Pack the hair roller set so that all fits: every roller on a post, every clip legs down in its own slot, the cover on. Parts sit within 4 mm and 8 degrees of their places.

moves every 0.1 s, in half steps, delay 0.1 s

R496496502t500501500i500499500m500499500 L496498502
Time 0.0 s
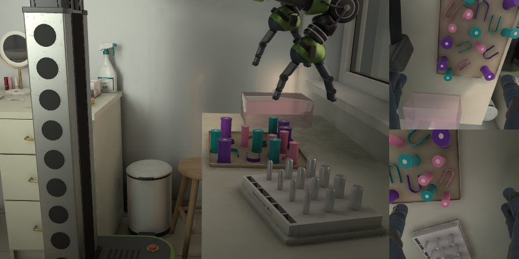C515 R574543513500600500600500500126t500425646i512574647m488574647e510457513 L564524541500600500400500500126t500575645i512426647m488426647e509446584

R505498504500496496500t500509500i500491500m500491500 L499506503497502495500
R516502509502492487500t500512500i500488500m500488500 L503518501492504486500
R523502517504482482500t500511500i500489500m500489500 L498536508489512476500
R523502526507470480500t500510499i500490499m500490499 L484552520486520471500
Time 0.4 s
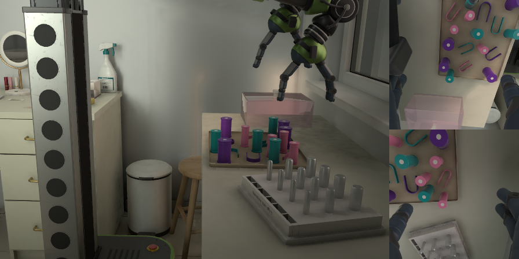C515 R576544513503600501600497502112t500435646i512564647m488564647e510457513 L564525540503600498400503501126t500575645i512426647m488426647e508447585

R520498532508460482500t500511500i500489500m500489500 L465558535486530467500
R516496537509454484500t500511500i500489500m500489500 L450554546487534464500
R512494539507452485500t500512500i500488500m500488500 L436542553489536463500
R510492540507452485500t500511500i500489500m500489500 L423526560489538463500
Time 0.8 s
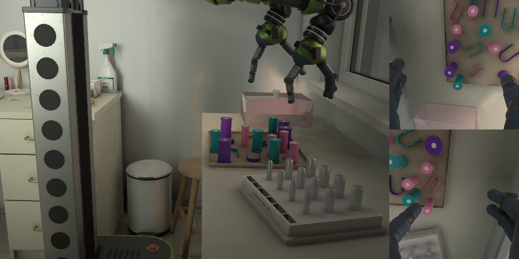C515 R580544518512599507597487522087t500447646i512551647m488551647e508460515 L560534545520597489404522516126t500575645i512426647m488426647e495463592

R507492537506452485500t500511500i500489500m500489500 L412510569491538464500
R506492536506452485500t500511500i500488500m500488500 L403494576494538464500
R504490537505450488500t500512500i500488500m500488500 L394486585498534467500
R500490534503450489500t500504500i500497500m500497500 L386484592498530471500
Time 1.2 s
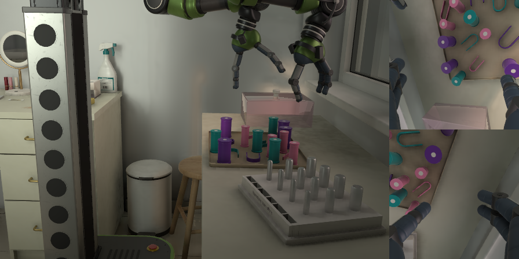C515 R582543524517597514586478546061t500460646i512538647m488538647e504462518 L547536556535591478415541533126t500575645i512426647m488426647e472478606

R499488535503450489500t500513497i500490498m500490498 L383488598500522479500
R496490534501450490500t500503499i500497499m500497499 L382494601502514487500
R494488531501450490500t500512497i500490498m500490498 L382502601
R493488529500450491500t500498501i500501501m500501501 L381510599504500500500
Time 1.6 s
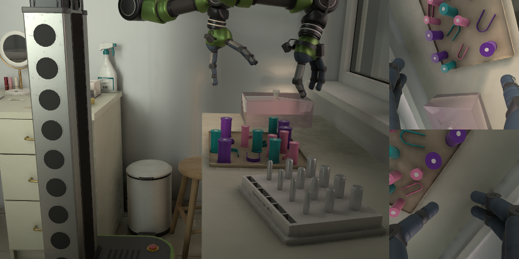C515 R582541530517596521569473567043t500470644i512530646m488530646e500465520 L529534571543587473425550543126t500575645i512426647m488426647e448484622

R490488528498450492500 L384516600506494503500
R489486526496450493500 L387518601507490508500
R487486523495450496500 L388520604508484510500
R485486522495450496500 L392520607507480512500
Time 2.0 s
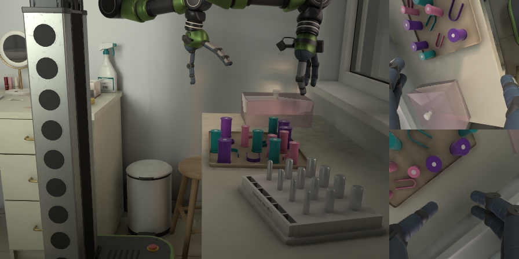C515 R581540534515596524546471584045t500469645i512531647m488531647e496468521 L511537587542588477423548542126t500575645i512426647m488426647e428482633

R486484519494450497500 L393520609507474512500
R483484519493450495500 L393520609506470515500
R481484515491450496500 L388522604507464517500
R482482512489450497500 L386522599506462519500
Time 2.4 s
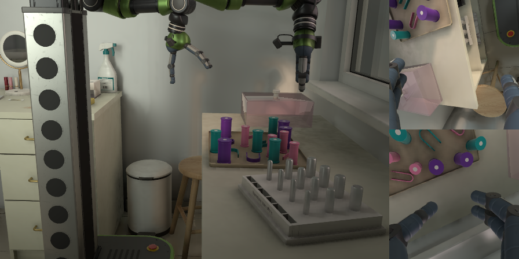C515 R579538537511596525524473593046t500468645i512531647m488531647e493470523 L497540603538591484416542534126t500575645i512426647m488426647e410476638

R481482511487450498500 L381528586507460521500
R480480509487450498500 L375536571506462524500
R481480506486450499500 L370548553505466527500
R479480503484452500500 L366558539504472528500
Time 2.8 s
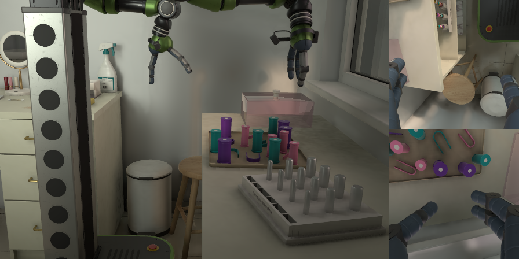C515 R576535539505598520494480598046t500468645i512531647m488531647e489472524 L476545619529596495405529514126t500575645i512426647m488426647e394469632

R479478503484452500500 L366566526503478530500
R479478500482452501500 L365572517503484530500
R480478497482456501500 L374570507502490529500
R483478498482460501500 L386564503501494527500
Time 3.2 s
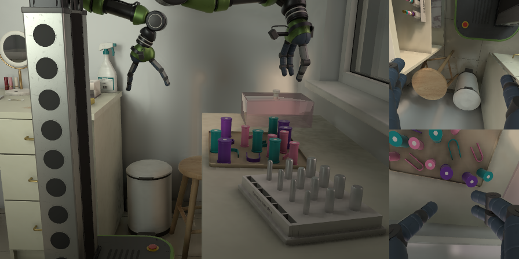C515 R572531539501599512468489594046t500468645i512531647m488531647e484474525 L455556623513599500401513503126t500575645i512426647m488426647e386464626

R485482497487468501500 L407550501501496522500
R489486497489476501500 L428538501500498516500
R492490498494484501500 L454524500500498512500
R496494497496492500500 L474514498
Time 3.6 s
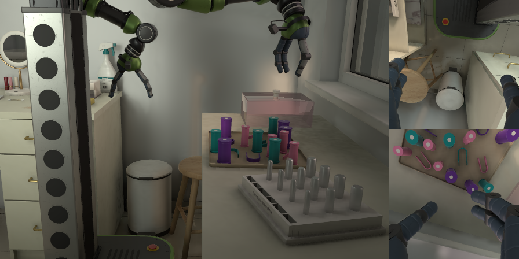C515 R570529539498600504452496588046t500468645i512531647m488531647e481476525 L440564624502600500400502501126t500575645i512426647m488426647e384462624

R496498497
hold
hold
hold
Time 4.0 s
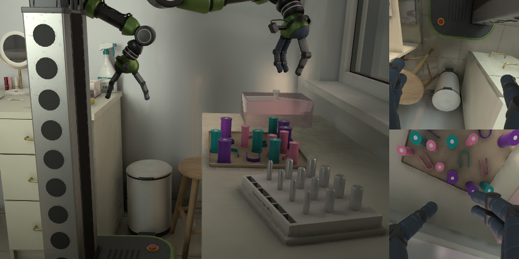C515 R570528539498600503450497587046t500468645i512531647m488531647e480476525 L438565624500600500400500500126t500575645i512426647m488426647e384462623

hold
hold
R497498499
R496498497
hold
hold
R497498499
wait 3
R497508499e500508500 L498508501e499508498
R497520499e500522500 L498522501e499522498
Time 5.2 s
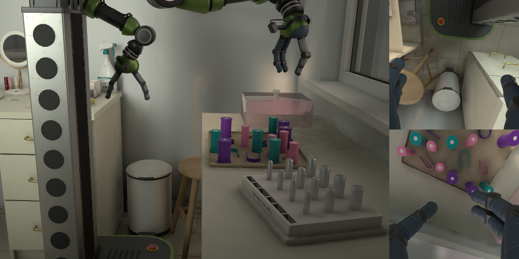C515 R570528538498600503450497587046t500468645i512531647m488531647e480476525 L438565624500600500400500500126t500575645i512426647m488426647e384462623

R497538499e500540500 L498540501e499538498
R500554500e500550500 L500554500e502552499
R500566500e500556500 L499566498e504558500
R500566500e500556500 L499564498e503560501
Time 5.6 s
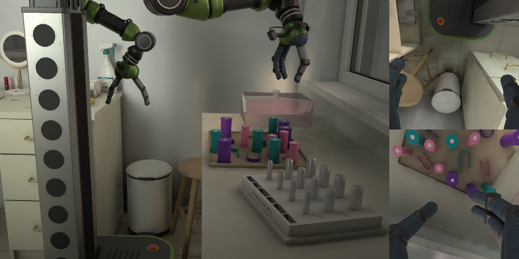C515 R570535538498600503450497587046t500468645i512531647m488531647e480481525 L438572624500600500400500500126t500575645i512426647m488426647e384467623

R497560499e500558500 L497560499e500558500
R497558499e500558500 L497560499e500558500
R497556499e500558500 L497558499e500556500
R497554499e500556500 L497556499e500556500
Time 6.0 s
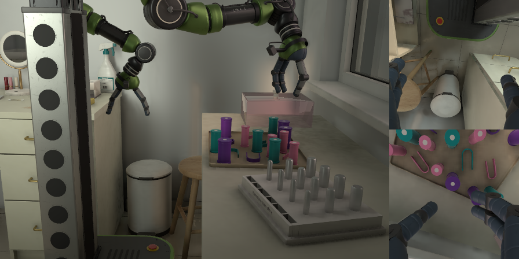C515 R570545539498600503450497587046t500468645i512531647m488531647e480490525 L438582624500600500400500500126t500575645i512426647m488426647e384476623

R497554499e500556500 L498554501e498554501
R497552499e500556500 L498552501e497554499
R497554499e500556500 L498554501e497554499
R499550498e500556500 L499550498e497554499
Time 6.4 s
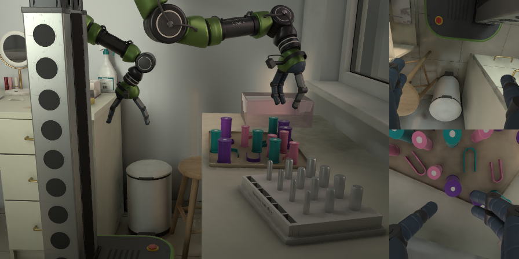C515 R570553538498600503450497587046t500468645i512531647m488531647e480499525 L438590624500600500400500500126t500575645i512426647m488426647e384485623

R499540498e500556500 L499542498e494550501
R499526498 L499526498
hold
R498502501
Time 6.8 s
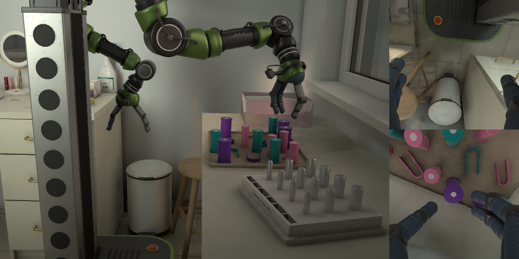C515 R570560538498600503450497587046t500468645i512531647m488531647e480507525 L438597624500600500400500500126t500575645i512426647m488426647e384493623

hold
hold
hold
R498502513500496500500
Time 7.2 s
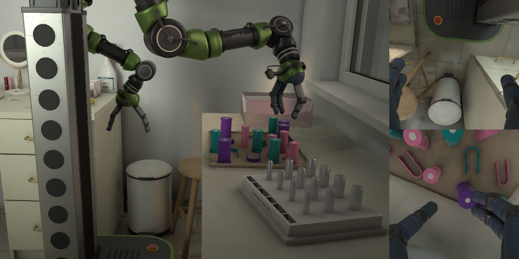C515 R570560539498600503450497587046t500468645i512531647m488531647e480508525 L438597624500600500400500500126t500575645i512426647m488426647e384494623

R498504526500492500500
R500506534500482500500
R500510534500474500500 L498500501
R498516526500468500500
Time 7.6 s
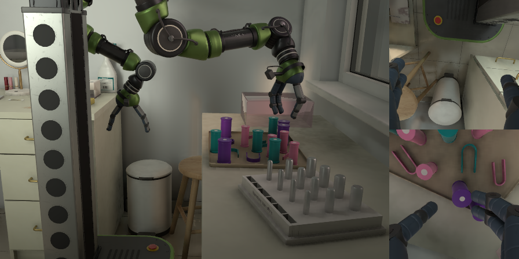C515 R570561542498600503446497584046t500468645i512531647m488531647e480508526 L438597624500600500400500500126t500575645i512426647m488426647e384494623

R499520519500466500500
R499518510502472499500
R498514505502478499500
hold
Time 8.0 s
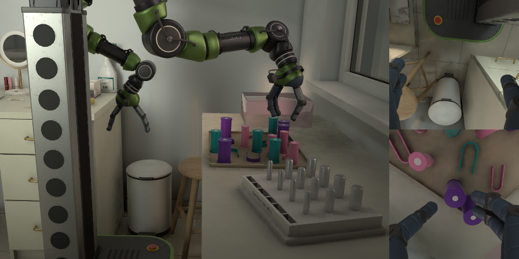C515 R570564545497600502432497573046t500468645i512531647m488531647e479508526 L438597624500600500400500500126t500575645i512426647m488426647e384494622

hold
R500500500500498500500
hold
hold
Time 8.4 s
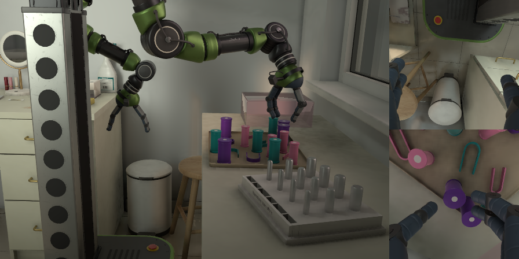C515 R570565545498600503429497571046t500468645i512531647m488531647e478509526 L438597624500600500400500500126t500575645i512426647m488426647e384494622

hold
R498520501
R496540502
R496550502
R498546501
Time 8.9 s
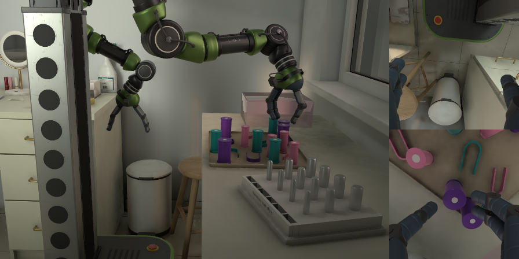C515 R570567546497600502429496571046t500468645i512531647m488531647e478508526 L438597624500600500400500500126t500575645i512426647m488426647e384494622

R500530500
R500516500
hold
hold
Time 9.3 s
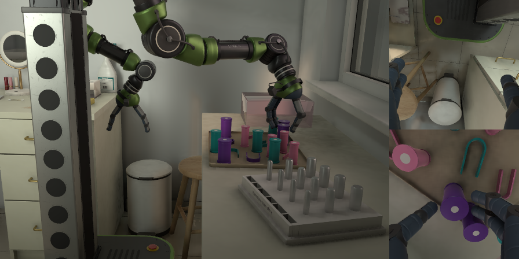C515 R570573546497600502429496571046t500468645i512531647m488531647e479508526 L438597624500600500400500500126t500575645i512426647m488426647e384494622

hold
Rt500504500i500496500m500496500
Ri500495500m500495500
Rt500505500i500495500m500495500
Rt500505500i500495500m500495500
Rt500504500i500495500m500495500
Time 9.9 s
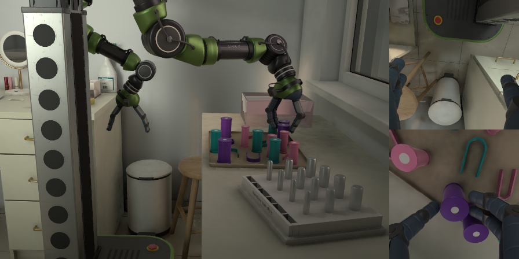C515 R570573546497600502429496571038t500472645i512527647m488527647e479508526 L438597624500600500400500500126t500575645i512426647m488426647e384494622

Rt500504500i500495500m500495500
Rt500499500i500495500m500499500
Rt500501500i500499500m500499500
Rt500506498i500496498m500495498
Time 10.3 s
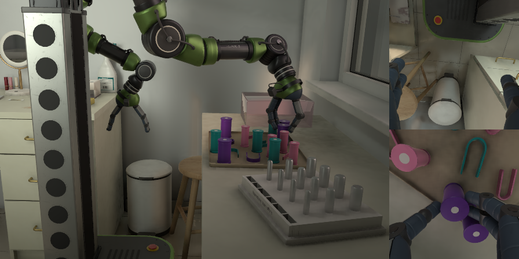C515 R570573546497600502429496571032t500474646i512522647m488524647e479508526 L438597624500600500400500500126t500575645i512426647m488426647e384494622

Rt500512497i500494498m500492498
R497496499t500510497
R497478499
R498456496i500493498m500492498
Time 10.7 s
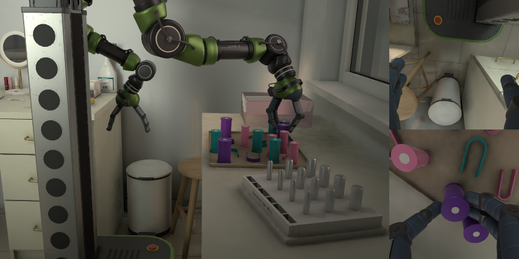C515 R570573546497600502429496571030t500476645i512522646m488523647e479508526 L438597624500600500400500500126t500575645i512426647m488426647e384494622

R499426487
R500406470t500509498
R502398444500502500500
R502402417500504500500i500492498m500491498
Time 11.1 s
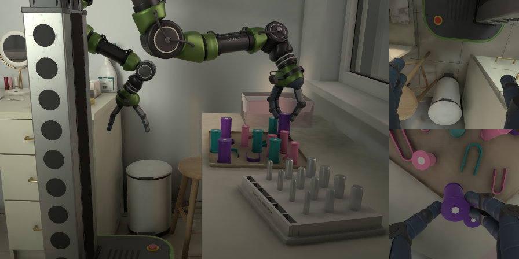C515 R570564544498600502429497571030t500476645i512522646m488523647e478509526 L438597624500600500400500500126t500575645i512426647m488426647e384494622

R505416392501506502500t500511496i500491497m500490497
R504434375501506502500t500512496i500490497m500489497
R506450365500506500500
R505464358498506501500
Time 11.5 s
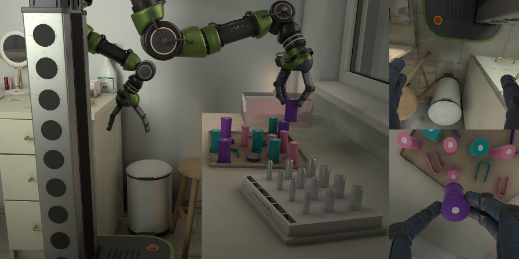C515 R571549527497600503431496573029t500477645i512522646m488523647e478509521 L438597624500600500400500500126t500575645i512426647m488426647e384494622

R507476355498506501500
R507484355498506501500
R507490355499506498500
R507494355499506498500
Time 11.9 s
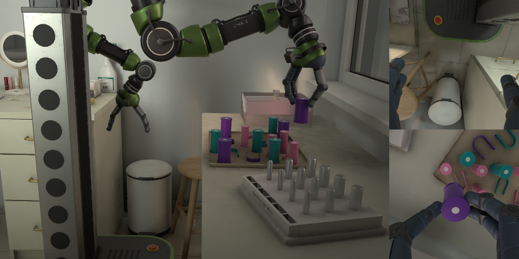C515 R572546507497600503434496575029t500477645i512522646m488523647e478509515 L438597624500600500400500500126t500575645i512426647m488426647e384494622

R506498353
R507498355500506500500
R505498356
R507498355497506499500
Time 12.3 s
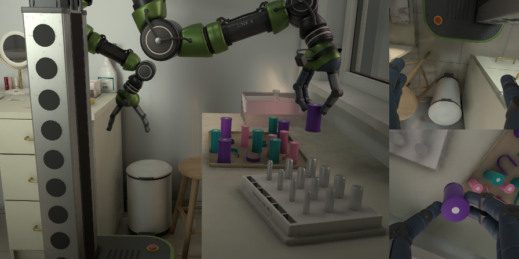C515 R574545481497600504436496577029t500477645i512522646m488523647e480508508 L438597624500600500400500500126t500575645i512426647m488426647e384494622

R504498354497506499500
R506498353497506499500
R505500356500506500500
R507500355499506498500
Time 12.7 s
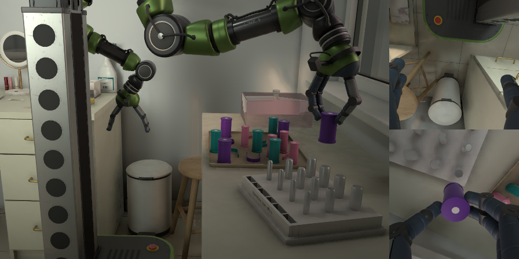C515 R575545458497600503439496579029t500477645i512522646m488523647e485505500 L438597624500600500400500500126t500575645i512426647m488426647e384494622

R505500356499506498500
R506502357499506498500
R503502368
R503504384498504501500
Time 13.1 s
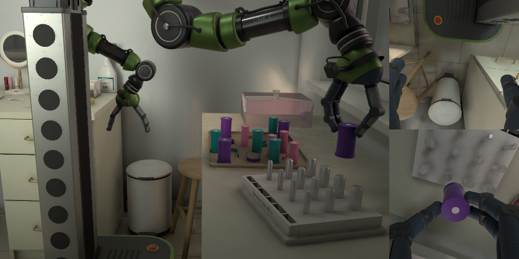C515 R576546435498600504441496581029t500477645i512522646m488523647e491500489 L438597624500600500400500500126t500575645i512426647m488426647e384494622

R502506412497504499500
R502508437
R499506464499502498500
hold
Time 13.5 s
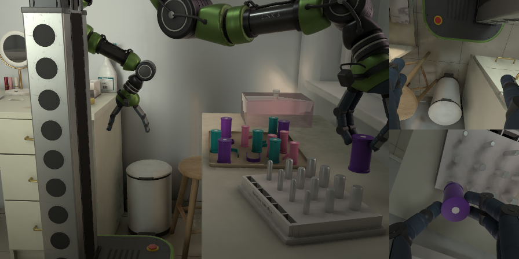C515 R577547421498600503443496582029t500477645i512522646m488523647e495494481 L438597624500600500400500500126t500575645i512426647m488426647e384494622

R498498496
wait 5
R497496504
hold
hold
R499496503
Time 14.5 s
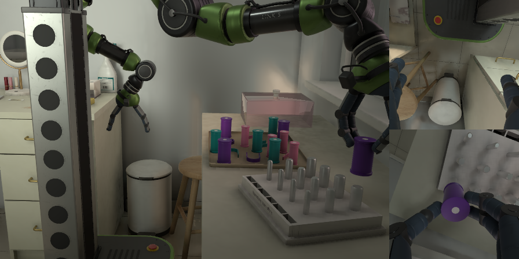C515 R577548420498600503443496582029t500477645i512522646m488523647e496493480 L438597624500600500400500500126t500575645i512426647m488426647e384494622

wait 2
R496514502
R495530503502500499500
R492550502
R494558501
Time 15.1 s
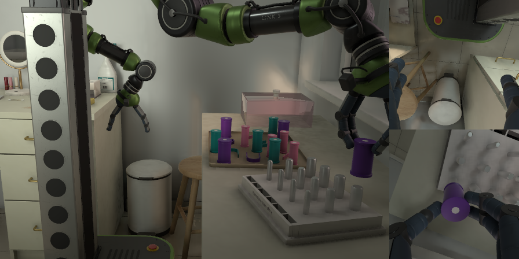C515 R577549420498600503443496582029t500477645i512522646m488523647e496493480 L438597624500600500400500500126t500575645i512426647m488426647e384494622

R496564502
R496564502
R498556501
R496544502
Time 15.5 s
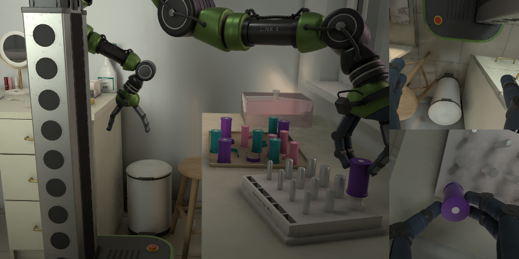C515 R576558420498600504443495582029t500477645i512522646m488523647e496493479 L438597624500600500400500500126t500575645i512426647m488426647e384494622

R498526501
hold
hold
hold
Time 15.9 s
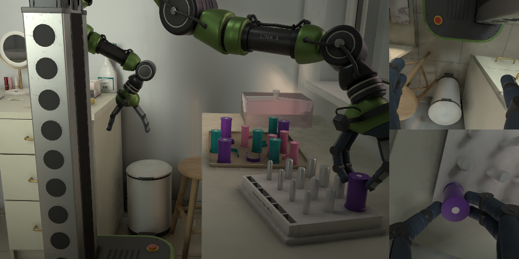C515 R576566420498600504443495582029t500477645i512522646m488523647e497492479 L438597624500600500400500500126t500575645i512426647m488426647e384494622

hold
R499498503t500506499i500495499m500494499
Rt500501500i500499500m500499500
Rt500498500i500502500m500502500
R496492502t500497500i500503500m500503500
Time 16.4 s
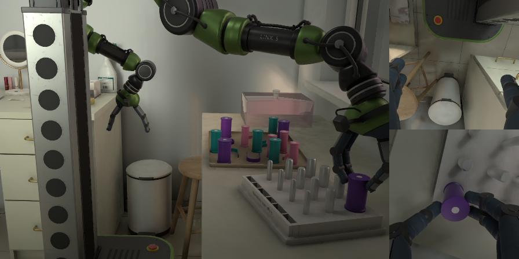C515 R577566420498600504443496582031t500476645i512523647m488524647e497492479 L438597624500600500400500500126t500575645i512426647m488426647e384494622

R493478508t500496500i500504500m500504500
R488462516500502500500t500494500i500507500m500506500
R472452540500508500500
R456450565500514500500
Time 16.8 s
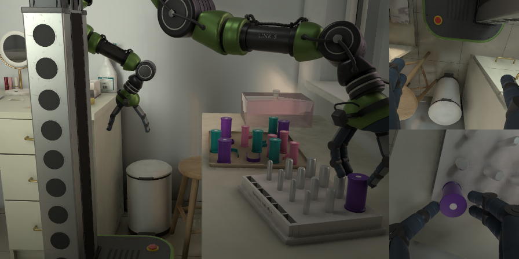C515 R576563421498600504443496582041t500470645i512528647m488529647e495493480 L438597624500600500400500500126t500575645i512426647m488426647e384494622

R436464595500518500500
R426476611500522500500t500499500
R418490620500524500500
R417496623501526502500
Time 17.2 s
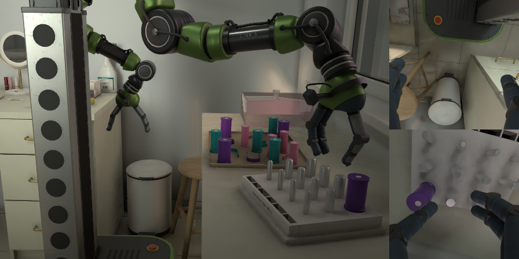C515 R567557435499600504451496587046t500468645i512531647m488531647e485503489 L438597624500600500400500500126t500575645i512426647m488426647e384494622

R415498624501526502500
R417498623501526502500
R417500623499524503500
R417500623499524503500
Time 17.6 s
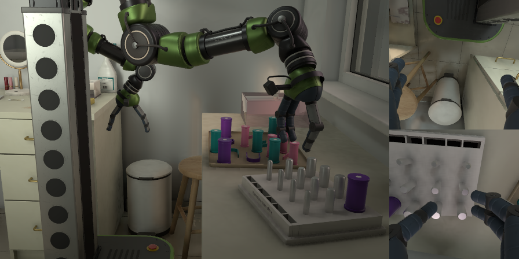C515 R554557454500600504464496593046t500468645i512531647m488531647e471511501 L438597624500600500400500500126t500575645i512426647m488426647e384494622

R417500623501524502500
R417500623500526500500
R417500623501526502500
R417500623501526502500
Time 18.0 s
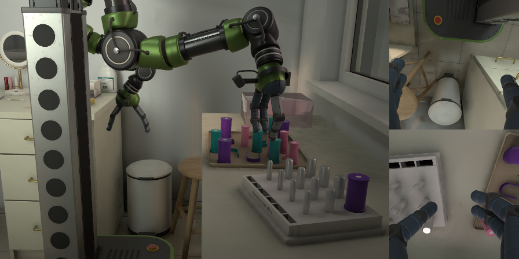C515 R541557474500600503477497597046t500468645i512531647m488531647e457515510 L438597624500600500400500500126t500575645i512426647m488426647e384494622

R416502621501526502500
R419508619501524502500
R428520606501522502500
R440532590501520502500
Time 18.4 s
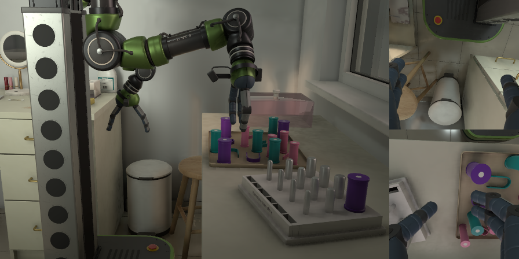C515 R528557493500600503491497600046t500468645i512531647m488531647e443516513 L438597624500600500400500500126t500575645i512426647m488426647e384494622

R458540562501516502500
R475540537501512502500
R489530517
hold
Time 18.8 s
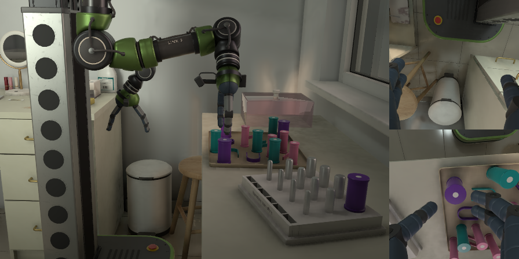C515 R522563503500600503500497600046t500468645i512531647m488531647e436515513 L438597624500600500400500500126t500575645i512426647m488426647e384494622

hold
hold
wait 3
R501500497
hold
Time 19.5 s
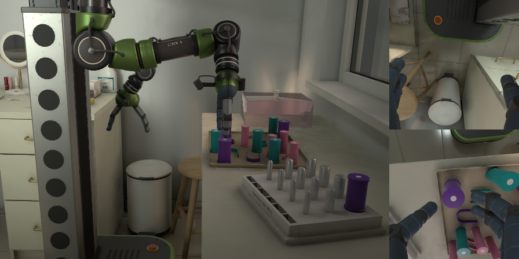C515 R521564503500600503500497600046t500468645i512531647m488531647e436515513 L438597624500600500400500500126t500575645i512426647m488426647e384494622

R501502497
hold
hold
hold
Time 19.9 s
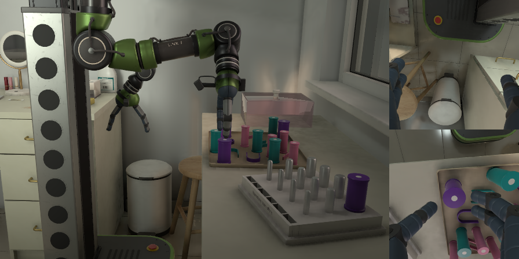C515 R521565503500600503500497600046t500468645i512531647m488531647e436515513 L438597624500600500400500500126t500575645i512426647m488426647e384494622

R500520500499500498500
R500538500
R500550500
R498546501
R500532500
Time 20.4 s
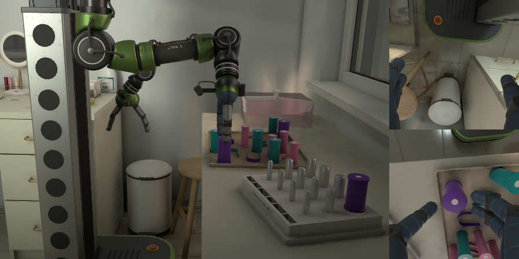C515 R521569503500600503500497600046t500468645i512531647m488531647e436515513 L438597624500600500400500500126t500575645i512426647m488426647e384494622

hold
R500506500
hold
hold
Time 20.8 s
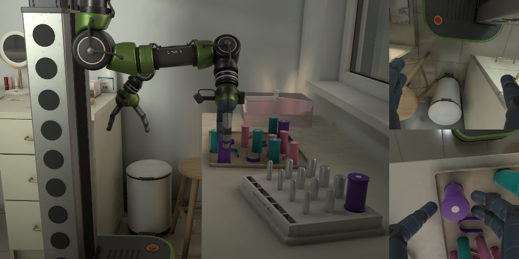C515 R522573503500600503500497600046t500468645i512531647m488531647e436515513 L438597624500600500400500500126t500575645i512426647m488426647e384494622

Rt500505500i500495500m500494500
hold
Ri500495500
Rt500505500i500495500m500494500
Rt500504500i500495500m500494500
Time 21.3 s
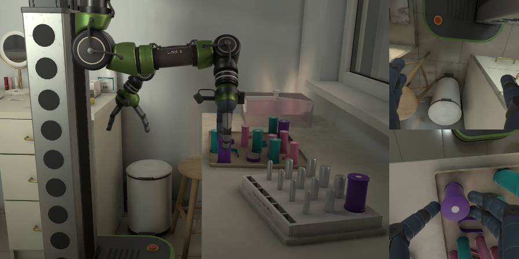C515 R521573503500600503500497600036t500473645i512526647m488526647e436515513 L438597624500600500400500500126t500575645i512426647m488426647e384494622

Rt500504500i500495500m500494500
Rt500499500i500495500m500499499
Rt500502500i500498500m500497499
Rt500508498i500495499m500494498
Rt500513496i500493497m500491497
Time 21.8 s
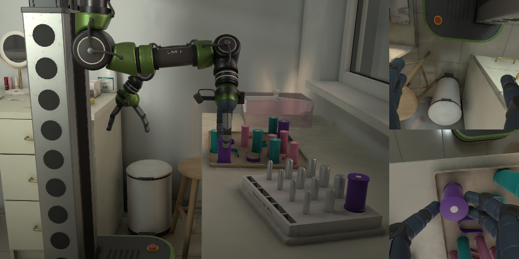C515 R521573503500600503500497600031t500474646i512522647m488522647e435515513 L438597624500600500400500500126t500575645i512426647m488426647e384494622

R500488500t500510497i500494498m500492498
R500468500i500493498m500491498
R505440493
R514414481502502499500
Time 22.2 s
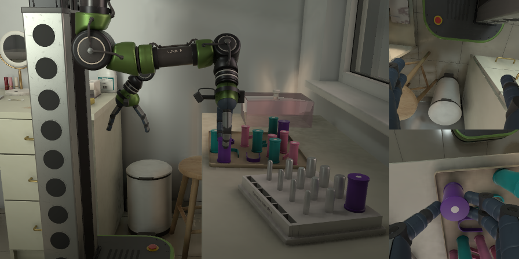C515 R521572503500600503500497600029t500476645i512522647m488522647e436515513 L438597624500600500400500500126t500575645i512426647m488426647e384494622

R530402459502508499500
R549404432500514500500
R566418409500518500500t500510497i500492497
R578436393500520500500t500511497i500491497m500490497
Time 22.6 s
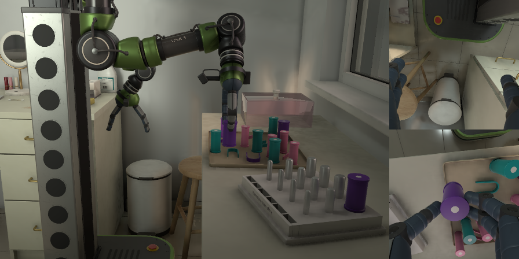C515 R525558498501600504503496600029t500476645i512522647m488521647e440516513 L438597624500600500400500500126t500575645i512426647m488426647e384494622

R583454386500520500500t500513496i500490497m500489496
R588468381498522501500
R589478379498522501500
R589484376498522501500m500489497
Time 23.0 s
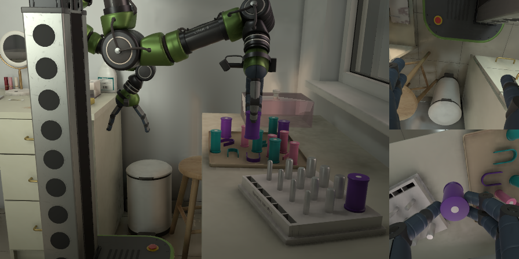C515 R538549481501600504514496599028t500476645i512522646m488521647e458515511 L438597624500600500400500500126t500575645i512426647m488426647e384494622

R589490376500522500500
R589494376500522500500
R589496379499522498500
R589496379497522499500
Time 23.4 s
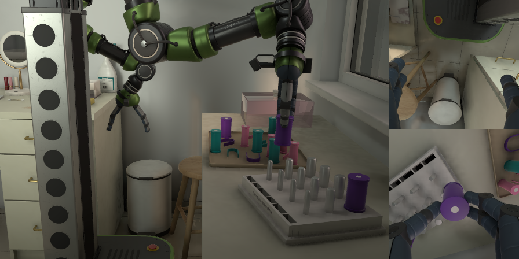C515 R552548461501600504526496596028t500476645i512522646m488521647e477509502 L438597624500600500400500500126t500575645i512426647m488426647e384494622

R582496384497520499500
R575496395499518498500
R562498414499516498500
R547498436499512498500
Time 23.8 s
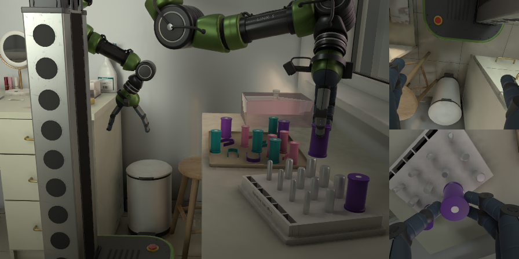C515 R566548442501600504537496593028t500476645i512522646m488521647e494499491 L438597624500600500400500500126t500575645i512426647m488426647e384494622

R529496457499508498500
R515496478
hold
hold
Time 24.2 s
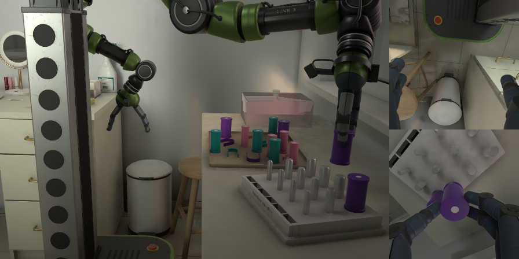C515 R572548433501600504542496591028t500476645i512522646m488521647e501491485 L438597624500600500400500500126t500575645i512426647m488426647e384494622

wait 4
R497496504
hold
hold
hold
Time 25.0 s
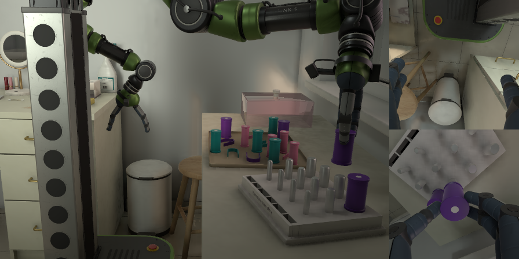C515 R573548433502600504542496591028t500476645i512522646m488521647e502491485 L438597624500600500400500500126t500575645i512426647m488426647e384494622

R498514501499500498500
R499532503
R499550503498500496500
R499560503
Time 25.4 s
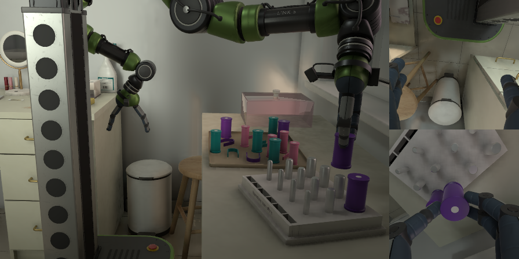C515 R573550433502600503542496591028t500476645i512522646m488521647e501491485 L438597624500600500400500500126t500575645i512426647m488426647e384494622

R496564502
R496564502
R496556502
R498544501
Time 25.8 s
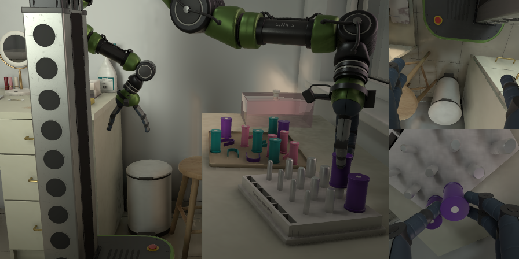C515 R573561433503600503542496591028t500476645i512522646m488521647e502491485 L438597624500600500400500500126t500575645i512426647m488426647e384494622

R498526501
hold
hold
hold
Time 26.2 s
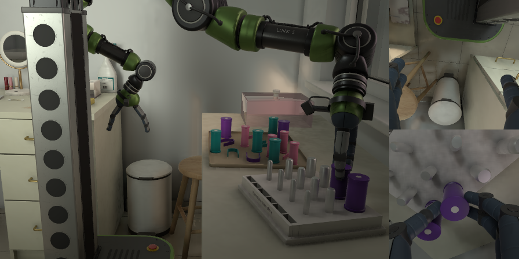C515 R573566433503600503542496591028t500476645i512522646m488521647e503490485 L438597624500600500400500500126t500575645i512426647m488426647e384494622

hold
R499500503t500507499i500495499m500494499
Rt500499500i500499500m500499500
R498498501t500498500i500501500m500501500
R496492502t500497500i500503500m500503500
R496478509t500497500i500504500m500504500
R491460521500498500500t500494500i500508500m500509500
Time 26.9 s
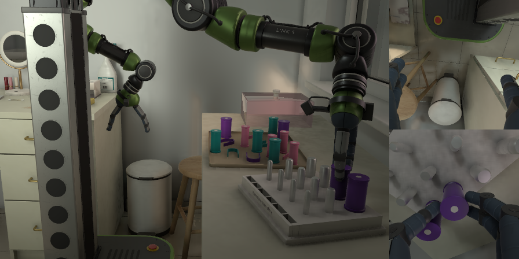C515 R573565433503600503542496591033t500473645i512524647m488523647e503490485 L438597624500600500400500500126t500575645i512426647m488426647e384494622

R483446548500492500500
R472440577500484500500
R461446608499476503500t500499500m500502499
R454456628499470503500
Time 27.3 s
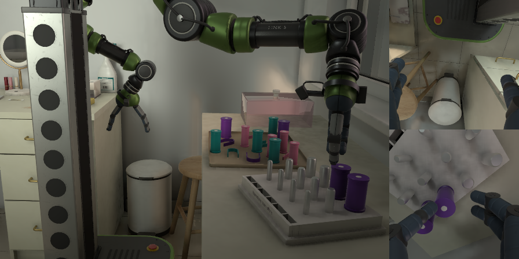C515 R571559439503600503539496592046t500468645i512530647m488531647e498495489 L438597624500600500400500500126t500575645i512426647m488426647e384494622

R452468641501468502500
R449478644501468502500
R448486647501468502500
R447490645501468502500
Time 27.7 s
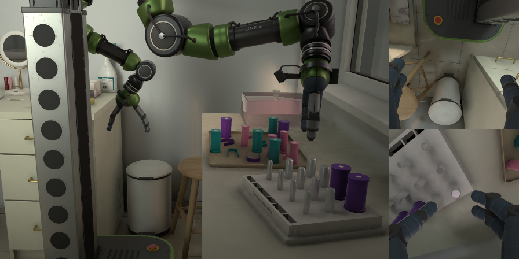C515 R563553462502600503522497598046t500468645i512531647m488531646e485505500 L438597624500600500400500500126t500575645i512426647m488426647e384494622

R447494645501468502500
R447496645501468502500
R447498645501468502500
R447500645501468502500
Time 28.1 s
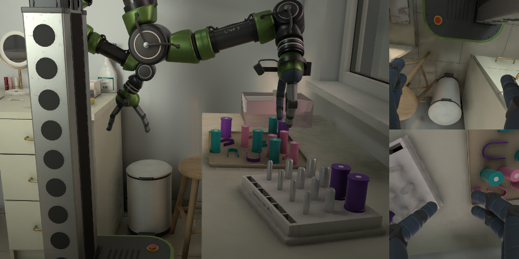C515 R555552485501600503504497600046t500468645i512531647m488531646e473511510 L438597624500600500400500500126t500575645i512426647m488426647e384494622

R447500645503468501500
R447500645503468501500
R449500644503468501500
R449500644501468502500
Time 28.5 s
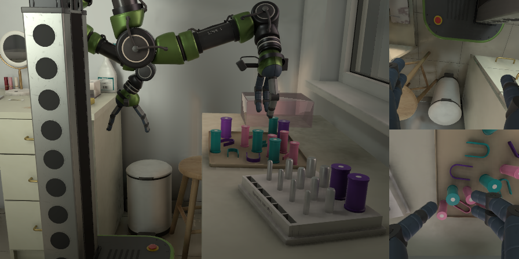C515 R547552508500600503486497599046t500468645i512531647m488531646e462514515 L438597624500600500400500500126t500575645i512426647m488426647e384494622

R450502646501468502500
R450504646501468502500
R450506646503468501500
R451512643503468501500
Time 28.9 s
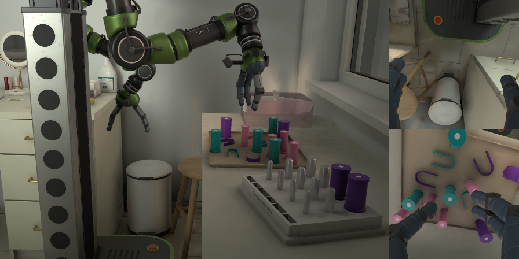C515 R540552532499600502469497595046t500468645i512531647m488531646e457515517 L438597624500600500400500500126t500575645i512426647m488426647e384494622

R450520642503468501500
R451528639501470502500
R456538624501472502500
R463548603501474502500
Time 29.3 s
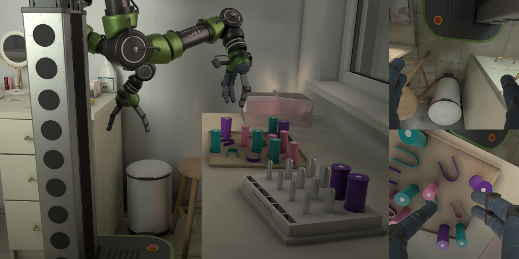C515 R532555554498600502453497588046t500468645i512531647m488531646e455515520 L438597624500600500400500500126t500575645i512426647m488426647e384494622

R475550571503480501500
R485546543502486499500
R493530520502492499500
hold
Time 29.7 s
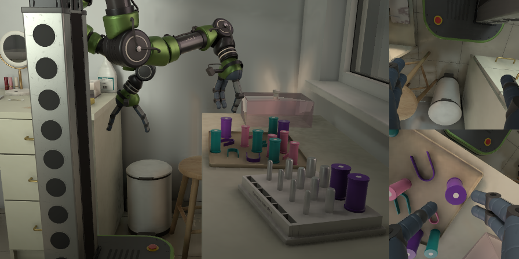C515 R528563566497600502444497583046t500468645i512531647m488531646e455515523 L438597624500600500400500500126t500575645i512426647m488426647e384494622

R498506501
hold
hold
hold
hold
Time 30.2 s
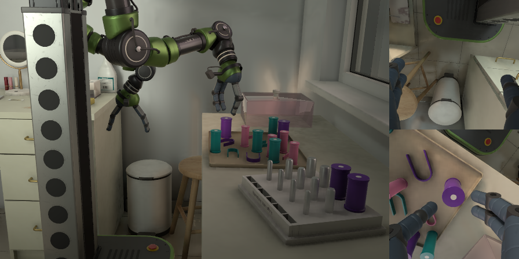C515 R528564566498600503443497582046t500468645i512531647m488531646e455515522 L438597624500600500400500500126t500575645i512426647m488426647e384494622

hold
R501500497
hold
R501500497
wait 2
R496520497
R496540497502498499500
R496552497
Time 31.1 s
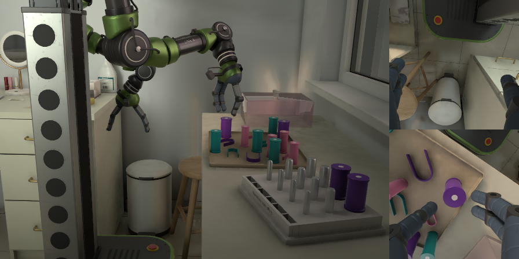C515 R528566566498600503443497582046t500468645i512531647m488531646e455515522 L438597624500600500400500500126t500575645i512426647m488426647e384494622

R496548497
R499532498
hold
hold
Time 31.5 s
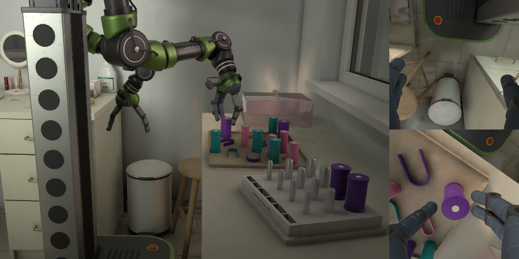C515 R528573565498600503442496582046t500468645i512531647m488531646e454515522 L438597624500600500400500500126t500575645i512426647m488426647e384494622

hold
R497500499
hold
Rt500505500i500495500m500496500
hold
Rt500505500i500495500m500496500
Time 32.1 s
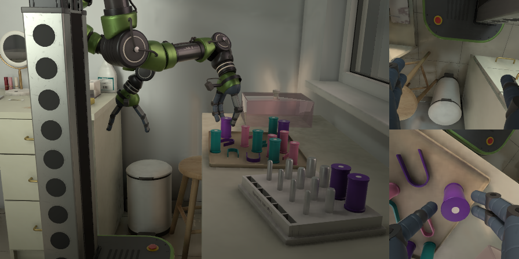C515 R527573566498600503443496582045t500469645i512531647m488531646e454515521 L438597624500600500400500500126t500575645i512426647m488426647e384494622

Rt500505500i500495500m500496500
Rt500505500i500495500m500496500
Rt500505500i500495500m500496500
Rt500500501i500498500m500496500
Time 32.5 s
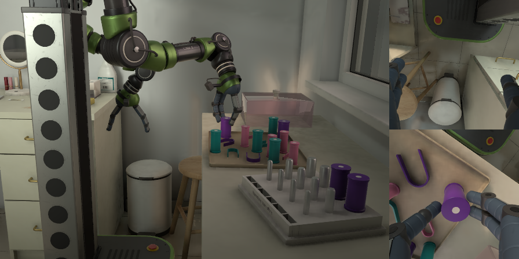C515 R527573566498600503443496582032t500475645i512524647m488526646e454515521 L438597624500600500400500500126t500575645i512426647m488426647e384494622

Rt500503499i500497499m500498500
Rt500508497i500494498m500495499
Rt500514495i500490497m500492498
R500488500i500490497m500491497
R500470500i500489497m500490497
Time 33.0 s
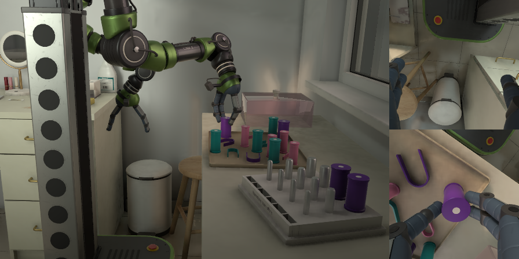C515 R527573566498600503443496582029t500477645i512523647m488525647e454515521 L438597624500600500400500500126t500575645i512426647m488426647e384494622

R502444492500502500500
R506418478500504500500
R514406456500510500500
R525406429500520500500
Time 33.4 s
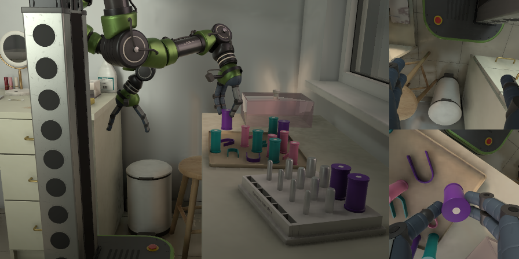C515 R528564564498600503443496582029t500477645i512523647m488524646e454515521 L438597624500600500400500500126t500575645i512426647m488426647e384494622

R534418404500528500500
R540434385500534500500
R543452374500536500500
R544466369498538501500
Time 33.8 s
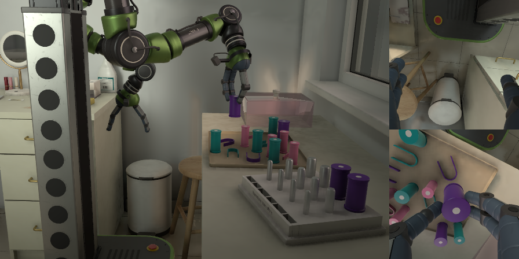C515 R533552549499600504456496590029t500477645i512523647m488524646e454515520 L438597624500600500400500500126t500575645i512426647m488426647e384494622

R545476366498538501500
R547484365497538499500
R547490365497536499500
R549494364497536499500
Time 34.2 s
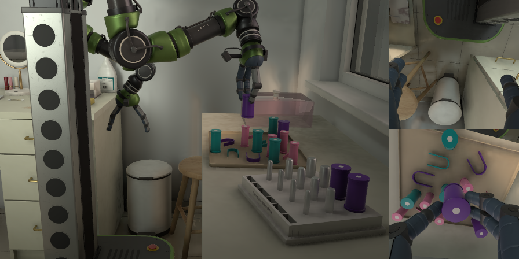C515 R540548531499600504473495596029t500477645i512523647m488524646e457515518 L438597624500600500400500500126t500575645i512426647m488426647e384494622

R549496364497536499500
R549498364499538498500
R547498365499538498500
R546498363500536500500
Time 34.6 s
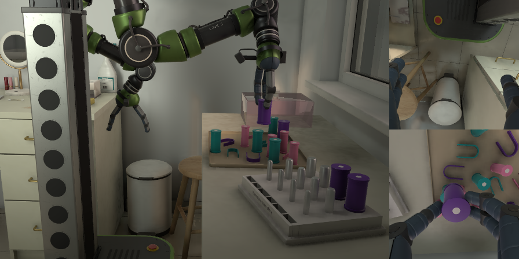C515 R548547507500600504496496600029t500477645i512523647m488524646e464514515 L438597624500600500400500500126t500575645i512426647m488426647e384494622

R546498363498536501500
R546498363498536501500
R547498365497538499500
R547498365497538499500
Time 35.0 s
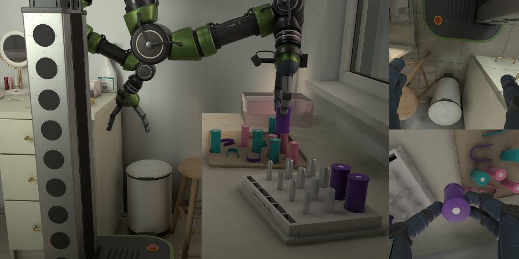C515 R556547485500600504516496599029t500477645i512523647m488524646e474511511 L438597624500600500400500500126t500575645i512426647m488426647e384494622

R547498365497536499500
R547496365499536498500
R544496371499534498500
R539496383499532498500
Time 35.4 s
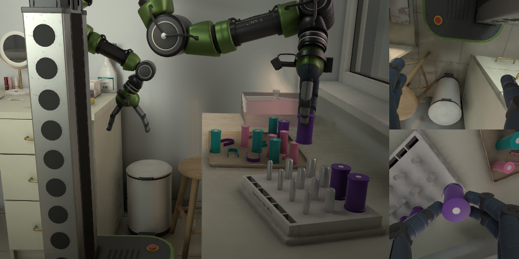C515 R563547466501600504533496594029t500477645i512523647m488524646e486505502 L438597624500600500400500500126t500575645i512426647m488426647e384494622

R530498406497526499500
R522496428497520499500
R513496454500514500500
R507496476
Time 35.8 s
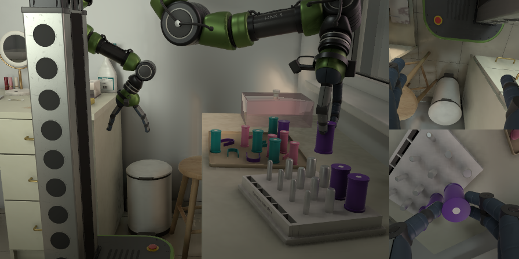C515 R569548450502600503547496588029t500477645i512523647m488524646e495498494 L438597624500600500400500500126t500575645i512426647m488426647e384494622

hold
hold
R498498501497500499500
R498498501
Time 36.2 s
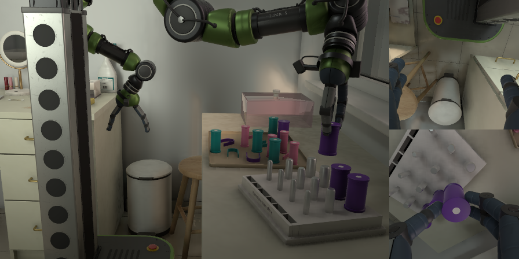C515 R570547446502600504550496586029t500477645i512523647m488524646e498496492 L438597624500600500400500500126t500575645i512426647m488426647e384494622

hold
R498500501
R496516502504500498500
R494534501504500495500
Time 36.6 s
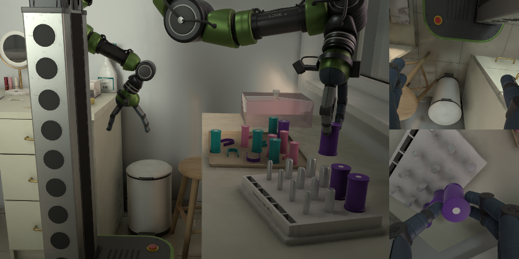C515 R570547446502600502550497586029t500477645i512523647m488524646e497496492 L438597624500600500400500500126t500575645i512426647m488426647e384494622

R494550501
R496560500
R498564501
R498566501
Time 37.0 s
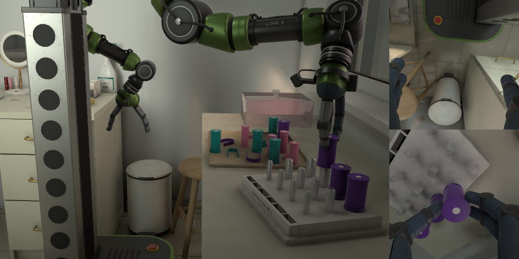C515 R569555446504600505550494586029t500477645i512523647m488524646e496497492 L438597624500600500400500500126t500575645i512426647m488426647e384494622

R498556501m500489497
R496544502
R496526502
hold
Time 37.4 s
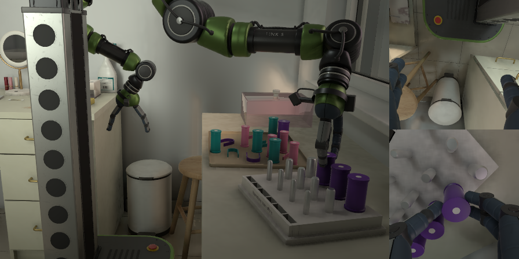C515 R569564446504600505550494586029t500477645i512523647m488524646e497497492 L438597624500600500400500500126t500575645i512426647m488426647e384494622

hold
R498500501
hold
hold
Rt500506499i500495499m500494499
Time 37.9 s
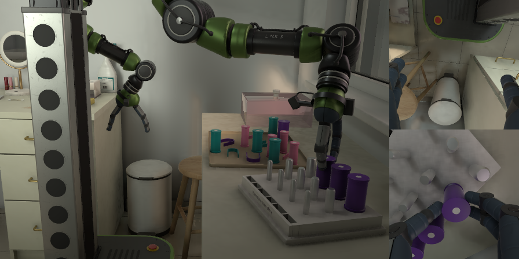C515 R569566446504600504550494586029t500477645i512523647m488524646e497497492 L438597624500600500400500500126t500575645i512426647m488426647e384494622

R498500501t500501500i500499500m500499500
R498498501t500499500i500502500m500502500
R499494503t500497500i500503500m500503500
R498478508t500496500i500504500m500504500
R499462519500496500500t500493500i500507500m500506500
R500450537500486500500m500504500
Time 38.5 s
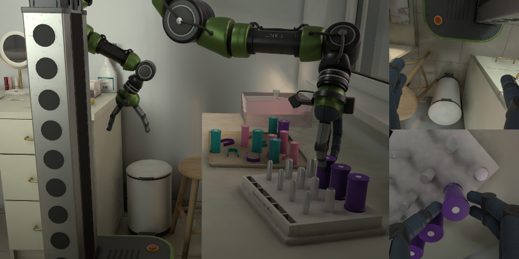C515 R569565447504600504550494586035t500474645i512526647m488527647e497497492 L438597624500600500400500500126t500575645i512426647m488426647e384494622

R499448557500472500500i500504500
R499454578500462500500t500498500
R500460591500454500500
R502468599500452500500
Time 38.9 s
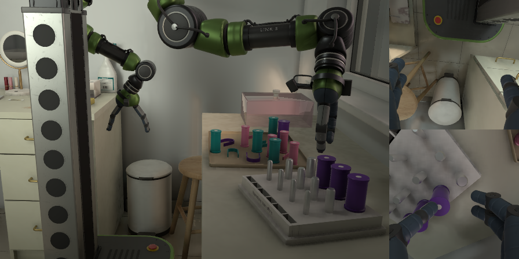C515 R570557456503600505537494593046t500468645i512531647m488531647e493500496 L438597624500600500400500500126t500575645i512426647m488426647e384494622

R502476604500450500500
R500482605500450500500
R501486606500450500500
R501488606500450500500
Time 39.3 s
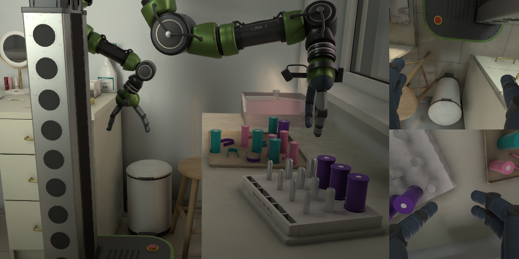C515 R570553472502600505511495599046t500468645i512531647m488531647e488505503 L438597624500600500400500500126t500575645i512426647m488426647e384494622

R501490606500450500500
R501494606500450500500
R501496606500450500500
R502498608499450498500
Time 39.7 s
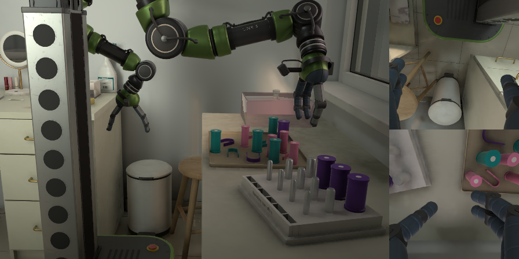C515 R571552489500600505483495598046t500468645i512531647m488531647e483507509 L438597624500600500400500500126t500575645i512426647m488426647e384494622

R502498608499450498500
R501498606500450500500
R501498606500450500500
R501500606500450500500
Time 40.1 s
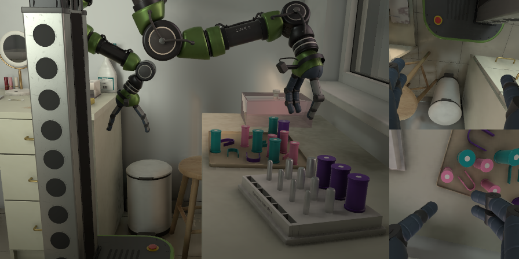C515 R571552503499600504460496592046t500468645i512531647m488531647e480509514 L438597624500600500400500500126t500575645i512426647m488426647e384494622

R501502606502450499500
R501502606502450499500
R501502606502450499500
R501504606500450500500
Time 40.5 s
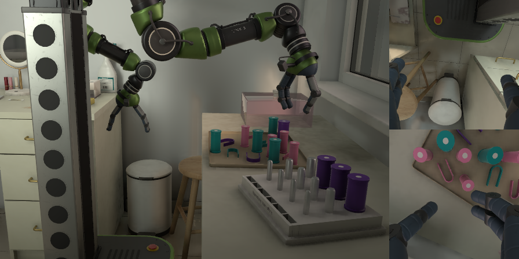C515 R572552522498600504434496575046t500468645i512531647m488531647e478509519 L438597624500600500400500500126t500575645i512426647m488426647e384494622

R501508606500450500500
R503510606500450500500
R503516606500450500500
R502522604502450499500
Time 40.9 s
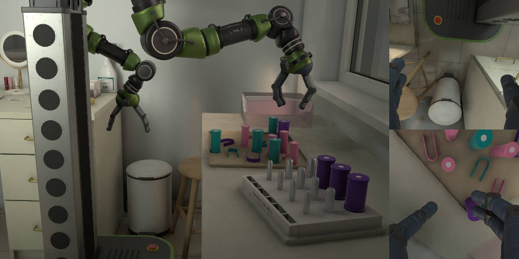C515 R573553539497600502416496554046t500468645i512531647m488531647e478509523 L438597624500600500400500500126t500575645i512426647m488426647e384494622

R500530600501450497500
R499536585501454497500
R499542569500460500500
R500540546500468500500
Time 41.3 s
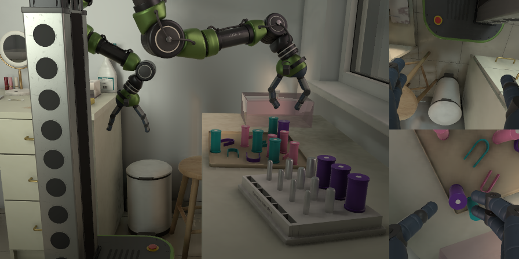C515 R573558555497600501405497530046t500468645i512531647m488531647e478508527 L438597624500600500400500500126t500575645i512426647m488426647e384494622

R500534525502478499500
R500524512502486499500
hold
hold
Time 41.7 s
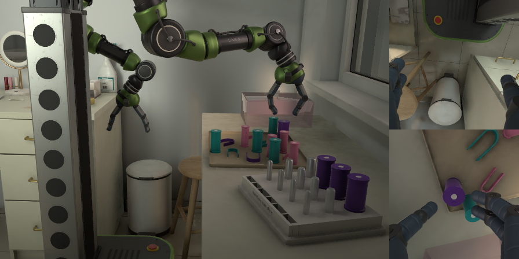C515 R573564559496600501402496518046t500468645i512531647m488531647e479508528 L438597624500600500400500500126t500575645i512426647m488426647e384494622

hold
hold
R498520496
R497540495
R497552495
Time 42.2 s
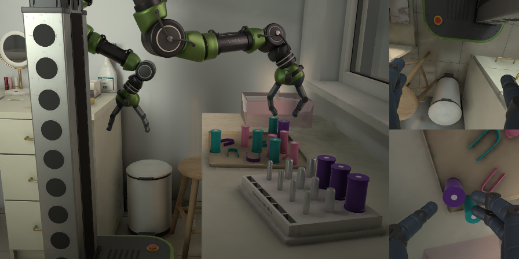C515 R573565559497600501402496517046t500468645i512531647m488531647e479508528 L438597624500600500400500500126t500575645i512426647m488426647e384494622

R498548496
R499532498
R497516499499500498500
hold
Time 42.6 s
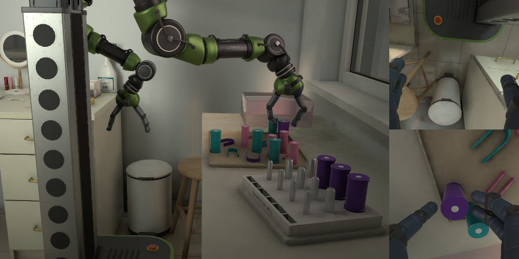C515 R573572559496600501402496517046t500468645i512531647m488531647e479508528 L438597624500600500400500500126t500575645i512426647m488426647e384494622

R497500499
hold
hold
Rt500504500i500494500m500495500
hold
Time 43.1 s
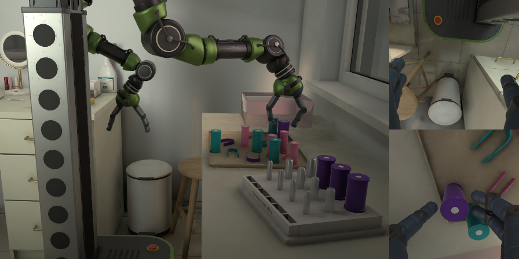C515 R573573559497600501402497517046t500468645i512531647m488531647e478508528 L438597624500600500400500500126t500575645i512426647m488426647e384494622

Rt500505500m500495500
Rt500504500i500494500m500495500
Rt500504500i500494500m500495500
Rt500504500i500494500m500495500
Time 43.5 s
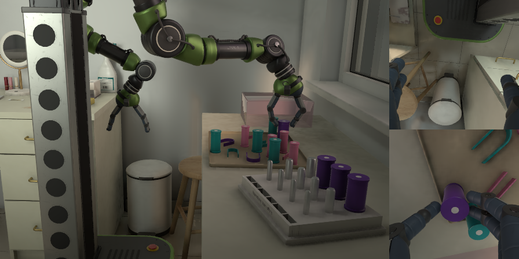C515 R573573559497600501402497517034t500474645i512524647m488525647e478508528 L438597624500600500400500500126t500575645i512426647m488426647e384494622

Rt500501501i500494500m500495500
Rt500502499i500497499m500498499
Rt500508498i500495498m500495498
Rt500513495i500492496m500492497
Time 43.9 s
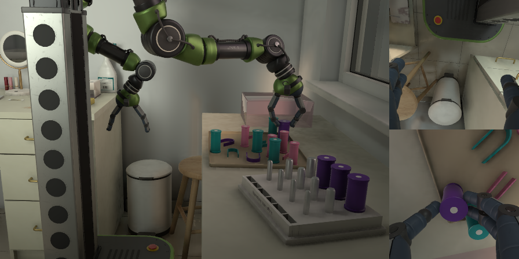C515 R573573559497600501402497517031t500474646i512521647m488523647e478508528 L438597624500600500400500500126t500575645i512426647m488426647e384494622

R500488500t500514495i500491496m500491497
R499468498t500513496i500490497m500490497
R497440490500502500500
R497414474500504500500i500489497
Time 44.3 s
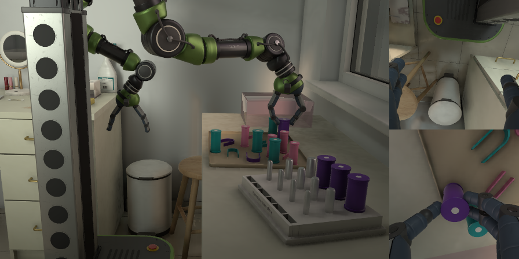C515 R573571559497600501402497517028t500477644i512521646m488523646e478508528 L438597624500600500400500500126t500575645i512426647m488426647e384494622

R496400447500508500500
R495402416500514500500
R490416387500518500500
R489436367500522500500
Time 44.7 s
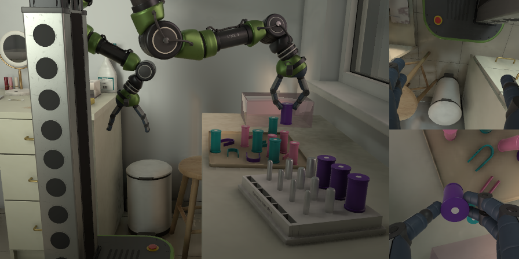C515 R573556550497600501403497522028t500476645i512521646m488523646e477509525 L438597624500600500400500500126t500575645i512426647m488426647e384494622

R487452356500522500500
R489468351501522502500
R490478348498522501500
R490486348498524501500
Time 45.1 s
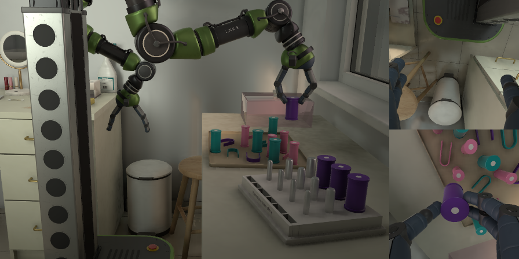C515 R571548528497600502406497534028t500476645i512521646m488523646e474511519 L438597624500600500400500500126t500575645i512426647m488426647e384494622

R487494347498524501500
R489496346500524500500
R489498346500524500500
R489498346500522500500
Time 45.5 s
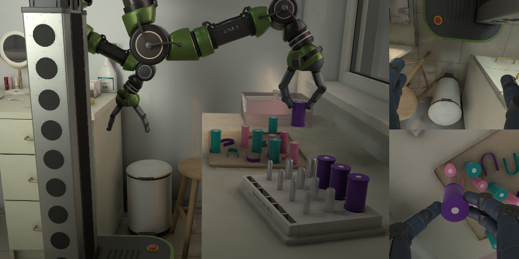C515 R570548504497600502411496546028t500476645i512521646m488523646e472512513 L438597624500600500400500500126t500575645i512426647m488426647e384494622

R489498346498522501500
R489498346498522501500
R489498355498522501500
R490498369498520501500
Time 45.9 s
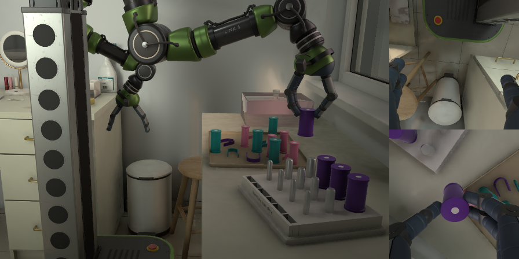C515 R568547479497600503417496556028t500476645i512521646m488523646e473511507 L438597624500600500400500500126t500575645i512426647m488426647e384494622

R492500393497518499500
R493498420
R494500447499508498500
hold
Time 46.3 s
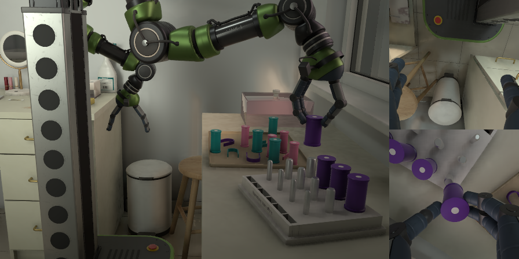C515 R567548462497600503423496563028t500476645i512521646m488523646e476510502 L438597624500600500400500500126t500575645i512426647m488426647e384494622

hold
R498498496498502501500
hold
hold
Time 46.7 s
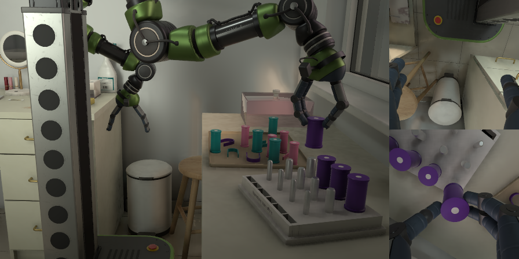C515 R567548460497600502424496565028t500476645i512521646m488523646e476509501 L438597624500600500400500500126t500575645i512426647m488426647e384494622

R498498501500500500500
R498500501
R498514501502500499500
R496530502
R496548502502500499500
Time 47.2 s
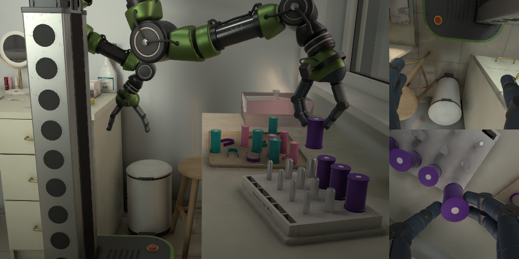C515 R567549460497600503424496565028t500476645i512521646m488523646e476509501 L438597624500600500400500500126t500575645i512426647m488426647e384494622

R496558502502500499500
R498566501
R498566501
R498558501
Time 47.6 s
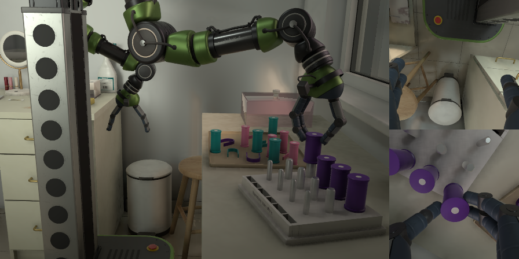C515 R567558460497600504424496565028t500476645i512521646m488523646e475510501 L438597624500600500400500500126t500575645i512426647m488426647e384494622

R498544501
R499526503
hold
R499504503
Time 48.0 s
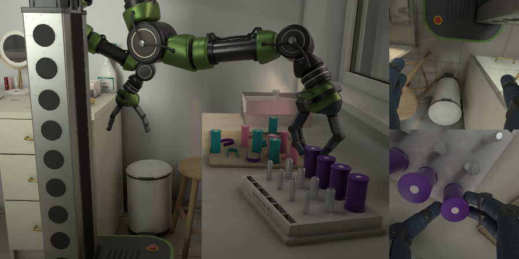C515 R567565460497600504424496565028t500476645i512521646m488523646e475510501 L438597624500600500400500500126t500575645i512426647m488426647e384494622

R498500501
hold
hold
R498498501
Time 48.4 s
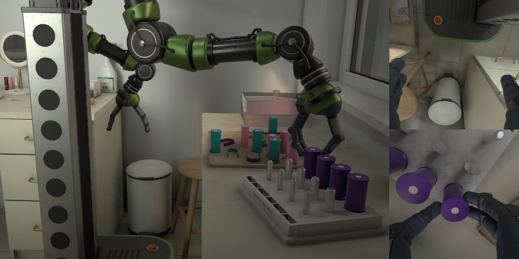C515 R567566460498600504424496565028t500476645i512521646m488523646e475510501 L438597624500600500400500500126t500575645i512426647m488426647e384494622

hold
R497498504
hold
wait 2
Rt500506499i500495499m500495499
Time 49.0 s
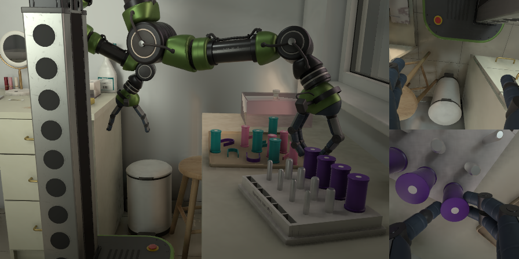C515 R567566460498600503424496565028t500476645i512521646m488522646e474510501 L438597624500600500400500500126t500575645i512426647m488426647e384494622

Rt500501500i500500501m500500501
Rt500499500i500502500m500502500
R499494503t500498500i500503500m500503500
R498478508t500497499i500504499m500504499
R499462519t500496500m500504500
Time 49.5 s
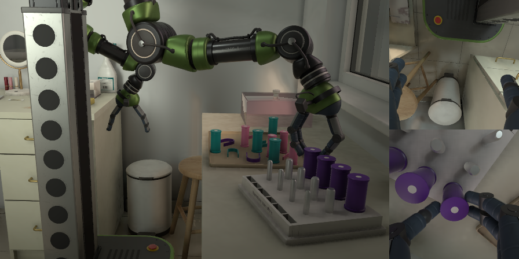C515 R567565460498600504424496565033t500474645i512523647m488525647e474510501 L438597624500600500400500500126t500575645i512426647m488426647e384494622

R498446547i500503500
R498442576
R497446607500502500500t500501500i500503500m500501500
R498456626t500500501i500503500m500501500
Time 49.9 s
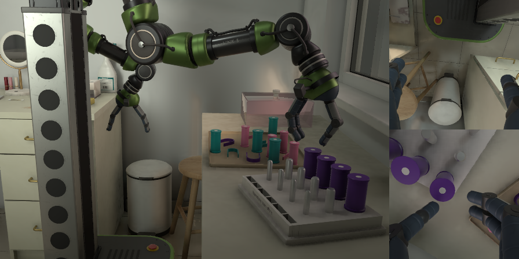C515 R567558468498600503424496565040t500470645i512526647m488528647e473511503 L438597624500600500400500500126t500575645i512426647m488426647e384494622

R497468641501504502500
R497478645t500499500
R498484647500504500500
R498490647500504500500
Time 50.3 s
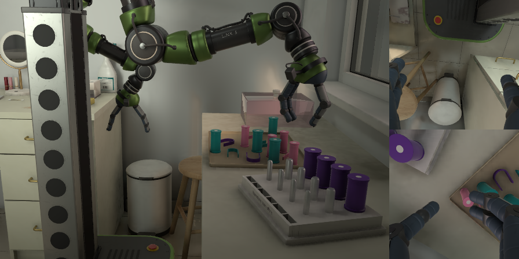C515 R567553487497600503425496566041t500470646i512529647m488529647e471512509 L438597624500600500400500500126t500575645i512426647m488426647e384494622

R498494647
R498496647
R498496647500502500500
R498498647500504500500
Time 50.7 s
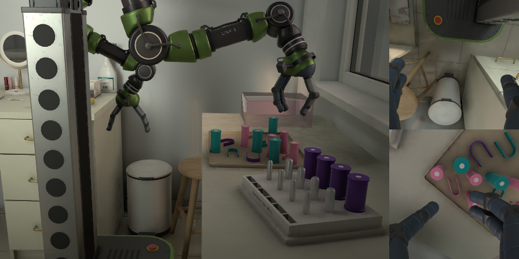C515 R567552513498600503426496567042t500470645i512529647m488529647e471512515 L438597624500600500400500500126t500575645i512426647m488426647e384494622

R498502647
R498504647
R498506647501504502500
R497510645
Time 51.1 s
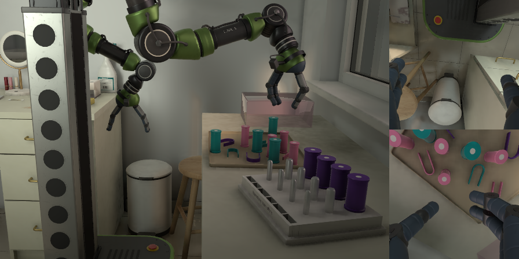C515 R567552536498600502427497569042t500470645i512529647m488529647e474511521 L438597624500600500400500500126t500575645i512426647m488426647e384494622

R497518645
R497526641500502500500
R497538625
R498546601502502499500
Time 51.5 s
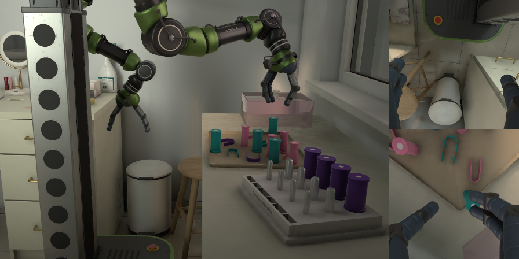C515 R567555559497600502428496570042t500470645i512529647m488529647e479508530 L438597624500600500400500500126t500575645i512426647m488426647e384494622

R497548570502502499500
R498542542
R497530520
hold
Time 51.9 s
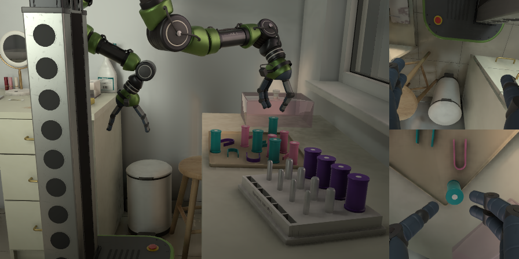C515 R567563570497600502429496570042t500470645i512529647m488529647e482505536 L438597624500600500400500500126t500575645i512426647m488426647e384494622

hold
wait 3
R499498498
R500498496
hold
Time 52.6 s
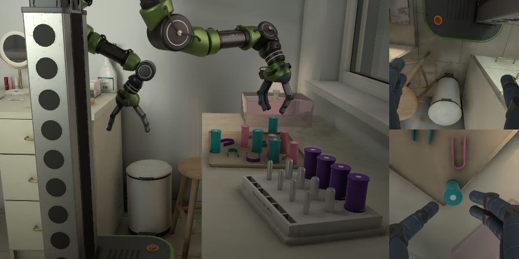C515 R567564571497600503429496570042t500470645i512529647m488529647e482504537 L438597624500600500400500500126t500575645i512426647m488426647e384494622

hold
hold
hold
R497522499t500502500i500498500m500498500
R499542498499502498500t500505499i500496499m500495499
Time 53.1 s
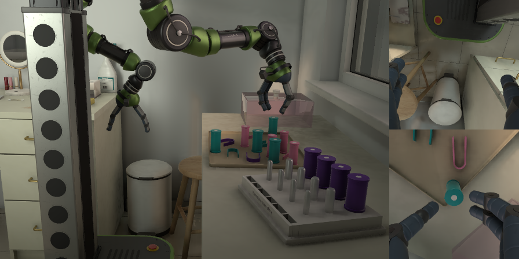C515 R567564571497600503429496570042t500470645i512529647m488529647e482505537 L438597624500600500400500500126t500575645i512426647m488426647e384494622

R499554498t500501500i500499500m500498500
R499548498m500501500
R497532499t500498501
hold
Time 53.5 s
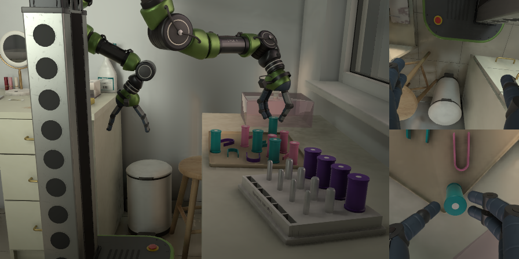C515 R567572570498600502430497571038t500472645i512527646m488527646e483504537 L438597624500600500400500500126t500575645i512426647m488426647e384494622

hold
hold
hold
Rt500505500i500496500m500496500
Ri500495500m500495500
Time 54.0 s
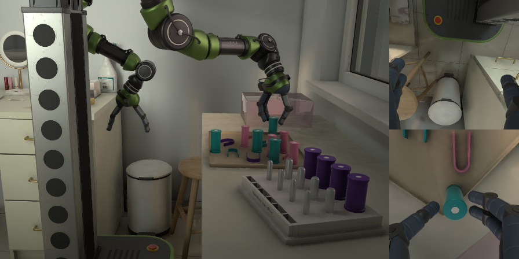C515 R567573570498600502430497571040t500471646i512527646m488528647e483504537 L438597624500600500400500500126t500575645i512426647m488426647e384494622

Rt500505500
Rt500505500i500495500m500495500
Rt500505500i500495500m500495500
Rt500505500i500495500m500495500
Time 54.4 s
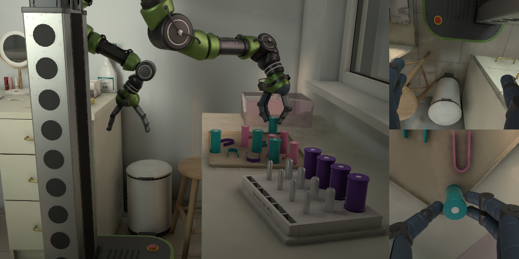C515 R567573570498600502430497571028t500477646i512522646m488522647e483504537 L438597624500600500400500500126t500575645i512426647m488426647e384494622

Rt500501500i500495500m500499500
Rt500503499i500499500m500498500
Rt500508497i500496498m500494498
Rt500513495i500493497m500491497
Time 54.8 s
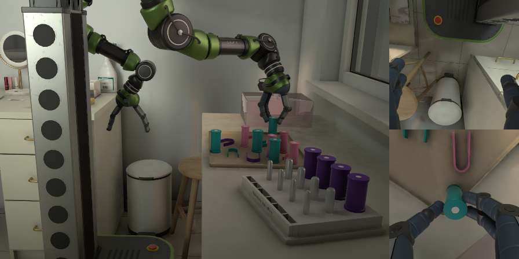C515 R567573570498600502430497571025t500479646i512520647m488521647e483504537 L438597624500600500400500500126t500575645i512426647m488426647e384494622

R499496498t500510497i500493498m500492498
R499478498i500493498m500492498
R500454496
R499426485t500509497m500491497
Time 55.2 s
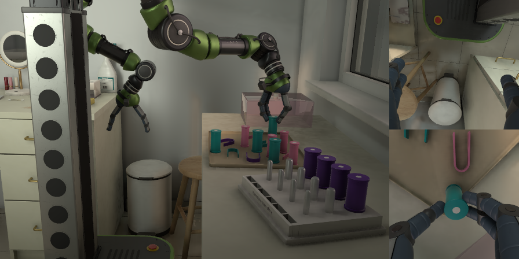C515 R567572570498600502430497571023t500480645i512519646m488521647e483504537 L438597624500600500400500500126t500575645i512426647m488426647e384494622

R499404469i500492498
R497396440500504500500t500510497
R498400412t500511496i500492497m500491497
R495418387501506502500t500512496i500491497m500490497
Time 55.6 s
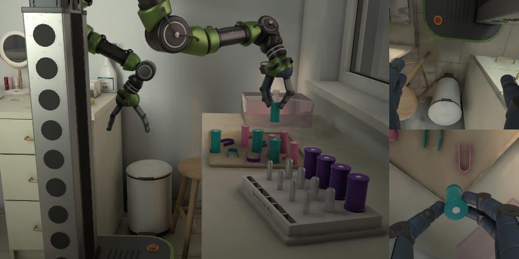C515 R567557565498600503430497572023t500480645i512519647m488520647e481506535 L438597624500600500400500500126t500575645i512426647m488426647e384494622

R496434368501506502500i500490497m500489497
R496454359499508503500
R495466354498508501500
R494478353498508501500
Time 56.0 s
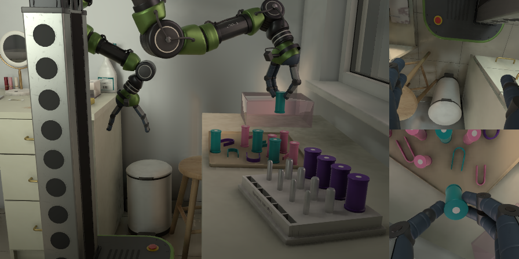C515 R567547545498600503433496574022t500480645i512519646m488520647e478509527 L438597624500600500400500500126t500575645i512426647m488426647e384494622

R494486351500508500500
R495492350
R494496348499506498500
R495498350497506499500
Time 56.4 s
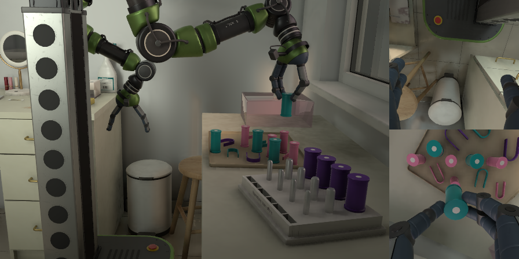C515 R566545521497600504436496577022t500480645i512519646m488520647e474511519 L438597624500600500400500500126t500575645i512426647m488426647e384494622

R495498350497508499500
R494498351498508501500
R494498351500508500500
R495500350500508500500
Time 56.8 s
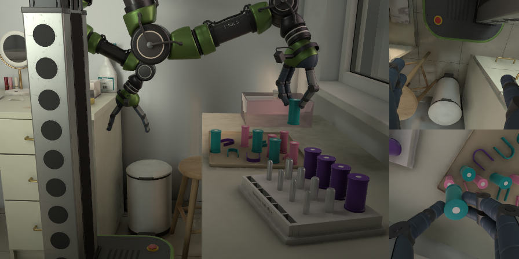C515 R565545497497600503439496579022t500480645i512519646m488520647e473511513 L438597624500600500400500500126t500575645i512426647m488426647e384494622

R495500350
R495498350497506499500
R494498351497508499500
R495498350497508499500
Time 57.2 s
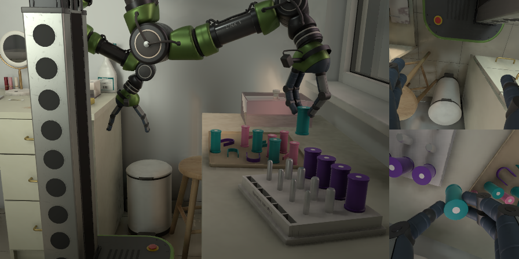C515 R565545474498600504442496581022t500480645i512519646m488520647e475511507 L438597624500600500400500500126t500575645i512426647m488426647e384494622

R495500350500508500500
R495500350500508500500
R494500351
R494500351497506499500
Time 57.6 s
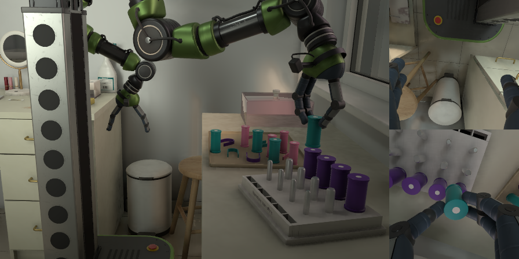C515 R564545450497600504446495584022t500480645i512519646m488520647e479508498 L438597624500600500400500500126t500575645i512426647m488426647e384494622

R493502353497506499500
R495504366497508499500
R495504382
R496506409
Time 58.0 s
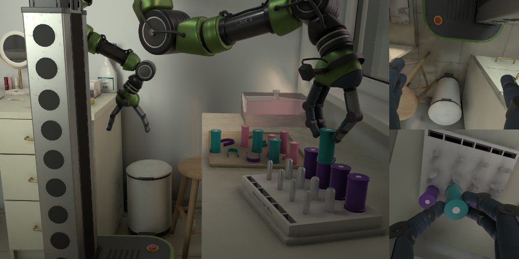C515 R564546427498600504449496586022t500480645i512519646m488520647e484503488 L438597624500600500400500500126t500575645i512426647m488426647e384494622

R497508436499504498500
R496506463
R498502483
hold
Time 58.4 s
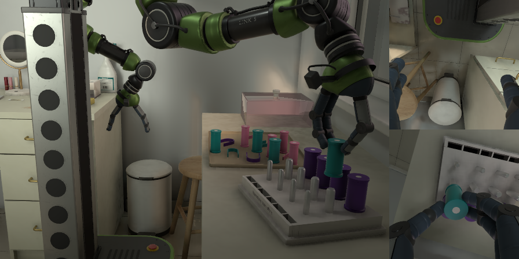C515 R563548416498600504450496587022t500480645i512519646m488520647e487499482 L438597624500600500400500500126t500575645i512426647m488426647e384494622

hold
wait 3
R498496505
hold
hold
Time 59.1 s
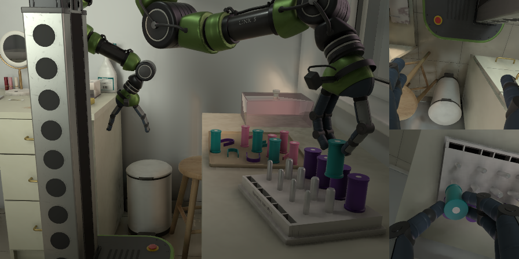C515 R563548416498600503450496587022t500480645i512519646m488520647e487499481 L438597624500600500400500500126t500575645i512426647m488426647e384494622

R497498504
hold
hold
R496514500503500501500
R496530500
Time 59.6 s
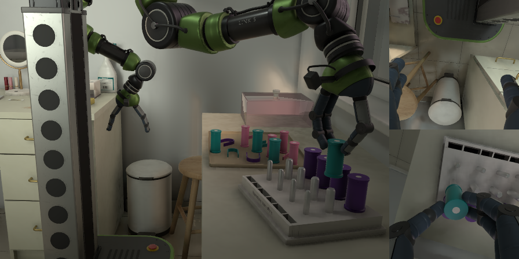C515 R563548416498600503450496587022t500480645i512519646m488520647e487499482 L438597624500600500400500500126t500575645i512426647m488426647e384494622

R496548500504500500500
R496558502
R496564502
R496564502
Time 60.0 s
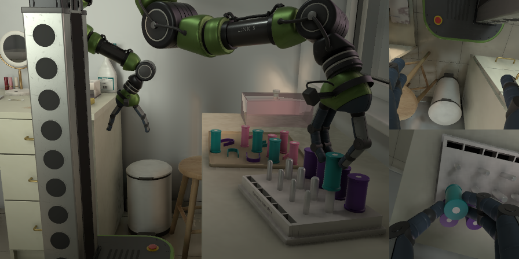C515 R563556416498600505450494587022t500480645i512519646m488520647e487499481 L438597624500600500400500500126t500575645i512426647m488426647e384494622

R498556501m500489496
R498544501
R498526501
hold
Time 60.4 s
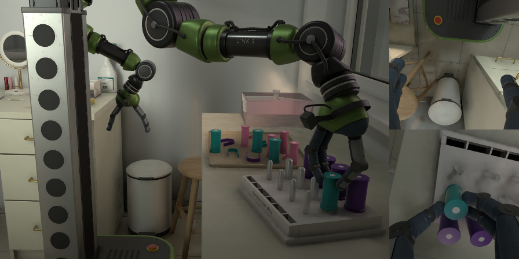C515 R563565416498600506450494587022t500480645i512519646m488520647e487499481 L438597624500600500400500500126t500575645i512426647m488426647e384494622

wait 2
R499500503t500509497i500493497m500492497
Rt500503499i500497499m500497499
Rt500499500i500501500m500501500
R497494504t500498500i500502500m500502500
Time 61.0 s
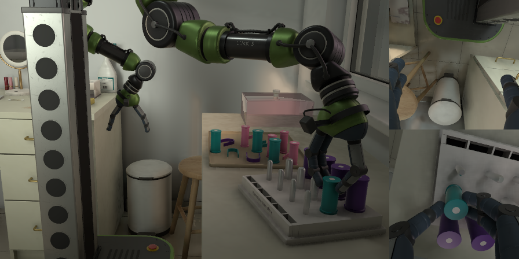C515 R563566416498600505450494587023t500480645i512519646m488520647e487499481 L438597624500600500400500500126t500575645i512426647m488426647e384494622

R495478507t500497500i500503500m500503500
R492462518t500496500i500504500m500504500
R482446542500502500500t500493500i500507500m500506500
R469442569498504501500
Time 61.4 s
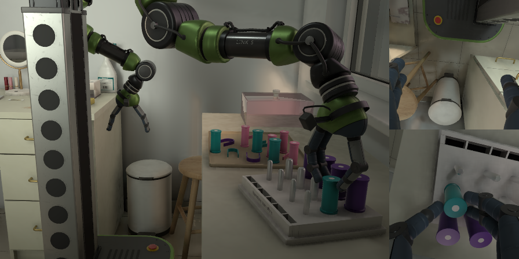C515 R563564417498600505450494587028t500477645i512522646m488523647e486500481 L438597624500600500400500500126t500575645i512426647m488426647e384494622

R457446596498506501500t500496500m500503500
R450456616498508501500t500499500
R444468627500508500500
R441476630501508502500
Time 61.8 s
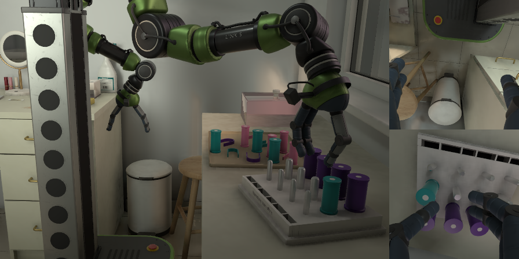C515 R557555430498600504453495588040t500471645i512528646m488528647e478506490 L438597624500600500400500500126t500575645i512426647m488426647e384494622

R442484632501508502500
R442488632501508502500
R442494632500510500500
R442496632500510500500
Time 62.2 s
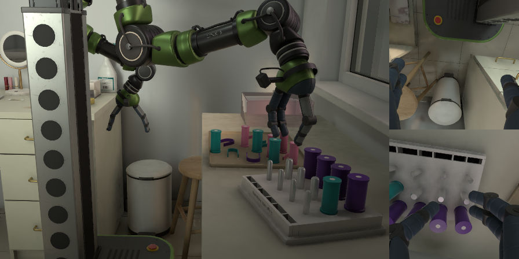C515 R549552450498600504457496590040t500471645i512528646m488528647e466512502 L438597624500600500400500500126t500575645i512426647m488426647e384494622

R442498632500510500500
R442498632501508502500
R442500632501508502500
R442502632501508502500
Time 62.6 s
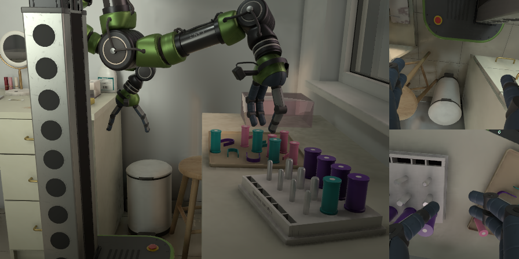C515 R541552469499600504461496592040t500471645i512528646m488528647e454515510 L438597624500600500400500500126t500575645i512426647m488426647e384494622

R442504632501508502500
R442504632500508500500
R442508632500510500500
R443514629500510500500
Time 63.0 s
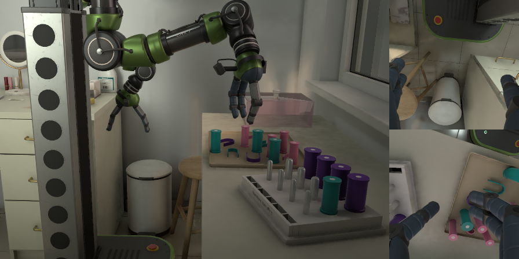C515 R531552492499600503466497594040t500471645i512528646m488528647e442516513 L438597624500600500400500500126t500575645i512426647m488426647e384494622

R445522628501510502500
R446530626501508502500
R451538611503508501500
R459546591
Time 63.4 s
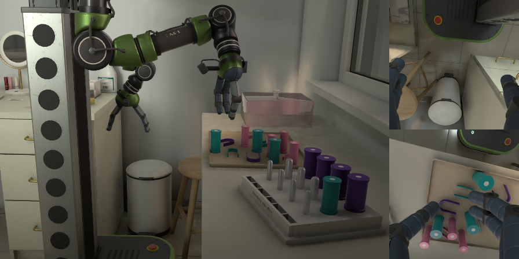C515 R522555513499600503471497596040t500471645i512528646m488528647e435515511 L438597624500600500400500500126t500575645i512426647m488426647e384494622

R473548563503506501500
R484546538
R493532520
R498518508
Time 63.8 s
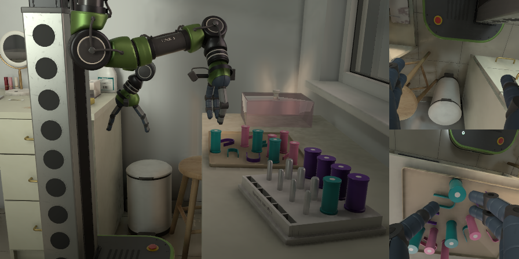C515 R517562525499600503474497597040t500471645i512528646m488528647e433515509 L438597624500600500400500500126t500575645i512426647m488426647e384494622

hold
hold
hold
hold
hold
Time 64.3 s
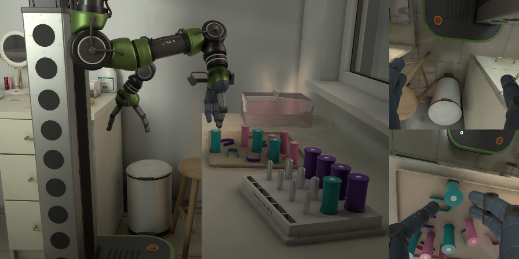C515 R517564526499600504474496597040t500471645i512528646m488528647e433515509 L438597624500600500400500500126t500575645i512426647m488426647e384494622

R501500497
hold
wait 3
R502522499
R502542499
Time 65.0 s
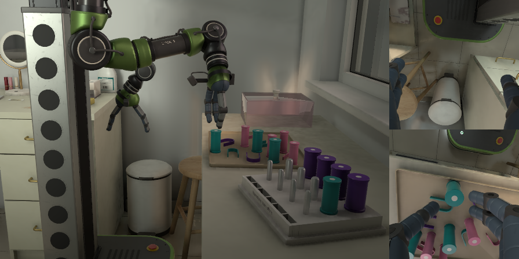C515 R517564525499600504474496597040t500471645i512528646m488528647e433515509 L438597624500600500400500500126t500575645i512426647m488426647e384494622

R502554499
R500548500
R500532500499500498500
hold
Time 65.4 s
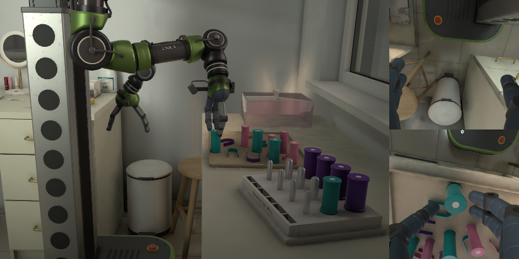C515 R517571525499600504474496597040t500471645i512528646m488528647e433515509 L438597624500600500400500500126t500575645i512426647m488426647e384494622

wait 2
R500500500
hold
Rt500505500i500495500m500495500
R500500500
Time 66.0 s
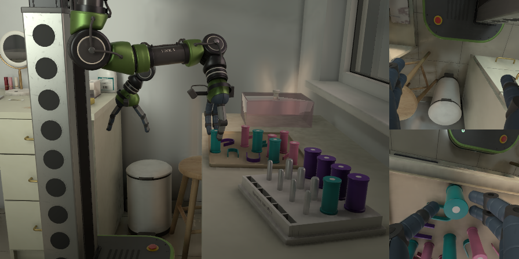C515 R517573525499600503474497597040t500471645i512528646m488528647e433515509 L438597624500600500400500500126t500575645i512426647m488426647e384494622

Rt500505500m500495500
Rt500505500i500495500m500495500
Rt500505500i500495500m500495500
Rt500505500i500495500m500495500
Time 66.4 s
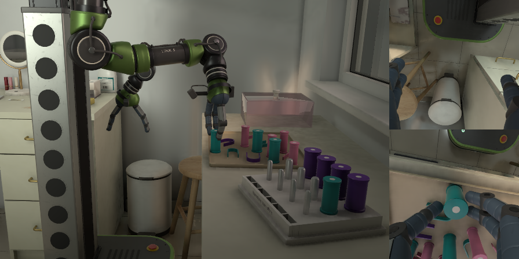C515 R517573525499600503474497597029t500476645i512523646m488523647e433515509 L438597624500600500400500500126t500575645i512426647m488426647e384494622

Rt500502500i500495500m500495500
Rt500503499i500498499m500498499
Rt500508497i500495498m500494498
Rt500513495i500492497m500491497
R500488500t500513495i500491497m500490497
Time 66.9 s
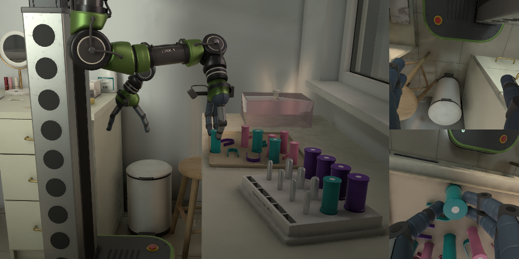C515 R517573525499600503474497597023t500479645i512520646m488519647e433515509 L438597624500600500400500500126t500575645i512426647m488426647e384494622

R500470500i500490497
R503442494500502500500
R509418479m500489496
R520406457500508500500
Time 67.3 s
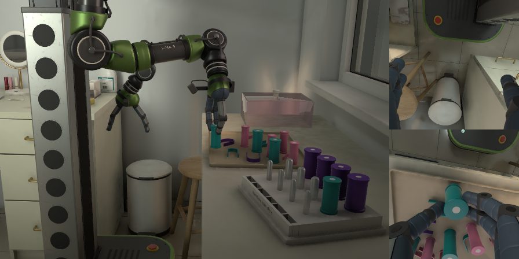C515 R517568525500600503475497597022t500481645i512520646m488519647e433515509 L438597624500600500400500500126t500575645i512426647m488426647e384494622

R531406431500514500500
R540418407498520501500
R549434389498522501500
R555452379498524501500
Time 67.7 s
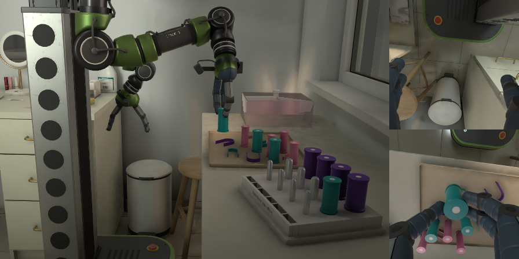C515 R522554514500600503482497598022t500481645i512520646m488519646e436515511 L438597624500600500400500500126t500575645i512426647m488426647e384494622

R557464371500524500500
R558476368500524500500
R557484366498524501500
R559490367498524501500
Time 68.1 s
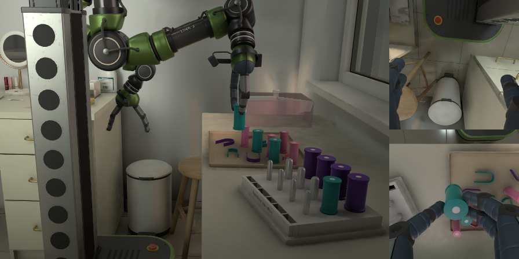C515 R531548494500600504495496600022t500481645i512520646m488519646e446516513 L438597624500600500400500500126t500575645i512426647m488426647e384494622

R559496367497524499500
R559498367497524499500
R559500365497524499500
R559500365498524501500
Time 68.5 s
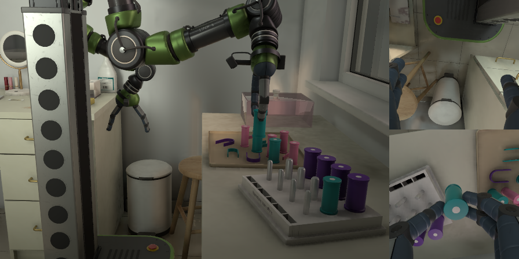C515 R540548473500600504508496600022t500481645i512520646m488519646e460514510 L438597624500600500400500500126t500575645i512426647m488426647e384494622

R559498365500524500500
R559498367499524498500
R558498368499524498500
R554498374497524499500
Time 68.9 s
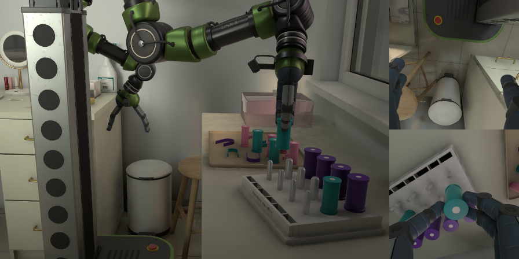C515 R549548454500600504519496598022t500481645i512520646m488519646e474510501 L438597624500600500400500500126t500575645i512426647m488426647e384494622

R548498387497522499500
R540496407497518499500
R530496429499512498500
R521496454499508498500
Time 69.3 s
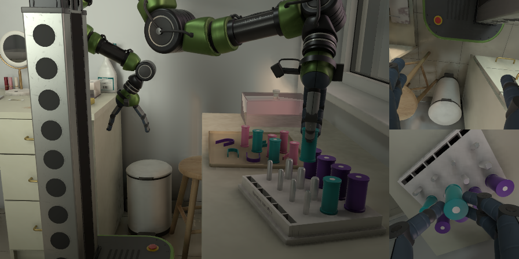C515 R558548434500600504532497595022t500481645i512520646m488519646e487503491 L438597624500600500400500500126t500575645i512426647m488426647e384494622

hold
R502498492
hold
hold
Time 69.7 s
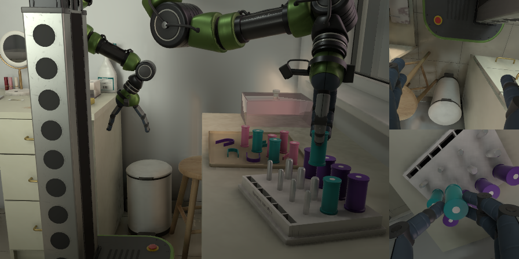C515 R560548430501600503535496594022t500481645i512520646m488519646e491499487 L438597624500600500400500500126t500575645i512426647m488426647e384494622

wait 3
R497496504
hold
hold
R496496502
hold
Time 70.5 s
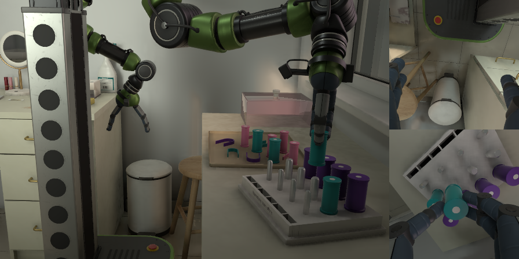C515 R559548430501600503535497594022t500481645i512520646m488519646e490499487 L438597624500600500400500500126t500575645i512426647m488426647e384494622

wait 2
R498516501502500499500
R501536502504500498500
R501554502
R500562500504500498500
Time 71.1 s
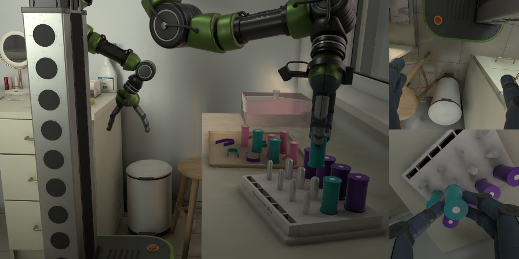C515 R560550430501600504535496594022t500481645i512520646m488519646e490499487 L438597624500600500400500500126t500575645i512426647m488426647e384494622

R498566501
R496566502
R496556502500500500500
R496544502t500511497i500489496
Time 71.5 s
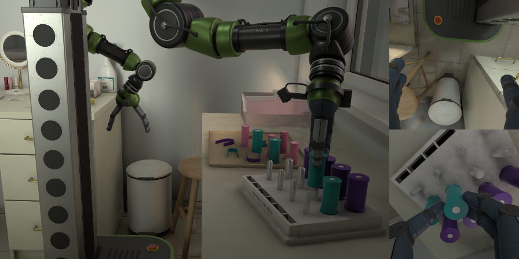C515 R560560430502600506534494594022t500481645i512520646m488519646e490499486 L438597624500600500400500500126t500575645i512426647m488426647e384494622

R498526501
hold
hold
hold
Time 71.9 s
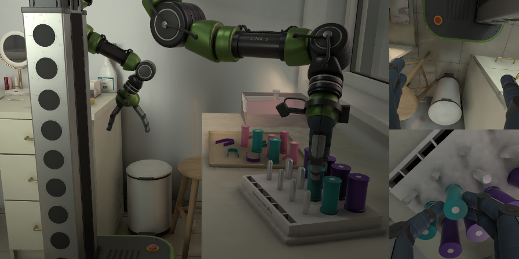C515 R560566430502600506534494594022t500480645i512519646m488519646e491499486 L438597624500600500400500500126t500575645i512426647m488426647e384494622

hold
R498500501t500506498i500495498m500495498
Rt500501500i500499500m500499500
Rt500498500i500502500m500502500
R497494504t500497500i500503500m500503500
R498478508t500496500i500504500m500504500
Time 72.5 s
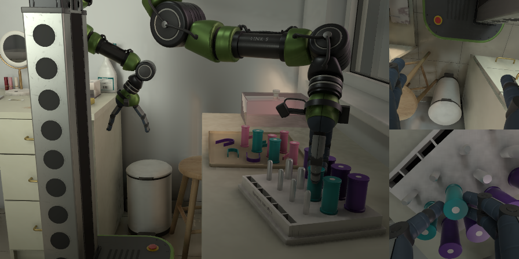C515 R560566430502600505534494594024t500479645i512520646m488520647e491499486 L438597624500600500400500500126t500575645i512426647m488426647e384494622

R496462518500496500500t500493500i500507500m500507500
R495450537500486500500i500505500
R491448558500472500500
R489454579500462500500
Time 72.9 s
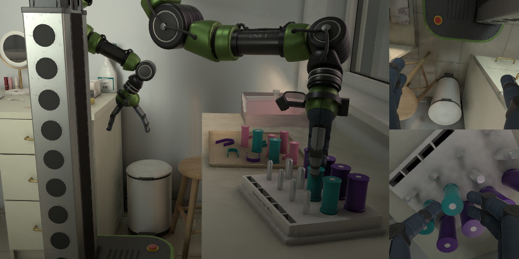C515 R559562432501600506533494594037t500472645i512526646m488526647e489500488 L438597624500600500400500500126t500575645i512426647m488426647e384494622

R486464595500454500500i500501500
R484474604500452500500
R485482606499450498500
R484490609500450500500
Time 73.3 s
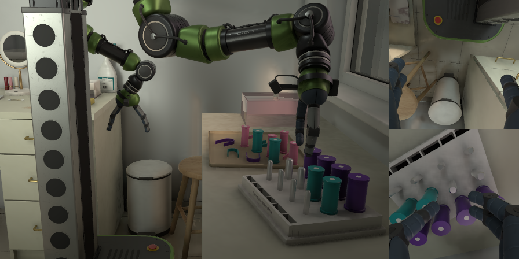C515 R558556445500600505511495599040t500471645i512528646m488528647e482506496 L438597624500600500400500500126t500575645i512426647m488426647e384494622

R484494609500448500500
R485496611500448500500
R485498611500448500500
R485498611502450499500
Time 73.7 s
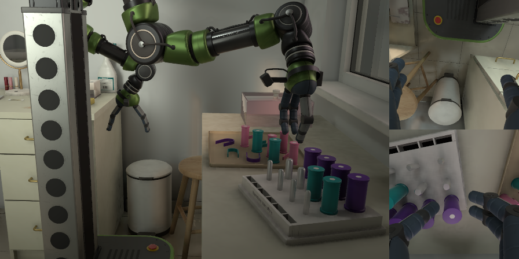C515 R556555462499600505483495598040t500471645i512528646m488528647e472511504 L438597624500600500400500500126t500575645i512426647m488426647e384494622

R484498609500450500500
R484498609501450497500
R484500609500450500500
R484500609500450500500
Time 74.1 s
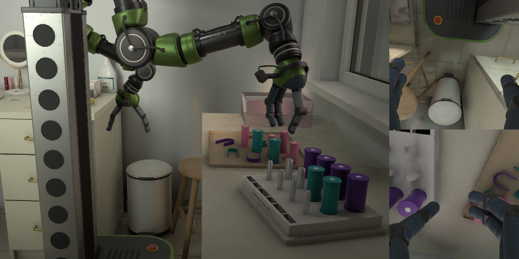C515 R554554480498600504456496590040t500471645i512528646m488528647e464514509 L438597624500600500400500500126t500575645i512426647m488426647e384494622

R486500608500450500500
R486500608502450499500
R484502609502448499500
R484504609502448499500
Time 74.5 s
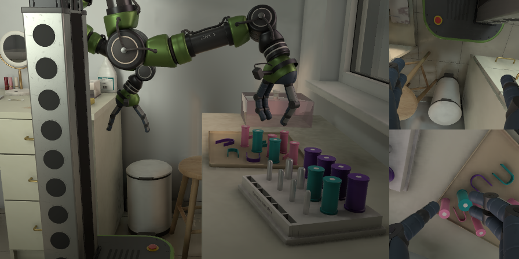C515 R552554497497600503434496575040t500471645i512528646m488528647e457515513 L438597624500600500400500500126t500575645i512426647m488426647e384494622

R484508609500448500500
R486514608500450500500
R486524603500450500500
R488532591502454499500
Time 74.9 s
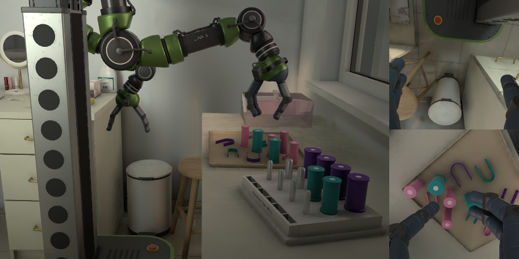C515 R549556514496600502415496553040t500471645i512528646m488528647e452515514 L438597624500600500400500500126t500575645i512426647m488426647e384494622

R489540572502460499500
R492542548502470499500
R495536528502478499500
R498524513502486499500
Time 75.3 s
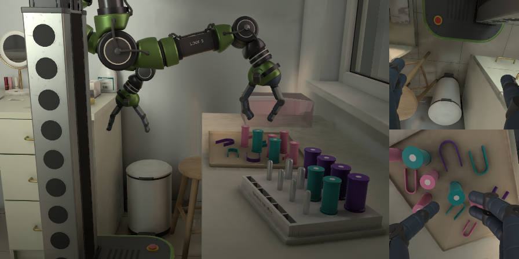C515 R548561527496600501405496532040t500471645i512528646m488528647e450516514 L438597624500600500400500500126t500575645i512426647m488426647e384494622

hold
hold
hold
hold
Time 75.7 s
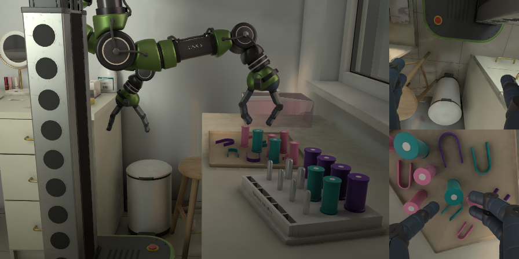C515 R548564528497600501404496526040t500471645i512528646m488528647e449516514 L438597624500600500400500500126t500575645i512426647m488426647e384494622

hold
hold
R501500497
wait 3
R499520498
R499540498497500499500
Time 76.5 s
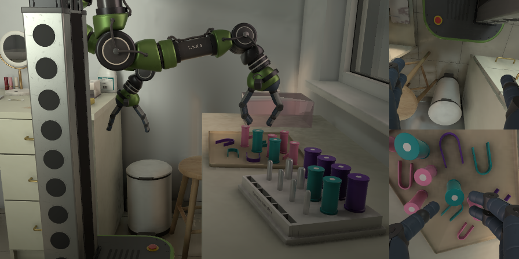C515 R548565528497600501404496526040t500471645i512528646m488528647e449516514 L438597624500600500400500500126t500575645i512426647m488426647e384494622

R497552499
R497548499
R498532501
hold
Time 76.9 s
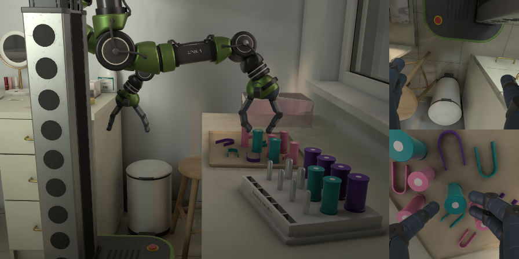C515 R548571528497600500404497526040t500471645i512528646m488528647e448516514 L438597624500600500400500500126t500575645i512426647m488426647e384494622

R500506500
hold
hold
hold
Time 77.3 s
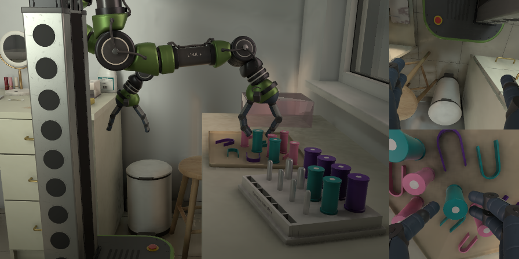C515 R548573528497600500404497526040t500471645i512528646m488528647e448516514 L438597624500600500400500500126t500575645i512426647m488426647e384494622

Rt500505500i500496500m500495500
hold
Ri500496500m500495500
Rt500505500i500496500m500495500
Rt500505500i500496500m500495500
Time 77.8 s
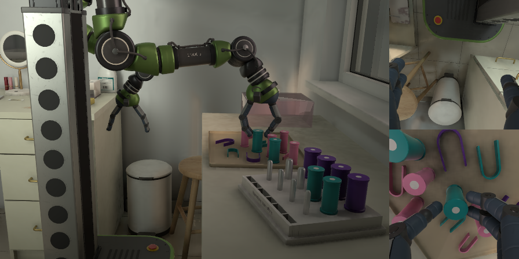C515 R548573528497600500404497526031t500476645i512524646m488523646e448516514 L438597624500600500400500500126t500575645i512426647m488426647e384494622

Ri500496500m500495500
Rt500499500i500496500m500499500
Rt500499500i500496501
Rt500504499i500499500m500497499
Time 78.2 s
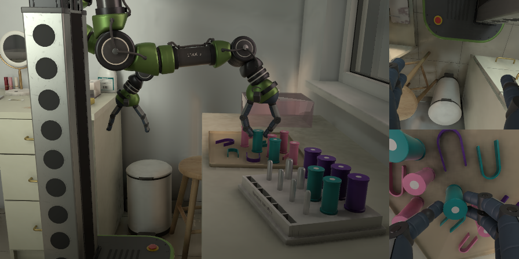C515 R548573528497600500404497526026t500477646i512520646m488521647e448516514 L438597624500600500400500500126t500575645i512426647m488426647e384494622

Rt500510497i500497499m500493498
Rt500512497i500496498m500492498
Rt500510497i500494498
R499488498m500491498
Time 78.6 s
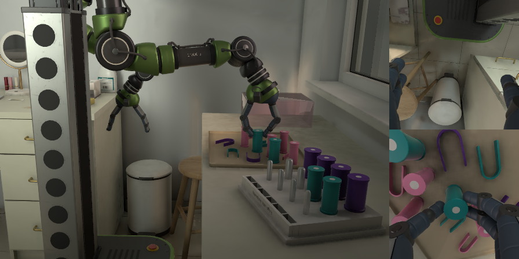C515 R548573528497600500404497526024t500480645i512520647m488520647e448516514 L438597624500600500400500500126t500575645i512426647m488426647e384494622

R499470498m500491497
R500442496
R500416488500502500500
R503398471500508500500
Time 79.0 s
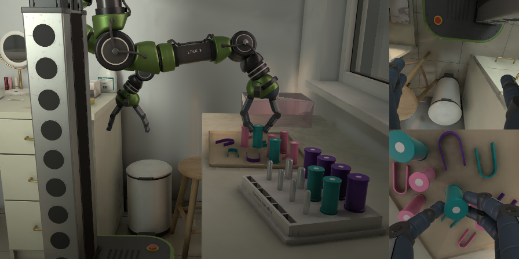C515 R548570528497600500403497526023t500480645i512520647m488520647e448516514 L438597624500600500400500500126t500575645i512426647m488426647e384494622

R505390447501514502500i500493497
R507398421501518502500
R511412398501522502500t500510497i500492497m500490497
R513432381500522500500
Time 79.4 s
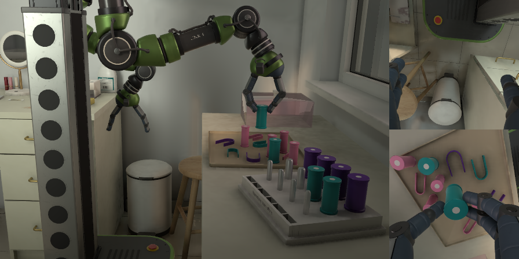C515 R549552519497600501406497533023t500480645i512520646m488520647e450516514 L438597624500600500400500500126t500575645i512426647m488426647e384494622

R514448371500524500500t500512496i500491497m500488496
R515464364500522500500
R513478361500524500500
R514488360500524500500
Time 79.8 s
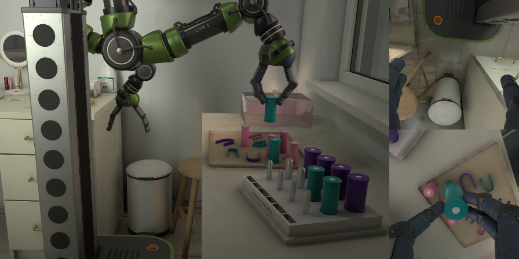C515 R551544499497600502411496545023t500480645i512520646m488520647e455515513 L438597624500600500400500500126t500575645i512426647m488426647e384494622

R513494358500524500500
R513498358498522501500
R513502358498522501500
R514504360497522499500
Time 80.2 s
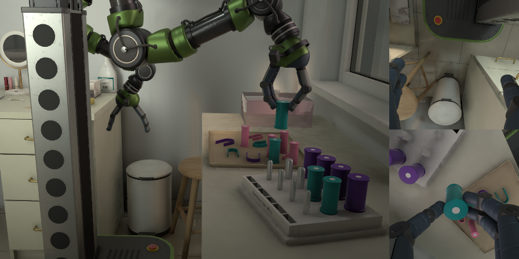C515 R553543477497600503417496556023t500480645i512520646m488520646e461514509 L438597624500600500400500500126t500575645i512426647m488426647e384494622

R513506361499524498500
R512510368499522498500
R510514381500520500500
R509518404498516501500
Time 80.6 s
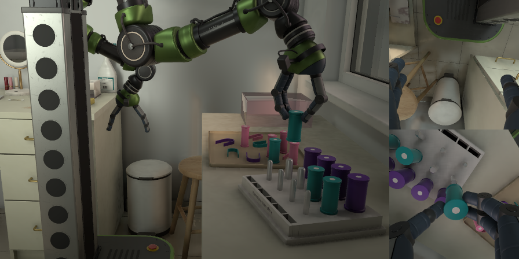C515 R556544455497600504424496565023t500480645i512520646m488520646e469512502 L438597624500600500400500500126t500575645i512426647m488426647e384494622

R505520431498514501500
R504518457
hold
R498504492499502498500
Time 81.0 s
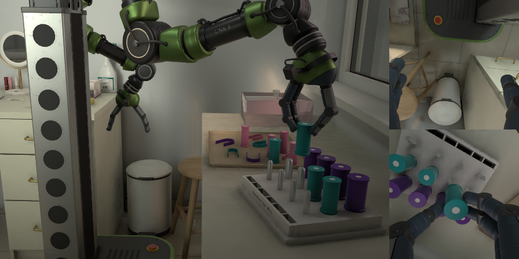C515 R557548444497600504429495571023t500480645i512520646m488520646e473510497 L438597624500600500400500500126t500575645i512426647m488426647e384494622

hold
hold
hold
hold
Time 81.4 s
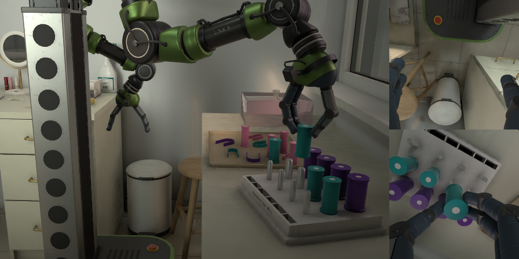C515 R557548443498600503430496571023t500480645i512520646m488520646e473510496 L438597624500600500400500500126t500575645i512426647m488426647e384494622

hold
R499498503
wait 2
R500514504
R500530504
R500548504501500497500
R499560503
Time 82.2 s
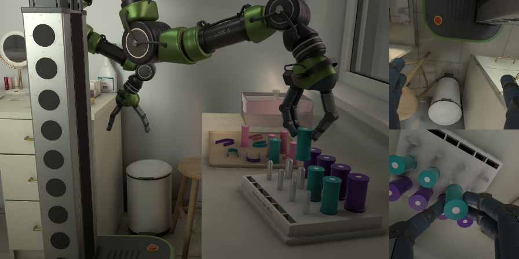C515 R557551443498600503430496571023t500480645i512520646m488520646e473510497 L438597624500600500400500500126t500575645i512426647m488426647e384494622

R499566503
R496566502500500500500
R498556501
R498544501
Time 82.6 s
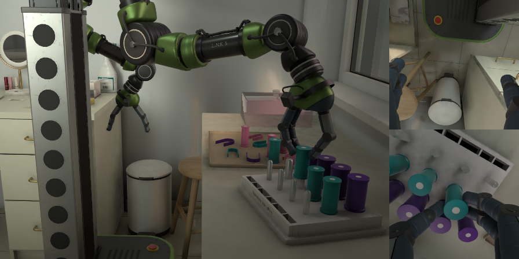C515 R557561444498600504430496571023t500480645i512520646m488520646e471510497 L438597624500600500400500500126t500575645i512426647m488426647e384494622

R498528501
hold
hold
hold
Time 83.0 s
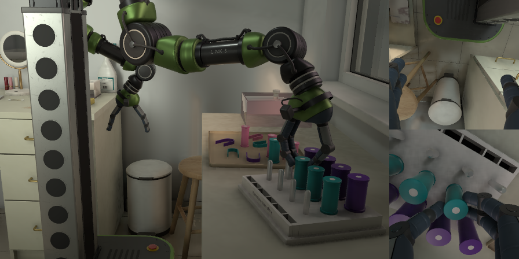C515 R557566443498600504430496571023t500480645i512520646m488520646e471511498 L438597624500600500400500500126t500575645i512426647m488426647e384494622

hold
Rt500506498i500495499m500494498
Rt500501500i500499500m500499500
Rt500498500i500502500m500502500
R499494503t500497500i500503500m500503500
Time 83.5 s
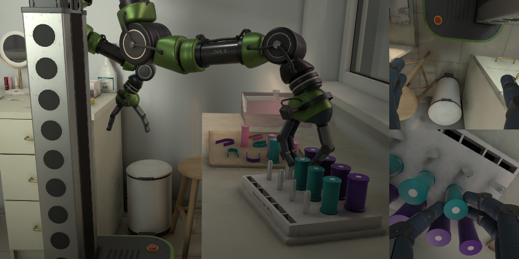C515 R557566443498600504430496571024t500479645i512520646m488521647e471511498 L438597624500600500400500500126t500575645i512426647m488426647e384494622

R499482510t500496500i500504500m500504500
R499466523i500504500m500504500
R497458549i500502500
R498456576500498500500
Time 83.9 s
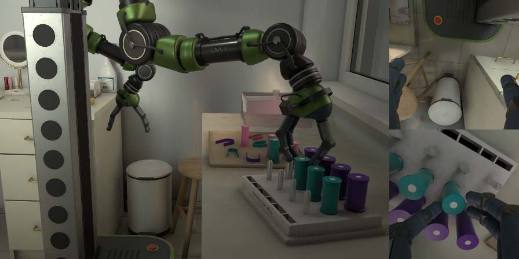C515 R557563445498600503430496571033t500475645i512524646m488525647e471511498 L438597624500600500400500500126t500575645i512426647m488426647e384494622

R496464605500496500500
R497472623500496500500t500499500
R495482633500496500500i500501500
R496490634500496500500
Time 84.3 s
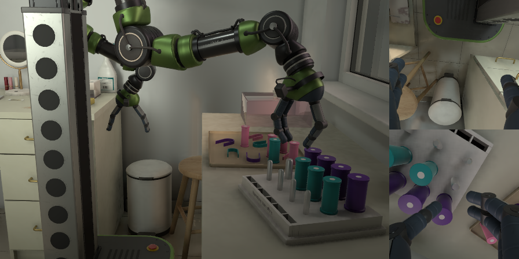C515 R557558458498600503429497570034t500474645i512525646m488526647e467513503 L438597624500600500400500500126t500575645i512426647m488426647e384494622

R497496636500494500500t500499500
R496498634
R497500636501494502500
R494502635
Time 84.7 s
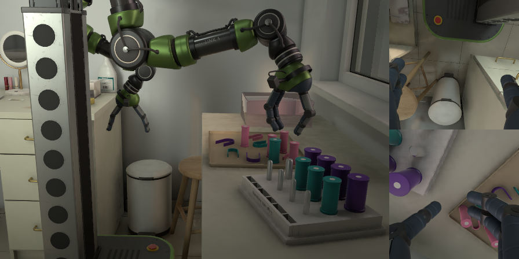C515 R557557482498600502427497568035t500473646i512526646m488526647e462514509 L438597624500600500400500500126t500575645i512426647m488426647e384494622

R497506636500494500500
R495512633500496500500
R496522621500496500500
R496530600
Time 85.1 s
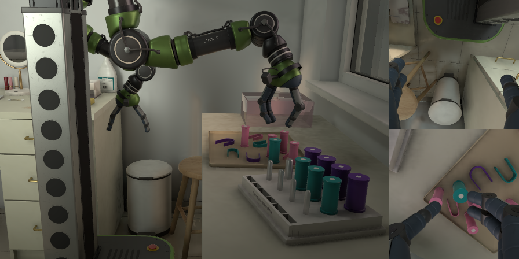C515 R556558504498600502425497566036t500473646i512526646m488526647e459515513 L438597624500600500400500500126t500575645i512426647m488426647e384494622

R498534572500496500500
R497532545
R499524523
hold
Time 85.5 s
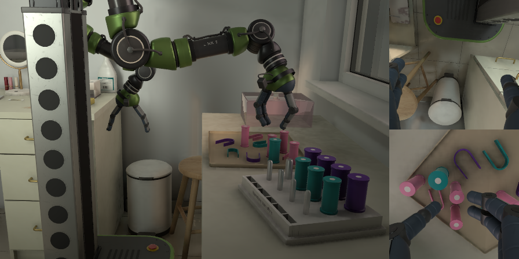C515 R556563515498600502424497565036t500473646i512526646m488526647e459515515 L438597624500600500400500500126t500575645i512426647m488426647e384494622

hold
hold
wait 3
R498500496
hold
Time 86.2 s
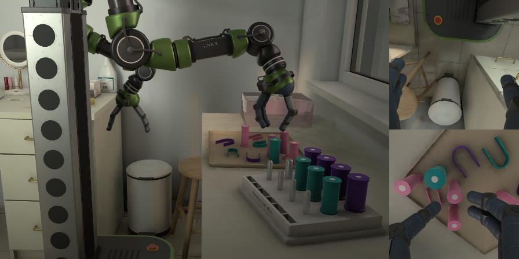C515 R556564516498600502424497565036t500473646i512526646m488526647e459515515 L438597624500600500400500500126t500575645i512426647m488426647e384494622

hold
hold
hold
R498520501501500502500t500501500i500499500m500499500
R498540501
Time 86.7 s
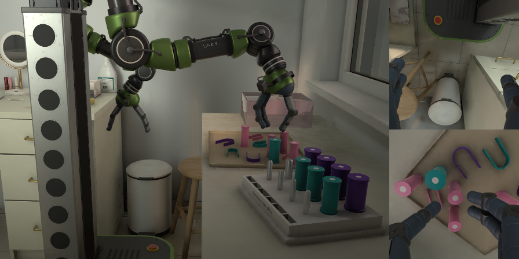C515 R556565516498600502424497565036t500473646i512526646m488526647e459515515 L438597624500600500400500500126t500575645i512426647m488426647e384494622

R498550501
R498546501
R498530501
R498516501
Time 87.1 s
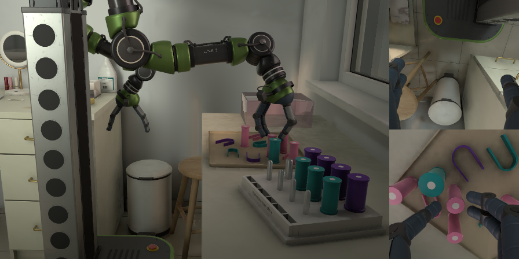C515 R556572516497600502424496565034t500474646i512525646m488525647e459515515 L438597624500600500400500500126t500575645i512426647m488426647e384494622

hold
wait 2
Rt500504500i500497500m500495500
Rt500505500i500496500
Rt500505500i500496500m500495500
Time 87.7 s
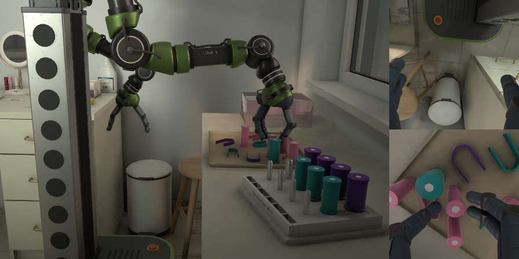C515 R556573516497600502424496564033t500475646i512524646m488524647e459515515 L438597624500600500400500500126t500575645i512426647m488426647e384494622

Rt500505500i500496500m500495500
Rt500505500i500496500m500495500
Rt500505500i500496500m500495500
Rt500505500i500496501m500494500
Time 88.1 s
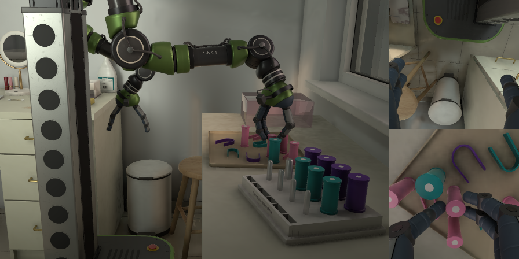C515 R556573516497600502424496565021t500481646i512520646m488518647e459515515 L438597624500600500400500500126t500575645i512426647m488426647e384494622

Rt500501499i500501500m500499499
Rt500505498i500497499m500495498
Rt500510496i500493497m500492497
R500496500t500514494i500490496m500489496
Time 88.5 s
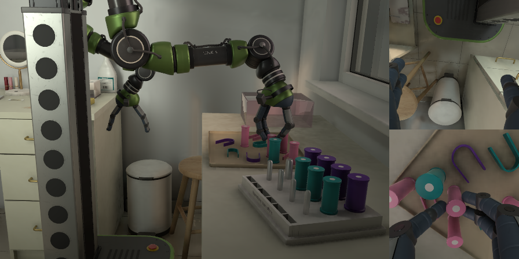C515 R556573516497600502424496565019t500482646i512519647m488517647e459515515 L438597624500600500400500500126t500575645i512426647m488426647e384494622

R499480498t500513495
R499458498m500489496
R499428498
R497402499500502500500
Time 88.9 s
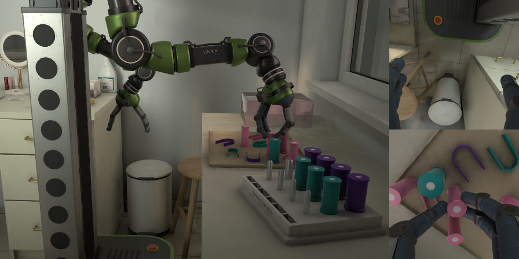C515 R556571516497600502424496565016t500484645i512518646m488516647e459515515 L438597624500600500400500500126t500575645i512426647m488426647e384494622

R499382489500506500500
R497376474500508500500
R497398440500510500500
R495428407501512502500
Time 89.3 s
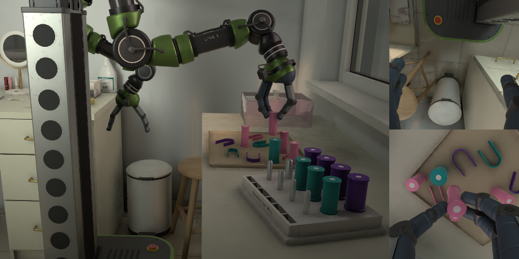C515 R556554514497600502425497566016t500484645i512518646m488516647e460514515 L438597624500600500400500500126t500575645i512426647m488426647e384494622

R495460378501512502500
R494482364500512500500
R493494358500512500500
R493498358499514498500
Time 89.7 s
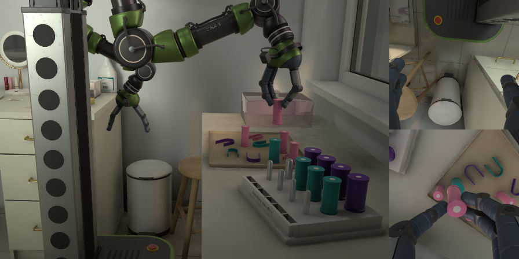C515 R555545498497600503429496571016t500484645i512518646m488516647e462514512 L438597624500600500400500500126t500575645i512426647m488426647e384494622

R493500358498514501500
R495500357497512499500
R495500357498512501500
R495498357499512498500
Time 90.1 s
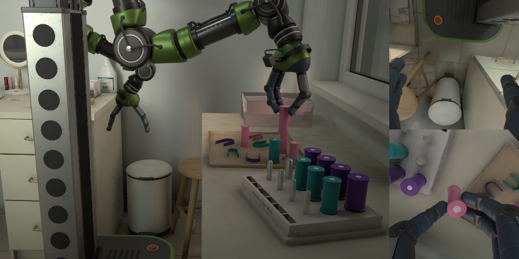C515 R554545476497600504435495576016t500484645i512518646m488516647e465513508 L438597624500600500400500500126t500575645i512426647m488426647e384494622

R493498358499512498500
R493498358499512498500
R493498358498512501500
R493500358498512501500
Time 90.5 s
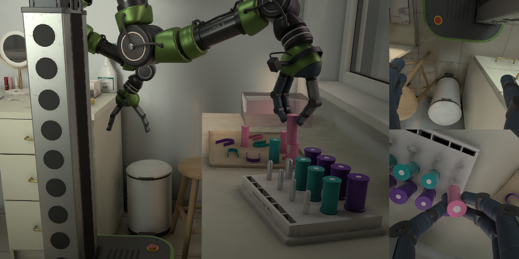C515 R554545453498600504440496580016t500484645i512518646m488516647e469512501 L438597624500600500400500500126t500575645i512426647m488426647e384494622

R493498358498514501500
R494498360497512499500
R493498371499512498500
R494502389499510498500
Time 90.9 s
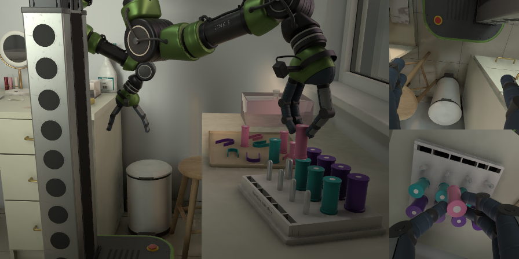C515 R553545430498600504446495584016t500484645i512518646m488516647e476508491 L438597624500600500400500500126t500575645i512426647m488426647e384494622

R494508419499508498500
R496514447497506499500
R497512474
R497508490
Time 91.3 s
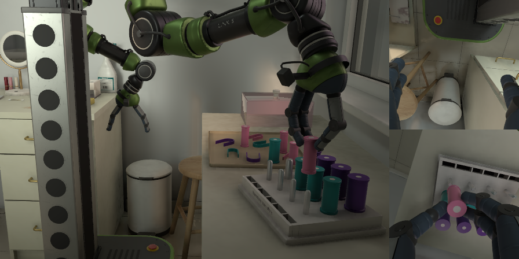C515 R552547415498600504450496586016t500484645i512518646m488516647e479504483 L438597624500600500400500500126t500575645i512426647m488426647e384494622

Rt500511496i500490497
hold
hold
hold
hold
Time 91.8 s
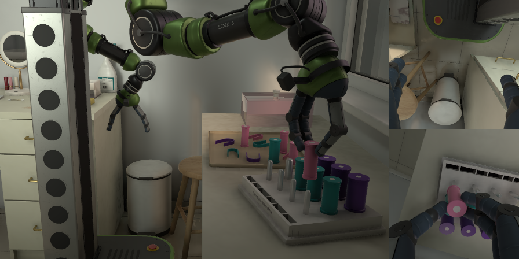C515 R552548413498600503450496587016t500484645i512518646m488516647e479504483 L438597624500600500400500500126t500575645i512426647m488426647e384494622

R499496503
R500496504
hold
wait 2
R499514503504500503500
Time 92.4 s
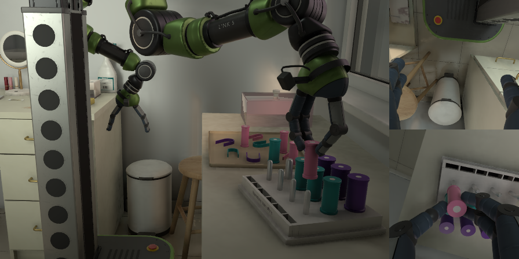C515 R552548414498600503450496587016t500484645i512518646m488516647e479504483 L438597624500600500400500500126t500575645i512426647m488426647e384494622

R501532502506500503500
R501550502506500503500
R501558502
R499564503
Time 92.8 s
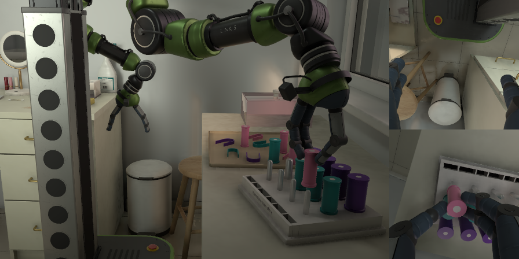C515 R552552414497600506450494587016t500484645i512518646m488516647e480503482 L438597624500600500400500500126t500575645i512426647m488426647e384494622

R499564503
R497556504500500500500
R496544502
R498526501
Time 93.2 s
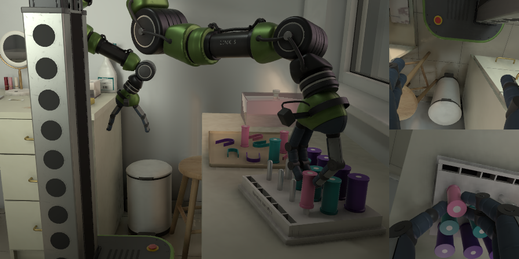C515 R553563414496600507450493586016t500484645i512518646m488516647e480503482 L438597624500600500400500500126t500575645i512426647m488426647e384494622

R498514501
hold
hold
hold
Rt500505498i500495498m500494498
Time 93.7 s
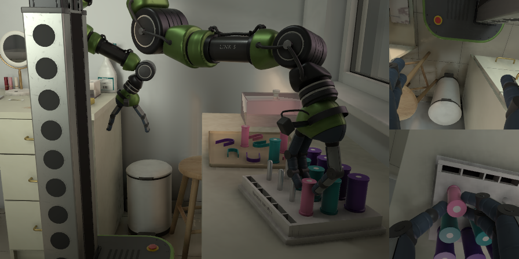C515 R552566414496600506450493586016t500484645i512518646m488516647e481503482 L438597624500600500400500500126t500575645i512426647m488426647e384494622

R499500503t500501500i500499500m500499500
R499498503t500499500i500502500m500502500
R499494503t500498500i500503500m500503500
R499478510t500496500i500504500m500504500
R500460521t500491500i500508500m500509500
R499442548t500490500i500508500m500509500
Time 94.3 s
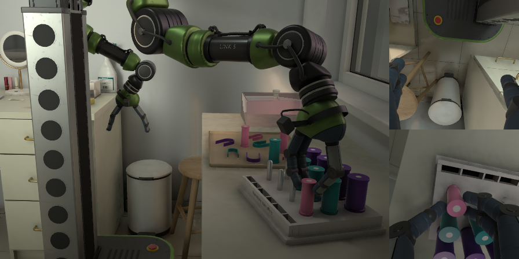C515 R552565414496600507450492586022t500481645i512521646m488519647e480503482 L438597624500600500400500500126t500575645i512426647m488426647e384494622

R500436580500502500500i500505500
R501442614499504498500
R501454634i500501500
R504468648497504499500
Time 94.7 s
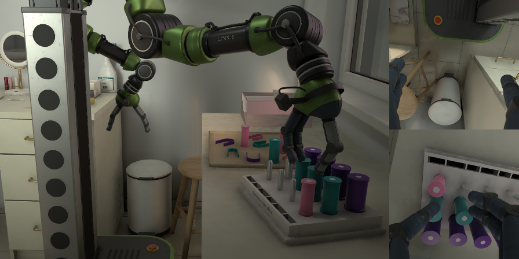C515 R553556424497600506451493587039t500471645i512527646m488527647e477506488 L438597624500600500400500500126t500575645i512426647m488426647e384494622

R502478654498504501500
R503486656498504501500
R502492654500504500500
R502496654500504500500
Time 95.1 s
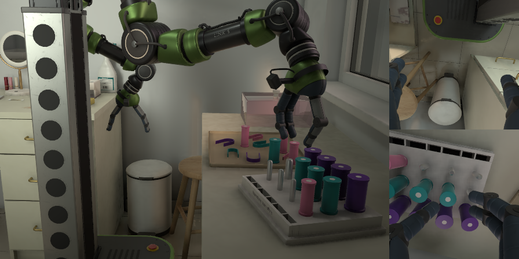C515 R554552448497600505453495588040t500471645i512528646m488528647e471511499 L438597624500600500400500500126t500575645i512426647m488426647e384494623

R502500654500504500500
R503506656500504500500
R503510656500504500500
R502518654499504498500
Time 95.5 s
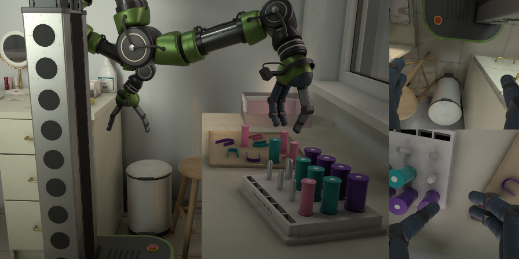C515 R554552472498600504455496589040t500471645i512528646m488528647e466513507 L438597624500600500400500500126t500575645i512426647m488426647e384494622

R504526648499504498500
R501540632
R502548608502504499500
R500552575
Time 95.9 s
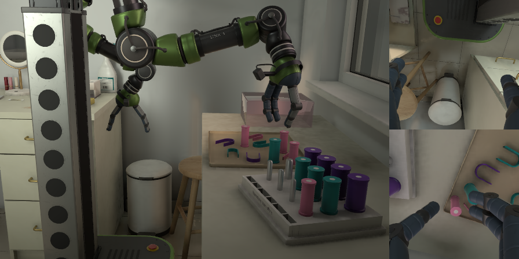C515 R555556496498600503457497590040t500471645i512528646m488528647e464514513 L438597624500600500400500500126t500575645i512426647m488426647e384494622

R499546544502502499500
R500532521
hold
hold
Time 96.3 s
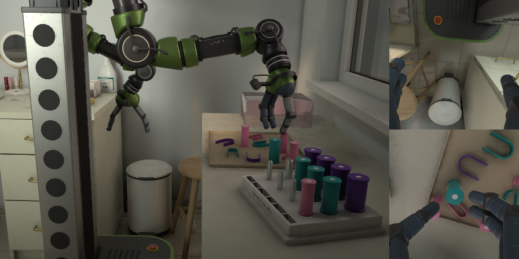C515 R555563505499600503458497591040t500471645i512528646m488528647e463514514 L438597624500600500400500500126t500575645i512426647m488426647e384494622

hold
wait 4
R498500496
hold
hold
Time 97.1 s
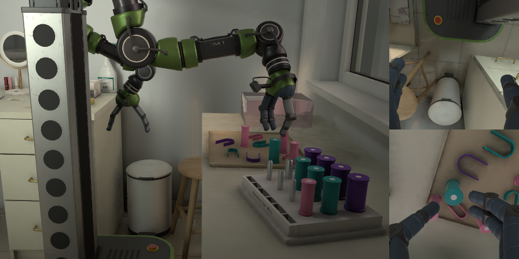C515 R556564506499600503458496591040t500471645i512528646m488528647e463514514 L438597624500600500400500500126t500575645i512426647m488426647e384494622

hold
hold
R498520501
R498540501498500501500
R498552501
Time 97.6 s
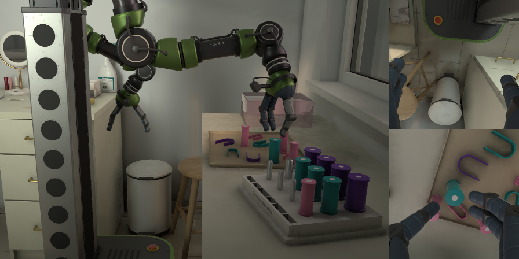C515 R556565505499600503458496591040t500471645i512528646m488528647e463514514 L438597624500600500400500500126t500575645i512426647m488426647e384494622

R498548501
R500532500
hold
hold
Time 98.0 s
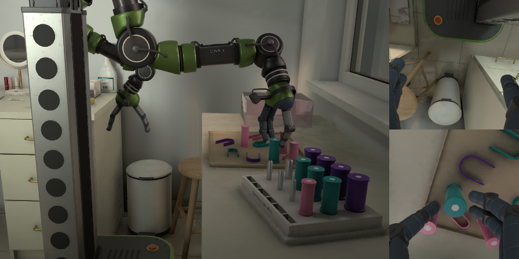C515 R555572505498600503458497591040t500471645i512528646m488528647e463514514 L438597624500600500400500500126t500575645i512426647m488426647e384494622

hold
hold
Rt500504500i500495500m500494499
hold
Rt500504500m500495500
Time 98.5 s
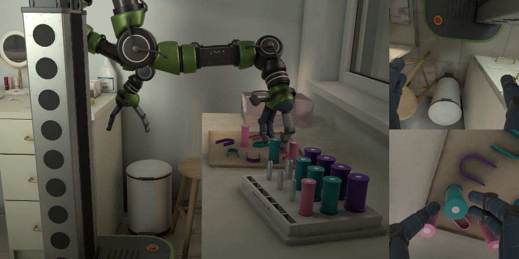C515 R556573505498600503458497591036t500473645i512526646m488526647e463514514 L438597624500600500400500500126t500575645i512426647m488426647e384494622

Rt500504500i500496500m500496500
Rt500504500i500496500m500496500
Rt500504500i500496500m500495500
Rt500504500i500496500m500496500
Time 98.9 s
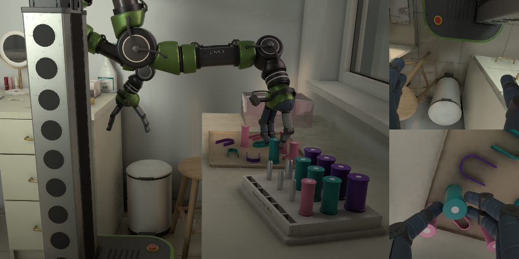C515 R556573505498600503458497591027t500477645i512521646m488521646e463514514 L438597624500600500400500500126t500575645i512426647m488426647e384494622

Rt500499500i500496500m500501500
Rt500501500i500499500m500498500
Rt500506498i500496498m500494498
Rt500512496i500493497m500491497
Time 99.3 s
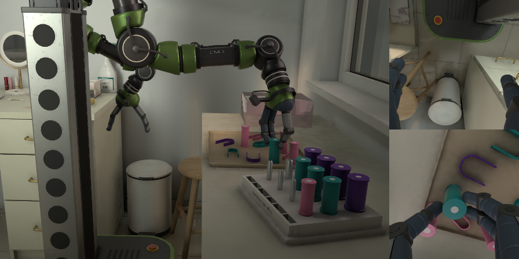C515 R556573505498600503458497591026t500477645i512519647m488520647e463514514 L438597624500600500400500500126t500575645i512426647m488426647e384494622

Rt500510497i500494498m500493498
R498488501
R497468499
R498440492
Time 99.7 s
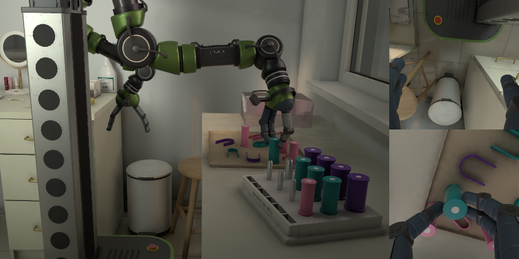C515 R555573505498600503458497591023t500479645i512519646m488519647e463514514 L438597624500600500400500500126t500575645i512426647m488426647e384494622

R499416478500498500500t500508498m500493498
R498402451500492500500
R495404421500482500500
R494416394500476500500
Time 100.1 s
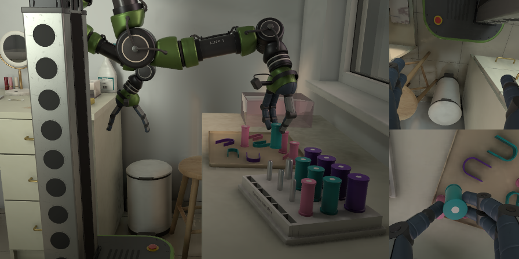C515 R556560501499600503456497590023t500479645i512519646m488519647e463514514 L438597624500600500400500500126t500575645i512426647m488426647e384494622

R494434373500472500500
R495452361500470500500
R494466355500470500500
R494478360500472500500
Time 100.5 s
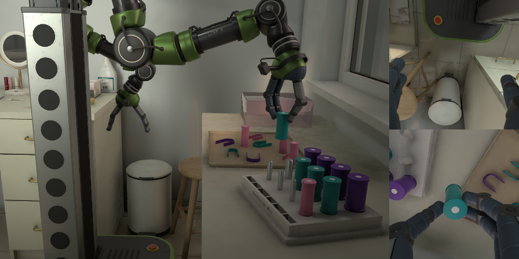C515 R555550482498600503443496582023t500479645i512519646m488519647e463514510 L438597624500600500400500500126t500575645i512426647m488426647e384494622

R493486371499474498500
R494492394499478498500
R496494418499484498500
R498496446499490498500
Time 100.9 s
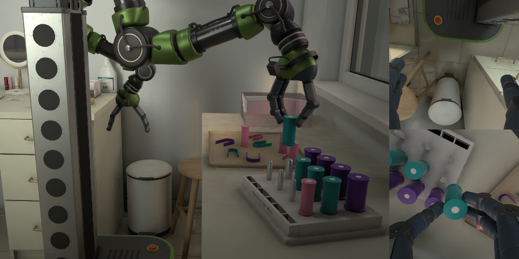C515 R554548462498600503432496573023t500479645i512519646m488519647e466513505 L438597624500600500400500500126t500575645i512426647m488426647e384494622

hold
hold
hold
hold
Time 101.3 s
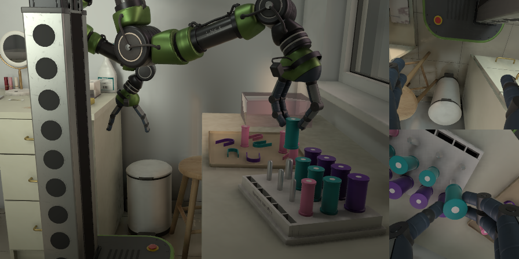C515 R554548457498600503430496571023t500479645i512519646m488519647e467512503 L438597624500600500400500500126t500575645i512426647m488426647e384494622

R498498501
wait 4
R497514504
R498532505501500502500
R497552504
R499562503
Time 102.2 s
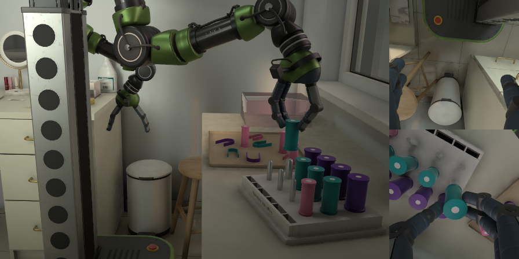C515 R554548457498600503430497571023t500479645i512519646m488519647e466513503 L438597624500600500400500500126t500575645i512426647m488426647e384494622

R498566501
R498566501
R496558502
R496546502
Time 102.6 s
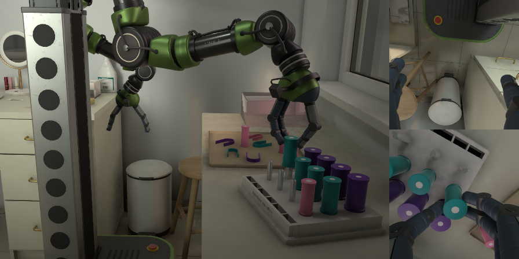C515 R554559457497600503430495571023t500479645i512519646m488519647e465513504 L438597624500600500400500500126t500575645i512426647m488426647e384494622

R498528501
hold
Rt500509497i500493498m500492497
hold
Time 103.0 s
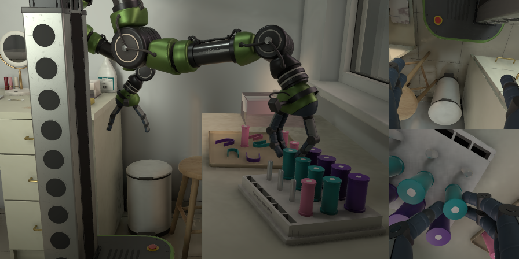C515 R554566457497600503430496571023t500479645i512519646m488519647e465513504 L438597624500600500400500500126t500575645i512426647m488426647e384494622

hold
R498500501t500505499i500497499m500496499
Rt500500501i500501500m500500501
R498498501t500498500i500502500m500502500
R499494503t500497500i500503500m500503500
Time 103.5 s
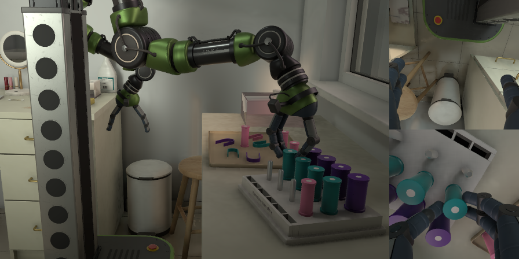C515 R554566457497600503430496571025t500478646i512520646m488520647e465513504 L438597624500600500400500500126t500575645i512426647m488426647e384494622

R500480509t500496499i500504500m500504499
R505466518500502500500i500504500m500504500
R510456535500512500500
R515458553499524498500t500499500
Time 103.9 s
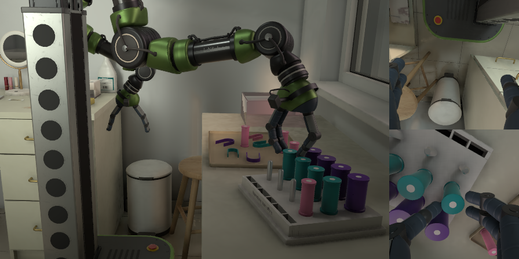C515 R554563458497600503430496572033t500474645i512524646m488523646e465513504 L438597624500600500400500500126t500575645i512426647m488426647e384494622

R522466573497536499500i500501500m500502500
R523474583498544501500i500501500
R527484590500548500500
R528490592500548500500i500501500
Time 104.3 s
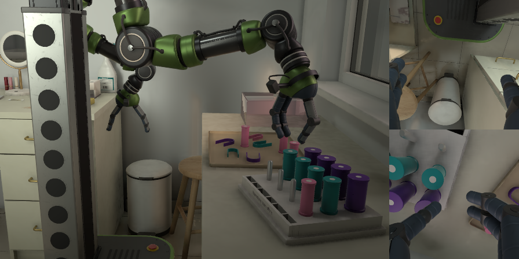C515 R557558469498600503445496583035t500474645i512525646m488525647e466513506 L438597624500600500400500500126t500575645i512426647m488426647e384494622

R528498592500548500500
R528502592500548500500
R528508592500548500500
R525514591500548500500
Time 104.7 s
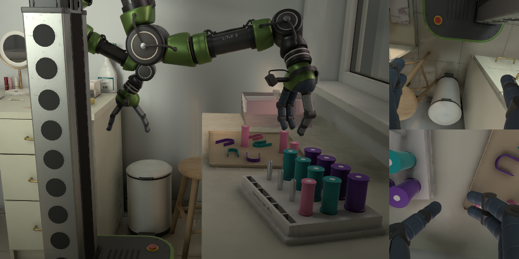C515 R562557484499600503469496595035t500474645i512526646m488526647e471512509 L438597624500600500400500500126t500575645i512426647m488426647e384494622

R523522579500544500500
R518530566500540500500
R511532542500530500500
R505530525500522500500
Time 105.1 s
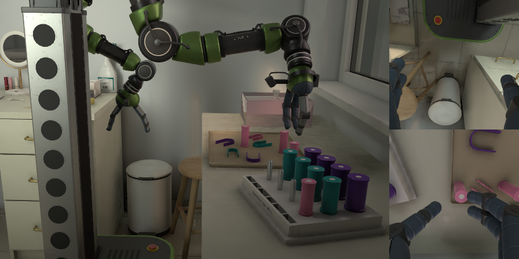C515 R566561496500600503492497600035t500474645i512526646m488526647e478510513 L438597624500600500400500500126t500575645i512426647m488426647e384494622

R501520511
hold
hold
R498500501500502500500
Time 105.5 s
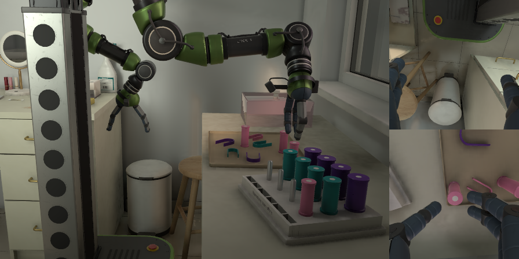C515 R566564498500600503499497600035t500474645i512526646m488526647e480509514 L438597624500600500400500500126t500575645i512426647m488426647e384494622

hold
hold
hold
R500518500t500501500i500499500m500498500
R502538499502500499500t500505499i500496499m500496499
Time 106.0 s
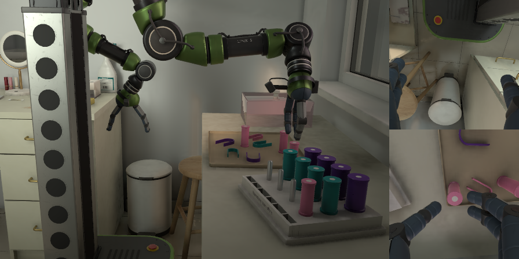C515 R566565498500600503500497600035t500474645i512526646m488526647e480509514 L438597624500600500400500500126t500575645i512426647m488426647e384494622

R502550499t500501500i500499500m500499500
R499546498t500499500m500501500
R500530500t500497501
Rt500498501
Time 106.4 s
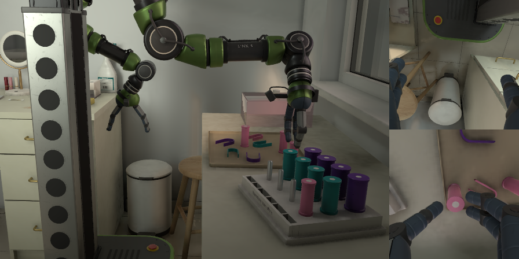C515 R567571498500600504500496600031t500476645i512524646m488524646e481508513 L438597624500600500400500500126t500575645i512426647m488426647e384494622

hold
hold
hold
Rt500505500i500496500m500495500
hold
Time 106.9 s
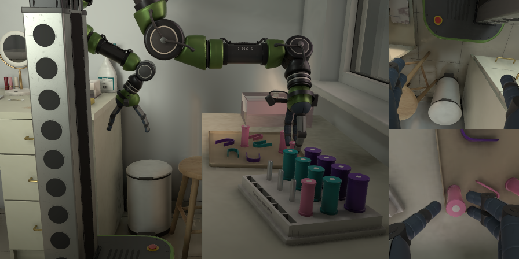C515 R567573498500600504500496600034t500474646i512524646m488525646e481508513 L438597624500600500400500500126t500575645i512426647m488426647e384494622

Rt500505500i500496500
Rt500505500i500496500m500495500
Rt500505500i500496500m500496500
Rt500505500i500496500m500495500
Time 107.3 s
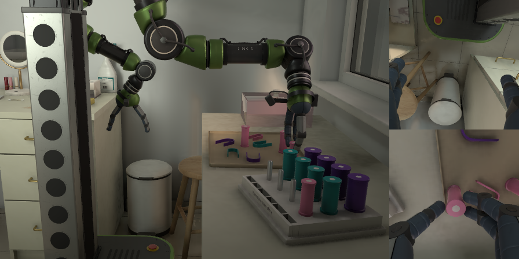C515 R567573498500600504500496600024t500479646i512520646m488520646e481508513 L438597624500600500400500500126t500575645i512426647m488426647e384494622

Rt500505500i500496500m500495500
Rt500500499i500501500m500495500
Rt500505498i500497499m500497499
Rt500510496i500493498m500494498
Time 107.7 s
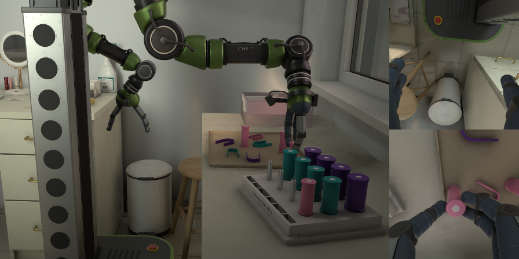C515 R567573498500600504500496600019t500481646i512519647m488516647e481508513 L438597624500600500400500500126t500575645i512426647m488426647e384494622

Rm500495497
Ri500493498
R497488499m500493498
R497470499t500509497i500492498m500493498
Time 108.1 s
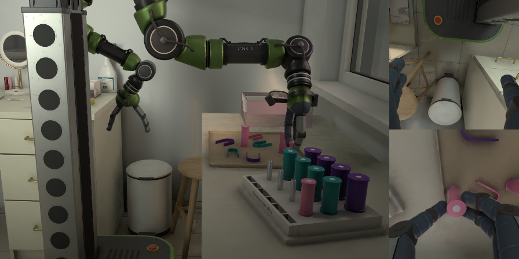C515 R567573498500600504500496600017t500484645i512518647m488517646e481508513 L438597624500600500400500500126t500575645i512426647m488426647e384494622

R497442495
R496416489
R491396475500502500500t500510497i500492497m500492497
R486388453500504500500i500491497
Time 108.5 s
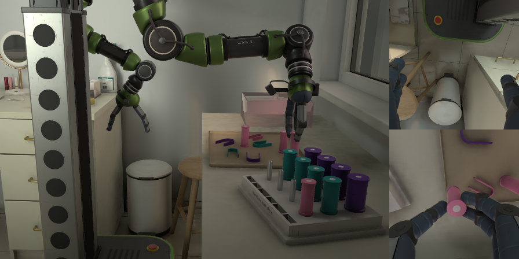C515 R567564497500600504500496600017t500484645i512518647m488516647e480509513 L438597624500600500400500500126t500575645i512426647m488426647e384494622

R479394429500506500500t500510496m500491497
R472408403500508500500t500512495i500490496
R470428387500508500500m500490496
R466448375498508501500i500489496
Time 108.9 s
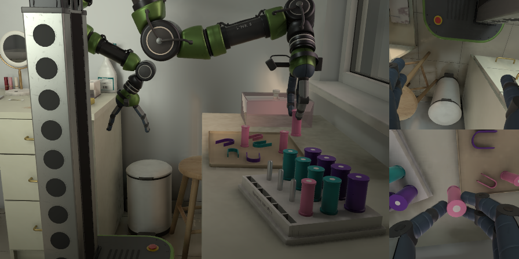C515 R564549488501600504503496600016t500484645i512518647m488516646e480509510 L438597624500600500400500500126t500575645i512426647m488426647e384494622

R464466367498510501500
R463482365498510501500
R464490363500510500500
R464496363500508500500
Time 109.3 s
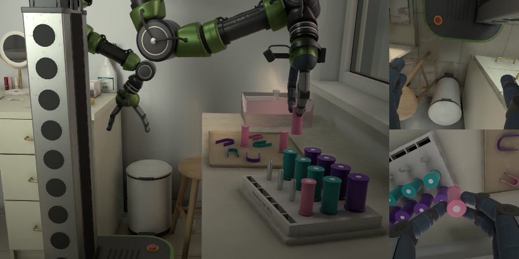C515 R558543465501600504509496600016t500484645i512517646m488516646e479509504 L438597624500600500400500500126t500575645i512426647m488426647e384494622

R464500363500508500500
R464504363497508499500
R465510369497508499500
R468514383497508499500
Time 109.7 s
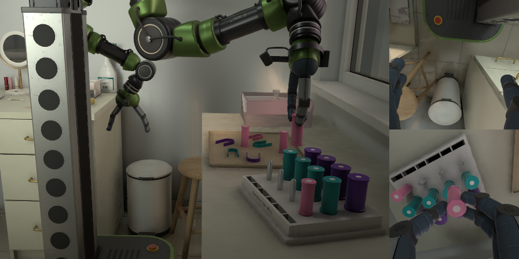C515 R553543443501600504513496599016t500484645i512517646m488516646e480507497 L438597624500600500400500500126t500575645i512426647m488426647e384494622

R473518405
R480522434498504501500
R490518460
R494512481499502498500
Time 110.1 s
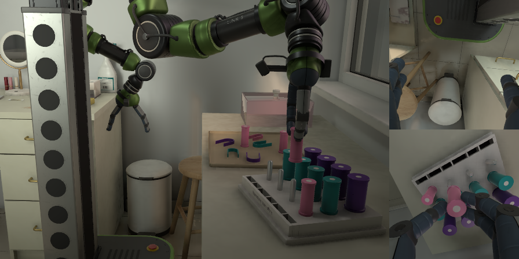C515 R549546428501600504516496599016t500484645i512517646m488516646e480506490 L438597624500600500400500500126t500575645i512426647m488426647e384494622

hold
hold
hold
hold
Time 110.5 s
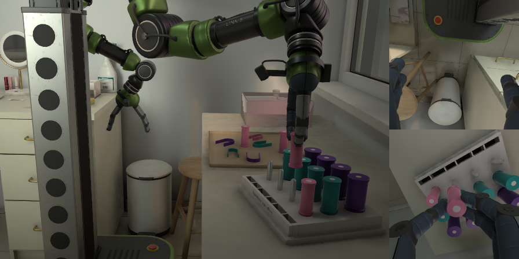C515 R549548427501600504517496598016t500484645i512517646m488516646e480505489 L438597624500600500400500500126t500575645i512426647m488426647e384494622

R499514503502500504500
R501534502505500504500
R501552502505500504500
R500562500
R498564501
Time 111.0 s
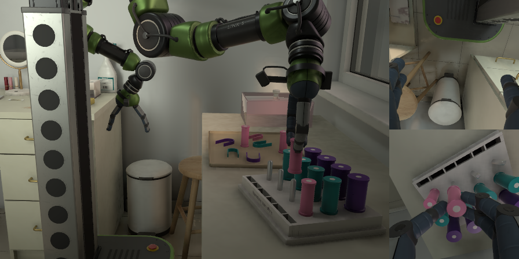C515 R549552427500600505517495598016t500484645i512517646m488516646e481505489 L438597624500600500400500500126t500575645i512426647m488426647e384494622

R498564501
R496556502
R496544502
R496528502
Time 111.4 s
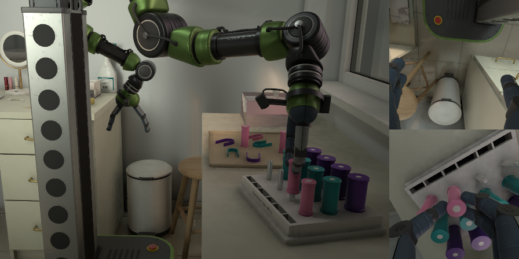C515 R549562427499600506517494598016t500484645i512517646m488516646e481505489 L438597624500600500400500500126t500575645i512426647m488426647e384494622

hold
R499504503
hold
hold
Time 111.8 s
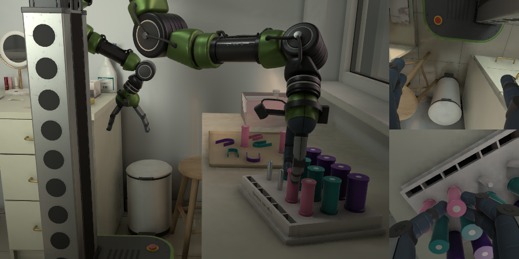C515 R549566427499600506517494598016t500484645i512517646m488516646e480505489 L438597624500600500400500500126t500575645i512426647m488426647e384494622

hold
Rt500506498i500494498m500495498
R498500501t500500501i500499500m500499500
R498498501t500499500i500502500m500501500
R498494501t500497500i500503500m500503500
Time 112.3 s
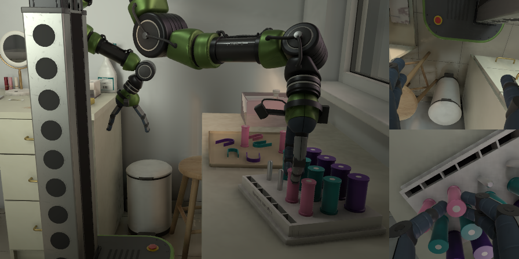C515 R549566427499600506517495598017t500483645i512518646m488516646e480505489 L438597624500600500400500500126t500575645i512426647m488426647e384494622

R499480507t500497499i500504500m500504500
R502462520t500492500i500507500m500507500
R508446548500498500500i500505500
R513440577500496500500i500503500
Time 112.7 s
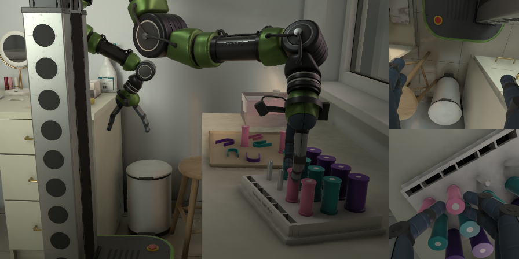C515 R549564428499600506517495598025t500479645i512522647m488521646e480505489 L438597624500600500400500500126t500575645i512426647m488426647e384494622

R518446609500494500500
R520456628500494500500
R520468642500494500500
R522476645500494500500
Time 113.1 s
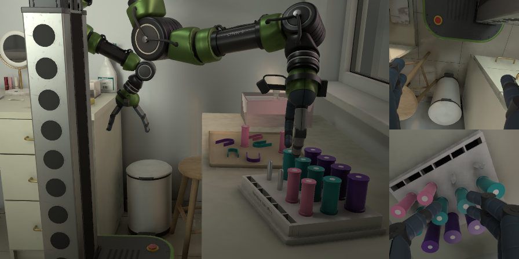C515 R551556439499600505515495599034t500474646i512525647m488525647e478508496 L438597624500600500400500500126t500575645i512426647m488426647e384494622

R523484647500494500500
R524490649500492500500
R524494649500492500500
R524496649
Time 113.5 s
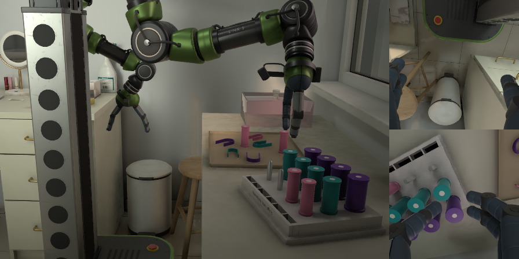C515 R556552465499600504511496599034t500474646i512525647m488525647e476510504 L438597624500600500400500500126t500575645i512426647m488426647e384494622

R522500648502494499500
R522504648502494499500
R523508647499492498500
R523512647499492498500
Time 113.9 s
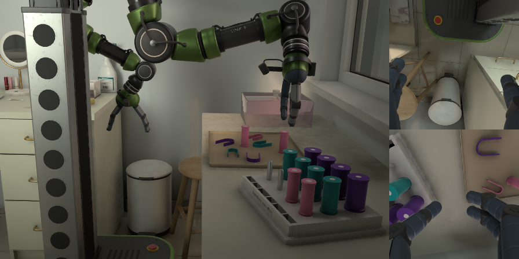C515 R559552485499600504508496600034t500474646i512525647m488525647e477510511 L438597624500600500400500500126t500575645i512426647m488426647e384494622

R523518647500492500500
R523526642502494499500
R521538625502494499500
R515546603
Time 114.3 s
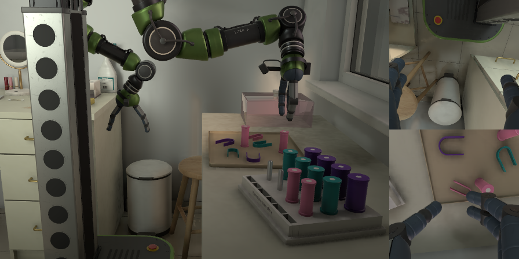C515 R564555511500600503503497600034t500474646i512525647m488525647e480509517 L438597624500600500400500500126t500575645i512426647m488426647e384494622

R510548572500496500500
R505544543500496500500
R502530520
hold
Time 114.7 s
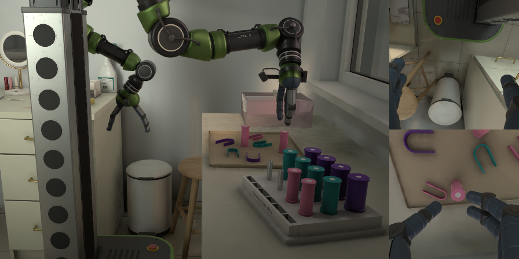C515 R566561525499600503501497600034t500474646i512525647m488525647e483507522 L438597624500600500400500500126t500575645i512426647m488426647e384494622

hold
hold
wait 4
R499498498
hold
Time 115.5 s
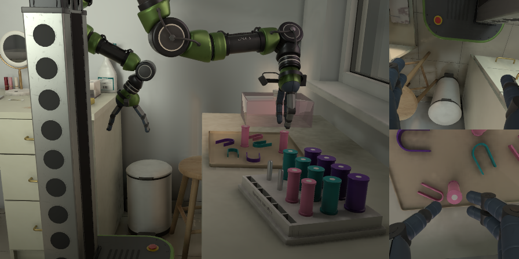C515 R566564526500600503500497600034t500474646i512525647m488525647e483507522 L438597624500600500400500500126t500575645i512426647m488426647e384494622

hold
R496520497
R496542497
R496552497
R497548499
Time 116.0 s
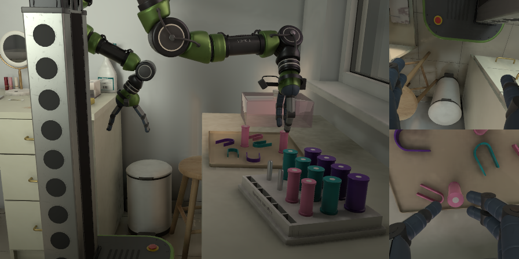C515 R566568526499600503500497600034t500474646i512525647m488525647e483507522 L438597624500600500400500500126t500575645i512426647m488426647e384494622

R497530499501500497500
R497516499
hold
hold
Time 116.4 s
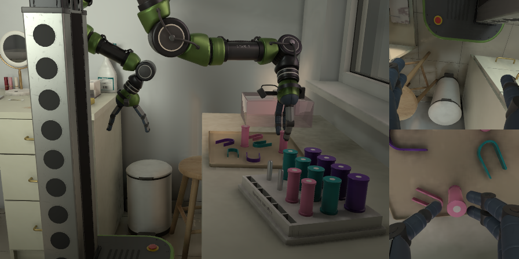C515 R566573526500600504500496600034t500474646i512525647m488525647e483507522 L438597624500600500400500500126t500575645i512426647m488426647e384494622

hold
Rt500505500i500495500m500495500
hold
Rt500505500i500495500m500495500
Rt500505500i500495500m500495500
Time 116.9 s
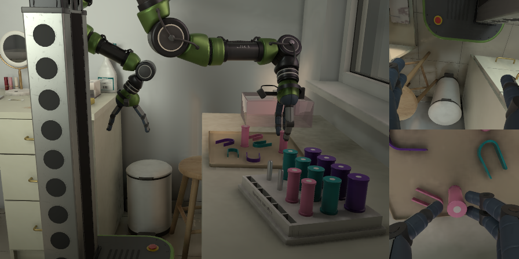C515 R566573526500600504500496600028t500477646i512522647m488522647e482507522 L438597624500600500400500500126t500575645i512426647m488426647e384494622

Rt500505500i500495500m500495500
Rt500505500i500495500m500495500
Rt500501500i500495500m500495500
Rt500503499i500498499m500498499
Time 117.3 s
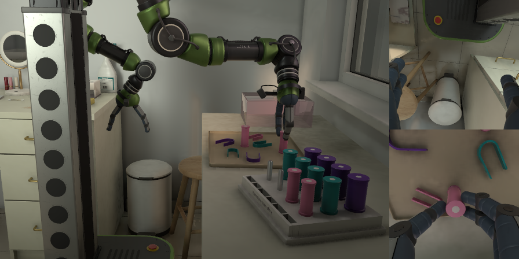C515 R566573526500600504500496600019t500482646i512517647m488517647e482507522 L438597624500600500400500500126t500575645i512426647m488426647e384494622

Rt500508497i500495498m500495498
Rt500514494i500492496m500492496
R498488501i500491496m500491496
R498468501t500513495i500490496m500490496
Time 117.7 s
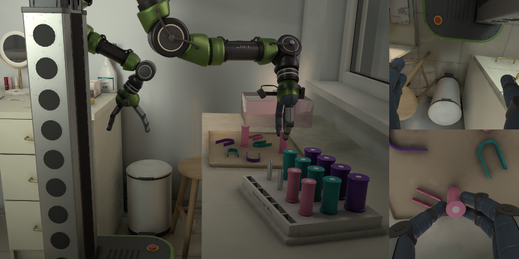C515 R566573526500600504500496600017t500483645i512516647m488516647e482507522 L438597624500600500400500500126t500575645i512426647m488426647e384494622

R497440495
R495414487500502500500
R492396468500504500500
R485390444500506500500
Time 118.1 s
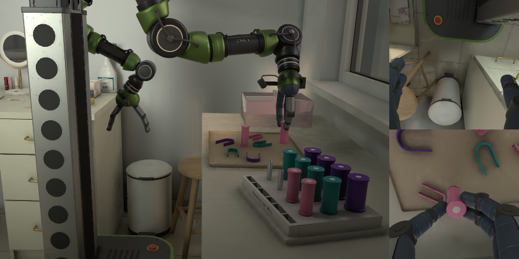C515 R566564525501600504501496600016t500484645i512517646m488517646e482508522 L438597624500600500400500500126t500575645i512426647m488426647e384494622

R478398418501508502500
R473414396501510502500
R469432380501512502500
R466450371498512501500
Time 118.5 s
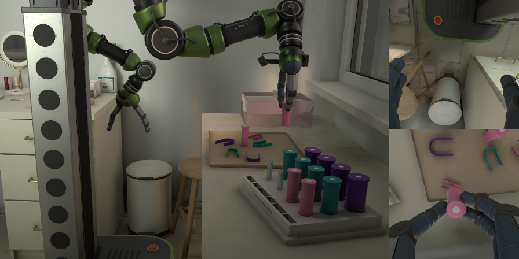C515 R563548512501600504505496600016t500484645i512517646m488517646e480509518 L438597624500600500400500500126t500575645i512426647m488426647e384494622

R465466364498512501500
R464478363498512501500
R464486360498512501500
R463492358498512501500
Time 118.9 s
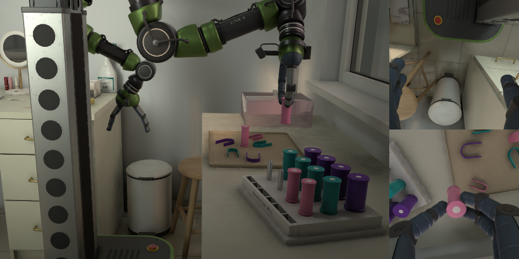C515 R558543491500600504512496599016t500484645i512517646m488517646e477510512 L438597624500600500400500500126t500575645i512426647m488426647e384494622

R463498358498512501500
R464502360500512500500
R463504361500512500500
R464506360499512498500
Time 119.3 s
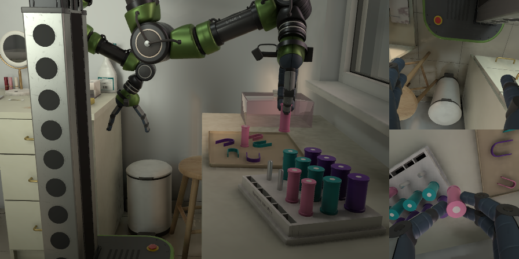C515 R553543471500600504517496598016t500484645i512517646m488517646e475510506 L438597624500600500400500500126t500575645i512426647m488426647e384494622

R465508366497510499500
R469512380497510499500
R475516404498508501500
R480520431498506501500
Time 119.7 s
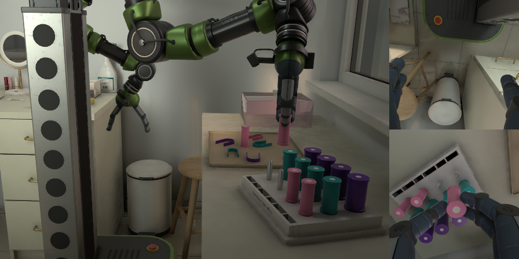C515 R547544448501600504524496597016t500484645i512517646m488517646e475509499 L438597624500600500400500500126t500575645i512426647m488426647e384494622

R486518458
R491512480
hold
hold
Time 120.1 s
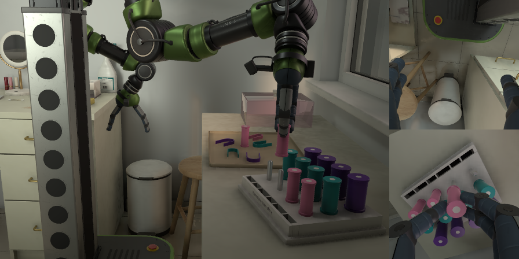C515 R545547440500600504526496597016t500484645i512517646m488517646e476509496 L438597624500600500400500500126t500575645i512426647m488426647e384494622

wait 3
R499498503
hold
hold
R501518502504500498500
R504536503505500497500
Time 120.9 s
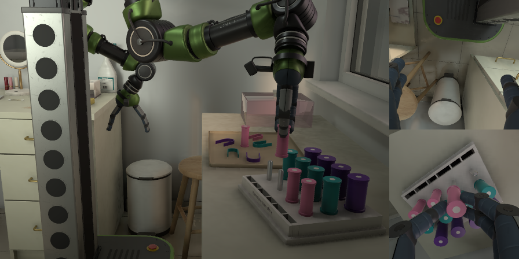C515 R545547440501600503526497597016t500484645i512517646m488517646e475509496 L438597624500600500400500500126t500575645i512426647m488426647e384494622

R503556501
R501564502
R499566503
R498566501
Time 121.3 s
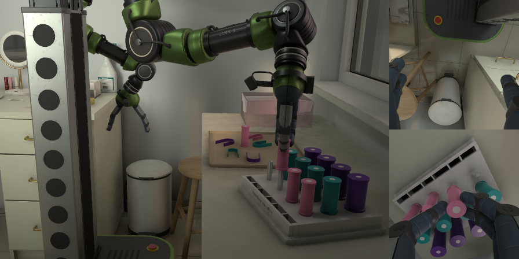C515 R546556441501600506526494596016t500484645i512517646m488517646e475509496 L438597624500600500400500500126t500575645i512426647m488426647e384494622

R498556501
R498544501
R499528503t500511496i500489496m500489496
hold
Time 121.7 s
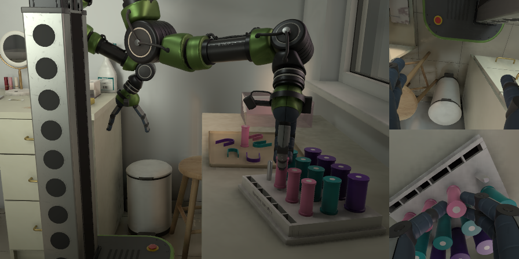C515 R546565441502600506526494596016t500484645i512517646m488516646e474509496 L438597624500600500400500500126t500575645i512426647m488426647e384494622

hold
hold
Rt500508497i500492497m500492497
R500502500t500503499i500497499m500497499
R500500500t500499500i500501500m500501500
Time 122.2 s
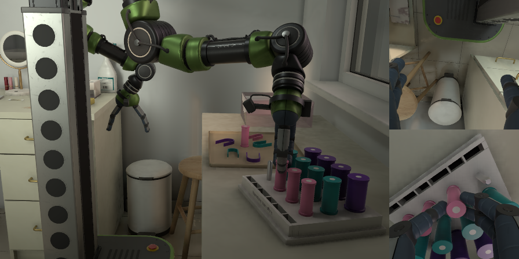C515 R546566441502600506526494596016t500483645i512516646m488516646e474509497 L438597624500600500400500500126t500575645i512426647m488426647e384494622

R498494501t500498500i500502500m500502500
R499480507t500497500i500504500m500504500
R499462519t500496500i500504500m500505500
R496448548499490498500t500494500i500506500m500506500
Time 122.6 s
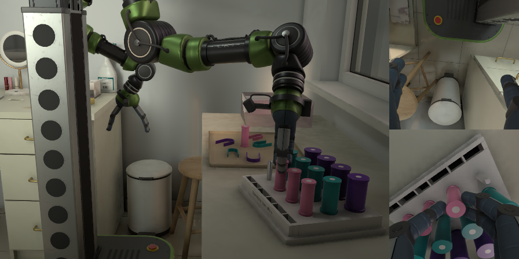C515 R546565441502600506526494596021t500481645i512518646m488518646e474509497 L438597624500600500400500500126t500575645i512426647m488426647e384494622

R494444576500480500500t500494500
R492450610500470500500t500497500m500503500
R490462628500464500500i500502500
R489476643500462500500t500500501
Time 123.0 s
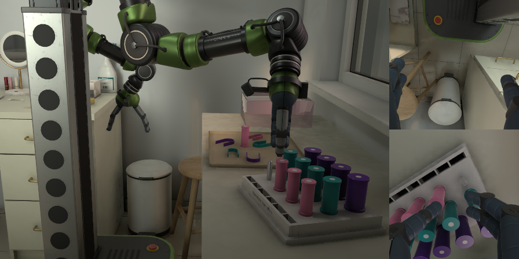C515 R546559448502600506520494598032t500474645i512523646m488524646e470511501 L438597624500600500400500500126t500575645i512426647m488426647e384494622

R488488645500460500500
R489494647500460500500t500501500
R489498647500460500500
R489498647500460500500
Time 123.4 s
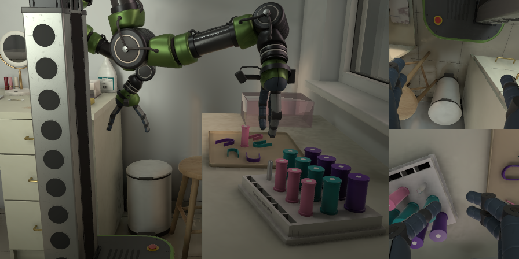C515 R544555470501600505499495600034t500474646i512525646m488524646e461514509 L438597624500600500400500500126t500575645i512426647m488426647e384494622

R489500647500462500500
R491500646500462500500
R490500649500462500500
R492500648500460500500
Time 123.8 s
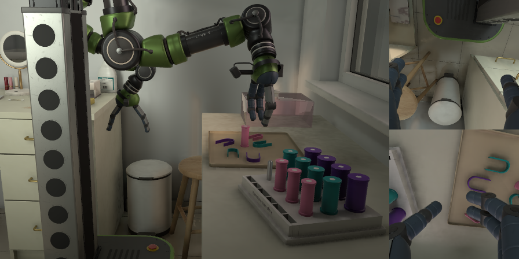C515 R543554496499600504475496597033t500474645i512525646m488524646e454515513 L438597624500600500400500500126t500575645i512426647m488426647e384494622

R489504647502460499500
R491510646502460499500
R491518642502462499500
R492530627500464500500
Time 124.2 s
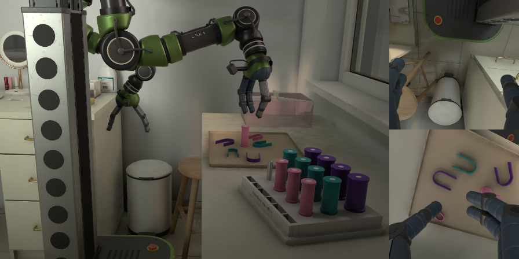C515 R541555520499600503455497589033t500474645i512525646m488524646e452515515 L438597624500600500400500500126t500575645i512426647m488426647e384494622

R494540606500468500500
R496546573500476500500
R496544543502482499500
R497530520
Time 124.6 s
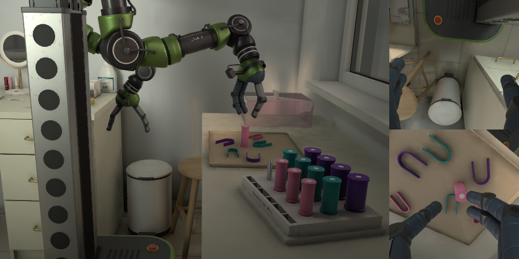C515 R541561538498600502440497580033t500474645i512525646m488524646e452515517 L438597624500600500400500500126t500575645i512426647m488426647e384494622

hold
hold
hold
hold
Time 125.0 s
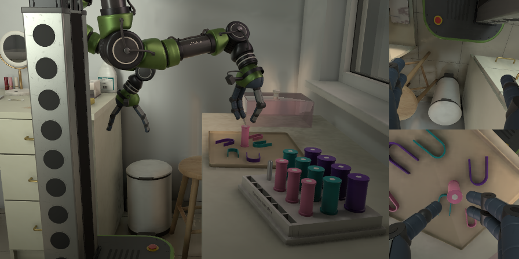C515 R540564540499600503436497577033t500474645i512525646m488524646e452515517 L438597624500600500400500500126t500575645i512426647m488426647e384494622

hold
hold
R499500498
R501500497
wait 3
R497522499501500502500
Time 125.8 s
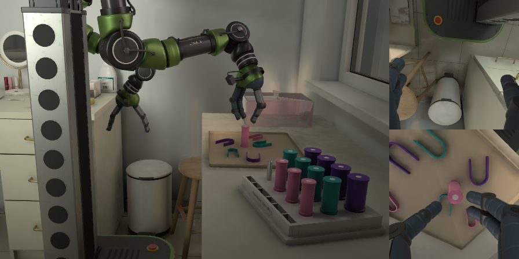C515 R541564540499600503436497577033t500474645i512525646m488524646e452515517 L438597624500600500400500500126t500575645i512426647m488426647e384494622

R496540497
R496552497499498503500
R497546499
R498532501
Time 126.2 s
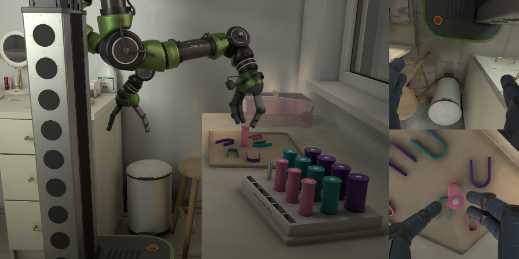C515 R540569540498600503436496577033t500474645i512525646m488524646e452515517 L438597624500600500400500500126t500575645i512426647m488426647e384494622

hold
hold
hold
hold
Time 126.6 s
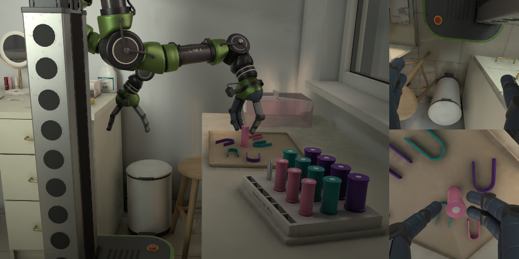C515 R540573540497600502436496576033t500474645i512525646m488524646e452515517 L438597624500600500400500500126t500575645i512426647m488426647e384494622

Rt500504500i500496500m500497500
Rt500505500m500496500
Rt500505500i500496500
Rt500505500i500496500m500496500
Rt500505500i500496500m500496500
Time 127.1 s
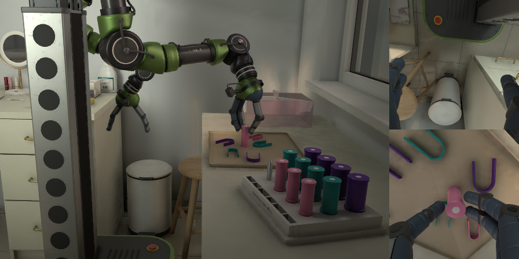C515 R540573540497600502436496576025t500479645i512521646m488521646e452515517 L438597624500600500400500500126t500575645i512426647m488426647e384494622

Rt500505500i500496500m500496500
Rt500505500i500496500m500496500
Rt500500499i500496500m500501500
Rt500503498i500498499m500498499
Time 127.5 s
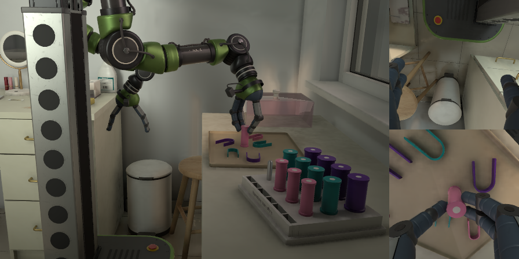C515 R540573540497600502436496576018t500483646i512518647m488518647e452515517 L438597624500600500400500500126t500575645i512426647m488426647e384494622

R499500498t500508497i500495498m500494498
Rt500512495i500493497m500491497
Rt500509497i500494498m500493498
R500496500
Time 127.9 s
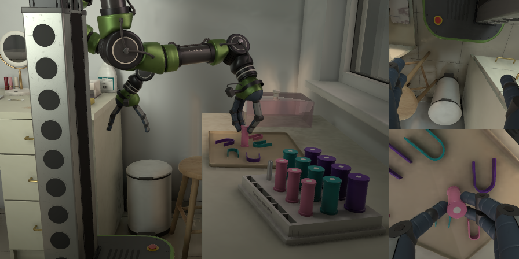C515 R540573540497600502436496576016t500484645i512517646m488518646e452515517 L438597624500600500400500500126t500575645i512426647m488426647e384494622

R500478500
R500454496m500493498
R500426484
R499406464i500493498m500492498
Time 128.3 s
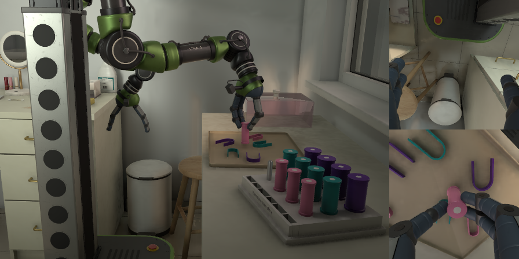C515 R540569540497600502436496576016t500484645i512517646m488518646e452515517 L438597624500600500400500500126t500575645i512426647m488426647e384494622

R500402434t500509497
R502410403
R503428377t500510496i500492497m500491497
R502444362500502500500t500511496i500491497m500490497
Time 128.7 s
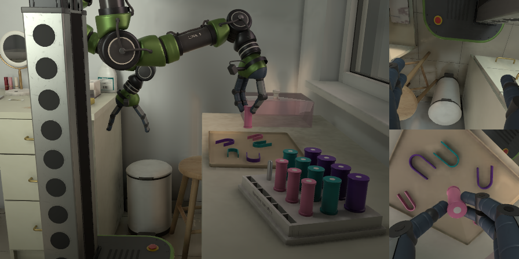C515 R541555529497600503435496576016t500484645i512517646m488518646e451516515 L438597624500600500400500500126t500575645i512426647m488426647e384494622

R502460353
R502472350
R503482348
R503490348
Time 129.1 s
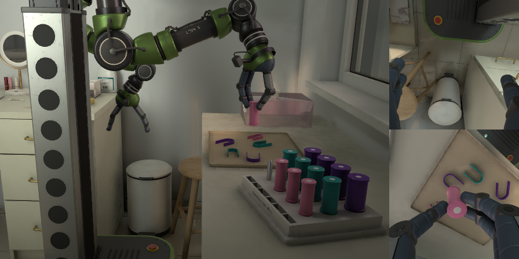C515 R541548506497600504436495577016t500484645i512517646m488518646e449516514 L438597624500600500400500500126t500575645i512426647m488426647e384494622

R503494348
R503498348
R503498348
R504500349
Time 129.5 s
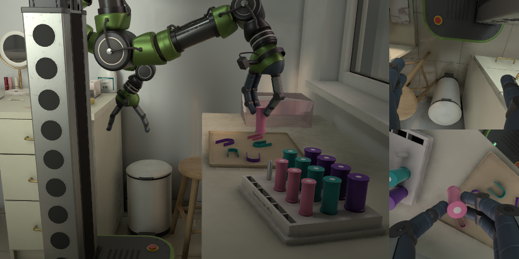C515 R542547482497600504436495577016t500484645i512517646m488518646e451516512 L438597624500600500400500500126t500575645i512426647m488426647e384494622

R504500361499500498500
R503500380
R501498406
R501498431
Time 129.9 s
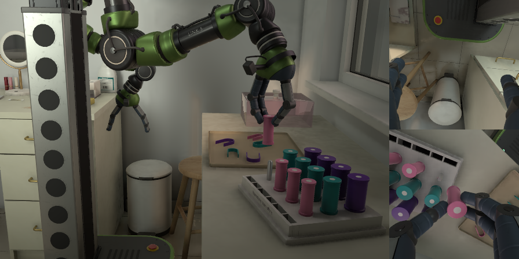C515 R542548461498600504436495577016t500484645i512517646m488518646e457515508 L438597624500600500400500500126t500575645i512426647m488426647e384494622

R500498459
hold
hold
hold
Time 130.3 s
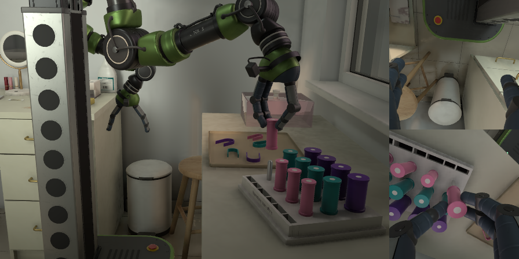C515 R543548454498600504436496577016t500484645i512517646m488518646e459514505 L438597624500600500400500500126t500575645i512426647m488426647e384494622

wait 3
R499500503
hold
hold
R499498503
hold
hold
R500516500504500503500
R501534502507500505500
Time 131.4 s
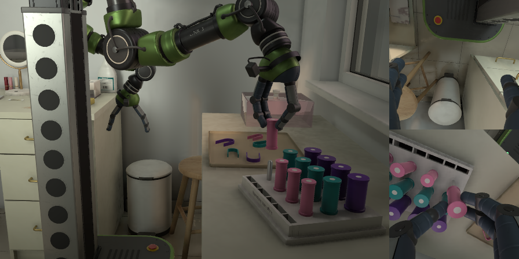C515 R543548454498600503436496577016t500484645i512517646m488518646e459514505 L438597624500600500400500500126t500575645i512426647m488426647e384494622

R503552501t500510497i500490497m500489496
R501562502505500504500
R500566500
R498566501
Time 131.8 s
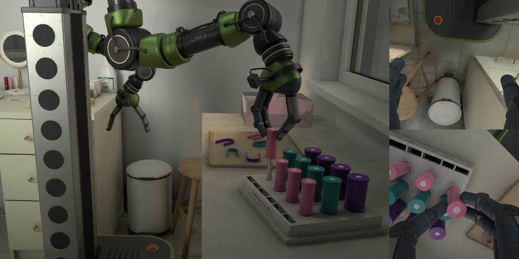C515 R543554454495600506436492577016t500484645i512516646m488517646e460514504 L438597624500600500400500500126t500575645i512426647m488426647e384494622

R498558501
R498546501
R498528501
hold
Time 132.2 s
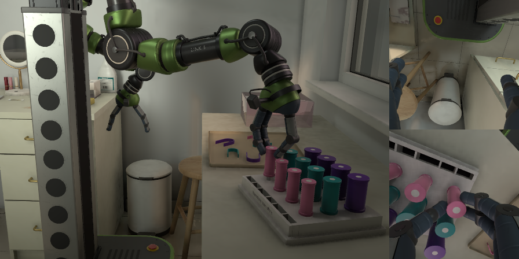C515 R543563454495600507436491577016t500484645i512516646m488517646e459514505 L438597624500600500400500500126t500575645i512426647m488426647e384494622

hold
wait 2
Rt500506498i500496498m500495498
R501500502t500501500i500499500m500499500
Rt500498500i500502500m500502500
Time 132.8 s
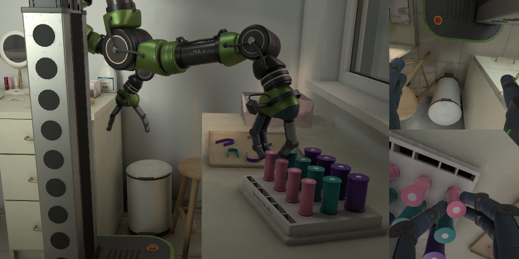C515 R543566454495600507436492577016t500484645i512516646m488517646e459514505 L438597624500600500400500500126t500575645i512426647m488426647e384494622

R499494503t500497500i500503500m500503500
R497480506t500496500i500504500m500504500
R495464516500502500500t500494500i500505500m500505500
R491450542499506498500i500503500m500503500
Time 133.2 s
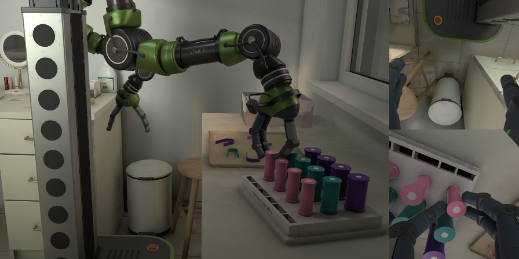C515 R543565454495600507436492577022t500481645i512519646m488520646e459514505 L438597624500600500400500500126t500575645i512426647m488426647e384494622

R485444568497512499500i500502500
R478450597497516499500
R475458616497520499500
R473472629497522499500
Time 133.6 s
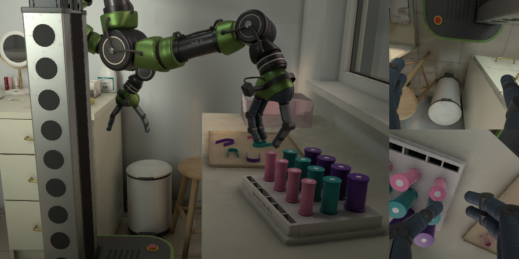C515 R541557463496600506440493580030t500476645i512523646m488523646e455515508 L438597624500600500400500500126t500575645i512426647m488426647e384494622

R473480633497522499500
R471490634497522499500
R471496634497522499500
R471504634497522499500
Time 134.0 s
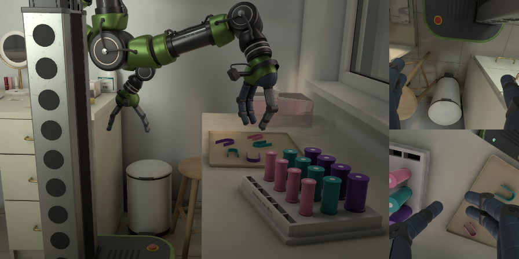C515 R537554483497600504450495586030t500476645i512523646m488523646e447516513 L438597624500600500400500500126t500575645i512426647m488426647e384494622

R471510634497522499500
R473522633497522499500
R474534631499522498500
R475552621499522498500
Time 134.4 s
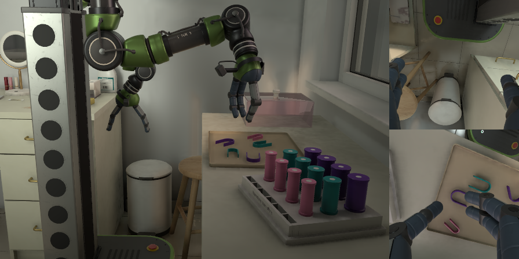C515 R533555505498600502461497592030t500476645i512523646m488523646e443516513 L438597624500600500400500500126t500575645i512426647m488426647e384494622

R477570608499522498500
R482582583497520499500
R489586559497518499500
R493574533499514498500
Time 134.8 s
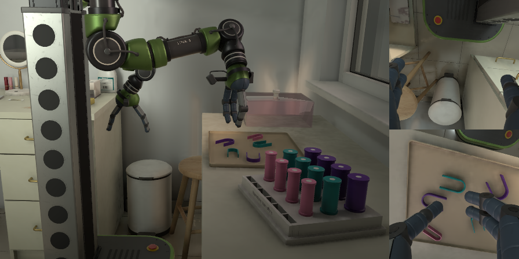C515 R530563521500600501471499596030t500476645i512523646m488523646e443516513 L438597624500600500400500500126t500575645i512426647m488426647e384494622

R497558515499510498500
R498536505
hold
R498506501
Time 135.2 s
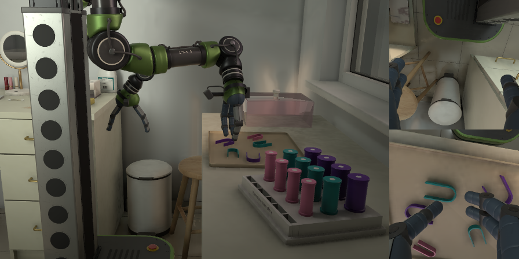C515 R529575527500600499478501598030t500476645i512523646m488523646e444516513 L438597624500600500400500500126t500575645i512426647m488426647e384494622

hold
hold
R497510499501502502500t500505500i500495500m500495500
R497522499503502501500
R497532499t500505500
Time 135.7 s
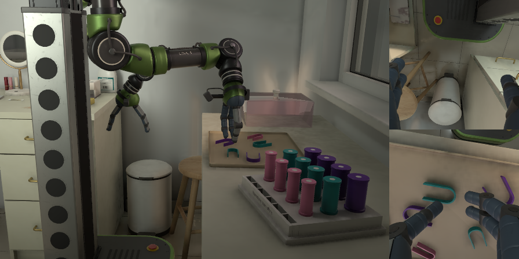C515 R528576527500600500479501598029t500476645i512522646m488522646e444516513 L438597624500600500400500500126t500575645i512426647m488426647e384494622

R500534500t500505500i500495500m500495500
R500534500t500501500i500499500m500499500
R500532500t500504498i500497499m500497499
R500526500t500502500i500498500m500498500
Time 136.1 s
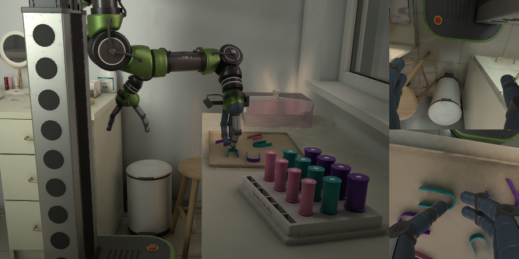C515 R528581527500600501479499598017t500482645i512517646m488517646e445516513 L438597624500600500400500500126t500575645i512426647m488426647e384494622

R500520500t500504499i500497499m500497499
Rt500507497i500494498m500494498
Rt500500501i500500501m500499501
Rt500501500i500499500m500499500
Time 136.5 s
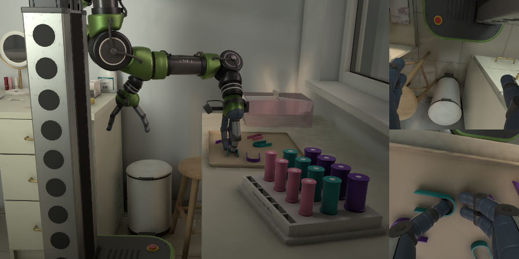C515 R528585527500600501479499598010t500486644i512514645m488514645e445516514 L438597624500600500400500500126t500575645i512426647m488426647e384494622

Rt500504499i500497499m500497499
Rt500503499i500498499m500498499
Rt500501500i500499500m500499500
Rt500498501i500501501m500501501
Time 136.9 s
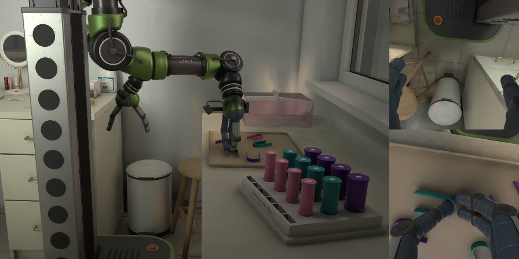C515 R528585527500600501479499598004t500490643i512511645m488511645e445516514 L438597624500600500400500500126t500575645i512426647m488426647e384494622

hold
Rt500502500i500498500m500498500
R497498499t500504499i500496499m500497499
R497480499
R499460498t500504499i500497499m500497499
R501440493506506494500i500497500m500497500
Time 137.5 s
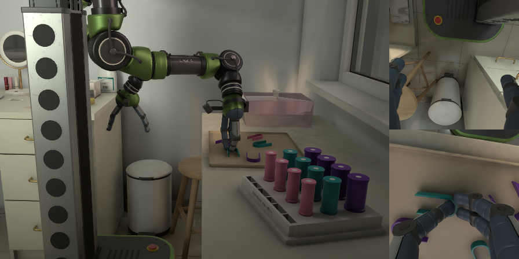C515 R528583527500600501479499598000t500492643i512508645m488509645e445516514 L438597624500600500400500500126t500575645i512426647m488426647e384494622

R499432485514512488500
R499432473523518480500t500503499i500497499
R498436462528522476500t500504499i500496499m500497499
R496446452533524473500
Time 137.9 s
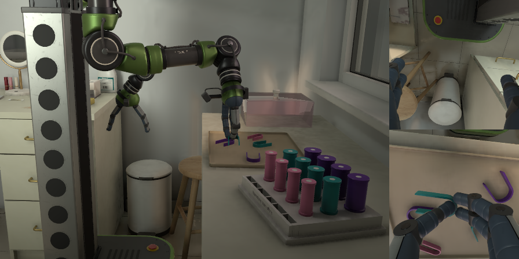C515 R528573525507599508485493599000t500493643i512507645m488508645e441516512 L438597624500600500400500500126t500575645i512426647m488426647e384494622

R497452445533526473500m500497499
R499462439535526472500m500496499
R498468435533526473500
R499476432534526470500t500504498i500496498
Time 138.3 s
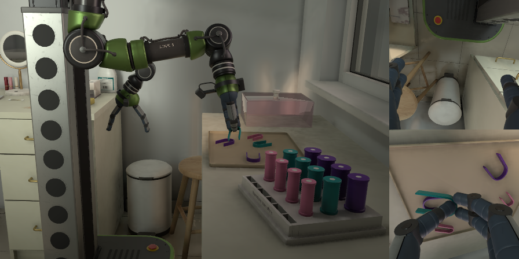C515 R529566516524594524497476597000t500493644i512507645m488507645e430515511 L438597624500600500400500500126t500575645i512426647m488426647e384494622

R498480430532526471500
R499486428534526470500i500495498
R499490428532526471500
R498492426532526471500
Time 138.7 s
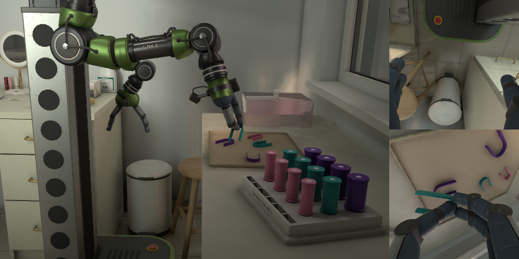C515 R529563506542583536505458591000t500493643i512507645m488507645e422513517 L438597624500600500400500500126t500575645i512426647m488426647e384494622

R499496428532526471500i500496499
R499498428534526470500
R499502428535526472500
R499502428533528473500
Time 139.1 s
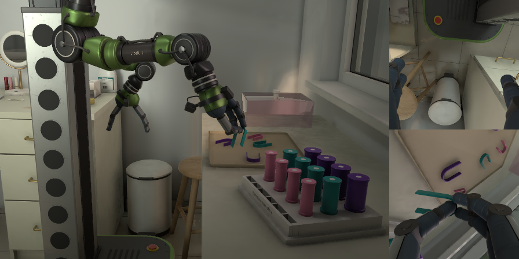C515 R529562494560567543509441580000t500493643i512507646m488507645e421512525 L438597624500600500400500500126t500575645i512426647m488426647e384494622

R501502427533528473500
R501504427532526471500
R501504427532526471500
R499506428534526470500
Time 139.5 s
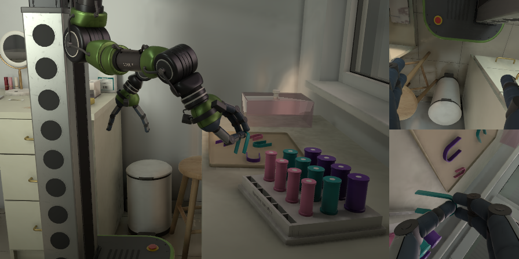C515 R529562483575549544509426566000t500493643i512507646m488507645e427513529 L438597624500600500400500500126t500575645i512426647m488426647e384494622

R499506428535526472500
R500506429535526472500
R500506429533526473500
R500506429533526473500
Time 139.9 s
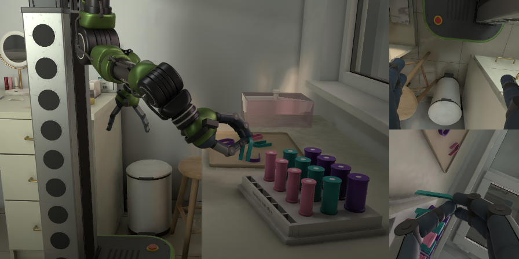C515 R530562471587528540504414550000t500493643i512507646m488507645e434514528 L438597624500600500400500500126t500575645i512426647m488426647e384494622

R501508431533526473500
R501508436529524475500
R500510445527522478500
R500512459520518482500
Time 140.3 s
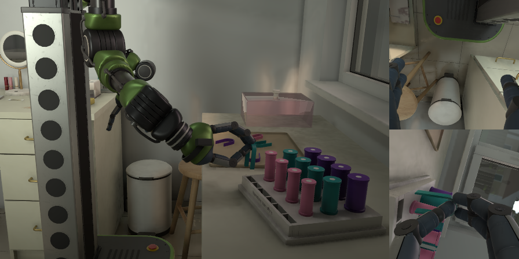C515 R530563460595508531497406534000t500493643i512507646m488507645e439515523 L438597624500600500400500500126t500575645i512426647m488426647e384494622

R500512470516512487500
R500508484510508492500
hold
hold
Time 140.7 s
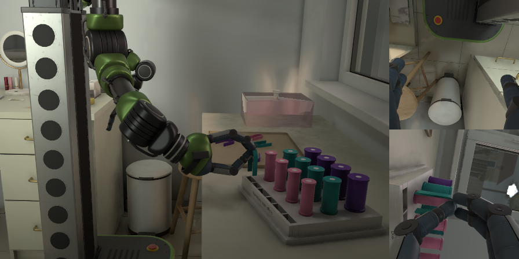C515 R530564456597499525492404527000t500493643i512507646m488507645e442516519 L438597624500600500400500500126t500575645i512426647m488426647e384494622

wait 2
R501502502500500504500
R501506502500498512500
R502510504499498514500
R501512502500498512500t500504499i500495498
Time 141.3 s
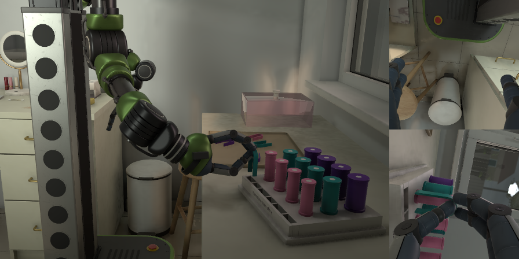C515 R530565455597500524494404526000t500493643i512507646m488507645e442516519 L438597624500600500400500500126t500575645i512426647m488426647e384494622

R501514502
R500514500
R500516500
R500516500
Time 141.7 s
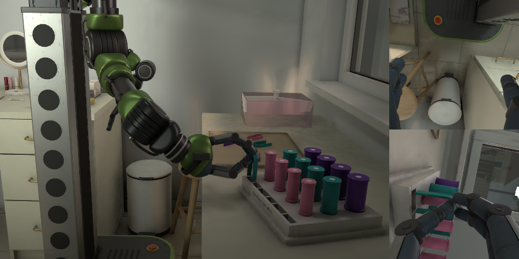C515 R530567456597505525498403526000t500493644i512507646m488507645e442516518 L438597624500600500400500500126t500575645i512426647m488426647e384494622

R498516501501500497500
R498514501
R498514501
R500514500
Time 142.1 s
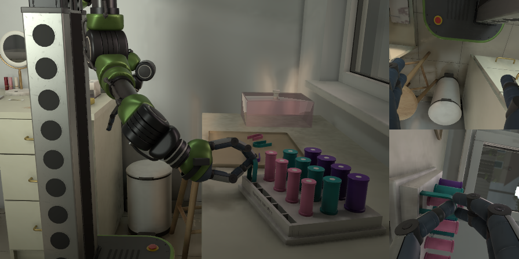C515 R530569456597505525498403526000t500493644i512507646m488507645e442516517 L438597624500600500400500500126t500575645i512426647m488426647e384494622

R500516500
R498516501501500497500
R498512501
hold
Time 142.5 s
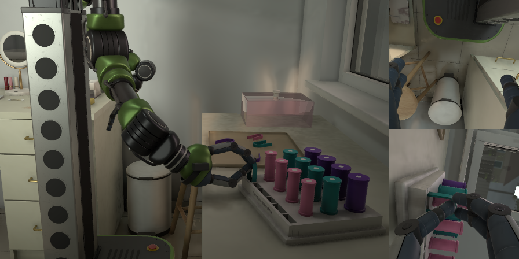C515 R530572455597504525497403526000t500493644i512507646m488507645e443516516 L438597624500600500400500500126t500575645i512426647m488426647e384494622

R500502500
hold
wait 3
Rt500502499i500498499m500499499
Rt500499500i500501500m500501500
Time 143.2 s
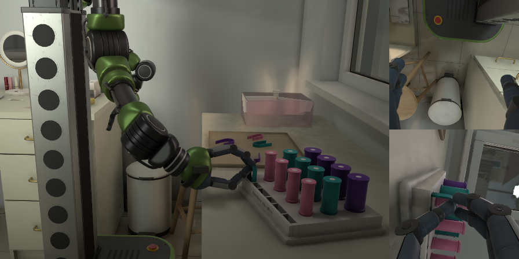C515 R530573455597503525496403525000t500493644i512507646m488507645e443516516 L438597624500600500400500500126t500575645i512426647m488426647e384494622

Rt500498500i500502500m500502500
Rt500497500i500503500m500503500
Rt500496500i500504500m500504500
Rm500503500
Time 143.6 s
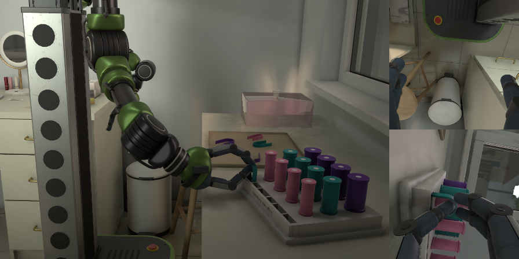C515 R530573455597503525496403525000t500491644i512509646m488509645e443516516 L438597624500600500400500500126t500575645i512426647m488426647e384494622

Rt500496501i500504501m500503501
Rt500496501m500503501
R490496499
R477492495i500502500
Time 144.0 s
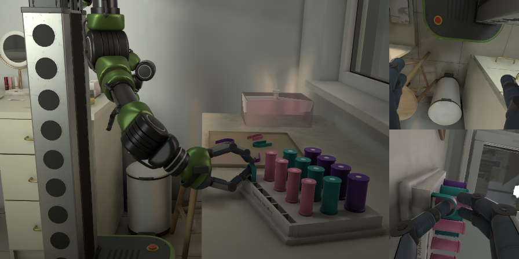C515 R530573455597503525496403525009t500487645i512513646m488512646e443516516 L438597624500600500400500500126t500575645i512426647m488426647e384494622

R460476490
R450456488
R472442506493496508500
R501438531487492518500
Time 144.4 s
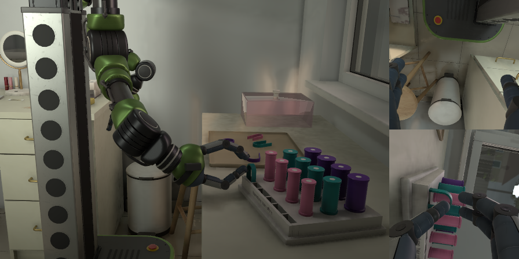C515 R526571454597503525496403525012t500485645i512514646m488514646e442516518 L438597624500600500400500500126t500575645i512426647m488426647e384494622

R533450557479486528500
R549462569475484534500
R556474574472482536500
R557480576470482537500
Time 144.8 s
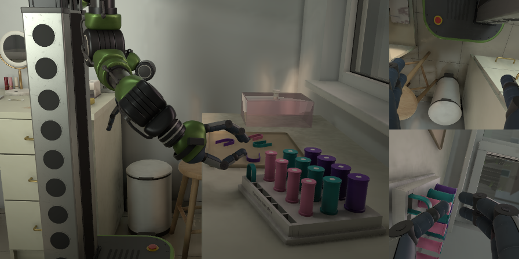C515 R527562461594517530507406534012t500485645i512515646m488514646e438515525 L438597624500600500400500500126t500575645i512426647m488426647e384494622

R557484576470482537500
R558488577471482539500
R560490577473482538500
R560492577473482538500
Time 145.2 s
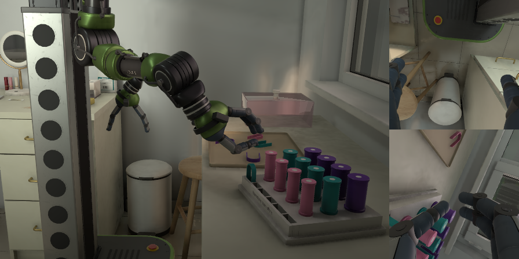C515 R535560471586538534520414548012t500485645i512515646m488514646e433515524 L438597624500600500400500500126t500575645i512426647m488426647e384494622

R560492577471482539500
R559494579471482539500
R559494579471480539500
R559496579471480539500
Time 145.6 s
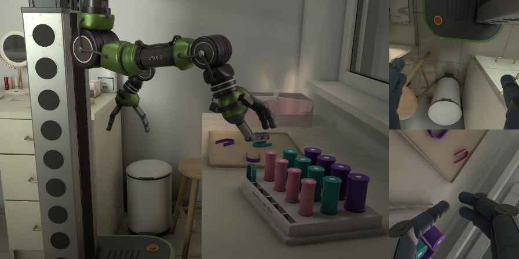C515 R545560485570563533532430564012t500485645i512515646m488514646e436515517 L438597624500600500400500500126t500575645i512426647m488426647e384494622

R561500578471480539500
R561504578471482539500
R562506580473482538500
R560510581473482538500
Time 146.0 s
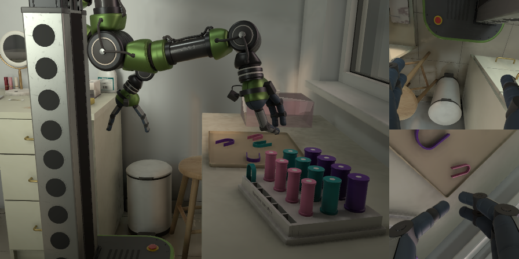C515 R555560497551581528538449577012t500485645i512515646m488514646e449516512 L438597624500600500400500500126t500575645i512426647m488426647e384494622

R559514579472482540500
R557520578472482540500
R555530575471482539500
R553540571473482538500
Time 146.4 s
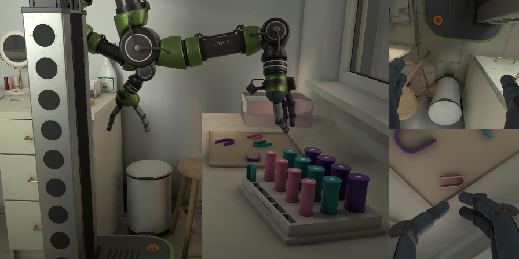C515 R564563509530594519539471587012t500485645i512515646m488514646e468513514 L438597624500600500400500500126t500575645i512426647m488426647e384494622

R543548558474482535500
R531552544477484533500
R518548529482488526500
R509538516486490519500
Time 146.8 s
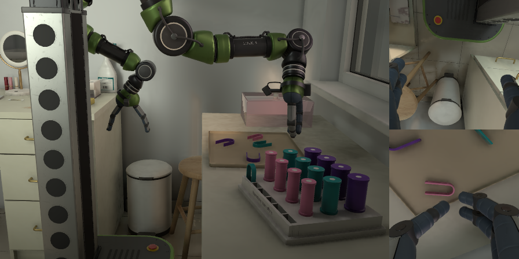C515 R571571519509599506534491594012t500485645i512515646m488514646e487505520 L438597624500600500400500500126t500575645i512426647m488426647e384494622

R501524506
R498512501
hold
hold
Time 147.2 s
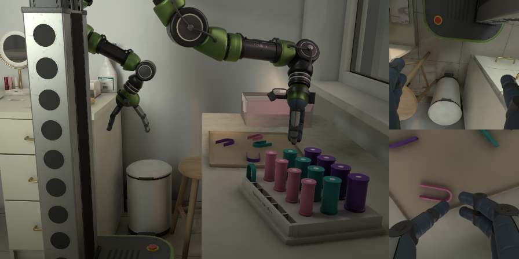C515 R572576521500600500530500595012t500485645i512515646m488514646e495501523 L438597624500600500400500500126t500575645i512426647m488426647e384494622

R498500501500500500500
hold
hold
R499498498
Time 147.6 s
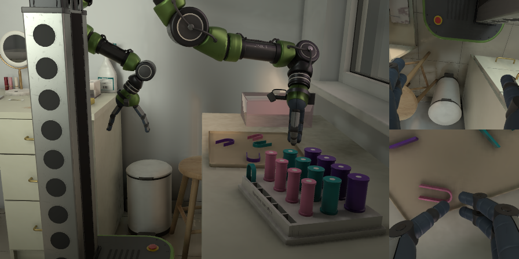C515 R572576521500600500530500595012t500485645i512515646m488514646e495500523 L438597624500600500400500500126t500575645i512426647m488426647e384494622

hold
hold
R498496496
hold
hold
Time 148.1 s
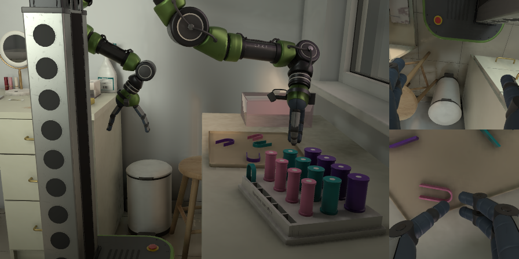C515 R572576521500600500530500595012t500485645i512515646m488514646e495500523 L438597624500600500400500500126t500575645i512426647m488426647e384494622

hold
R497520499
R496540500
R496550500
R498544501
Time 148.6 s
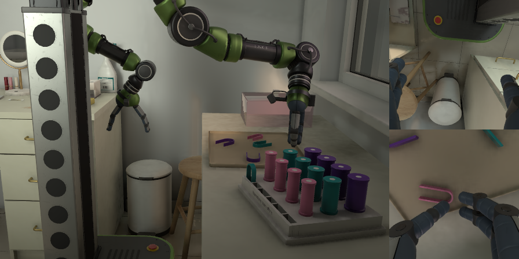C515 R572578521500600500530500595012t500485645i512515646m488514646e496500523 L438597624500600500400500500126t500575645i512426647m488426647e384494622

R498532501
R497520499
R497510499
hold
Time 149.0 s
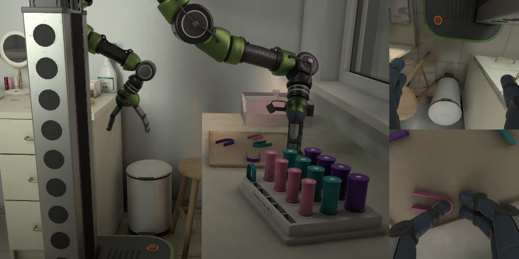C515 R572584521500600500530500595012t500485645i512515646m488514646e498498523 L438597624500600500400500500126t500575645i512426647m488426647e384494622

Rm500501500
Rt500499501
Rm500501501
Ri500500501
Rt500504500i500496500m500496500
Rm500495500
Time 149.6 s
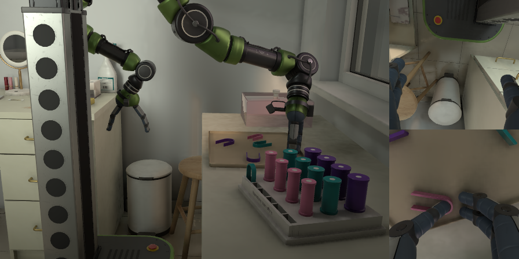C515 R572584521500600500530500595012t500485645i512515646m488514646e498498523 L438597624500600500400500500126t500575645i512426647m488426647e384494622

Rt500505500i500495500m500495500
Rt500504500i500495500m500495500
Rt500504500m500495500
Rt500504500i500495500m500495500
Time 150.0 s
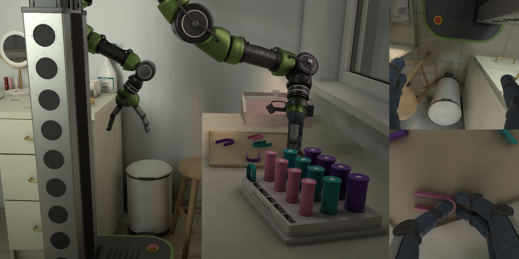C515 R572584521500600500530500595002t500490645i512509646m488509647e498498523 L438597624500600500400500500126t500575645i512426647m488426647e384494622

Rt500504500i500495500
Rt500502499i500498499m500499499
Rt500505497i500497498m500497498
Rt500507496i500495497m500495497
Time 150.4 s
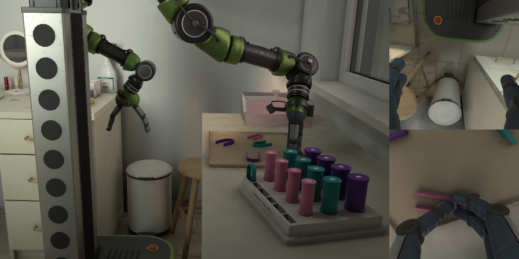C515 R572584521500600500530500595000t500492645i512507647m488506646e498498523 L438597624500600500400500500126t500575645i512426647m488426647e384494622

R497492499
R497470499m500495498
R496442497504502495500
R494416494510506485500
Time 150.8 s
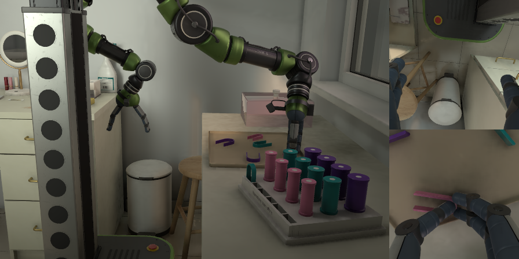C515 R572584521500600500530500595000t500493644i512506646m488505646e497499523 L438597624500600500400500500126t500575645i512426647m488426647e384494622

R488400486517512477500
R482390476524514469500
R475390463527516462500
R469394451528518460500
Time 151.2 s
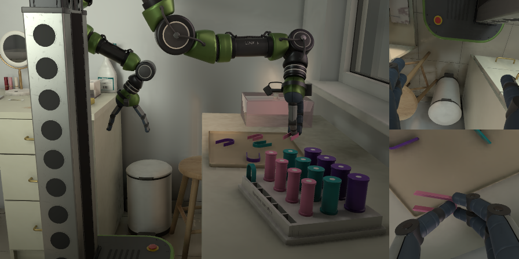C515 R571567519513599509535487593000t500493644i512506646m488505646e487506519 L438597624500600500400500500126t500575645i512426647m488426647e384494622

R461402437528518460500
R454412425528518460500
R448428414530518459500
R446444406530518459500
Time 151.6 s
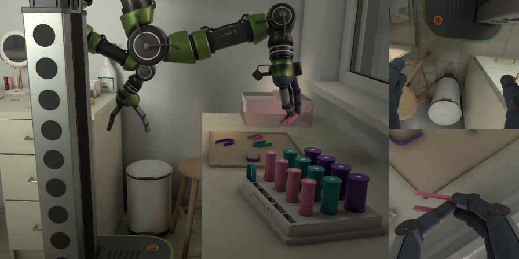C515 R566552509535591521538465586000t500493644i512506646m488505646e470512514 L438597624500600500400500500126t500575645i512426647m488426647e384494622

R443458401530518459500
R442470397528518460500
R441480396528518460500
R440490394528518460500
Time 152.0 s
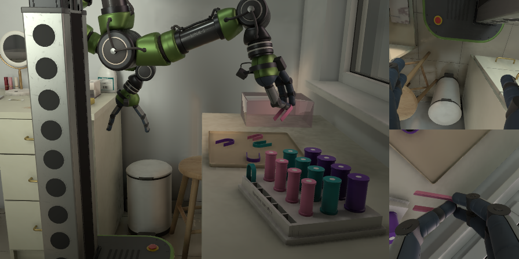C515 R558545494557576530536444575000t500493644i512506646m488505646e454515511 L438597624500600500400500500126t500575645i512426647m488426647e384494622

R440498394528518460500
R440504394528518460500
R440508394528520460500
R441514396529520457500
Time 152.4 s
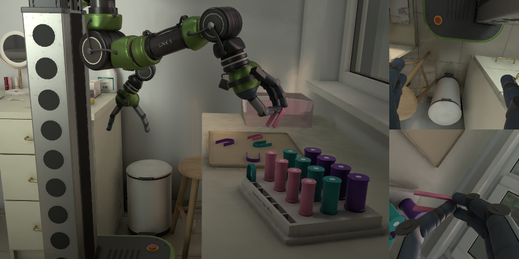C515 R549544477575557535528426561000t500493644i512506646m488505646e442516514 L438597624500600500400500500126t500575645i512426647m488426647e384494622

R442522395529520457500
R443532396527520458500
R446544402528520460500
R449558407528518460500
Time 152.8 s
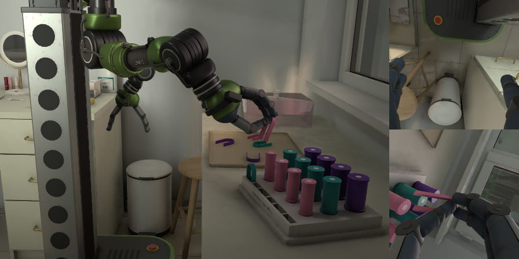C515 R540548461589532534514412546000t500493644i512506646m488505646e440516518 L438597624500600500400500500126t500575645i512426647m488426647e384494622

R456570424527518462500
R466576441525516466500
R478570464520514471500
R487558480515512478500
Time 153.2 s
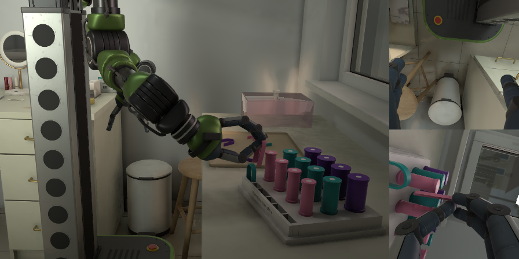C515 R533558448595508529499405531000t500493644i512506646m488505646e444516514 L438597624500600500400500500126t500575645i512426647m488426647e384494622

R493540492508508486500
R496524497
hold
hold
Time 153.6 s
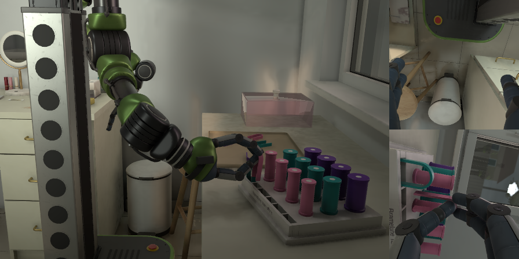C515 R532564447597499525492404527000t500493644i512506646m488505646e445516511 L438597624500600500400500500126t500575645i512426647m488426647e384494622

hold
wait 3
R503500505502500499500
hold
hold
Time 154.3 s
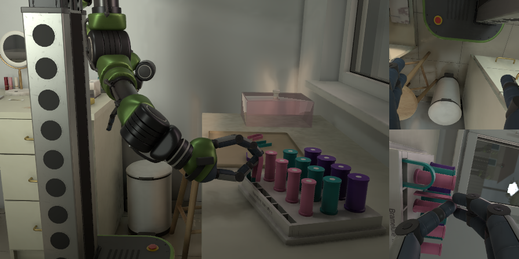C515 R532564447597499525492404526000t500493644i512506646m488505646e445516511 L438597624500600500400500500126t500575645i512426647m488426647e384494622

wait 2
R501500502498500501500
R502504499
R504508498496498502500
R504512498
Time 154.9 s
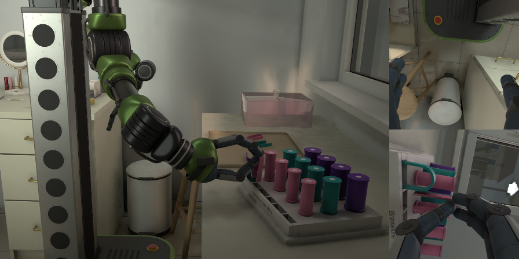C515 R533565447597499525492404526000t500493644i512506646m488505646e445516511 L438597624500600500400500500126t500575645i512426647m488426647e384494622

R502514499
R500516500
R498516501
R498516501
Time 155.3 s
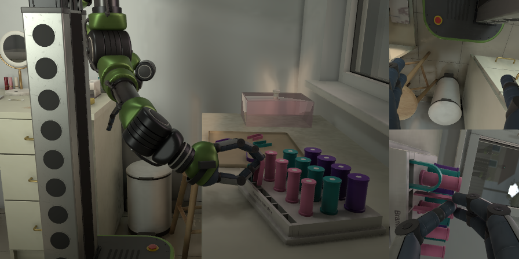C515 R533567447597500525492404527000t500493644i512506646m488505646e446516510 L438597624500600500400500500126t500575645i512426647m488426647e384494622

R498514501
R498516501499500498500
R498514501
R499516498501500497500
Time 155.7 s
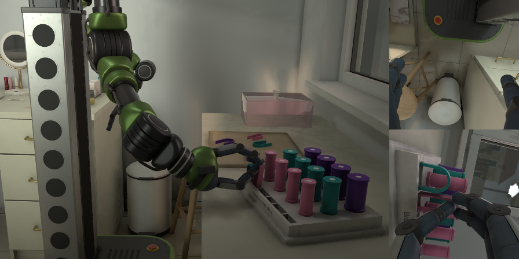C515 R533569447597499525492404527000t500493644i512506646m488505646e446516509 L438597624500600500400500500126t500575645i512426647m488426647e384494622

R500514500
R500516500
R498512501
R498508501
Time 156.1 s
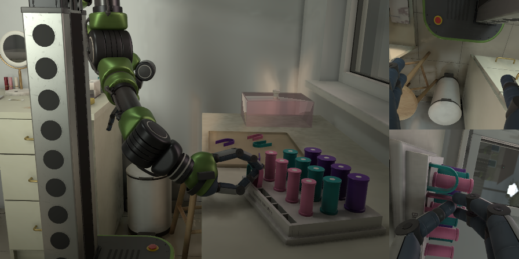C515 R533572447597498525491404527000t500493644i512506646m488505646e447516507 L438597624500600500400500500126t500575645i512426647m488426647e384494622

hold
hold
Rt500504499i500495498
Rt500502499i500497499m500498499
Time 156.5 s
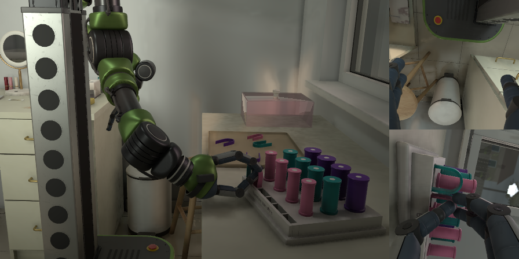C515 R532573447597498525491404527000t500493644i512506646m488505646e447516506 L438597624500600500400500500126t500575645i512426647m488426647e384494622

Rt500499500i500501500m500501500
Rt500498500i500502500m500502500
Rt500497500i500503500m500503500
Rt500496500i500504500m500504500
Rt500495500i500506500m500507500
Rt500495501
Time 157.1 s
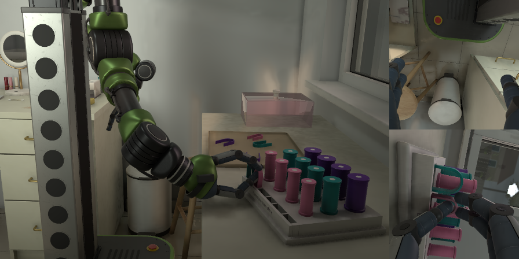C515 R533573447597498525491404527001t500490644i512509646m488508646e447516506 L438597624500600500400500500126t500575645i512426647m488426647e384494622

Rm500504501
Rt500497501i500502501
Rt500497501
R493498499t500497501
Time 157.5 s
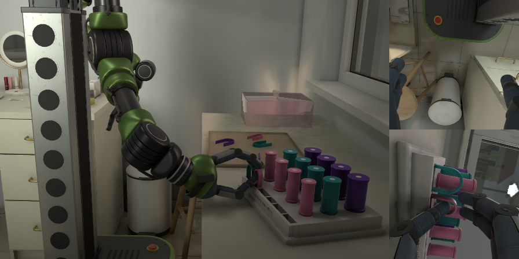C515 R532573447597498525491404527011t500486645i512514646m488514647e447516506 L438597624500600500400500500126t500575645i512426647m488426647e384494622

R479496495t500497501
R464480492t500497501
R452460487t500499500
R458446498504506503500t500501500
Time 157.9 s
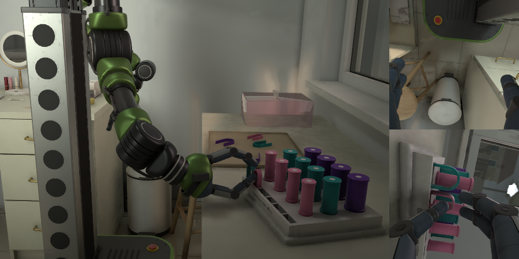C515 R529572446597498525491404527014t500483646i512515647m488514647e447516507 L438597624500600500400500500126t500575645i512426647m488426647e384494622

R479444516512514509500
R500452534519522514500
R514464542525528521500
R521474546528532521500
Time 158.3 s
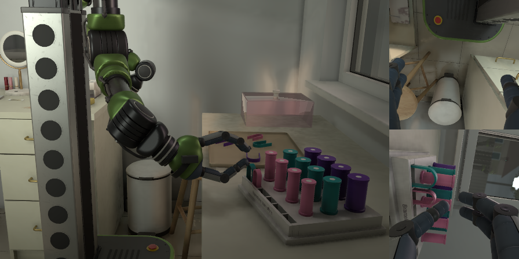C515 R526564448598502518498402521013t500485646i512515647m488514647e443516516 L438597624500600500400500500126t500575645i512426647m488426647e384494622

R521482546529534523500
R521486546530534525500
R520488548530534525500
R520490548530534525500
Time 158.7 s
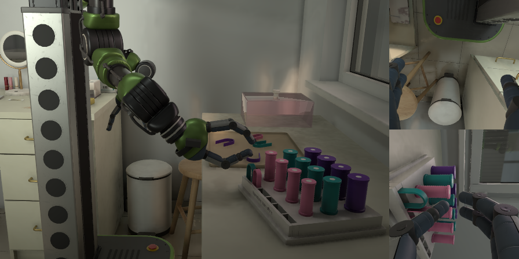C515 R529561455599514501514401505013t500485646i512515647m488514647e437515527 L438597624500600500400500500126t500575645i512426647m488426647e384494622

R520492548530534525500
R520492548530534525500
R520494548530534525500
R518494549530534525500
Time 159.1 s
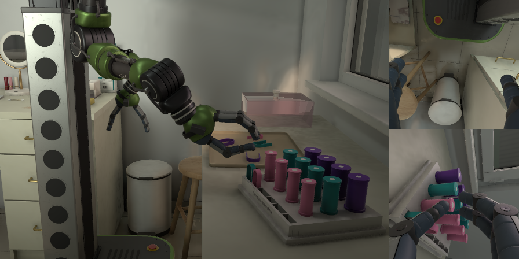C515 R532560462595528487526405485013t500485646i512515647m488514647e430513531 L438597624500600500400500500126t500575645i512426647m488426647e384494622

R517496548530534525500
R517496548530534525500
R517496548530534525500
R517496548528534526500
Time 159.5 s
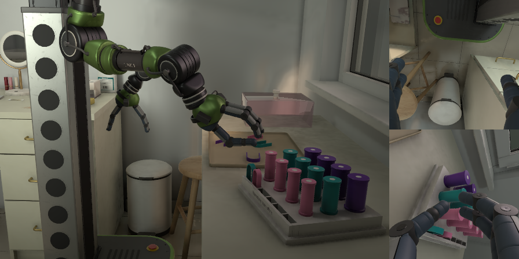C515 R535560469588542477534412467013t500485646i512515647m488514647e424512529 L438597624500600500400500500126t500575645i512426647m488426647e384494622

R515496549528534526500
R515496549530534525500
R513498550530534525500
R513500550530534525500
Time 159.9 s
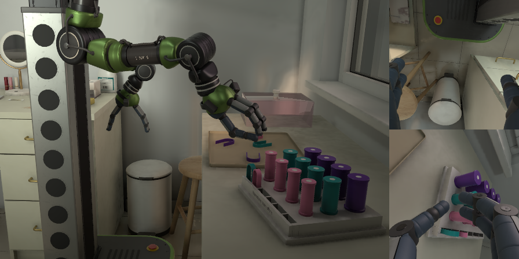C515 R537560477574560468537425445013t500485646i512515647m488514647e425513523 L438597624500600500400500500126t500575645i512426647m488426647e384494622

R513500550530534525500
R513502550530534525500
R511504549530532525500
R511506549530532525500
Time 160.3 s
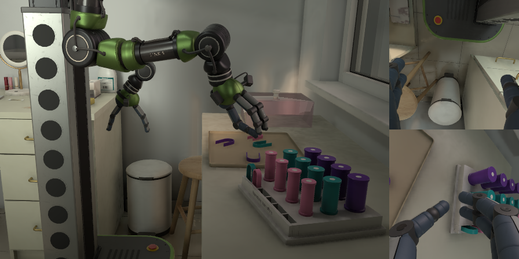C515 R539560485559574467534440427013t500485646i512515647m488514647e430515518 L438597624500600500400500500126t500575645i512426647m488426647e384494622

R510508547531532527500
R510510547531534527500
R509512545530534525500
R507516546530534525500
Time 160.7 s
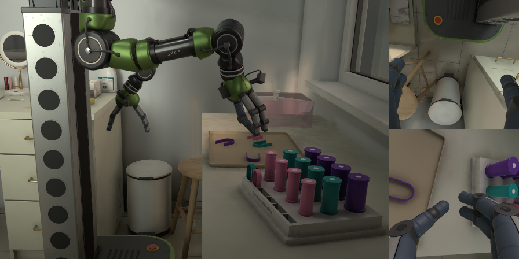C515 R540562492542586471527458413013t500485646i512515647m488514647e438516515 L438597624500600500400500500126t500575645i512426647m488426647e384494622

R506520545530534525500
R506524540530534525500
R506528536530532525500
R506534531530532525500
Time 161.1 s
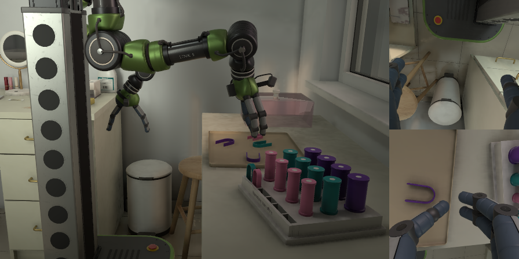C515 R541565499527594477516473405013t500485646i512515647m488514647e445516513 L438597624500600500400500500126t500575645i512426647m488426647e384494622

R505536527530534525500
R503538519529532523500
R502536512526528522500
R501532506521524518500
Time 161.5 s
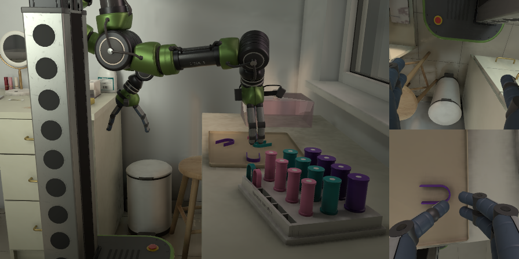C515 R541571504508599491499491400013t500485646i512515647m488514647e452515511 L438597624500600500400500500126t500575645i512426647m488426647e384494622

R502524504516518512500
R501516502511512508500
hold
hold
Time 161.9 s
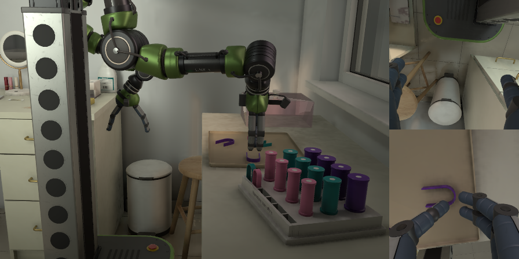C515 R542575504501600500489500401013t500485646i512515647m488514647e456515510 L438597624500600500400500500126t500575645i512426647m488426647e384494622

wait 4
R497500499
hold
hold
hold
R499520498
R499540498498498501500
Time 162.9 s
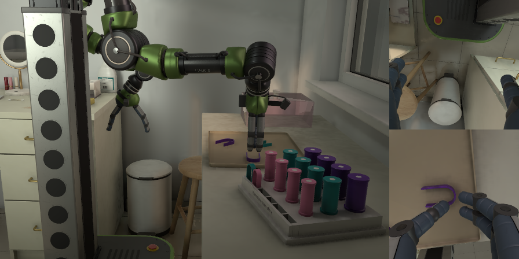C515 R541576504500600500489500401013t500485646i512515647m488514647e456515510 L438597624500600500400500500126t500575645i512426647m488426647e384494622

R499550498
R499544498
R499532498
R500522500
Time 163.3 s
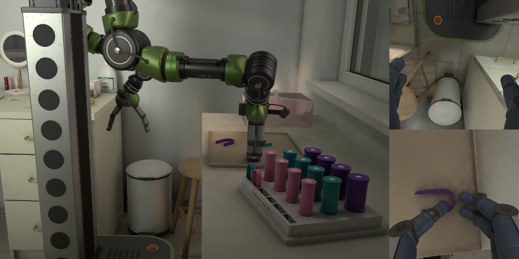C515 R541582504500600500490500401013t500485646i512515647m488514647e457515510 L438597624500600500400500500126t500575645i512426647m488426647e384494622

hold
hold
Rt500499500
Rm500501500
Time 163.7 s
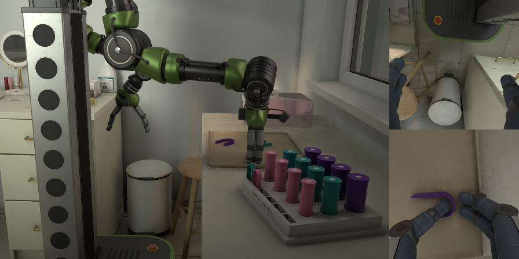C515 R541584504500600500490500401012t500485645i512515647m488514647e458515509 L438597624500600500400500500126t500575645i512426647m488426647e384494622

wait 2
Rt500504500i500495500m500495500
hold
Ri500495500
Rt500504500i500495500m500495500
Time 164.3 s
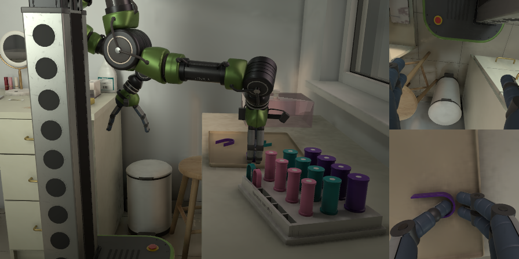C515 R541584504500600500490500401008t500487645i512512647m488511647e458515509 L438597624500600500400500500126t500575645i512426647m488426647e384494622

Rt500504500i500495500m500495500
Ri500495500m500495500
Rt500504500i500496500
Rt500501500i500499500m500499500
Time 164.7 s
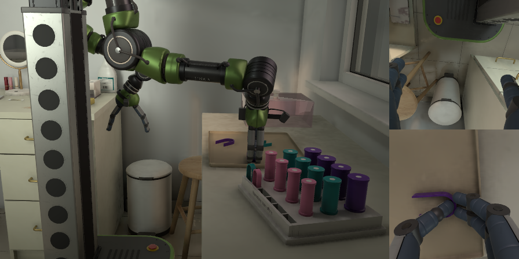C515 R542584504500600500490500401000t500491645i512506647m488506647e458515509 L438597624500600500400500500126t500575645i512426647m488426647e384494622

Rt500503498i500498498m500498498
Rt500506496i500495497m500495497
R497494499t500507496i500494497m500494497
R497472499i500495498
R498450501498498496500t500506498
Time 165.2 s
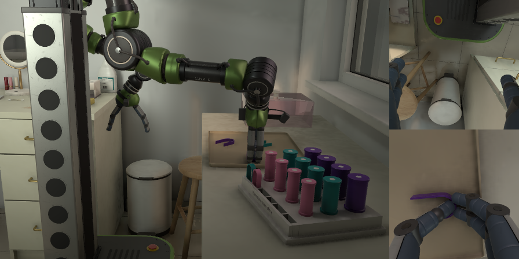C515 R541585504500600500490500401000t500492644i512505646m488505646e458515509 L438597624500600500400500500126t500575645i512426647m488426647e384494622

R498432501492490490500
R496426502486482483500
R495426503479476478500
R495428503477472474500
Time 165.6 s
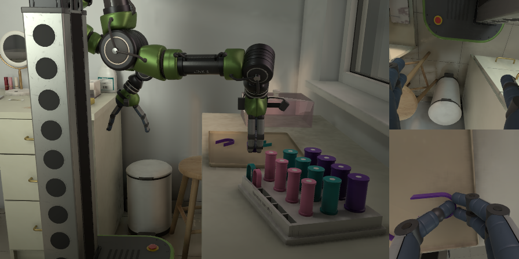C515 R541576504504600497494497400000t500493644i512505646m488505646e455515510 L438597624500600500400500500126t500575645i512426647m488426647e384494622

R494428501474470473500
R495430496475468471500
R494432489475468471500
R494438476475468471500
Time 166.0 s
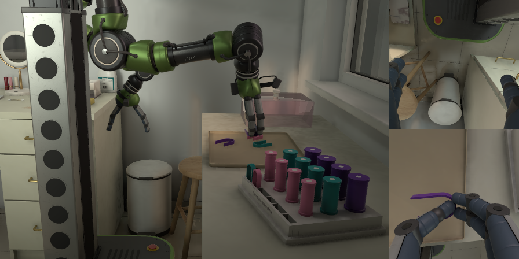C515 R541564504520597485508483402000t500493644i512505646m488505646e447516513 L438597624500600500400500500126t500575645i512426647m488426647e384494622

R493446463473470471500
R491460450473470471500
R491476441473470471500
R491488434475468471500
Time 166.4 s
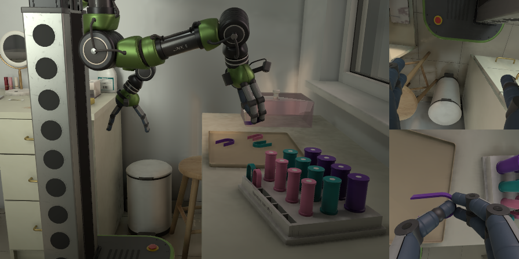C515 R541555499539589477520467408000t500493644i512505646m488505646e440516514 L438597624500600500400500500126t500575645i512426647m488426647e384494622

R489496431475468471500
R491500430473468471500
R491502430473470471500
R491502430473470471500
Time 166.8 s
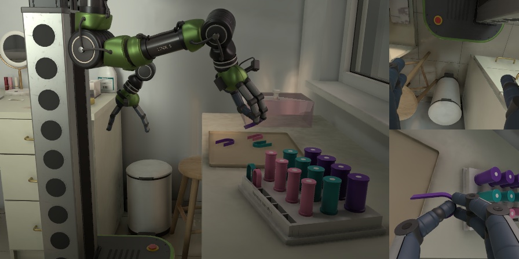C515 R540554488557578474529451418000t500493644i512505646m488505646e433515517 L438597624500600500400500500126t500575645i512426647m488426647e384494622

R491502430473470471500
R489502431473468471500
R488502429472468470500
R490502428472468470500
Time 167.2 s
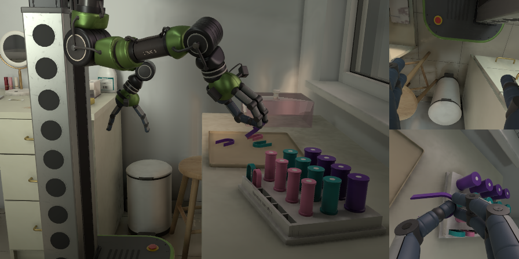C515 R539554477572564475533435431000t500493644i512505646m488505646e430514521 L438597624500600500400500500126t500575645i512426647m488426647e384494622

R490504428472468470500
R491504430473470471500
R493502429473470471500
R493502429473470471500
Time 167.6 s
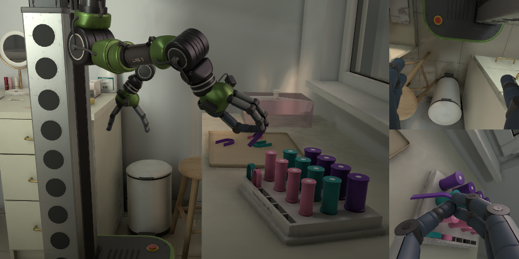C515 R538554467584550479532423445000t500493644i512505646m488505646e431514525 L438597624500600500400500500126t500575645i512426647m488426647e384494622

R492502427475468471500
R492502427475468471500
R492502427475468471500
R492504427473470471500
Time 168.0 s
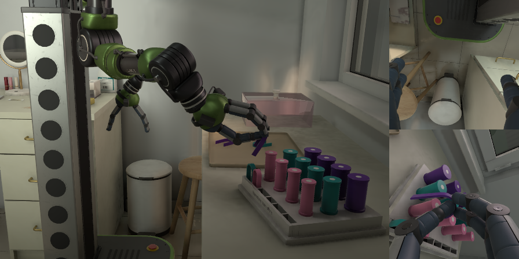C515 R537554454595531491526410464000t500493644i512505646m488505646e437515522 L438597624500600500400500500126t500575645i512426647m488426647e384494622

R492506427473470471500
R492514431473470471500
R493526438472470470500
R494538451473470471500
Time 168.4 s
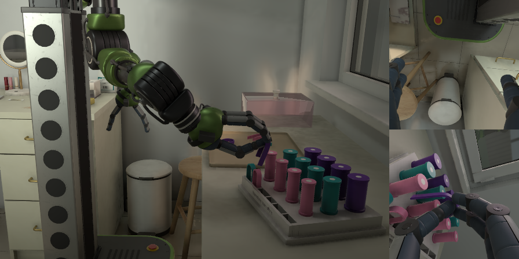C515 R535555443599515504515403481000t500493644i512505646m488505646e444516513 L438597624500600500400500500126t500575645i512426647m488426647e384494622

R496546468477474474500
R499544485480478481500
R500536496485484485500
R500524500490490490500
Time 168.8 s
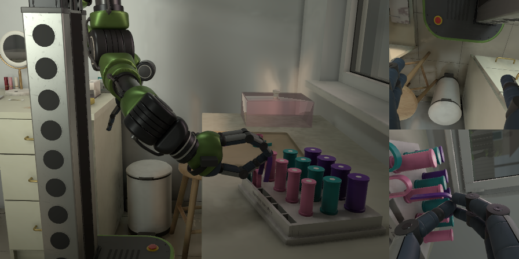C515 R535561437598501518502400495000t500493644i512505646m488505646e449515502 L438597624500600500400500500126t500575645i512426647m488426647e384494622

hold
hold
hold
hold
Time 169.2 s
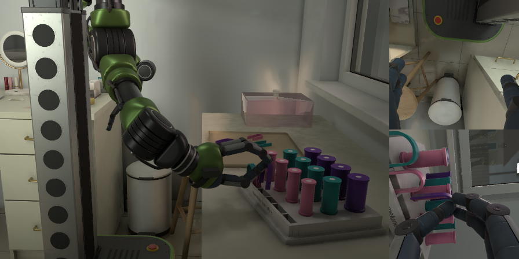C515 R535564437597498522498400500000t500493644i512505646m488505646e450514498 L438597624500600500400500500126t500575645i512426647m488426647e384494622

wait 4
R502500504
hold
hold
hold
R498498501
hold
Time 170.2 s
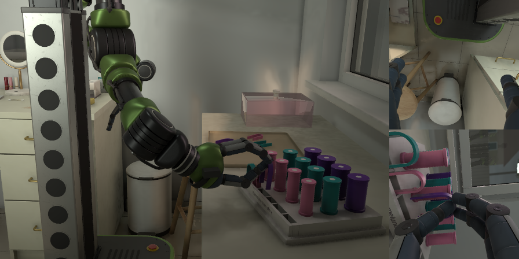C515 R535564437597498522498400500000t500493644i512505646m488505646e450514498 L438597624500600500400500500126t500575645i512426647m488426647e384494622

R498500501498498501500
R499506503496498500500
R499510503
R499514503
R498514501
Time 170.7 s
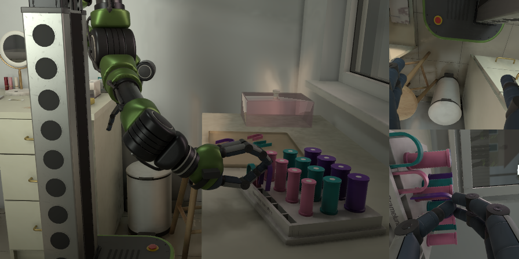C515 R535565437597498523498400501000t500493644i512505646m488505646e450514498 L438597624500600500400500500126t500575645i512426647m488426647e384494622

R498514501
R498514501
R498514501499500498500
R498514501
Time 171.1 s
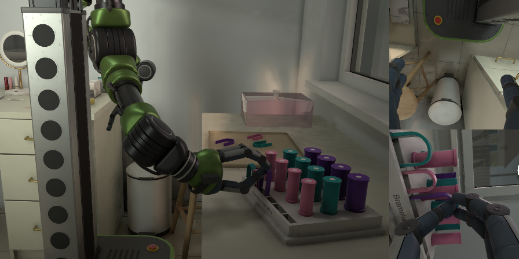C515 R535567437597498523498400502000t500493644i512505646m488505646e451514497 L438597624500600500400500500126t500575645i512426647m488426647e384494622

R498516501
R501496502t500504498i500493497
R501494502t500502499i500491496m500491496
Ri500490496
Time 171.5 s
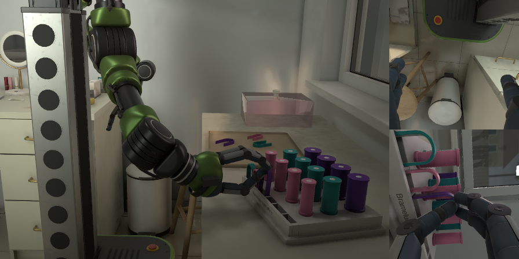C515 R535568437597497523497400502000t500495643i512508647m488508647e451514496 L437597624500600500400500500126t500575645i512426647m488426647e384494622

Rt500503499i500492497m500493497
Ri500493497
hold
R499496503
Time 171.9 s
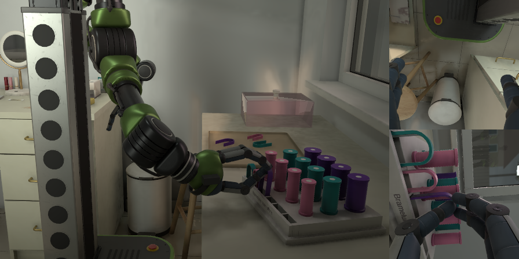C515 R535567437597498523497400502000t500493644i512506646m488506646e451514497 L438597624500600500400500500126t500575645i512426647m488426647e384494622

R498492501
R500486500
R500482500
R501482502
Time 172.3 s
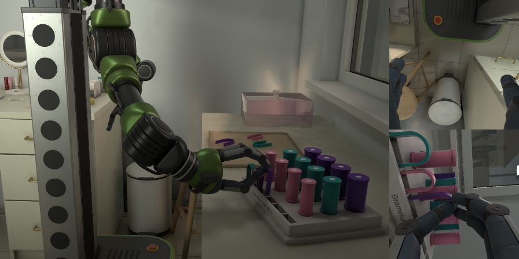C515 R535566437597498523497400502000t500493644i512506646m488505646e451514497 L438597624500600500400500500126t500575645i512426647m488426647e384494622

hold
hold
hold
hold
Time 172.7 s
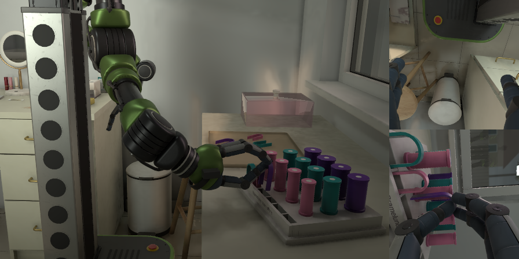C515 R535565437597498523497400502000t500493644i512506646m488505646e450514498 L438597624500600500400500500126t500575645i512426647m488426647e384494622

R500500500
R498504501503502496500
R497508499503504494500
R497512499
R498514501
R498514501
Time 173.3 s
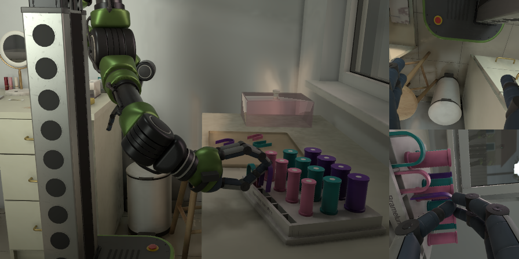C515 R535566437597495522495400501000t500493644i512506646m488505646e450514498 L438597624500600500400500500126t500575645i512426647m488426647e384494622

R498516501
R498516501501500497500
R498514501
R499514503
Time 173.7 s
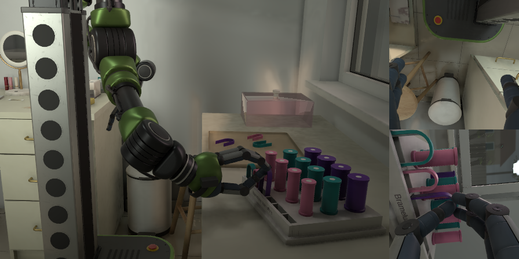C515 R534568437598494521494400501000t500493644i512506646m488505646e451514496 L438597624500600500400500500126t500575645i512426647m488426647e384494622

R498514501
R498514501
R498514501
R498514501501502497500
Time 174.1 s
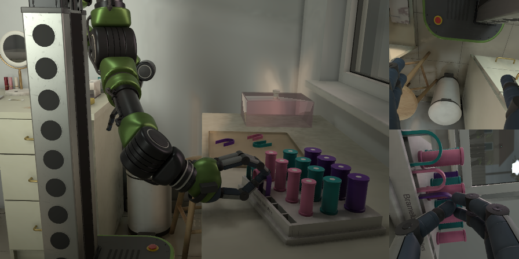C515 R534571437597493521493400500000t500493644i512506646m488505646e451514495 L438597624500600500400500500126t500575645i512426647m488426647e384494622

R499512503
hold
R501504502500500500500
hold
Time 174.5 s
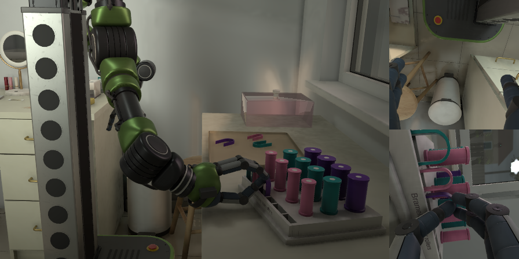C515 R534573437598492521492400500000t500493644i512506646m488505646e452513493 L438597624500600500400500500126t500575645i512426647m488426647e384494622

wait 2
R498498501t500503499i500495498m500496498
Rt500501500i500499500m500499500
Rt500499500i500501500m500501500
Rt500498500i500502500m500502500
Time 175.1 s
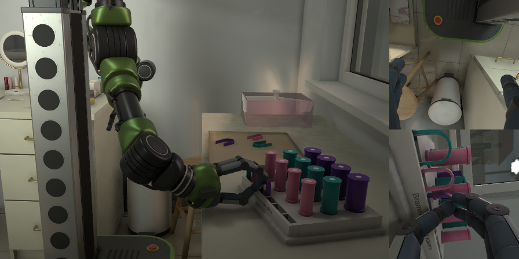C515 R534573437598492521492400500000t500493644i512506647m488506646e452513493 L438597624500600500400500500126t500575645i512426647m488426647e384494622

Rt500496500i500504500m500504500
Rt500495500i500506500m500506500
Rt500495500i500506500m500507500
Rt500496501i500505500
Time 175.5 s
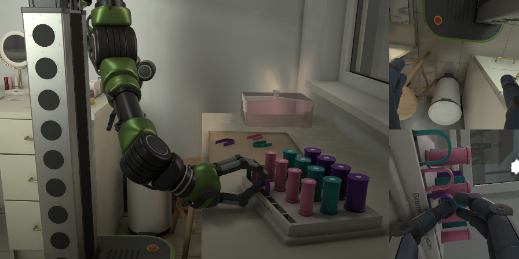C515 R534573437598492521492400500005t500488644i512510647m488510646e452513493 L438597624500600500400500500126t500575645i512426647m488426647e384494622

Rt500497501
hold
hold
R493498499t500498500
R487498498
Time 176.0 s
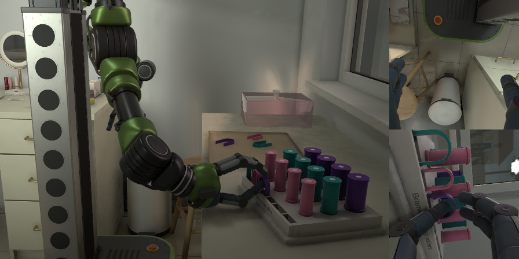C515 R534573437598492521492400500012t500485645i512514647m488514646e452513493 L438597624500600500400500500126t500575645i512426647m488426647e384494622

R482498496
R480496497
R483492498
R483488498t500501500
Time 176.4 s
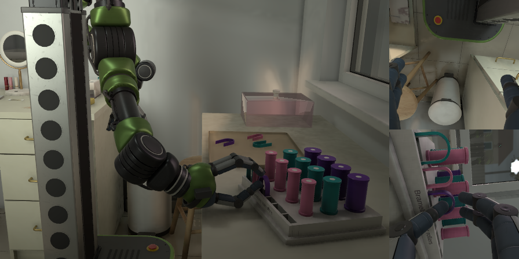C515 R531573436598492521492400500014t500484645i512514647m488514646e451513493 L438597624500600500400500500126t500575645i512426647m488426647e384494622

R475486496
R467484493
R469488494
hold
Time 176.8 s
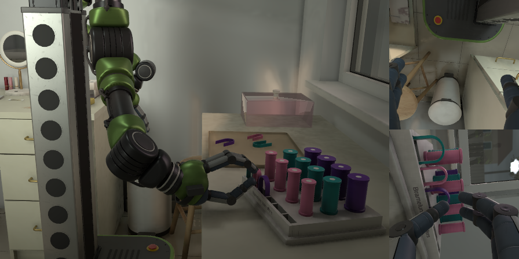C515 R528571436598492521492400500013t500485645i512514647m488514646e450514495 L438597624500600500400500500126t500575645i512426647m488426647e384494622

hold
hold
hold
R501498502
R501490502e501490497 L500492500e500490500
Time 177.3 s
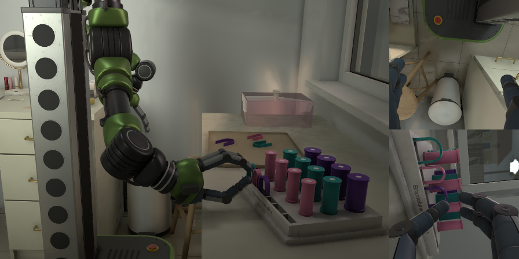C515 R526570435598492521492400500013t500485645i512514647m488514646e449514495 L438597624500600500400500500126t500575645i512426647m488426647e384494622

R501476502e501476497 L500476500e500476500
R501458502e501458497 L500458500e500458500
R498442501e499448503 L499442503e497446499
R498430501e498444505 L499432503e496440500
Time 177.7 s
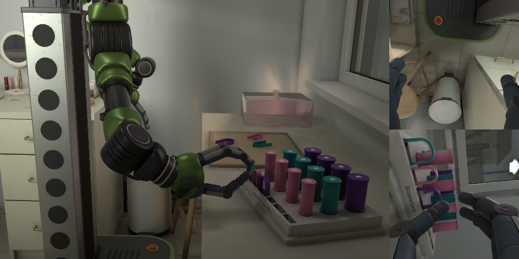C515 R526567435598492521492400500013t500485645i512514647m488514646e449511495 L438594624500600500400500500126t500575645i512426647m488426647e384491623

R498430501e498444505 L499432503e496438500
R501434502e499442503 L498438501e497440499
R501438502e500442500 L498440501e500442500
R501440502e500442500 L500440500e500442500
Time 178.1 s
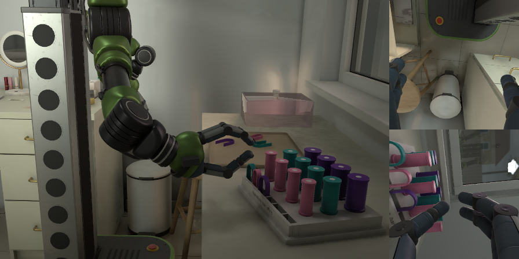C515 R526555435598492521492400500013t500485645i512514647m488514646e449502496 L438582624500600500400500500126t500575645i512426647m488426647e383481622

R500440500e500442500 L500442500e500442500
R498442501e501442497 L501444502e500442500
R498442501e501442497 L501444502e502442499
R499450503e501440493 L501450502e504444500
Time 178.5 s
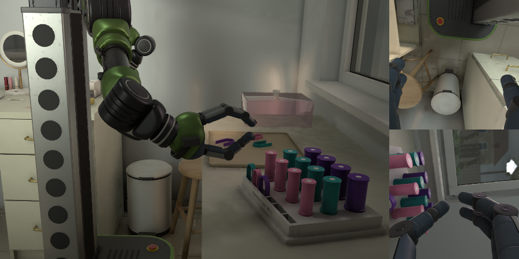C515 R526546435598492521492400500013t500485645i512514647m488514646e449493497 L438573624500600500400500500126t500575645i512426647m488426647e383472622

R501462502e502448492 L500464500e504454500
hold
hold
L501498502
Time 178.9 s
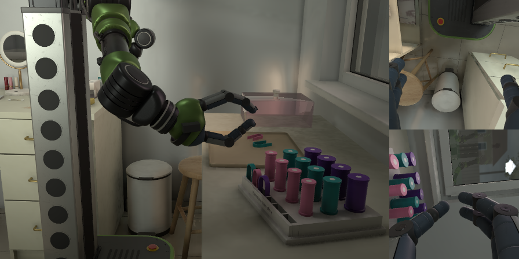C515 R526540435598492521492400500013t500485645i512514647m488514646e449485495 L437568624500600500400500500126t500575645i512426647m488426647e384464622

hold
hold
R503498521
R506498545498498501500
R513498573492494511500
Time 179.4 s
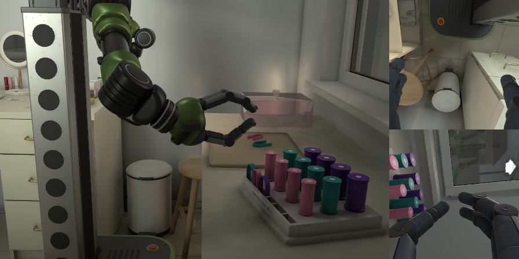C515 R526540436598492521492400500013t500485645i512514647m488514646e449484496 L438567624500600500400500500126t500575645i512426647m488426647e384464622

R516496592484490520500
R519494610478488530500
R520494619475486534500
R519492626475484537500
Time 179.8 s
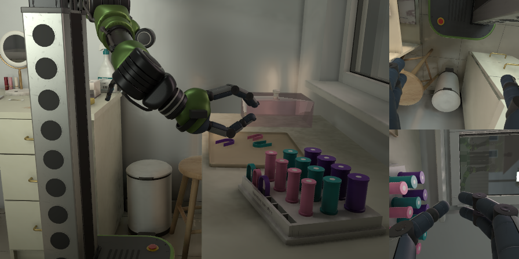C515 R529541451596505526503400508013t500485645i512514647m488514646e446486508 L438567624500600500400500500126t500575645i512426647m488426647e384464622

R519492626473482538500
R517494627473482538500
R516494628473482538500
R514494629473484538500
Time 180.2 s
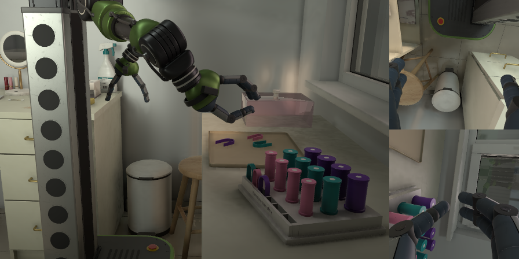C515 R531540468591527532521404521013t500485645i512514647m488514646e438485523 L438568624500600500400500500126t500575645i512426647m488426647e384464623

R512494630472484536500
R509494629472482536500
R507494629473482538500
R506496627473482538500
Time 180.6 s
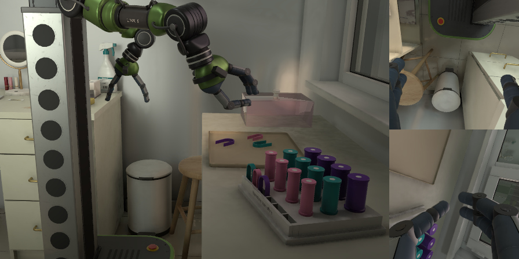C515 R533540492578552534539417540013t500485645i512514647m488514646e426483526 L438568624500600500400500500126t500575645i512426647m488426647e384464622

R502498629473482538500
R500502630473482538500
R499508631473482538500
R496516630473482538500
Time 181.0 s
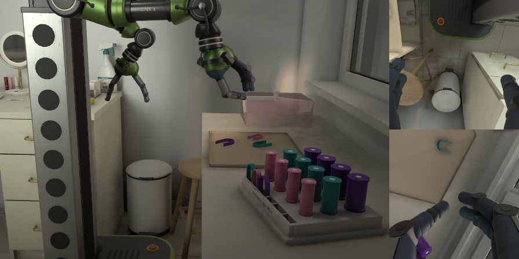C515 R534540509564570531549431553013t500485645i512514647m488514646e422483517 L438567624500600500400500500126t500575645i512426647m488426647e384464622

R493524629474482539500
R491534626474482539500
R490546619474482539500
R490562610474482539500
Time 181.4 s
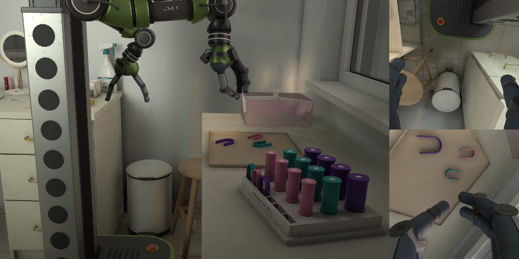C515 R532545532542587523557454569013t500485645i512514647m488514646e433485511 L438567624500600500400500500126t500575645i512426647m488426647e384464622

R491576601474482539500
R492592584474484539500
R494604567474484539500
R496604548476484536500
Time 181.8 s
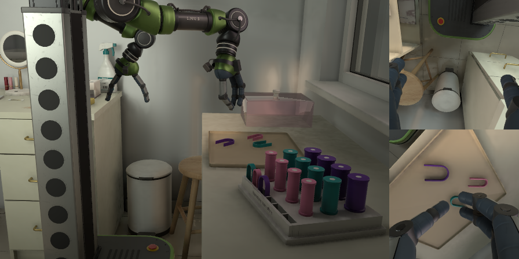C515 R531556546524596514557475578013t500485645i512514647m488514646e450486516 L438567624500600500400500500126t500575645i512426647m488426647e384464622

R498596530479486532500
R499576514484488525500
R497556506487492518500
R498532501
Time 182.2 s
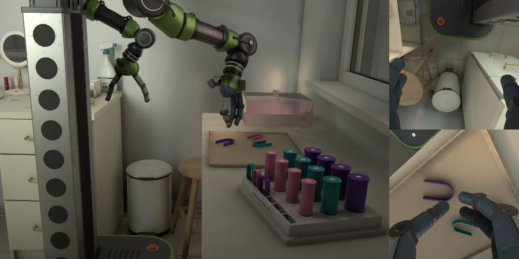C515 R530573552503600502553496585013t500485645i512514647m488514646e467482526 L438568624500600500400500500126t500575645i512426647m488426647e384464622

hold
hold
hold
hold
hold
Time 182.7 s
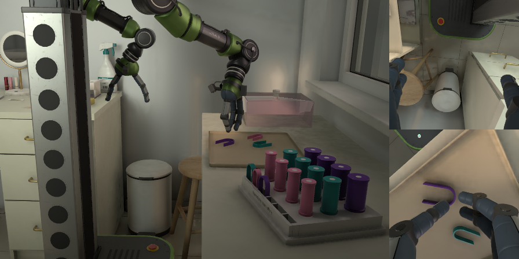C515 R530576552500600500552500585013t500485645i512514647m488514646e473480529 L438568624500600500400500500126t500575645i512426647m488426647e384464622

hold
R496500497
hold
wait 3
R501518497
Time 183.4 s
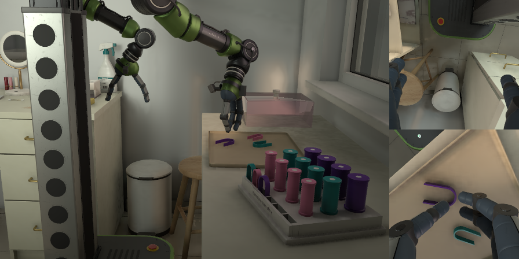C515 R530576552500600500552500585013t500485645i512514647m488514646e472480529 L438568624500600500400500500126t500575645i512426647m488426647e384464622

R504538498501500502500
R504548498
R502544499
R499532498
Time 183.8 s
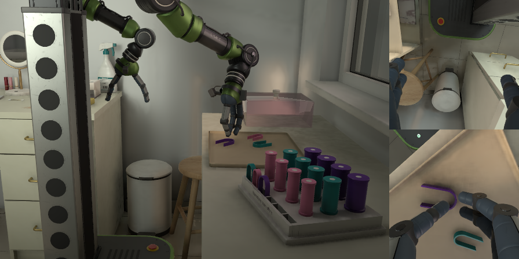C515 R530580552500600500552500585013t500485645i512514647m488514646e476479531 L438567624500600500400500500126t500575645i512426647m488426647e384464622

R499520498
hold
R497504499
hold
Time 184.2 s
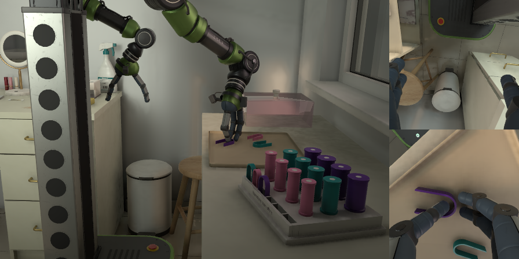C515 R530584552499600500552500585012t500485645i512514646m488514646e479477533 L438567624500600500400500500126t500575645i512426647m488426647e384464622

hold
Rt500503500i500496500m500497500
Rt500504500m500496500
Ri500495500
Rt500504500i500496500m500496500
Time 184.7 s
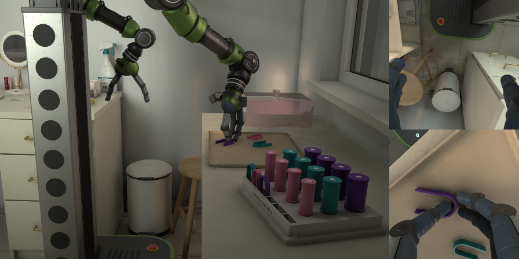C515 R530584552500600500552500585007t500487645i512511646m488512646e480477533 L438568624500600500400500500126t500575645i512426647m488426647e384464622

Rt500504500i500496500m500496500
Ri500496500m500496500
Rt500504500i500496500m500496500
Ri500496500m500496500
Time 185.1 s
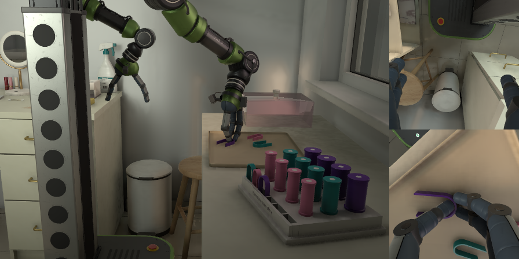C515 R530584552500600500552500585000t500491645i512507646m488508646e479477533 L438568624500600500400500500126t500575645i512426647m488426647e384464622

Rt500501499i500499499m500499499
Rt500504498i500497498m500497498
Rt500507496i500495497m500495497
hold
R500498500
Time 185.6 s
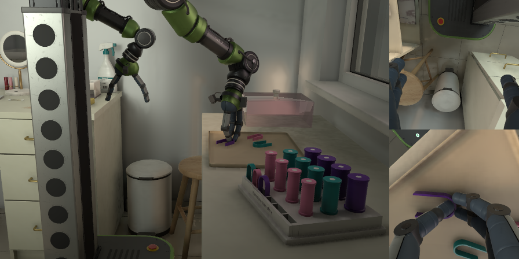C515 R530585552500600500552500585000t500492644i512506646m488506646e479477533 L438568624500600500400500500126t500575645i512426647m488426647e384464622

R500482500t500506498
R499458498
R499426498503502494500t500503499i500497499m500498499
R497398495507504485500
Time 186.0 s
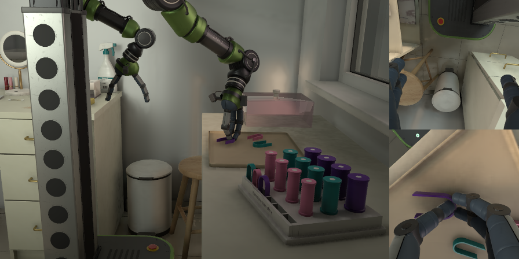C515 R530583552499600500552500585000t500492644i512506646m488506645e478478532 L438568624500600500400500500126t500575645i512426647m488426647e384464622

R495376491513506477500t500504498m500497499
R492362486516508471500t500505498i500496498m500496499
R494356481518508467500t500506497i500495498
R494354476519506464500m500495498
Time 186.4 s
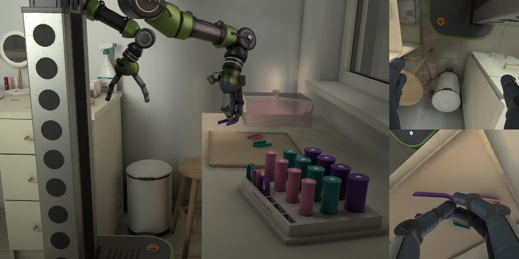C515 R530565551510599505554490584000t500492644i512506646m488507646e462484523 L438567624500600500400500500126t500575645i512426647m488426647e384464622

R496354468520506462500
R498356462521506459500
R499360453520508462500
R499364444519508464500
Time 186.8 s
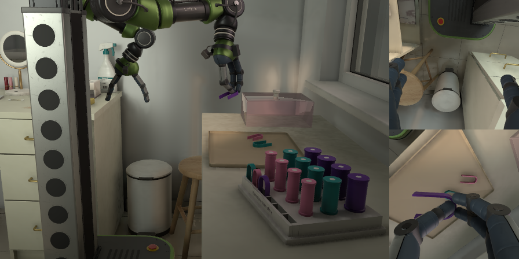C515 R530545548527595514553473580000t500493644i512506646m488506646e446486514 L438567624500600500400500500126t500575645i512426647m488426647e384464622

R501370431517510468500
R503376418516510471500
R504388404515512473500
R505402392515512473500
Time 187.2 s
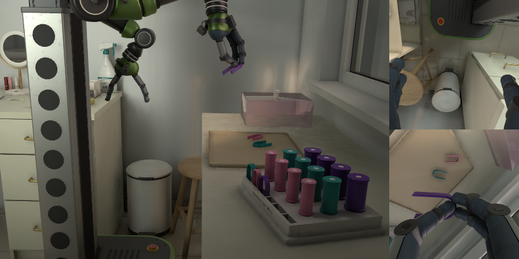C515 R531522537547585522550454573000t500493644i512506646m488506646e435486510 L438567624500600500400500500126t500575645i512426647m488426647e384464622

R505422381517512473500
R507438371516510471500
R506458362517510468500
R508472356516510466500
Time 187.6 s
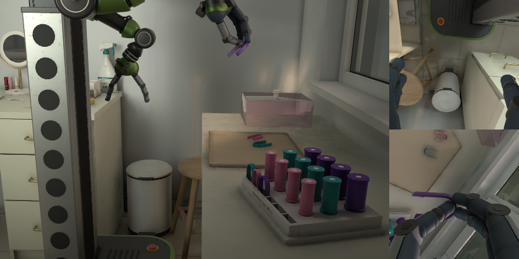C515 R532509522558577526547442566000t500493644i512506646m488506646e426484512 L438567624500600500400500500126t500575645i512426647m488426647e384464622

R507486355516510466500
R508496352516510466500
R508502352516512466500
R510504351516512466500
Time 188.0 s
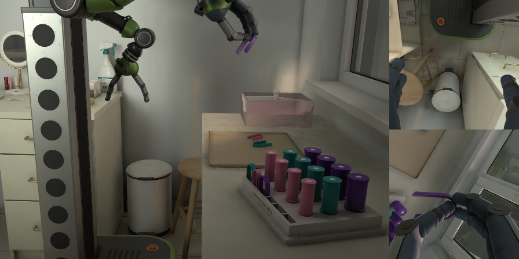C515 R533504500572563530538428558000t500493644i512506646m488506646e424483522 L438567624500600500400500500126t500575645i512426647m488426647e384464622

R510504351517512468500
R509504349517510468500
R509502349517510468500
R508502352517510468500
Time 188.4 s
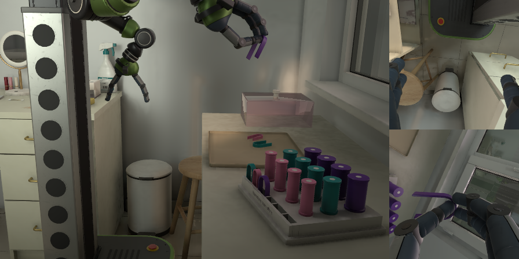C515 R536504474584543531526416548000t500493644i512506646m488506646e434485524 L438567624500600500400500500126t500575645i512426647m488426647e384464622

R508502352517512468500
R509504354517512468500
R509504354517510468500
R508504356517510468500
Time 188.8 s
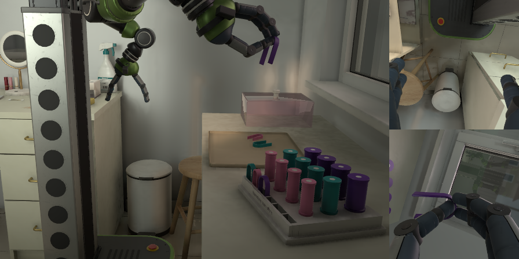C515 R537504450592525530512408538000t500493644i512506646m488506646e444486514 L438567624500600500400500500126t500575645i512426647m488426647e384464622

R507502366516510471500
R506502383513508474500
R506500410510508481500t500504499m500496498
R504500436507506485500t500502500i500496499m500497499
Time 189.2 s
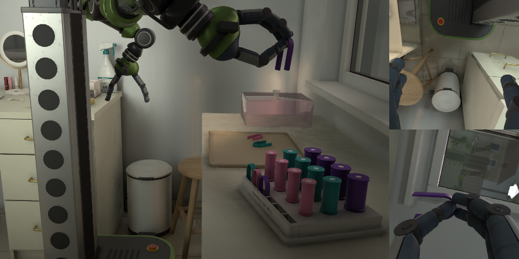C515 R539505428596506527498404529000t500493644i512506646m488506646e451485498 L438567624500600500400500500126t500575645i512426647m488426647e384464622

R502498462
R500498484t500503499i500497499m500498499 L499500503
Rt500504498i500496498m500497499
hold
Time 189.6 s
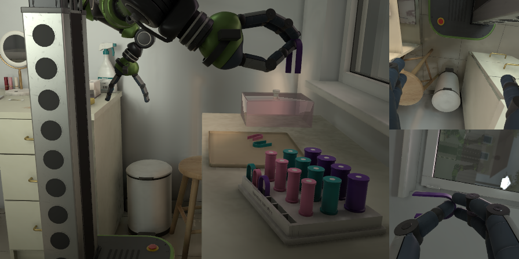C515 R539504420597499525492404526000t500491645i512506646m488506646e453483491 L438567624500600500400500500126t500575645i512426647m488426647e384464622

hold
hold
hold
R500498504
R501498506
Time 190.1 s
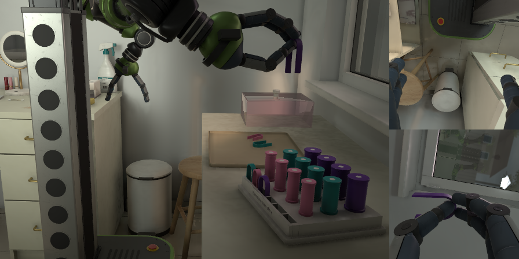C515 R539504420597499525492404526000t500492644i512506646m488506646e453483491 L438567624500600500400500500126t500575645i512426647m488426647e384464622

hold
hold
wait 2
R498500501 L501502502
R498508501e500510500 L501508502e500510500
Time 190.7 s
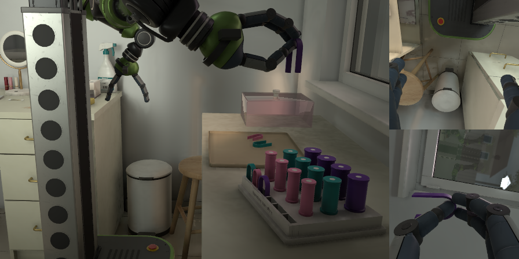C515 R539504420597499525492404526000t500492644i512506646m488506646e453483491 L438567624500600500400500500126t500575645i512426647m488426647e384464622

R498518501e500520500 L499520503e500520500
R501532502e500534500 L498532501e498534501
R501542502e500546500 L498544501e498544501
R501554502e500554500 L500556500e500554500
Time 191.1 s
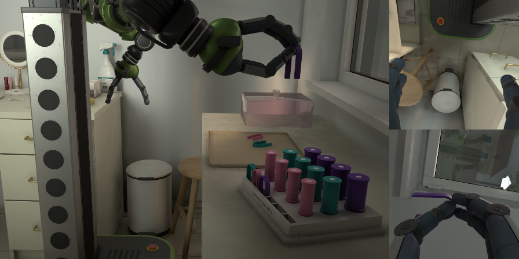C515 R539508420597499525492404526000t500492644i512506646m488506646e453485491 L438571624500600500400500500126t500575645i512426647m488426647e384466622

R499566503e500558500 L501566502e504560500
R499566503e500558500 L501568502e504562500
R499566503e500558500 L499568503e504560500
R501558502e500556500 L498560501e500558500
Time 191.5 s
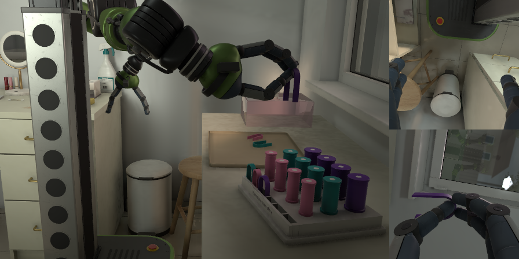C515 R539518420597499525492404526000t500492644i512506646m488506646e453494491 L438581624500600500400500500126t500575645i512426647m488426647e384475622

R499556503e500556500 L498558501e500556500
R498554501e502556499 L498556501e500556500
R498554501e500556500 L499554503e500556500
R498556501e500556500 L501556502e500556500
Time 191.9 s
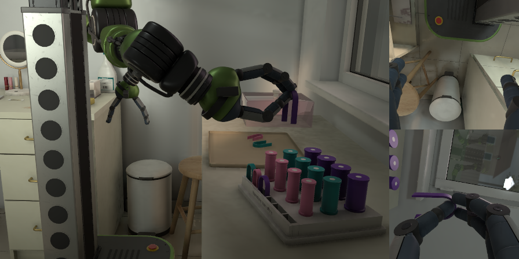C515 R539527420597499525492404526000t500492644i512506646m488506646e453503491 L438590624500600500400500500126t500575645i512426647m488426647e384484622

R501554502e500556500 L501554502e500556500
R501552502e500556500 L500554500e500556500
R501554502e500556500 L498556501e500556500
R499552503e500556500 L498554501e498556501
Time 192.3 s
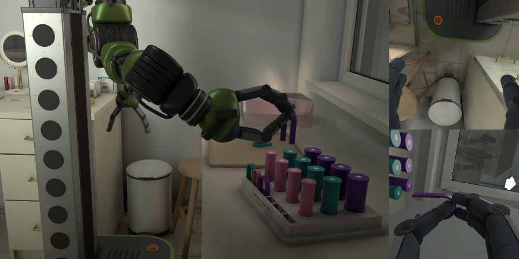C515 R539535420597499525492404526000t500492644i512506646m488506646e453512491 L438598624500600500400500500126t500575645i512426647m488426647e385493622

R499554503e500556500 L498556501e500556500
R499554503e500556500 L501556502e500556500
R498556501e500556500 L501558502e502556499
R500554500e500556500 L501556502e500556500
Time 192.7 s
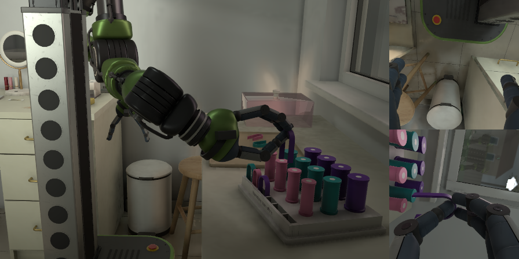C515 R539545420597499525492404526000t500492644i512506646m488506646e453521491 L438608624500600500400500500126t500575645i512426647m488426647e384502623

R500552500e500556500 L498554501e498556501
R501554502e500556500 L498556501e500556500
R499552503e500556500 L498554501e500556500
R499554503e500556500 L501556502e500556500
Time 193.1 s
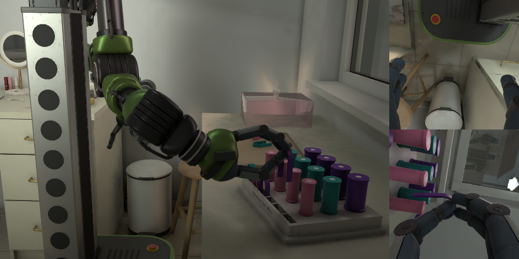C515 R539554420597499525492404526000t500492644i512506646m488506646e453530491 L438617624500600500400500500126t500575645i512426647m488426647e384511623

R499552503e500556500 L501554502e500556500
R499548503e500556500 L501548502e497554499
R501538502e500552500 L500540500e495548498
R500526500e500538500 L498526501e496534500
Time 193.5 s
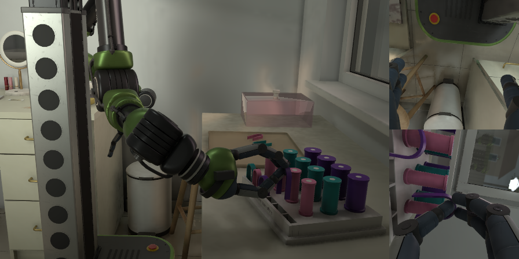C515 R539562420597499525492404526000t500492644i512506646m488506646e453538491 L438625624500600500400500500126t500575645i512426647m488426647e384520622

hold
R498504501
L501504502
R499500503
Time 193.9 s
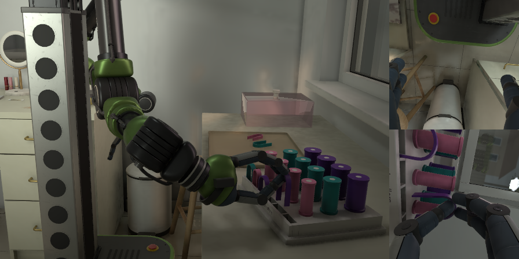C515 R539564420597499525492404526000t500492644i512506646m488506646e453543491 L438627624500600500400500500126t500575645i512426647m488426647e384524622

hold
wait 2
R498500501505500502500
R498502501510500501500
R497504499515500503500
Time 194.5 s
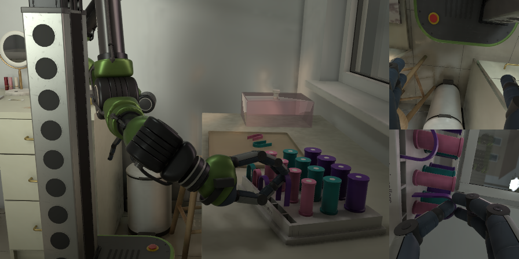C515 R539565420597499525492404526000t500492644i512506646m488506646e453543491 L438627624500600500400500500126t500575645i512426647m488426647e384524622

R497506499520500503500
R497508499
R498510501510500501500
R498514501
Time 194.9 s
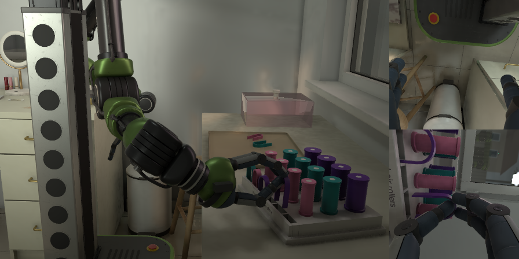C515 R539565420597498525493402517000t500492644i512506646m488506646e453543490 L438627624500600500400500500126t500575645i512426647m488426647e384524622

R500514500
R500514500
R498514501
R498516501501500497500
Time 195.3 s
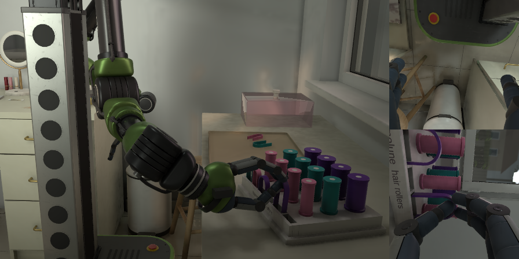C515 R539568420597497524494401515000t500492644i512506646m488506646e453543489 L438627624500600500400500500126t500575645i512426647m488426647e384524622

R498516501
R498514501
R498514501
R498514501
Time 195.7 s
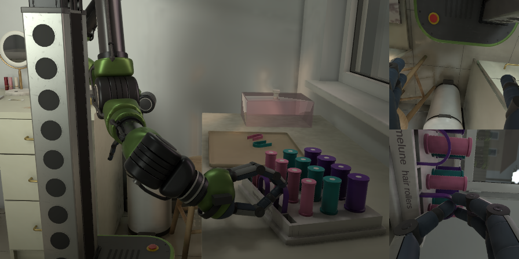C515 R539570420597496525493401515000t500492644i512506646m488506646e453542489 L438627624500600500400500500126t500575645i512426647m488426647e384524622

R499514503501500497500
R499510503
R499506503
hold
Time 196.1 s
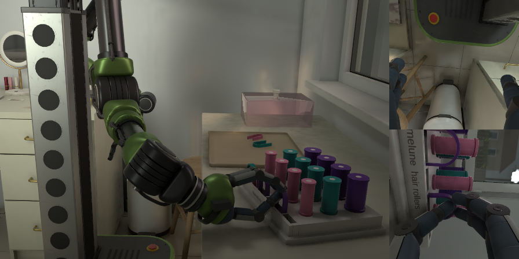C515 R539573420597495524492401514000t500492644i512506646m488506646e453542488 L438627624500600500400500500126t500575645i512426647m488426647e384524622

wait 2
Rt500502499i500498499m500498499
Rt500501500i500499500m500499500
Rt500499500i500501500m500501500
Rt500497500i500503500m500503500
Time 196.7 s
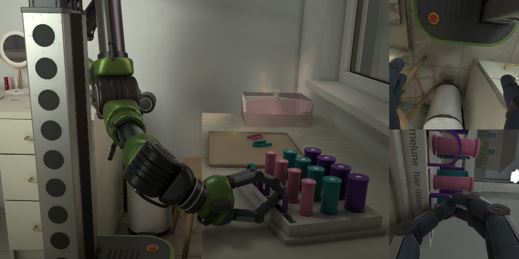C515 R539573420597495524491401514000t500492645i512506646m488507646e453542488 L438627624500600500400500500126t500575645i512426647m488426647e384524622

Rt500496500i500504500m500504500
Rt500495500i500504500m500505500
Rt500497500i500505500m500505500
Rt500497500i500504500
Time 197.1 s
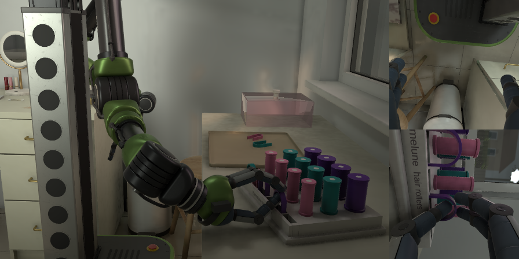C515 R539573420597495524491401514005t500488645i512510646m488510646e453542488 L438627624500600500400500500126t500575645i512426647m488426647e384524622

Rt500498501
Rt500498501
R493498499t500498501
R482494496t500497501
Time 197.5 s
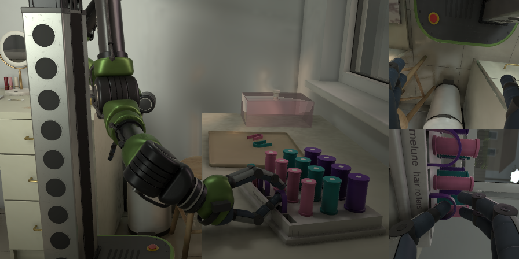C515 R538573420597495524491401514010t500487645i512513646m488514646e453542488 L438627624500600500400500500126t500575645i512426647m488426647e384524622

R467482493t500498501
R453460489i500501500
R454442500504504503500 L498500501
R469430519512514505500
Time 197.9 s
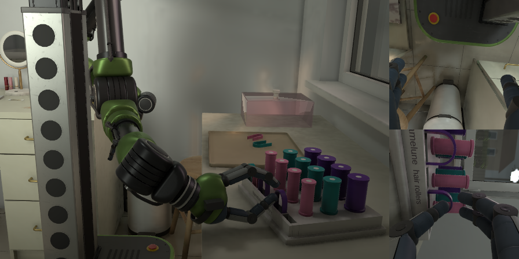C515 R534571419597495524491401514012t500484646i512513646m488514646e452543489 L438627624500600500400500500126t500575645i512426647m488426647e384524622

R490432544521522509500
R503444567529530511500
R509458579533534514500
R510470586535536515500
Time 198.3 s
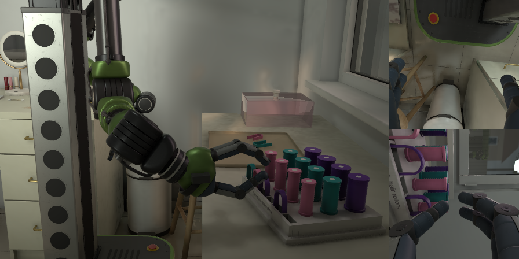C515 R531562422599497517496400508013t500484646i512514646m488514646e449545498 L438627624500600500400500500126t500575645i512426647m488426647e384524622

R510476586535536515500m500501501
R510480586535536515500
R511484587535536515500
R511488587535536515500
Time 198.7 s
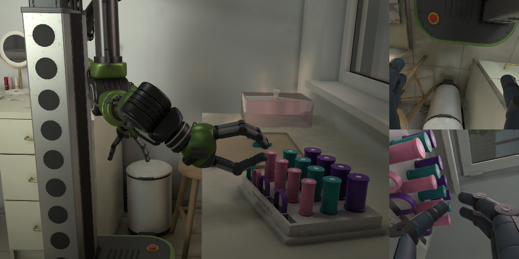C515 R533557436600505495505401486013t500484646i512514646m488515647e443546515 L438627624500600500400500500126t500575645i512426647m488426647e384524622

R511490587535536515500
R511492587534536516500
R511492587534536516500
R511494587535536515500
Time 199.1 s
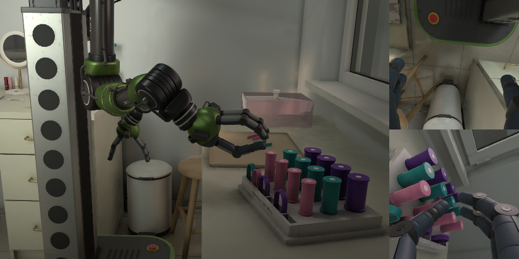C515 R535555448597515479508405469013t500484646i512514646m488515647e435545526 L438627624500600500400500500126t500575645i512426647m488426647e384524622

R511494587535536515500
R511496587535536515500
R513496586535536515500
R513496586535536515500
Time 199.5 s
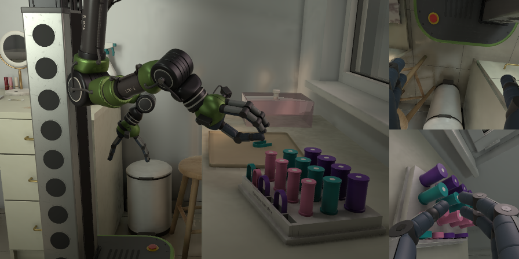C515 R537555463588530463507415448013t500484646i512514646m488515647e426543529 L438627624500600500400500500126t500575645i512426647m488426647e384524622

R513496586535536515500
R513498586536536517500
R514498584536536517500
R514496584536536517500
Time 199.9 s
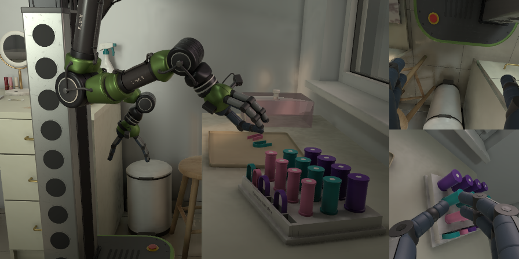C515 R539555476576545454502427432013t500484646i512514646m488515647e421543523 L438627624500600500400500500126t500575645i512426647m488426647e384524622

R514496584535536515500
R515498585535536515500
R515500585536536517500
R515500585536536517500
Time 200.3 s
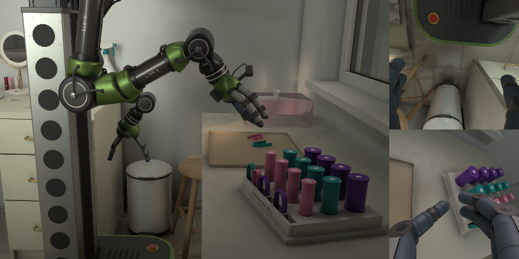C515 R540554488564559450494440421013t500484646i512514646m488515647e427544516 L438627624500600500400500500126t500575645i512426647m488426647e384524622

R514502584536536517500
R514502584536536517500
R513504582536536517500
R513506582536536517500
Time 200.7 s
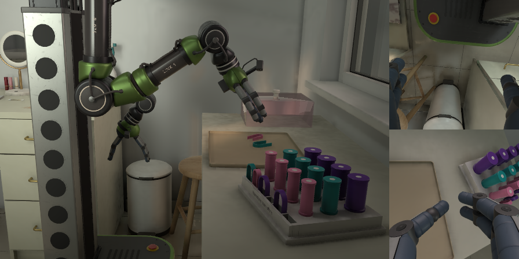C515 R543555503547575453480457412013t500484646i512514646m488515647e437546513 L438627624500600500400500500126t500575645i512426647m488426647e384524622

R513510582536536517500
R513514582535536515500
R515518581535536515500
R514522579535536515500
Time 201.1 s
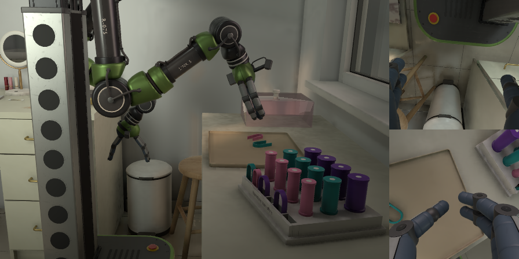C515 R545557516531587461465472411013t500484646i512514646m488515647e447546514 L438627624500600500400500500126t500575645i512426647m488426647e384524622

R512526576536536517500
R513534573536536517500
R511542567536536517500
R510552560535536515500
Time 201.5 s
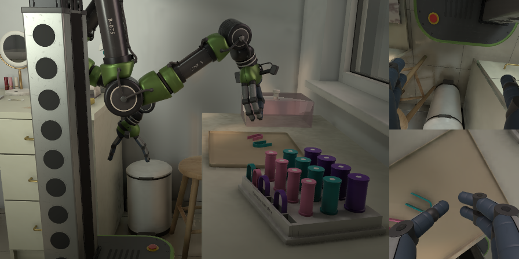C515 R546561529516595474450485415013t500484646i512514646m488515647e454546515 L438627624500600500400500500126t500575645i512426647m488426647e384524622

R508556548535536515500
R506558536532532512500
R503554521526526511500
R501544511520520507500
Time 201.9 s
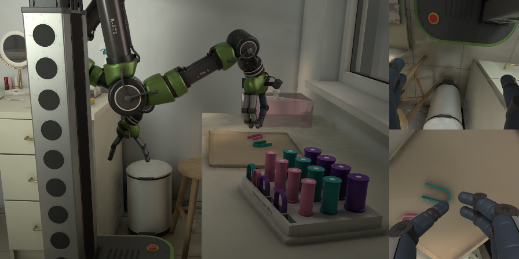C515 R548570538504599490435495425013t500484646i512514646m488515647e455546515 L438628624500600500400500500126t500575645i512426647m488426647e384524622

R500530504515514506500
R500516500
hold
hold
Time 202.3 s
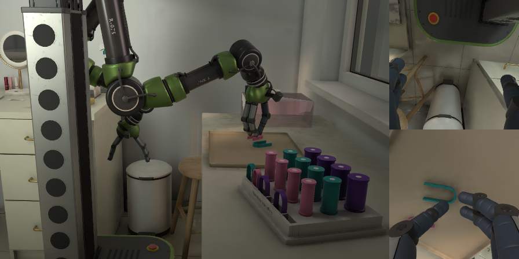C515 R548576539500600499428499431013t500484646i512514646m488515647e454546515 L438627624500600500400500500126t500575645i512426647m488426647e384524622

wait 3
R499500498
R498500496
hold
hold
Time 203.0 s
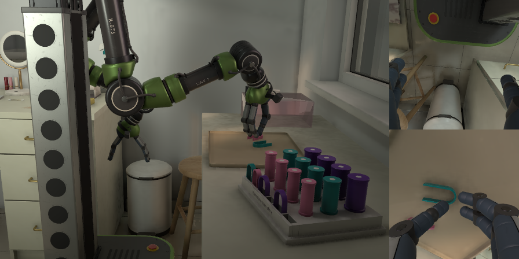C515 R548576539500600500428500431013t500484646i512514646m488515647e454546515 L438628624500600500400500500126t500575645i512426647m488426647e384524622

hold
R498518501
R498536501
R498546501
R497544499
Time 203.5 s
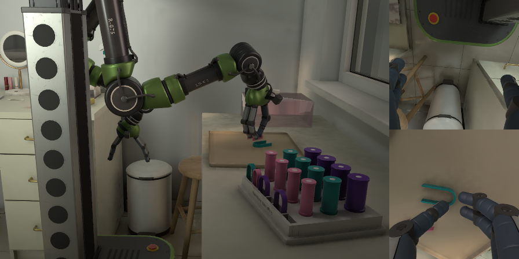C515 R548578539500600500428500431013t500484646i512514646m488515647e453546515 L438628624500600500400500500126t500575645i512426647m488426647e384524622

R499532498
R499522498
hold
hold
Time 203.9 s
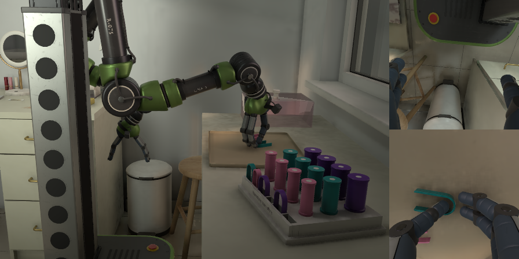C515 R548584539500600500428500431013t500484646i512514646m488515647e452546514 L438627624500600500400500500126t500575645i512426647m488426647e384524622

hold
Rt500505500i500497501m500495500
R500504500500500500500i500496501m500494500
Rt500506500i500495500
Rt500506500i500494500m500494500
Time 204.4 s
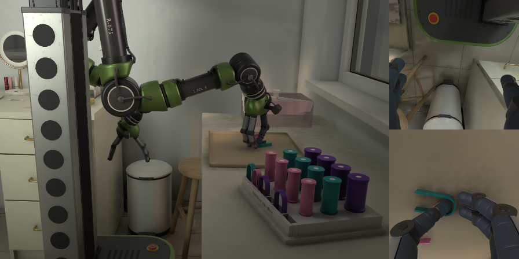C515 R548584539500600500428500431008t500487646i512513647m488512647e452546514 L438628624500600500400500500126t500575645i512426647m488426647e384524622

Rt500505500i500494500m500494500
R497504499t500505500i500495500
Rt500503499i500498499m500498499
Rt500506497i500496498m500496498
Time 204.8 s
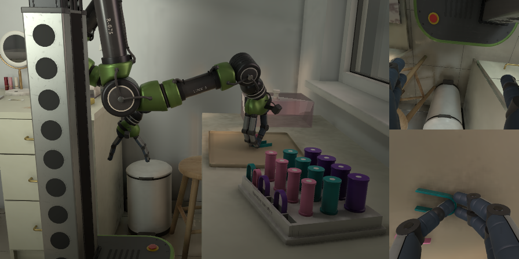C515 R548584539500600500428500431000t500492646i512507647m488507647e452546514 L438628624500600500400500500126t500575645i512426647m488426647e384524622

Rt500509495i500494496m500494496
Rt500508496
R497500499t500508496i500493497m500493497
R497482499
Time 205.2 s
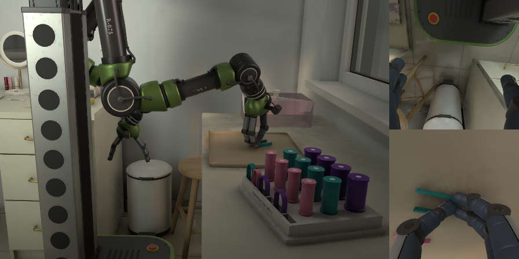C515 R548584539500600500428500431000t500494645i512507646m488506646e452546514 L438628624500600500400500500126t500575645i512426647m488426647e384524622

R499460498
R499434498494492497500
R500418496485484493500
R499410489475474491500
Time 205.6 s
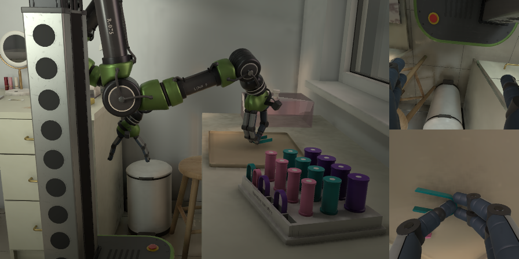C515 R548580539500600499428500430000t500494645i512507646m488506646e452546514 L438627624500600500400500500126t500575645i512426647m488426647e384524622

R497410481469470490500
R495412471466466489500
R495416462466464487500
R494422451466464487500
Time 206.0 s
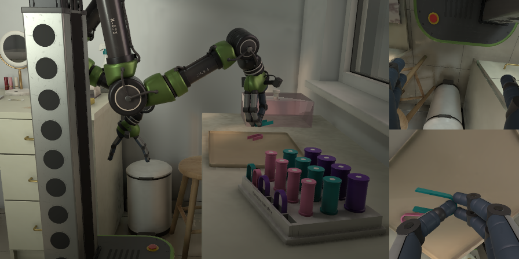C515 R548566536507599485439493421000t500494645i512507646m488506646e456545515 L438627624500600500400500500126t500575645i512426647m488426647e384524622

R493428442466464487500
R493436433466464487500
R493446429466464487500
R492454422464464488500
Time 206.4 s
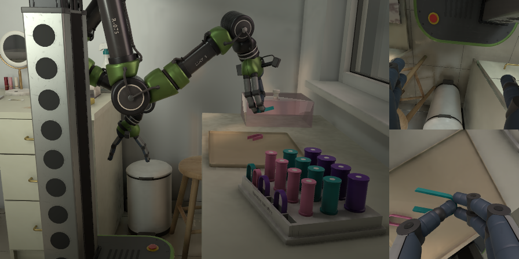C515 R547554527519593470455481413000t500494645i512507646m488506646e457545516 L438627624500600500400500500126t500575645i512426647m488426647e384524622

R493462417464464488500
R491470414464464488500
R492476411466464487500
R491482409465464485500
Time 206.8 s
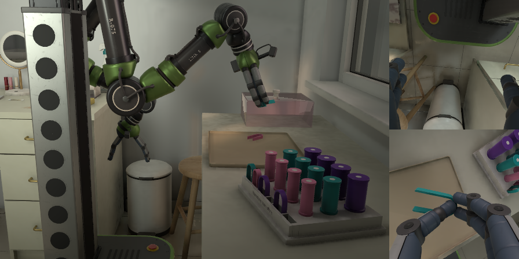C515 R546548516531586459469468410000t500494645i512507646m488506646e454546514 L438627624500600500400500500126t500575645i512426647m488426647e384524622

R491486409465464485500
R493490408463464486500
R493494408464464488500
R492498406464464488500
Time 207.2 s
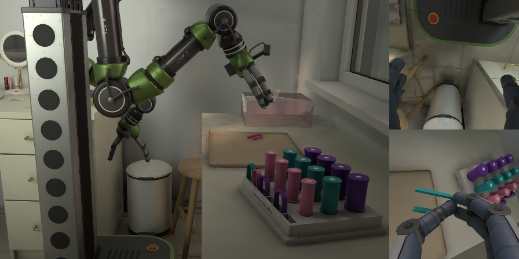C515 R546545501546574451484453413000t500494645i512507646m488506646e447546513 L438627624500600500400500500126t500575645i512426647m488426647e384524622

R492500406464464488500
R492500406465464485500
R492502406465464485500
R491502405465464485500
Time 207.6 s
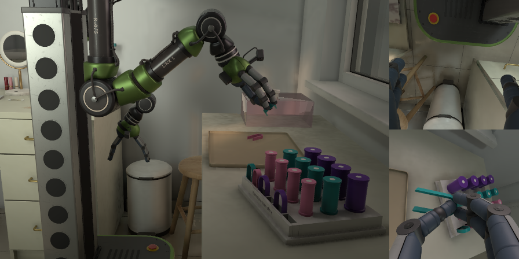C515 R545544484563559449498436423000t500494645i512507646m488506646e439546514 L438627624500600500400500500126t500575645i512426647m488426647e384524622

R491502405463462486500
R491502405463464486500
R494502405463464486500
R494502405464464488500
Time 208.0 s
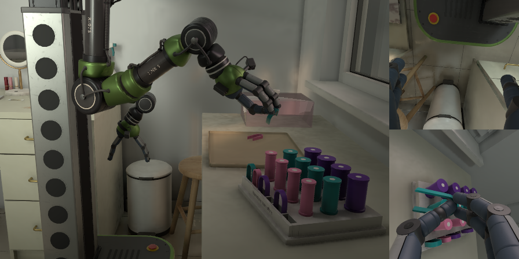C515 R544544469577544453507422437000t500494645i512507646m488506646e434546518 L438627624500600500400500500126t500575645i512426647m488426647e384524622

R494504405464464488500
R493504404466464487500
R493506404465464485500
R493506404465464485500
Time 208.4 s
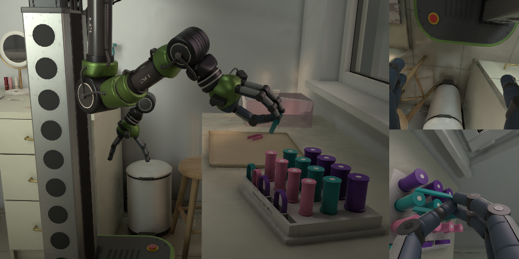C515 R543544456587532461511412453000t500494645i512507646m488506646e437546520 L438627624500600500400500500126t500575645i512426647m488426647e384524622

R493508404463464486500
R493512404464464488500
R493514404464464488500
R493520404466464487500
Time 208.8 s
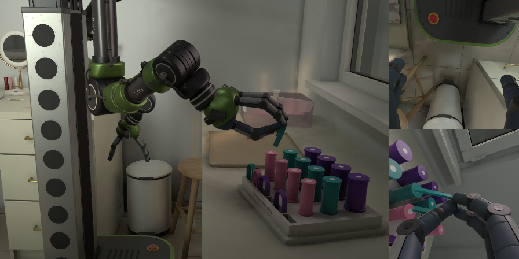C515 R542545439596517477511404476000t500494645i512507646m488506646e443546514 L438627624500600500400500500126t500575645i512426647m488426647e384524622

R494522405465464485500
R495530407466464487500
R495536412464464488500
R496546418464466488500
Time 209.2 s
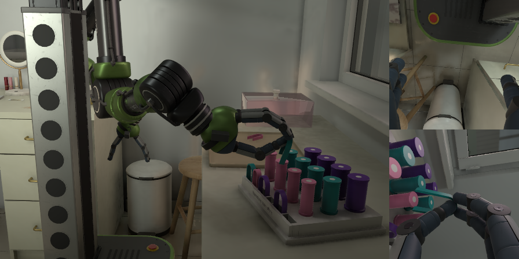C515 R542549425600507495506400496000t500494645i512507646m488506646e450545502 L438627624500600500400500500126t500575645i512426647m488426647e384524622

R496554427466466487500
R496560443468468488500
R498558458471472489500
R498550476477478492500
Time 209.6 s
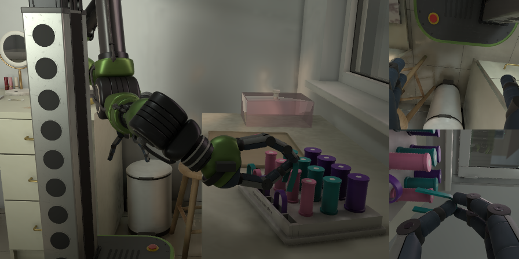C515 R541557412599500514498401515000t500494645i512507646m488506646e454542488 L438627624500600500400500500126t500575645i512426647m488426647e384524622

R499538489484484495500
R498524496
R498512501495496498500t500507498i500492497
hold
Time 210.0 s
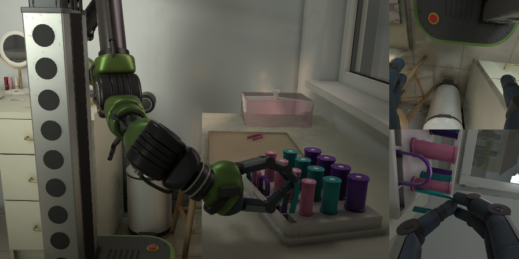C515 R541564409597498524492404525000t500494645i512507646m488506646e456540481 L438627624500600500400500500126t500575645i512426647m488426647e384524622

hold
hold
hold
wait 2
R502496504
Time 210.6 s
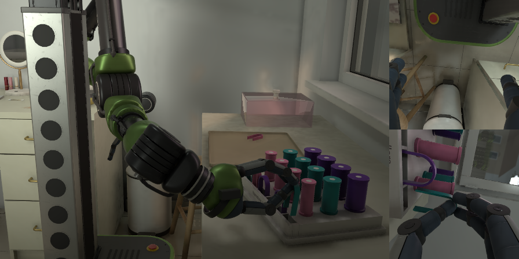C515 R541565409597498525491404526000t500494646i512507647m488506646e456540481 L438627624500600500400500500126t500575645i512426647m488426647e384524622

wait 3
R499498503
hold
hold
R499500503496500500500
R499506503487498501500
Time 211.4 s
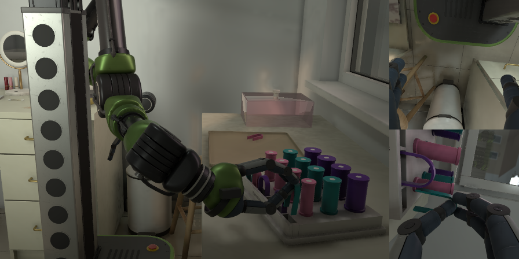C515 R541564410597498525491404526000t500494646i512507647m488506646e456540481 L438627624500600500400500500126t500575645i512426647m488426647e384524622

R499510503484498500500
R499512503486498499500
R499514503
R499514503
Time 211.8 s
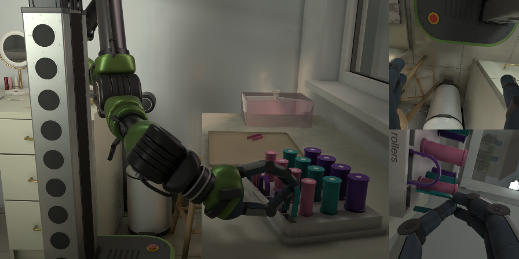C515 R541566410597500525491406532000t500494646i512507647m488506646e456540482 L438627624500600500400500500126t500575645i512426647m488426647e384524622

R499514503
R498514501
R498514501501500497500
R498514501
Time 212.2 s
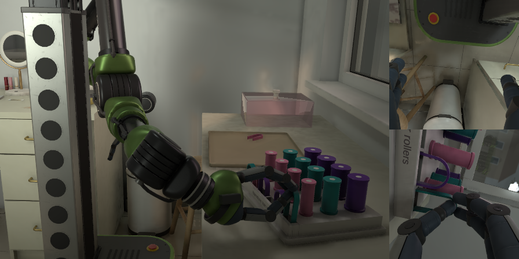C515 R541568410597500526491406534000t500494646i512507647m488506646e456540482 L438627624500600500400500500126t500575645i512426647m488426647e384524622

R498514501
R498512501
R498514501
R498514501499500498500
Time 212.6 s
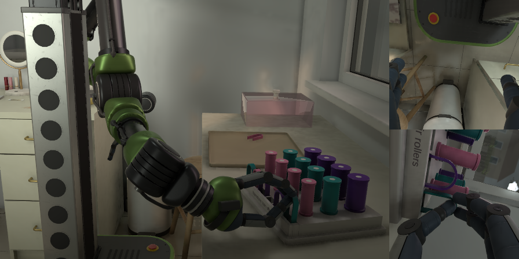C515 R541571410597498526490406533000t500494646i512507647m488506646e456540481 L438627624500600500400500500126t500575645i512426647m488426647e384524622

R498512501
R499508503
hold
hold
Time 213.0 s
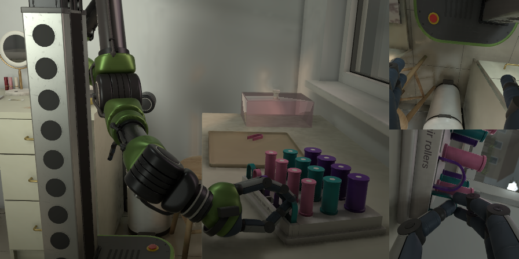C515 R541573410597498526489406533000t500494646i512507647m488506646e456540481 L438627624500600500400500500126t500575645i512426647m488426647e384524622

Rt500508496m500494498
hold
Rt500507496i500494497m500495498
Rt500502499i500497499m500498499
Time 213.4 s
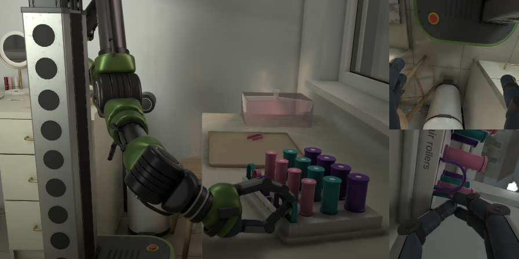C515 R541573410597498526489406533000t500494645i512507647m488506647e456540481 L438627624500600500400500500126t500575645i512426647m488426647e384524622

Rt500499501i500501500m500500499
Rt500498501i500502500m500502500
Rt500497500i500503500m500503500
Rt500496500i500504500m500504500
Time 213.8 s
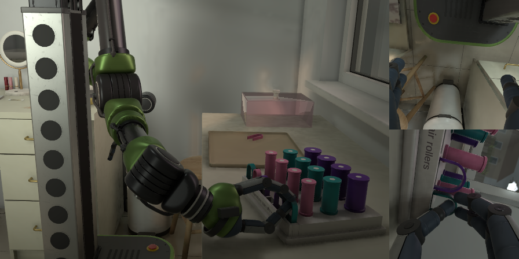C515 R541573410597498526489406533000t500492646i512509647m488508647e456540481 L438627624500600500400500500126t500575645i512426647m488426647e384524622

Rt500492500i500507500m500507500
Rt500494500i500505500
Ri500503500m500504500
hold
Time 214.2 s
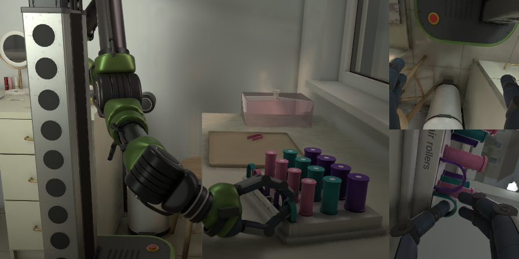C515 R541573410597498526489406533012t500486646i512514647m488514647e456540481 L438627624500600500400500500126t500575645i512426647m488426647e384524622

R498498501
R489496497t500499500
R477492495
R460474490
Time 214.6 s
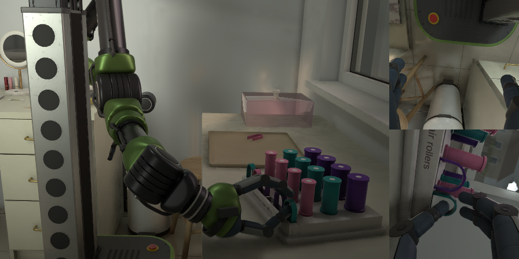C515 R540573410597498526489406533013t500485646i512515647m488514647e456540481 L438627624500600500400500500126t500575645i512426647m488426647e384524622

R450452491
R460430515493494504500
R480418552481484508500
R500424591473476513500
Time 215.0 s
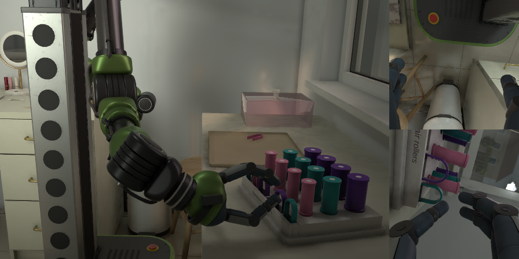C515 R533566409596499527489407535013t500484646i512515647m488514647e453540482 L438627624500600500400500500126t500575645i512426647m488426647e384524622

R510438618466472516500
R514458634464470517500
R515470640462468518500
R514478643462468518500
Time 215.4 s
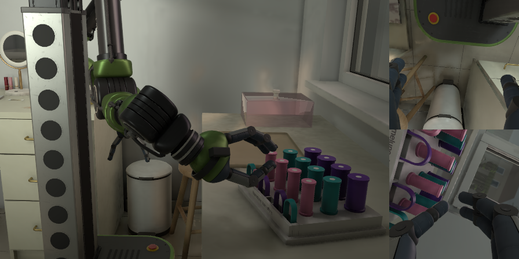C515 R534557425592512538491413548013t500484646i512515647m488514647e452544492 L438627624500600500400500500126t500575645i512426647m488426647e384524622

R514484643462468518500
R515488644462468518500
R517490643462468518500
R517492643462468518500
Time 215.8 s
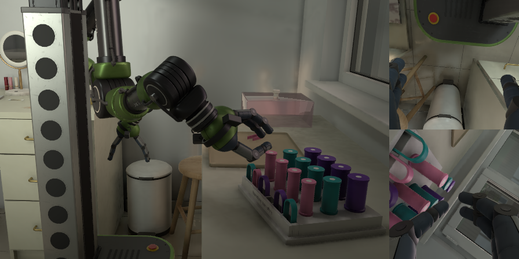C515 R537555450581533549490425565013t500484646i512515647m488514647e449546505 L438627624500600500400500500126t500575645i512426647m488426647e384524622

R517492643462468518500
R515494644462468518500
R515494644462468518500
R515496644462468518500
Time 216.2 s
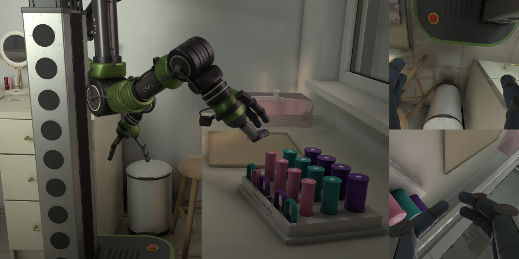C515 R540555473567552553485439578013t500484646i512515647m488514647e444546513 L438627624500600500400500500126t500575645i512426647m488426647e384524622

R515494644462468518500
R516494646462468518500
R516494646462468518500
R516496646462468518500
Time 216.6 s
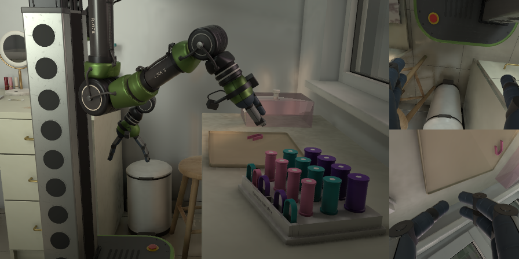C515 R542554496551569551477454586013t500484646i512515647m488514647e440546516 L438627624500600500400500500126t500575645i512426647m488426647e384524622

R518496645464468517500
R519496647464468517500
R519498647463468520500
R517502648463468520500
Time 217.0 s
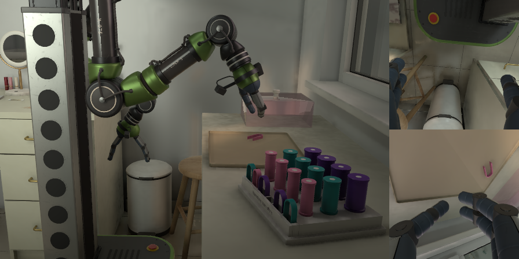C515 R545554519536583542466470589013t500484646i512515647m488514647e443546513 L438627624500600500400500500126t500575645i512426647m488426647e384524622

R515508649463468520500
R515516649462468518500
R516524646462468518500
R515538640462468518500
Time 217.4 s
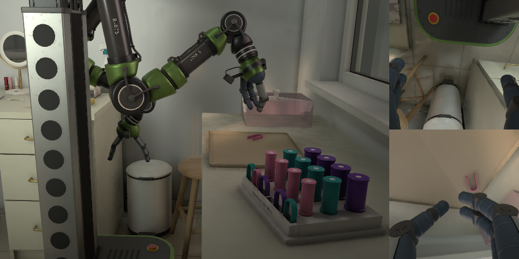C515 R547556542520594528453484587013t500484646i512515647m488514647e456545517 L438627624500600500400500500126t500575645i512426647m488426647e384524622

R514554634465468519500
R510568611467470518500
R508576585470474516500
R504572553474480512500
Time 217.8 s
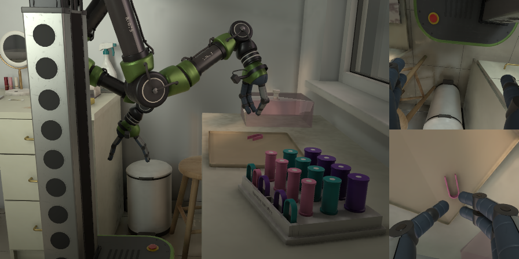C515 R549565561506599511440495580013t500484646i512515647m488514647e467542527 L438628624500600500400500500126t500575645i512426647m488426647e384524622

R502560529481484508500
R500540512
hold
hold
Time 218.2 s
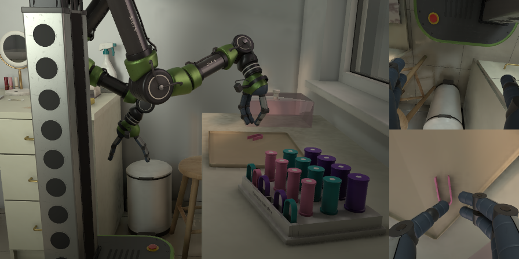C515 R550574566501600501434500575013t500484646i512515647m488514647e470541531 L438628624500600500400500500126t500575645i512426647m488426647e384524622

R500502500500500500500
hold
hold
R499498498
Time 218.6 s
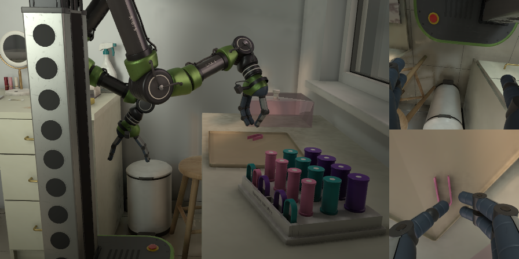C515 R550575567500600500434500575013t500484646i512515647m488514647e470541531 L438628624500600500400500500126t500575645i512426647m488426647e384524622

hold
R499500498
R498518496
R498540496
R498550496
R498548496
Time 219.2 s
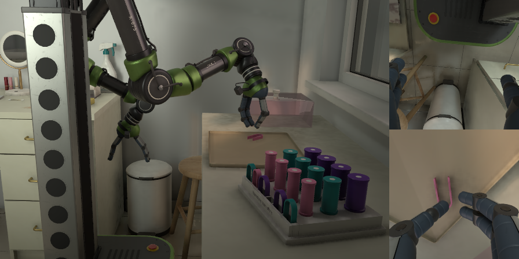C515 R550577566500600500434500575013t500484646i512515647m488514647e469541531 L438628624500600500400500500126t500575645i512426647m488426647e384524622

R499536498500500500500
R499526498
R499514498
hold
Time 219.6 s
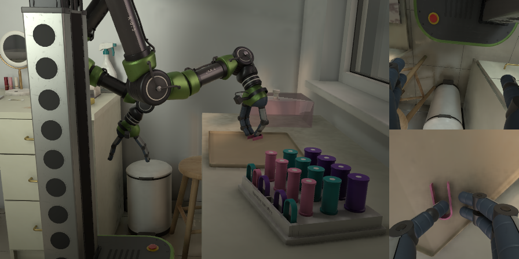C515 R550584566500600500434500575013t500484646i512515647m488514647e468541530 L438628624500600500400500500126t500575645i512426647m488426647e384524622

hold
Rt500503500i500497500m500498500
Rt500505500i500495500m500495500
Ri500495500
Rt500505500i500495500m500495500
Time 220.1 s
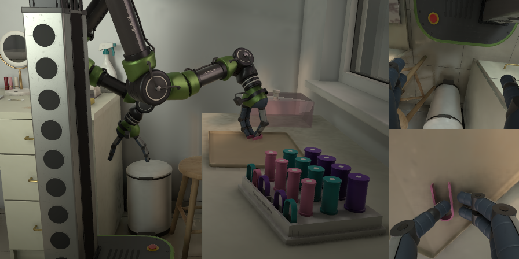C515 R550584566501600500434500575008t500487645i512512647m488512647e468542530 L438628624500600500400500500126t500575645i512426647m488426647e384524622

Rt500505500i500495500m500495500
Rt500505500i500495500m500495500
Rt500501500i500499500m500499500
Rt500504498i500497498m500497498
Rt500507496i500495497m500495497
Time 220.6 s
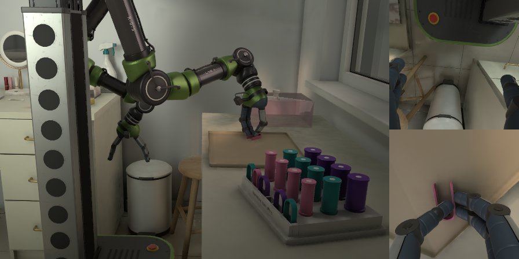C515 R550584566501600500434500575000t500491646i512508647m488508647e468542530 L438628624500600500400500500126t500575645i512426647m488426647e384524622

Rt500508496i500494497m500494497
hold
R498492496504504498500i500493498m500493498
R499480494509512495500
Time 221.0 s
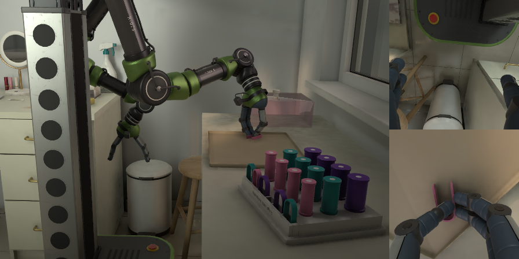C515 R550584566500600500434500575000t500492645i512508646m488508646e468542530 L438628624500600500400500500126t500575645i512426647m488426647e384524622

R498472488519526489500
R498472480531540481500
R498478471539552476500
R498482467545560473500
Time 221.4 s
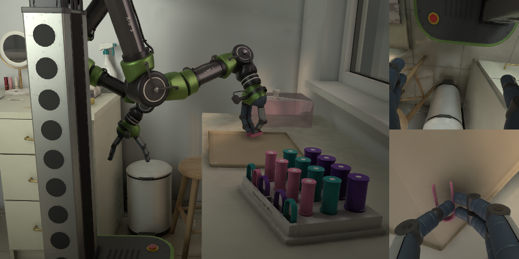C515 R550581565506600508442497581000t500492645i512507647m488507647e466542528 L438628624500600500400500500126t500575645i512426647m488426647e384524622

R499486464546566472500
R499490464546568472500
R499492462546570472500
R499494462547570474500
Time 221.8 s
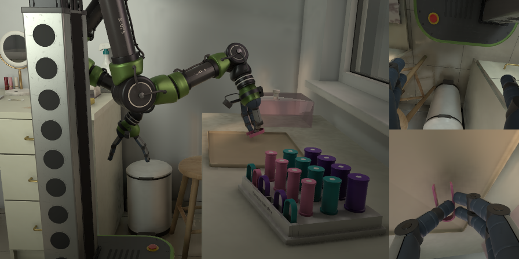C515 R550579560526593527471481594000t500492645i512507647m488507647e458545521 L438627624500600500400500500126t500575645i512426647m488426647e384524622

R499496462547572474500
R498496462548572476500
R499498464548572476500
R500498463549572478500
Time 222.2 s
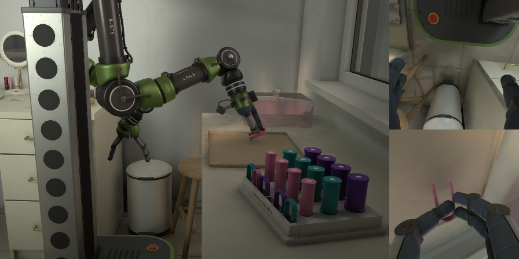C515 R551578554551579534503459591000t500492645i512507647m488507647e447546515 L438627624500600500400500500126t500575645i512426647m488426647e384524622

R500500463549572478500
R500500463550572479500
R500500463549572482500
R500500463550572484500
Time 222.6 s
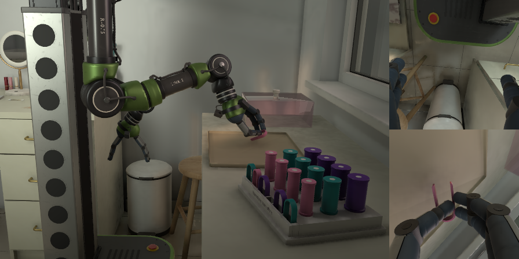C515 R551577549572563529529435570000t500492645i512507647m488507647e439546511 L438627624500600500400500500126t500575645i512426647m488426647e384524622

R503500464550572487500
R503500464551572488500
R503500464552574490500
R503502464553574492500
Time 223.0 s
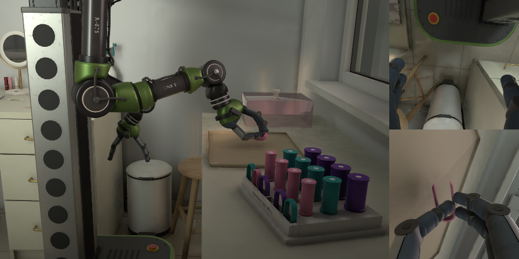C515 R552577543585550512544417535000t500492645i512507647m488507647e433545509 L438627624500600500400500500126t500575645i512426647m488426647e384524622

R504500466552574494500
R504500466551572497500
R504500466551572497500
R506500465552574499500
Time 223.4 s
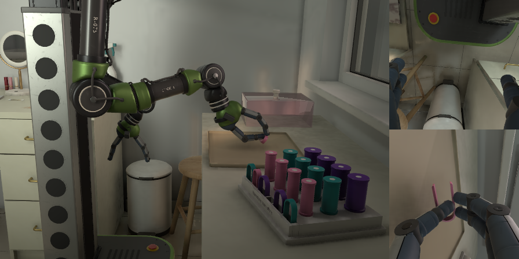C515 R553577537588546491546412492000t500492645i512507647m488507647e432545509 L438627624500600500400500500126t500575645i512426647m488426647e384524622

R506500465551574502500
R507498467550574504500
R507498467550574504500
R507498467549574507500
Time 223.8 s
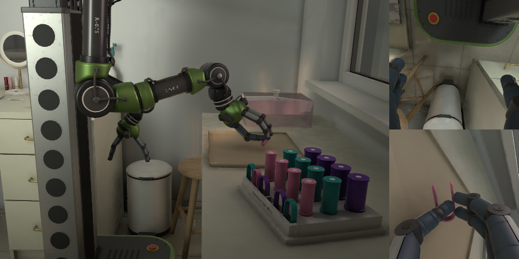C515 R554577531580552470534420451000t500492645i512507647m488507647e435546510 L438627624500600500400500500126t500575645i512426647m488426647e384524622

R507498467549574507500
R507498467550574509500
R508498468549574510500
R508498468547574511500
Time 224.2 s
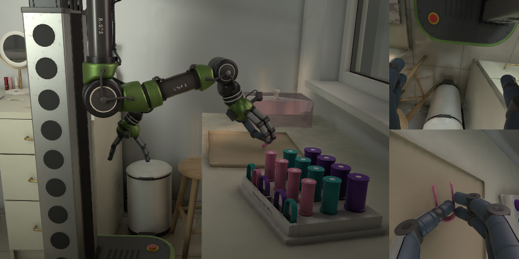C515 R554577525562565457510438422000t500492645i512507647m488507647e440546512 L438627624500600500400500500126t500575645i512426647m488426647e384524622

R508498468546576509500
R508498468546576509500
R507498467546576509500
R507498467547574511500
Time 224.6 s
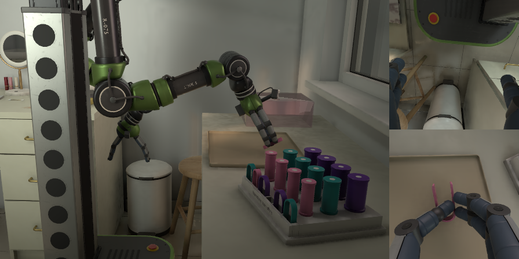C515 R555577520540580454478460411000t500492645i512507647m488507647e447546514 L438627624500600500400500500126t500575645i512426647m488426647e384524622

R507498467547574511500
R507500467549574510500
R506502465550574512500
R506502465551572511500
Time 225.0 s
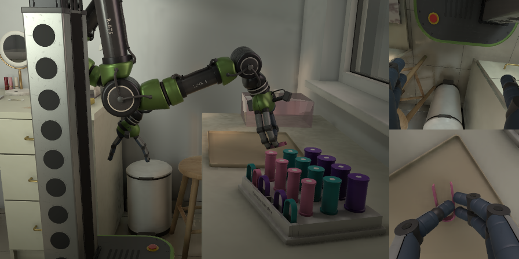C515 R556578515518592465444480419000t500492645i512507647m488507647e453546514 L438627624500600500400500500126t500575645i512426647m488426647e384524622

R506504465549566510500
R506504469543558508500
R503506476536546508500
R502506483528534505500
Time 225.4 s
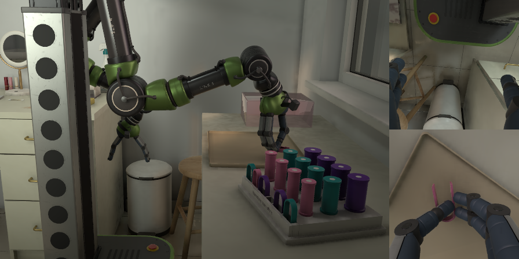C515 R556579510503599488419496442000t500492645i512507647m488507647e457545512 L438627624500600500400500500126t500575645i512426647m488426647e384524622

Ri500493496m500493496
R500502496507510501500
hold
hold
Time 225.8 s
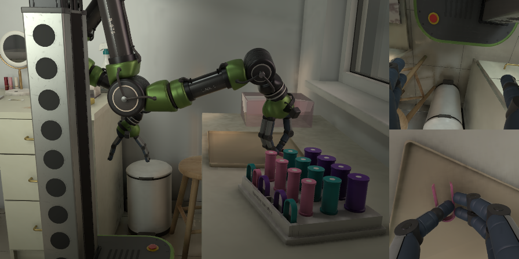C515 R557579508500600499411500455000t500492645i512507646m488507646e458545511 L438627624500600500400500500126t500575645i512426647m488426647e384524622

hold
R500498500
hold
R499498498
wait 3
R498512501503500501500
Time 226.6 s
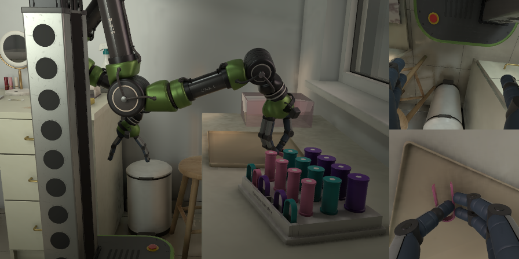C515 R557579508500600499411500455000t500492645i512507646m488507646e458545511 L438627624500600500400500500126t500575645i512426647m488426647e384524622

R499524503
R499530503
R499528503
R500518500
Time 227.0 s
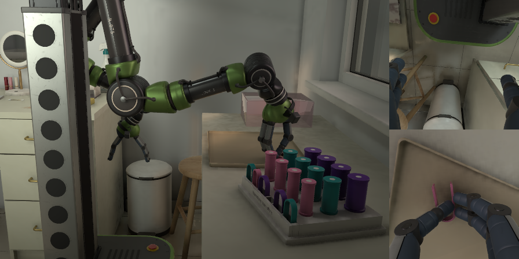C515 R557583508500600501411500455000t500492645i512507646m488507646e458545511 L438627624500600500400500500126t500575645i512426647m488426647e384524622

hold
hold
hold
Rt500503499i500497499m500497499
Rt500500501i500499500m500499500
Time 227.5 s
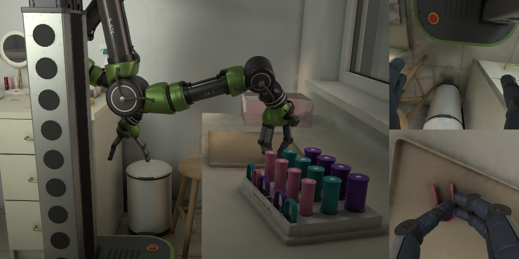C515 R557584508500600501411500455000t500492645i512507646m488507646e457545511 L438627624500600500400500500126t500575645i512426647m488426647e384524622

Rt500498500i500501500m500501500
Rt500497500i500503500m500503500
Rt500496499i500504499m500504499
Rt500495500i500504500m500504500
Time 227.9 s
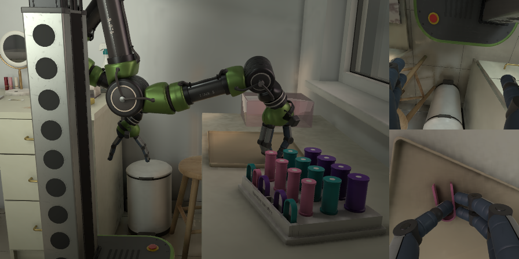C515 R557584508500600501411500455002t500490645i512509646m488509646e457545511 L438628624500600500400500500126t500575645i512426647m488426647e384524622

Ri500504500m500504500
Rt500496500m500502500
R498494501t500497500m500502500
R501480502m500501500
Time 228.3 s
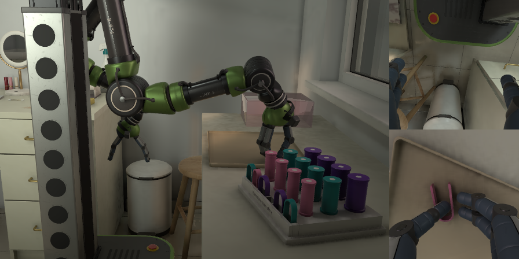C515 R557584508500600501411500455010t500486644i512513646m488513646e457545511 L438627624500600500400500500126t500575645i512426647m488426647e384524622

R501472502494492497500
R499472503481476494500t500500501
R497480504465458490500i500501501
R497486506451442486500m500501501
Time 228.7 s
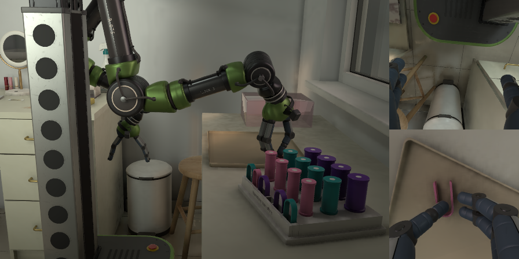C515 R557581508502600495414499449012t500484645i512513646m488514646e458545512 L438627624500600500400500500126t500575645i512426647m488426647e384524622

R495490507443432483500
R495492507439426481500
R494492506438422482500
R494494506438420482500
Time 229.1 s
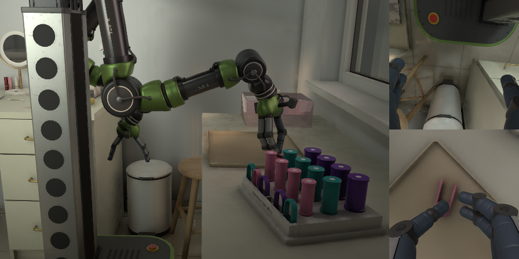C515 R557579509517593469437486424013t500484645i512514647m488515647e453546513 L438627624500600500400500500126t500575645i512426647m488426647e384524622

R494494506437420484500
R494496506438420486500
R495498503438420486500
R495498503438420486500
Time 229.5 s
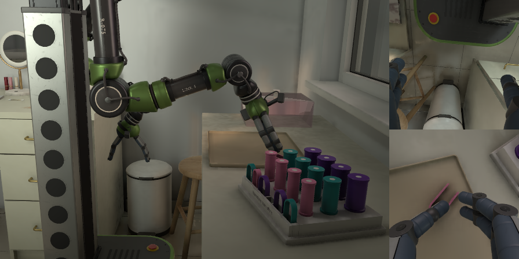C515 R556578509539579453467465413013t500484645i512514647m488515647e445546513 L438627624500600500400500500126t500575645i512426647m488426647e384524622

R495498503436420487500
R495498503436420487500
R495498503435420490500
R495498503435420494500
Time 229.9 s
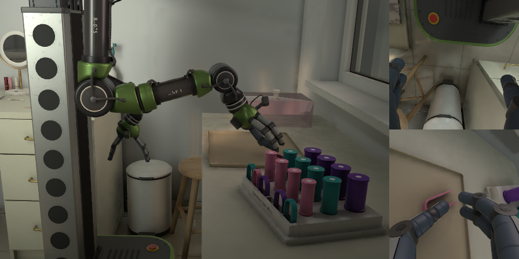C515 R556578509565558452500436423013t500484645i512514647m488515647e435546512 L438627624500600500400500500126t500575645i512426647m488426647e384524622

R495498503436420499500
R495498503435422502500
R495500503434422504500
R497500504432424505500
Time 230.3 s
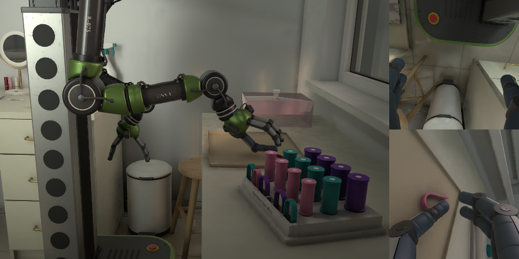C515 R556577510586541470528412461013t500484645i512514647m488515647e428545512 L438627624500600500400500500126t500575645i512426647m488426647e384524622

R497500504432424505500
R499498503432424505500
R499498503434422509500
R499498503435422515500
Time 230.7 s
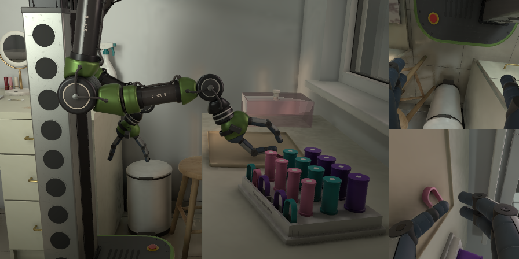C515 R556577511593537494537408509013t500484645i512514647m488515647e425544512 L438627624500600500400500500126t500575645i512426647m488426647e384524622

R499496503436422521500
R501496502437422526500
R502496504437422527500
R502496504437422527500
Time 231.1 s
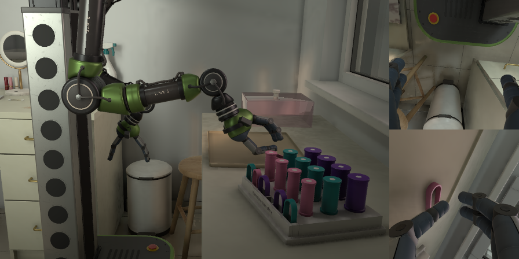C515 R556576512585549518533423555013t500484645i512514647m488515647e428545514 L438627624500600500400500500126t500575645i512426647m488426647e384524622

R502496504438422529500
R503494505438422529500
R501496506439422531500
R503496505443422533500
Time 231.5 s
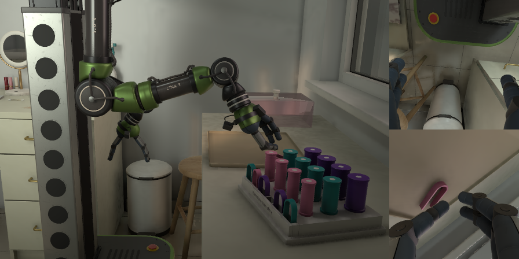C515 R556576513565569531512451586013t500484645i512514647m488515647e436546514 L438627624500600500400500500126t500575645i512426647m488426647e384524622

R503496505444422535500
R504494507445422537500
R503496510444422540500
R505496509444422540500
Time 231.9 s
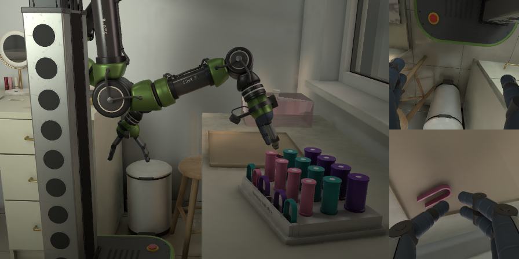C515 R556576514537589528478479595013t500484645i512514647m488515647e447546513 L438627624500600500400500500126t500575645i512426647m488426647e384524622

R503496510448426538500
R504496507452434533500
R501496506461446528500
R501498506470458521500
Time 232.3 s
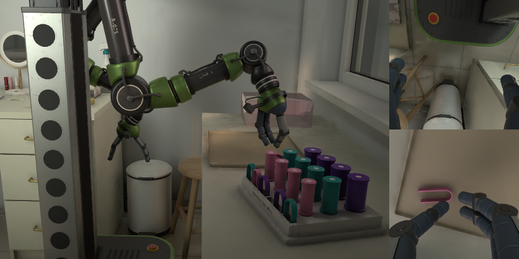C515 R556576515509599510445497583013t500484645i512514647m488515647e458545515 L438627624500600500400500500126t500575645i512426647m488426647e384524622

R500498504481472515500
hold
hold
hold
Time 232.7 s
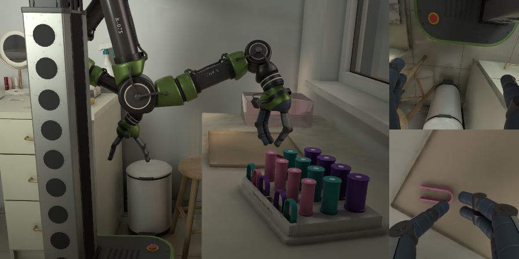C515 R556576515500600500433500574013t500484645i512514647m488515647e462544516 L438628624500600500400500500126t500575645i512426647m488426647e384524622

hold
hold
hold
R498500501
R497502499
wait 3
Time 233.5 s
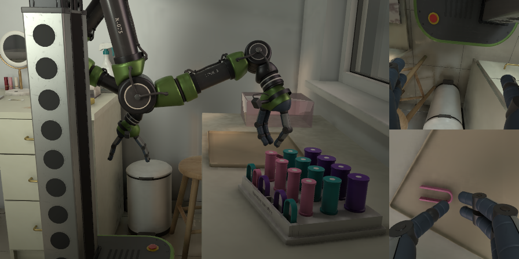C515 R556576515500600500433500574013t500484645i512514647m488515647e462544516 L438628624500600500400500500126t500575645i512426647m488426647e384524622

hold
R499518503500498500500
R499534503
R499546503
R501542502
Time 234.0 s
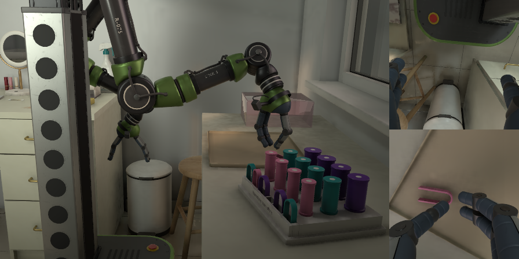C515 R556578515500600500432500574013t500484645i512514647m488515647e461545516 L438628624500600500400500500126t500575645i512426647m488426647e384524622

R500532500
R500522500
hold
hold
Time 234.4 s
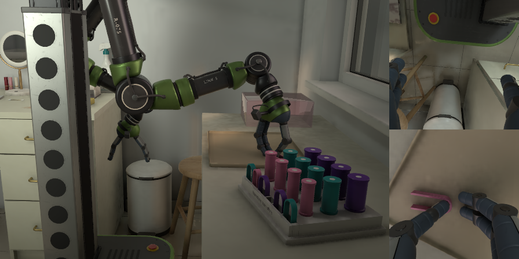C515 R556584516500600500432500573013t500484645i512514647m488515647e460545516 L438627624500600500400500500126t500575645i512426647m488426647e384524622

hold
hold
Rt500505500i500495500m500495500
hold
Rt500505500i500495500m500495500
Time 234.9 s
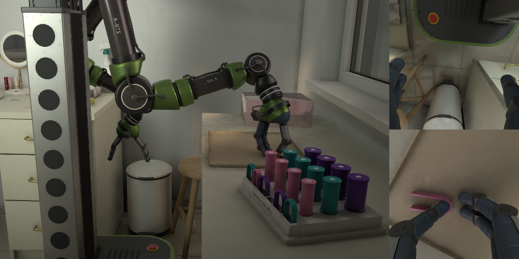C515 R556584516500600500432500573012t500485645i512514647m488514647e460545516 L438628624500600500400500500126t500575645i512426647m488426647e384524622

Rt500505500i500495500m500495500
Rt500505500i500495500m500495500
Rt500505500i500495500m500495500
Rt500502499i500498499m500498499
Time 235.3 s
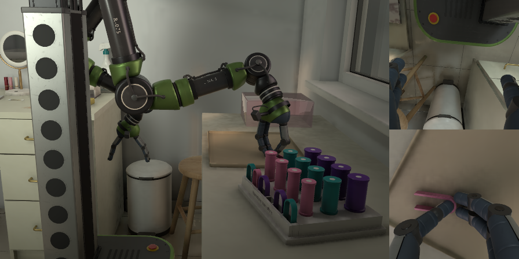C515 R556584516500600500432500573000t500491645i512508647m488508647e460545516 L438628624500600500400500500126t500575645i512426647m488426647e384524622

R500504500500498500500t500504498i500496498m500497498
Rt500507496i500494497m500495497
hold
R498492501t500507497
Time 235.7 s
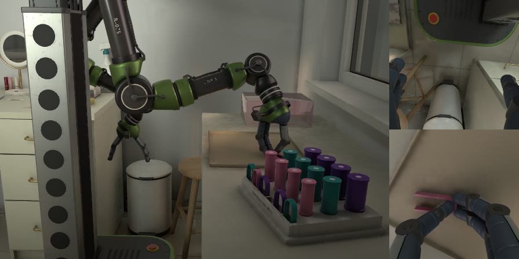C515 R556584515500600500432500573000t500493645i512506646m488506646e460545516 L438628624500600500400500500126t500575645i512426647m488426647e384524622

R497472499
R498446496504504498500
R497426495512510493500
R496416489522518490500
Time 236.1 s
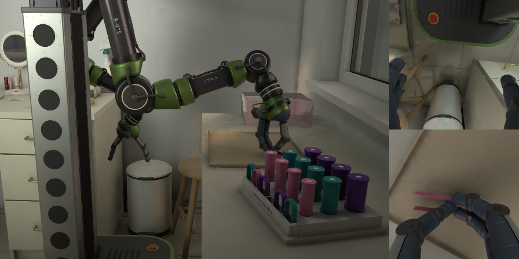C515 R556581515500600500432500573000t500494644i512506646m488506646e460545516 L438627624500600500400500500126t500575645i512426647m488426647e384524622

R494412481530524488500
R491414471533528486500
R491418462537530484500
R487424452537532484500
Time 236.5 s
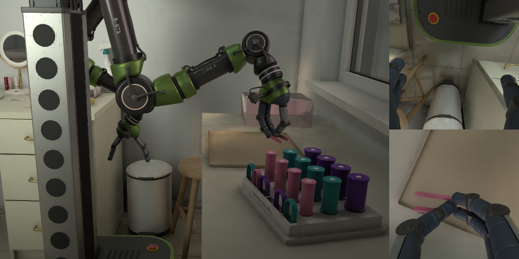C515 R555568513507599513440494580000t500494644i512506646m488506646e461545514 L438627624500600500400500500126t500575645i512426647m488426647e384524622

R484430442537532484500
R482436434537532484500
R481444428537532484500
R481454424537532484500
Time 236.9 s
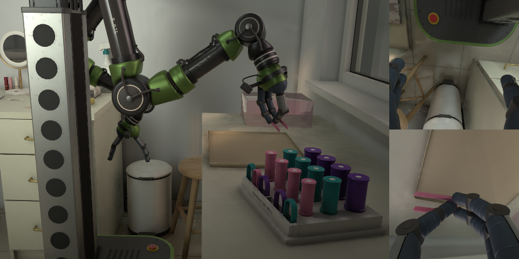C515 R554556505520593531454481587000t500494644i512506646m488506646e460545511 L438627624500600500400500500126t500575645i512426647m488426647e384524622

R481462419537532484500
R479470416536532483500
R478476414536530483500
R477482412536530483500
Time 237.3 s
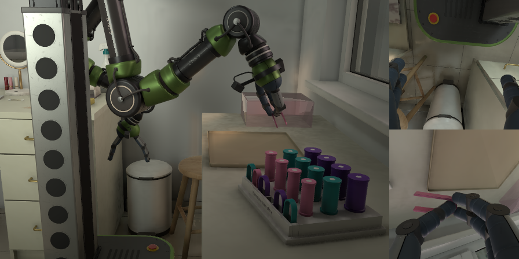C515 R551550493534583544467467588000t500494644i512506646m488506646e458545508 L438627624500600500400500500126t500575645i512426647m488426647e384524622

R477488412536532483500i500494497
R479492411537532484500
R479496411537532484500
R479500411537532484500
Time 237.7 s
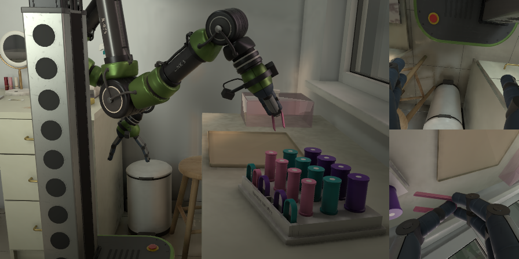C515 R548547480550569552478452585000t500494644i512506646m488506646e455545506 L438627624500600500400500500126t500575645i512426647m488426647e384524622

R477502412536532483500
R477504412536532483500
R477506412536532483500
R479510411536532483500
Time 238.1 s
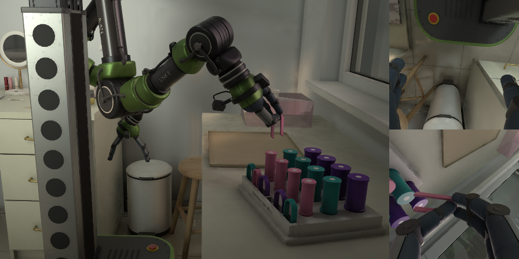C515 R545547466565552555487437576000t500494644i512506646m488506646e453545504 L438627624500600500400500500126t500575645i512426647m488426647e384524622

R479512411539532483500
R478514414539532483500
R479518416539532483500
R480524418537532484500
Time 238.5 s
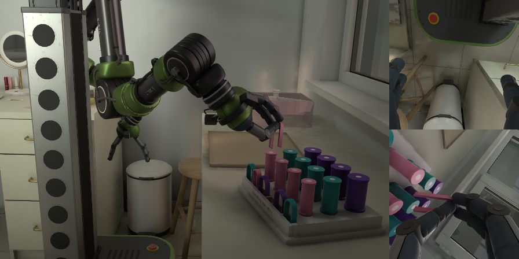C515 R542548451578534552492423563000t500494644i512506646m488506646e452545501 L438627624500600500400500500126t500575645i512426647m488426647e384524622

R481530419536532483500
R481538424536532483500
R481546428537532484500
R483554441535530485500
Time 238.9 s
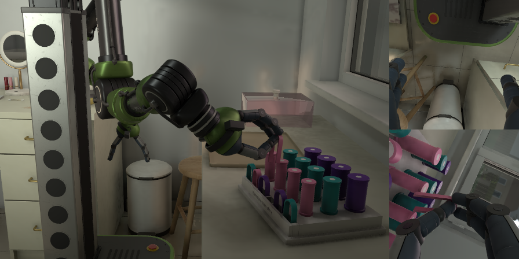C515 R539552438589516542494412547000t500494644i512506646m488506646e451545499 L438627624500600500400500500126t500575645i512426647m488426647e384524622

R489558456532528487500
R492554473526522488500
R495544487520518491500
R497530495513512495500
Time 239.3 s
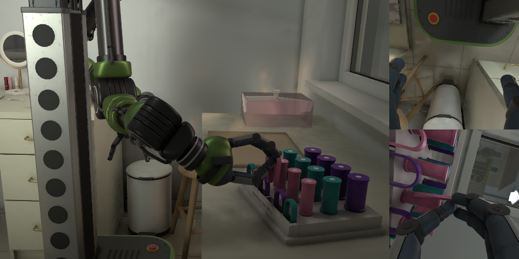C515 R537561429595502530492405531000t500494644i512506646m488506646e450545498 L438627624500600500400500500126t500575645i512426647m488426647e384524622

hold
hold
hold
hold
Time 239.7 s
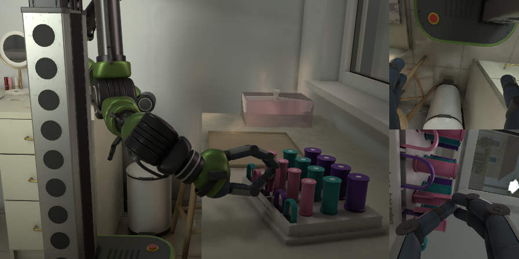C515 R537564428597499525492404526000t500494644i512506646m488506646e450545499 L438627624500600500400500500126t500575645i512426647m488426647e384524622

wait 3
R501498502
hold
hold
R499502503501500497500
R499506503500502496500
R497512504
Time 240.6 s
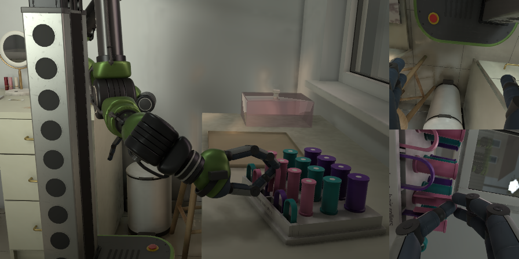C515 R537565429597498525491404526000t500494644i512506646m488506646e450545499 L438627624500600500400500500126t500575645i512426647m488426647e384524622

R499514503501502497500
R498514501
R498514501
R498514501
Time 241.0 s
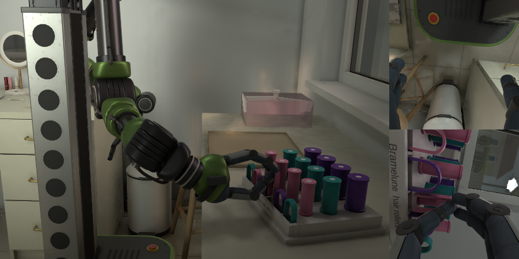C515 R537566429597497524490404526000t500494644i512506646m488506646e450545500 L438627624500600500400500500126t500575645i512426647m488426647e384524622

R498514501501500497500
R500514500
R500514500
R500514500
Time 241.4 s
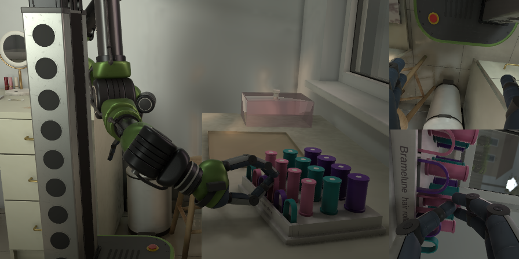C515 R537569429597495524489404525000t500494644i512506646m488506646e450545499 L438627624500600500400500500126t500575645i512426647m488426647e384524622

R498516501
R499516503499500498500
R499516503
R499512503
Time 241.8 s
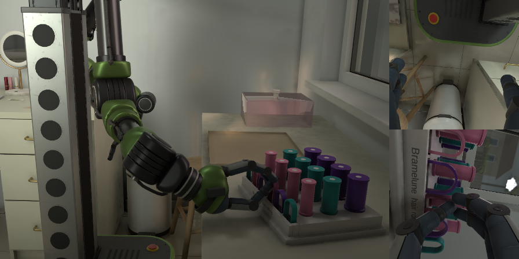C515 R537572429597495524489404525000t500494644i512506646m488506646e450545499 L438627624500600500400500500126t500575645i512426647m488426647e384524622

hold
R498502501
hold
hold
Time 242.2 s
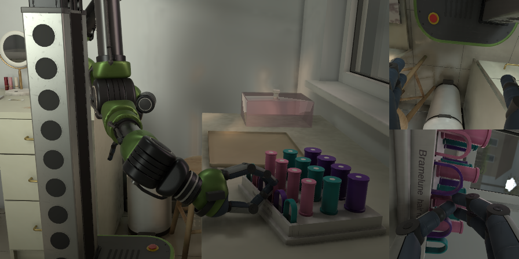C515 R537573429597494524488404526000t500494644i512506646m488506646e450545499 L438627624500600500400500500126t500575645i512426647m488426647e384524622

R500498500502500499500t500505498
Rt500502499i500497499m500498499
Rt500499500i500501500m500501500
Rt500498500i500502500m500502500
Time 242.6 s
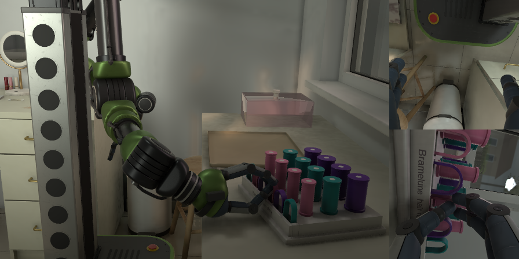C515 R537573429597494524488404525000t500493644i512506646m488506646e450545499 L438627624500600500400500500126t500575645i512426647m488426647e384524622

Rt500497500i500503500m500503500
Rt500496500i500504500m500504500
Rt500494500i500506500m500506500
hold
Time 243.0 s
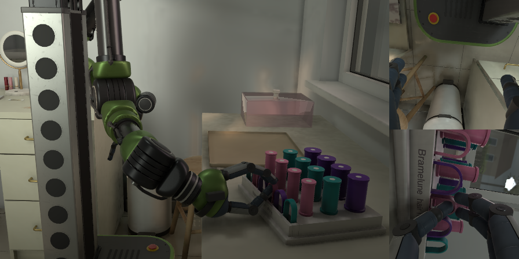C515 R537573428597494524488404525003t500489645i512509646m488509646e450545499 L438627624500600500400500500126t500575645i512426647m488426647e384524622

Rt500496501m500504501
R499500503i500502501
Rt500496502m500502501
R493500499m500501500
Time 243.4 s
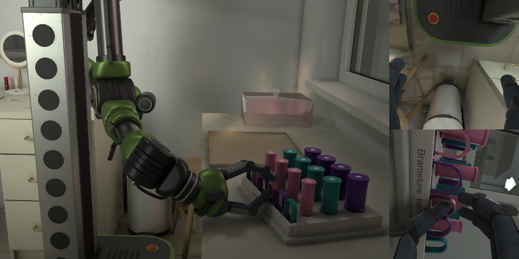C515 R537573429597494524488404525010t500487645i512514646m488514647e450545499 L438627624500600500400500500126t500575645i512426647m488426647e384524622

R480496497t500496501
R464482492t500496501
R451460490t500499500
R457430501504506503500t500501500
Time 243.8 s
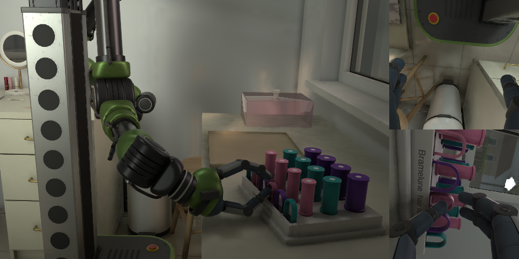C515 R533572428597494524488404525015t500483646i512514647m488514646e449545499 L438627624500600500400500500126t500575645i512426647m488426647e384524622

R476402522511514508500
R500392555521522514500
R516400587526528518500
R526420614528532519500
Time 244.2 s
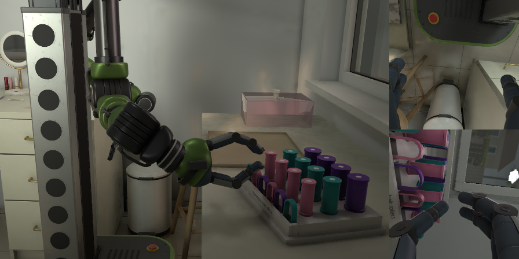C515 R530558431599498516494402519013t500484646i512514647m488514646e447546505 L438627624500600500400500500126t500575645i512426647m488426647e384524622

R530438630531534519500
R532454638531534519500
R534466641531534519500
R534476641531534519500
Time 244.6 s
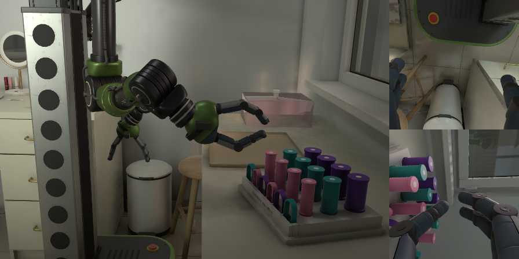C515 R535548451600508498508400502013t500484646i512514647m488514646e439546523 L438627624500600500400500500126t500575645i512426647m488426647e384524622

R535482643531534519500
R534488641531534519500
R535492643533534518500
R535494643533536518500
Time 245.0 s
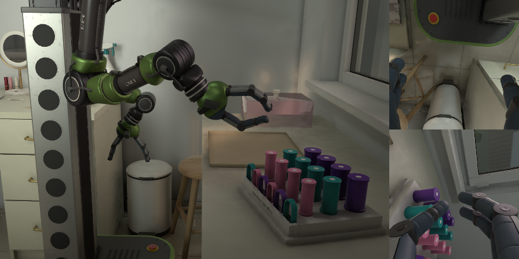C515 R541546473596521482518403483013t500484646i512514647m488514646e425543529 L438627624500600500400500500126t500575645i512426647m488426647e384524622

R535494643533536518500
R535494643531534519500
R536496645532534521500
R538496644532534521500
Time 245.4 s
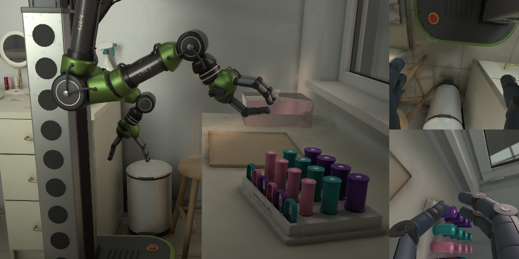C515 R546546495588535468522410463013t500484646i512514647m488514646e421543517 L437627624500600500400500500126t500575645i512426647m488426647e384524622

R538496644532534521500
R538496644532534521500
R536494645532534521500
R538494644532534521500
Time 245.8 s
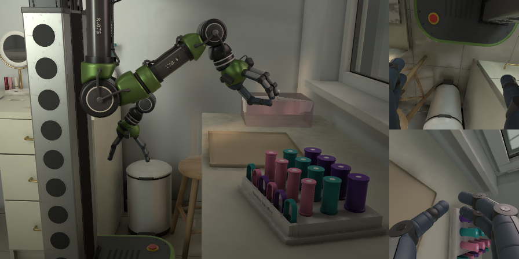C515 R551546515578548461523419446013t500484646i512514647m488514646e438546512 L438627624500600500400500500126t500575645i512426647m488426647e384524622

R538494644534534520500
R537496642534534520500
R537496642532534521500
R537496642532534521500
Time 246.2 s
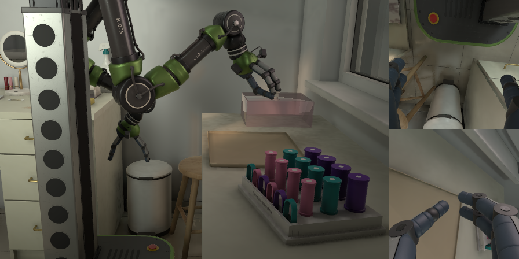C515 R558545540562565457519434427013t500484646i512514647m488514646e459545520 L438628624500600500400500500126t500575645i512426647m488426647e384524622

R536494640533534523500
R537494639535534522500
R537494639534534520500
R536496637534534520500
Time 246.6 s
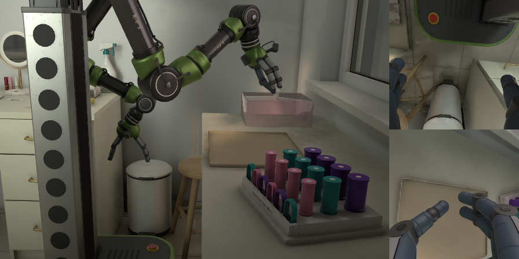C515 R564545562545579459510450414013t500484646i512514647m488514646e476539532 L438628624500600500400500500126t500575645i512426647m488426647e384524622

R536496637532534521500
R536496637532534521500
R536496637534534520500
R536496637534534520500
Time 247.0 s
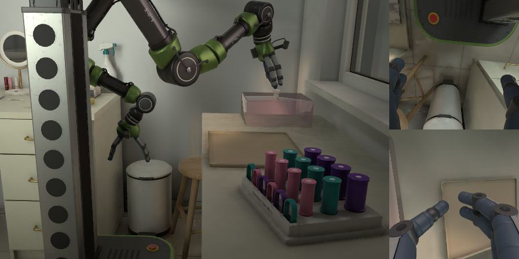C515 R570545585528590466498465406013t500484646i512514647m488514646e489530543 L438628624500600500400500500126t500575645i512426647m488426647e384524622

R536496637534534520500
R536496637533534518500
R535496636533534518500
R533496628532532517500
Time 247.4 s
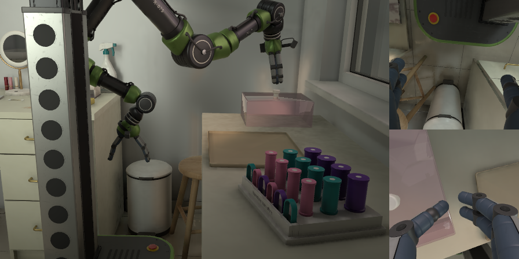C515 R575545607512597479483481403013t500484646i512514647m488514646e499518553 L438628624500600500400500500126t500575645i512426647m488426647e384524622

R530496613529530516500
R525498591526524513500
R520498569519518510500
R512498543
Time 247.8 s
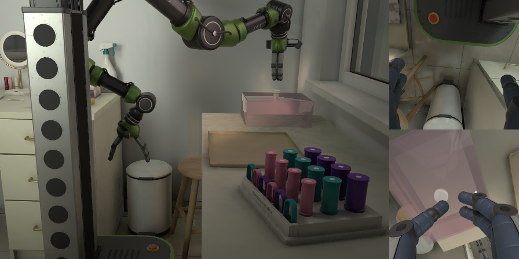C515 R580545625501600492469493405013t500484646i512514647m488514646e506505561 L438628624500600500400500500126t500575645i512426647m488426647e384524622

R507498521507506501500
hold
hold
hold
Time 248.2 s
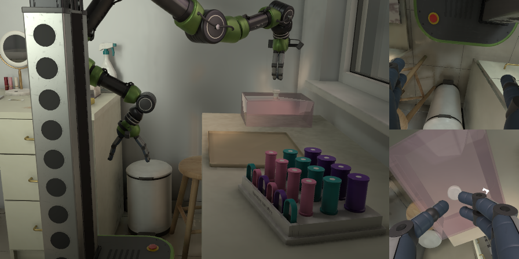C515 R581545630499600496465496406013t500484646i512514647m488514646e508500563 L438628624500600500400500500126t500575645i512426647m488426647e384524622

R499498498500500500500
Ri500501500
R496506497t500492500i500509500m500509500
R492520498500498500500t500487500i500514500m500514500
R492532498
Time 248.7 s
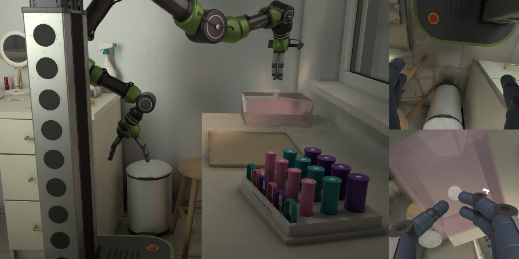C515 R581545630499600496465496406016t500483646i512516647m488515646e508500563 L438628624500600500400500500126t500575645i512426647m488426647e384524622

R494536497
R496538497
R496540497
R497540499
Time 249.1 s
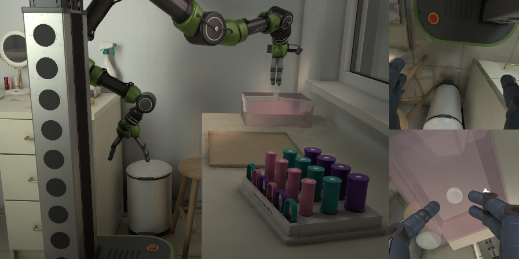C515 R580549630499600496466496406039t500471646i512527647m488527647e507502562 L438628624500600500400500500126t500575645i512426647m488426647e384524622

R497536499
R499530498
R498520496
R498512496
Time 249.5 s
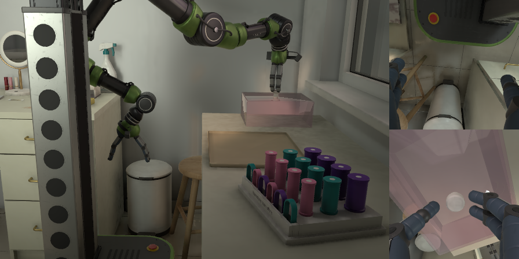C515 R580556630499600496466496406040t500471646i512528647m488528647e507502562 L438628624500600500400500500126t500575645i512426647m488426647e384524622

R498506496
hold
hold
hold
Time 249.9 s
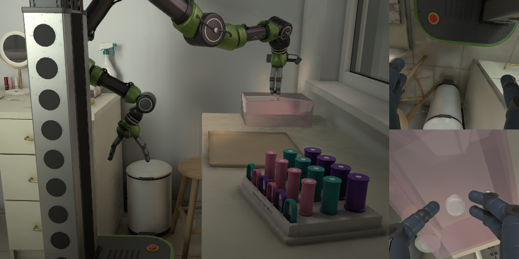C515 R580558630499600496466496406040t500471646i512528647m488528647e507503562 L438628624500600500400500500126t500575645i512426647m488426647e384524622

hold
hold
R496496497
R495496496
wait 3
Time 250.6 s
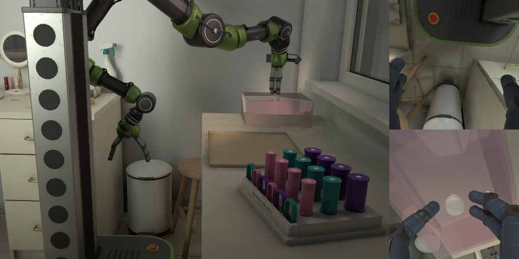C515 R580558629499600496466496406040t500471646i512528647m488528647e507503562 L438628624500600500400500500126t500575645i512426647m488426647e384524622

Rt500502500i500498500m500499500
R499498498t500506500i500494500m500495500
hold
Rt500506500i500494500m500495500
Rt500506500i500494500m500495500
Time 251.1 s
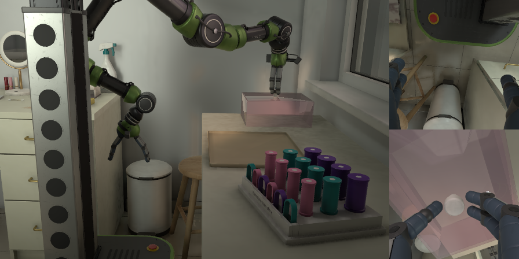C515 R580558629499600496466496406031t500476646i512523647m488524647e507503562 L438628624500600500400500500126t500575645i512426647m488426647e384524622

Rt500506500i500494500m500495500
Rt500504500i500494500m500495500
Rt500501499i500494500m500495500
Ri500499499m500495500
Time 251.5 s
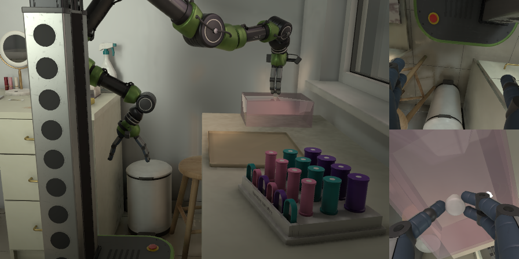C515 R580558629499600496466496406021t500480646i512518647m488519647e507503562 L438628624500600500400500500126t500575645i512426647m488426647e384524622

Rt500503499i500498499m500499500
Rt500511497i500494498m500496499
Rt500517494i500489496m500492497
Rt500515495
R498484496t500513495
R498464496
R498432492m500491496
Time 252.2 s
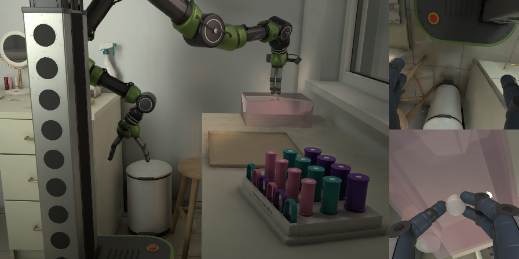C515 R580558629499600496466496406018t500482645i512517647m488518647e507503562 L438628624500600500400500500126t500575645i512426647m488426647e384524622

R497400486500502500500t500514495i500488496m500490496
R493382463500508500500t500516493i500487495m500488495
R491378434500516500500t500517493i500485495m500487495
R487392402500524500500
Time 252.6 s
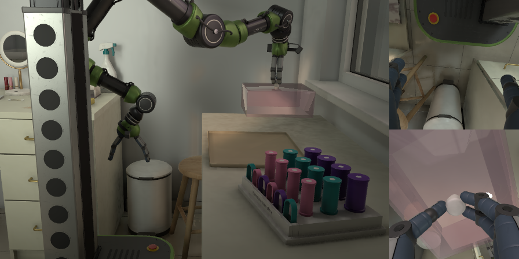C515 R580546627499600496465496406018t500482645i512517647m488517646e507504561 L438628624500600500400500500126t500575645i512426647m488426647e384524622

R485414376500528500500
R482434359499530503500
R482452350499530503500
R482466346498530501500
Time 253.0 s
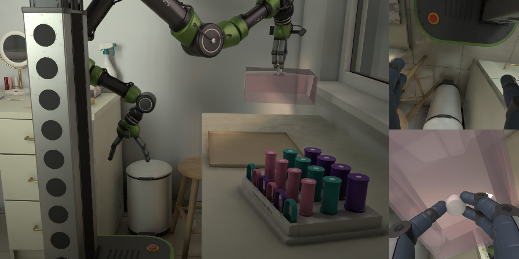C515 R578531611498600497453496412017t500483645i512516647m488517646e505511554 L438628624500600500400500500126t500575645i512426647m488426647e384524622

R480478342498530501500
R480486342498530501500
R480492342498532501500
R480496342498532501500
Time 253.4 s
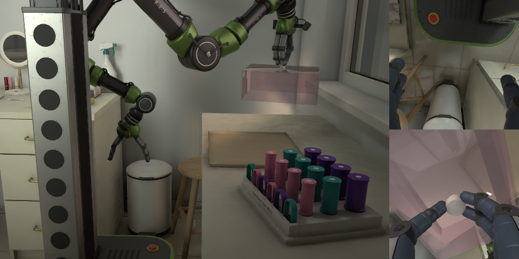C515 R575527587498600497439496421017t500483645i512516647m488517646e503520543 L438628624500600500400500500126t500575645i512426647m488426647e384524622

R480498342498532501500
R480498342498530501500
R480498342498530501500
R481498344500530500500
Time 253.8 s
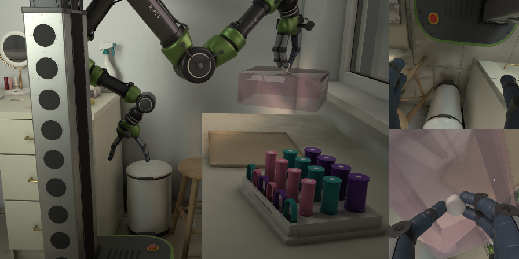C515 R573527565497600497428496431017t500483645i512516647m488517646e499526531 L438628624500600500400500500126t500575645i512426647m488426647e384524622

R481498344500530500500
R481498344500530500500
R481496344498530501500
R479496345498530501500
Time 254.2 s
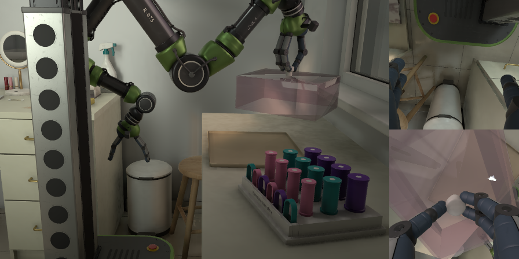C515 R570527538497600498416496445017t500483645i512516647m488517646e496530520 L438628624500600500400500500126t500575645i512426647m488426647e384524622

R480496347498530501500
R480498347498530501500
R480496347498530501500
R479496345498530501500
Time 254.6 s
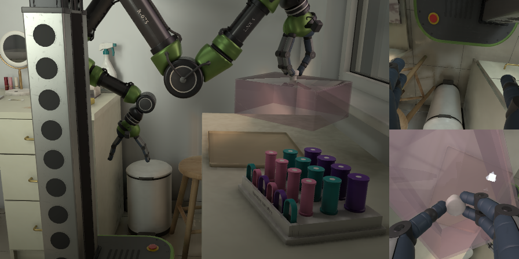C515 R567527513496600499409496460017t500483645i512516647m488517646e493532510 L438627624500600500400500500126t500575645i512426647m488426647e384524622

R480496347500530500500
R480496347500530500500
R480496347500530500500
R482496346497530499500
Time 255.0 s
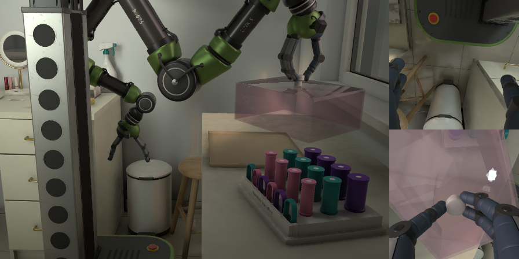C515 R564527489495600500403495476017t500483645i512516647m488517646e492532500 L438627624500600500400500500126t500575645i512426647m488426647e384524622

R482496346497530499500
R480498347497530499500
R478500348498530501500
R480500356498528501500
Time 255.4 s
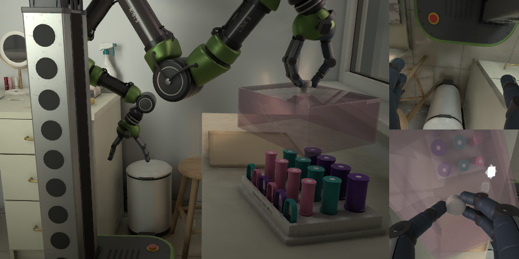C515 R562527467495600500401495490017t500483645i512516647m488517646e491530490 L438627624500600500400500500126t500575645i512426647m488426647e384524622

R482502371500526500500
R485504397499522498500
R488506424499516498500
R492504452497510499500
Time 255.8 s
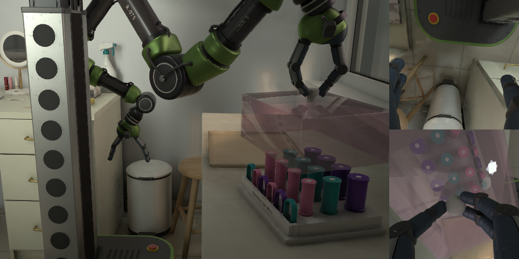C515 R559528444495600501400495505017t500483645i512516647m488517646e490527481 L438627624500600500400500500126t500575645i512426647m488426647e384524622

hold
Rt500516494i500485494m500486494
hold
R496496502
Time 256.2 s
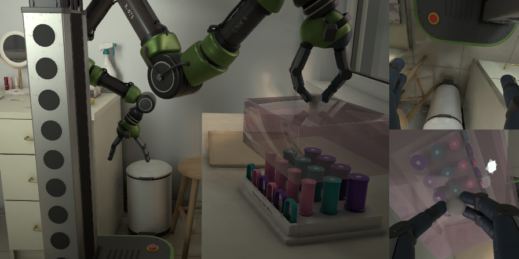C515 R558529436495600500401495511017t500483645i512516647m488517646e490527479 L438627624500600500400500500126t500575645i512426647m488426647e384524622

hold
hold
hold
R498494505
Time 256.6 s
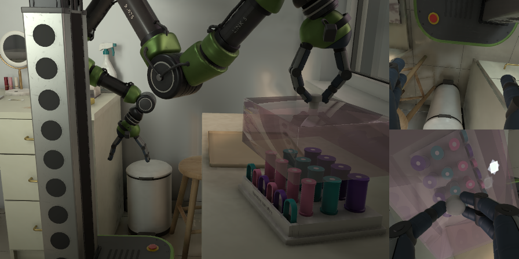C515 R558530436495600500401495511017t500482645i512516647m488517646e490527479 L438627624500600500400500500126t500575645i512426647m488426647e384524622

R497494506
hold
hold
R497494504
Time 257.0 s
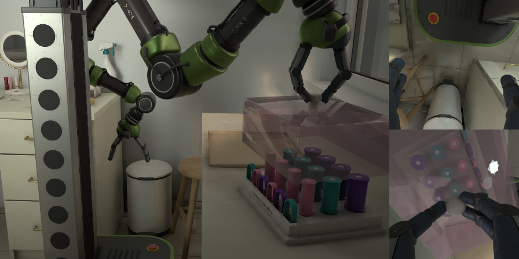C515 R558530436495600500401495511017t500482645i512516647m488517646e490527479 L438627624500600500400500500126t500575645i512426647m488426647e384524622

hold
hold
R499504503499502503500
R499516503497502504500
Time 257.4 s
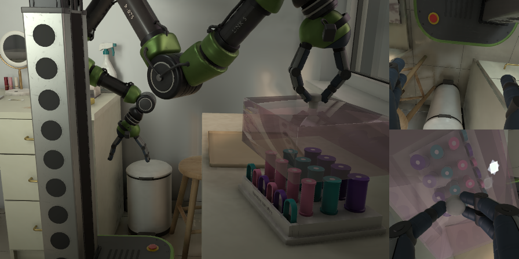C515 R558530437495600500401495511017t500482645i512516647m488517646e490527479 L438627624500600500400500500126t500575645i512426647m488426647e384524622

R499534503
R499550503496502502500
R497562504
R497566504
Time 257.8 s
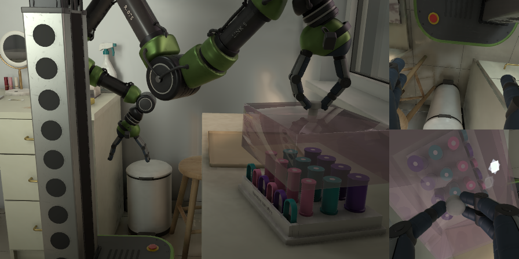C515 R558534437494600499401494512017t500482645i512516647m488517646e488528480 L438627624500600500400500500126t500575645i512426647m488426647e384524622

R497562504
R497554504
R496534502
R496516502
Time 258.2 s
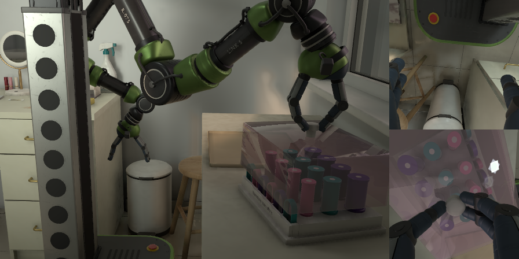C515 R558545437493600499401493513017t500482645i512516647m488517646e484532484 L438627624500600500400500500126t500575645i512426647m488426647e384524622

hold
hold
hold
hold
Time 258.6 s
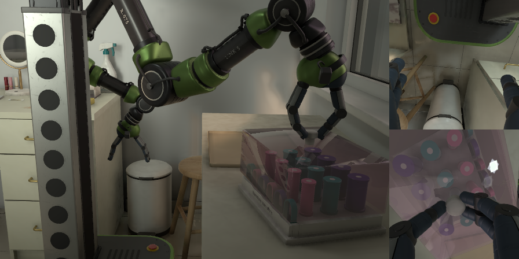C515 R558548437493600499401494513017t500482645i512516647m488517646e483533484 L438627624500600500400500500126t500575645i512426647m488426647e384524622

R499496503
R499498503499498498500
R499502503
R497506504
R497510504
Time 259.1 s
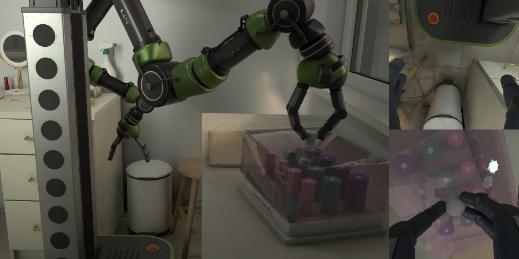C515 R558548437494600498401494512017t500482645i512516647m488517646e483533485 L438627624500600500400500500126t500575645i512426647m488426647e384524622

R496510502
R498510501
R498510501
R499510503
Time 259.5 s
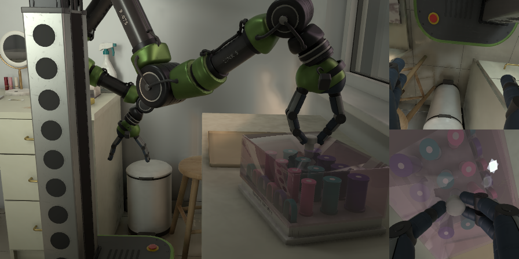C515 R558551437494600498401494512017t500482645i512516647m488517646e482534485 L438627624500600500400500500126t500575645i512426647m488426647e384524622

R499510503
R499510503
R496512502
R496512502
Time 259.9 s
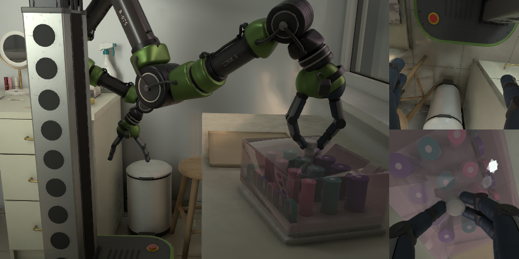C515 R558553437494600498401494512017t500482645i512516647m488517646e482534486 L438627624500600500400500500126t500575645i512426647m488426647e384524622

R496510502
R498506501
hold
hold
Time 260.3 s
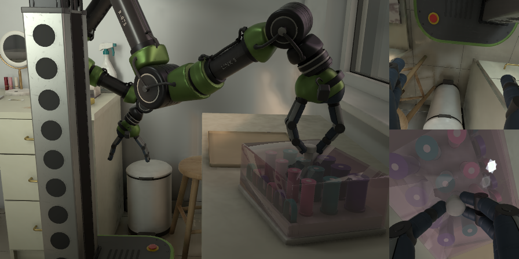C515 R558555437494600498401494512017t500482645i512516647m488517646e481535486 L438627624500600500400500500126t500575645i512426647m488426647e384524622

hold
R499502503t500509497i500491497m500492497
Rt500501500i500499500m500499500
Rt500499500i500501500m500501500
Rt500497500i500502500m500502500
Rt500496500i500503500m500503500
Rt500493500i500508500m500507500
R498498501t500491500i500512499m500510500
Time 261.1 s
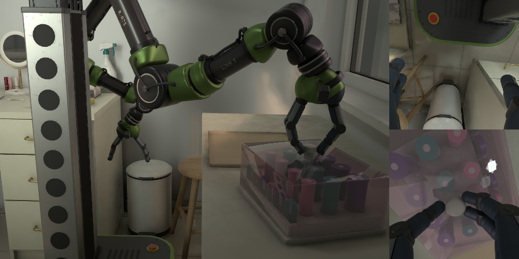C515 R558556437494600498401494512024t500478646i512520647m488520646e481535486 L438628624500600500400500500126t500575645i512426647m488426647e384524622

Rt500493500i500509499m500507500
Ri500504500
Rt500499500
R498492501
R498480501
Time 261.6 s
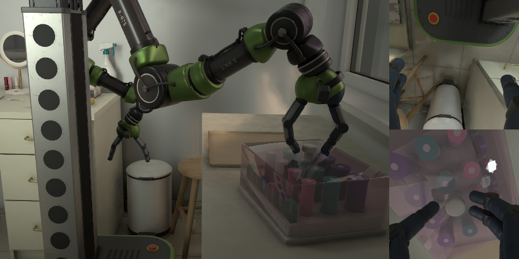C515 R558555437494600498401494512041t500471646i512529647m488528646e481535486 L438627624500600500400500500126t500575645i512426647m488426647e384524622

R499454503
R499422503
R499394503
R498378501
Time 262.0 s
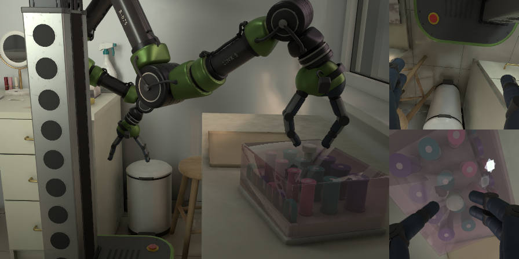C515 R558550437494600498401494512041t500471646i512528647m488528646e482533485 L438627624500600500400500500126t500575645i512426647m488426647e384524622

R496384502
R496406502
R496434502
R499462503
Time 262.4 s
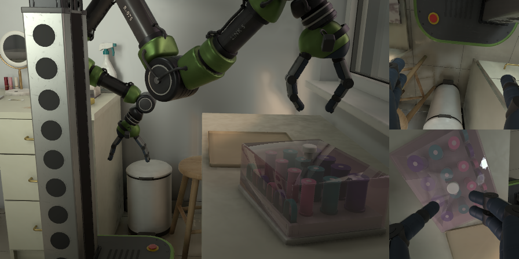C515 R558533437494600498401495512041t500471646i512528647m488528646e489528481 L438627624500600500400500500126t500575645i512426647m488426647e384524622

hold
hold
hold
hold
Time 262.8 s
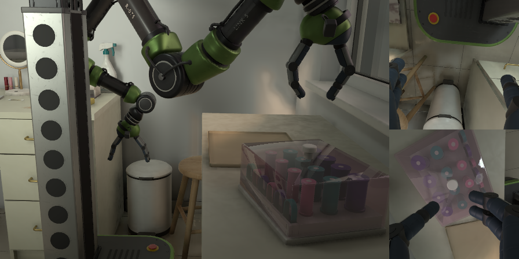C515 R558528437494600498401494512041t500471646i512528647m488528646e491527479 L438627624500600500400500500126t500575645i512426647m488426647e384524622

hold
hold
R498498501
hold
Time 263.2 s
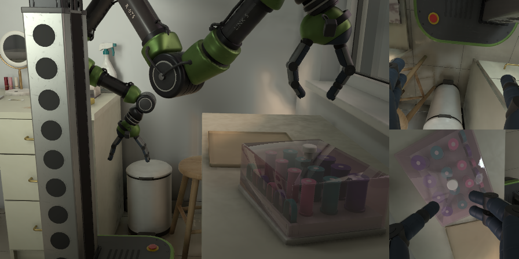C515 R558528437494600498401494512041t500471646i512528647m488528646e491527479 L438627624500600500400500500126t500575645i512426647m488426647e384524622

hold
R498498501
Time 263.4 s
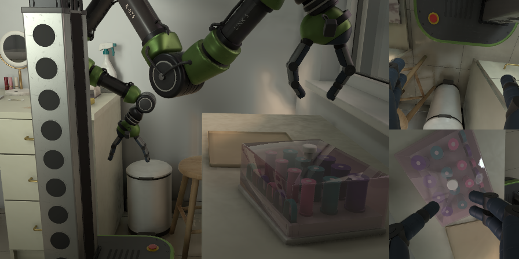C515 R558528437494600498401494512041t500471646i512528647m488528646e491527479 L438627624500600500400500500126t500575645i512426647m488426647e384524622

hold
hold
hold
hold
hold
hold
hold
hold
hold
hold
hold
hold
hold
hold
hold
hold
hold
R498498501
done
